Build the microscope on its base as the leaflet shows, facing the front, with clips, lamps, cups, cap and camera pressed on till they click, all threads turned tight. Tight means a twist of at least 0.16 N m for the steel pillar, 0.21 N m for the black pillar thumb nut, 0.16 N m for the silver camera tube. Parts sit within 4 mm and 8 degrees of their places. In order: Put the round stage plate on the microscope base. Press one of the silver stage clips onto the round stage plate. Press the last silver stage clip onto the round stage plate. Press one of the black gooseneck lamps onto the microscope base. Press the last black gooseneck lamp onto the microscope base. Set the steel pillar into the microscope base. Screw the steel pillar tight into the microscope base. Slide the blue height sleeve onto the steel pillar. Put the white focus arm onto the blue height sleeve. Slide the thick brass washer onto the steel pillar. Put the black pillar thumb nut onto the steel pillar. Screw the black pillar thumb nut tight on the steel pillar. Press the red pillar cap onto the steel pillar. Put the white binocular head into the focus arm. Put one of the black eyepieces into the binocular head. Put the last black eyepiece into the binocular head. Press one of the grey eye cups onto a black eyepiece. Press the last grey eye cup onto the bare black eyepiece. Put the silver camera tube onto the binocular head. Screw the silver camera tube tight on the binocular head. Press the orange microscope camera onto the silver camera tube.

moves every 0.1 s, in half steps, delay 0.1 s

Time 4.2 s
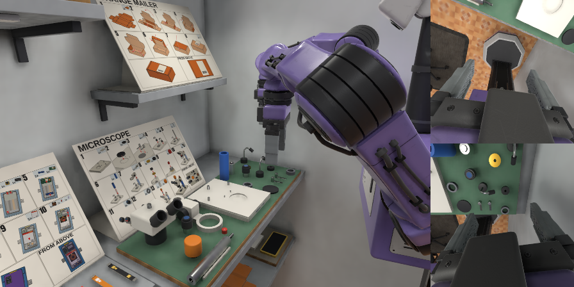C518 R549570523500600500538500592094e598501457 L535565414500600500538500592094e535514330

hold
B500500502
B500500507
B500500515
B500500523
B500500530
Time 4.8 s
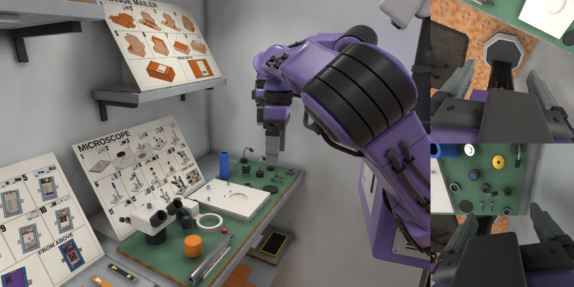C518 R546570521500600500536500593094e597501456 L535565412500600500536500593094e537514329

L500500498 B500500536
R498500498 L500500498 B500500543
B500500549
B500500555
R500498498 B500500561
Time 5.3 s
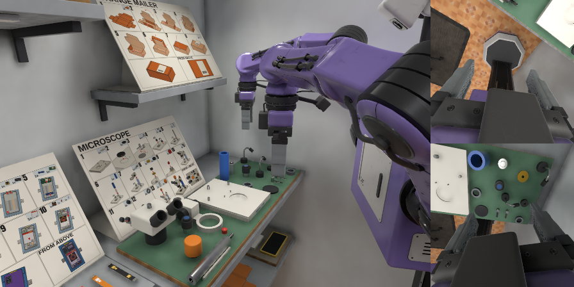C518 R527570507500600500521500598094e589501452 L534565398500600500521500598094e547514317

B500500566
L502500498 B500500570
R500500498 B500500573
B500500577
B500500580
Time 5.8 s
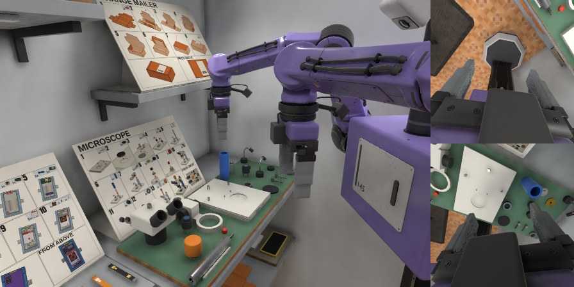C518 R499570474500600500492500600094e574501438 L537565372500600500492500600094e576514297

B500500582
B500500583
B500500584
B500500585
B500500584
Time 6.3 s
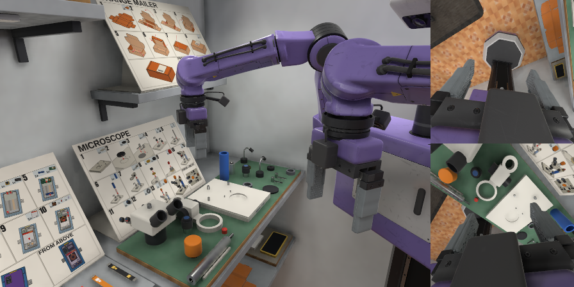C518 R482570437500600500464500593094e565501425 L548565349500600500464500593094e602514288

B500500583
B500500581
B500500579
B500500575
B500500571
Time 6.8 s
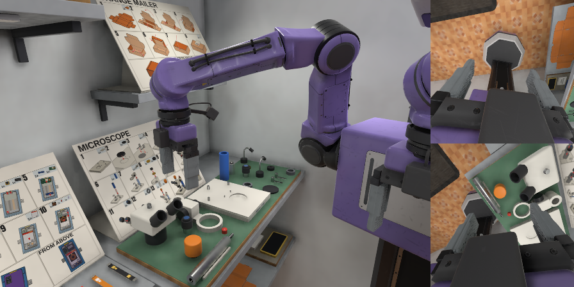C518 R477570388500600500435500576094e559501402 L568565326500600500435500576094e643514288

B500500567
B500500563
B500500558
B500500551
R500500502 B500500545
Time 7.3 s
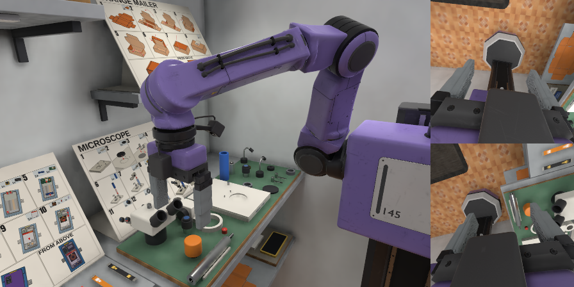C518 R483570355500600500420500560094e560501387 L586565316500600500420500560094e667514295

B500500539
R498500502 B500500532
L498498500 B500500525
R498500502 B500500518
R499500504 L496500501 B500500511
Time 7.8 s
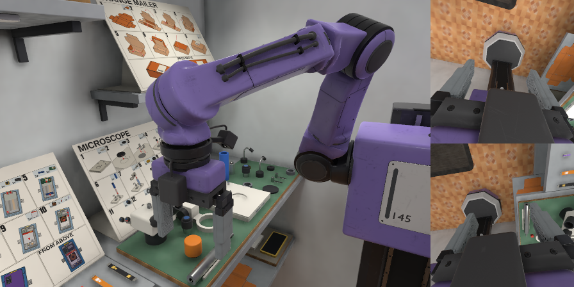C518 R489570340500600500414500551094e561501381 L595565312500600500414500551094e677514300

B501500504
L498500502 B508500500
B520500499
R497502494 B533500499
B544500499
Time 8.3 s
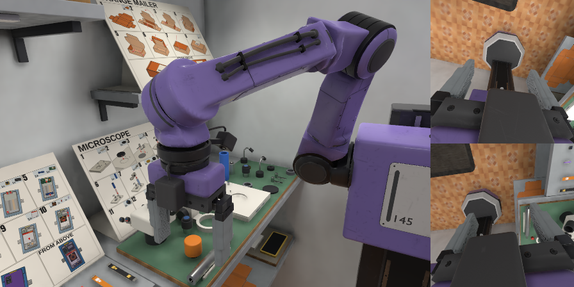C518 R487569335500600499413500550094e559501376 L593564308500600499413500550094e677514298

L496504491 B553500499
B559500499
B563500499
B564500499
B562500499
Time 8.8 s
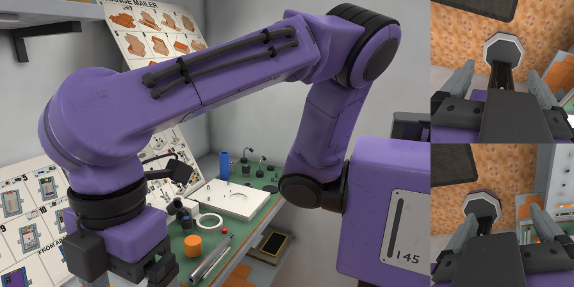C518 R471570308500600500413500550094e545501351 L577565281500600500413500550094e662514273

B557500499
B549500500
B540500500
B529500500
B516500500
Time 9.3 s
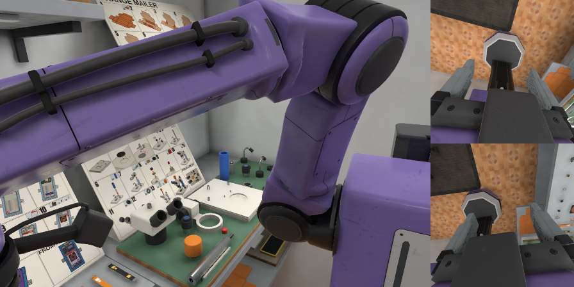C518 R457570284500600500413500550094e531501326 L563565257500600500413500550094e648514248

B505500499
B500500494
B499500487
B499500479
B500500472
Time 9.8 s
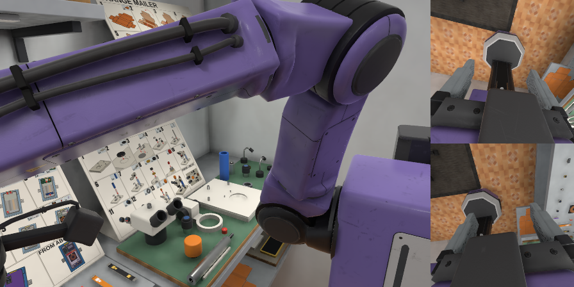C518 R455570288500600500415500553094e528501325 L560565256500600500415500553094e642514242

B500500465
R498500502 B500500459
B500500452
L498498502 B500500446
B500500441
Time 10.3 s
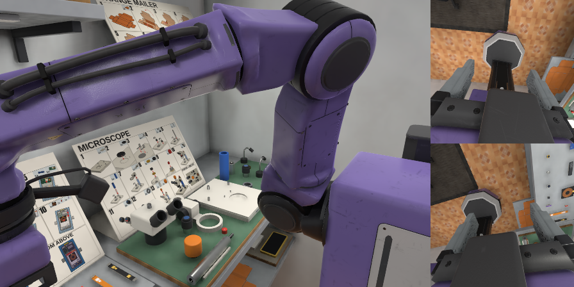C518 R448570311500600500425500566094e526501336 L546565262500600500425500566094e625514235

R498500502 B500500436
B500500432
L500500502 B500500428
B501500423
B502500419
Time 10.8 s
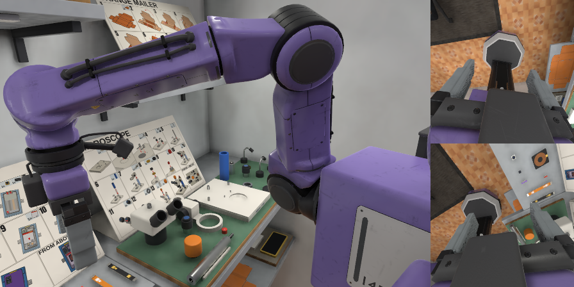C518 R444570346500600500442501582094e527501349 L529564276500600500442500582094e604514231

B501500418
B500500417
R508498490 B500500416
B500500415
B499500416
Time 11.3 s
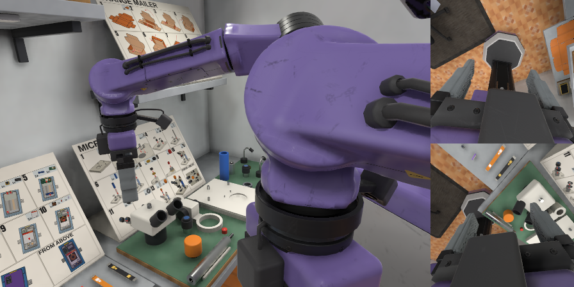C518 R453569390500600500470500595094e534501367 L512564297500600500470500595094e571515230

B499500417
B500500418
B500500419
B500500423
B500500427
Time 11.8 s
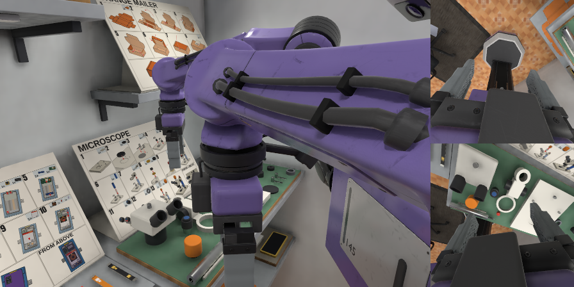C518 R477570434500600499504501600094e547501388 L502565327500600499504501600094e531514247

B500500430
B500500433
B501500438
R498502502 B501500444
B500500450
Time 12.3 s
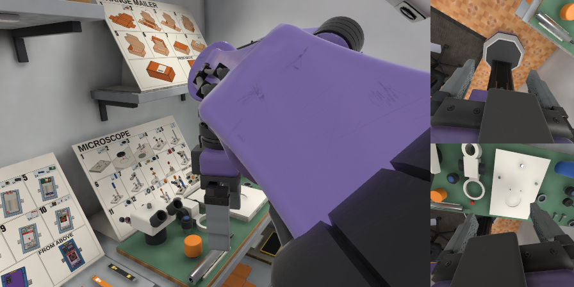C518 R500570456500600500525500597094e557501395 L501565346500600500525500597094e514514261

B500500457
B500500465
L500500498 B500500472
R498500500 B499500479
R498500498 B499500485
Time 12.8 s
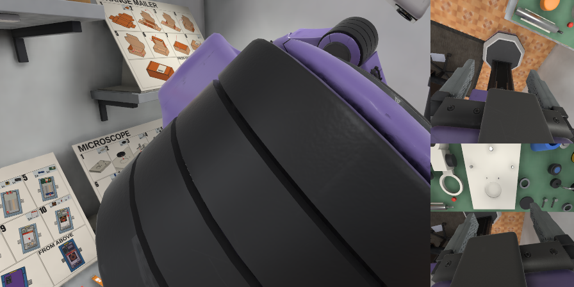C518 R517570467500600500539500592094e565501400 L503565358500600500539500592094e503514273

R497498496 B500500493
hold
hold
hold
hold
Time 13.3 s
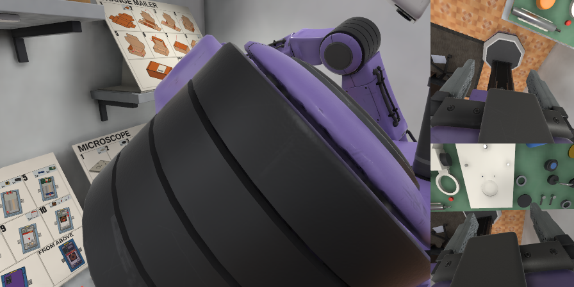C518 R519570468500600500540500591094e567501400 L503565360500600500540500591094e501514276

R502500500
hold
L500500498
hold
hold
hold
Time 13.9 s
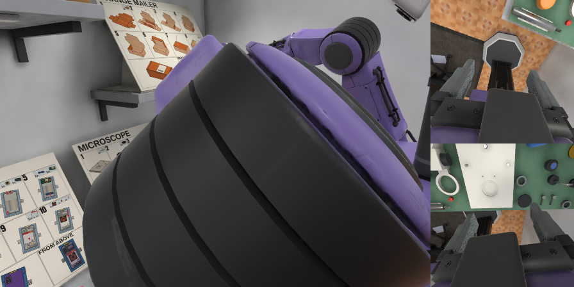C518 R519570468500600500540500591094e567501400 L503565359500600500540500591094e501514275

hold
R500492500e500492500 L500492500e500492500
R500480500e500480500 L500480500e500480500
R500464500e500464500 L500464500e500464500
R502452500e500454500 L502452500e500454500
R500440500e502450500 L502442500e502448500
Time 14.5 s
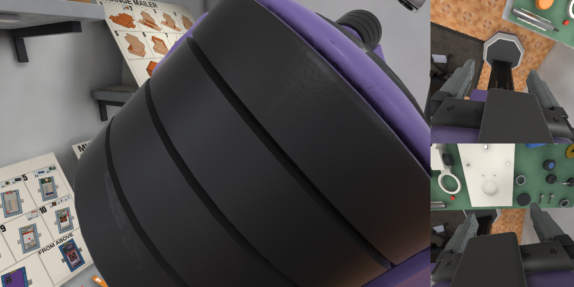C518 R519565468500600500540500591094e567497400 L503560359500600500540500591094e501511275

R500442500e502450502 L500442500e502450500
R500448500e502452502 L500448500e502452500
R500454500e500454500 L500452500e500454500
R500454500e500454500 L500454500e500454500
R500454500e500454500 L500454500e500454500
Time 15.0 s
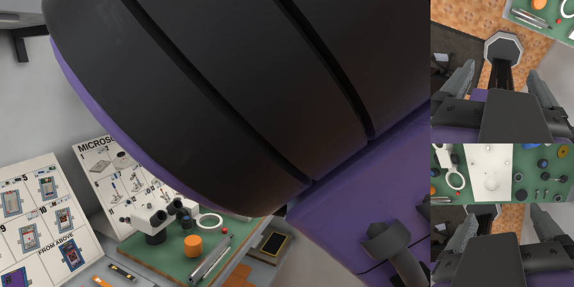C518 R519551468500600500540500591094e567483400 L503546359500600500540500591094e502496276

R500454498e500454500 L500454500e500454500
R500456498e500454500 L500456500e500454500
R500454500e500454500 L500454500e500454500
R500454500e500454500 L500456500e500454500
R500456500e500454500 L500454500e500454500
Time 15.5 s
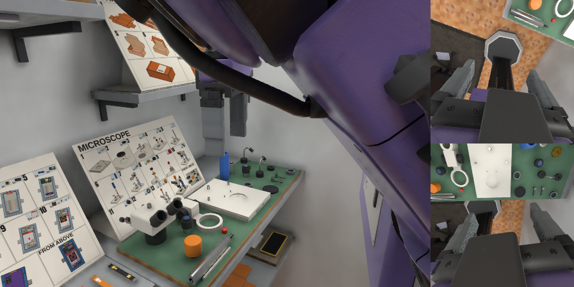C518 R519541468500600500540500591094e568475400 L503536359500600500540500591094e502488276

R502458500e500454500 L500456500e500454500
R502462500e498456498 L500462500e498456498
R500472500e496462499 L500474500e496466499
hold
hold
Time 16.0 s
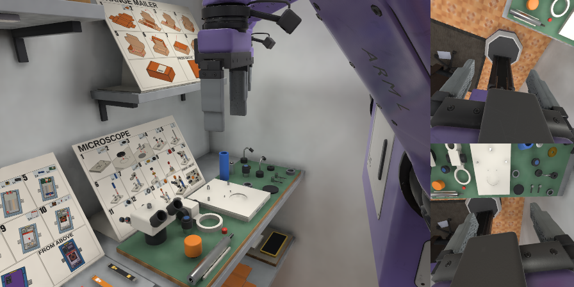C518 R519532468500600500540500591094e567464400 L503527359500600500540500592094e501477276

hold
hold
hold
R504502501
R517518505500504500500
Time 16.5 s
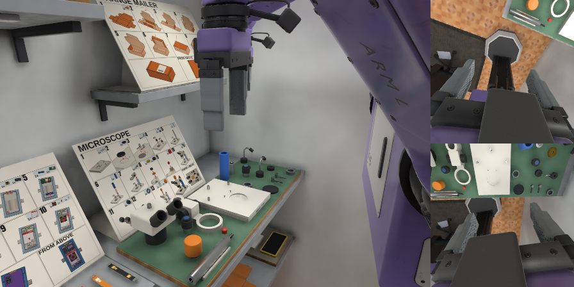C518 R519533468500600500540500591094e567463400 L503527359500600500540500591094e501477276

R532542510500508500500
R552568517500514500500
R567586522500516500494
R578598526500520500500e489504516
R580604528500520500494e484508525
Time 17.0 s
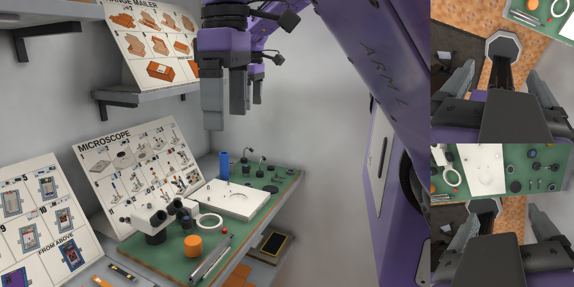C518 R530546471500600500549500587088e567463401 L503527359500600500540500591094e501477276

R574608525502518500500e480512536
R565612523502516500494e478514547
R550618515502512500500e472520558
R535624512500508500500e468530567
R517630505e465540574
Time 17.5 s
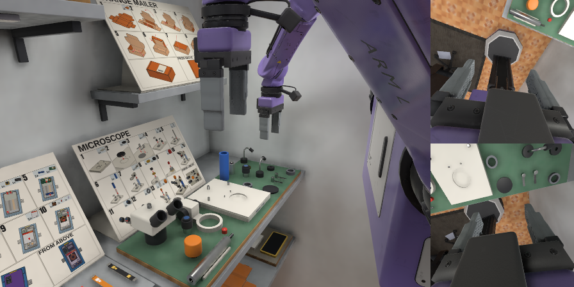C518 R545573477500600500560501580076e562466411 L503527359500600500540500591094e501476276

R507632503502502500500e466548579
R500632500e468554581
R498626500e470560579
R498606500
R500582500
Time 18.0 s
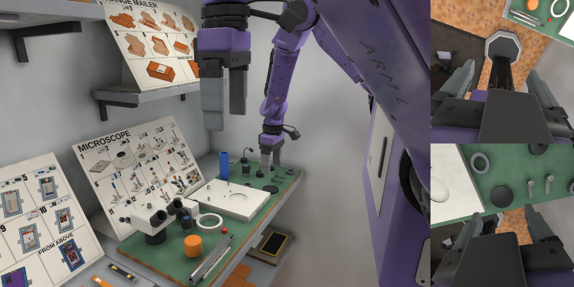C518 R547605477500600500561500579076e554478430 L503527360500600500540500591094e501476276

R498550498
R498526498
R498510498
R500502498500500500500
R500500500
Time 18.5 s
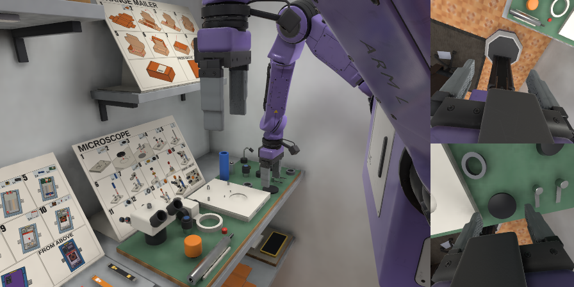C518 R547614477500600500561500579076e552485438 L503527359500600500540500591094e501476276

hold
hold
R500514500
R500530498
R500542498
R500540500 L500500500
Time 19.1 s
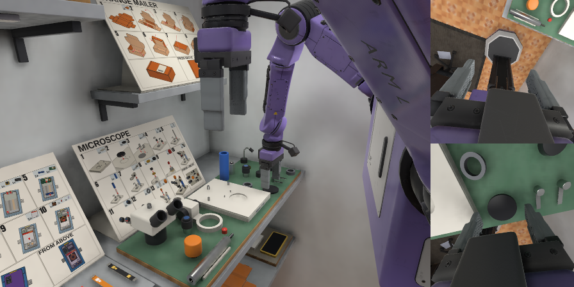C518 R547618477500600500561500579076e552488441 L503527359500600500540500591094e501476276

R500526502
hold
hold
R500498498500500500460
R500500500500500500460
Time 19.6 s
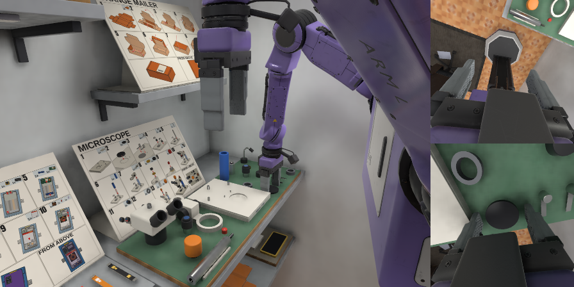C518 R547622477500600500561500579076e551490443 L503527359500600500540500591094e501476276

R500500500500500500460
R500500500500500500490
R500496500500500500490
R500478500500500500490
R498460498
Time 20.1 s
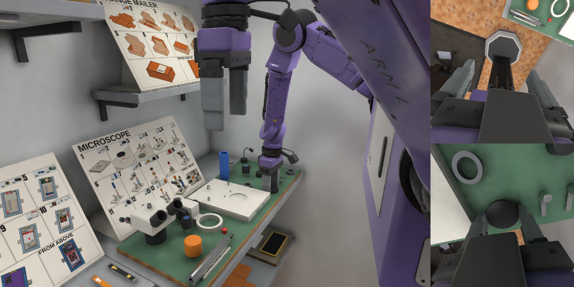C518 R547621477500600500561500579055e551490443 L503527359500600500540500591094e501476276

R488450490
R472454481500498500500
R438470461500496500500
R406488440500494500500e456504425
R385498428500492500500e448516416
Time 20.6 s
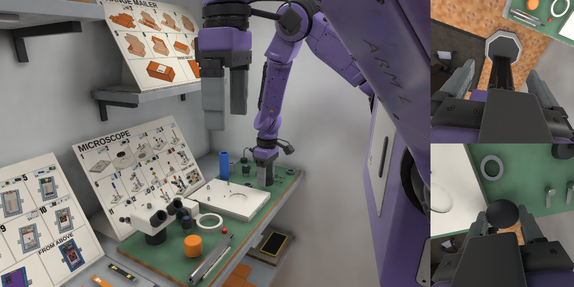C518 R536612471500600500559500580055e548485430 L503527359500600500540500591094e501476276

R387500425498490500500e455520421
R407504436e467520441
R432508453498496502500
R463512476500498502500
R486512492
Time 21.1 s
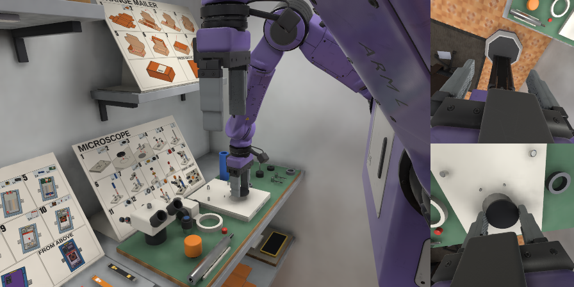C518 R517613458500600500555500583055e540488417 L503527359500600500540500591094e501476276

R498508500
hold
hold
hold
R500506498500500498500
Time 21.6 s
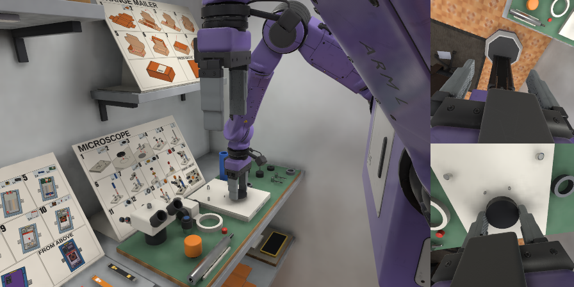C518 R516614457500600500555500583055e539490417 L503527359500600500540500591094e501476276

R500512498
R500516498
R498516500
hold
R500506500
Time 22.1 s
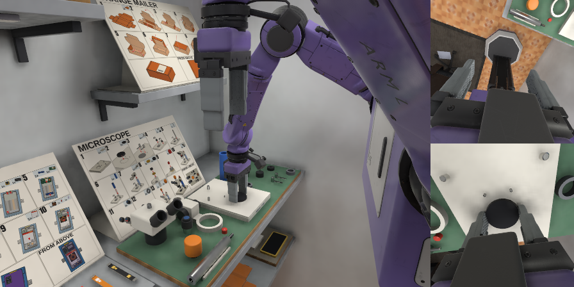C518 R516618457501600500555500584055e538492417 L503527359500600500540500591094e501476275

R502502500500500498500
hold
hold
R500502500
R500502500500500500512
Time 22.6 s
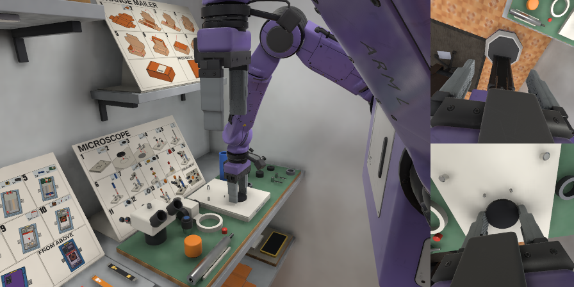C518 R516618457501600499555500584055e538492418 L503527359500600500540500591094e501476276

hold
hold
hold
R502490502
R505468507
R525458528
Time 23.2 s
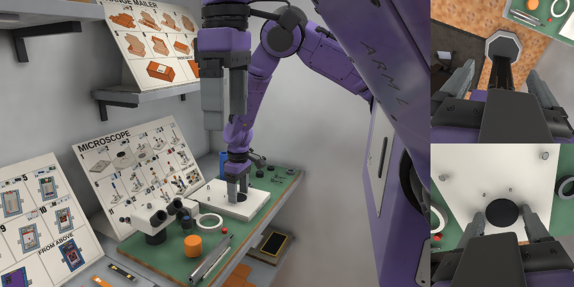C518 R516615458501600499555500583067e539491417 L503527359500600500540500591094e501477276

R553466557
R581484585
R594496603500502500500e535494579
R599500608500502500488e538500583
R599500608e541506582
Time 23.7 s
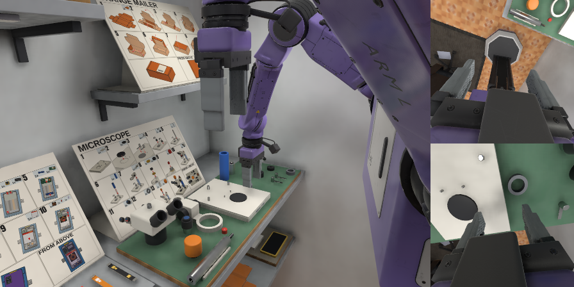C518 R531611474501600499555500583067e545487428 L503527359500600500540500591094e501477275

R599500606502500500481e547508581
R598500604e549514576
R588500592502502500488e544516565
R569504575e536518552
R544508549e523516534
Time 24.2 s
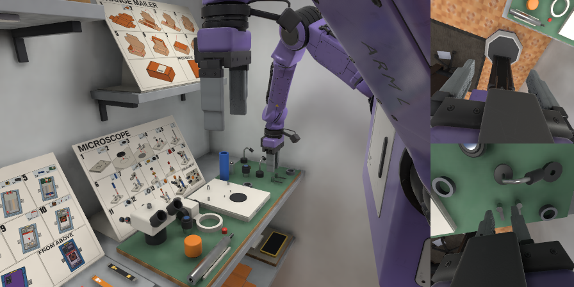C518 R555611500500600499556500583031e558490449 L503527359500600500540500591094e501477275

R520510523e510512519
R505508505e501508508
Re498504502
hold
hold
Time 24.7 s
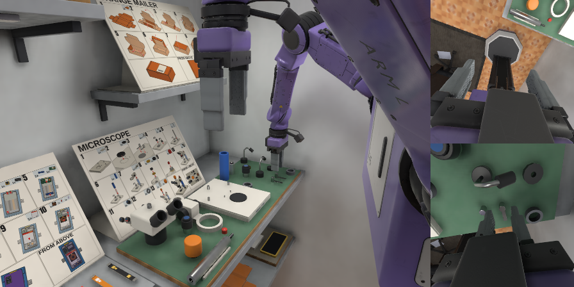C518 R558613503501600500556500583031e559491452 L503527359500600500540500591094e501476275

hold
R500516500500498502500
R500532498
R500542498
R500540500500498500500
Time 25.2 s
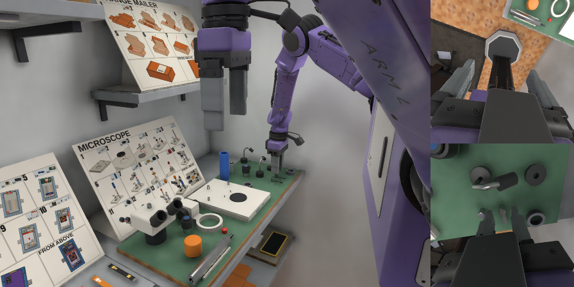C518 R558617503500600500556500583031e560493453 L503527359500600500540500591094e501476276

R500526500
R500510500
hold
R500498500500500502469
hold
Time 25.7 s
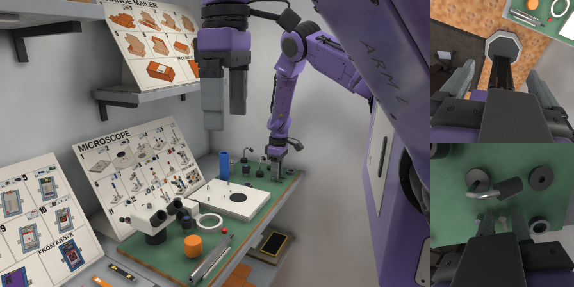C518 R558621503500600500555500584030e560497456 L503527359500600500540500591094e501476276

R500500500500500500500
hold
R500496498
R498478498
R495458495
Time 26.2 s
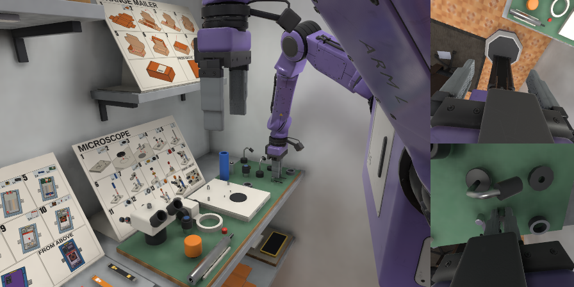C518 R558621503500600500555500584012e560497456 L503527360500600500540500591094e501476276

R479446484e485464462
R457448467
R431464448
R412484433
R401496425
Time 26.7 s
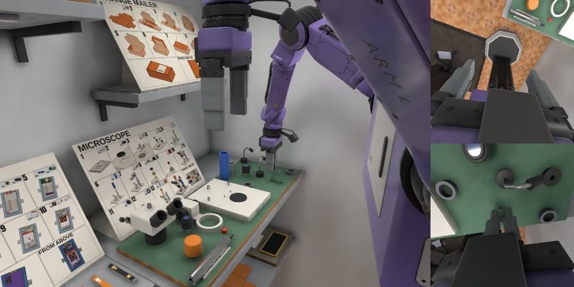C518 R548610496500600500555500584012e556489446 L503527359500600500540500591094e501476276

R396500423
R396500423e451508432
R398500423e454510429
R401500425
R408500429
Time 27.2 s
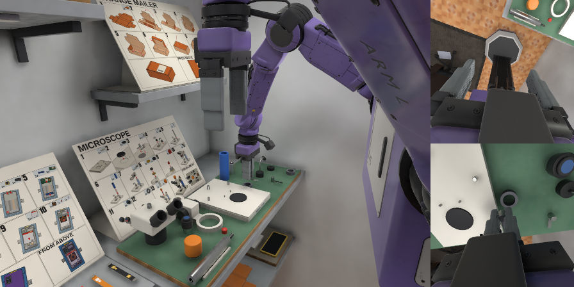C518 R521610476500600500555500584012e542490427 L503527359500600500540500591094e501476276

R427504444
R448508461
R472512479
R488512492
hold
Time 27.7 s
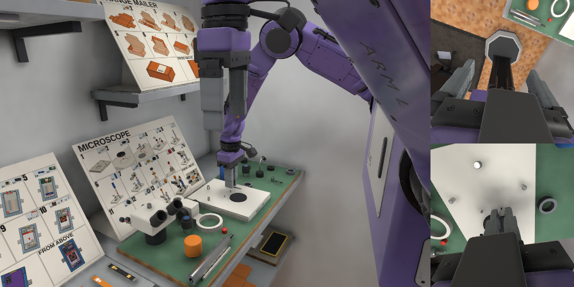C518 R510612467500600500555500584012e539493421 L503527359500600500540500591094e501476276

hold
hold
R502502500500500498500
R502506502499502496500
R500514502
R500520500
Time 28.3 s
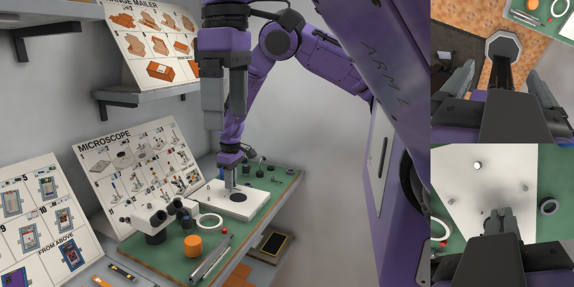C518 R510613467501600500555500583012e538495421 L503527359500600500540500591094e501477276

R500522500
R502522500
R502518500
R502518500
hold
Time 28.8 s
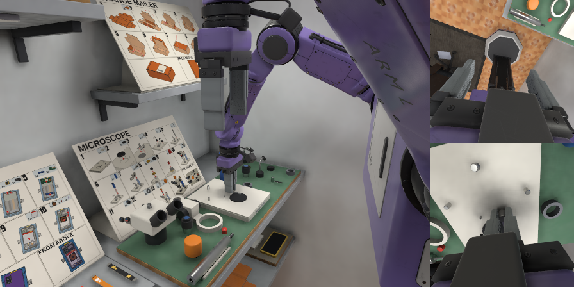C518 R510616467501600500556500583012e537496422 L503527359500600500540500591094e501476276

hold
R502510500
R502500500
R502496500
R502492500
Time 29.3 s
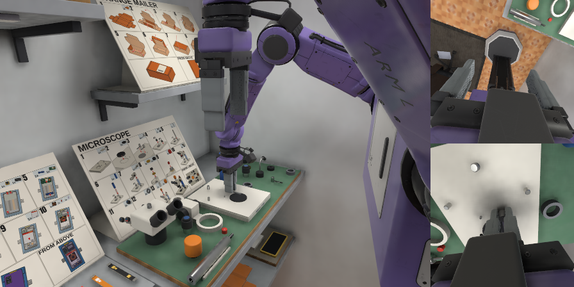C518 R510616467501600500556500583012e537496422 L503527359500600500540500591094e501477275

hold
hold
R502490500500500500510
hold
hold
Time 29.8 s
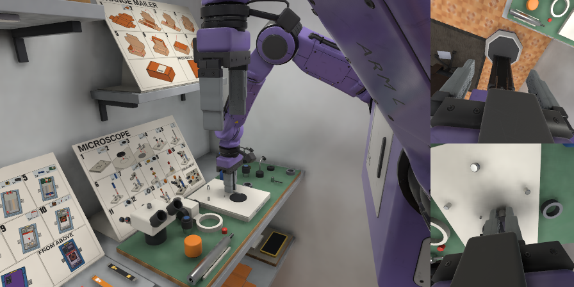C518 R510616467501600500556500583022e537495422 L503527360500600500540500591094e501477276

hold
R498498500
R498478500e502490487
R505458503e509476484
R534460518e518470501
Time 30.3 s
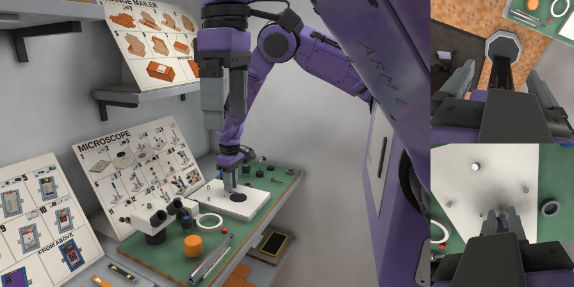C518 R510614467501600499556500583022e538494421 L503527360500600500540500591094e501477276

R564478539e525474528
R590496559e530480551
R602506569500500500503e536484563
R606510570e539488568
R606508568500500502503e543492569
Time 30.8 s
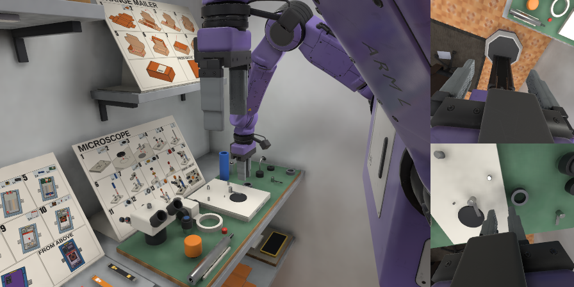C518 R525609477501600500556500583025e544488428 L503527359500600500540500591094e501477275

R604506566
R599506561502498500503
R580510550
R557512536
R530512521
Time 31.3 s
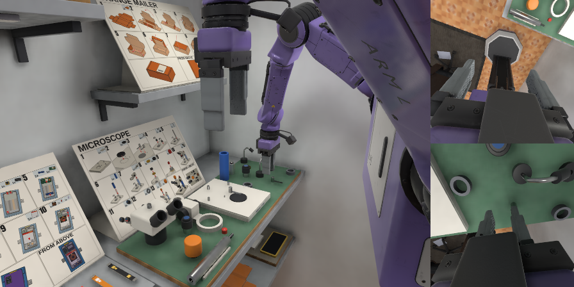C518 R549611492500600500555500584031e554487444 L503527359500600500540500591094e501476275

R512510508
hold
hold
R500500500
hold
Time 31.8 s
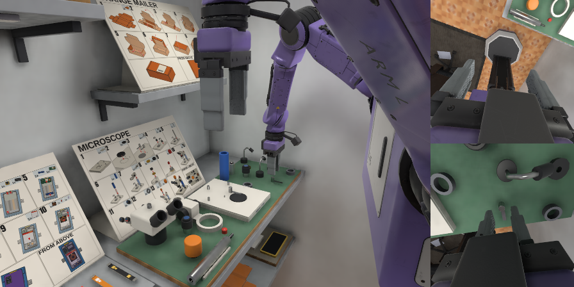C518 R553613494500600500555500584031e556489447 L503527359500600500540500591094e501476276

hold
R498516500
R498532498500500502500
R498542498
R498540500498502502500
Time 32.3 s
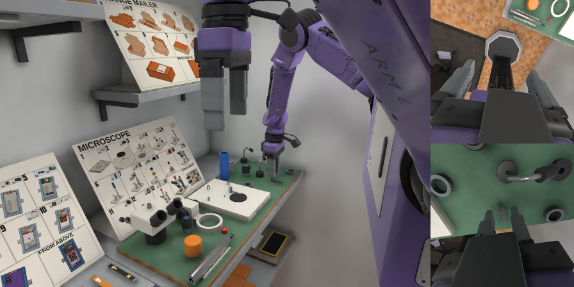C518 R552616495500600500555500584031e556491448 L503527359500600500540500591094e501476276

R498526500
hold
hold
R500498498500500500469
hold
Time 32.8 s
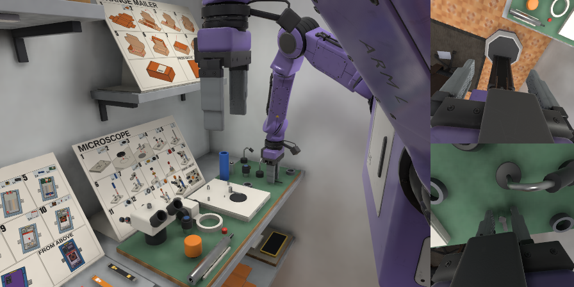C518 R552621495499600499556501583031e556494451 L503527360500600500540500591094e501476276

hold
hold
R500498500
R491486494
R478472482
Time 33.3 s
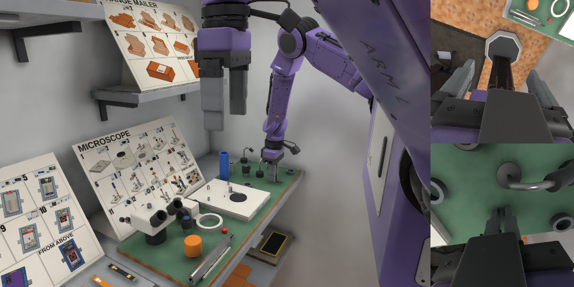C518 R552621495499600499556501583012e556494451 L503527359500600500540500591094e501476276

R450466462e470476449
R427468444
R408470431
R401472427
R401472425500498500500
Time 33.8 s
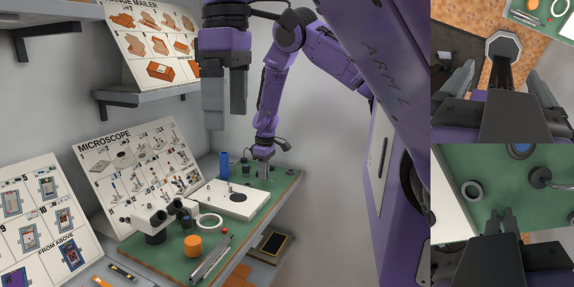C518 R539614485499600500556501583012e550489439 L503527359500600500540500591094e501477276

R401472425
R401470425500500500500e466498417
R403472426e469504420
R410482431e477508439
R424498443e486510468
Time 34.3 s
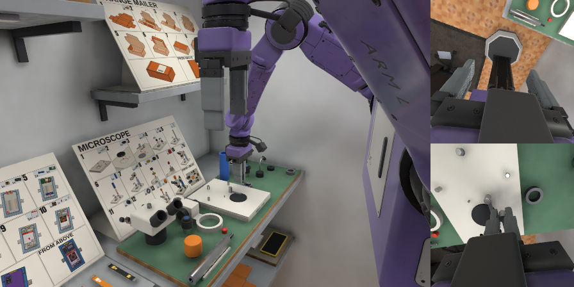C518 R516607467500600500555500583012e541488419 L503527359500600500540500591094e501476276

R450520462e489516494
R474534482
R491534496
R498522500
hold
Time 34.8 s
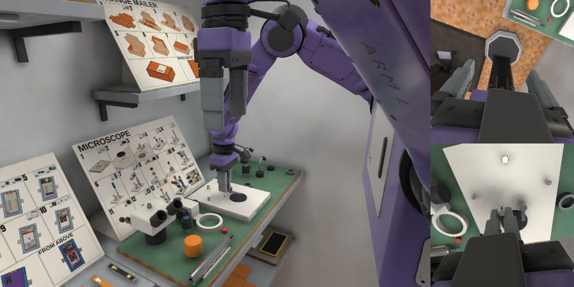C518 R504612459500600500555500583012e538493417 L503527360500600500540500591094e501476276

hold
hold
R500500500
hold
R500502500
R502502498
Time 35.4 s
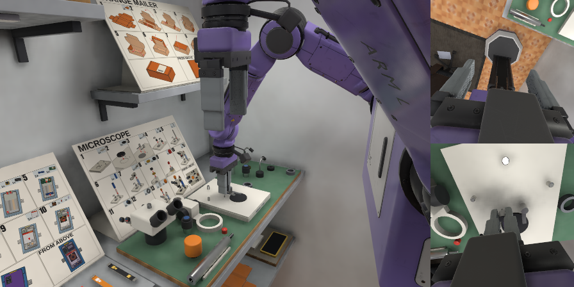C518 R504613459500600500555500583012e537493417 L503527359500600500540500591094e501477276

R502510498
R500518498
R500524500
R500524500
R500518500
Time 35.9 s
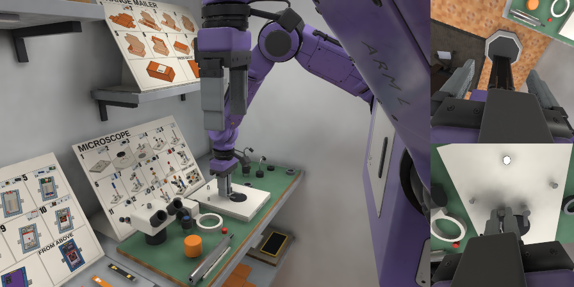C518 R504616458500600500555500583012e537495418 L503527359500600500540500591094e501477276

R500518500
R500520500
hold
R500514500
R500506500
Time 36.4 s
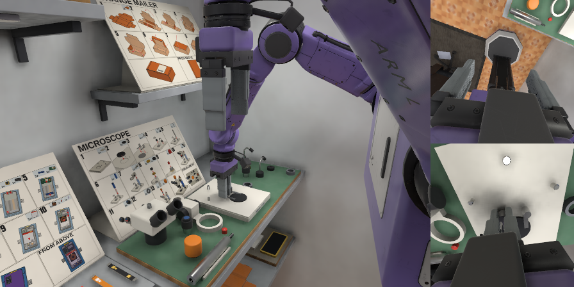C518 R504616459499600500555500583012e536496418 L504527359500600500540500591094e501476276

R500498500
R500494500
R500492500
hold
hold
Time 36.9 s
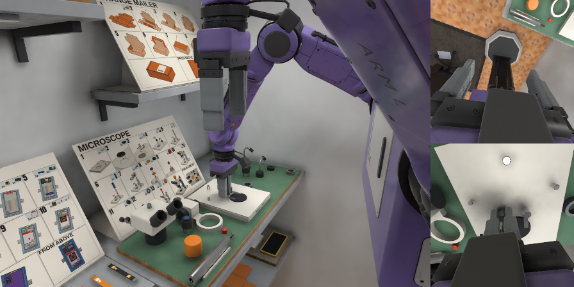C518 R504616459500600500555500583012e537495418 L503527360500600500540500591094e501477276

R500492500500502500510
hold
hold
hold
R502492500
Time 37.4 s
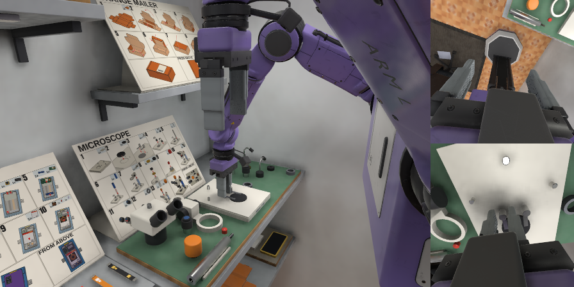C518 R504615459500600500556500583022e537494418 L503527359500600500540500591094e501476276

R502476502
R513466514500518502500
R529472537501548506500e513480506
R548480560502576510500e516484521
R557486577502590512500e518484531
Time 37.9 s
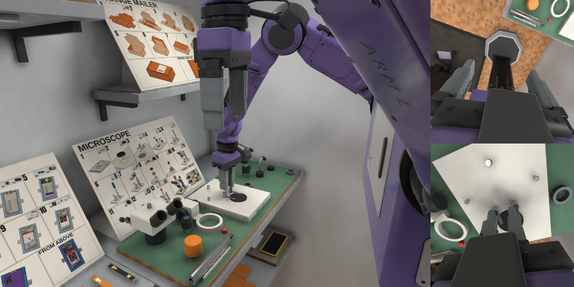C518 R508610463497600501571501570022e539491418 L503527359500600500540500591094e501476276

R558486583501596514509e521486539
R556486585499598516500e522490543
R552484586499598516517
R548484585497598517500
R542484586495598517509
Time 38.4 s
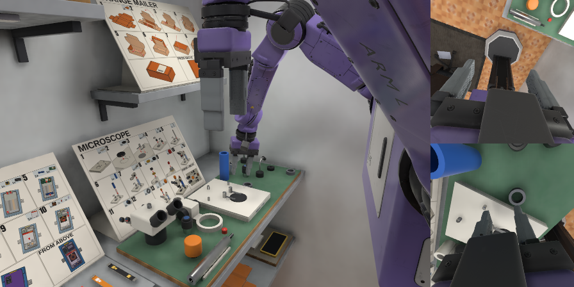C518 R521606483488599507599513498041e544488427 L503527359500600500540500591094e501477275

R539484590491596520500
R535484593490596522500
R530484594490596522500e519514547
R526484595488596523500e516518544
R521484594486594525500e517522546
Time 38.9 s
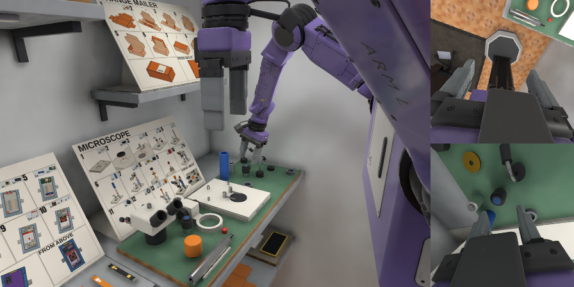C518 R530602507478597513557524421050e550490441 L503527360500600500540500591094e501476275

R516482597485594527500e521526549
R512482599483592528500
R509484602481592528500
R507484602479592530500
R501486595479586528500
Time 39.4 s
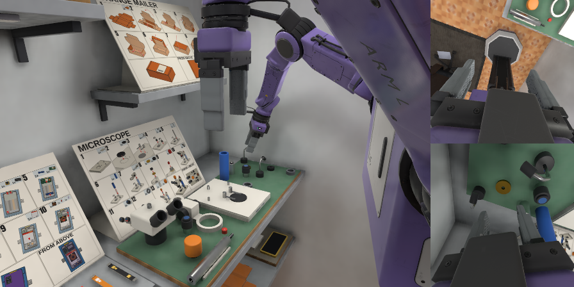C518 R533598531468593519480513403050e556498453 L503527359500600500540500591094e501477275

R501490583482574526500
R498496557489550518500
R497504529496526509500
R496506509
hold
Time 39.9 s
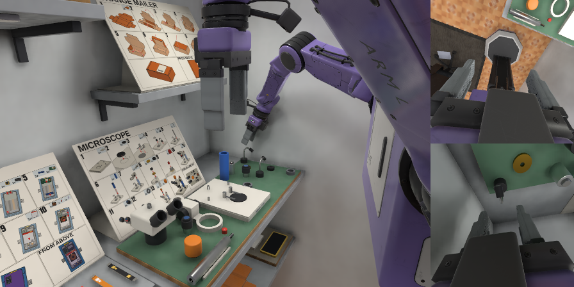C518 R533598543465591523445499417050e560504459 L503527360500600500540500591094e501477275

hold
hold
hold
R494526503e492524503
R489554506
R485576507
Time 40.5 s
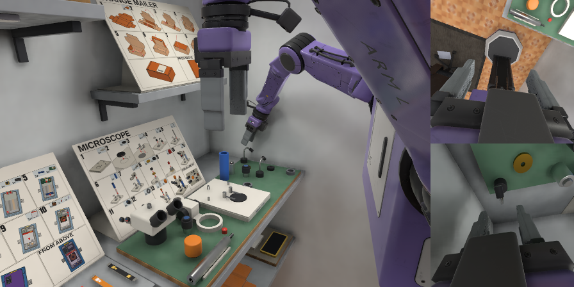C518 R532599544465591523445500417050e559506460 L503527359500600500540500591094e501477276

R483582509
R485580509502498500500
R489570508
R492544503
hold
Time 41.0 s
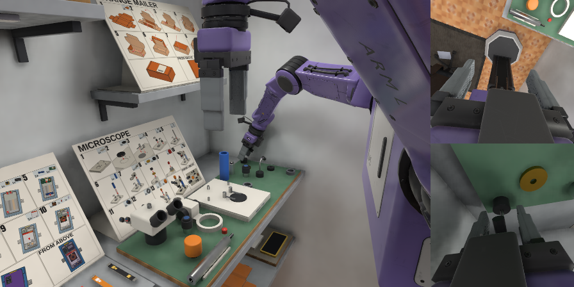C518 R529619546465591523446500416050e559523464 L503527360500600500540500591094e501477275

hold
R500498500500500502460
R500498500500500500460
R500500500500500500465
R500500500
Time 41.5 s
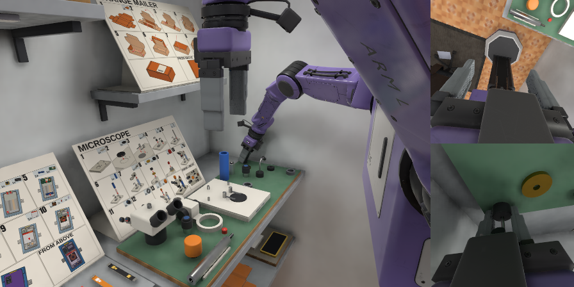C518 R528620546465591523446500416031e559524464 L503527359500600500540500591094e501477275

R500494500
R500472500
R502442498e490456488
R501418484
R504410465
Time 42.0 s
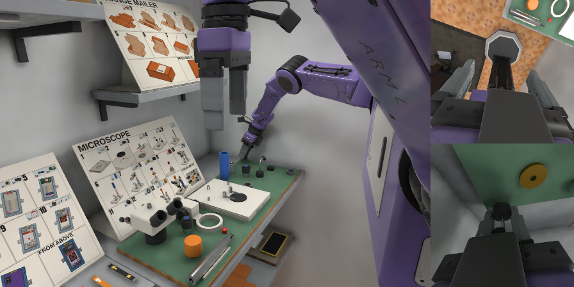C518 R529611545464590524445500416031e558516462 L503527360500600500540500591094e501476276

R505432428
R507462393
R500488368e481410432
R490498357e481424430
R474502358e481436428
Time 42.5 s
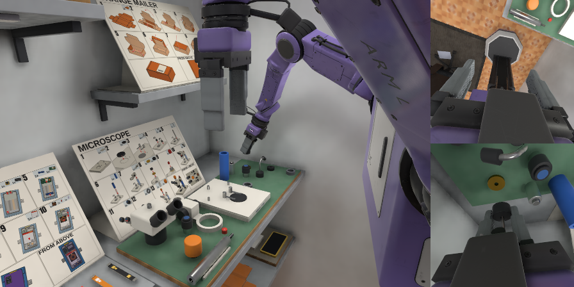C518 R529602524464590524445501416031e555497452 L503527359500600500540500591094e501476276

R460502361e483446430
R443502366e478460427
R430502375498500500500e474472427
R423508388e469488432
R425516404e469500445
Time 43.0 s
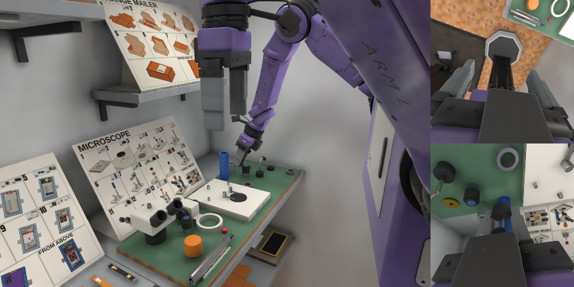C518 R515602491464590524445500417031e549484431 L503527359500600500540500591094e501476276

R445534435e470518471
R470544467e475530494
R490540490e481528506
R498524498
R500510500
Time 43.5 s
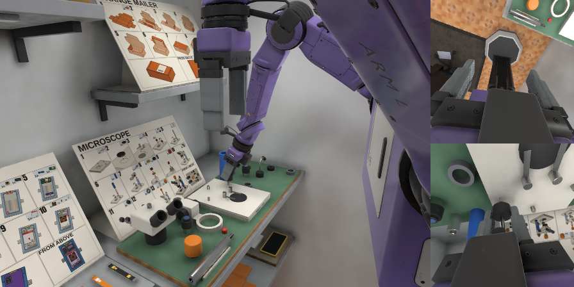C518 R508610482465591523445500416031e544488428 L503527359500600500540500591094e501477276

hold
hold
hold
hold
R500500500
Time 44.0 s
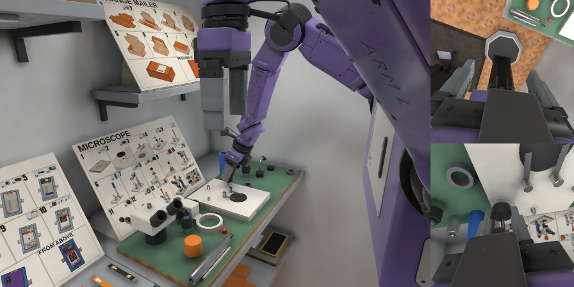C518 R507611482464590523445500416031e543489428 L503527359500600500540500591094e501476276

R500502500502498500500
R500508498
R500514498
R500518500
R500520500
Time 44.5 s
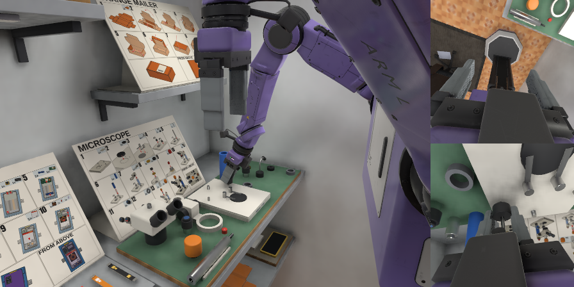C518 R507613482464590524446501416031e542491428 L503527359500600500540500591094e501476276

R502520500
R500518500
R502518500
R502522500
hold
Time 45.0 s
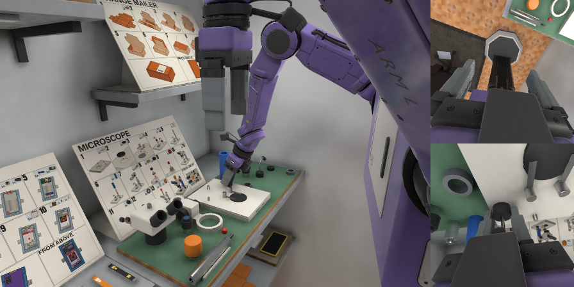C518 R507615482463590525446501416031e540494428 L504527359500600500540500591094e501476276

R500518500
R500510500
R502500500
R502494500
R502492500
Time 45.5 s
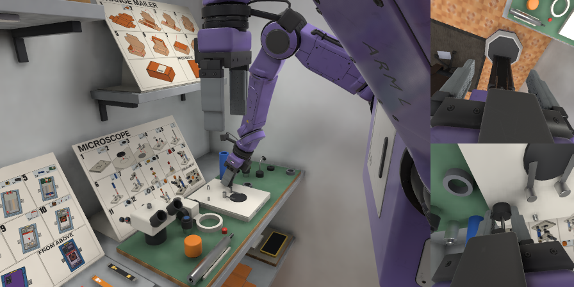C518 R507615482464590524446501416031e541493428 L503527360500600500540500591094e501477275

R500490500
hold
R500490500500500500500
hold
hold
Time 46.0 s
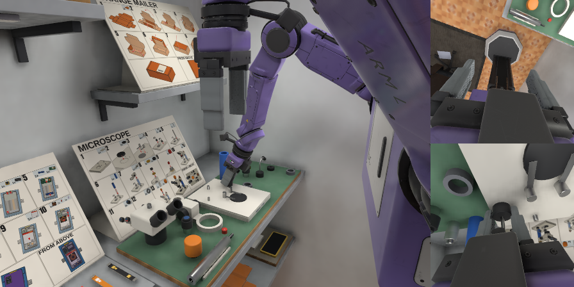C518 R507615482465591524446501416031e541493429 L503527360500600500540500591094e501476276

hold
R500490500500500500510
hold
hold
hold
R502488498e502492491
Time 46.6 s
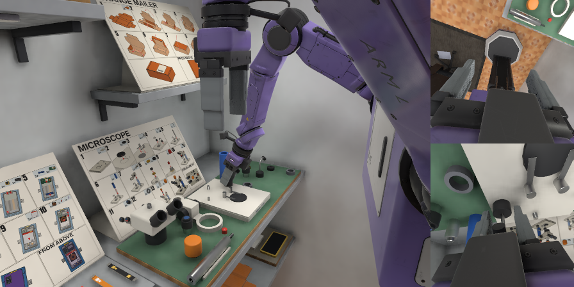C518 R507614482465591524446501416041e542492429 L503527359500600500540500591094e501476276

R500466500
R500434500
R500404498e542434474
R506392501500496498500e534438451
R514396508499490494500e522452441
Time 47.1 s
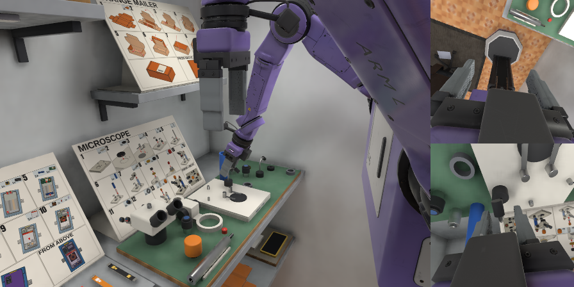C518 R507603482465590524446501416041e547483426 L503527360500600500540500591094e501477276

R535428524499472486503e513476471
R559474546498448476500e506502519
R583514566496428466505
R599534575497418462500
R602536577497416462503
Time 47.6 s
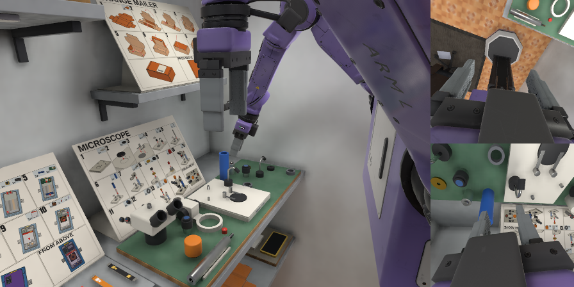C518 R517589489472595513474505404047e551479425 L503527359500600500540500591094e501477275

R599532573497420462500
R587526563498430466500
R568524549499444474500
R545520532499464484500
R521518516501482492500
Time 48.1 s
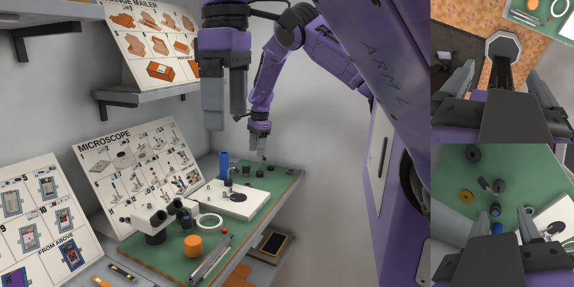C518 R540597506498600500540501408050e551490442 L503527359500600500540500591094e501477275

R507512505
hold
hold
hold
hold
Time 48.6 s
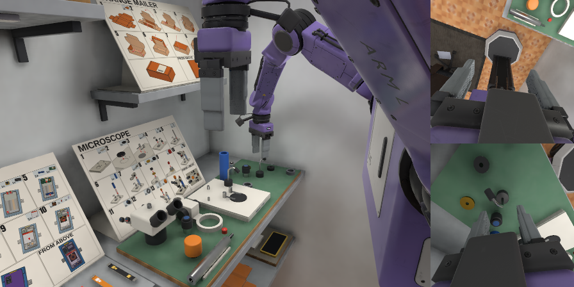C518 R542600507500600500544500410050e551491443 L503527359500600500540500591094e501477276

R498526500
R498554498e488534514
R500576498e486548521
R500580500
R500578500
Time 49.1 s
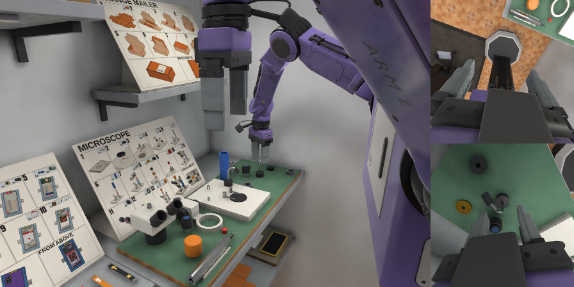C518 R542610507500600500544500410050e549499447 L503527359500600500540500591094e501477275

R500570498
R500544498
hold
hold
R500498498500500500460
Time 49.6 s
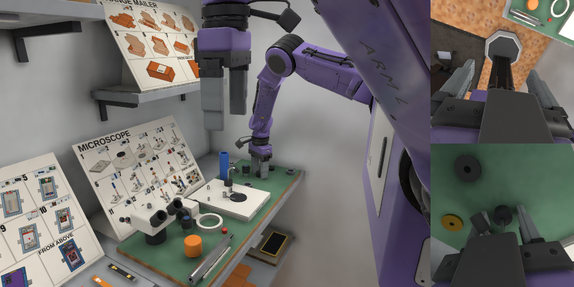C518 R542621507500600500544500410050e548505450 L503527360500600500540500591094e501477275

R500500500500500500460
R500500500500500500460
R502500500500500500490
R502498498500498500490
R503488485500484500490
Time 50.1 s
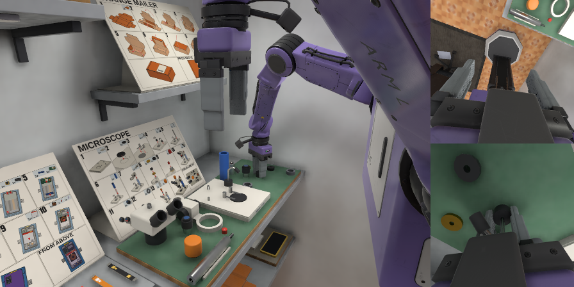C518 R541621507500600500544500410030e548505450 L503527359500600500540500591094e501477276

R506476466500464500500
R511474439500436500500
R517480418500414500500
R520488407500400500500
R519490405498396500500
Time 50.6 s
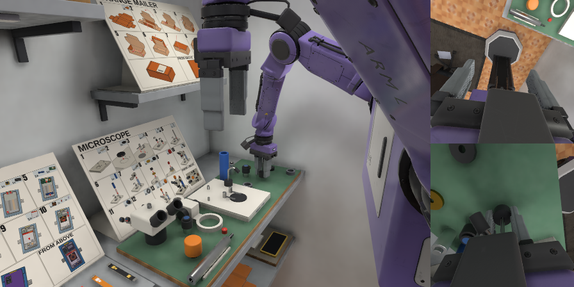C518 R544617497500600501574501433030e551496446 L503527359500600500540500591094e501477276

R516492408498394498500
R510490411498392498500
R502490420500394498500
R495490430500400500500
R490492435500402500500
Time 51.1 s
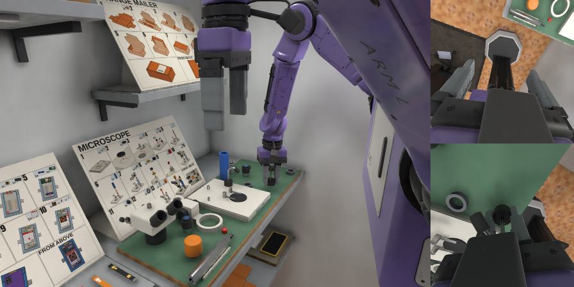C518 R547615476500600500599500514030e558483443 L503527360500600500540500591094e501477276

R487492439500400500500
R482492444500398498500
R474490448500398498500
R467490453498398500500
R462490458498398500500e495492485
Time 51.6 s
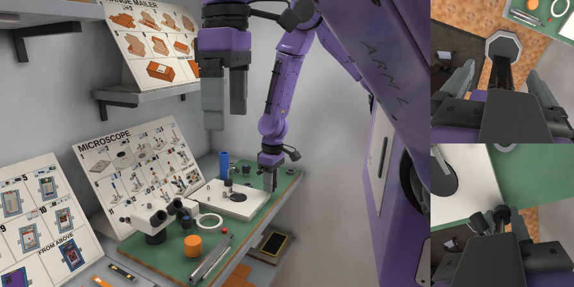C518 R542613460500600500548499588030e560478439 L503527359500600500540500591094e501477276

R457490465500398500500
R454490470500398500500
R448492473500400500500
R443492478498402500500
R438492485500402500500
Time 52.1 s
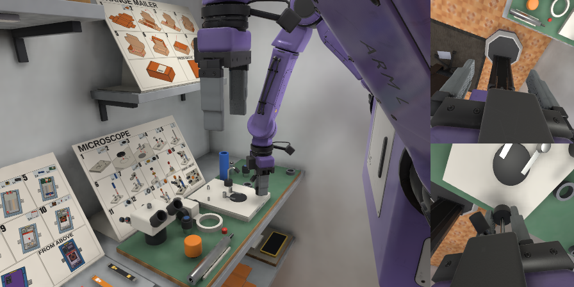C518 R532611453500600500473500596030e559478437 L503527359500600500540500591094e501476276

R433490490500402502500
R424490496500398502500
R417490501500396500500
R410490506500396500500
R407490513500396502500
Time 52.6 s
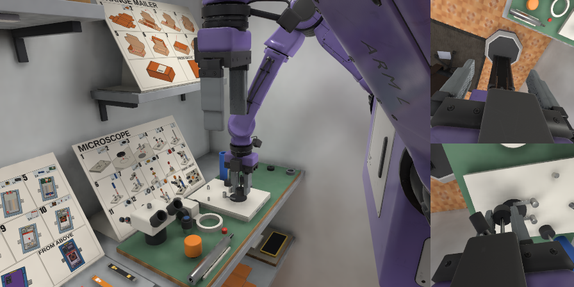C518 R516609451500600500410500544030e558482442 L503527359500600500540500591094e501476275

R405490515500398502500
R409494515500402502500
R429510511500424502500
R454526506500452502500
R478528502500476502500
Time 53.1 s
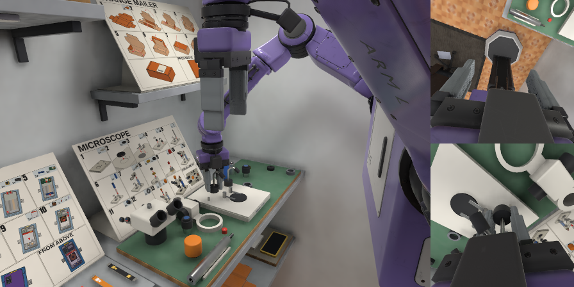C518 R494608454500600500406500465030e555495451 L503527359500600500540500591094e501476275

R492520499
hold
hold
hold
hold
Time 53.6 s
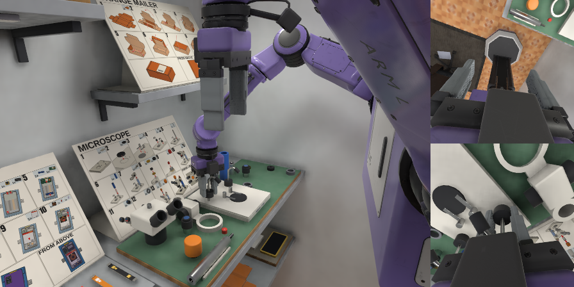C518 R491612454499600500411500455030e553499451 L503527359500600500540500591094e501476276

R500502500502502498500
R498502500504504497500
R498504500
R498504500
R500510500
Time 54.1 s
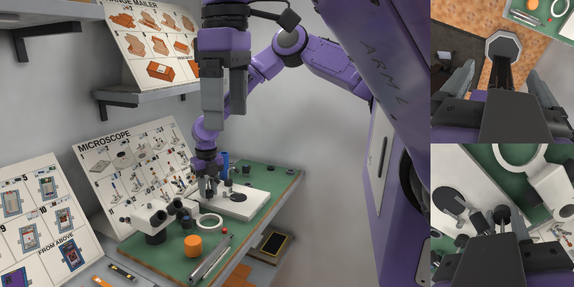C518 R491613454501600502410501457030e552500450 L503527359500600500540500591094e501476276

R500514500
R500516500
R500518498
R500518498
R500518498
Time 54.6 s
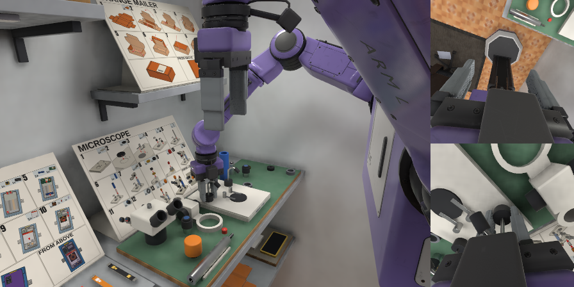C518 R491616454501600502410502457030e550502450 L503527360500600500540500591094e501476276

R502520498
R502522498
R502522498
R502520498
R502512498
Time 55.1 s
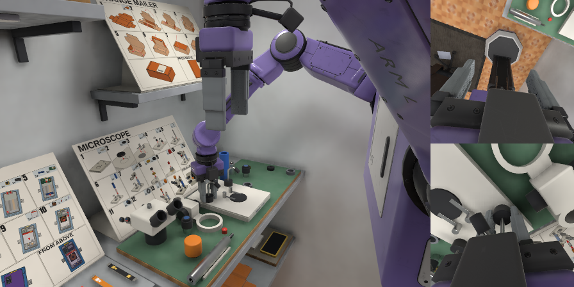C518 R491616454500600502410501456030e550502450 L504527359500600500540500591094e501476276

R502502498
R502496498
R502492498
hold
hold
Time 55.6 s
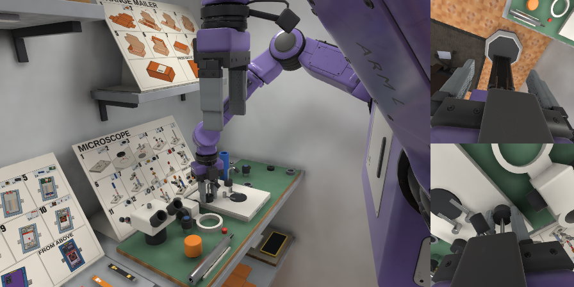C518 R491616454500600502410501456030e551502450 L503527360500600500540500591094e501477275

R500492498500500498511
hold
R502494498
hold
R500498500
R500476500
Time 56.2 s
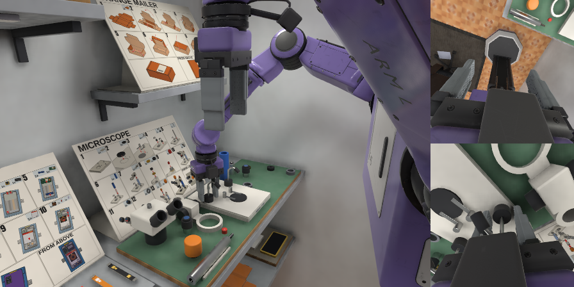C518 R491615454501600502410501456041e551501450 L503527359500600500540500591094e501476275

R500446500
R502412500
R502390498498502500500
R503392485494508501500
R504412467490516500500
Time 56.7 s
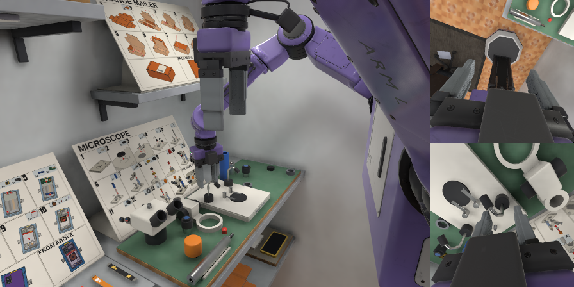C518 R491601454500600502410501457041e556493450 L503527359500600500540500591094e501476276

R507464430478534500500
R511512392466550502497
R513544370458560502500
R512550364456564502497
R512550364456566504500
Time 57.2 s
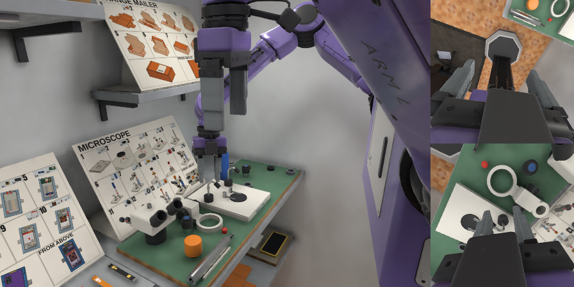C518 R493594436496598482401494486038e561487449 L503527359500600500540500591094e501476276

R512548366456566504496
R513546370456564504500
R510544376458560504500
R506538399464550505500
R505532426474536503500
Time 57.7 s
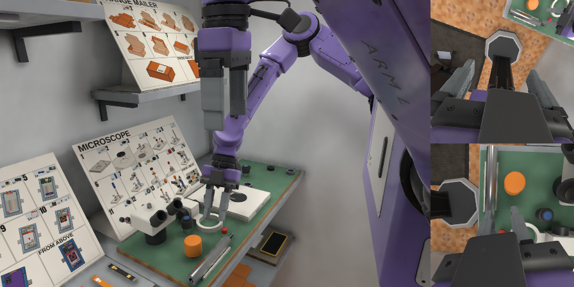C518 R495605404477587456408496540031e558494452 L503527359500600500540500591094e501476276

R502524457484520503500
R500516480
R499508494
hold
hold
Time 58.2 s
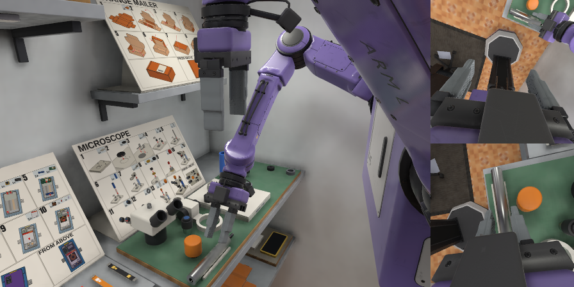C518 R496610394468581451416501555031e555501454 L503527359500600500540500591094e501476276

hold
R499508496
R501514494502502500500
R499524492
R496530491
R494534491
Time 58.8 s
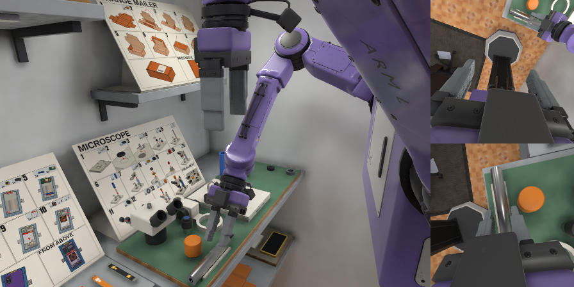C518 R496613393468581451417500556031e553502453 L503527359500600500540500591094e501476276

R494532491
R497520494
hold
hold
R500500500500500500469
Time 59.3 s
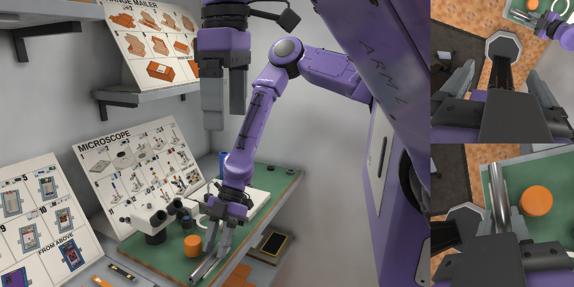C518 R495619392468581451417500556031e550507453 L503527359500600500540500591094e501476276

R500500500
hold
hold
R500496500
R500472500
R500440500
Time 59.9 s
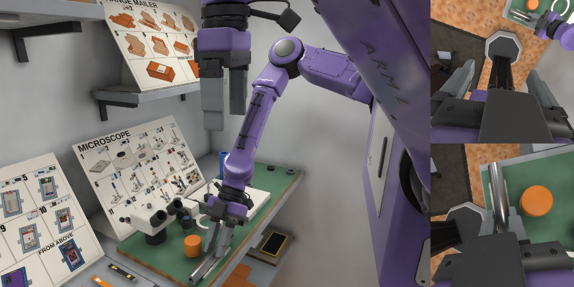C518 R495618392468581451417500556024e550506452 L503527359500600500540500591094e501477276

R500400500
R502372498
R502356498
R500356500498500500500
R500374510493508495500
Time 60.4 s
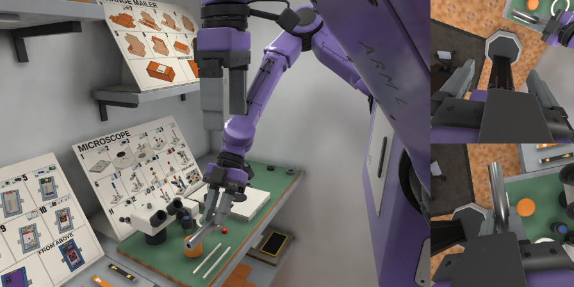C518 R495593392468582452417500556024e559489450 L503527359500600500540500591094e501476276

R498396525488520488500
R497432547477536476500e550476507
R496464566469550465500
R495492582461564456500
R495506592458572451500
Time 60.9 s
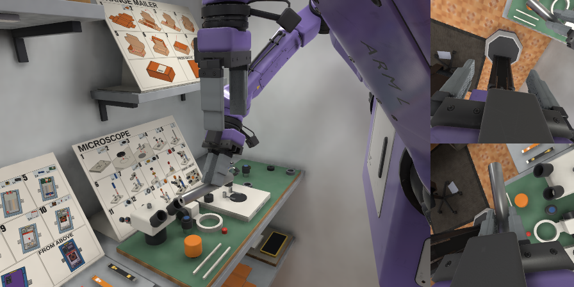C518 R494575404470579447442529576024e574479451 L503527359500600500540500591094e501476275

R496514598457574445500
R496514600457574443500
R496514598459572441500
R496514598459570441500
R496516598458570439500
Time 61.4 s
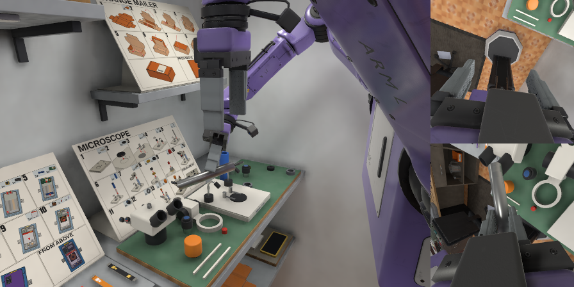C518 R493579425472574439507565575024e574483455 L503527360500600500540500591094e501476275

R496516598460568438500
R496514598460568436500
R496514598461566434500
R496514598461564432500
R495516596461564430500
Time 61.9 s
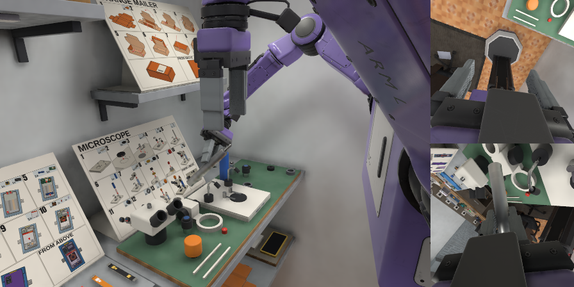C518 R492583449474567431575560529024e567493458 L503527360500600500540500591094e501476275

R496516598463562430500
R495516596465560429500
R497516584468552439500
R497518564475542452500
R499516537485524472500
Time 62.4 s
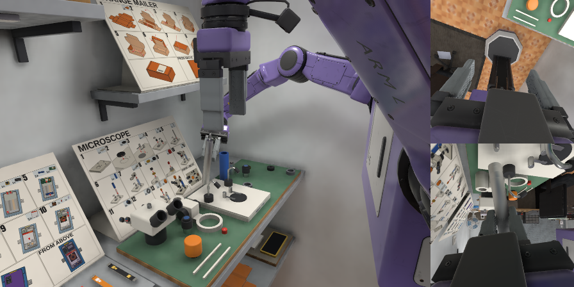C518 R491588471475560424597509476024e560512462 L503527360500600500540500591094e501476275

R498512513
hold
R499498496
hold
hold
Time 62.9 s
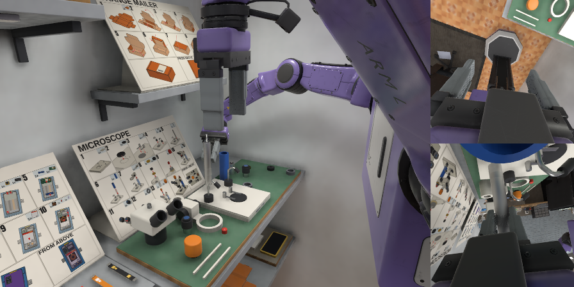C518 R491590474475559423595500469024e558521463 L503527359500600500540500591094e501476275

R500496500498502500500
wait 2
R502496498
R502496498498500500500
R500496498
hold
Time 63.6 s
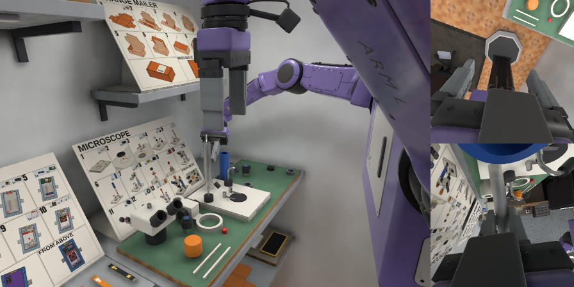C518 R491590474474558423595499468024e559521463 L503527360500600500540500591094e501476276

hold
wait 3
R503494495
hold
hold
hold
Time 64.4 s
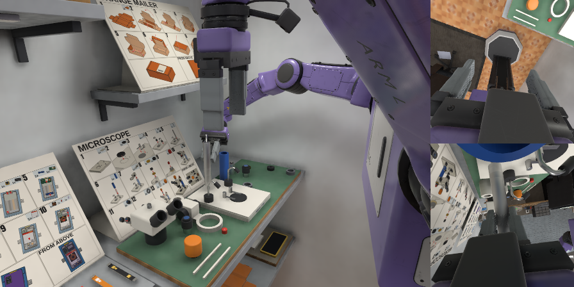C518 R491590474474558423595499468024e559521463 L503527360500600500540500591094e501476276

hold
R500498502
R500500502
hold
hold
hold
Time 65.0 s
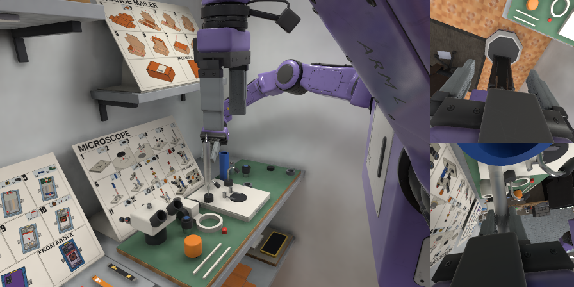C518 R491591474474558423595499468024e558522463 L503527360500600500540500591094e501476276

hold
R502500498
R502510498
R502518498
R502514498
R502504500
hold
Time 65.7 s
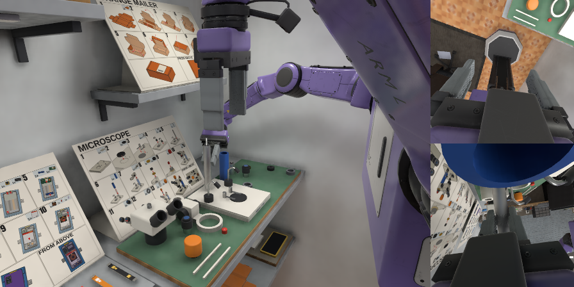C518 R491594474474558423595500468024e558524463 L503527360500600500540500591094e501476276

hold
hold
R502500498500498500512
hold
hold
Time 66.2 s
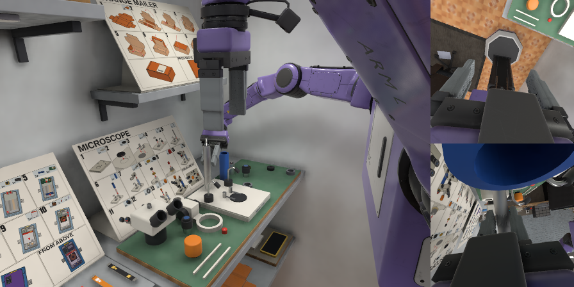C518 R491594474474558423595500468037e558524463 L503527360500600500540500591094e501476276

hold
R500492498508500499500
R497476494521500494500
R497464492542500486500
R499462492563500478500
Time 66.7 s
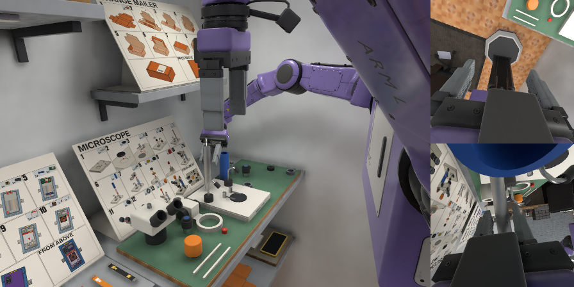C518 R491592474476563426595500469036e558519462 L503527360500600500540500591094e501476276

R501466496577500474500e466358403
R502472500582500473500
R496474503583498475500
R494510503500502498500 B500500500
L482508503
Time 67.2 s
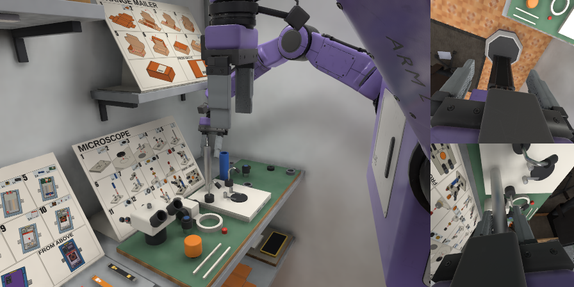C518 R493587473484587454594500466038e554498451 L505526359499600500541500591094e501477276

L487506504
hold
hold
R492502503500518500509
R490498502502534498500
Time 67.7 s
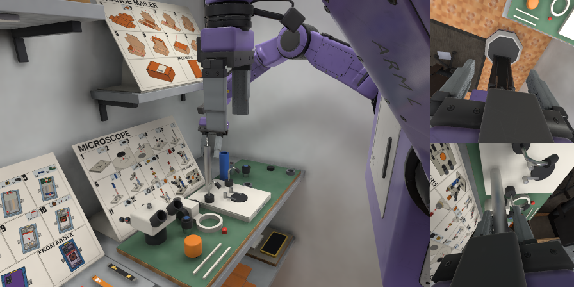C518 R493587473483587454594499465037e555497451 L504527359500600500541500591094e501477276

R490492502509540494500
R495490497517536491500
R497488496526532485500
R497490496529528478500
R496496501530522474500
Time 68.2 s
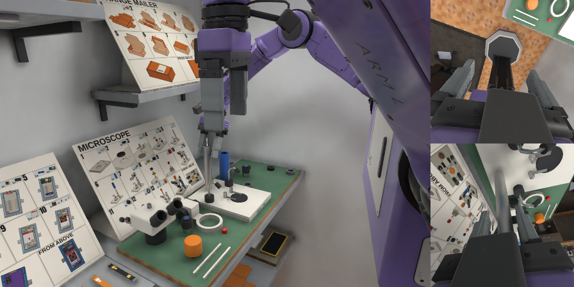C518 R491586474477592468580499441046e554489444 L503527360500600500541500591094e501477276

R496500503531518472500
R498502502533514470500
R500498500531508472500
R500498498521504480500
hold
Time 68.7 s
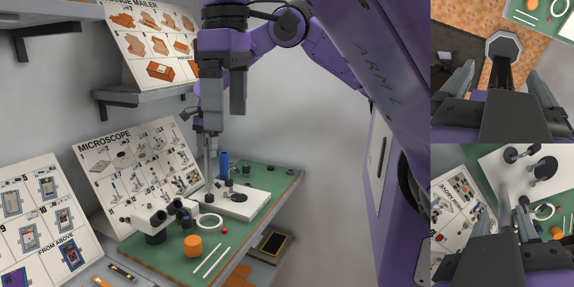C518 R490586474496600495571499429046e544487426 L503527360500600500541500591094e501477276

R500500502504500497500
hold
hold
R504498497500500502490
R505496495500500502460
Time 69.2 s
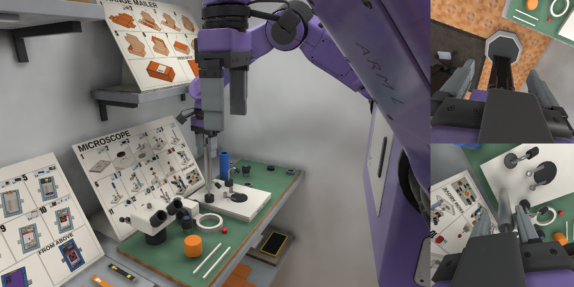C518 R490586474501600500570500429046e543488423 L503527360500600500541500591094e501477276

R505496495500500502460
R500498502500500500476
hold
R500498500500506500500
R500498500500538500500
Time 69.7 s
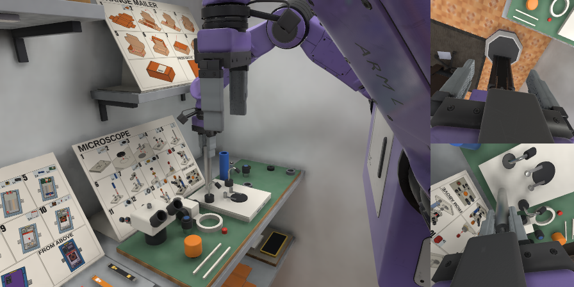C518 R491585473500600500570500429024e543487423 L503527360500600500541500591094e501477276

R500498500500576500500
R500498500500598500500
R500498500500604500500
R500498500500604500500
R500498502500598500500
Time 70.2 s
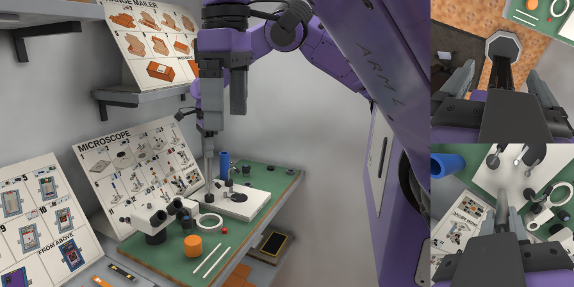C518 R491585473500600500520500402025e541489420 L503527360500600500541500591094e501477276

R500498502500566500500
R500498502500530500500
hold
hold
hold
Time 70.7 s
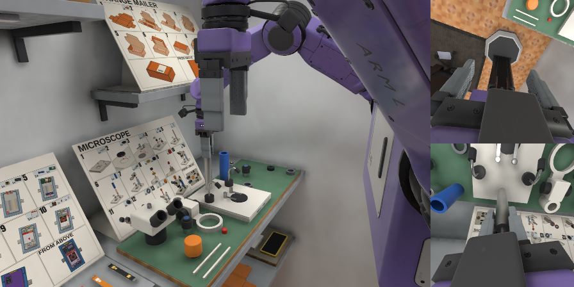C518 R491585473500600500473500404025e539490417 L503527360500600500541500591094e501477276

R500498502500500500511
hold
hold
R500500500
R500500500500472500500e500500498
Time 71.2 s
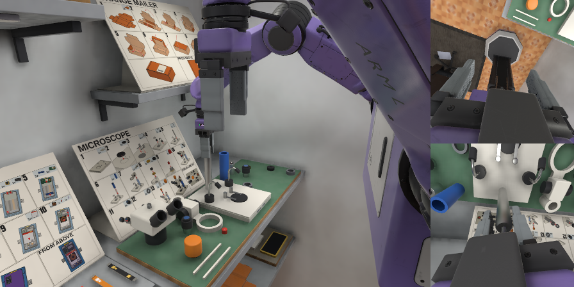C518 R491585473500600500473500404036e540490417 L503527360500600500541500591094e501477276

R500500498500426500500
R500500500500388500500
R500500500500370500500
R500498500500366500500
R502500500500366500500
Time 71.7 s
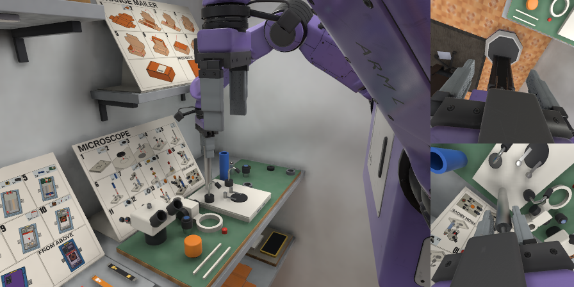C518 R491585473500600500554500416036e542488422 L503527360500600500541500591094e501477276

R500498500500368500500
R500500500500368500500
R500500500500368500500
R500500500500368500500
R500500500500368500500
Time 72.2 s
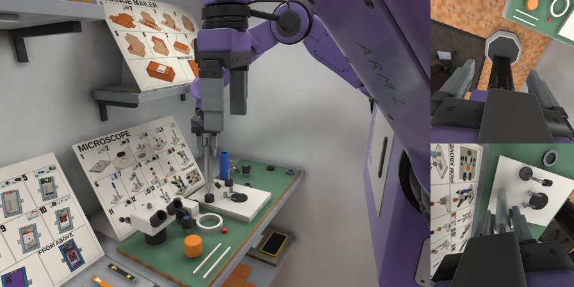C518 R491585473500600500600500500036e546486428 L503527360500600500541500591094e501477276

R500498500500368500500
R500498500500366500500
R500498498500366500500
R500500500500368500500
R502500500500368498500
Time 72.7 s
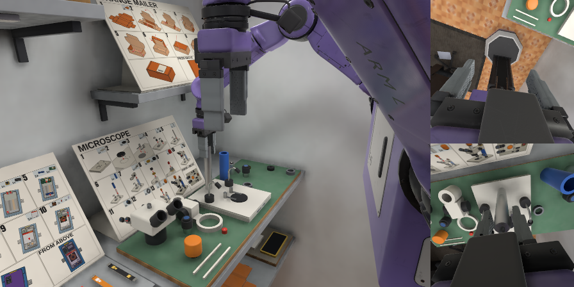C518 R491585473500600500545500589036e552485437 L503527360500600500541500591094e501477276

R500500500500368500500
R500500500500368500500
R500500500500368500500
R500500500502368500500
R500500500502368500500
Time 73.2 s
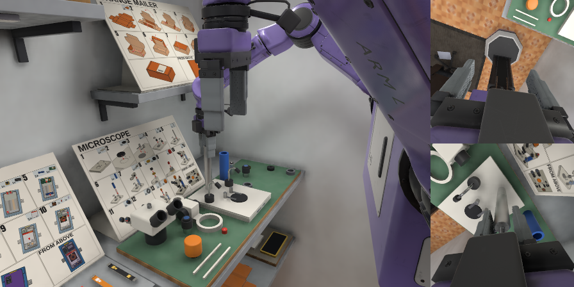C518 R491585473500600500440500580036e559488448 L503527360500600500541500591094e501477276

R502500500500368500500
R502500500500368500500
R500500500500368500500
R500500500500368500500
R500500498500368500500
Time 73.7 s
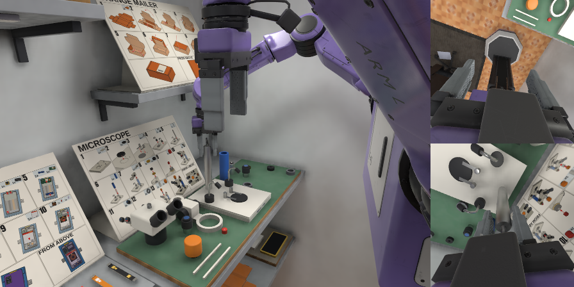C518 R491585473500600500401500483036e565493456 L503527360500600500541500591094e501477276

R500500500500368500500
R500500498500366500500
R500500500500394500500
R500500500500440500500
hold
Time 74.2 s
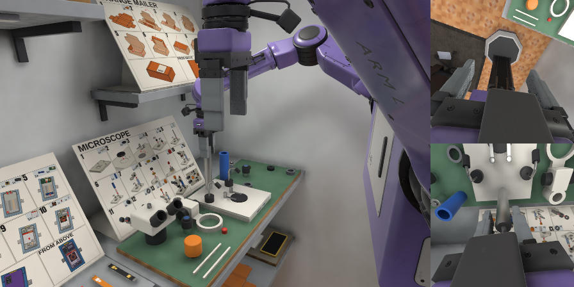C518 R491585473500600500461500408036e569499463 L503527360500600500541500591094e501477276

hold
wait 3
R500500500
R498502500
hold
hold
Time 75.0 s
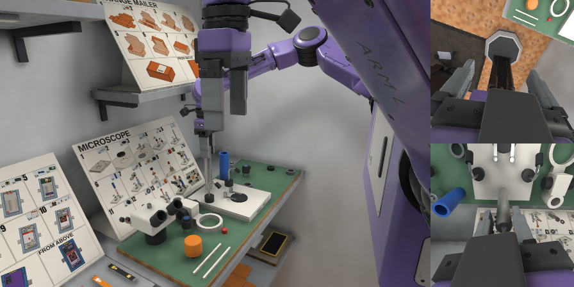C518 R491585473500600500464500407036e569500463 L503527360500600500541500591094e501477276

R500498500
hold
R500498500500500500464
R500500500
hold
hold
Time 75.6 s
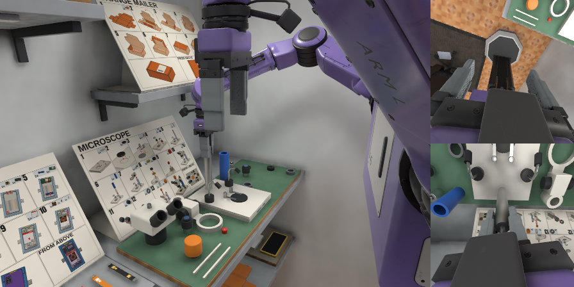C518 R491585473500600500464500407025e569500463 L503527360500600500541500591094e501477276

R501500504500508500500
R501500504500548500500
R500500502500594500500
R500500502500624500500e486474478
R500500502500632500500
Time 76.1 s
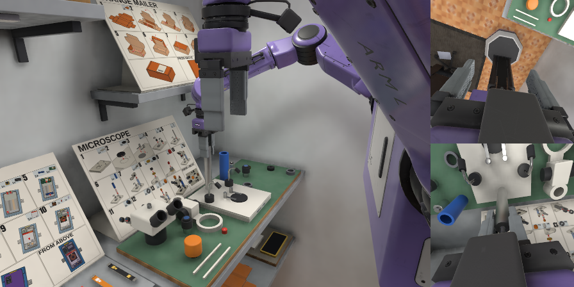C518 R491585473500600500440500420025e568498461 L503527360500600500541500591094e501477276

R500500502500632500500
R500500502500630500500
R500500502500630500500
R500500502500630500500
R500500502500632500500
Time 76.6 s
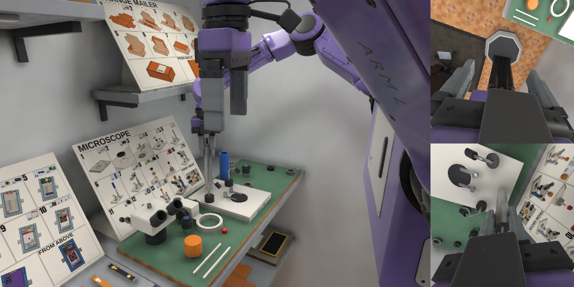C518 R491585473500600500401500516025e563492454 L503527360500600500541500591094e501477276

R500500502502632500500
R500500502502632500500
R498500502500630500500
R498500502500630500500
R498500502500630498500
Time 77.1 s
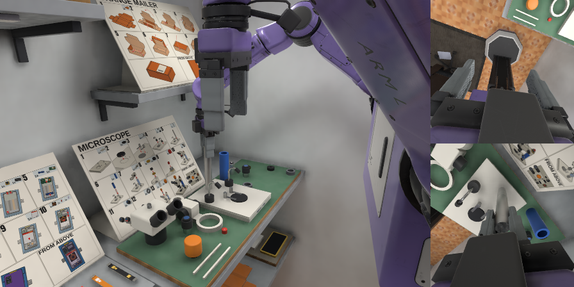C518 R491585473499600500469500595025e557486444 L503527360500600500541500591094e501477276

R498500502500632498500
R499500504500632498500
R499500504500630500500
R499500504500630500500
R499500504500630500500
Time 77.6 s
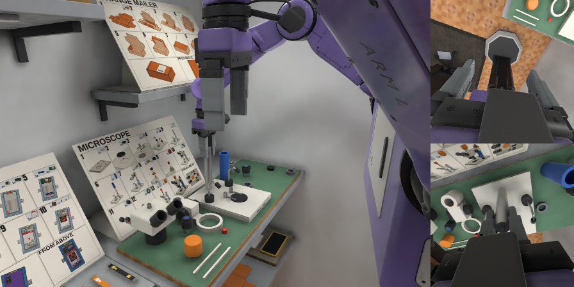C518 R491586473500600500570500571025e550485434 L503527359500600500541500591094e501477276

R499500504500632500500
R499500504500632500500
R499500504500630500500
R501500504500630500500
R501500504500630500500
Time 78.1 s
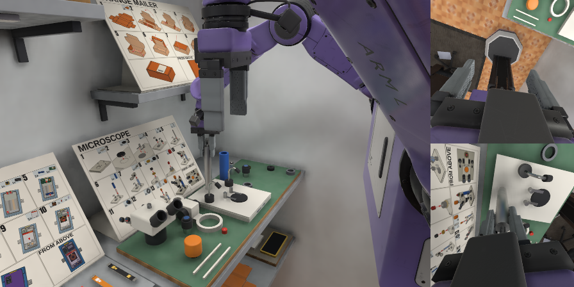C518 R491586473500600500592500461025e544487424 L503527359500600500541500591094e501477276

R501500504500632500500
R501500504500630500500
R501500504500630500500
R501500504500622500500
R503500504500584498500
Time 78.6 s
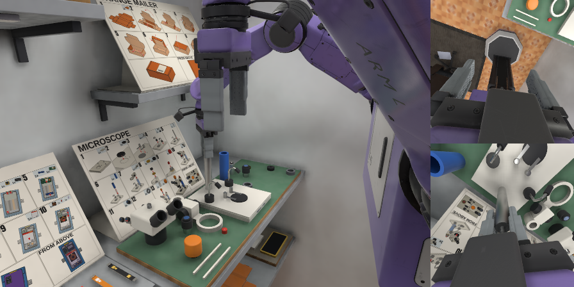C518 R491586473499600500519500402025e540489419 L503527360500600500541500591094e501477276

hold
hold
hold
R503500504500500498511
hold
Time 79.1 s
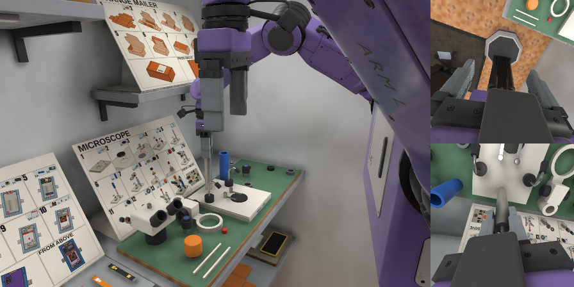C518 R491586473499600500482500402025e539491417 L503527360500600500541500591094e501477276

hold
hold
hold
hold
R502502500500490500500
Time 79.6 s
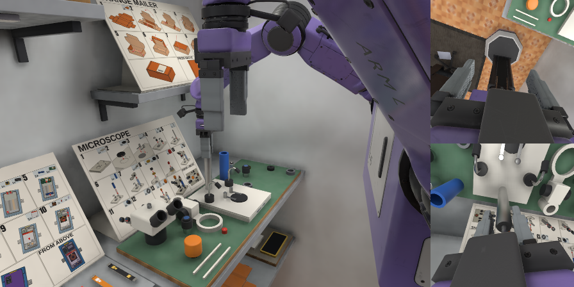C518 R491585474500600500481500402036e539491418 L503527360500600500541500591094e501477276

R500502498500450500500
R500500498500404500500
R500500498500376500500
R502500500500368500500
R502500500500366500500
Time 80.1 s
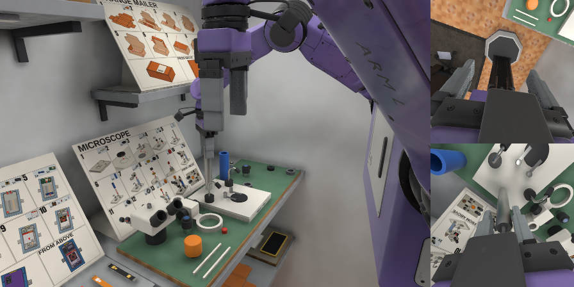C518 R491586474500600500542500409036e541489421 L503527360500600500541500591094e501477276

R500498500500366500500e517490525
R500498500500368500500
R500500500500368500500
R500500500500368500500
R500500500500366500500
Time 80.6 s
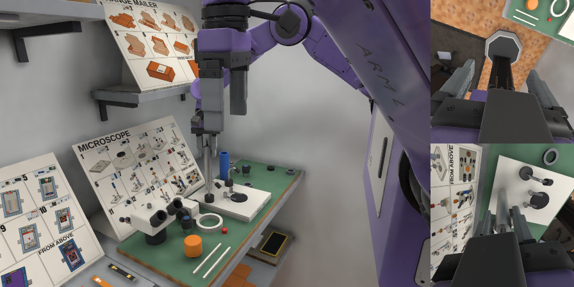C518 R491586474500600500600500497036e546486427 L503527360500600500541500591094e501477276

R500500500502366500500
R500500500502368500500
R500500500500368500500
R500498500500368498500
R500498500500368500500
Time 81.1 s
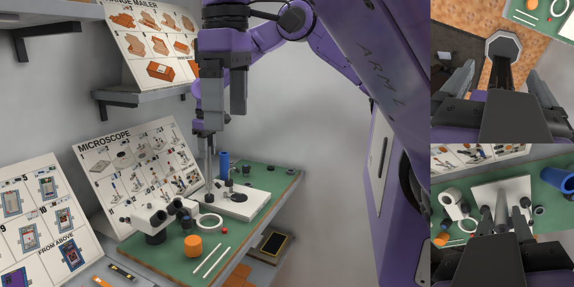C518 R491586474500600500537500593036e553486439 L503527360500600500541500591094e501477276

R500500500500368500500
R502500500500368500500
R502500500500368500500
R500500498500368500500
R500500498500368500500
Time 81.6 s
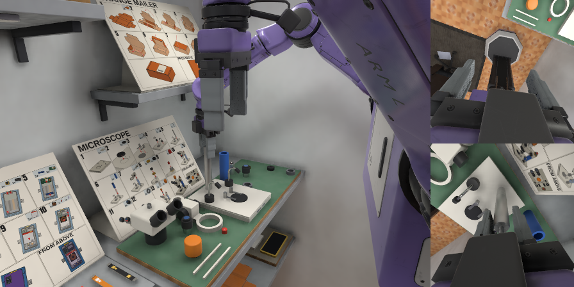C518 R491586474500600500442500582036e558488447 L503527360500600500541500591094e501477276

R500500500502368500500
R500500500502368500500
R500500500500368500500
R500500500500368500500
R500500500500368500500
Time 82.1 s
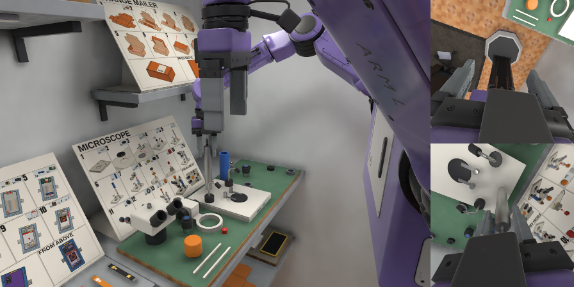C518 R491586474500600500401500485036e564493455 L503527360500600500541500591094e501477276

R500500500500366500500
R500500500500366500500
R500500500500376500500
R500500500500418500500
R502500500500462500500
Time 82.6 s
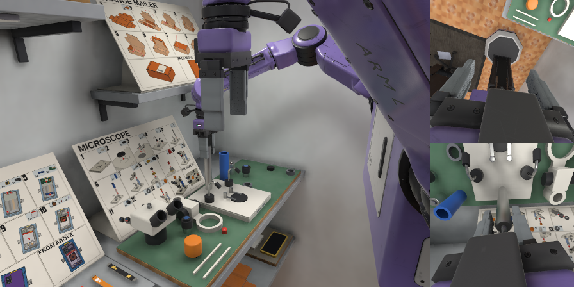C518 R491586474500600500465500406036e568500462 L503527360500600500541500591094e501477276

hold
R500500498
hold
hold
R500500500500502500464
hold
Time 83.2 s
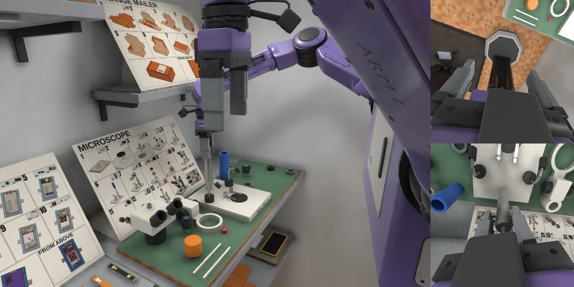C518 R491586474500600500473500404035e569501463 L503527360500600500541500591094e501477276

hold
hold
R501500504500508500500
R501500504500548500500e497494496
R500500502500594500500
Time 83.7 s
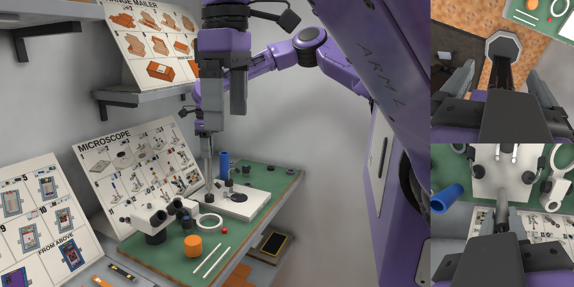C518 R491586473500600500469500405025e568500463 L503527360500600500541500591094e501477276

R500500502500622500500
R500500502500630500500
R500500502500632500500
R500500502500632500500
R500500502500632500500
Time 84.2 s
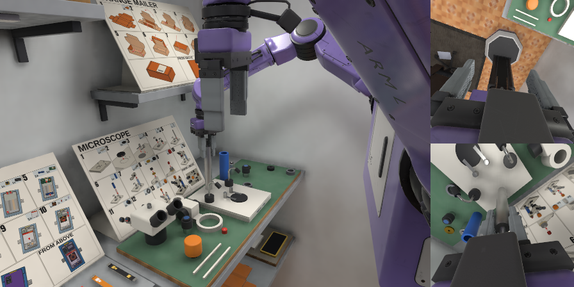C518 R491586473500600500406500465025e565495458 L503527360500600500541500591094e501476276

R500500502500630500500e480476467
R500500502500630500500
R500500502500630500500
R500500502500632500500
R498500502500632500500
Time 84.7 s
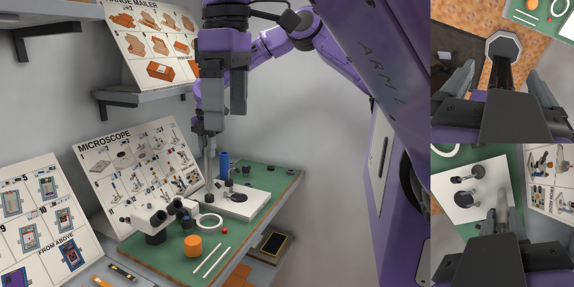C518 R491586473500600500426500567025e560489450 L503527360500600500541500591094e501477276

R498500502500630500500
R498500502500630500500
R498500502500630500500
R499500504500632500500
R499500504500632500500
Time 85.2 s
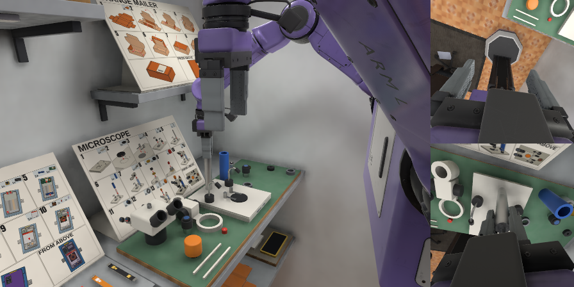C518 R491586473499600500525500597025e553486439 L503527360500600500541500591094e501477276

R499500504500630500500
R499500504500630500500
R499500504500630500500
R499500504500632500500
R501500504500632500500
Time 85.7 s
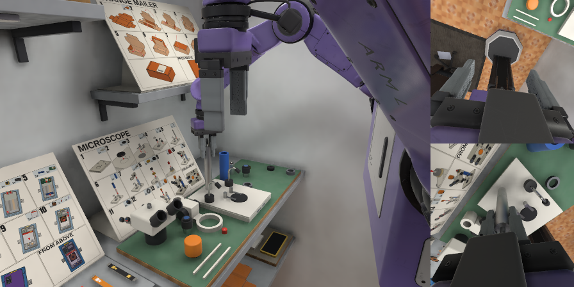C518 R491586473500600500597500523025e547486430 L503527359500600500541500591094e501477276

R501500504500630500500
R501500504500630500500
R501500504500630500500
R501500504500630500500
R501500504500630500500
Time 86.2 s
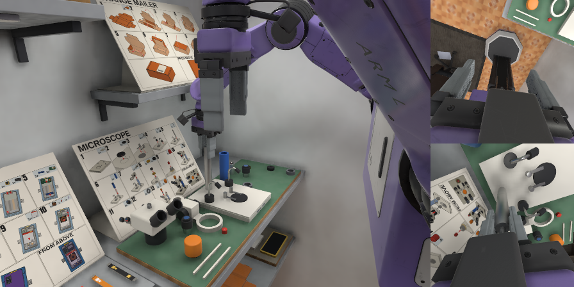C518 R491586473500600500565500424025e542488422 L503527360500600500541500591094e501477276

R501500504500624500500
R501500504500584500500
hold
hold
hold
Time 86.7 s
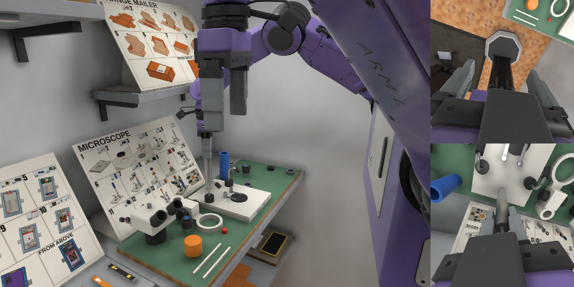C518 R491586473500600500490500400025e539491418 L503527360500600500541500591094e501477276

R501500504500500500511
hold
R502500500
hold
R502500498500490500500
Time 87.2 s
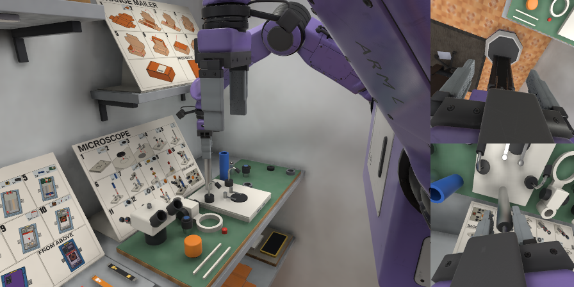C518 R491586474500600500490500401036e540491418 L503527360500600500541500591094e501477276

R500500498500450500500
R500500500500404500500
R500500500502376500500
R502500500500368500500
R502500500500366498500e515490524
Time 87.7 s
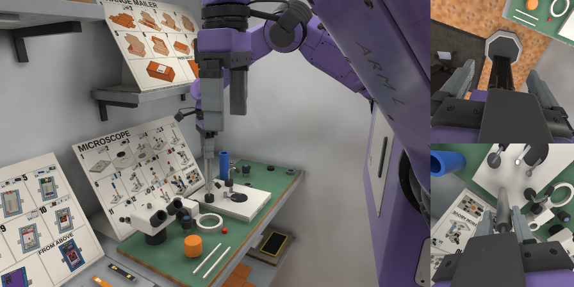C518 R491586474500600500540500408036e541489421 L503527360500600500541500591094e501477276

R500498500500366500500
R500500500500368500500
R500500500500368500500
R500500500500368500500
R500498500500368500500
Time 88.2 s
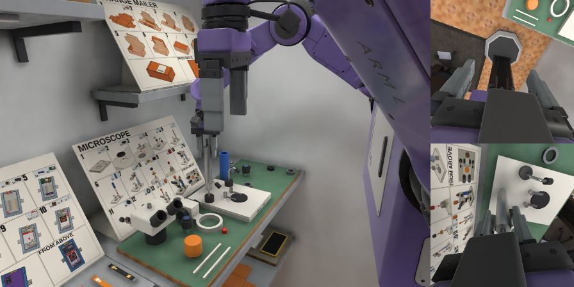C518 R491586474500600500600500495036e546486428 L503527360500600500541500591094e501476276

R500500500500368500500
R500500500500366500500
R500500500500366500500
R500500500502368500500
R500500500502368500500
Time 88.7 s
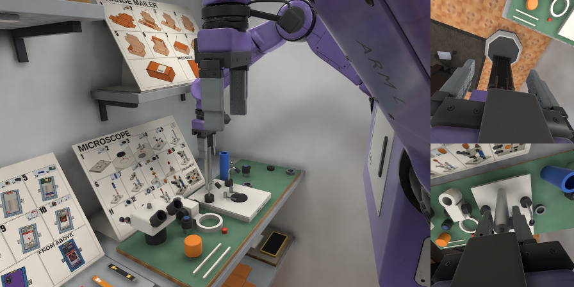C518 R491586474500600500549500587036e552486438 L503527360500600500541500591094e501476276

R500500500500368500500
R500498500500368500500
R502500500500368500500
R502500500500368500500
R500500498500368500500
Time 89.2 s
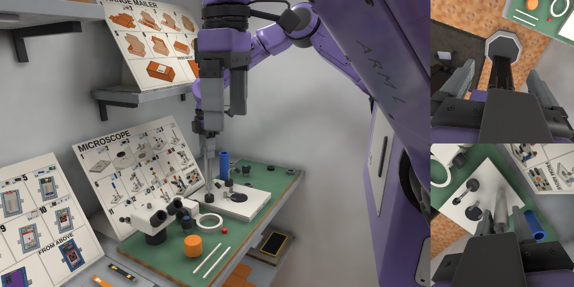C518 R491586474500600500444500583036e558488447 L503527360500600500541500591094e501476276

R500500500502368500500
R500500500502368500500
R500500500500368500500
R500500500500368500500
R500500500500368500500
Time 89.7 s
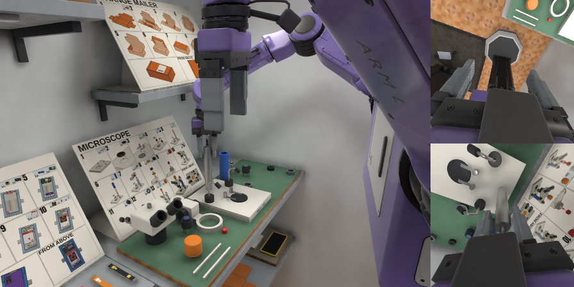C518 R491586474500600500401500488036e564493456 L503527360500600500541500591094e501476276

R500500500500368500500
R500500498500368500500
R500500498500374500500e519534525
R500500500500416500500
R500500500500462500500
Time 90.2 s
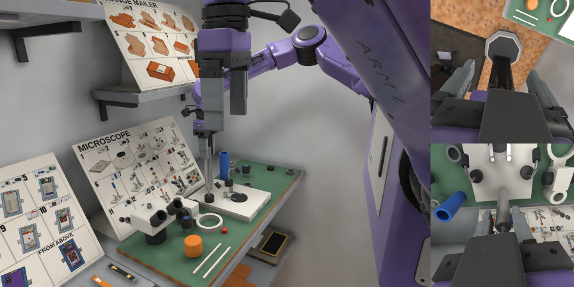C518 R491586473500600500465500406036e568500463 L503527360500600500541500591094e501477276

R500500500
hold
hold
R500500500500502500464
hold
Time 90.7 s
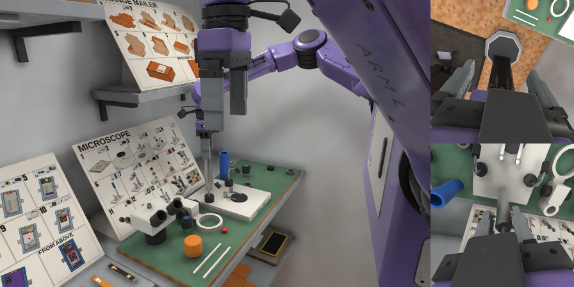C518 R491586474500600500481500402036e569502464 L503527360500600500541500591094e501477276

R500500500500500500500
hold
R501500504500526500500
R501500504500572500500
R500500502500612500500
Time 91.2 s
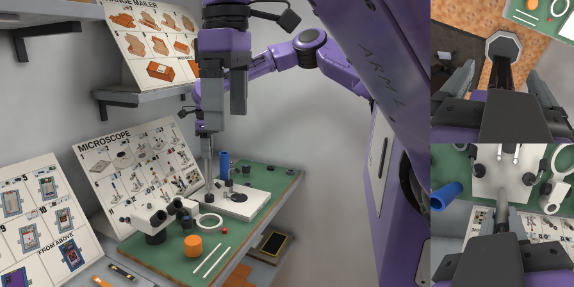C518 R491586473500600500471500404025e569502464 L503527360500600500541500591094e501477276

R500500502500628500500
R500500502500632500500
R500500502500632500500
R500500502500632500500e483474473
R500500502500630500500
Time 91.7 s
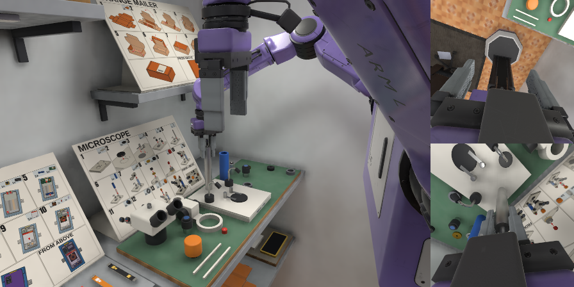C518 R491586473500600500401500489025e564493456 L503527360500600500541500591094e501477276

R500500502500630500500
R500500502500630500500
R500500502500632500500
R500500502500632500500
R498500502500630500500
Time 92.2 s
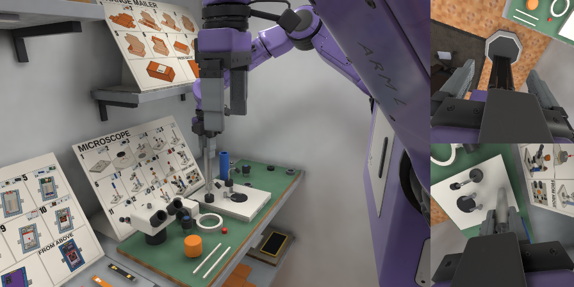C518 R491586473500600500435500576025e560489449 L503527360500600500541500591094e501477276

R498500502502630500500
R498500502502630498500
R498500502500632498500
R499500504500632498500
R499500504500630498500
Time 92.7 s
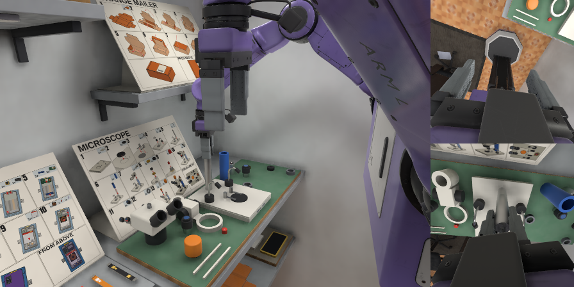C518 R491586473499600500548500588025e552486437 L503527359500600500541500591094e501477276

R499500504500630498500
R499500504500630500500
R499500504500632500500
R499500504500632500500
R501500504500630500500
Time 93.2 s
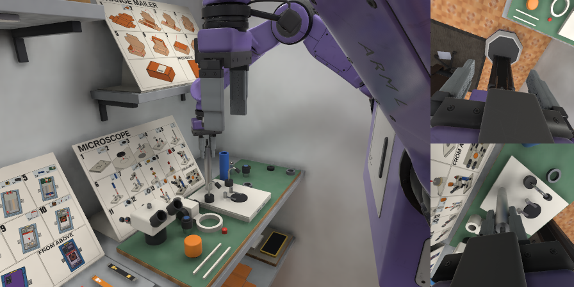C518 R491586473500600500600500509025e547486430 L503527359500600500541500591094e501477276

R501500504500630500500
R501500504500630500500
R501500504500630500500
R501500504500630500500
R501500504500632500500
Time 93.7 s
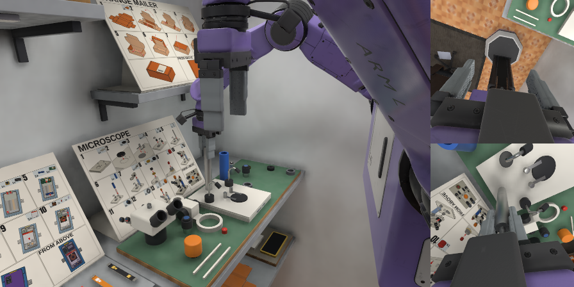C518 R491587473500600500555500416025e542489422 L503527360500600500541500591094e501477276

R501500504502606500500
R501500504502558500500
hold
hold
hold
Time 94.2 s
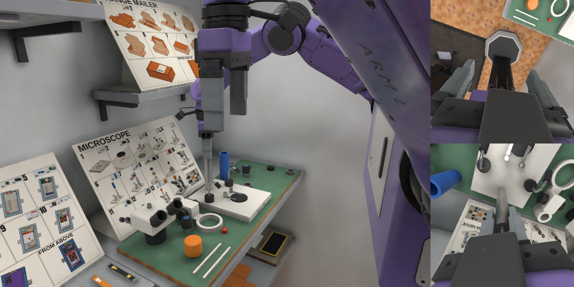C518 R491587473499600500499500400025e540491419 L503527360500600500541500591094e501477276

R503500504500500500511
hold
hold
hold
R500500498502472498500
R500500498502426498500
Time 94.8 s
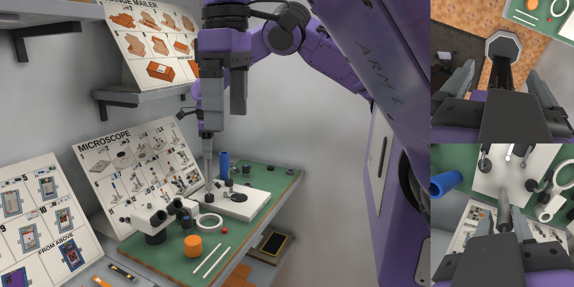C518 R491587474499600500499500400036e540490419 L503527360500600500541500591094e501477276

R500498498500386500500
R500500500500370500500
R500500500500368500500e515488524
R502500500500368500500
R500498500500368500500
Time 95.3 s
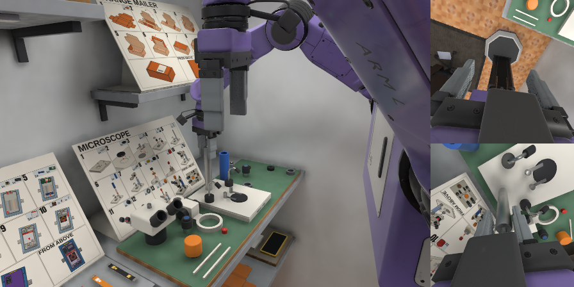C518 R491587474500600500574500433036e543488423 L503527360500600500541500591094e501477276

R500500500500366500500
R500500500500366500500
R500500500500368500500
R500500500500368498500
R500500500500368498500
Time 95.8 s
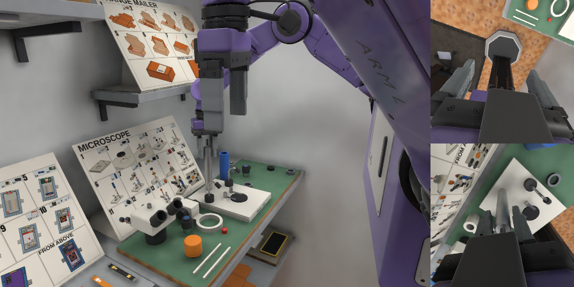C518 R491587474499600500593500536036e548486432 L503527360500600500541500591094e501476276

R500500500500368500500
R500500500500368500500
R502500500500368500500
R502498500500366500500
R500500500500366500500
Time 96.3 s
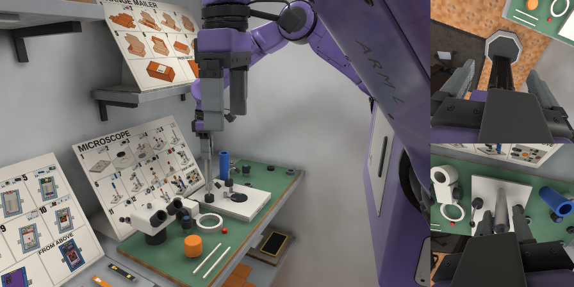C518 R491587474500600500510500600036e554486441 L503527360500600500541500591094e501476276

R500500500500368500500
R500500500500368500500
R500500498500368500500
R500500498500368500500
R500500500500368500500
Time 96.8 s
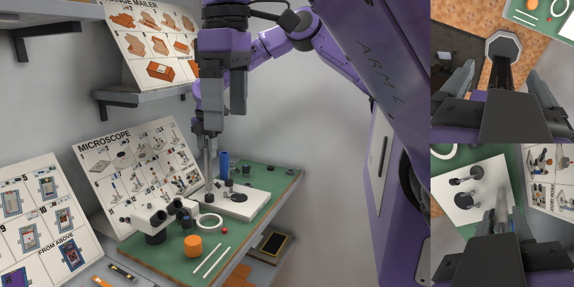C518 R491587474500600500415500553036e560490451 L503527360500600500541500591094e501476276

R500500500500368502500
R500500500500368502500
R500500500500368500500
R500500500500368500500
R500500500500368500500
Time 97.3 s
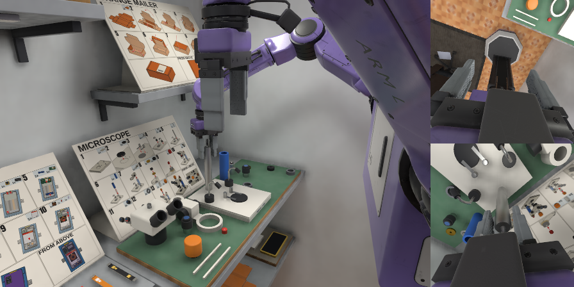C518 R491587474500600500414500448036e566496459 L503527360500600500541500591094e501476276

R500500500500368500500
R502500500500394500500
R500500500500440500500
R500500498
hold
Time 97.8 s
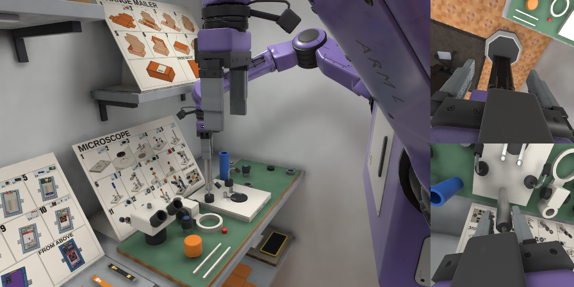C518 R491587474500600500490500401036e569502464 L503527360500600500541500591094e501476276

hold
hold
R500500500500500500464
hold
hold
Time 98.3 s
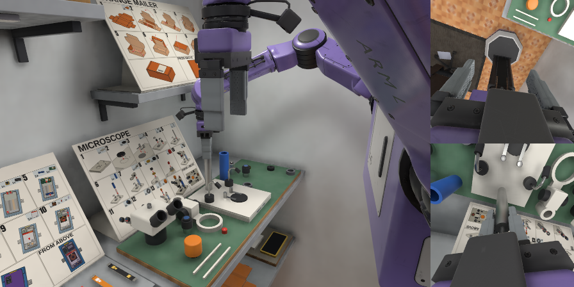C518 R491587473500600500490500400024e569502464 L503527360500600500541500591094e501476276

hold
R501500504500508500500e505504503
R501500504500550500500
R501500504500594500500
R500500502500624500500
R500500502500632500500
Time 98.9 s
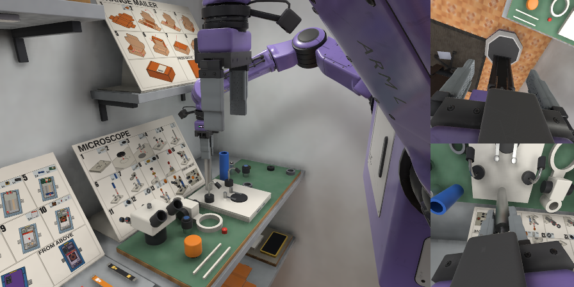C518 R491587473500600500462500407024e568501463 L503527360500600500541500591094e501476276

R500500502500632500500
R500500502500630500500
R500500502500632500500
R500500502502632500500e480476469
R500500502500632500500
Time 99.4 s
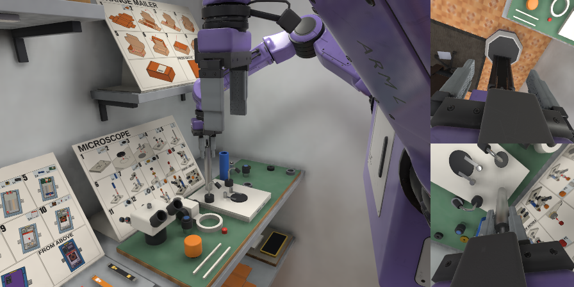C518 R491587473500600500400500491025e564493456 L503527360500600500541500591094e501476276

R500500502500630500500
R500500502500630500500
R500500502502630500500
R500500502502630500500
R498500502500632500500
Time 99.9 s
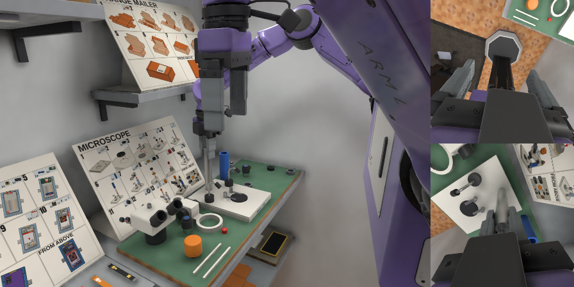C518 R491587473499600500455500589025e557487445 L503527360500600500541500591094e501476276

R498500502500632498500
R498500502500630498500
R498500502500630498500
R499500504500630500500
R499500504500632500500
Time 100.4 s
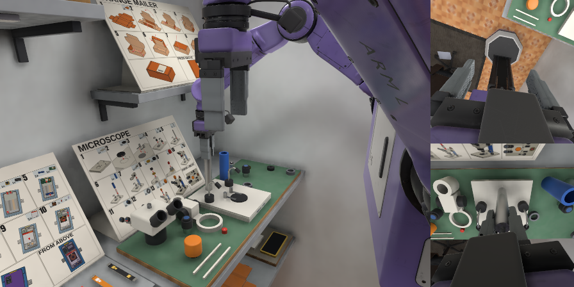C518 R491587473499600500549500587025e551486437 L503527360500600500541500591094e501476276

R499500504500632500500
R499500504500630500500
R501500504500630500500
R501500504500630500500
R501500504500632500500
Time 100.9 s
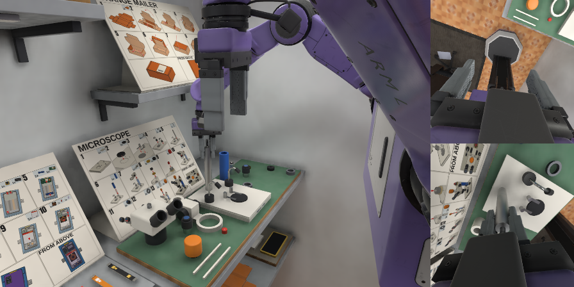C518 R491587473500600500600500497025e545487428 L503527359500600500541500591094e501476276

R501500504500632500500
R501500504500630500500
R501500504500630500500
R501500504500624500500
R500500502502586500500
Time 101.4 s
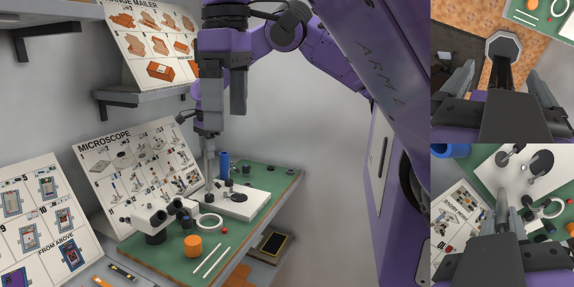C518 R491587473499600500536500407024e541490420 L503527360500600500541500591094e501476276

hold
R498500502500512500500
R498500502500504500500
hold
hold
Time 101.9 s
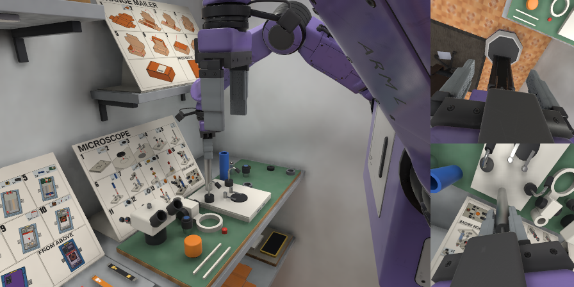C518 R491587473500600500509500400025e540490419 L503527360500600500541500591094e501477276

R498500502500502500511
hold
hold
hold
R502486500
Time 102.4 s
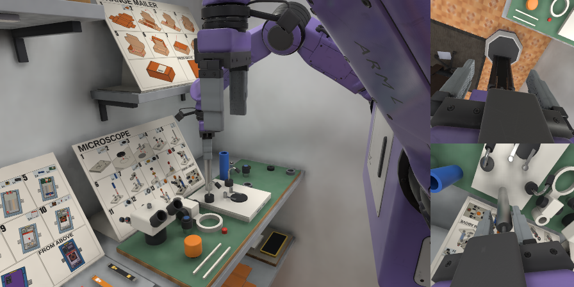C518 R491587474500600500508500400036e540490419 L503527360500600500541500591094e501477276

R504460499
R522450500
R557464502
R593488507
R619510519e531460494
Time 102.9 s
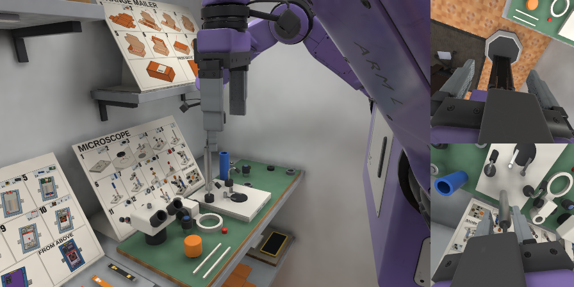C518 R498579474500600500508500400036e543485417 L503527360500600500541500591094e501477276

R616524536497494505500
R595530554492486514500
R557530569483472530507
R520526578474456547500
R485522586470446560507
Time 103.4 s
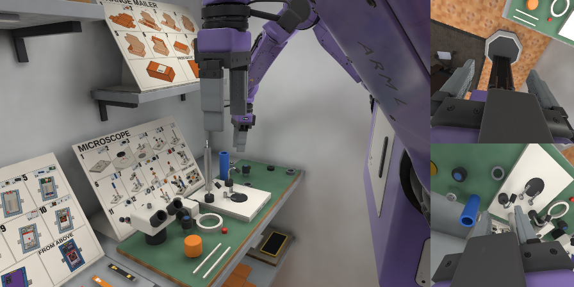C518 R519585485487599492521495402043e554477428 L503527359500600500541500591094e501476276

R461516597474446568500
R452514594481454564507
R456512579487464553500
R467510553492478536500
R482508524497490519500
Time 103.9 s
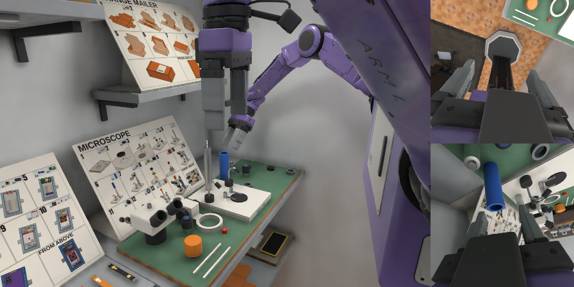C518 R510589505452580463559498419057e574497464 L503527360500600500541500591094e501476276

R491506504
R495502497500500502500
hold
hold
hold
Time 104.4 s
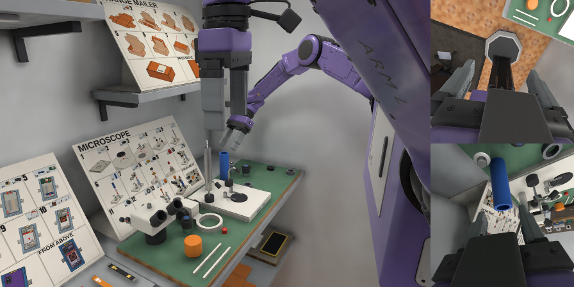C518 R509590507449577461561500421057e575504467 L503527360500600500541500591094e501476276

hold
hold
R500498498
hold
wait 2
R493518493
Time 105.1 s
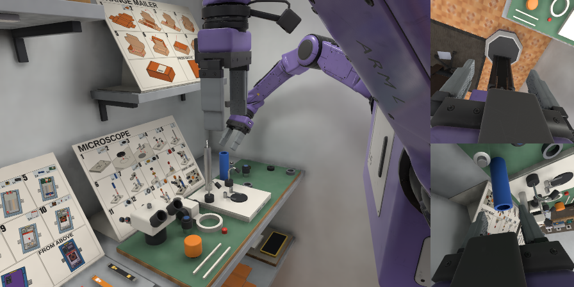C518 R509590507449577461561500420057e575504467 L503527360500600500541500591094e501476276

R488538488
R485552484
R485548484
R490532490
hold
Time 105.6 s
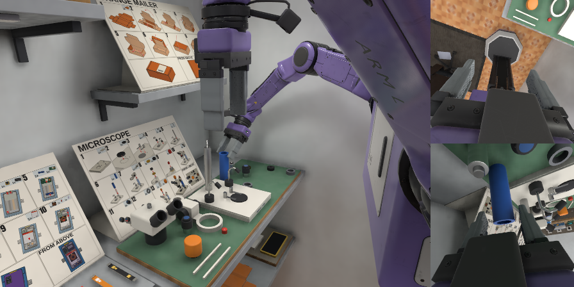C518 R506600504449577461561500421057e571509468 L503527360500600500541500591094e501476276

hold
R502498498500500500460
R502500500500500500460
R500500500500500500461
hold
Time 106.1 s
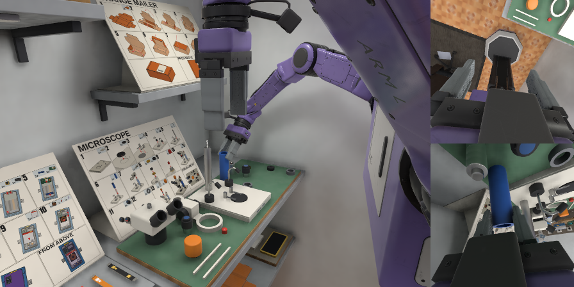C518 R506600504449576461561500421036e572510468 L503527360500600500541500591094e501476276

R500496498
R502478491
R505452481
R511422461500498500500
R515402440500496500500e526400463
R511390429500494500500
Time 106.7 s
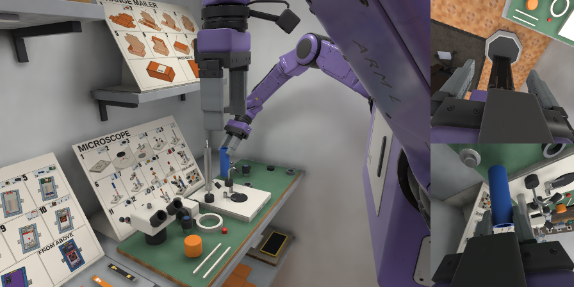C518 R507590499449577461561500421036e576496464 L503527360500600500541500591094e501476276

R505382428500494500500
R494380432498494500500
R483380438498494498500
R469380445498494498500
R458380451
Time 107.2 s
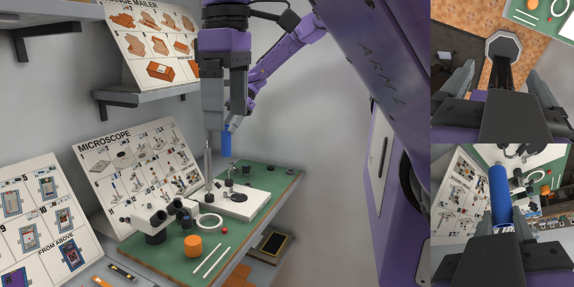C518 R506562483450577459564501423036e581476450 L503527360500600500541500591094e501477276

R445384457498496500500
R440394462500494500500
R446432471
R458476479
R474520489
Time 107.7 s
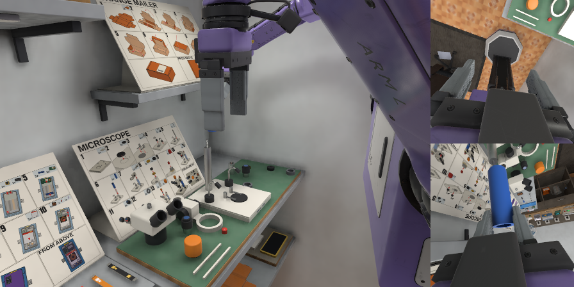C518 R495540475452577458567500425036e579471444 L503527360500600500541500591094e501477276

R487542496
R498540500
R500524502
R502510500
hold
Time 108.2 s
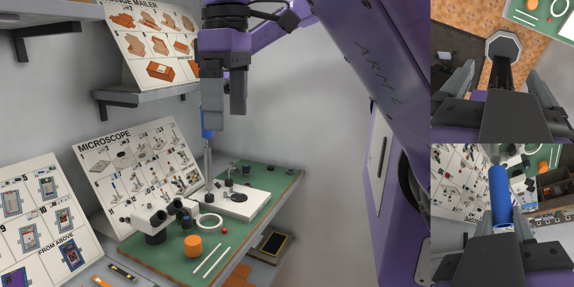C518 R491547474452577457567500425036e576474445 L503527360500600500541500591094e501477276

hold
hold
hold
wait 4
R498506498500498502500e494502499
R497516496e492504499
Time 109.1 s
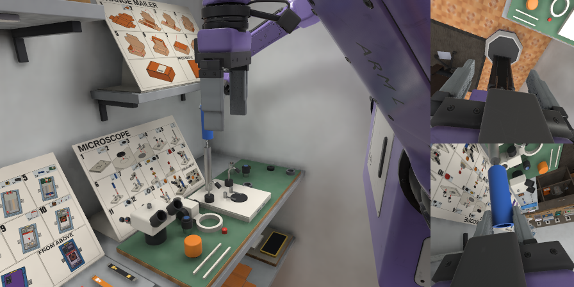C518 R491547473452577457567500425036e576473445 L503527360500600500541500591094e501477276

R497532496500500502500e491508504
R497544496e490512510
R500544498e490512512
R500542500e490512512
R500552500e486518513
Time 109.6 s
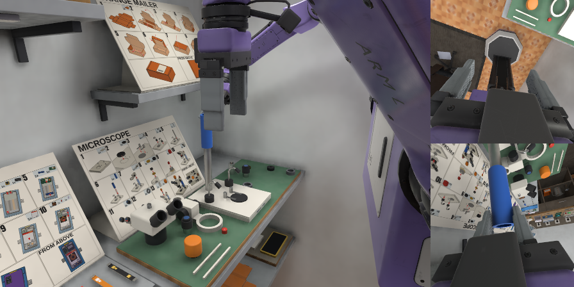C518 R491556473451576457567501426036e574475446 L503527360500600500541500591094e501477276

R500568498
R500580500
R500584500
R500586500
R500586498
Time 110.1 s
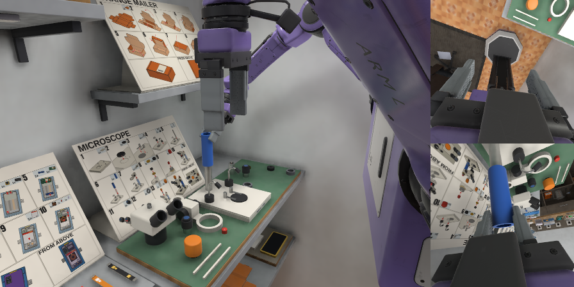C518 R491573473452576457567501426036e570482451 L503527360500600500541500591094e501477276

R502586498
R500582498
R500572498
R500556498
R500532498
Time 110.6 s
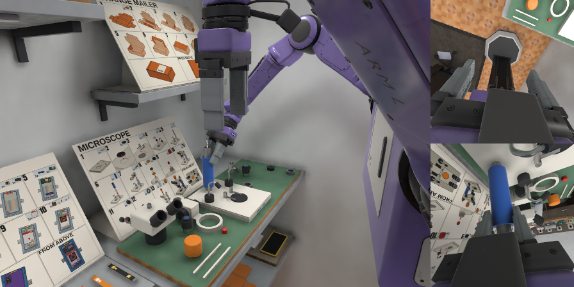C518 R491593473452576457567501426036e565493456 L503527360500600500541500591094e501477276

hold
hold
hold
hold
R500502498500500500511
hold
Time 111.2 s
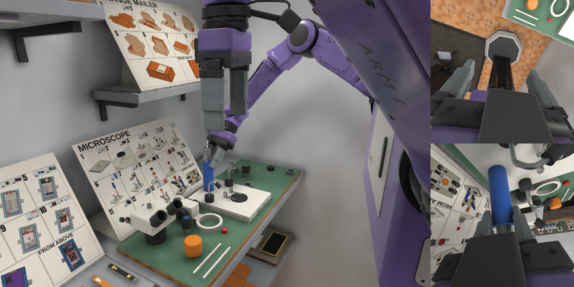C518 R491595473451576457567501426036e564495457 L503527360500600500541500591094e501477276

hold
hold
R505484503
R512460508e510474490
R512426510
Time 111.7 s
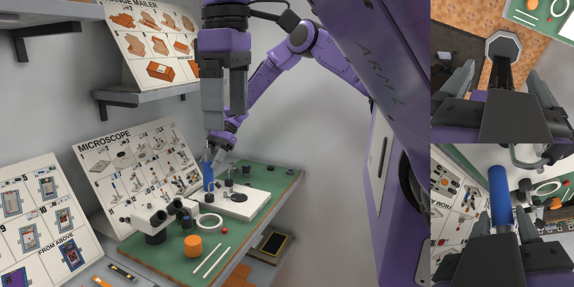C518 R491595473451576457567501426047e565495457 L503527360500600500541500591094e501477276

R510396508
R504386499502496500500
R498396490508488501500
R489426476523472502515
R480460459540450505500
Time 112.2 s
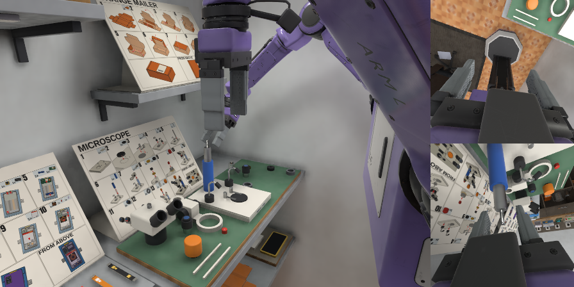C518 R493573474452577458569503427047e570482451 L503527360500600500541500591094e501477276

R471488444552434507519
R468500437556424506500
R470504434555418502516e454482429
R470502434553414500500e452486427
R470502434548410497500
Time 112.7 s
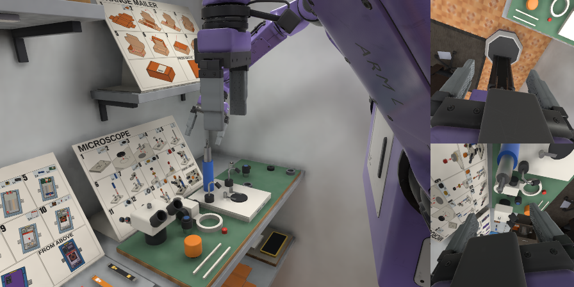C518 R487568461468590470594526478094e564475438 L503527360500600500541500591094e501477276

R470502434546410494500
R470502436541408488500
R470502436536408485500
R473510442530416484500
R477524451524430485500
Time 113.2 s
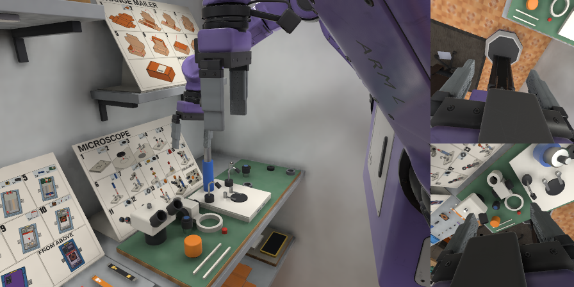C518 R479569446490599489580514558094e553476422 L503527360500600500541500591094e501476276

R484554466516450489500
R491594483509474494500
R497624496
R500634500
R500622502
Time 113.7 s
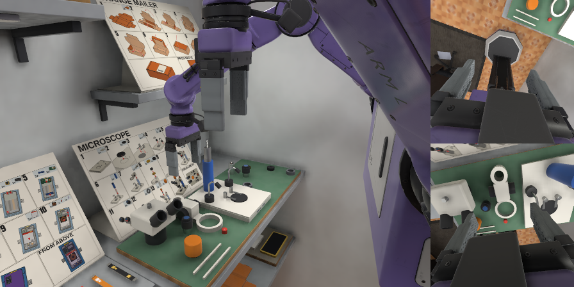C518 R476585438500600500554500584094e543485417 L503527360500600500541500591094e501476276

R500600502
R500568500
R500538500
R502516500
R502506500
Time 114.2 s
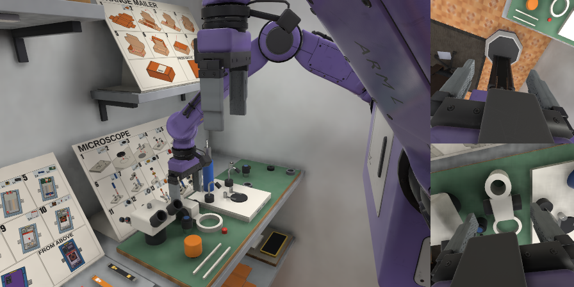C518 R476607438500600500555500584094e536497419 L503527360500600500541500591094e501476276

hold
hold
hold
R500522500
R500544500
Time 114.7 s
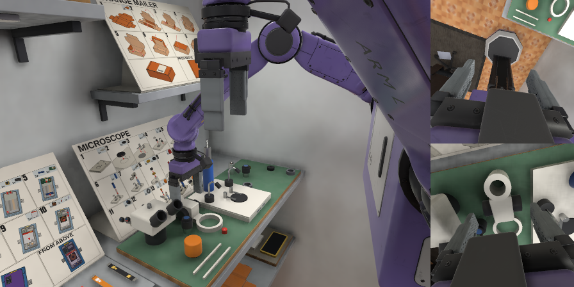C518 R476608438500600500555500584094e536497419 L503527360500600500541500591094e501476276

R502558500
R500554500
R500536500
R500516500
hold
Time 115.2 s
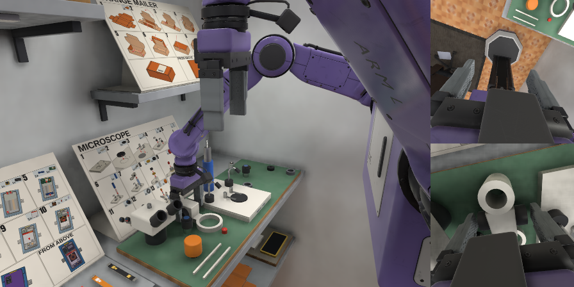C518 R476618438500600500555500584094e533505420 L503527360500600500541500591094e501476276

R502500500500500500460
R500498500500500500460
R500500500500500500460
R500500502500500500490
R500494502500500500490
R500472502500502500490
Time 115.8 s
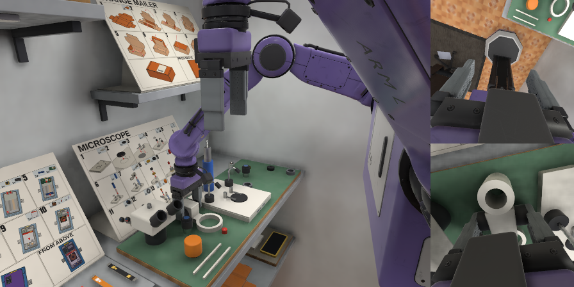C518 R476618438500600500555500584076e533505421 L503527360500600500541500591094e501476276

R498442500
R500406498500500500500
R502378498
R502362498
R502358500
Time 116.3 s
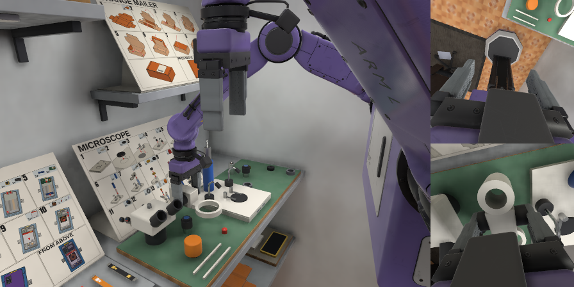C518 R476604439500600500555500583076e538494419 L503527360500600500541500591094e501476276

R505362503
R508368511
R521388525
R536410542
R557438567
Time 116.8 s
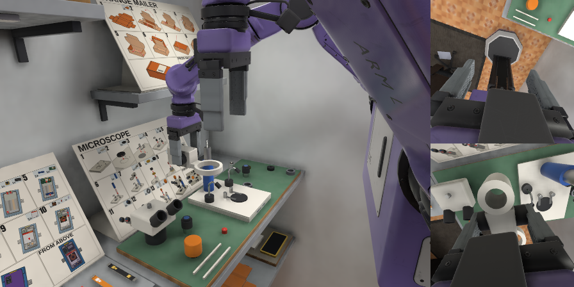C518 R478573440500600500555500584076e549478417 L503527360500600500541500591094e501476276

R573460586
R583478597
R582486595
R567494579
R549500556
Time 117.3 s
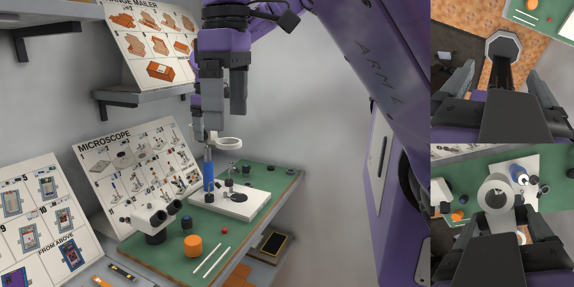C518 R494564460500600500555501584076e561471426 L503527360500600500541500591094e501477276

R526506530
R510508510
hold
hold
hold
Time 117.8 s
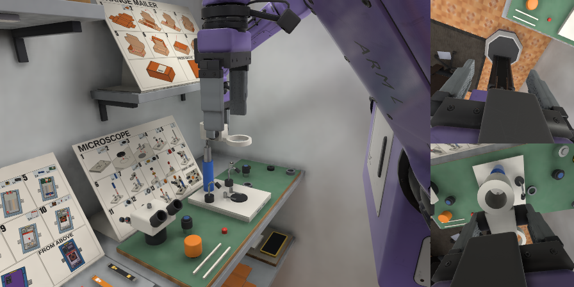C518 R500565468500600500555500584076e564471430 L503527360500600500541500591094e501476276

hold
hold
R500518498500498500500
R500538498500494502500
R502540498
R502528498500498500500
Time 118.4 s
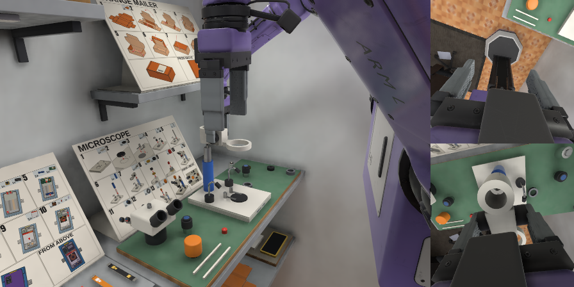C518 R500570467500600500553500585076e563472431 L503527360500600500541500591094e501476276

R502520498
R502524498
R500540498
R500554500
R500554500
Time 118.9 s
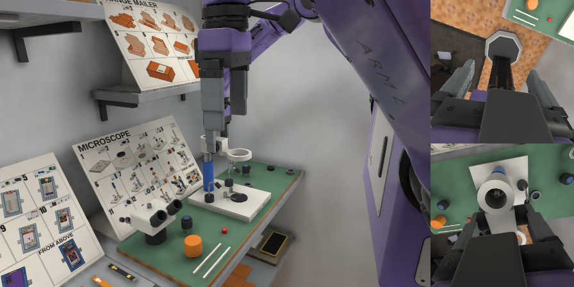C518 R500580467500600500553500585076e559476433 L503527360500600500541500591094e501476276

R500542500
R500522498
R502508498
hold
hold
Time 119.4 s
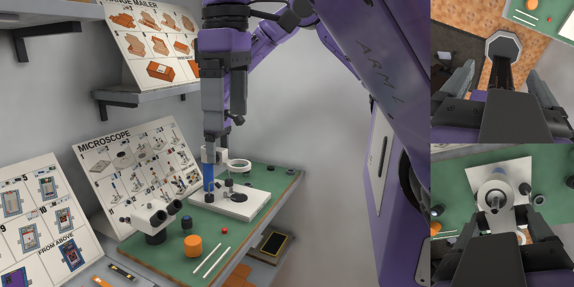C518 R500586467499600500553500585076e557478434 L503527360500600500541500591094e501476276

R500498500
R500500500500500500510
hold
hold
hold
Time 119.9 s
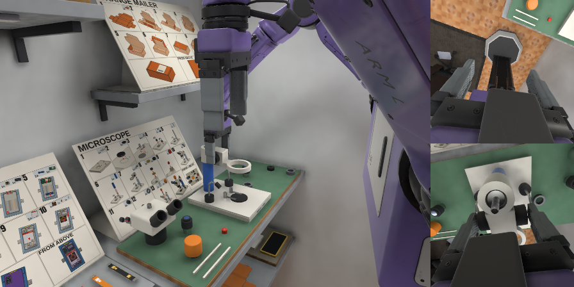C518 R500586467499600500553500585086e557478434 L503527360500600500541500591094e501476276

R500492500
R500474500
R500458500
R502450500
R508454509
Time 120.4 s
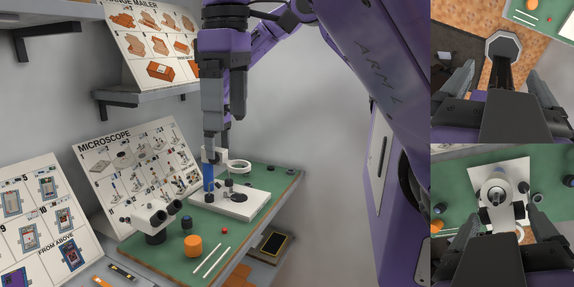C518 R500581467499600500553500585086e558476433 L503527360500600500541500591094e501476276

R515460528
R529472560500502500500
R546486595500504500500
R558496617500506500500
R564502627500506498500
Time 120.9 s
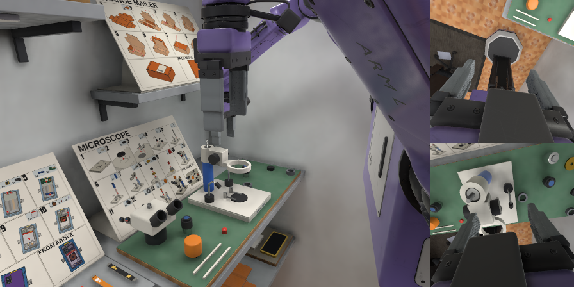C518 R507573480499600500554500584086e564474437 L503527360500600500541500591094e501476276

R566502628500506498490
R566502626500506500500
R566500626502506500490
R564500627502506500500
R558512617502506500490
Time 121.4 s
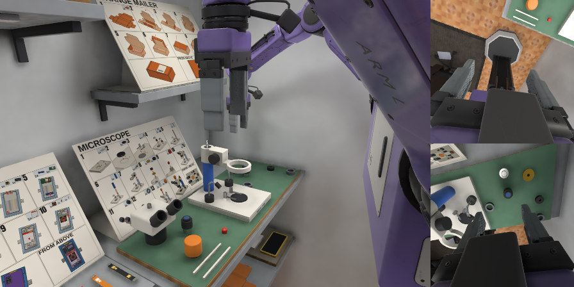C518 R524574514500600500559501581066e572484454 L503527360500600500541500591094e501477276

R551532600
R535566569502504500500
R516604534
R502630510
R496638499
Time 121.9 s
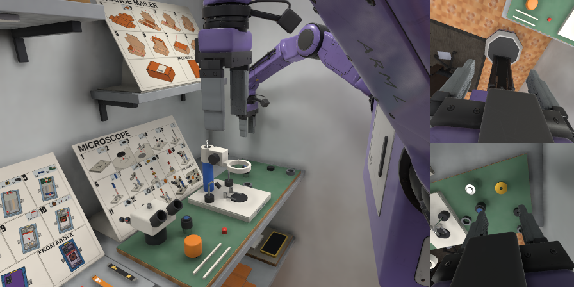C518 R532588529500600499561500579056e573497463 L503527360500600500541500591094e501477276

R496626499
R497604496
R497572496
R495540497
R495518497
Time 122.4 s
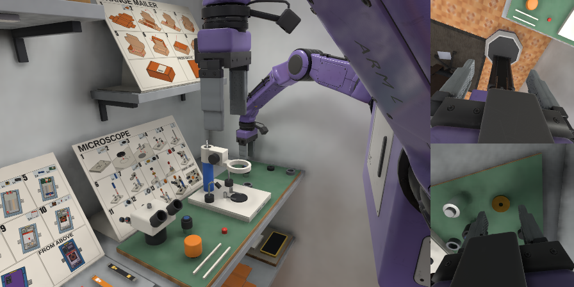C518 R531613529500600500561500579056e568513467 L503527360500600500541500591094e501476276

hold
hold
hold
R500500500
R500502500
R500514500
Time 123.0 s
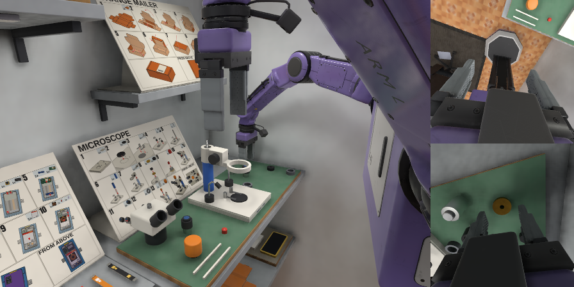C518 R531614528500600500561500579056e567515467 L503527360500600500541500591094e501476276

R498528500
R498538500
R498538500498500500500
R500526500
hold
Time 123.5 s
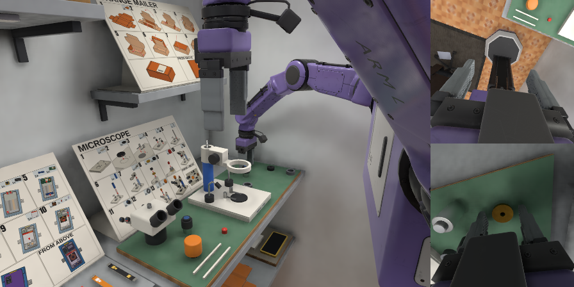C518 R531621529500600499561501579056e566520467 L503527360500600500541500591094e501476276

hold
R500498498502500500460
R500498500502500500460
R498500500500500500460
hold
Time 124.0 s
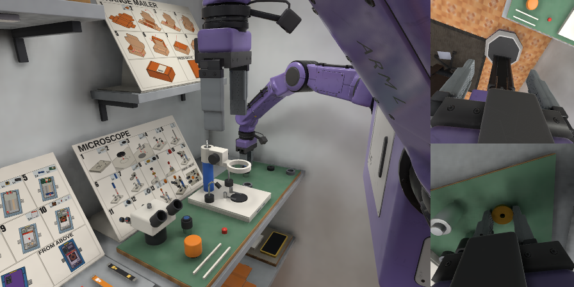C518 R531622528500600500561500579037e566521468 L503527360500600500541500591094e501476276

R500496500
R499472496
R494444491
R478418469500498500500
R462406446
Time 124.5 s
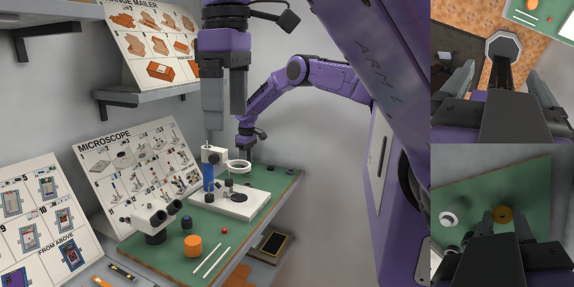C518 R530616528499600500561501579037e567517467 L503527360500600500541500591094e501476276

R445402425500498500500
R439402412500496498500
R434404406
R434406404498496498500
R434406406
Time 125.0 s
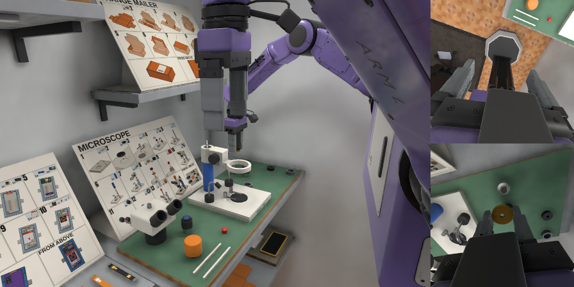C518 R516593509500600501559500581037e564495457 L503527360500600500541500591094e501476276

R434406406498496500500
R432406405
R432406405500496498500
R434408406500496498500
R437414412
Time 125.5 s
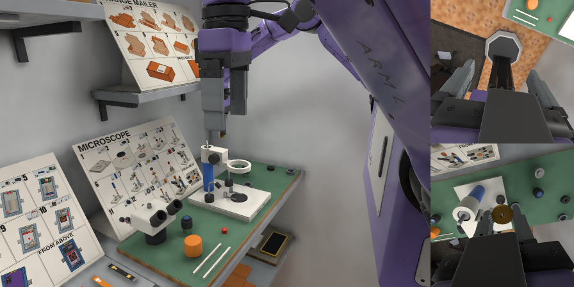C518 R501571487500600501557500582037e561480442 L503527360500600500541500591094e501476276

R448434426498496500500
R462458446
R478484471
R490502490
hold
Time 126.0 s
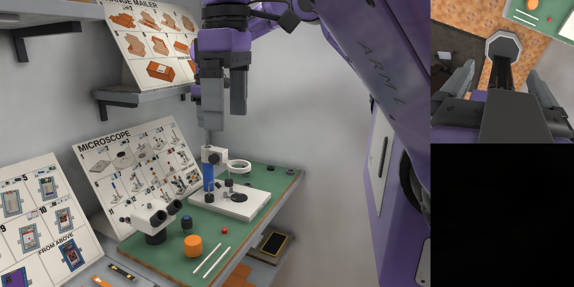C518 R491559474500600500555500583037e559476433 L503527360500600500541500591094e501476276

hold
hold
hold
hold
R502520498
R501542496
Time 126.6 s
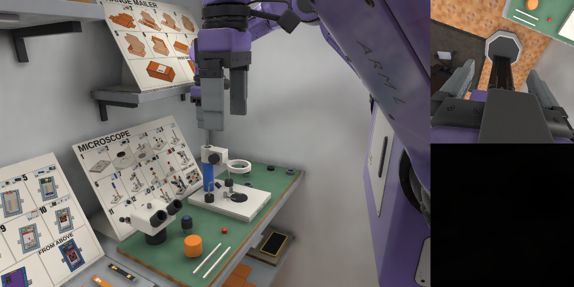C518 R491560473500600500555500584037e559476433 L503527360500600500541500591094e501476276

R501552496
R500546498
R500540500
R500536500
R502538500
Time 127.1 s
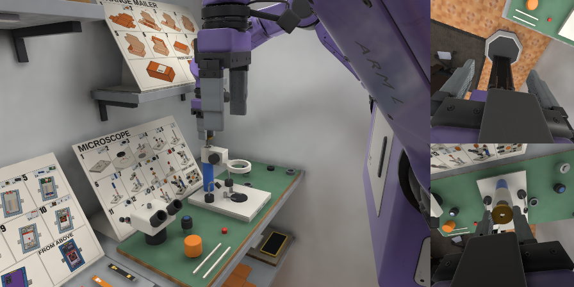C518 R491570473500600500555500584037e556479434 L503527360500600500541500591094e501476276

R500538500
R500528500
hold
hold
R502502500500500500510
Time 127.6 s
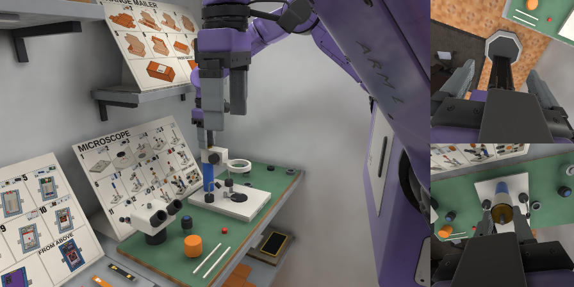C518 R491577473500600500555500584037e554481435 L503527360500600500541500591094e501476276

hold
hold
hold
R500494498
R500472498
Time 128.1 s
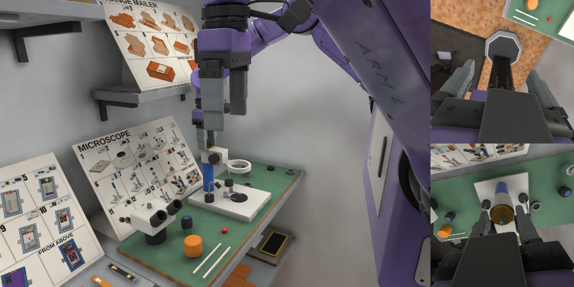C518 R491578473500600500555500584047e554481435 L503527360500600500541500591094e501476276

R502448500
R510432508500498500500
R521434516500496500500
R540460529500492500500
R557496542500488498500
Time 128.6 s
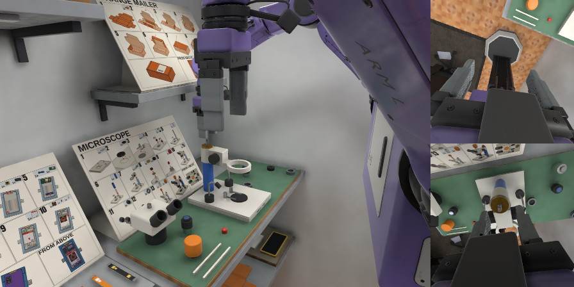C518 R493566474499600500554500584047e558477434 L503527360500600500541500591094e501476276

R574534558500486498500
R585560566500484500503
R592574569500482500500
R592576569500482500500
R592576569500482500500
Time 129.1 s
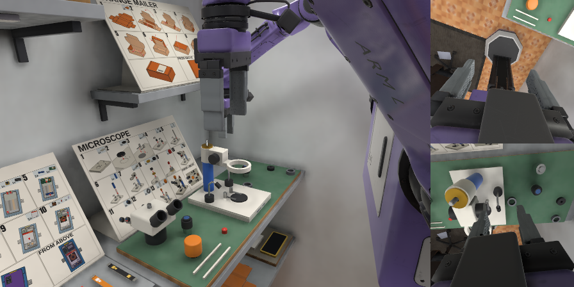C518 R510574488499600500544500590050e567476443 L503527360500600500541500591094e501477276

R592576571502482500500
R592576571502482500500
R592574571502482500500
R592574571500482500500
R592576569500482500500
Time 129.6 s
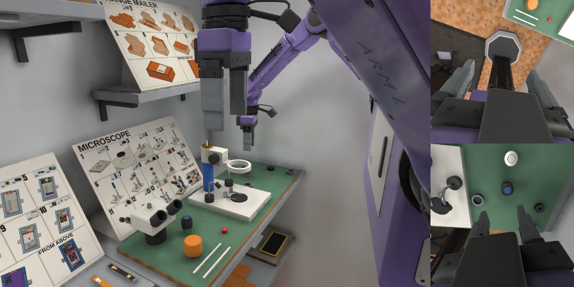C518 R532592504500600500529500596050e577484457 L503527360500600500541500591094e501477276

R590574567502484500500
R585570564502484500500
R569560554502486500500
R550548540502490500500
R526532522
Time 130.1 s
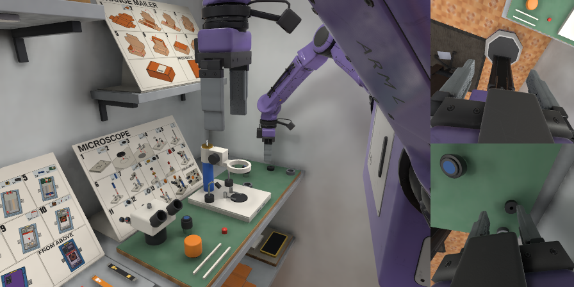C518 R554611521500600499515501599050e588500469 L503527360500600500541500591094e501477276

R510518508
hold
hold
hold
hold
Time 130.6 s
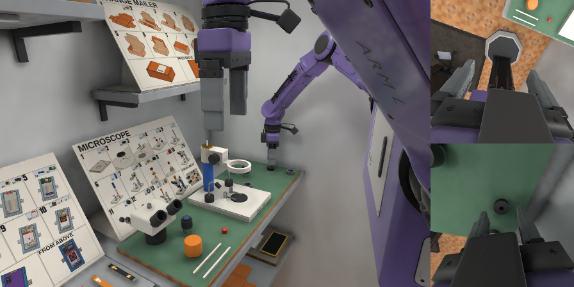C518 R556614523500600500514500599050e588502470 L503527360500600500541500591094e501476276

R500516498
R498530498500498500500
R498540498
R498538498
R500526498
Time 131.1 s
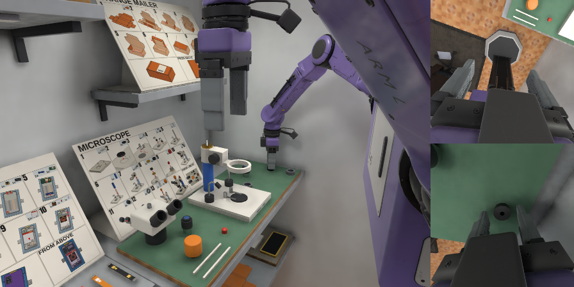C518 R556620523500600500513500599050e587505471 L503527360500600500541500591094e501476276

hold
hold
R500500500500500500460
R500500500500500500460
R500500500500500500460
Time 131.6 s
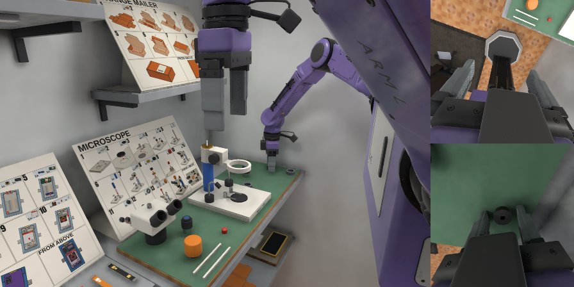C518 R556622523500600500513500599035e586507472 L503527360500600500541500591094e501476276

R500500500500500500490
R498496498500500500490
R490478492500496500490
R478458482500488500500
R455438464500476500500
R431426448500466500500
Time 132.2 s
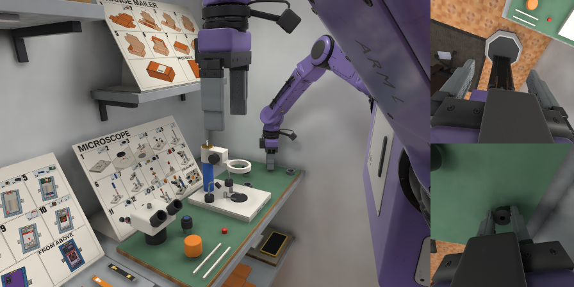C518 R554619521500600500510500600030e586504471 L503527360500600500541500591094e501476276

R417418436500460500500
R412418433498458498500
R410416431498456498500
R410416431500454500500
R410416431500456500500
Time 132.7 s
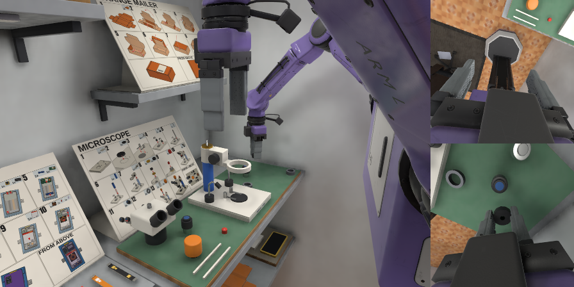C518 R536600507500600500478500598030e581490463 L503527360500600500541500591094e501476276

R412418431498456500500
R410416431498456500500
R410416431498456500500
R410416433500456500500
R412418433500456500500
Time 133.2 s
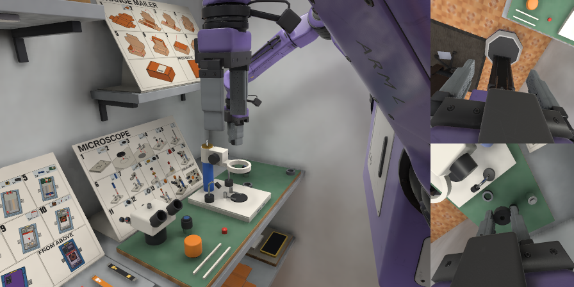C518 R512578489500600500441500581030e575481453 L503527360500600500541500591094e501476276

R413420435500456500500
R417426436498458500500
R434444449498468500500
R453466464500476500500
R476490480
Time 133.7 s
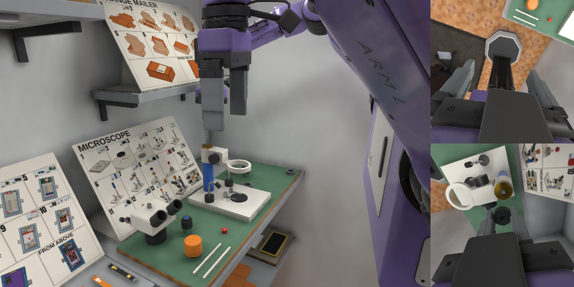C518 R494562476500600500419500559030e569479447 L503527360500600500541500591094e501476276

R490502492
R500506500
hold
hold
hold
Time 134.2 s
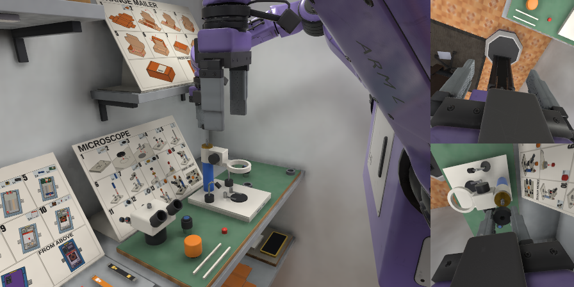C518 R491561473500600500416500555030e566480446 L503527360500600500541500591094e501476276

R498520498
R498540498500500502500
R498548498
R498540500
R500530500
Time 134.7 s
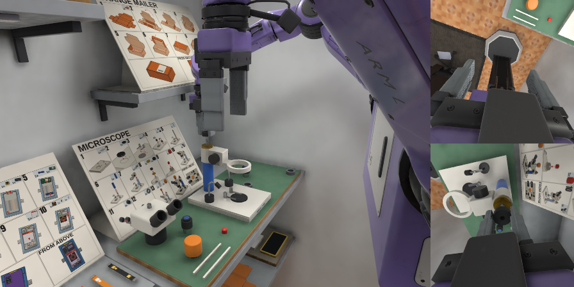C518 R491568473500600500416500555030e565482447 L503527360500600500541500591094e501476276

R502524500
R500524500
R500526500
R500518500
hold
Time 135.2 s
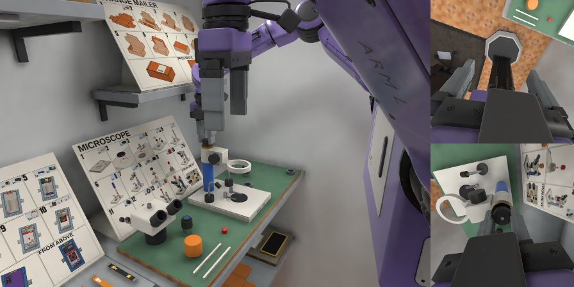C518 R491574473500600500416500555030e563484448 L503527360500600500541500591094e501476276

hold
R500500498500544500500
R500500498498590500500e485490476
R500500498498618500500
R498500498498622500500
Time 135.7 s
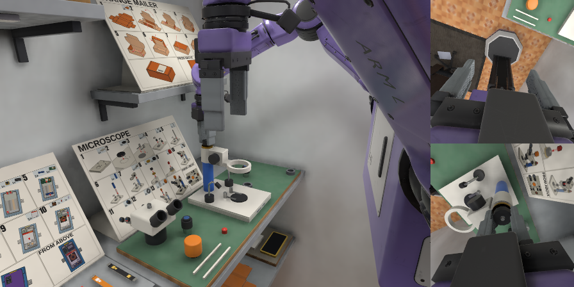C518 R491574473499600500450500587030e561482444 L503527360500600500541500591094e501477276

R500500498500622500500
R500500498500622500500
R498500498500622498500
R498500498498622498500
R500500498498622500500
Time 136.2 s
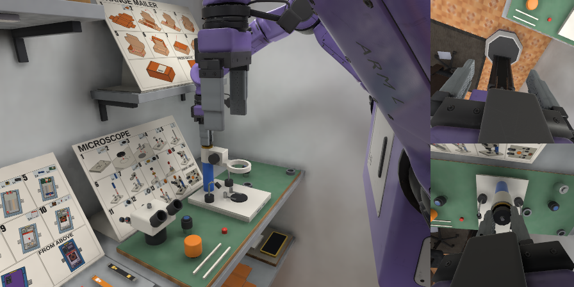C518 R491574473500600500539500592030e556480436 L503527360500600500541500591094e501477276

R500500498498622500500
R498500498498622500500
R498500498500622500500
R498500498500622500500
R498500498500622500500
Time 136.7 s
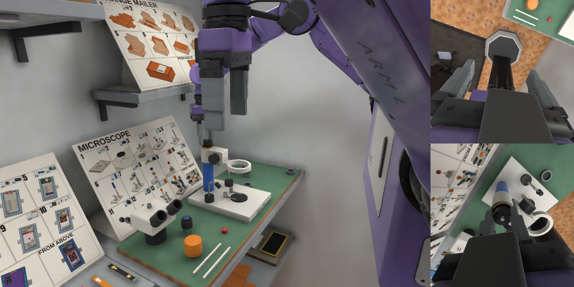C518 R491574473500600500600500506029e549481426 L503527360500600500541500591094e501477276

R498500498500622500500
R498500498500622500500
R498500498500622500500
R498500498500614500500
R498500498500578500500
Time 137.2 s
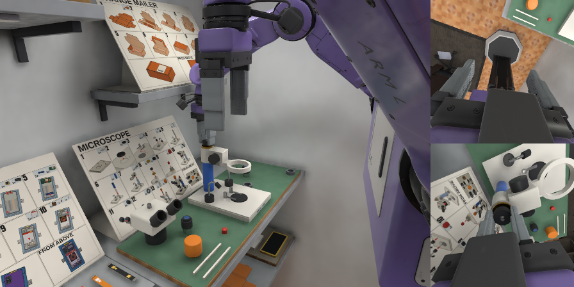C518 R491574473500600500566500425029e545483421 L503527360500600500541500591094e501477276

hold
hold
hold
R498500498500500500513
hold
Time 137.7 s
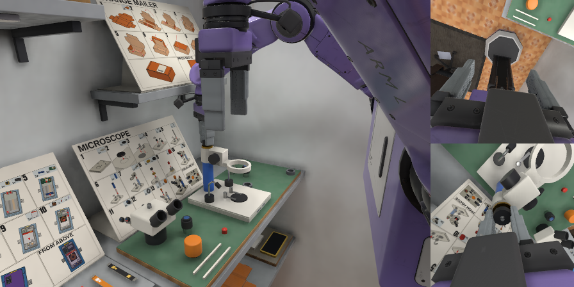C518 R491574473500600500545500411029e544484418 L503527360500600500541500591094e501477276

hold
R502500502500498500500
R502498502500490500500
R502498502500450500500
R502500500500404500500
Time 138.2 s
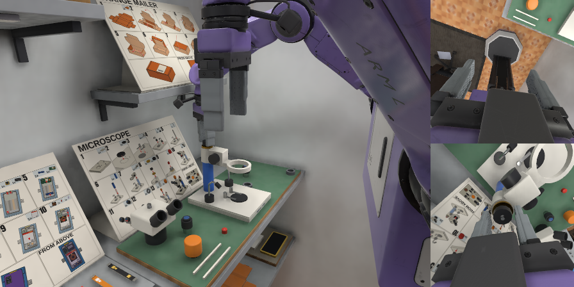C518 R491574473500600500549500413042e544484419 L503527360500600500541500591094e501477276

R500500498500374500500
R500500500500368500500
R500498500500366500500
R500500500500366500500
R500500500500366500500
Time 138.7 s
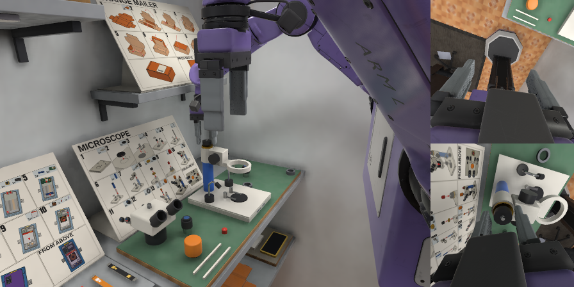C518 R491574473500600500600500497042e549482425 L503527360500600500541500591094e501477276

R500500500500366500500e522494533
R500498500500366502500
R500500500500366500500
R500500500500366500500
R500500500500366500500
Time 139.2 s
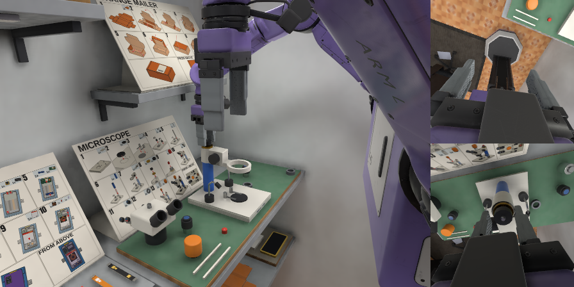C518 R491574473500600500546500589042e554480434 L503527360500600500541500591094e501476276

R502500500500368500500
R502500500500376500500
R500500500500416502500
R500500500500462502460
R500500498502492500460
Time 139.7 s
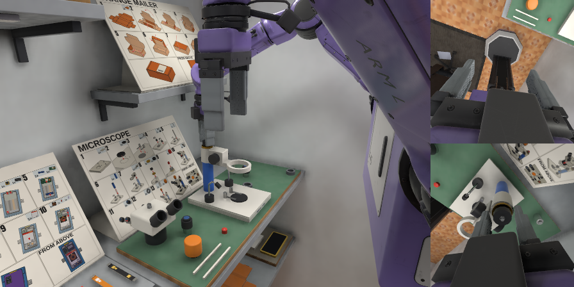C518 R491574473499600499457500590042e561482444 L503527360500600500541500591094e501476276

R500500498502500500460
R498500498500500500490
R500500498500508500490
R500500498500548500490
R500500500500594500500
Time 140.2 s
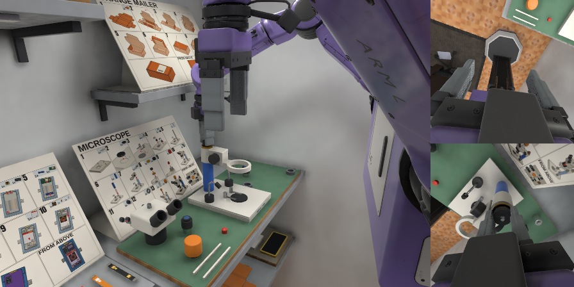C518 R491574473500600500460500592029e560482444 L503527360500600500541500591094e501476276

R500500500500622500500
R500500498500628500500
R500500498498628500500
R500500498498628500500
R500500498498630500500
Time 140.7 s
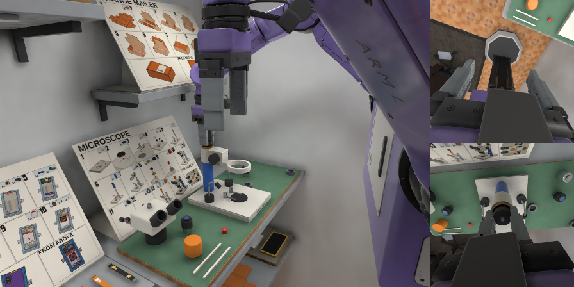C518 R491575473500600500564500577029e554480433 L503527360500600500541500591094e501476276

R500500498498630500500
R500500498498630500500
R500500498498628500500
R500500498498628500500
R500500498500628500500
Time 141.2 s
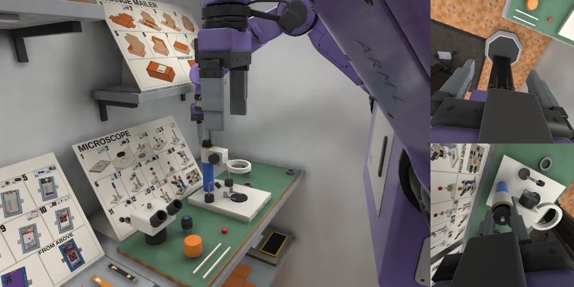C518 R491575473500600500600500491029e549481426 L503527360500600500541500591094e501476276

R498500498500630500500
R498500498500622500500
R498500498500582500500
hold
R498500498500508502500
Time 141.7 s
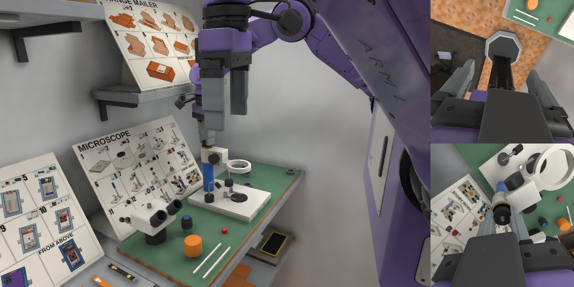C518 R491575473500600500556500417029e545484419 L503527360500600500541500591094e501476276

hold
hold
hold
R498500498500498500514
hold
hold
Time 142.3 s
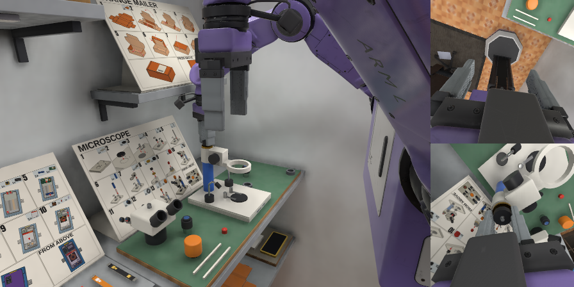C518 R491575473500600500554500416043e544484419 L503527360500600500541500591094e501476276

hold
R502498500500474500500
R502498500500426500500
R500500500500386502500
R500500502500370502500
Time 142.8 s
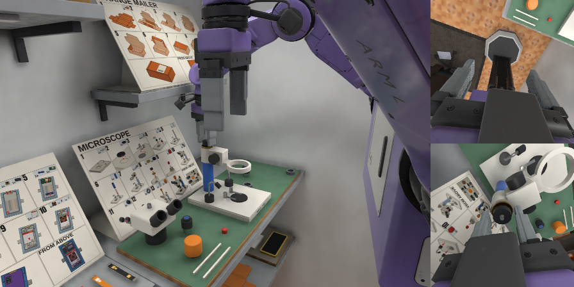C518 R491574473500600500570500429043e545483420 L503527360500600500541500591094e501476276

R500500502500366500500
R500500500500366500500e520494529
R500500498500366500500
R500500498500366500500
R500498500502366500500
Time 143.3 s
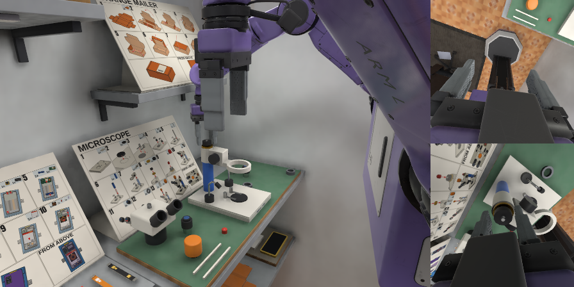C518 R491575473500600500595501530043e550481428 L503527360500600500541500591094e501477276

R500498500500366500500
R500500500500366500500
R500500500500366500500
R500500500500368502500
R502500500500368500500
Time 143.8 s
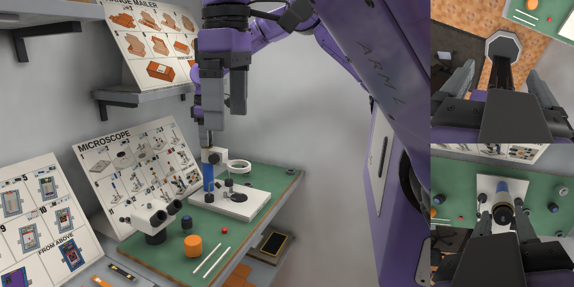C518 R491575473500600500515500599043e557481438 L503527360500600500541500591094e501477276

R502500500500394500500
R500500500500440500500
R500500500500480500460
R500500500502498500460
R500500500502500500471
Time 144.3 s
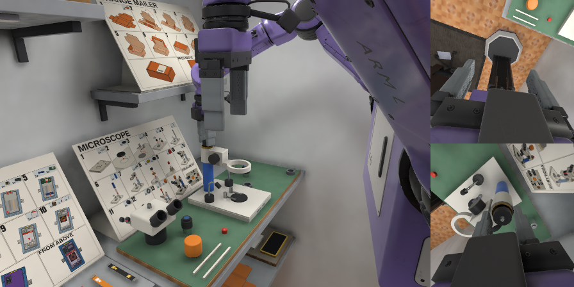C518 R491575473500600499447501585029e561483445 L503527360500600500541500591094e501477276

R500500500500500500500
R500500500500526500500
R500500500500572500500
R500500498500610500500
R500500498500626500500
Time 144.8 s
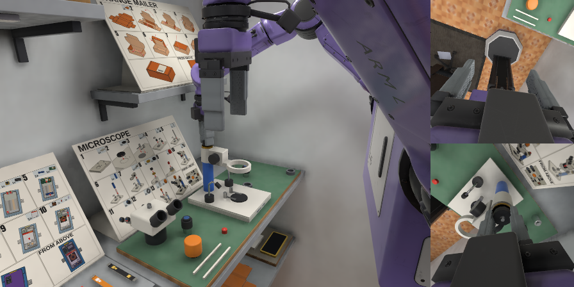C518 R491575473500600500473500596029e558481441 L503527360500600500541500591094e501477276

R500500498500628500500
R500500498500630500500
R500500498500630500500
R500500498498630500500
R500500498498628500500
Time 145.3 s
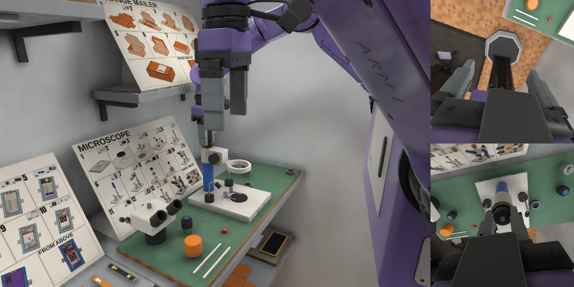C518 R491575473500600500572500569029e552481430 L503527360500600500541500591094e501477276

R500500498498628500500
R500500498498628500500
R500500498498630500500
R500500498498630500500
R498500498500630500500
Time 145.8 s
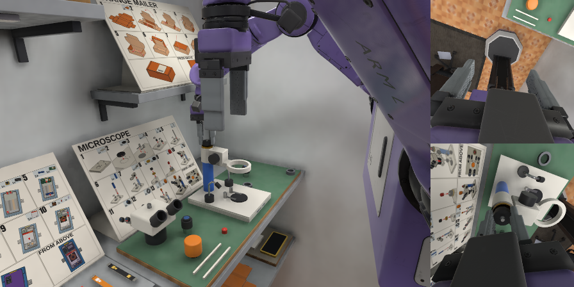C518 R491575473500600500598500480029e548482424 L503527360500600500541500591094e501477276

R498500498500604500500
R498500498500558500500
hold
hold
hold
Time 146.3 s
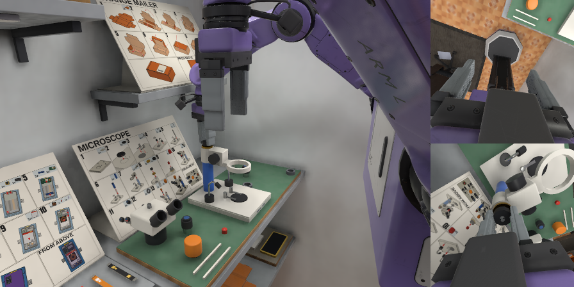C518 R491575473500600500563500422029e545484419 L503527360500600500541500591094e501477276

R498500498500498500514
hold
hold
hold
R502500500500474500500
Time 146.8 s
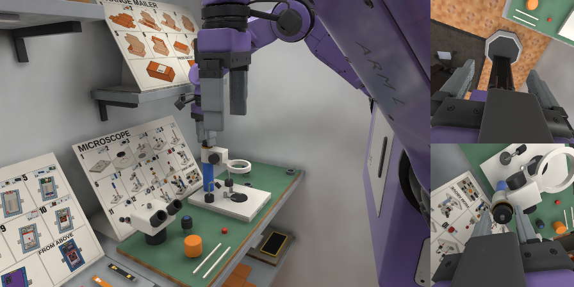C518 R491575473500600500564500423043e545484419 L503527360500600500541500591094e501477276

R502500500500426502500
R502498502500386502500
R500498500500368500500
R500498500500366500500
R500500500500366500500
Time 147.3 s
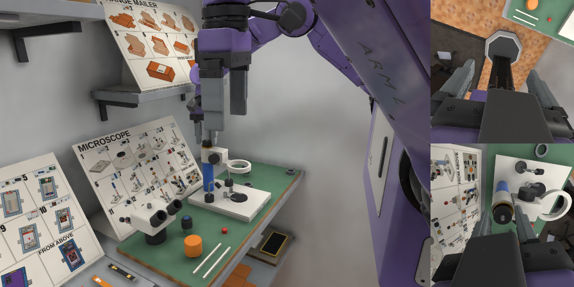C518 R491575473499600500599501486043e548482424 L503527360500600500541500591094e501477276

R500500500500366500500
R500500500500366500500
R500500500502366500500
R500500500502368500500
R500500500500368500500
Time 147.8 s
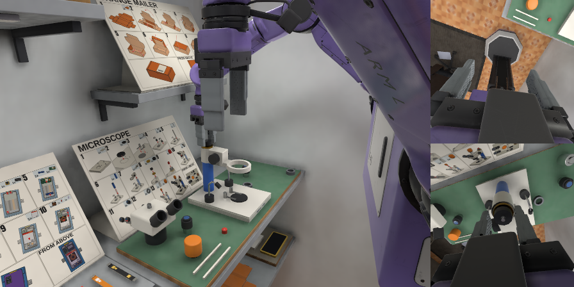C518 R491575473500600500556500583043e554481433 L503527360500600500541500591094e501477276

R500500500500366500500
R502500500500366500500
R502500500500366500500
R500500500500394500500
R500500500500440500500
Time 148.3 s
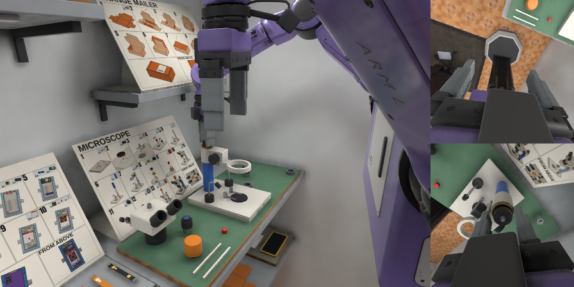C518 R491575473500600499452500588043e560482444 L503527360500600500541500591094e501477276

R500500500500480500460
R500498498500498502460
R500498498500502502460
R500498500500502500490
R500498500500526500490
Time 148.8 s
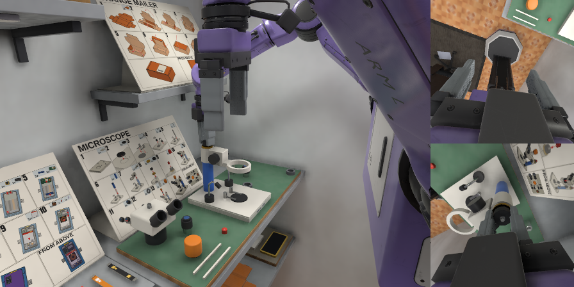C518 R491575473500600499438500579029e562483446 L503527360500600500541500591094e501477276

R500500500500572500490
R500500498500610500500
R500500498500626500500
R500500498500628500500
R500500498500628500500
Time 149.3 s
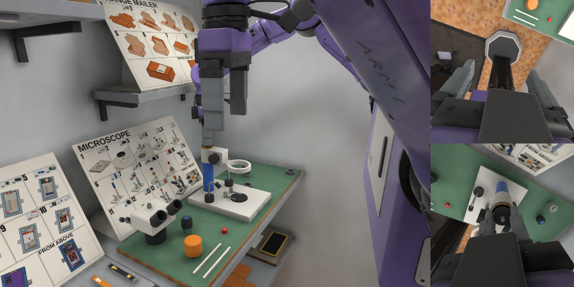C518 R491575473499600500505500600029e558481440 L503527360500600500541500591094e501476276

R500500498500630500500
R500500498500630500500
R500500498498628500500
R500500498498628500500
R500500498498630500500
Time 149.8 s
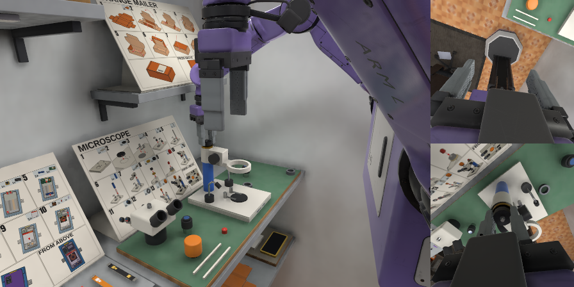C518 R491575473499600500590500544029e552481430 L503527360500600500541500591094e501477276

R500500498498630500500
R500500498498628500500
R500500498498628500500
R498500498498604500500
R498500498498558500500
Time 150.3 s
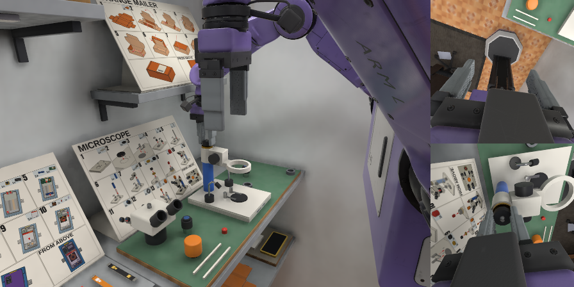C518 R491575473500600500577500437029e546483421 L503527360500600500541500591094e501477276

hold
hold
hold
R498498498500500500514
hold
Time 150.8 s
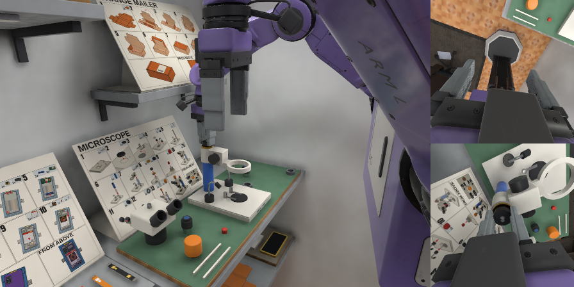C518 R491575473500600500571500430030e545483420 L503527360500600500541500591094e501477276

hold
hold
R502500500498472500500
R502500500500426500500
R500500500500386502500e516490521
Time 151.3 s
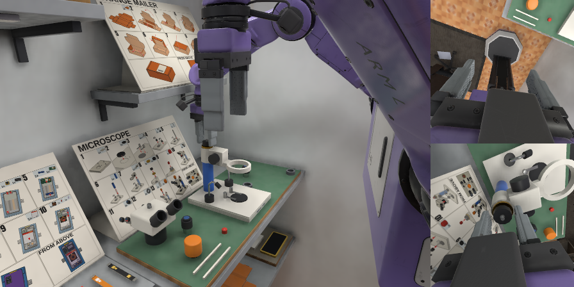C518 R491575473500600500579500438043e545483421 L503527360500600500541500591094e501477276

R500500500500370500500
R500500500500366500500
R500500500500366500500
R502500502500366500500
R502500502500366500500
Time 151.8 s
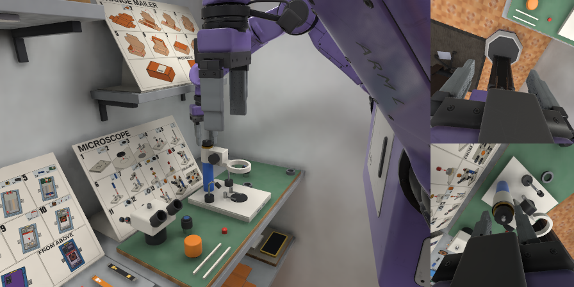C518 R491575473500600500592500540043e550481428 L503527360500600500541500591094e501477276

R500498500500366500500
R500498498500366502500
R500500498500366502500
R500500500502366500500
R500500500502366500500
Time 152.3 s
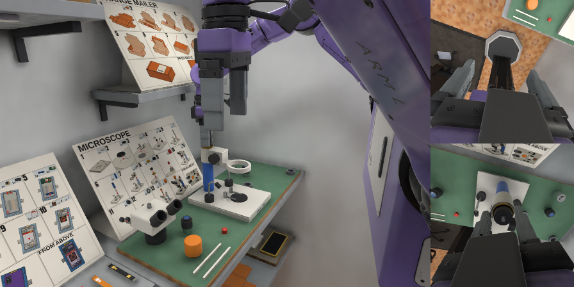C518 R491575473499600500493500600043e558481440 L503527360500600500541500591094e501477276

R500500500500366500500
R500500500500394500500
R500500500500442500500
R500500500500480500460
R500500500500498500460
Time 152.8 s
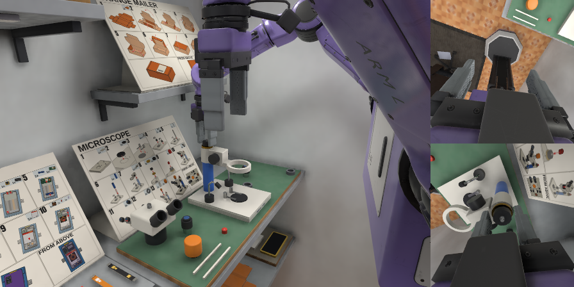C518 R491575473500600500430500572043e562483446 L503527360500600500541500591094e501477276

R500500498500500500460
hold
R500500500500526500500
R500500500500572500500
R500500500500610500500
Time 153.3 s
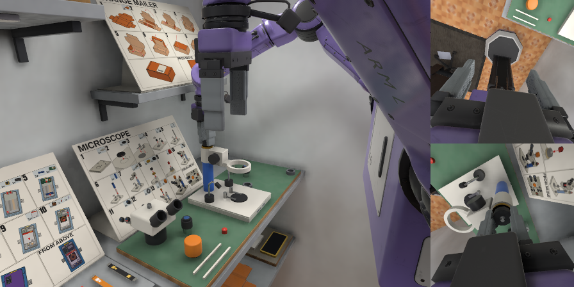C518 R491575473500600499444500583029e561483445 L503527360500600500541500591094e501477276

R500500500500626500500
R500500500500630500500
R500500498500630500500
R500500498500630500500
R500500498500628500500
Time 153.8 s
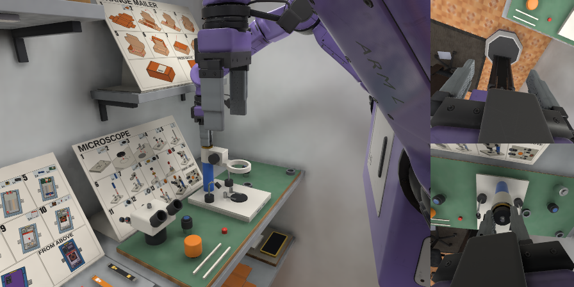C518 R491575473499600500536500593029e556481436 L503527360500600500541500591094e501477276

R500500498498628500500
R500500498498628500500
R500500498498630500500
R500500498498630500500
R500500498498630500500
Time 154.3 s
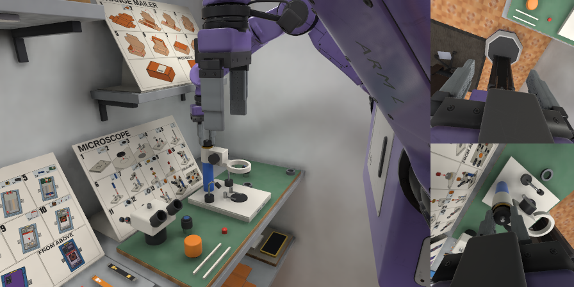C518 R491575473500600500599500513029e550481427 L503527360500600500541500591094e501477276

R500500498498628500500
R500500498500602500500
R498500498500558500500
hold
hold
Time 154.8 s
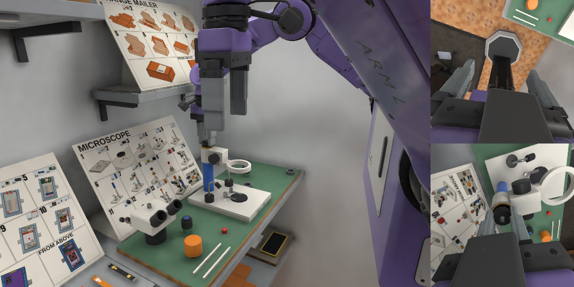C518 R491575473500600500578500438029e545483421 L503527360500600500541500591094e501477276

hold
R498500498500498500514
hold
hold
hold
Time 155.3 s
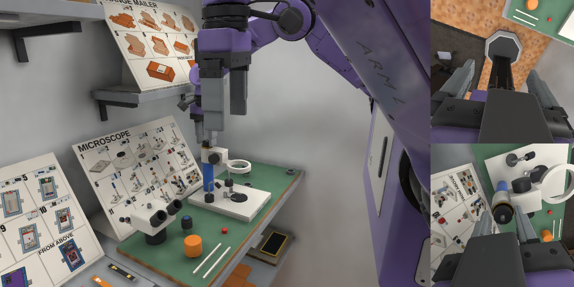C518 R491575473500600500579500438043e545483421 L503527360500600500541500591094e501477276

R502498500500492500500
R502498500500450500500
R502500500500404500500
R500500500500374500500
R500500502500368500500
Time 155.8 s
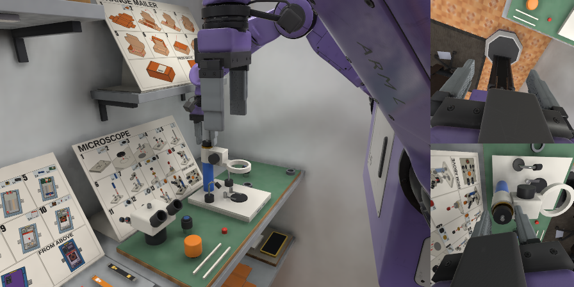C518 R491575473500600500597500474043e547482423 L503527360500600500541500591094e501477276

R500500502500366500500
R500500500500366500500
R500498498500366500500
R500498498500366500500e523498534
R500500500500366500500
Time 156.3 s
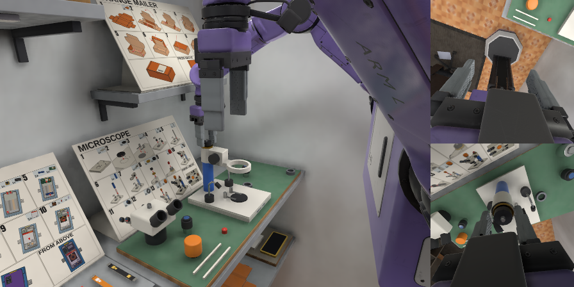C518 R491575473500600500566500575043e553481432 L503527360500600500541500591094e501477276

R500500500500366502500
R500500500500366502500
R500500500500368500500
R500500500502368500500
R500500500502374500500
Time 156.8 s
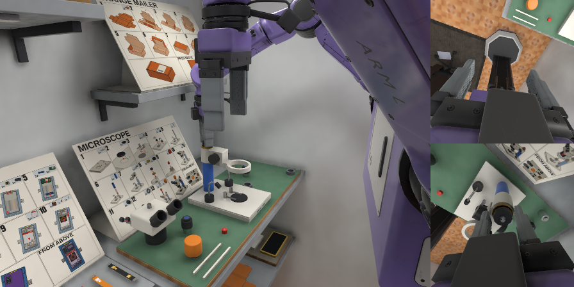C518 R491575473500600500461500592043e559482442 L503527360500600500541500591094e501476276

R500500500500416500500
R502500500500462500460
R500498500500492500460
R500498498500500500466
hold
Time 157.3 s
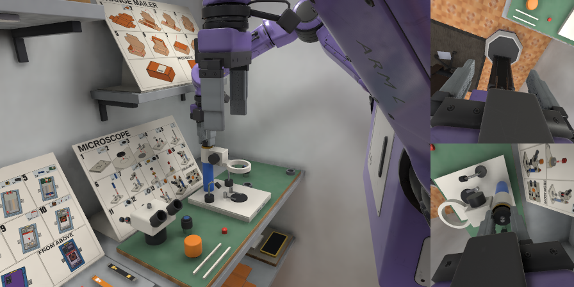C518 R491575473500600500422500563029e562484447 L503527360500600500541500591094e501476276

R500498500500508500500
R500500500500548500500
R500500500500594500500
R500500500500622500500
R500500500500628500500
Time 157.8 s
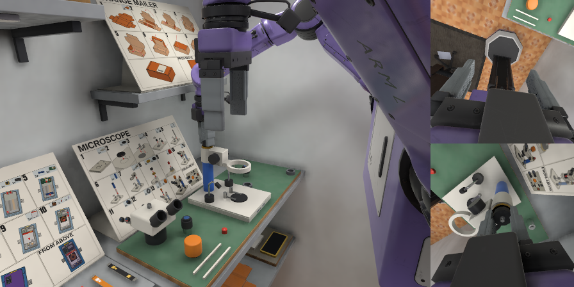C518 R491575473500600500453500588029e560483444 L503527360500600500541500591094e501476276

R500500498500628500500
R500500498500628500500
R500500498500630500500
R500500498498630500500
R500500498498630500500
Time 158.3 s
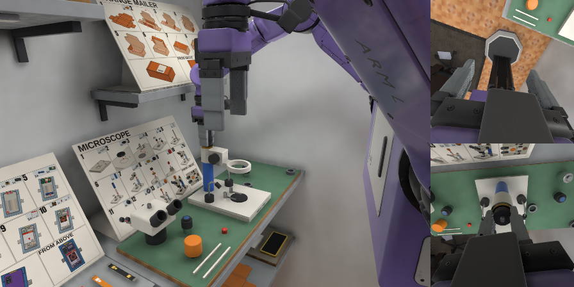C518 R491575473500600500555500584029e554481434 L503527360500600500541500591094e501476276

R500500498498628500500
R500500498498628500500
R500500498498628500500
R500500498500630500500
R500500498500622500500
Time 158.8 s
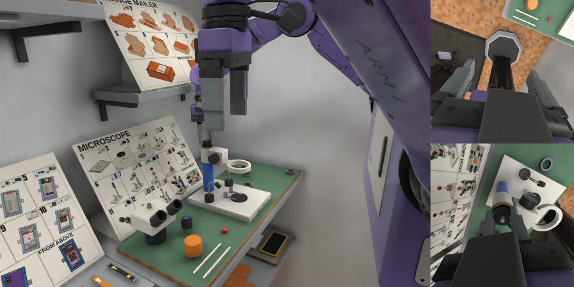C518 R491575473500600500600500492029e548482425 L503527360500600500541500591094e501476276

R500498498500582500500
R498498498500536500500
hold
hold
hold
R498498498500498500514
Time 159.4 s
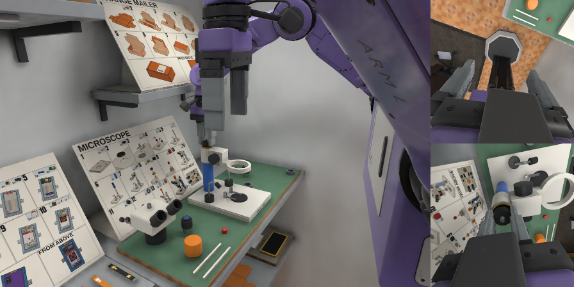C518 R491575473500600500585500447029e546483421 L503527360500600500541500591094e501476276

hold
R500500498
hold
R502500502500474500500
R502500502500426500500
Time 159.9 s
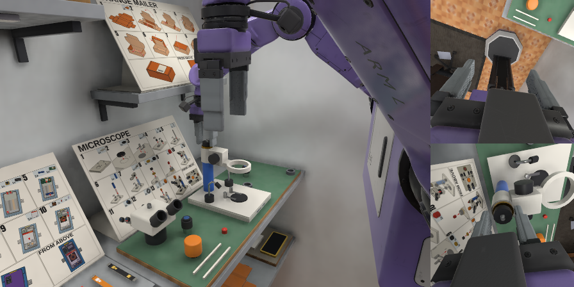C518 R491575473500600500585500447043e546483421 L503527360500600500541500591094e501476276

R500500500500386500500
R500500500500370500500
R500498500500366500500
R500498500500366500500
R500500500500366500500
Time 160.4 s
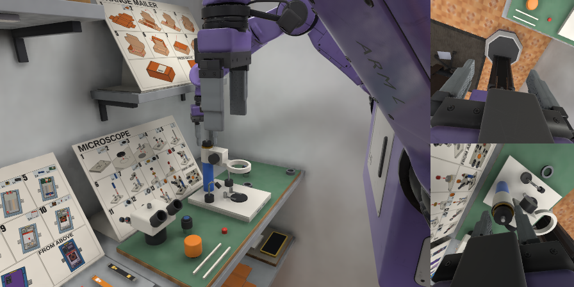C518 R491575473500600500592500540043e551481430 L503527360500600500541500591094e501476276

R500500500500366500500
R500500500500366500500
R500498500500366502500
R500500500500368502500
R500500500500368500500
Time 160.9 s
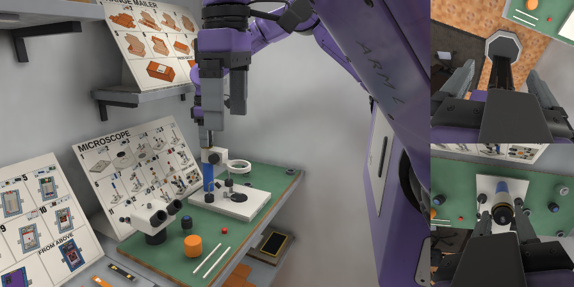C518 R491575473500600500516500599043e556481438 L503527360500600500541500591094e501476276

R502500500502366500500
R500500500502366500500
R500500498500394500500
R500500500500440500500
R500500500500480500460
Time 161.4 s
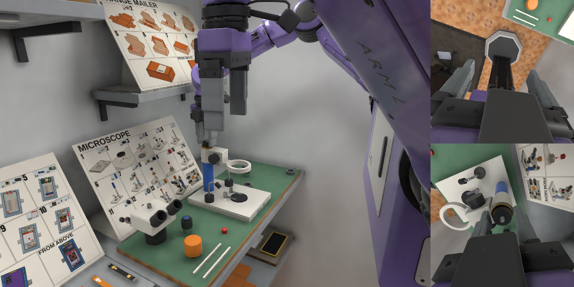C518 R491575473500600500418500558043e563485448 L503527360500600500541500591094e501476276

R500500498500498500460
R500500498500502500466
hold
R500500500500526500500
R500500500500572500500
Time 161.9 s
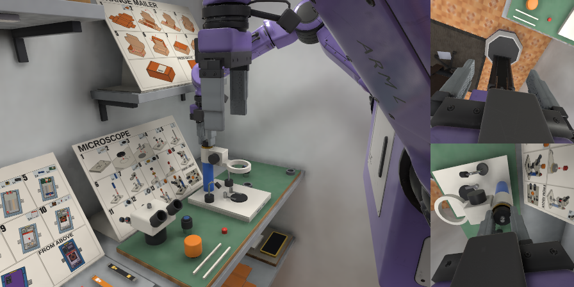C518 R491575473500600500416500555029e563485448 L503527360500600500541500591094e501476276

R500500500500610500500
R500500500500626500500
R500500498500628500500
R500500498500628500500
R500500498500628500500
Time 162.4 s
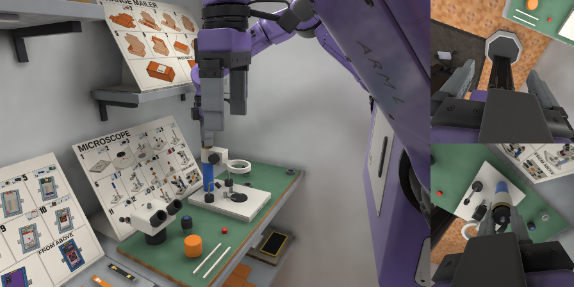C518 R491575473500600500483500599029e558482440 L503527360500600500541500591094e501476276

R500500498498630500500
R500500498498630500500
R500500498498630500500
R500500498498628500500
R500500498498628500500
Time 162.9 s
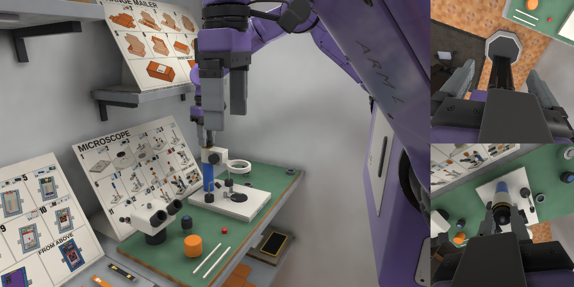C518 R491575473500600500585500553029e551481429 L503527360500600500541500591094e501476276

R500500498500628500500
R500500498500630500500
R500500498500604500500
R500500498500558500500
hold
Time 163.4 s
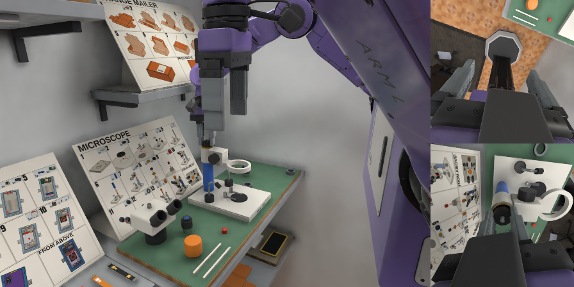C518 R491575473500600500594500465029e547483423 L503527360500600500541500591094e501476276

hold
hold
R498500498500500500514
hold
hold
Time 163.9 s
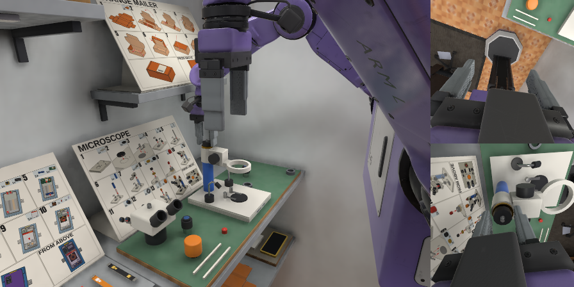C518 R491575473500600500590500456043e546483422 L503527360500600500541500591094e501476276

hold
R502500500500472500500
R502500500500426500500
R502498502500386500500
R500498502500370500500e520492531
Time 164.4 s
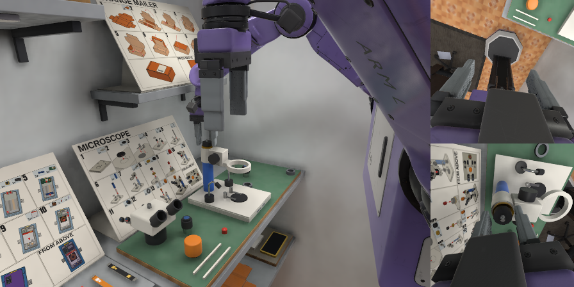C518 R491575473500600500599500485043e547482423 L503527360500600500541500591094e501476276

R500500500500366500500
R500500498500366500500
R500500500500366500500
R500498500500366500500
R500500500500366500500
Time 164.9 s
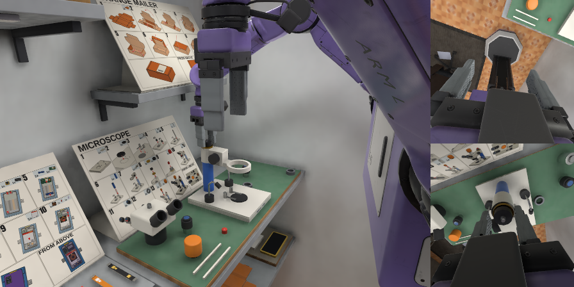C518 R491575473500600500557500582043e553481432 L503527360500600500541500591094e501476276

R500500500500366502500
R500500500500366502500
R500500500500366500500
R500500500502366500500
R500500500502368500500
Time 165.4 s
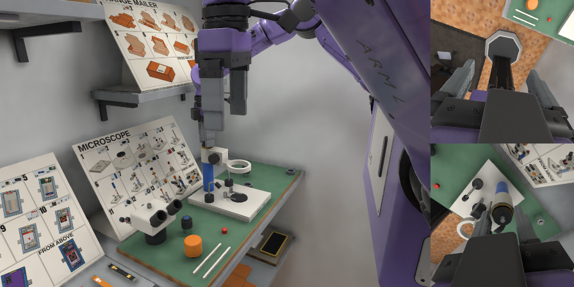C518 R491575473500600499451500587043e559482442 L503527360500600500541500591094e501476276

R500500500500394502500
R502500500500440500500
R500500500500480500460
R500500498500498500460
R500500498500502500469
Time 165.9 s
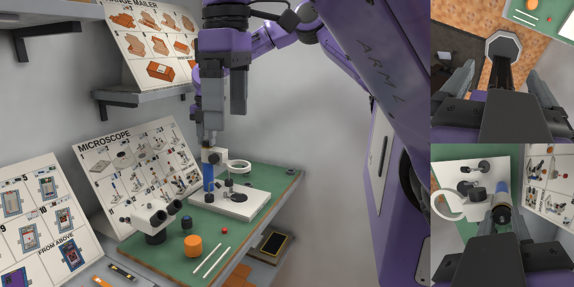C518 R491575473500600500410500544029e563485449 L503527360500600500541500591094e501476276

hold
R500500498500526500500
R500500498500572500500
R500500498500610500500
R500500498500626500500
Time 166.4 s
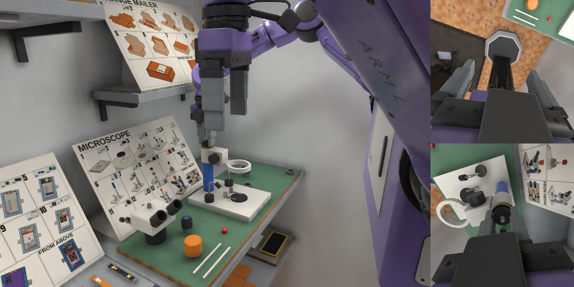C518 R491575473500600500427500569029e562484447 L503527360500600500541500591094e501476276

R498500498500628500500
R498500498498630500500
R500500498498630500500
R500500498498630500500
R500500498498628500500
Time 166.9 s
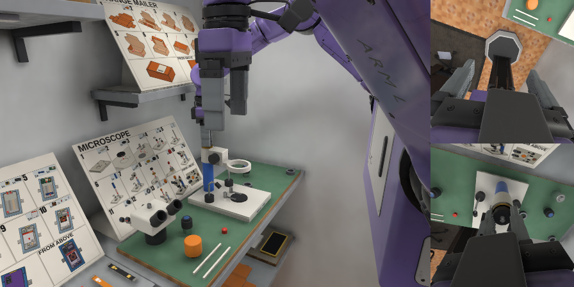C518 R491575473500600500525500597029e556481437 L503527360500600500541500591094e501476276

R498500498498628500500
R498500498498628500500
R500500498498630500500
R500500498498630500500
R500500498500630500500
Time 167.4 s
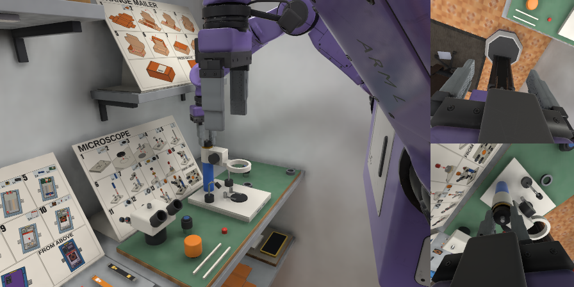C518 R491575473500600500597500524029e550481427 L503527360500600500541500591094e501476276

R498500498500604500500
R498500498500558500500
hold
hold
hold
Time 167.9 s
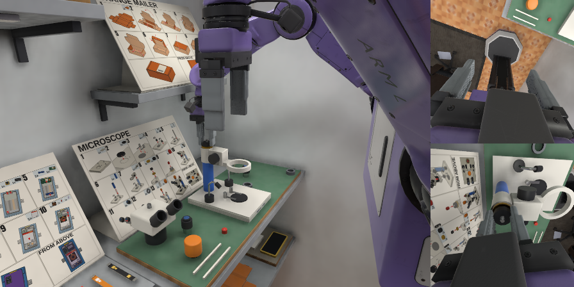C518 R491576473500600500594500466029e546483422 L503527360500600500541500591094e501476276

R500500498500498500514
hold
hold
R500498502
R500498502500474500500
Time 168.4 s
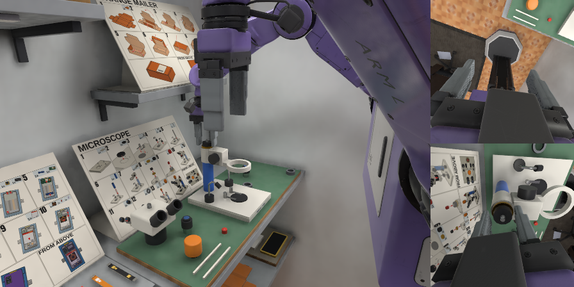C518 R491576473500600500594500467043e546483422 L503527360500600500541500591094e501476276

R500500502500426500500
R500500500500386500500
R500500500500370502500
R502500500500366502500
R502500500500366500500
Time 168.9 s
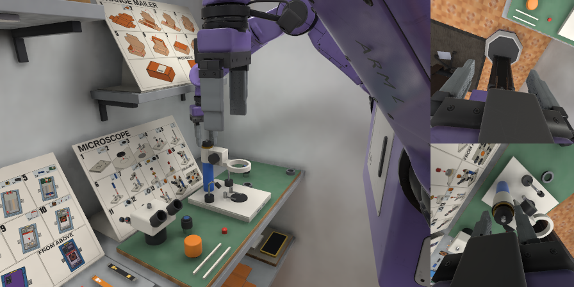C518 R491576473499600500592501539043e550481427 L503527360500600500541500591094e501476276

R500498500502366500500
R500498500502366500500
R500500500500366500500
R500500500500366500500
R500500500500366500500
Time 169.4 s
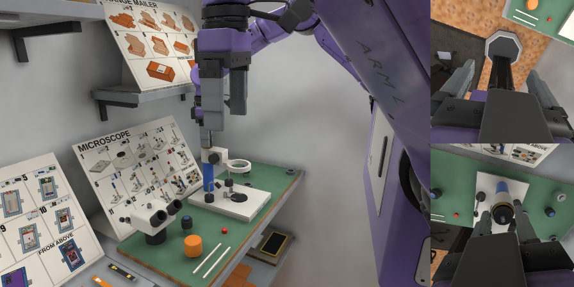C518 R491575473500600500505500600043e556481437 L503527360500600500541500591094e501476276

R500500500500366500500
R500500500500368500500
R500500500500368502500
R500500500502394502500
R500500500502440500500
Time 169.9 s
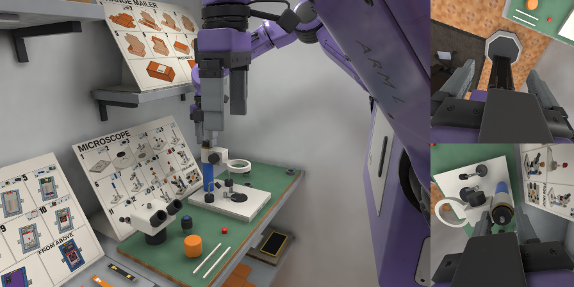C518 R491575473500600499413500550043e562484448 L503527360500600500541500591094e501476276

R500500498500480500460
R500500498500498500460
R500500498500500500460
hold
R500500500500526500500
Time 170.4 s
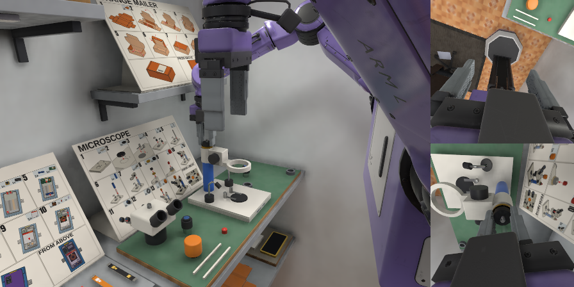C518 R491575473500600500406500535029e564485450 L503527360500600500541500591094e501476276

R500500500500572500500
R500500500500610500500
R500500500500626500500
R500500500500630500500
R500500500500630500500
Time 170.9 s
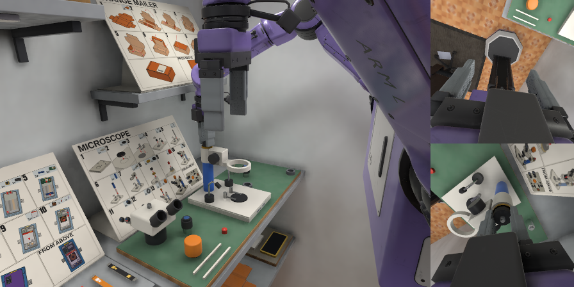C518 R491575473500600500452500588029e560483444 L503527360500600500541500591094e501476276

R500500500498630500500
R500500498498628500500
R500500498498628500500
R500500498498628500500
R500500498498630500500
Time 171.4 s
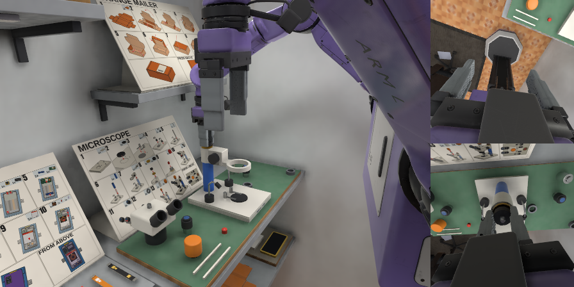C518 R491576473500600500554500584029e554481434 L503527360500600500541500591094e501476276

R500500498498630500500
R500500498498630500500
R500500498498630500500
R500500498500604500500
R500500498500560500500
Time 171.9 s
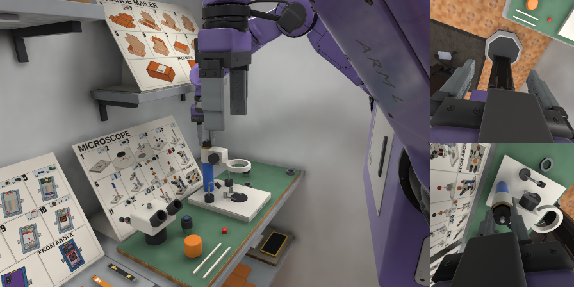C518 R491576473500600500599500487029e547482424 L503527360500600500541500591094e501476276

hold
hold
hold
R500500498500500500514
hold
hold
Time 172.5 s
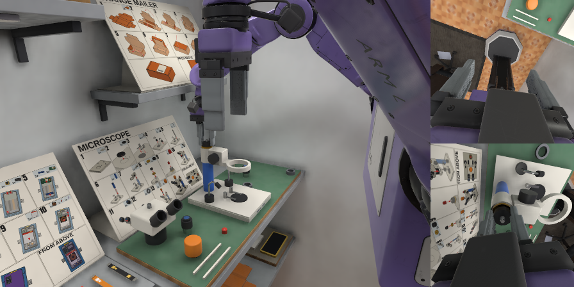C518 R491576473500600500597500477043e547482423 L503527360500600500541500591094e501476276

hold
R502488498500498500500
R501466496500496500500
R506456475500478500500
R512464441500450500500
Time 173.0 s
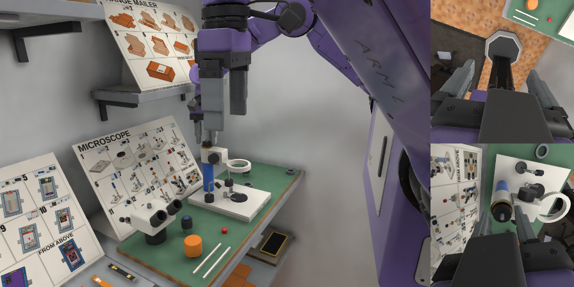C518 R491573473500600500598500479043e548481423 L503527360500600500541500591094e501476276

R518478409500424500500
R523490392500408500500
R526496387500402500497
R526500385500400498500e541464460
R524500386500400498497
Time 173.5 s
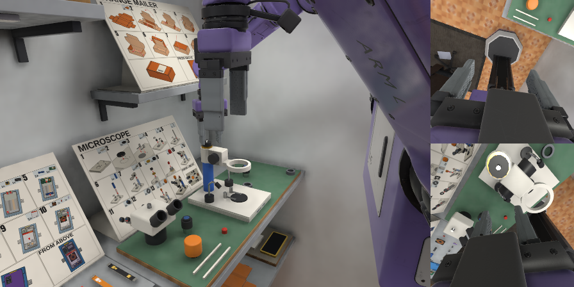C518 R496568450499600500590501545040e559469412 L503527360500600500541500591094e501476276

R524502386500400498500
R523508392500406500497
R521518403500414500500
R516540420498430498500
R511566439498446498500
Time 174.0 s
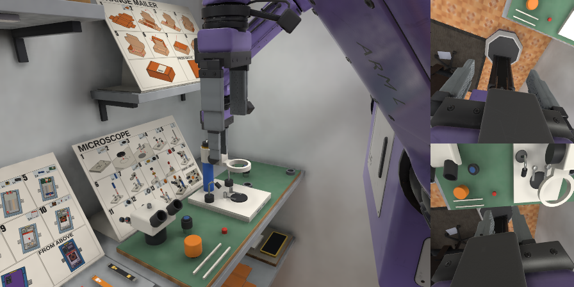C518 R501570427499600501539500592034e566464408 L503527360500600500541500591094e501477276

R507596462498466498500
R505618481500484500500
R501630494
R500632498
R500618500
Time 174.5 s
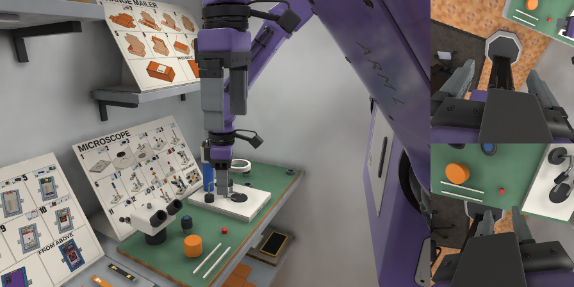C518 R502592418500600500513500599034e554472409 L503527360500600500541500591094e501477276

R500596502500500502500
R500566502
R500538500
R500518500
hold
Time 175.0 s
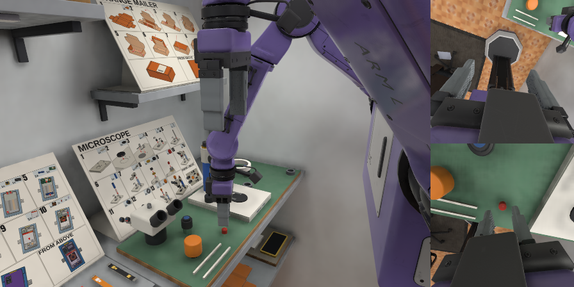C518 R502614418500600500513500599034e542485411 L503527360500600500541500591094e501477276

hold
hold
R500514502
R500530502
R500542500500500498500
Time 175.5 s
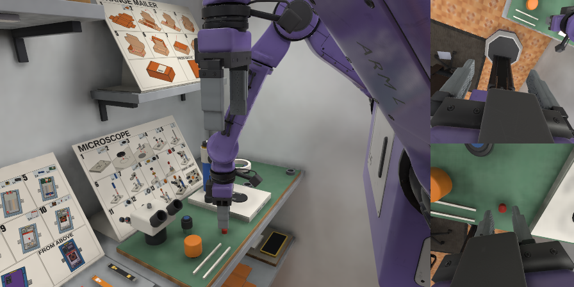C518 R502616418500600500513500599034e542486412 L503527360500600500541500591094e501477276

R500540500
R500526500
hold
hold
R502498500500500500466
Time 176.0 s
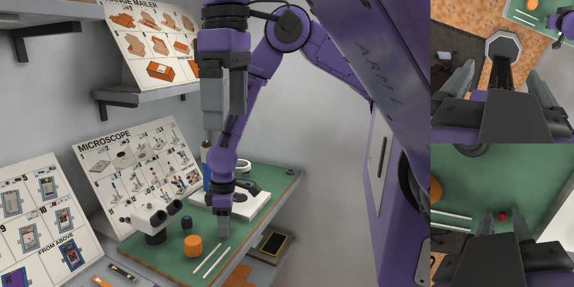C518 R502622418501600500513500599034e538491412 L503527360500600500541500591094e501477276

hold
R500500500
hold
R500496500
R500474500
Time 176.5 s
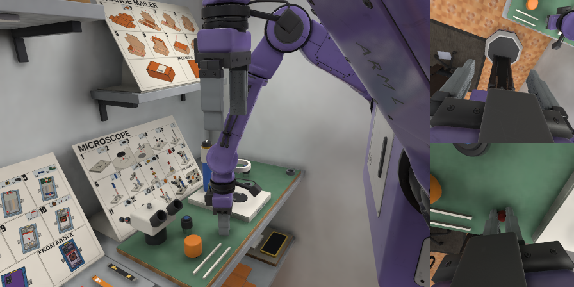C518 R503622418501600500513500599015e538491412 L503527360500600500541500591094e501477276

R500446500
R499414506
R497396519
R493392540
R489398561500498500500
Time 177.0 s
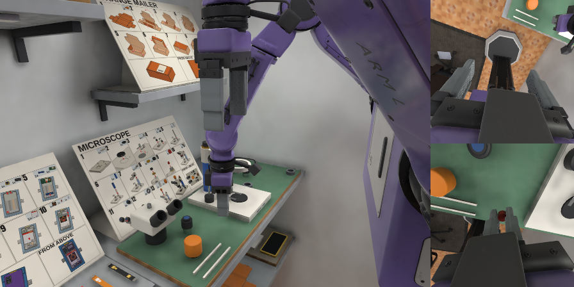C518 R502605420500600500513500599015e545481412 L503527360500600500541500591094e501477276

R483408584500496500500
R480416601
R477420610500496498500
R478422612500496500500
R478422612500496500500
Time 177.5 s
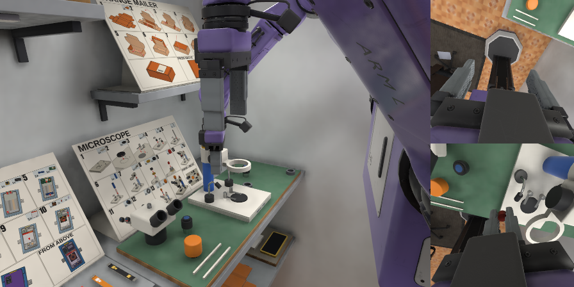C518 R498584442500600499510501599015e557473422 L503527360500600500541500591094e501477276

R478424612502496500500
R479426610502496500500
R480430601502496500500
R483448582
R488470559500498500500
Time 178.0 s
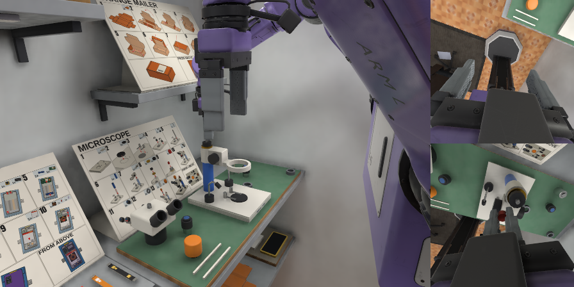C518 R492565469500600500506500600015e561476435 L503527360500600500541500591094e501477276

R494490532
R496504513
hold
hold
hold
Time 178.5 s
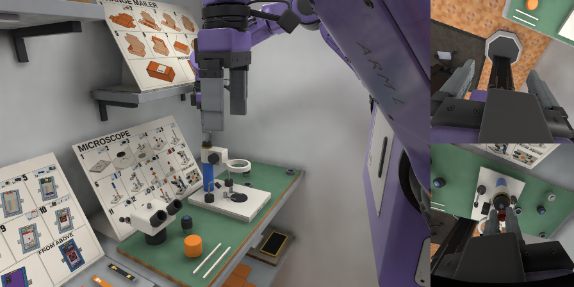C518 R491564474500600500506500600015e560478437 L503527360500600500541500591094e501477276

hold
R502520498502500500500
R499538496502500498500
R499536496
R498520498
R500512500
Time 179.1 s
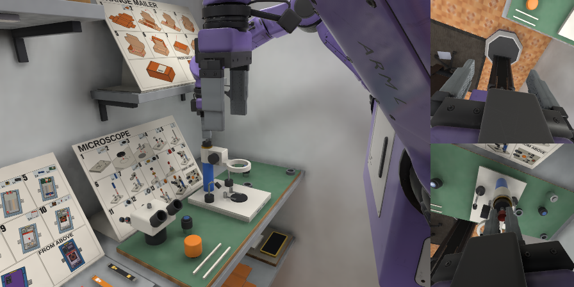C518 R491570473501600500506500600015e558479437 L503527360500600500541500591094e501477276

R502514500
R502516500
R500516500
R500514500
R500516500
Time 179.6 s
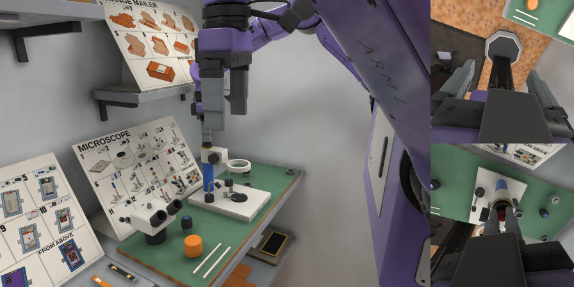C518 R491572473501600501506499600015e557480438 L503527360500600500541500591094e501477276

R502516498
R502514498
R502508498
R502502498
R502496498
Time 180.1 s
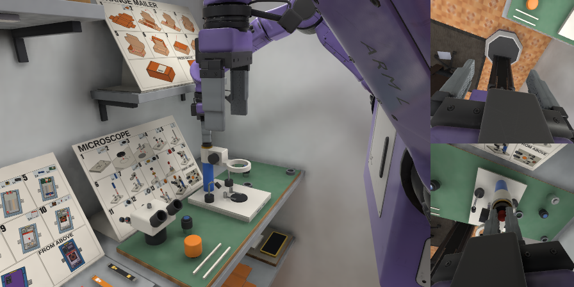C518 R491572473500600501506499600015e557480438 L503527360500600500541500591094e501477276

R502494498
hold
hold
R502492498500500500510
hold
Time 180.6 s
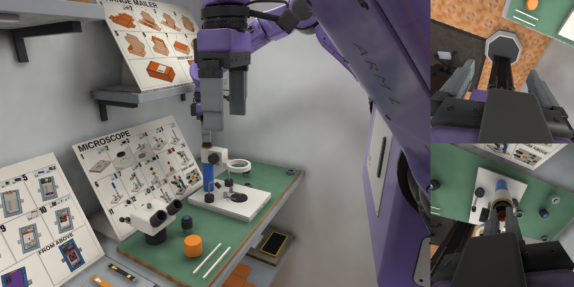C518 R491572473501600500506500600017e558480437 L503527360500600500541500591094e501477276

hold
R500502500
R498498502
R498476502
R500446500
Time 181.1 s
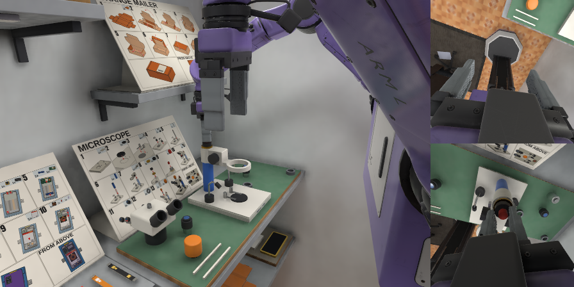C518 R491571473501600500506500600025e558479437 L503527360500600500541500591094e501477276

R503416493500496500500
R503402485500490500500
R508420468500474500500
R510454445500456500523
R515500418500434498500
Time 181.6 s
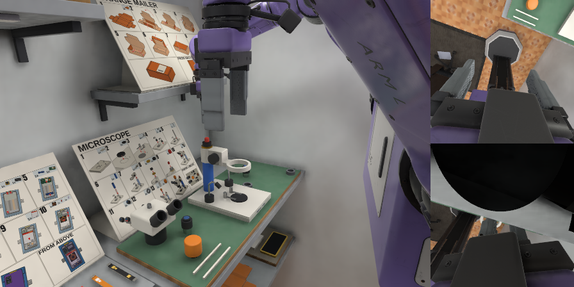C518 R492553469500600500495500600027e565472434 L503527360500600500541500591094e501477276

R516534399500416498528
R513552392498406498500
R503558394498404500523
R490560402498404500500
R479562408498404500500
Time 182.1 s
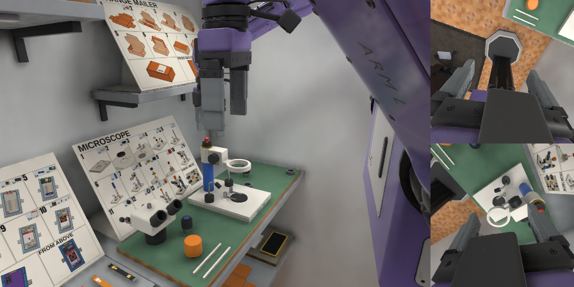C518 R495560448501600501437500577094e569469433 L503527360500600500541500591094e501477276

R466562415498402500500
R455562419498402500500
R444562427500402500500
R433560433500404500500
R420560441498404500500
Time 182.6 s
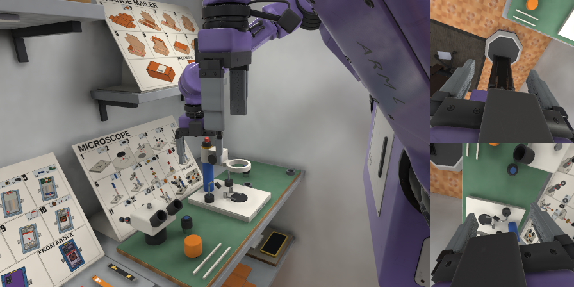C518 R486575428501600500400501506094e558478435 L503527360500600500541500591094e501477276

R407560450498404502500
R399560460498404502500
R396558464498410502500
R410552474500426502500
R433542480501446504500
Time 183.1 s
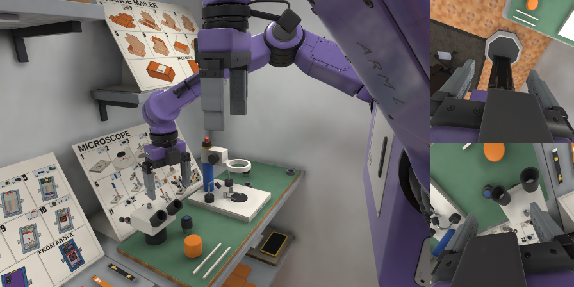C518 R465589416501600500426501433094e539501432 L503527360500600500541500591094e501477276

R462530491501470504500
R485518497
R496508503500498502500
hold
hold
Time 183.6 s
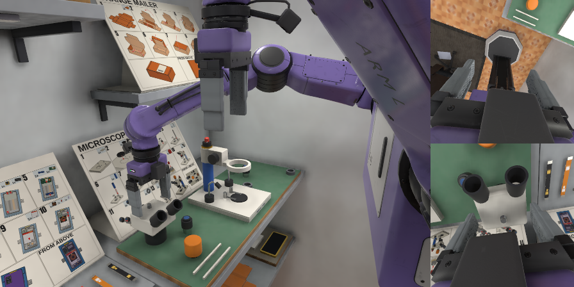C518 R456596413500600500445500416094e533512427 L503527360500600500541500591094e501477276

R500500500
hold
R500502500
R500508500
R500518498
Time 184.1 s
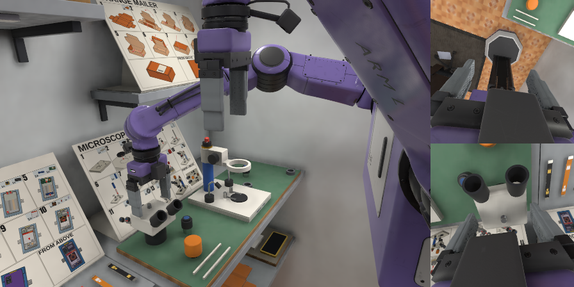C518 R455596413500600500445500416094e533512427 L503527360500600500541500591094e501477276

R500526498
R498532500
R498534500
R500528500
hold
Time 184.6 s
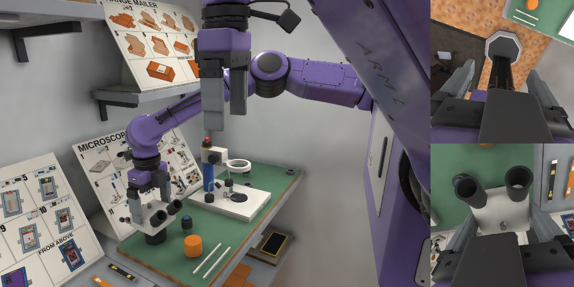C518 R455602413500600500445500416094e532516426 L503527360500600500541500591094e501477276

hold
hold
R500500500500502500460
R500500500500502500460
R500500500500500500460
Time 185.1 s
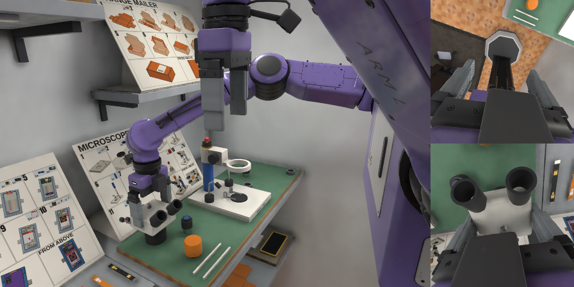C518 R455604413500600500445500417092e532517426 L503527360500600500541500591094e501477276

R500500498500500500490
R500490498500500500490
R500472500500500500490
R500448500
R500426500500500500500
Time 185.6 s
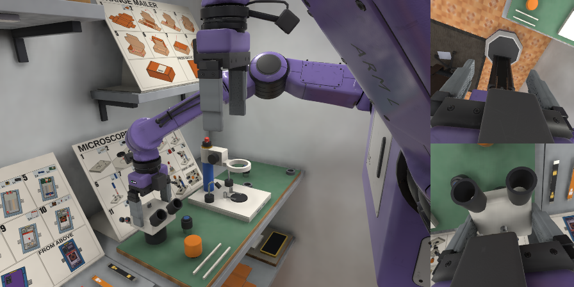C518 R455601413500600500445500417092e532515426 L503528360500600500541500591094e501477276

R504414497
R504412497
R502414500
R500418500
R500420500
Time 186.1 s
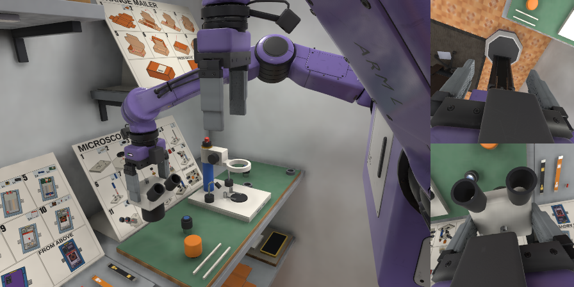C518 R455582413501600500445500417092e535505427 L503527360500600500541500591094e501477276

R502418500
R502418500
R502418500
R502418500
R502418500
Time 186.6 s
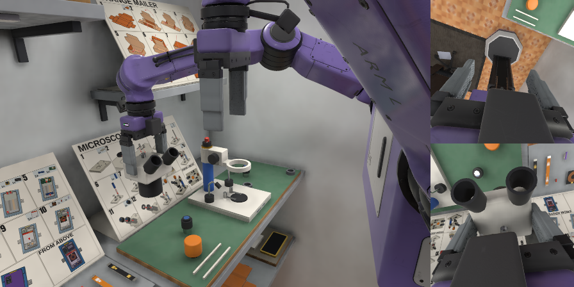C518 R456566413501600500445500417092e537499426 L503527360500600500541500591094e501477276

R502420500
R504422499
R521438504e521474514
R547460512e542458541
R579488522e567446565
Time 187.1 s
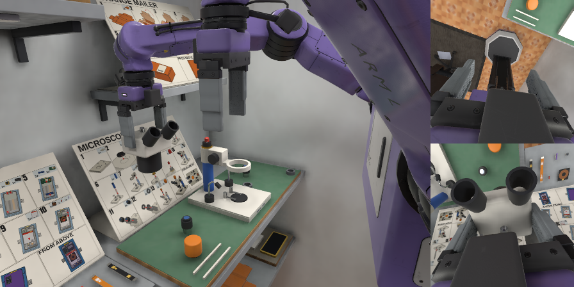C518 R458551413500600500445501417092e540493425 L503528360500600500541500591094e501477276

R607504531e589440577
R626516542e602450581
R629520551e606464580
R625522560e605480576
R617522570e605492572
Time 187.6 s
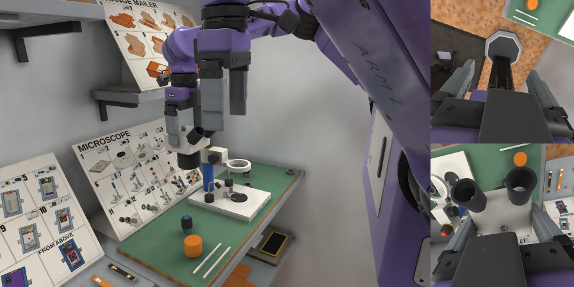C518 R483554423499600500445500417092e560482443 L503527360500600500541500591094e501477276

R607522582500500500500e604506568
R600524591
R593524597
R584522601
R568520591
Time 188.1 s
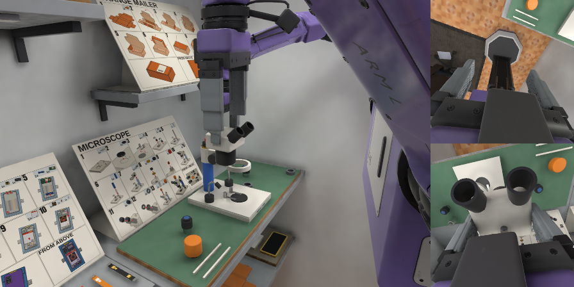C518 R509562446499600500445499417092e590486462 L503527360500600500541500591094e501477276

R550520572
R531518545
R514514522
R505506505
hold
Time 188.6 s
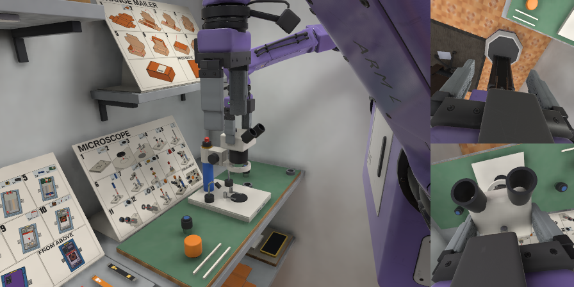C518 R516567457499600500445500417092e598491466 L503527360500600500541500591094e501477276

hold
R502494498
hold
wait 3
R501492496
hold
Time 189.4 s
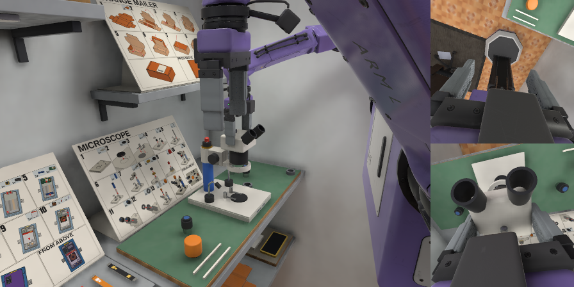C518 R516567457499600500445500417092e598491466 L503527360500600500541500591094e501477276

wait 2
R500496498502498500500
R499498496
R499506496
R499518496
R502536498500500498500
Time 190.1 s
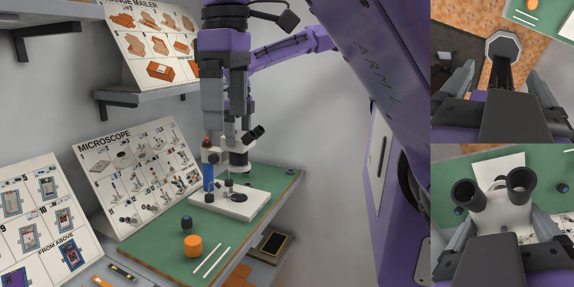C518 R516568456500600501445501416092e596491466 L503527360500600500541500591094e501477276

R502552500
R502552500
R502542500e490520510
R502520498
R502504498
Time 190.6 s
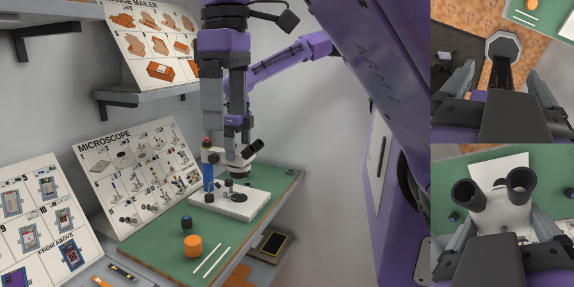C518 R516581457501600501446501416092e593495468 L503527360500600500541500591094e501476276

hold
hold
hold
R502500498502500500510
hold
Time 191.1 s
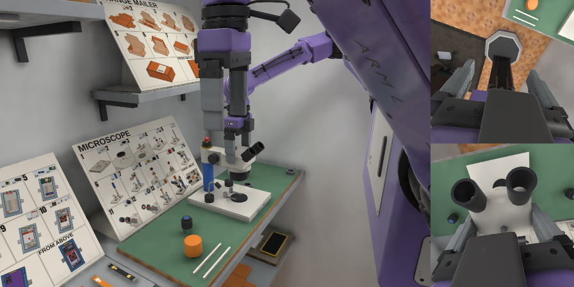C518 R516581457500600501446501416092e593496468 L503527360500600500541500591094e501476276

R502492498
R500476500
R500462500
R500456500
R500456502498502500500
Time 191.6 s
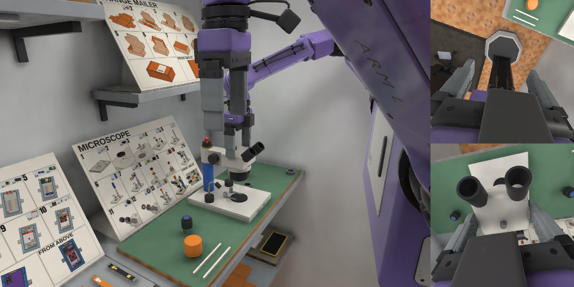C518 R516576456500600502445501416094e594494468 L503527360500600500541500591094e501476276

R501458508494504501500
R503462530487510504500
R505472560479518508500
R506494590486528515500
R506524611506534523500
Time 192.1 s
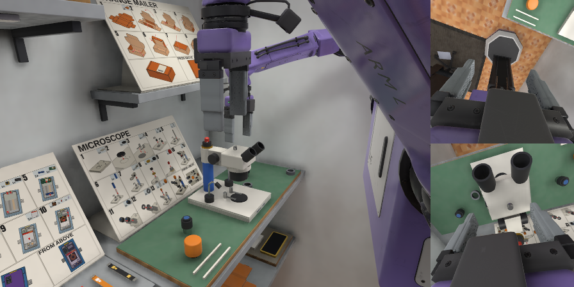C518 R517567464496600492439491422094e600495468 L503527359500600500541500591094e501476276

R508554619531536527485e559562520
R511574614550538529500
R517588603560538530482
R523594591567536530500e542568509
R534596577564534529486e538574507
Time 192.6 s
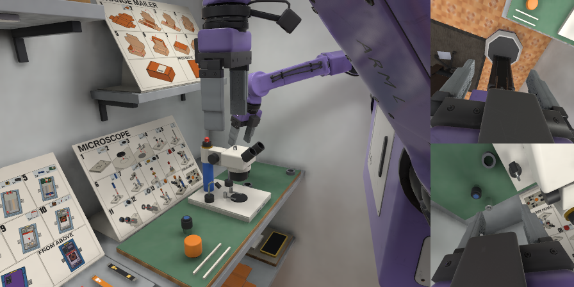C518 R520582491476593527419496441064e613509472 L503527360500600500541500591094e501476276

R544592563558534526500e523570506
R545580547545528522500e509546504
R534568532529520515500e485516505
R517548517516510507500e472498505
R503530508507504503500
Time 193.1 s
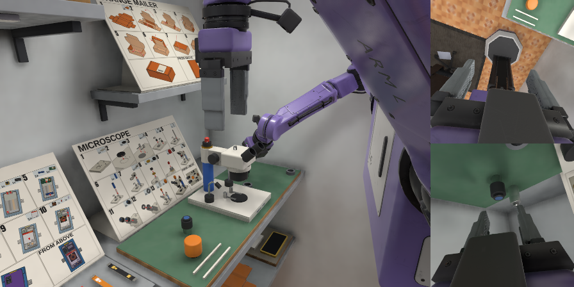C518 R529602504473572564408500461050e617521474 L503527360500600500541500591094e501476276

R498514502
hold
hold
hold
hold
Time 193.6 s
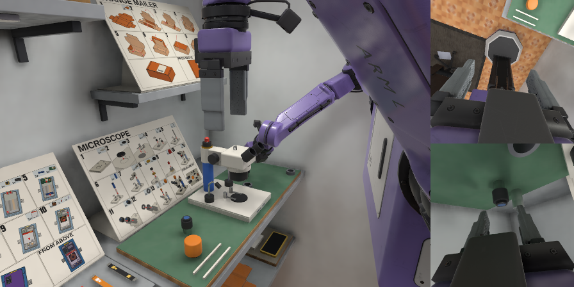C518 R529605505473571565408500462050e614520474 L503527360500600500541500591094e501477276

hold
hold
R498500502
hold
R500500502
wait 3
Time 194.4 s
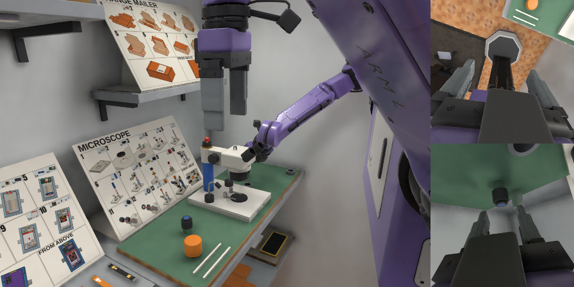C518 R529605505473571565408500462050e614520474 L503527360500600500541500591094e501477276

R498518509
R495536515
R491548518
R491546516500500500500
R494530509
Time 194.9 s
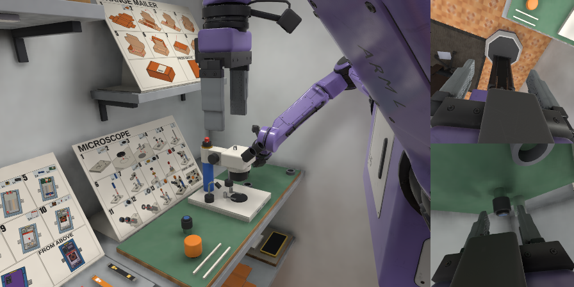C518 R528612508473571565408500462050e607518475 L503527360500600500541500591094e501477276

hold
R500500500500500500500
R502500500500500500460
R500500500500500500460
R500500500500500500460
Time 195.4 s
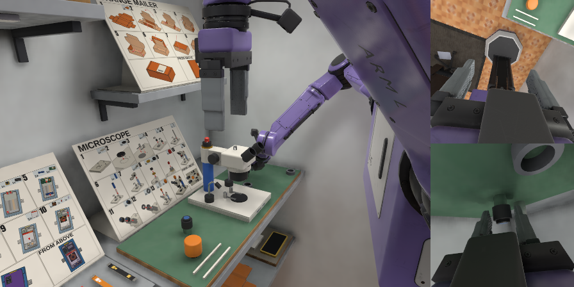C518 R527615509473571566408500462030e603518475 L503527360500600500541500591094e501477276

hold
R500496500
R500474500500502500500
R502446498501508504500
R505414495499530516500e554504496
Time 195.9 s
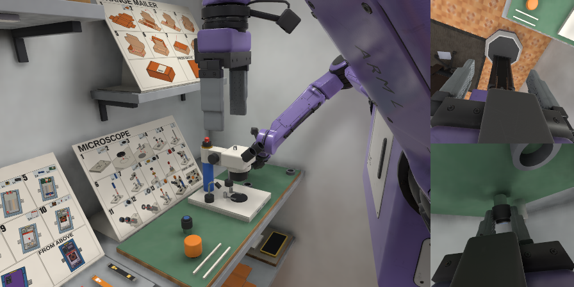C518 R527612509474571566407500463030e604518475 L503527360500600500541500591094e501477276

R512394490500554531500
R513378483499568541500
R512372475500570545500
R509372462500568545500
R510378445498566545500
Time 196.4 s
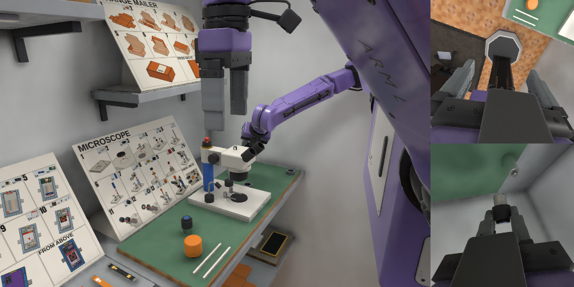C518 R530582504487566574406469511030e615518474 L503527360500600500541500591094e501476276

R513392424494564544500
R518408407490564543500
R523430390485564541500
R526450377483566540500e458406473
R531468368478566537500
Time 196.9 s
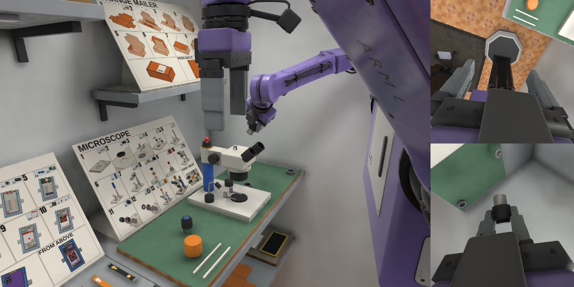C518 R534562481501570571441443557030e609502471 L503527360500600500541500591094e501476276

R534482366476566535500
R539494367475566531500e467418455
R536506375476564527500e472448471
R520518411481548520500e471478487
R502526453488530510500e473494499
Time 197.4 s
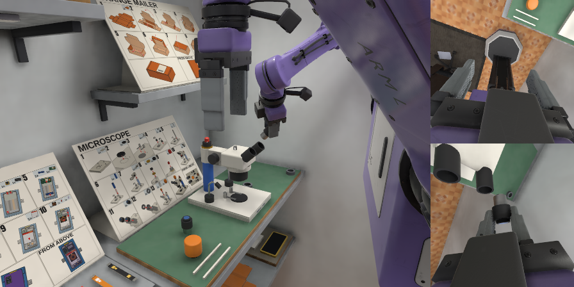C518 R542561454513582555487446583030e603487463 L503527360500600500541500591094e501477276

R492522487
R490516500
hold
R498502498500500502500
hold
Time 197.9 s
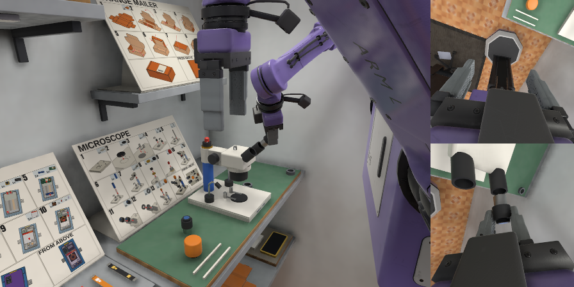C518 R540565451516585551496449586030e598486463 L503527360500600500541500591094e501477276

hold
hold
R497504505
R494506509
R493508507
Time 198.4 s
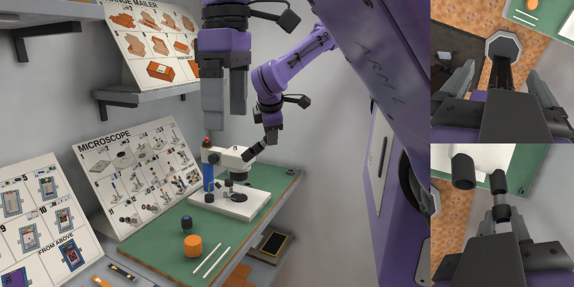C518 R540565451515585551497449586030e598487463 L503527360500600500541500591094e501477276

R495506505
R493510505
R487514508
R484518511
R484520511
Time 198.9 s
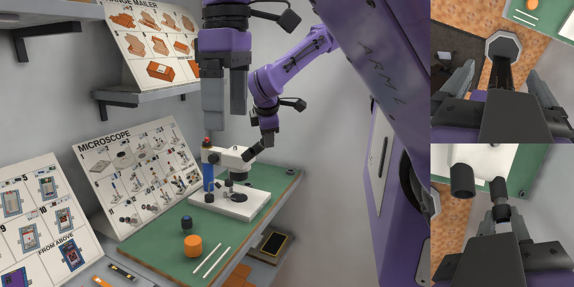C518 R537568453515585551497449586030e595488464 L503527360500600500541500591094e501477276

R487514508
R494506503
hold
hold
hold
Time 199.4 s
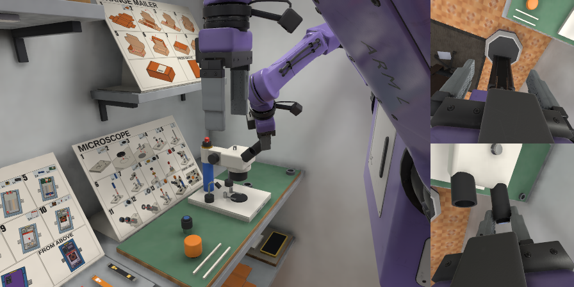C518 R536570454515585551497449586030e594488464 L503527360500600500541500591094e501477276

R498502500498500500511
hold
hold
hold
R503492495
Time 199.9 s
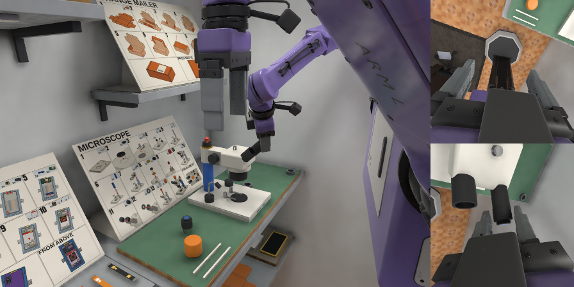C518 R536570454515585550497450586041e594489464 L503527360500600500541500591094e501477276

R508476486
R509460482e514484489
R509448484e520480486
R506440489e521478484
R503432495e524480485
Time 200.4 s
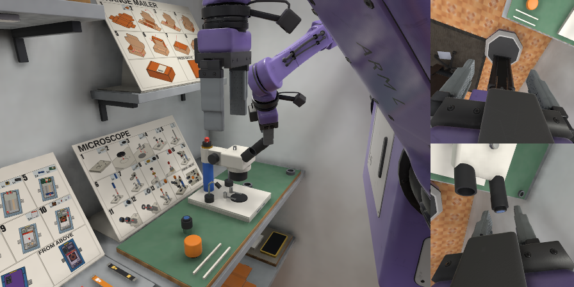C518 R537562451515585550497450586041e597486463 L503527360500600500541500591094e501477276

R495438497501498496500e513490494
R487452494501492494500e493494495
R466488482503478485503e454492492
R441532468504460475500
R418568454506446466503
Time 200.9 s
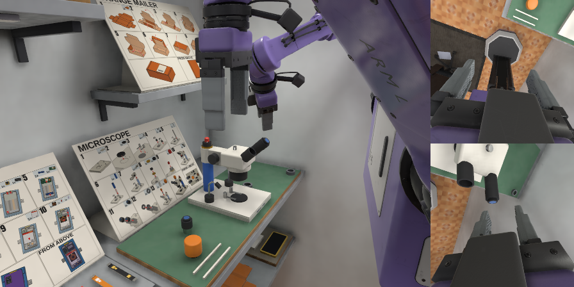C518 R534552449515584552485449585044e597483460 L504527360500600500541500591094e501476276

R407584448505438462500
R402588445505436462503e354544468
R404588444505434462500e364562466
R404588444506434464500e375574462
R404590444506434464500e388584457
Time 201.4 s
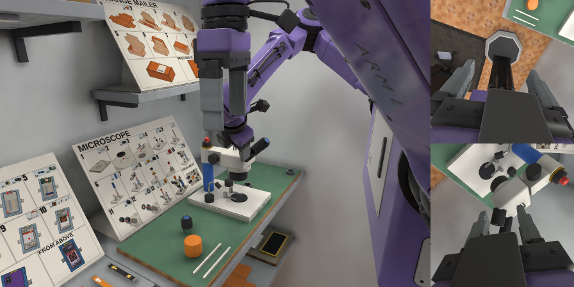C518 R512572437512576564433459561050e563489453 L503527360500600500541500591094e501477276

R404590444503434463500
R402590443503432463500
R402588443506434464500
R406586444506436464500e439606446
R418576450504442469500
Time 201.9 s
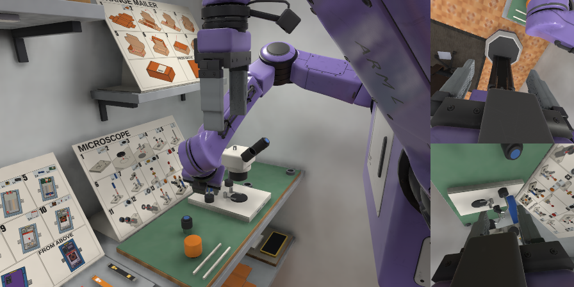C518 R488593423500571570402485515050e540510440 L503527360500600500541500591094e501476276

R434564463504454475500
R456548480501468486500
R478530492
R494516499
hold
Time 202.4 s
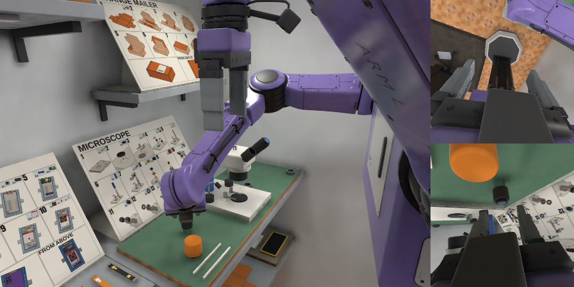C518 R477605417492571570401501488050e533526432 L503527360500600500541500591094e501477276

hold
hold
R498520509
R497538517e503528506
R496550521e503542506
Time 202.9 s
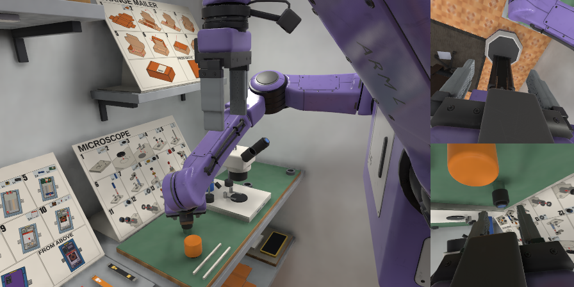C518 R477608418491571570401500487050e533529432 L503527360500600500541500591094e501477276

R496546521
R498532513500498500500
hold
hold
R502500500500500500460
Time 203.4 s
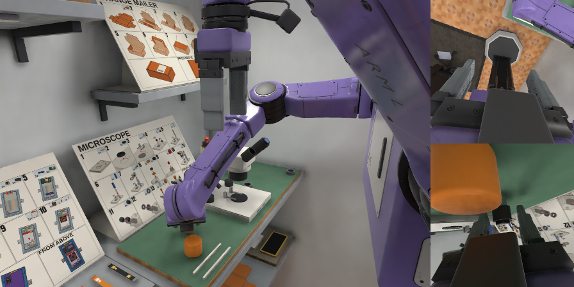C518 R476615421491571570401500487050e534534433 L503527360500600500541500591094e501477276

R500500500500500500460
R500500502500500500468
hold
R502496500500502502500
R512478498499508504500
R528456495496516511500
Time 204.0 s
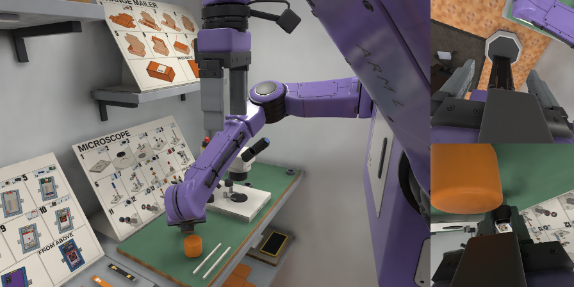C518 R476614421491571570401500488030e534534433 L503527360500600500541500591094e501477276

R557434491492532522500e516438534
R585420486488548533500
R602412489487562539500
R607408497487568541500
R607406507487572541500e557390536
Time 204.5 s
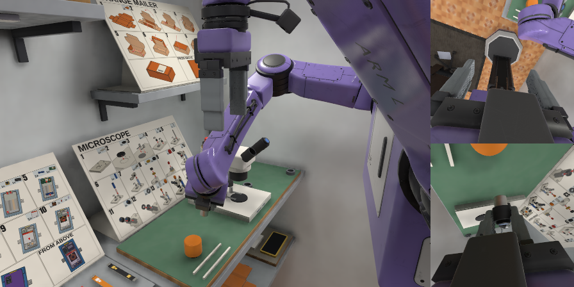C518 R493598419496575566405476521030e538517440 L503527360500600500541500591094e501477276

R605404517489572541500e575396541
R603404530491574538500e589402543
R599404539490574536500e605406540
R594404548492576536500e619416539
R590408557494574534500e633432537
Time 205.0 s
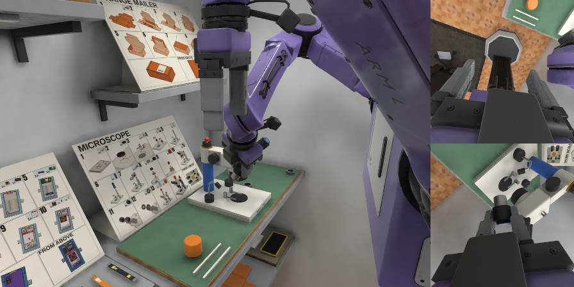C518 R519573426507582557452453574030e563489453 L503527360500600500541500591094e501476276

R581414562498572531500e636450532
R570430560499564527500e623470526
R544474543499544516500
R516518523
R496532511502506502500
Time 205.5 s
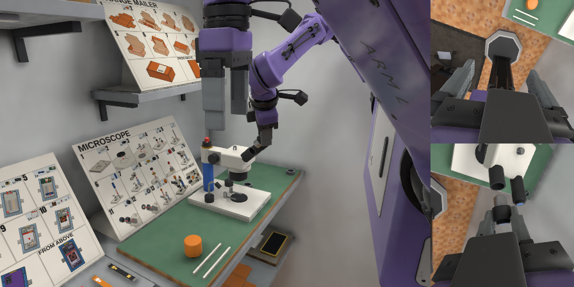C518 R533561437514586550495450587030e586483459 L504527360500600500541500591094e501477276

R491522504
R494508501
hold
hold
hold
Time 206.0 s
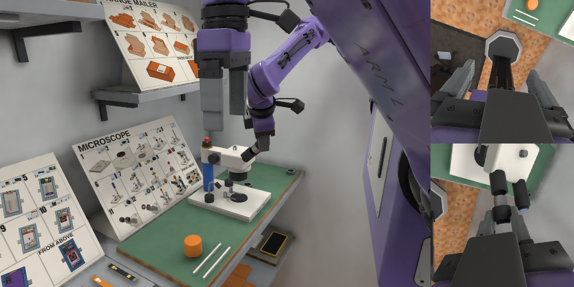C518 R532565438514585551496449586030e584484459 L503527360500600500541500591094e501477276

hold
R494502503500502498500
R493504505
R495506505
R495506505
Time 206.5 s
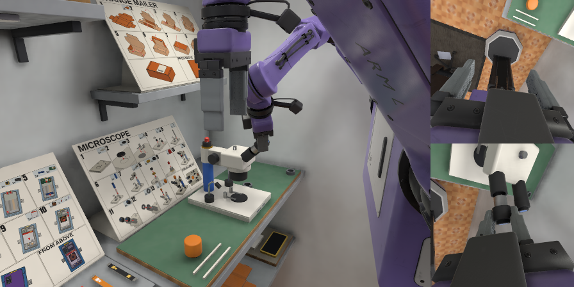C518 R531566439515585550496449586030e583485459 L503527360500600500541500591094e501477276

R493510505
R487514508
R483518509
R482520511e483518507
hold
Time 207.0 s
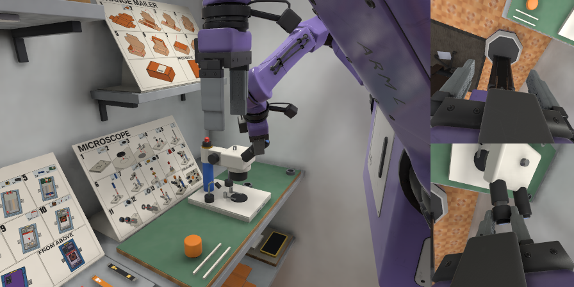C518 R528569441515585551496449586030e580487460 L503527360500600500541500591094e501477276

R494506503
hold
hold
hold
R498500502500500500511
hold
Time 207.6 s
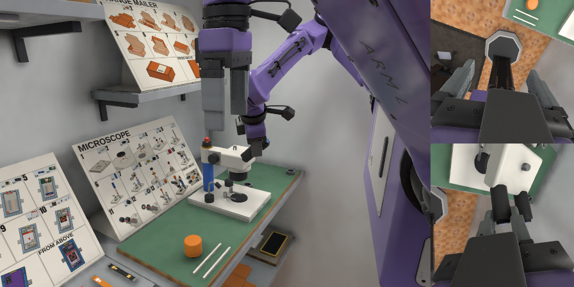C518 R528570441515585550496450586030e580488460 L503527360500600500541500591094e501477276

hold
hold
R499492494
R497476484
R494458481
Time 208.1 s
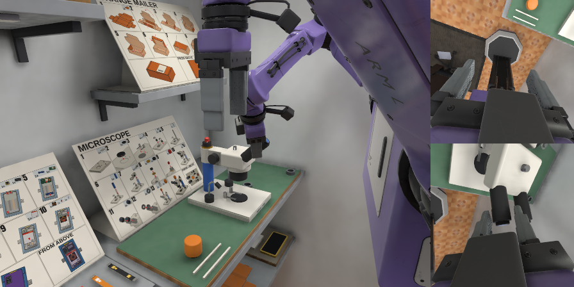C518 R527570442515585550496450586041e580488460 L503527360500600500541500591094e501477276

R496444487
R496438499496498501500e528484497
R494442511490494502500e541502513
R481460538475480507504
R462482572454462513500
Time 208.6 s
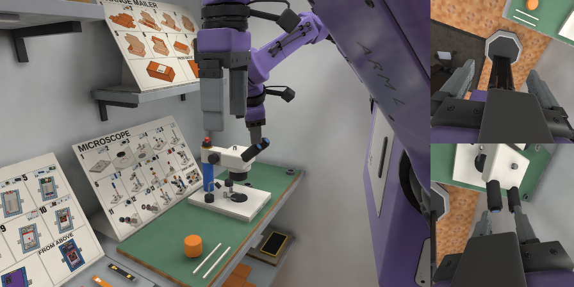C518 R526557440513587548495452588041e584483459 L503527359500600500541500591094e501477276

R457500599437446522504
R466506614432438529500
R484504615434434537505
R502498611437434544500
R523494606441436554500
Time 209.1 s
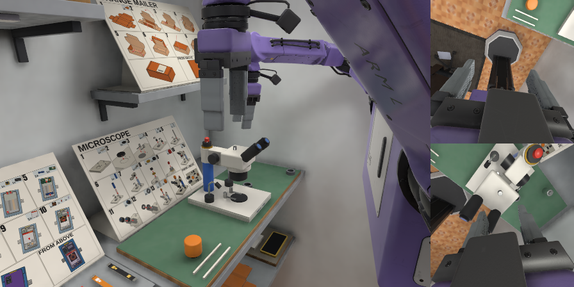C518 R518555464482598495456496590054e613517474 L503527360500600500541500591094e501477276

R543492604444438559500
R549510591451448556500
R543544569466462545500
R526584540481478528500
R511616516
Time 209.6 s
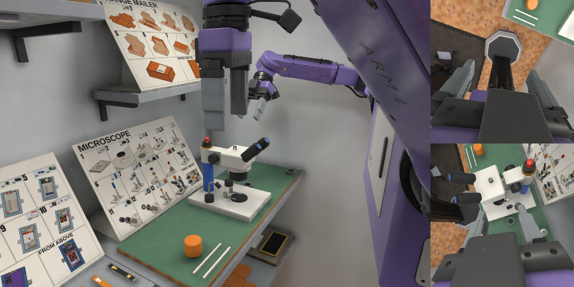C518 R527558484458575448424502565054e623527473 L503527360500600500541500591094e501477276

R502636502
R500644498
R502644498502500500500
R502642500
R500628500
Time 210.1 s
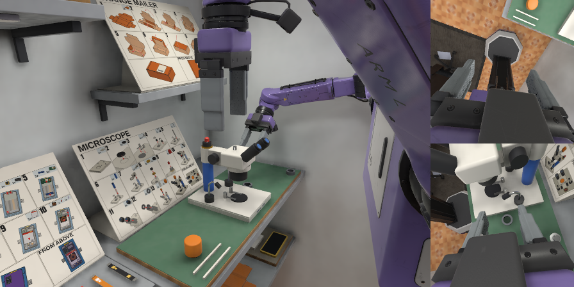C518 R528589486457570443421501561054e620529473 L503527360500600500541500591094e501477276

R498606498
R497572494
R497540492
R497518494
hold
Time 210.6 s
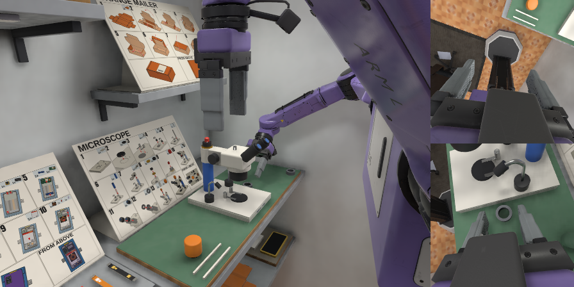C518 R528611486457571444421500561054e611528475 L503527360500600500541500591094e501477276

hold
hold
R495516495
R492530489
R489540486
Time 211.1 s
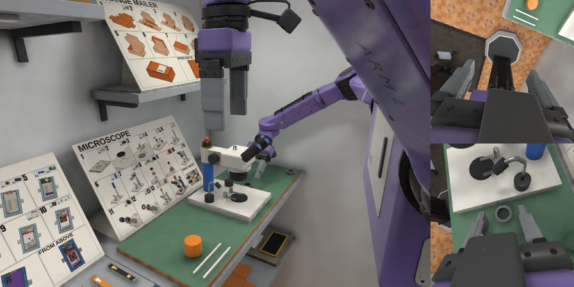C518 R527614485457571444421500561054e610528476 L503527360500600500541500591094e501477276

R489538486
R494526489
hold
hold
R500500500500498500460
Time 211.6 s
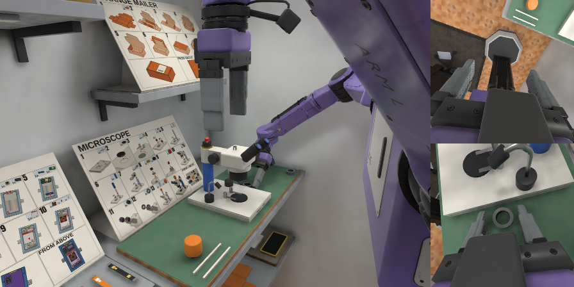C518 R526620483457571444421500561054e605530476 L503527360500600500541500591094e501477276

R500500500500498500460
R498500500500500500464
hold
R502496500502500500500
R514478497505494503500
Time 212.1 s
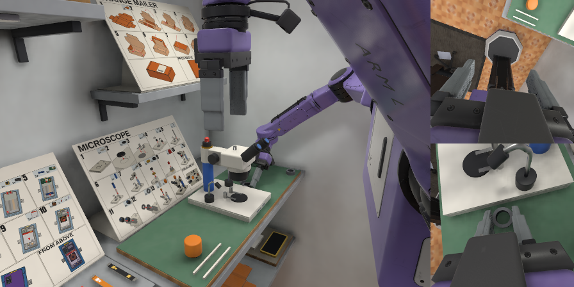C518 R526620483457571444421500561034e605530476 L503527360500600500541500591094e501477276

R531454494509488506500
R561432489520478511500
R586418482529468515500e649538458
R597408474534460518500e653554437
R594400469538454519500e631554427
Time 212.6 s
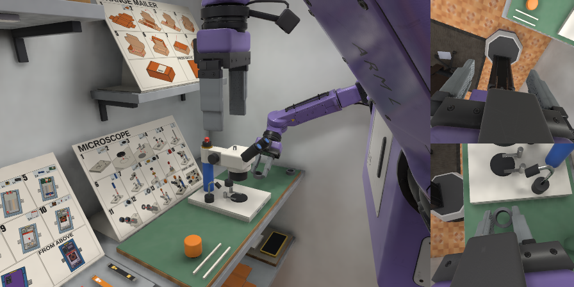C518 R538606480459576449413485546034e624532472 L503527360500600500541500591094e501477276

R578394459542448519500
R558388449544444518500
R531388435543440514500
R509388425541440513500
R483392418539440511500
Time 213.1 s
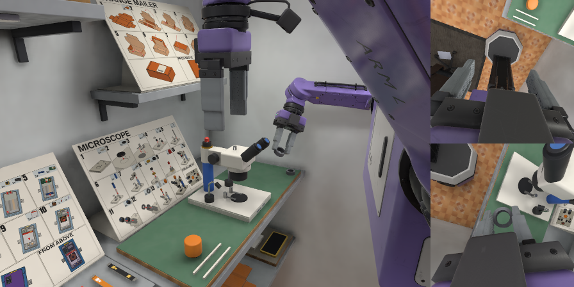C518 R552578467467587463408462491034e648541457 L503527360500600500541500591094e501476276

R466398417534444510500
R450408416530448509500
R447426422526454507500
R458474449517468505500
R475518476509484502500
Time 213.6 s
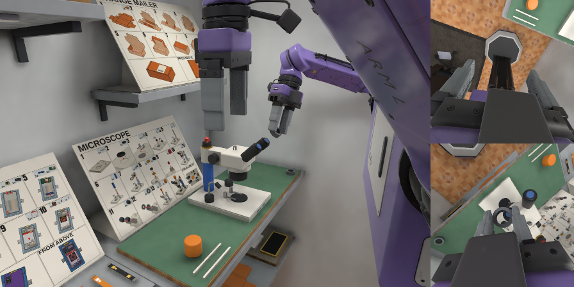C518 R543559450474593473422463449034e639536465 L503527360500600500541500591094e501476276

R489532496
R495522505
R497510505
hold
hold
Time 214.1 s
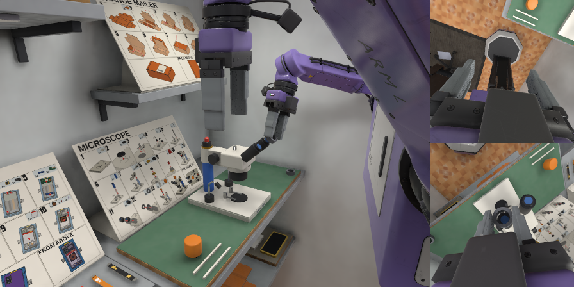C518 R541564449474593474424464446034e636534466 L503527360500600500541500591094e501476276

hold
hold
R498502502
R495504505500500498500
R493504505
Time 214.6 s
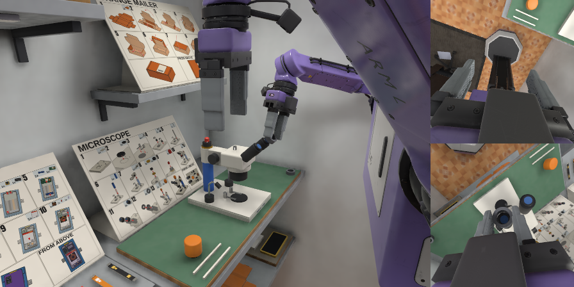C518 R540564450474593474424464446034e635534467 L503527360500600500541500591094e501476276

R492504503
R492506503
R492510503
R491512506
R489514508
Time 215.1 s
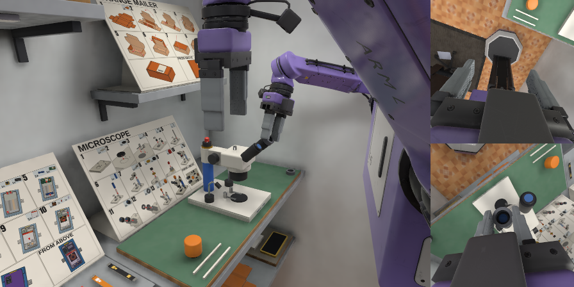C518 R538566450475593474424464446034e634533468 L503527360500600500541500591094e501476276

R487512508
R485514509
hold
hold
R492506503
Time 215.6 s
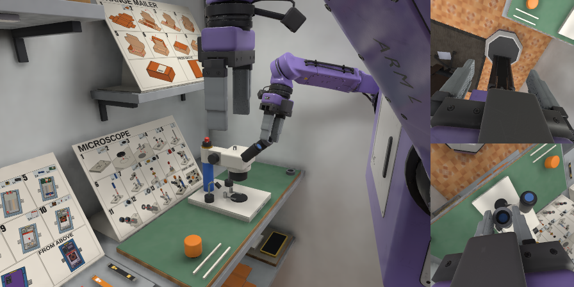C518 R538566451475593473424464446034e633532468 L504527359500600500541500591094e501476276

R498500500
R502496498 L492502503
R506494497 L496500503
hold
hold
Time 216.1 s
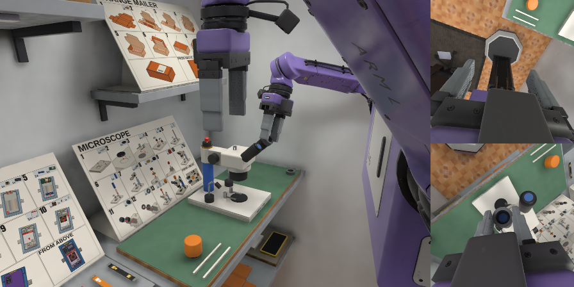C518 R538566451475593474424464446034e634533468 L503527360500600500541500591094e501477276

hold
hold
hold
R496502503
R494504503
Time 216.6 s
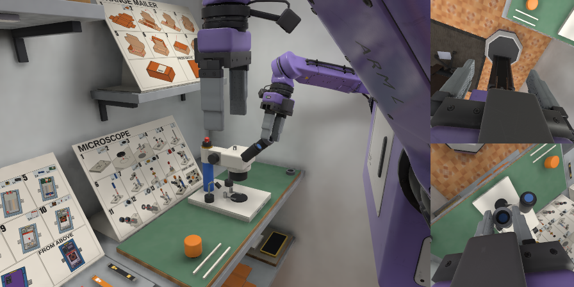C518 R539566450475593474424464446034e634533467 L503527360500600500541500591094e501476276

R496504503
R498502500500500500511
hold
hold
hold
R500498500
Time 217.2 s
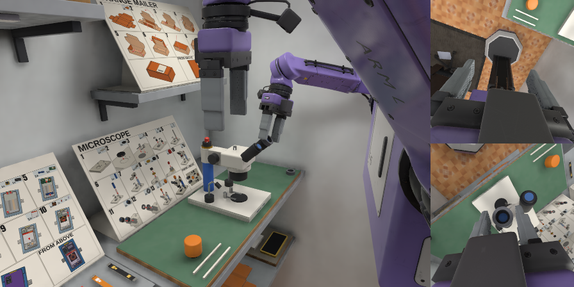C518 R538566451475593474424464446045e634533468 L503527360500600500541500591094e501476276

R505484503
R507466507
R507448507
R503440506
R502452512504504497500
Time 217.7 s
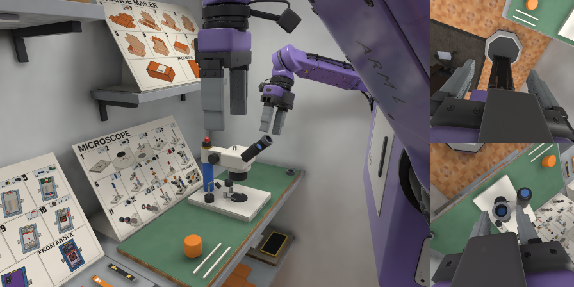C518 R539559452475593474424464446045e634533468 L503527360500600500541500591094e501476276

R503476526509512492503
R506522556518524485500
R510562586526536477503
R517588603534544473500
R526596607538548475503
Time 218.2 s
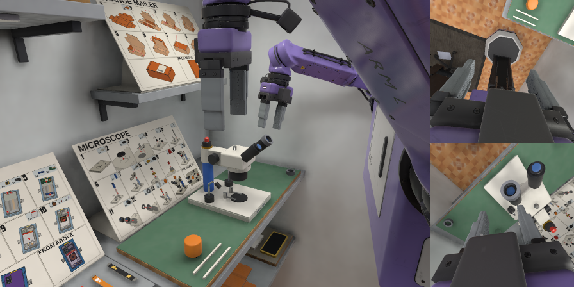C518 R541562464482598490412480457051e631531469 L503527360500600500541500591094e501476276

R535596603543550478500
R543596600545550480500
R552594594548550483500
R561594588550548487500
R570592583551548491500
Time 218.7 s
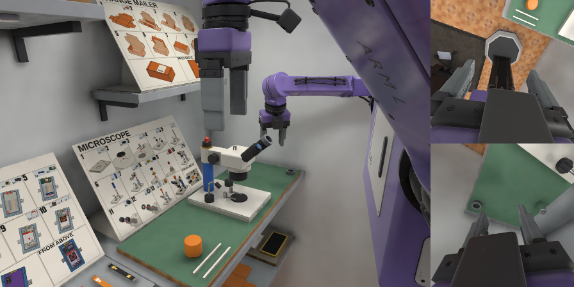C518 R550585488503596527400505494054e632532469 L503527360500600500541500591094e501476276

R575590578552546493500
R580586569552542497500
R580580559551536499500
R569568546542530498500
R553552535531522500500
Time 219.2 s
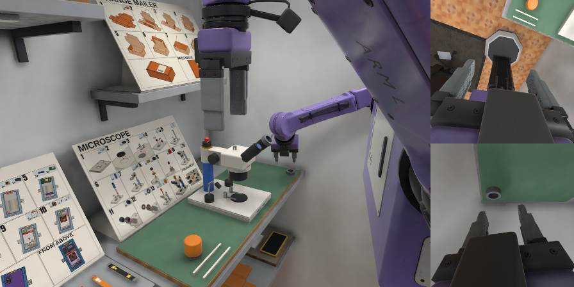C518 R568605505522578559405504531054e634533468 L503527360500600500541500591094e501476276

R530536521518512501500
R514522510
hold
hold
R500500500
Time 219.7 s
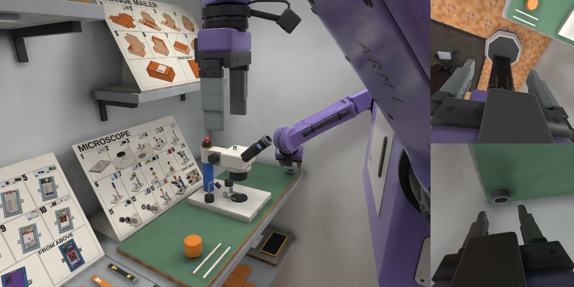C518 R573612509527571565408500539054e632533469 L503527360500600500541500591094e501476276

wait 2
R501516506
R504530511500500498500
R507540515
R504538513
R503526508
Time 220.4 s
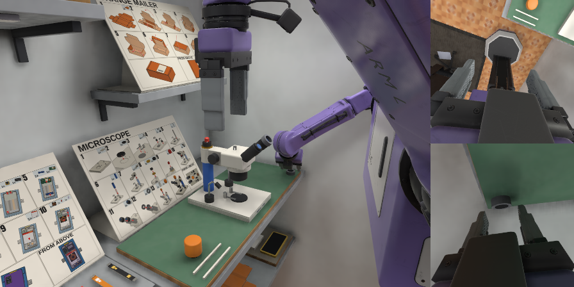C518 R574616511528571565408501539054e630533470 L503527360500600500541500591094e501476276

hold
hold
R500500500500500500460
R500500500500500500460
R500500500500500500465
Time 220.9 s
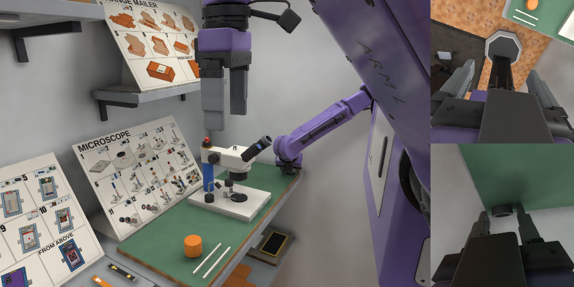C518 R574620512528571565408501538035e628533471 L503527360500600500541500591094e501476276

hold
R500494500
R499472496498500502500
R496448487491504506500
R484428456471512522500
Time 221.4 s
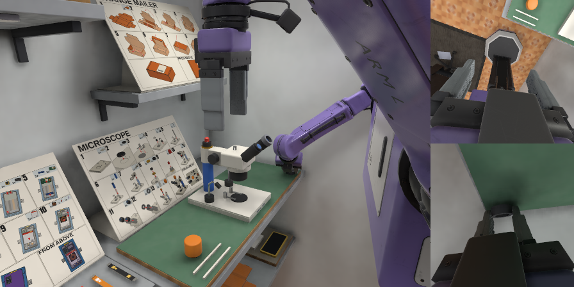C518 R574617512527571565408500538035e632533469 L503527360500600500541500591094e501476276

R471420422450524538500
R464414395436540548500
R460410383429552548500
R457408378430564541500
R455408378433574533500
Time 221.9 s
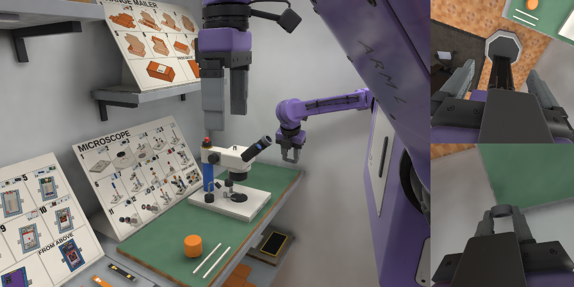C518 R568599494513595528421493560035e642536462 L503527360500600500541500591094e501476276

R455408378437582522500
R455408378441586513500
R451410379448590503500
R448412381453594497500
R440418383463598486500
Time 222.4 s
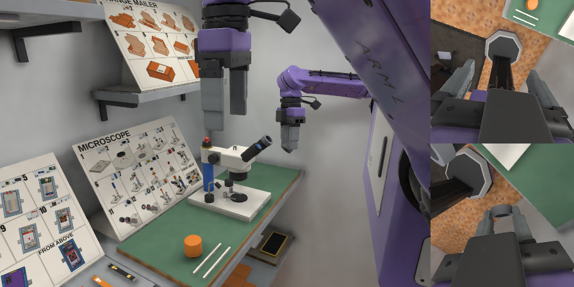C518 R558577465495597478474520595035e642534462 L503527360500600500541500591094e501476276

R433426388474598480500
R424444396494596477500
R420462409512590475500
R426488438521568480500
R439508468518542489500
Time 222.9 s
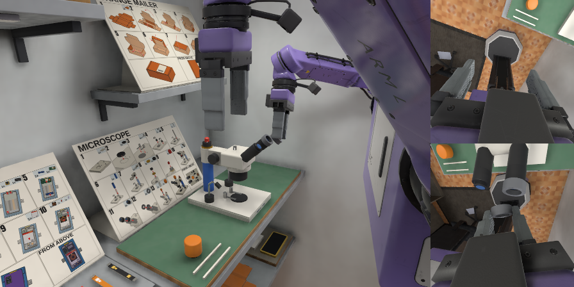C518 R540561439488596477556526578035e623526472 L503527360500600500541500591094e501476276

R460516491511520496500
R480514502
hold
hold
hold
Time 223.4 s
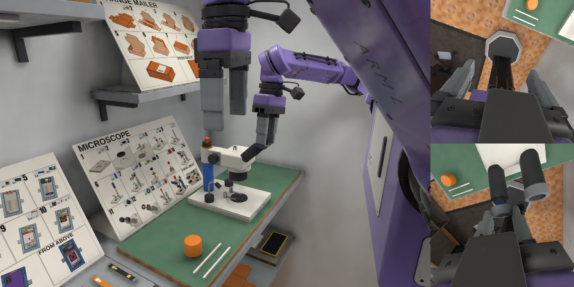C518 R533564437488598485567519572035e617525474 L503527360500600500541500591094e501476276

hold
hold
R494504501500502498500
R492508503502502498500
R492508503
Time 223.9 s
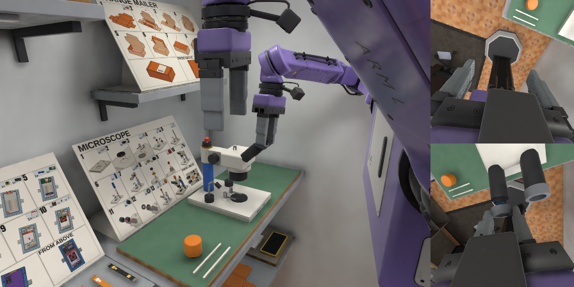C518 R533564437488598485567519572035e616525474 L503527360500600500541500591094e501476276

R492506503
R492506503
R491510506
R491512506
R489514506
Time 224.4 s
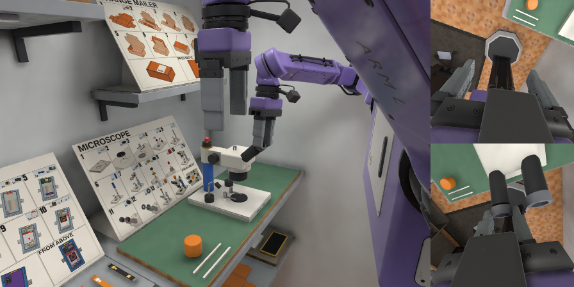C518 R530566438489598486568518571035e614525475 L503527360500600500541500591094e501476276

R487514508
R488516510
R488516510
hold
R495508507
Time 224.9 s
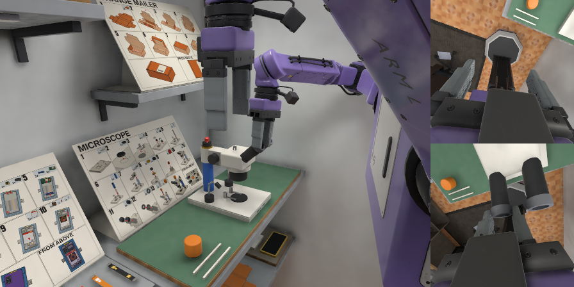C518 R530566438489598485568518571035e613525475 L504527359500600500541500591094e501476276

R501500504
R504496501
R506496499
R506496497
R504496497
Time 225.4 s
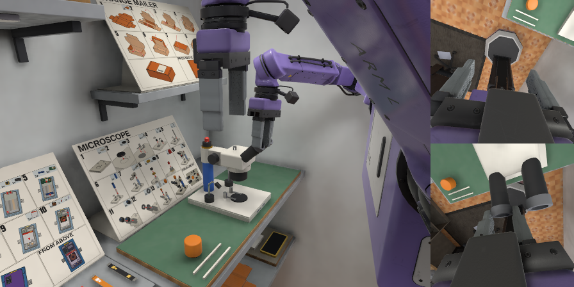C518 R530566438489598485568518571035e614525475 L503527360500600500541500591094e501477276

hold
hold
hold
R496504503
R496506503
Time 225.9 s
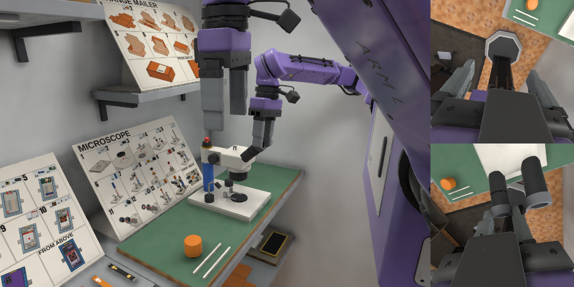C518 R531566438489598486568518571035e614525475 L503527360500600500541500591094e501476276

R496506503
R498502502500500500510
hold
hold
hold
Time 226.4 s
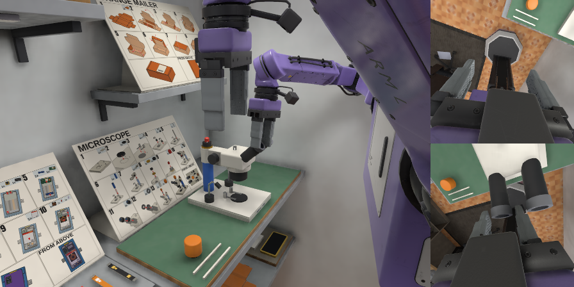C518 R530567438489598485568518571045e614525475 L503527360500600500541500591094e501476276

R500496500
R502480502
R505462503
R503444504
R500432502
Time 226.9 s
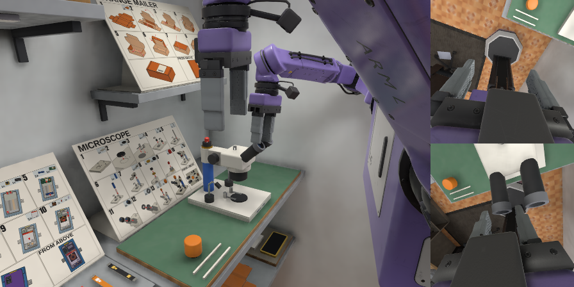C518 R531562439489598485568518571045e614524475 L503527360500600500541500591094e501476276

R500424500
R500424500e478486502
R501436504500498500500
R503456516502494500500
R506496546504482501500
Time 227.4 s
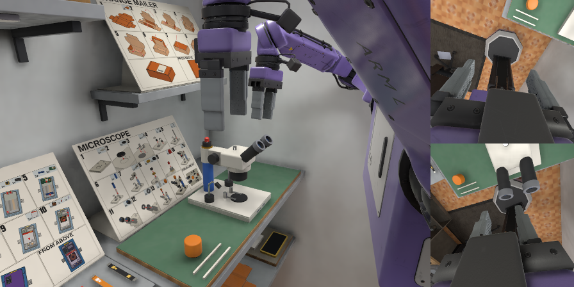C518 R531545440489598485567518572045e611521475 L503527360500600500541500591094e501477276

R512538577506470501500
R514572601508462501500
R512584612510458500500
R507590615510454500500
R499590614512452500500
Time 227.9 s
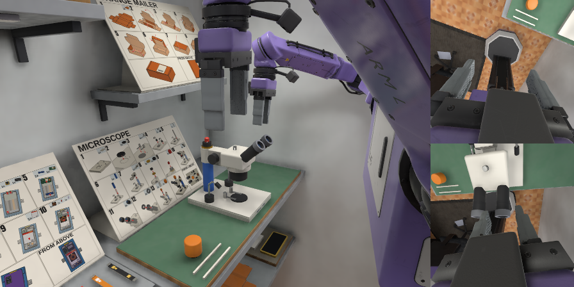C518 R533557460492599488545514588045e617524474 L503527360500600500541500591094e501477276

R490590614512452500500
R484590611510454500500
R476592610510454500500
R470592611510454500500
R461592607510452498500
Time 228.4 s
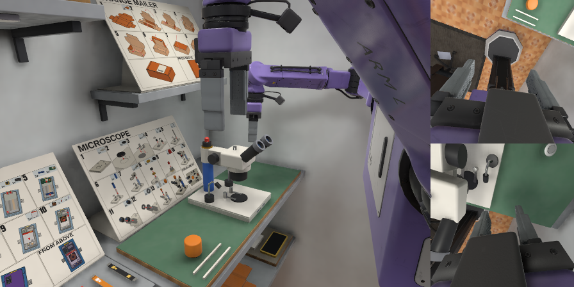C518 R530579487496600493508508599045e615527475 L503527360500600500541500591094e501477276

R454590604510452498500e420522509 Le500500498
R445586600510454498500e411530502
R444584594510458500500
R451572576508466501500
R463556556506474501500
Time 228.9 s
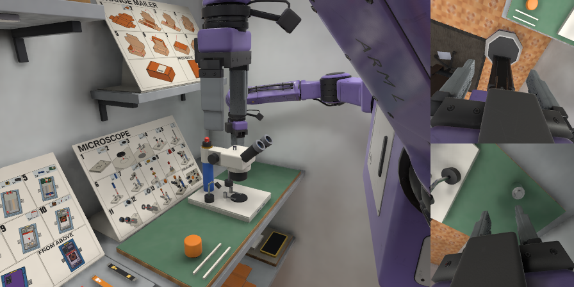C518 R517601512500600498469502595045e591533475 L503527360500600500541500591094e501476276

R477536531506484501500
R490522512
hold
hold
hold
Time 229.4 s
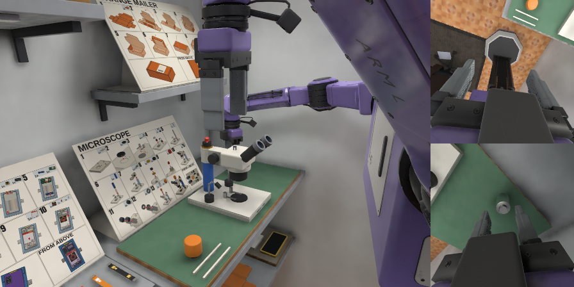C518 R515606516500600500462500592045e586536474 L503527360500600500541500591094e501476276

hold
R498520500
R496540501
R496554501
R496552501
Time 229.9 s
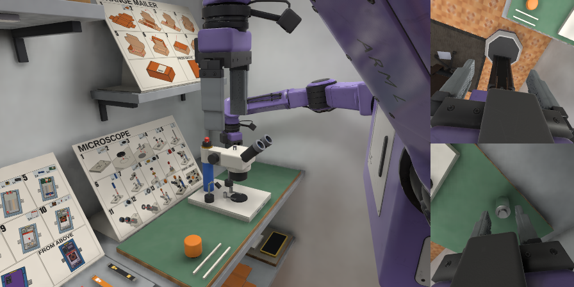C518 R514611516500600500462500592045e585537474 L503527360500600500541500591094e501476276

R498536500500500500500
hold
hold
R502498500500500500460
R500498500500500500460
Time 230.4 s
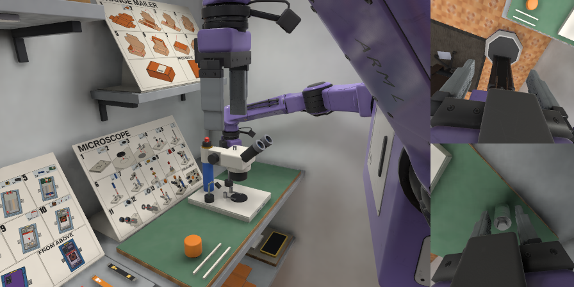C518 R514617516500600500462500592033e582539473 L503527360500600500541500591094e501476276

R500500500500500500467
hold
R500496500
R500472500
R502444498500498500500
R507414484500490500500e539472511
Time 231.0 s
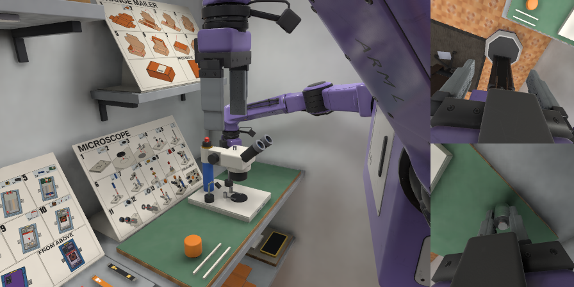C518 R514616516500600500462500593026e582539473 L503527360500600500541500591094e501476276

R516400467500478500500e552470515
R528398440500460500500
R537406416498444498500
R538412399498432498500
R531414393498426498500
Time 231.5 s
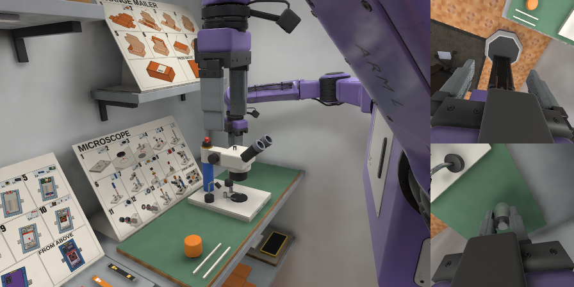C518 R518594507499600501441499581026e597531476 L503527360500600500541500591094e501477276

R519412391498424498500
R506412389498424498500
R490414388500424498500
R478414390500424498500e470484501
R466416394500426498500e449482501
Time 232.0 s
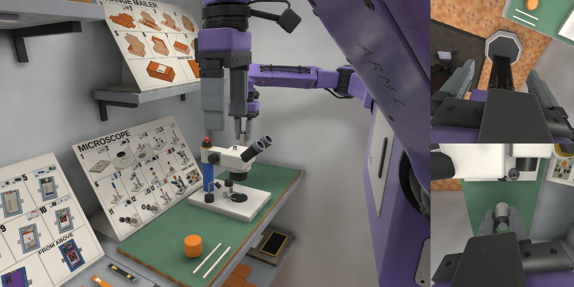C518 R522573481499600501405499533026e606526476 L503527360500600500541500591094e501477276

R460424402500432498500e437480499
R461442420500444498500e443484498
R469464443500460498500e453488497
R484488468498478500500e479492498
R494502487e492502499
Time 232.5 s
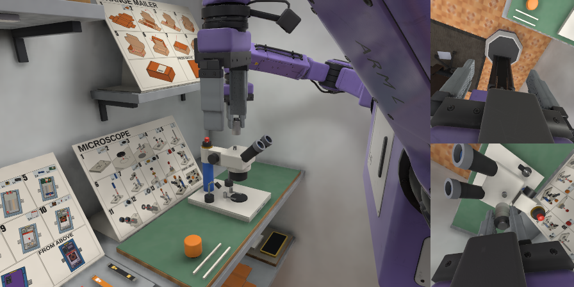C518 R514557460500600501402500483026e594522476 L503527360500600500541500591094e501476276

R500506498e500502500
hold
hold
hold
R499508496 L500500498
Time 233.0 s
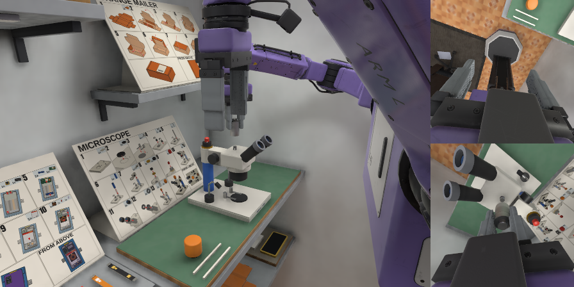C518 R513558459500600500402500479026e593522476 L503527360500600500541500591094e501477276

R501516494502500500500
R501524496
R502528498
R500532500
R500532498
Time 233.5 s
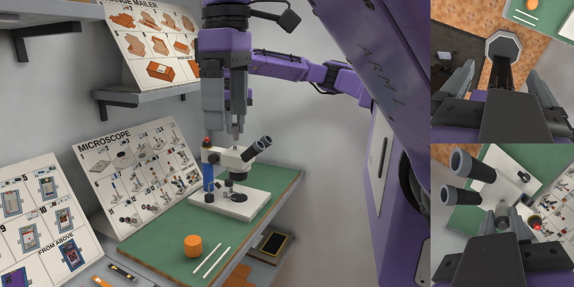C518 R513562458500600501402500479026e594523476 L503527360500600500541500591094e501477276

R500530498
R500528500
R500518500
hold
hold
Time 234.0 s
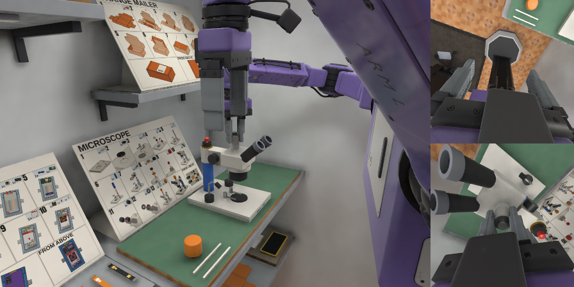C518 R513569458500600501402500479026e594525476 L503527360500600500541500591094e501477276

hold
R500502498500546500500
R500500498500592500500e500494500
R500500498500622500500
R500500498500626500500
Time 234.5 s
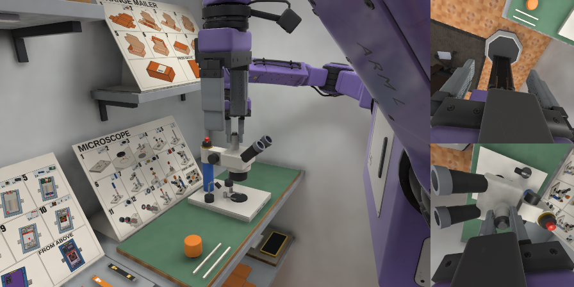C518 R513569458500600501401500516026e595525476 L503527360500600500541500591094e501477276

R500500498500626500500e502488500
R500500498500624500500
R500500498500624500500
R500500500500626500500e498488498
R500500500500626500500
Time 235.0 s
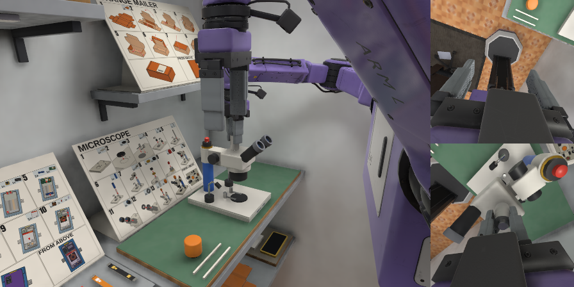C518 R513569458500600500464500593026e595521476 L503527360500600500541500591094e501477276

R500500500500626500500
R500500500502626500500e498488498
R500500500502626500500
R500500500502624500500
R500500500502624500500
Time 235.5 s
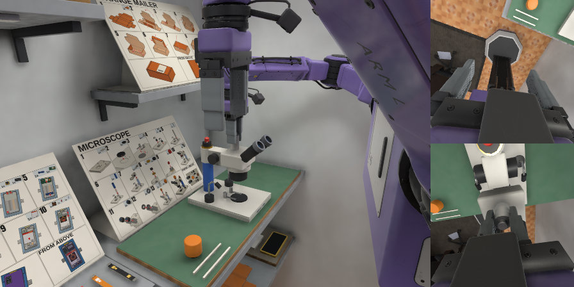C518 R513569458500600500563500578026e595519475 L503527360500600500541500591094e501477276

R500500500502624500500e500486498
R500500500502626500500
R502500500502626500500
R502500500502618500500e502488498
R502500500502578500500
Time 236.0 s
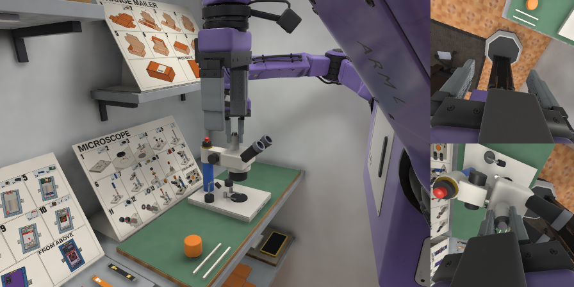C518 R513569458500600500599500485026e595515475 L503527360500600500541500591094e501476276

R500500500504536499500
hold
hold
R500500500502500498500
hold
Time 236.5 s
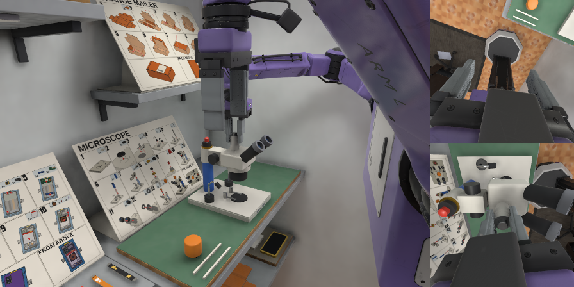C518 R513569458500600501592500461026e596514475 L503527360500600500541500591094e501477276

hold
hold
R500502500500500500513
hold
R500500500
hold
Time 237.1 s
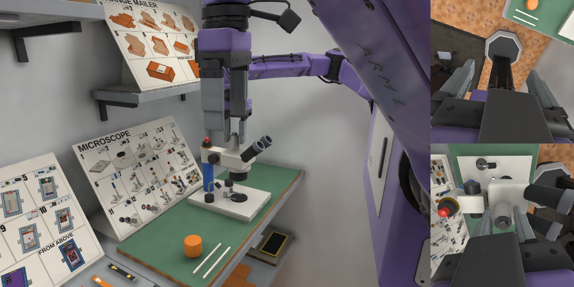C518 R513569458500600500592500461039e596514475 L503527360500600500541500591094e501477276

R500498500502474500500
R500500498502426500500
R500500498500388498500e496514503
R500500500500372498500
R500500500500368498500
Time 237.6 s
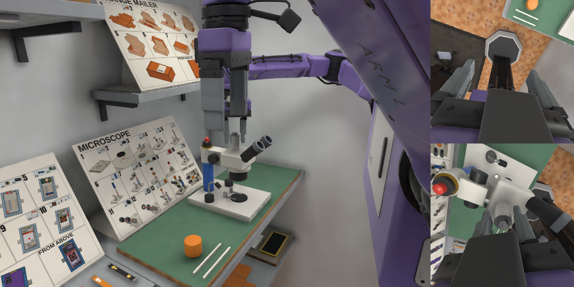C518 R513569458500600501599500511039e595515475 L503527360500600500541500591094e501477276

R500500500500366498500e496518503
R502500500500366498500
R500500500500368498500
R500500500500368500500
R500500498500368500500e500516502
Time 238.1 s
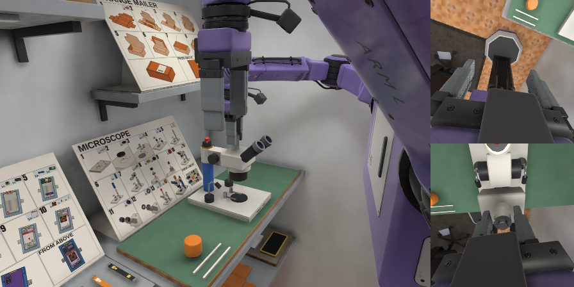C518 R513569458500600501535499594039e595519475 L503527360500600500541500591094e501476276

R500500498500366498500
R500500500500366498500
R500500500500368498500e500516502
R500500500500368500500
R500500500500368500500
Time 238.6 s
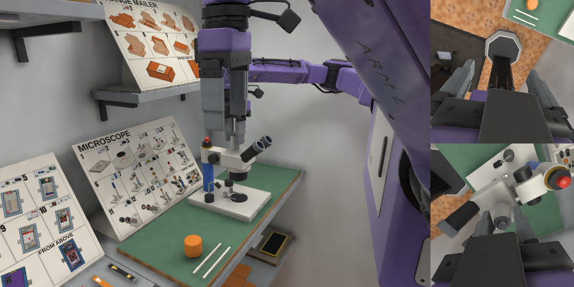C518 R513569458500600501432500573039e595522476 L503527360500600500541500591094e501476276

R500500500500366500500e496518501
R502500500502366498500
R500500500500368498500
R500500500500368500500
R500500500500368500500e500516502
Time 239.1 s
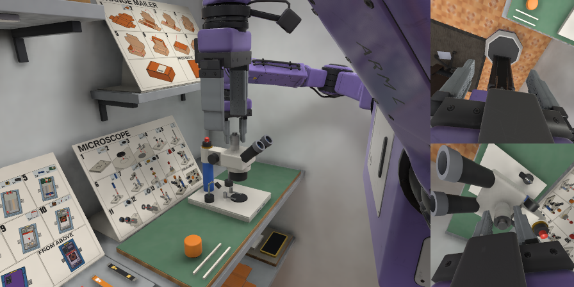C518 R513569458501600501404501472039e594526476 L503527360500600500541500591094e501477276

R502500498500366500500
R500500498500366498500e496520499 Le500500500
R500500500500368498500
R500500500500368500500
R500500500500394500500e498518498
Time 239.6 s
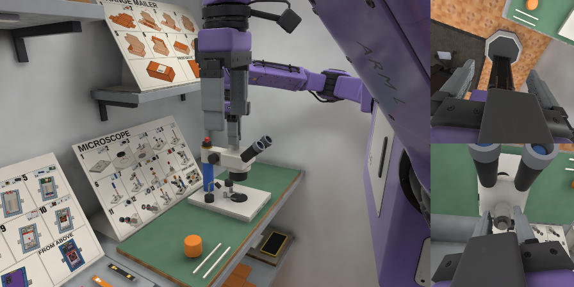C518 R513569458500600501492501400039e594530476 L503527360500600500541500591094e501477276

R500500500500440500500
hold
hold
hold
R500500500500500500461
hold
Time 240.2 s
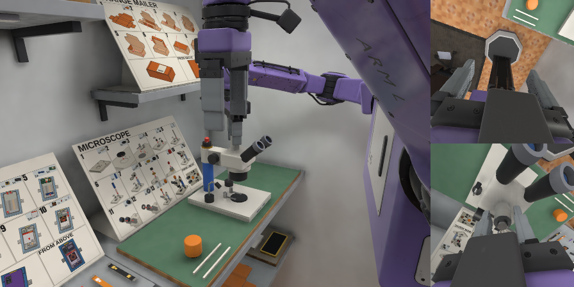C518 R513569458500600501519501402039e593532476 L503527360500600500541500591094e501476276

hold
hold
R500500500500526500500
R500500500500572500500
R500500500500610500500
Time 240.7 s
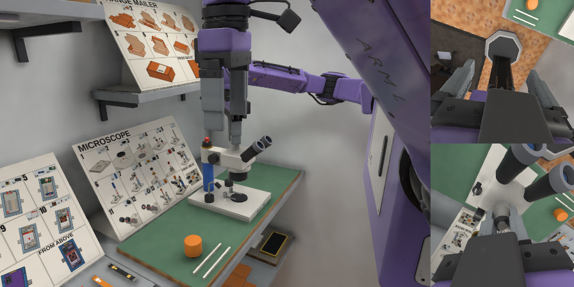C518 R513569458500600501509501400027e593531476 L503527360500600500541500591094e501476276

R500500500500626502500
R500500498500630502500e502488500
R500500498500630502500
R500500498500630502500
R500500498502630502500
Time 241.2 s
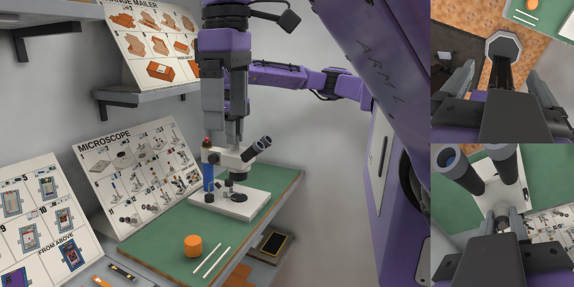C518 R513569458500600500425500434027e594528476 L503527360500600500541500591094e501476276

R500500498502630502500e502486500
R500500500502630502500
R500500500500630502500
R500500500500630500500e502490500
R500500500502630500500
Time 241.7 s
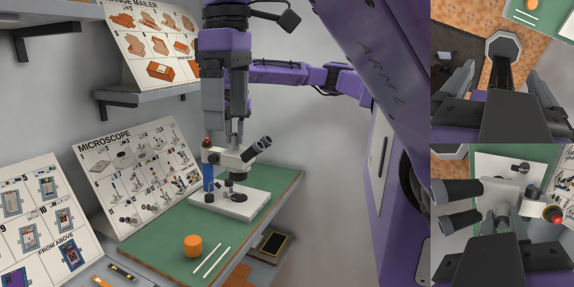C518 R513569458500600500406500535027e595524476 L503527360500600500541500591094e501477276

R500500500502630500500
R500500500502630500500e502488500
R500500500502630500500
R500500500502630500500
R500500500502630500500
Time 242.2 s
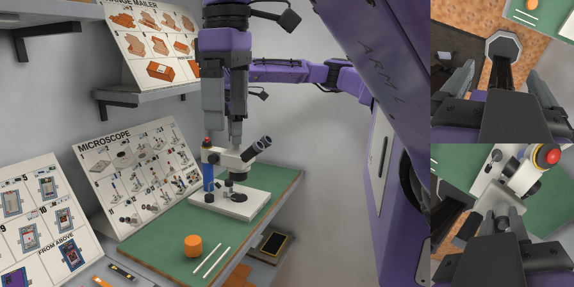C518 R513569458500600500498500600027e595520476 L503527360500600500541500591094e501476276

R500500500502630500500e498488498
R500500500502630500500
R500500500502630500500
R500500500500630500500e500488498
R500500500500630500500
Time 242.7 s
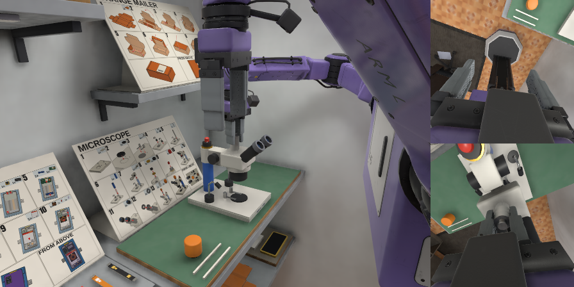C518 R513569458499600500581500558027e596517475 L503527360500600500541500591094e501476276

R500500500502630500500
R500500500500604500500
R500500500500558500500
hold
hold
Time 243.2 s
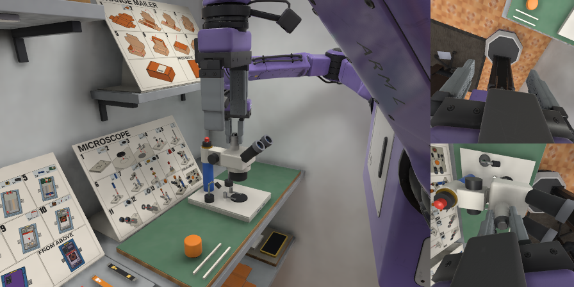C518 R513569458500600501596501474027e596514475 L503527360500600500541500591094e501477276

hold
R500500500500500498513
hold
hold
hold
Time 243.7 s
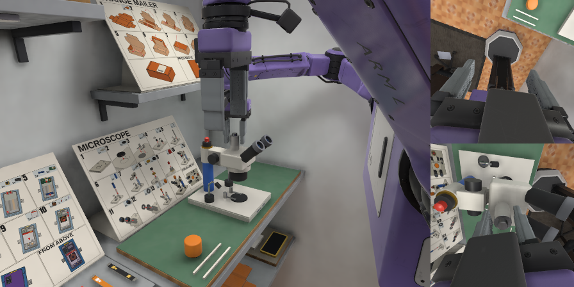C518 R513569458500600500596500472040e595514475 L503527360500600500541500591094e501477276

R500498500502474500500e500510502
R500498500500428500500
R500500500500388500500
R500500500500370500500
R500500500500368500500e498516502
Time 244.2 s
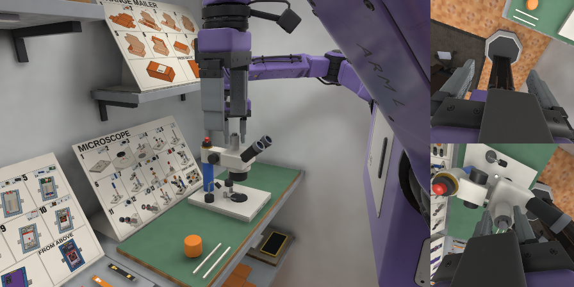C518 R513569458500600501599500512040e595516475 L503527360500600500541500591094e501477276

R500500500500368498500
R500500500500368498500e496520503
R500500498500366498500
R502500500500366498500
R500500500500366500500e500516502
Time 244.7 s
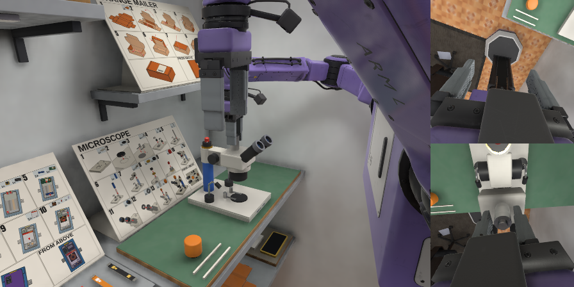C518 R513569458500600501534499594040e595519476 L503527360500600500541500591094e501477276

R500500500500368500500
R500500500500368500500
R500500500502368498500e496512501
R500500500502368498500
R500500498500368498500
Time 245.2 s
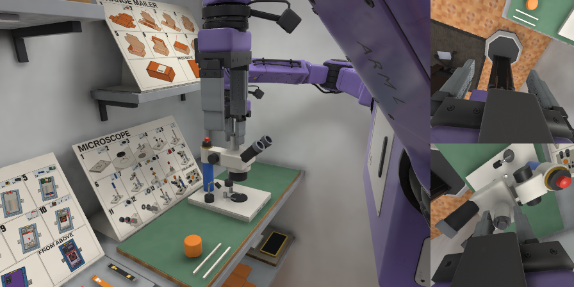C518 R513569458500600501432500573040e595522476 L503527360500600500541500591094e501477276

R500500498500366500500e500520502
R502500500500366500500
R502500500500368500500
R500500500500368498500
R500500500500368498500e494516501
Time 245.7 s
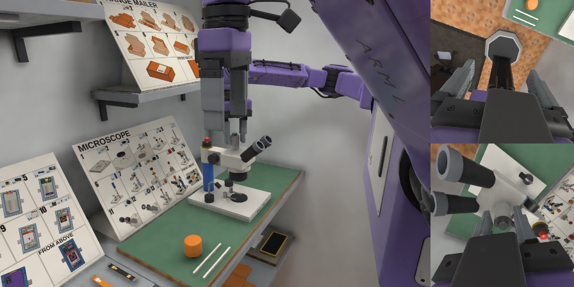C518 R513569458500600501408500461040e594526476 L503527360500600500541500591094e501476276

R498500500500366500500
R500500500500366500500
R500500500500366500500e496518499 Le500498500
R502500498500368498500
R500500498500394498500
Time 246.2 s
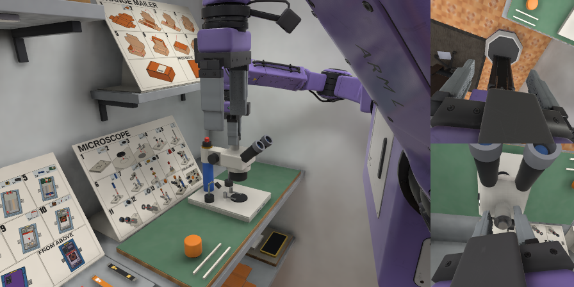C518 R513569458500600501483501402040e594530476 L503527360500600500541500591094e501477276

R500500500500442500500
R500500500500480500500
hold
hold
R500500500500500500460
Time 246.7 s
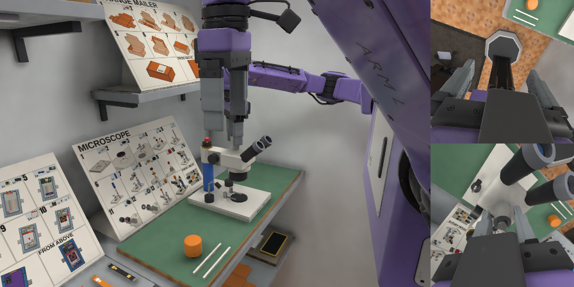C518 R513569458500600501530501405040e593531476 L503527360500600500541500591094e501477276

hold
hold
hold
R500500500500508500500
R500500500500548500500e500498500
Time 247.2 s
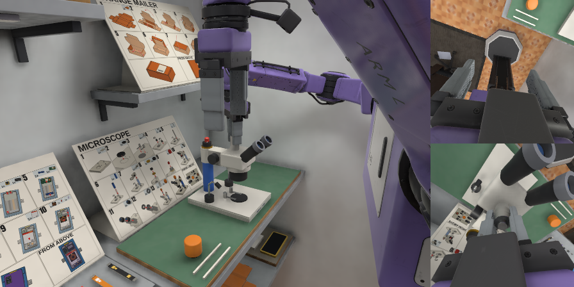C518 R513569458500600501530501405026e593531476 L503527360500600500541500591094e501477276

R500500500500594502500
R500500500500622502500
R500500500500630502500e502486500
R500500500502630502500
R500500500502630502500
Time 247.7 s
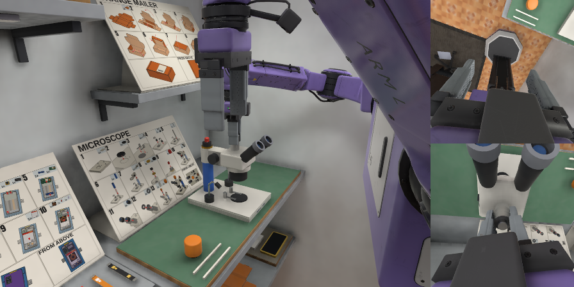C518 R513569458500600500460500408026e594529476 L503527360500600500541500591094e501476276

R500500500502630502500
R500500500502630502500e502486500
R500500500502630500500
R500500500502630500500e500492500
R500500500502630500500
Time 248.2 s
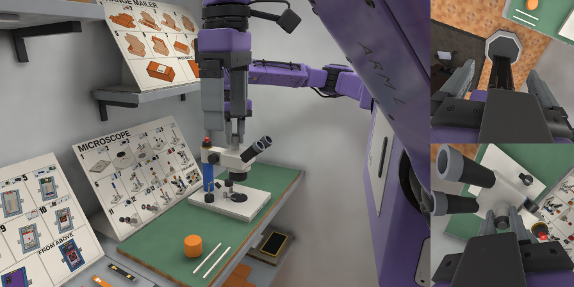C518 R513570458500600500400500503026e595525476 L503527360500600500541500591094e501477276

R500500500502630500500
R500500500502630500500
R500500500502630500500e498486498
R500500500502630500500
R500500500502630500500e496492499
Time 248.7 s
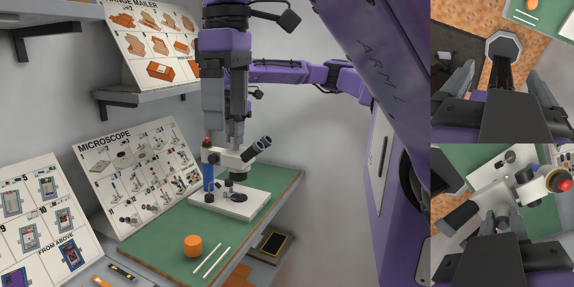C518 R513570458499600500446500584026e595522476 L503527360500600500541500591094e501476276

R500500500502630500500
R500500500502630500500
R500500500500630500500
R500500500500630500500e498490498
R500500500500630500500
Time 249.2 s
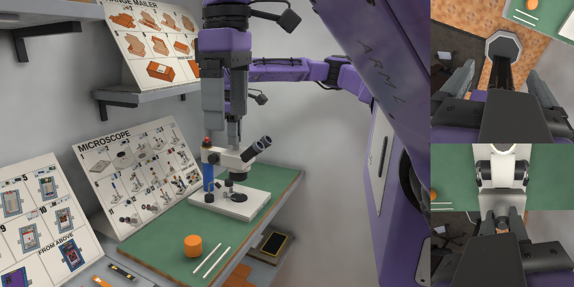C518 R513570458499600500549500587026e595519475 L503527360500600500541500591094e501476276

R500500500500630500500
R500500500500630500500
R500500500500622500500e500488498
R500500500500582500500
hold
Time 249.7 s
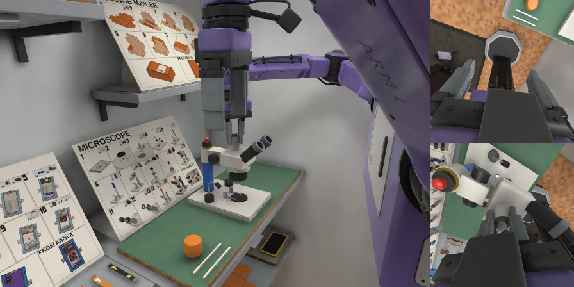C518 R513570458500600501600500500026e595515475 L503527360500600500541500591094e501476276

R500500500500508500500
hold
hold
R500500500500500500513
hold
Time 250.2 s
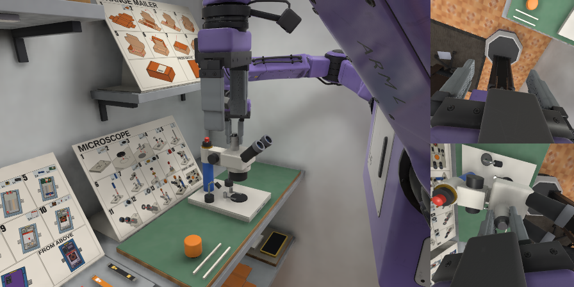C518 R513570458500600501599500484027e595515475 L503527360500600500541500591094e501476276

hold
hold
R500498500500474498500
R500498500500428498500
R500500498500388498500
R500500498500370500500e498516502
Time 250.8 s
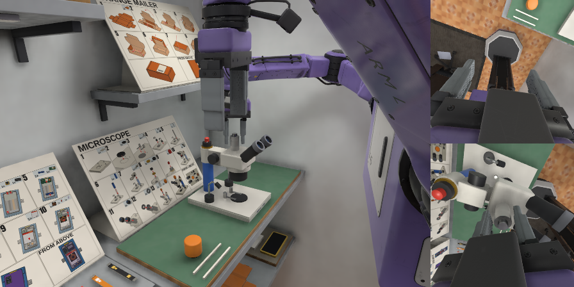C518 R513570458500600501599499512039e595516475 L503527360500600500541500591094e501476276

R500500500500366500500
R502500500500366500500
R500500500500368498500e498518502
R500500500500368498500
R500500500500368498500
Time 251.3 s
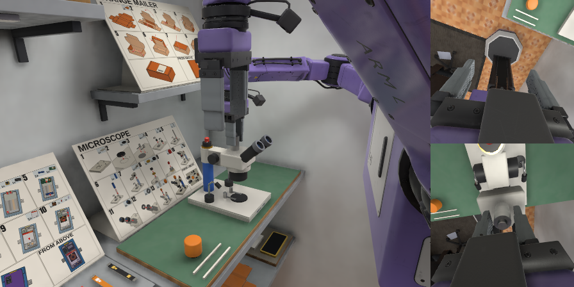C518 R513570458500600501544499590039e595519475 L503527360500600500541500591094e501477276

R500500500500368500500
R500500500500366500500e500518502
R500500500502366500500
R500500500502368498500
R500500500500368498500e496512501
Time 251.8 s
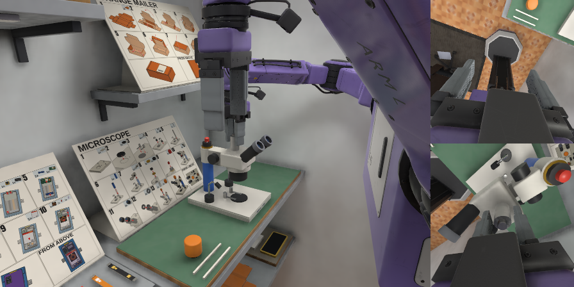C518 R513570458500600501439500579039e595523476 L503527360500600500541500591094e501477276

R500500498500368498500
R500500498500366500500e502518502
R500500500500366500500
R502500500500368500500
R500500500500368498500e498516500 Le500498500
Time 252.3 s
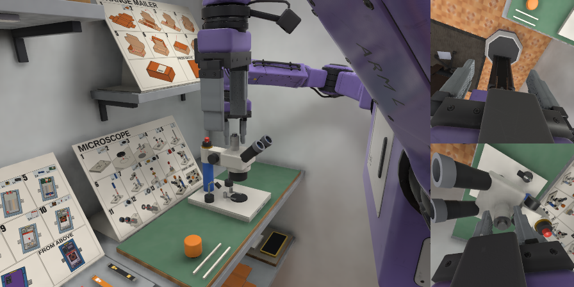C518 R513570458500600501402500481039e594526476 L503527360500600500541500591094e501477276

R500500500500368498500
R500500500500368498500
R500500500500368500500e500518498
R500498498500366500500
R500500498500366500500
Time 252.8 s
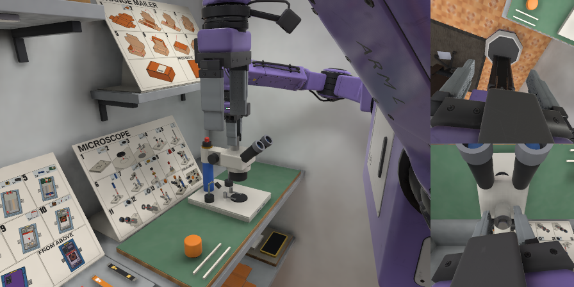C518 R513570458500600501482501402039e594530476 L503527360500600500541500591094e501477276

R500500500500394500500e498518498
R500500500500440500500
hold
R500500500
hold
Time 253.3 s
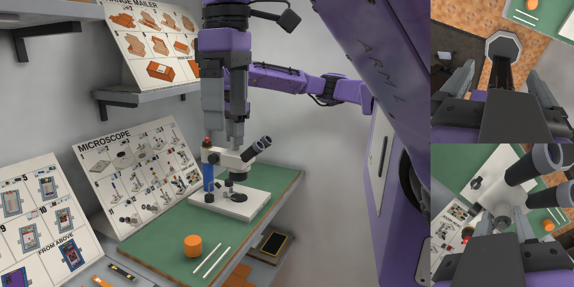C518 R513570458500600501541501409039e593533476 L503527360500600500541500591094e501476276

R500500500500502500461
hold
hold
hold
R500500500500508500500
R500500500500548500500
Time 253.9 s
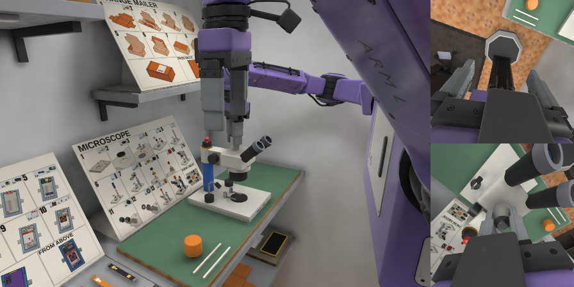C518 R513570458500600501541501409027e593533476 L503527360500600500541500591094e501476276

R500500500500592500500
R500500500500620500500
R500500500500628500500e504486501
R500500500500630502500
R500500500500630502500
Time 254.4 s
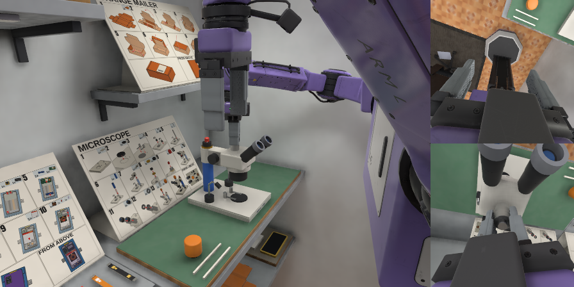C518 R513570458500600501461501408027e594529476 L503527360500600500541500591094e501476276

R500500500500630502500e502486500
R500500500500630502500
R500500500502630502500
R500500500502630502500e502486500
R500500500502630502500
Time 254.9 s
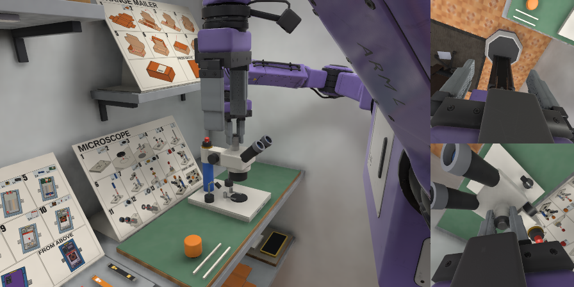C518 R513570458500600500402500480027e594526476 L503527360500600500541500591094e501477276

R500500500502630502500
R500500500502630500500e500492500
R500500500502630500500
R500500500502630500500
R500500500502630500500
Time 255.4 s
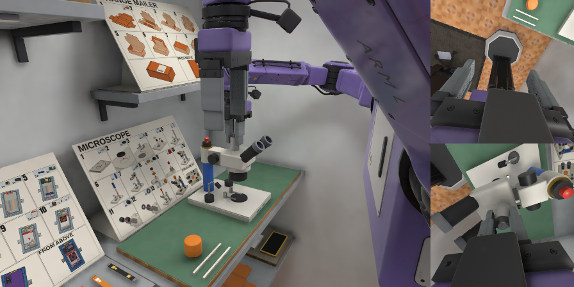C518 R513570458500600500436500577027e595523476 L503527360500600500541500591094e501476276

R500500500502630500500e498488498
R500500500502630500500
R500500500502630500500
R500500500502630500500
R503500504502630500500e504490499
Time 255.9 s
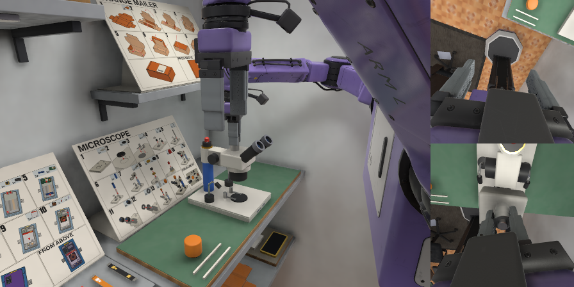C518 R513570458500600500538500592027e595519476 L503527360500600500541500591094e501477276

R505500505502630500500
R505500505502630500500
R503500504502624500500
R500500502502582500500e498492498
R498500502502538500500
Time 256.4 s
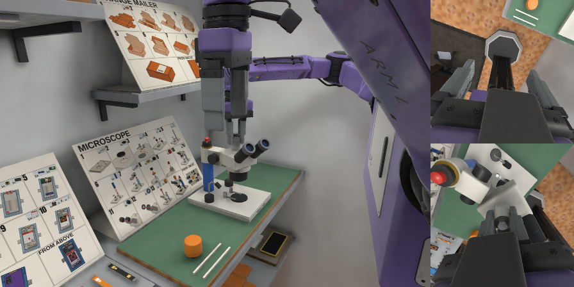C518 R514570458500600500599500512027e596516475 L503527360500600500541500591094e501476276

hold
hold
hold
R498500502500486500500
R498500502500470500500
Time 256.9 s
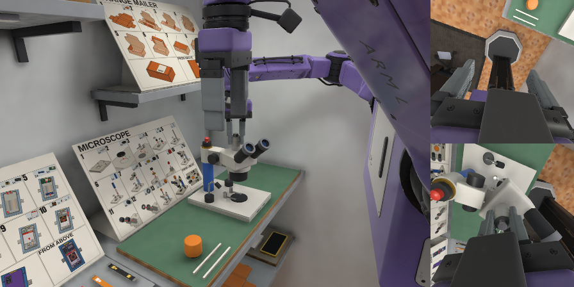C518 R514570459500600501600500496026e596516475 L503527360500600500541500591094e501476276

R498500502500458500500
R498500502500456500500
R500500500500458500500
R500500502500460500500
R501500504500472500500
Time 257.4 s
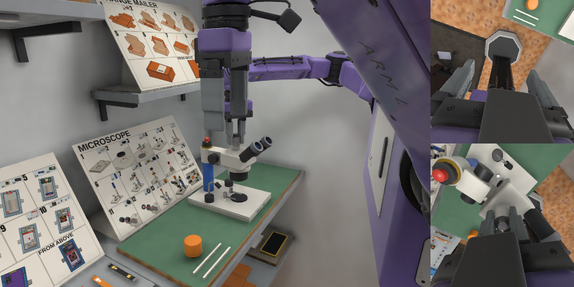C518 R514570459500600501596500528026e596516475 L503527359500600500541500591094e501476276

hold
hold
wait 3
R500500502
R498500500
hold
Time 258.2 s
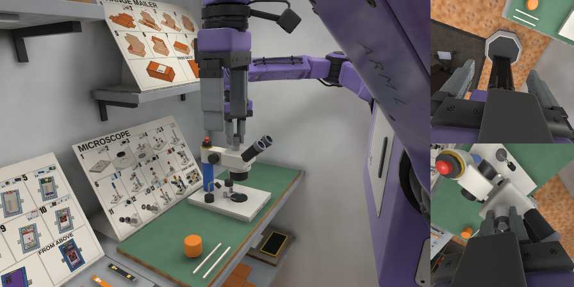C518 R514570459500600501593500536026e596517475 L503527360500600500541500591094e501476276

hold
hold
R500500500500498500513
hold
hold
hold
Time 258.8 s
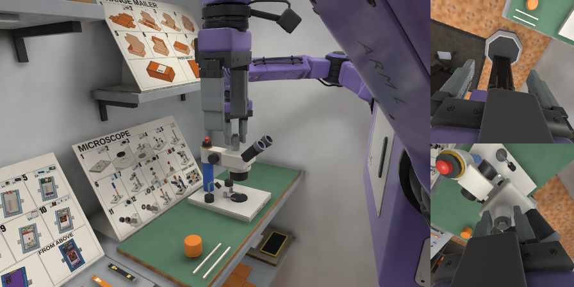C518 R514570459500600501593500537039e596517475 L503527360500600500541500591094e501476276

R500496498
R500474498e500498500
R500448498e498492498
R497424494
R494416487502498500500
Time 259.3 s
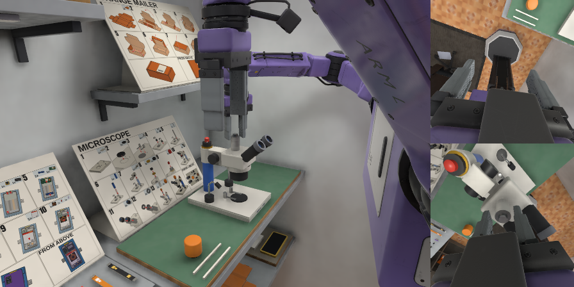C518 R513562458500600500593500537039e596515475 L503527360500600500541500591094e501477276

R487436472502494502500
R480470455504490501507
R470518436505484503500
R461552422507480503510e448504493
R455576413505478505500e440518493
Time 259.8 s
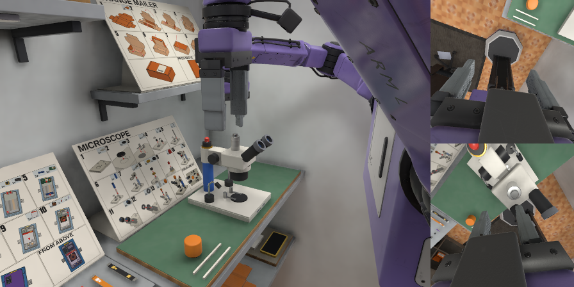C518 R509556449498600504590500544055e590510473 L503527360500600500541500591094e501477276

R455586409505478505507e431522488
R454590407505476507500e426524483
R454588405507476507500e421524478
R454588405507476507500e417526470
R454590405505476507500e416534465
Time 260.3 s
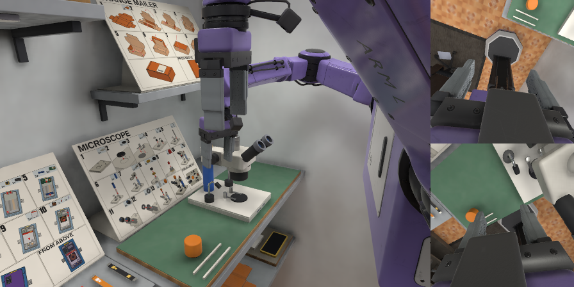C518 R498576427493599509580500560062e573514470 L503527360500600500541500591094e501476276

R454590407505476507500e417540458
R454588407505476507500e420544454
R457586408505478507500e420546443
R459582412505480507500e431546444
R466570427505482507500e444542449
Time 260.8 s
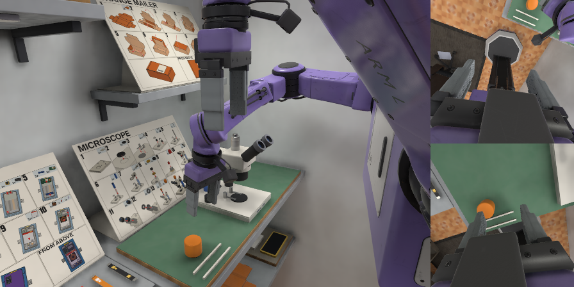C518 R486599403487598512566499575062e550525456 L503527360500600500541500591094e501477276

R474556446503486506500
R484538470
R494522489
R498510500
hold
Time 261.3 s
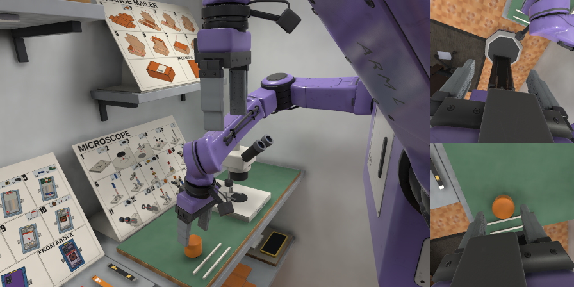C518 R483608396484598513561500579062e544530450 L503527360500600500541500591094e501476276

hold
hold
R500518500500498500500
R498538502
R499550504e499532496
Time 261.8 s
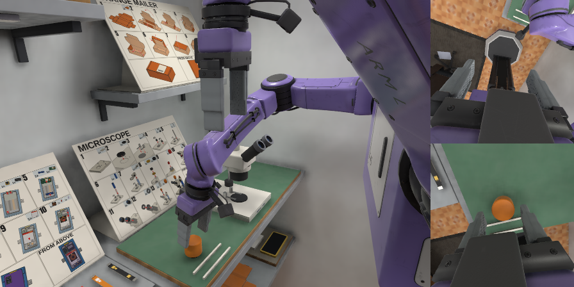C518 R483610396484598513561500579062e544530450 L503527360500600500541500591094e501476276

R497546505
R498530502
hold
hold
R502500500500500500460
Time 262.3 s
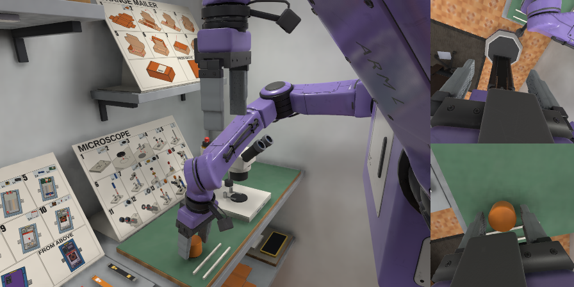C518 R482617397484598513561500579062e544536449 L503527360500600500541500591094e501476276

R500500500500500500460
R500500500500500500460
R500500500500500500490
R500496502500500500490
R504478509500500500490
R510456521
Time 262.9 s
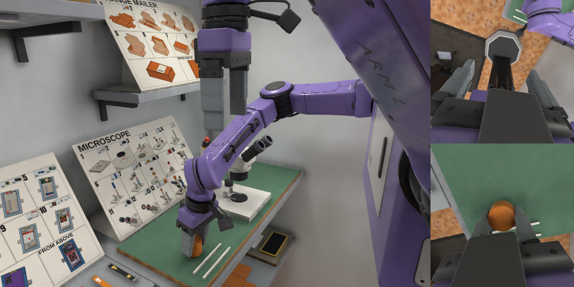C518 R482616397484598513561500580042e544535450 L503527360500600500541500591094e501477276

R522432543500498500500e539464546
R534418565e556460561
R541410580500498500500e575454567
R544406585500498500500e578452559
R544404585e588454557
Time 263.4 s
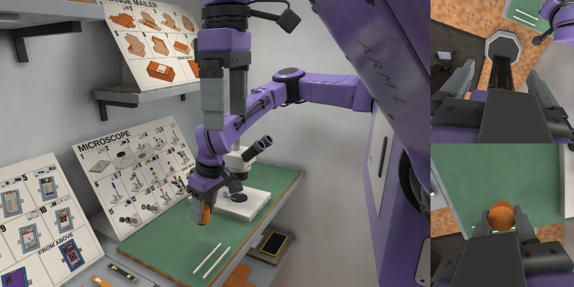C518 R490597412482598512559501580042e558525463 L503528360500600500541500591094e501477276

R544402585502496498500e588456547
R544404585e591462540
R544404585e589470532
R544402585502498498500e586480527
R544404585
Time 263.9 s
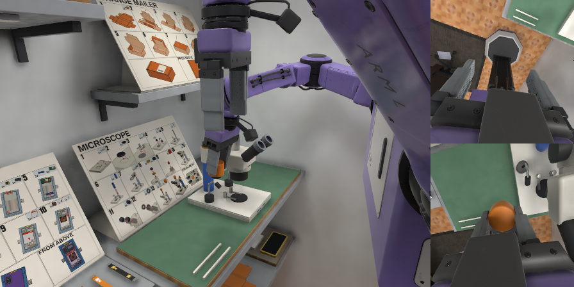C518 R500574432482598512557500582042e580517472 L503527360500600500541500591094e501477276

R544404585500496498500
R544404585
R544404583500496500500
R541412580
R532434563
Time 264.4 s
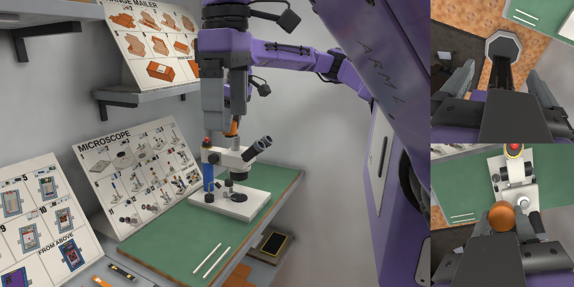C518 R510554451482598511555501583042e595514475 L503527360500600500541500591094e501476276

R523458547502500498500
R513484526
R504500511
R500506500
hold
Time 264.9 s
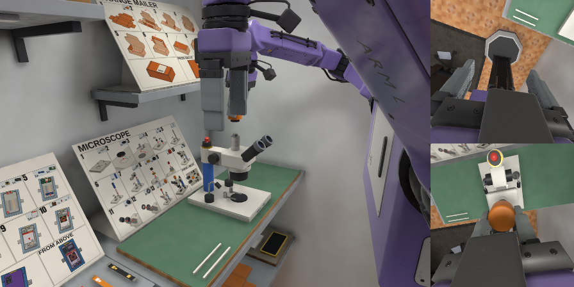C518 R514547459483598512555500583042e602514475 L503527360500600500541500591094e501476276

hold
hold
R500520500
R502540500500498502500
R502546500e511524504
R502538500
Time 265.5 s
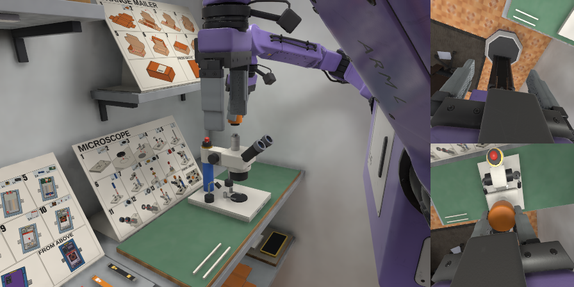C518 R514551458483598512555500584042e602515475 L503527360500600500541500591094e501476276

R500530498
R500526498
R500524498
R500520500
R500518500
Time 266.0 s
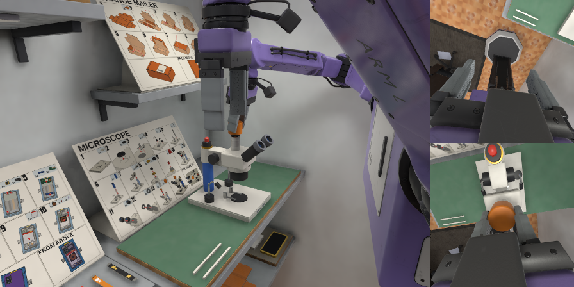C518 R514559458482598512554500584042e603518475 L503527360500600500541500591094e501476276

R500522502
hold
R498518502
R498510502
R498500502
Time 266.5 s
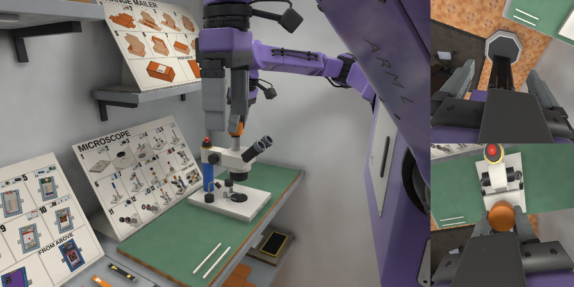C518 R514559458481597512554500584042e604518476 L504527359500600500541500591094e501476276

R498496502
R500492500
hold
hold
hold
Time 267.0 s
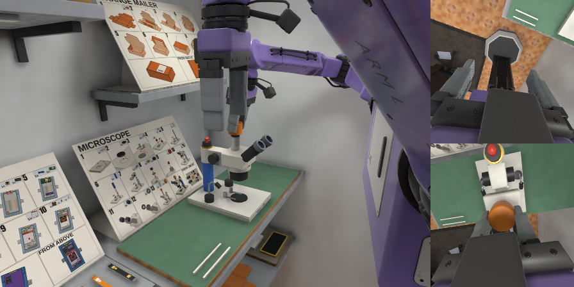C518 R514559458482598511554500584042e603518475 L503527360500600500541500591094e501476276

R500496500
R500500500500500500511
hold
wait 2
R500498500
R502484498
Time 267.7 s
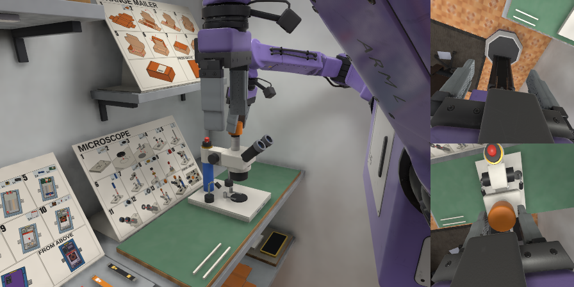C518 R514559459482598512554500584053e603518475 L503527360500600500541500591094e501476276

R503466495
R505452495
R505446495
R510448486
R515452469
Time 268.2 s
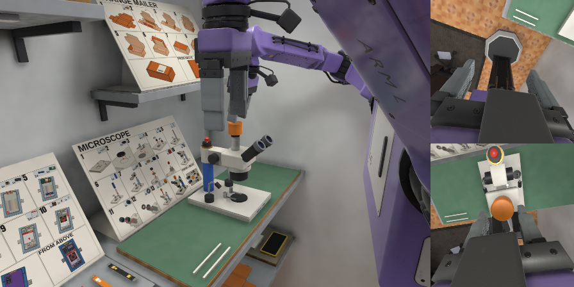C518 R515550458482598511554500584053e603515475 L503527360500600500541500591094e501476276

R529458438e502486498
R544464407500500500521e501484496
R554468386e499476494
R559468379500500500539e494466491
R560470381e487456486
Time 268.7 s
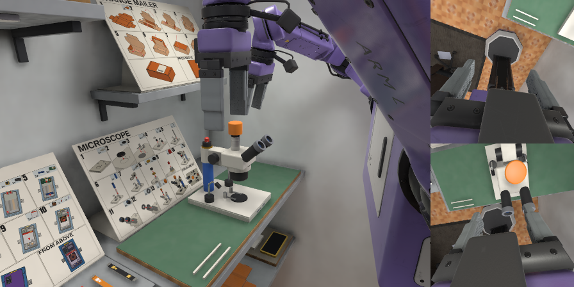C518 R524540439481598512554500584089e603511474 L503527360500600500541500591094e501477276

R554472386e483452485
R545476404e481454483
R535482426
R521490458
R509496482
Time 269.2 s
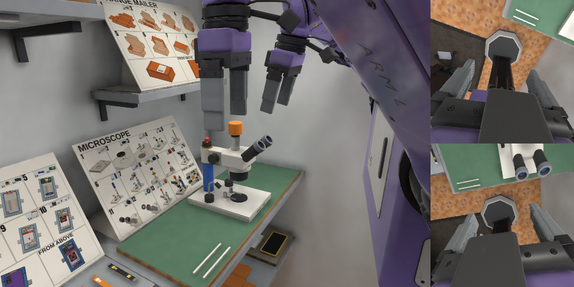C518 R535534416481597512554500584094e600500470 L503527360500600500541500591094e501477276

hold
hold
hold
hold
hold
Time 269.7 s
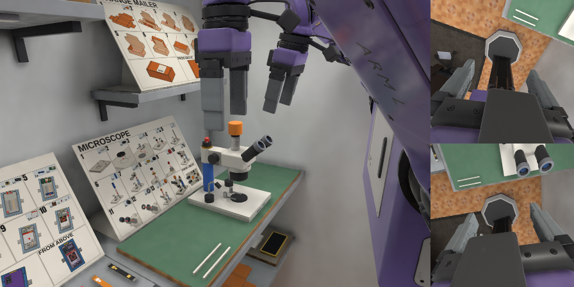C518 R535534415481598512554500584094e600499470 L503527360500600500541500591094e501477276

hold
hold
hold
hold
hold
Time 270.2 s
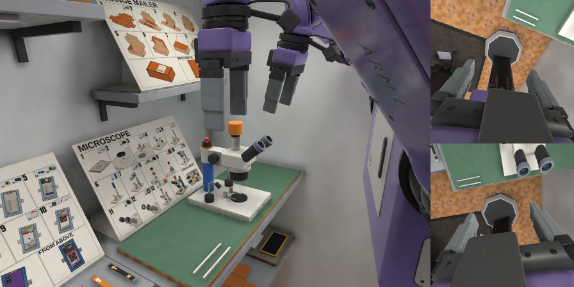C518 R535534415482598512554500584094e600500470 L503527360500600500541500591094e501477276

hold
hold
hold
hold
hold
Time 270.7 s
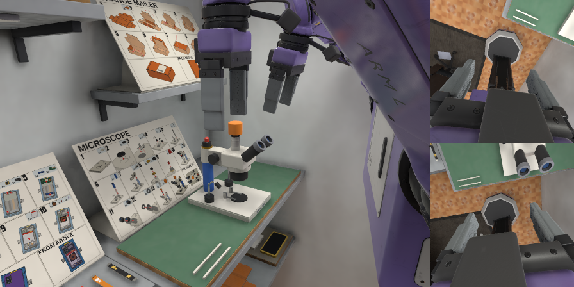C518 R535534415482598512554500584094e600500470 L503527360500600500541500591094e501477276

done
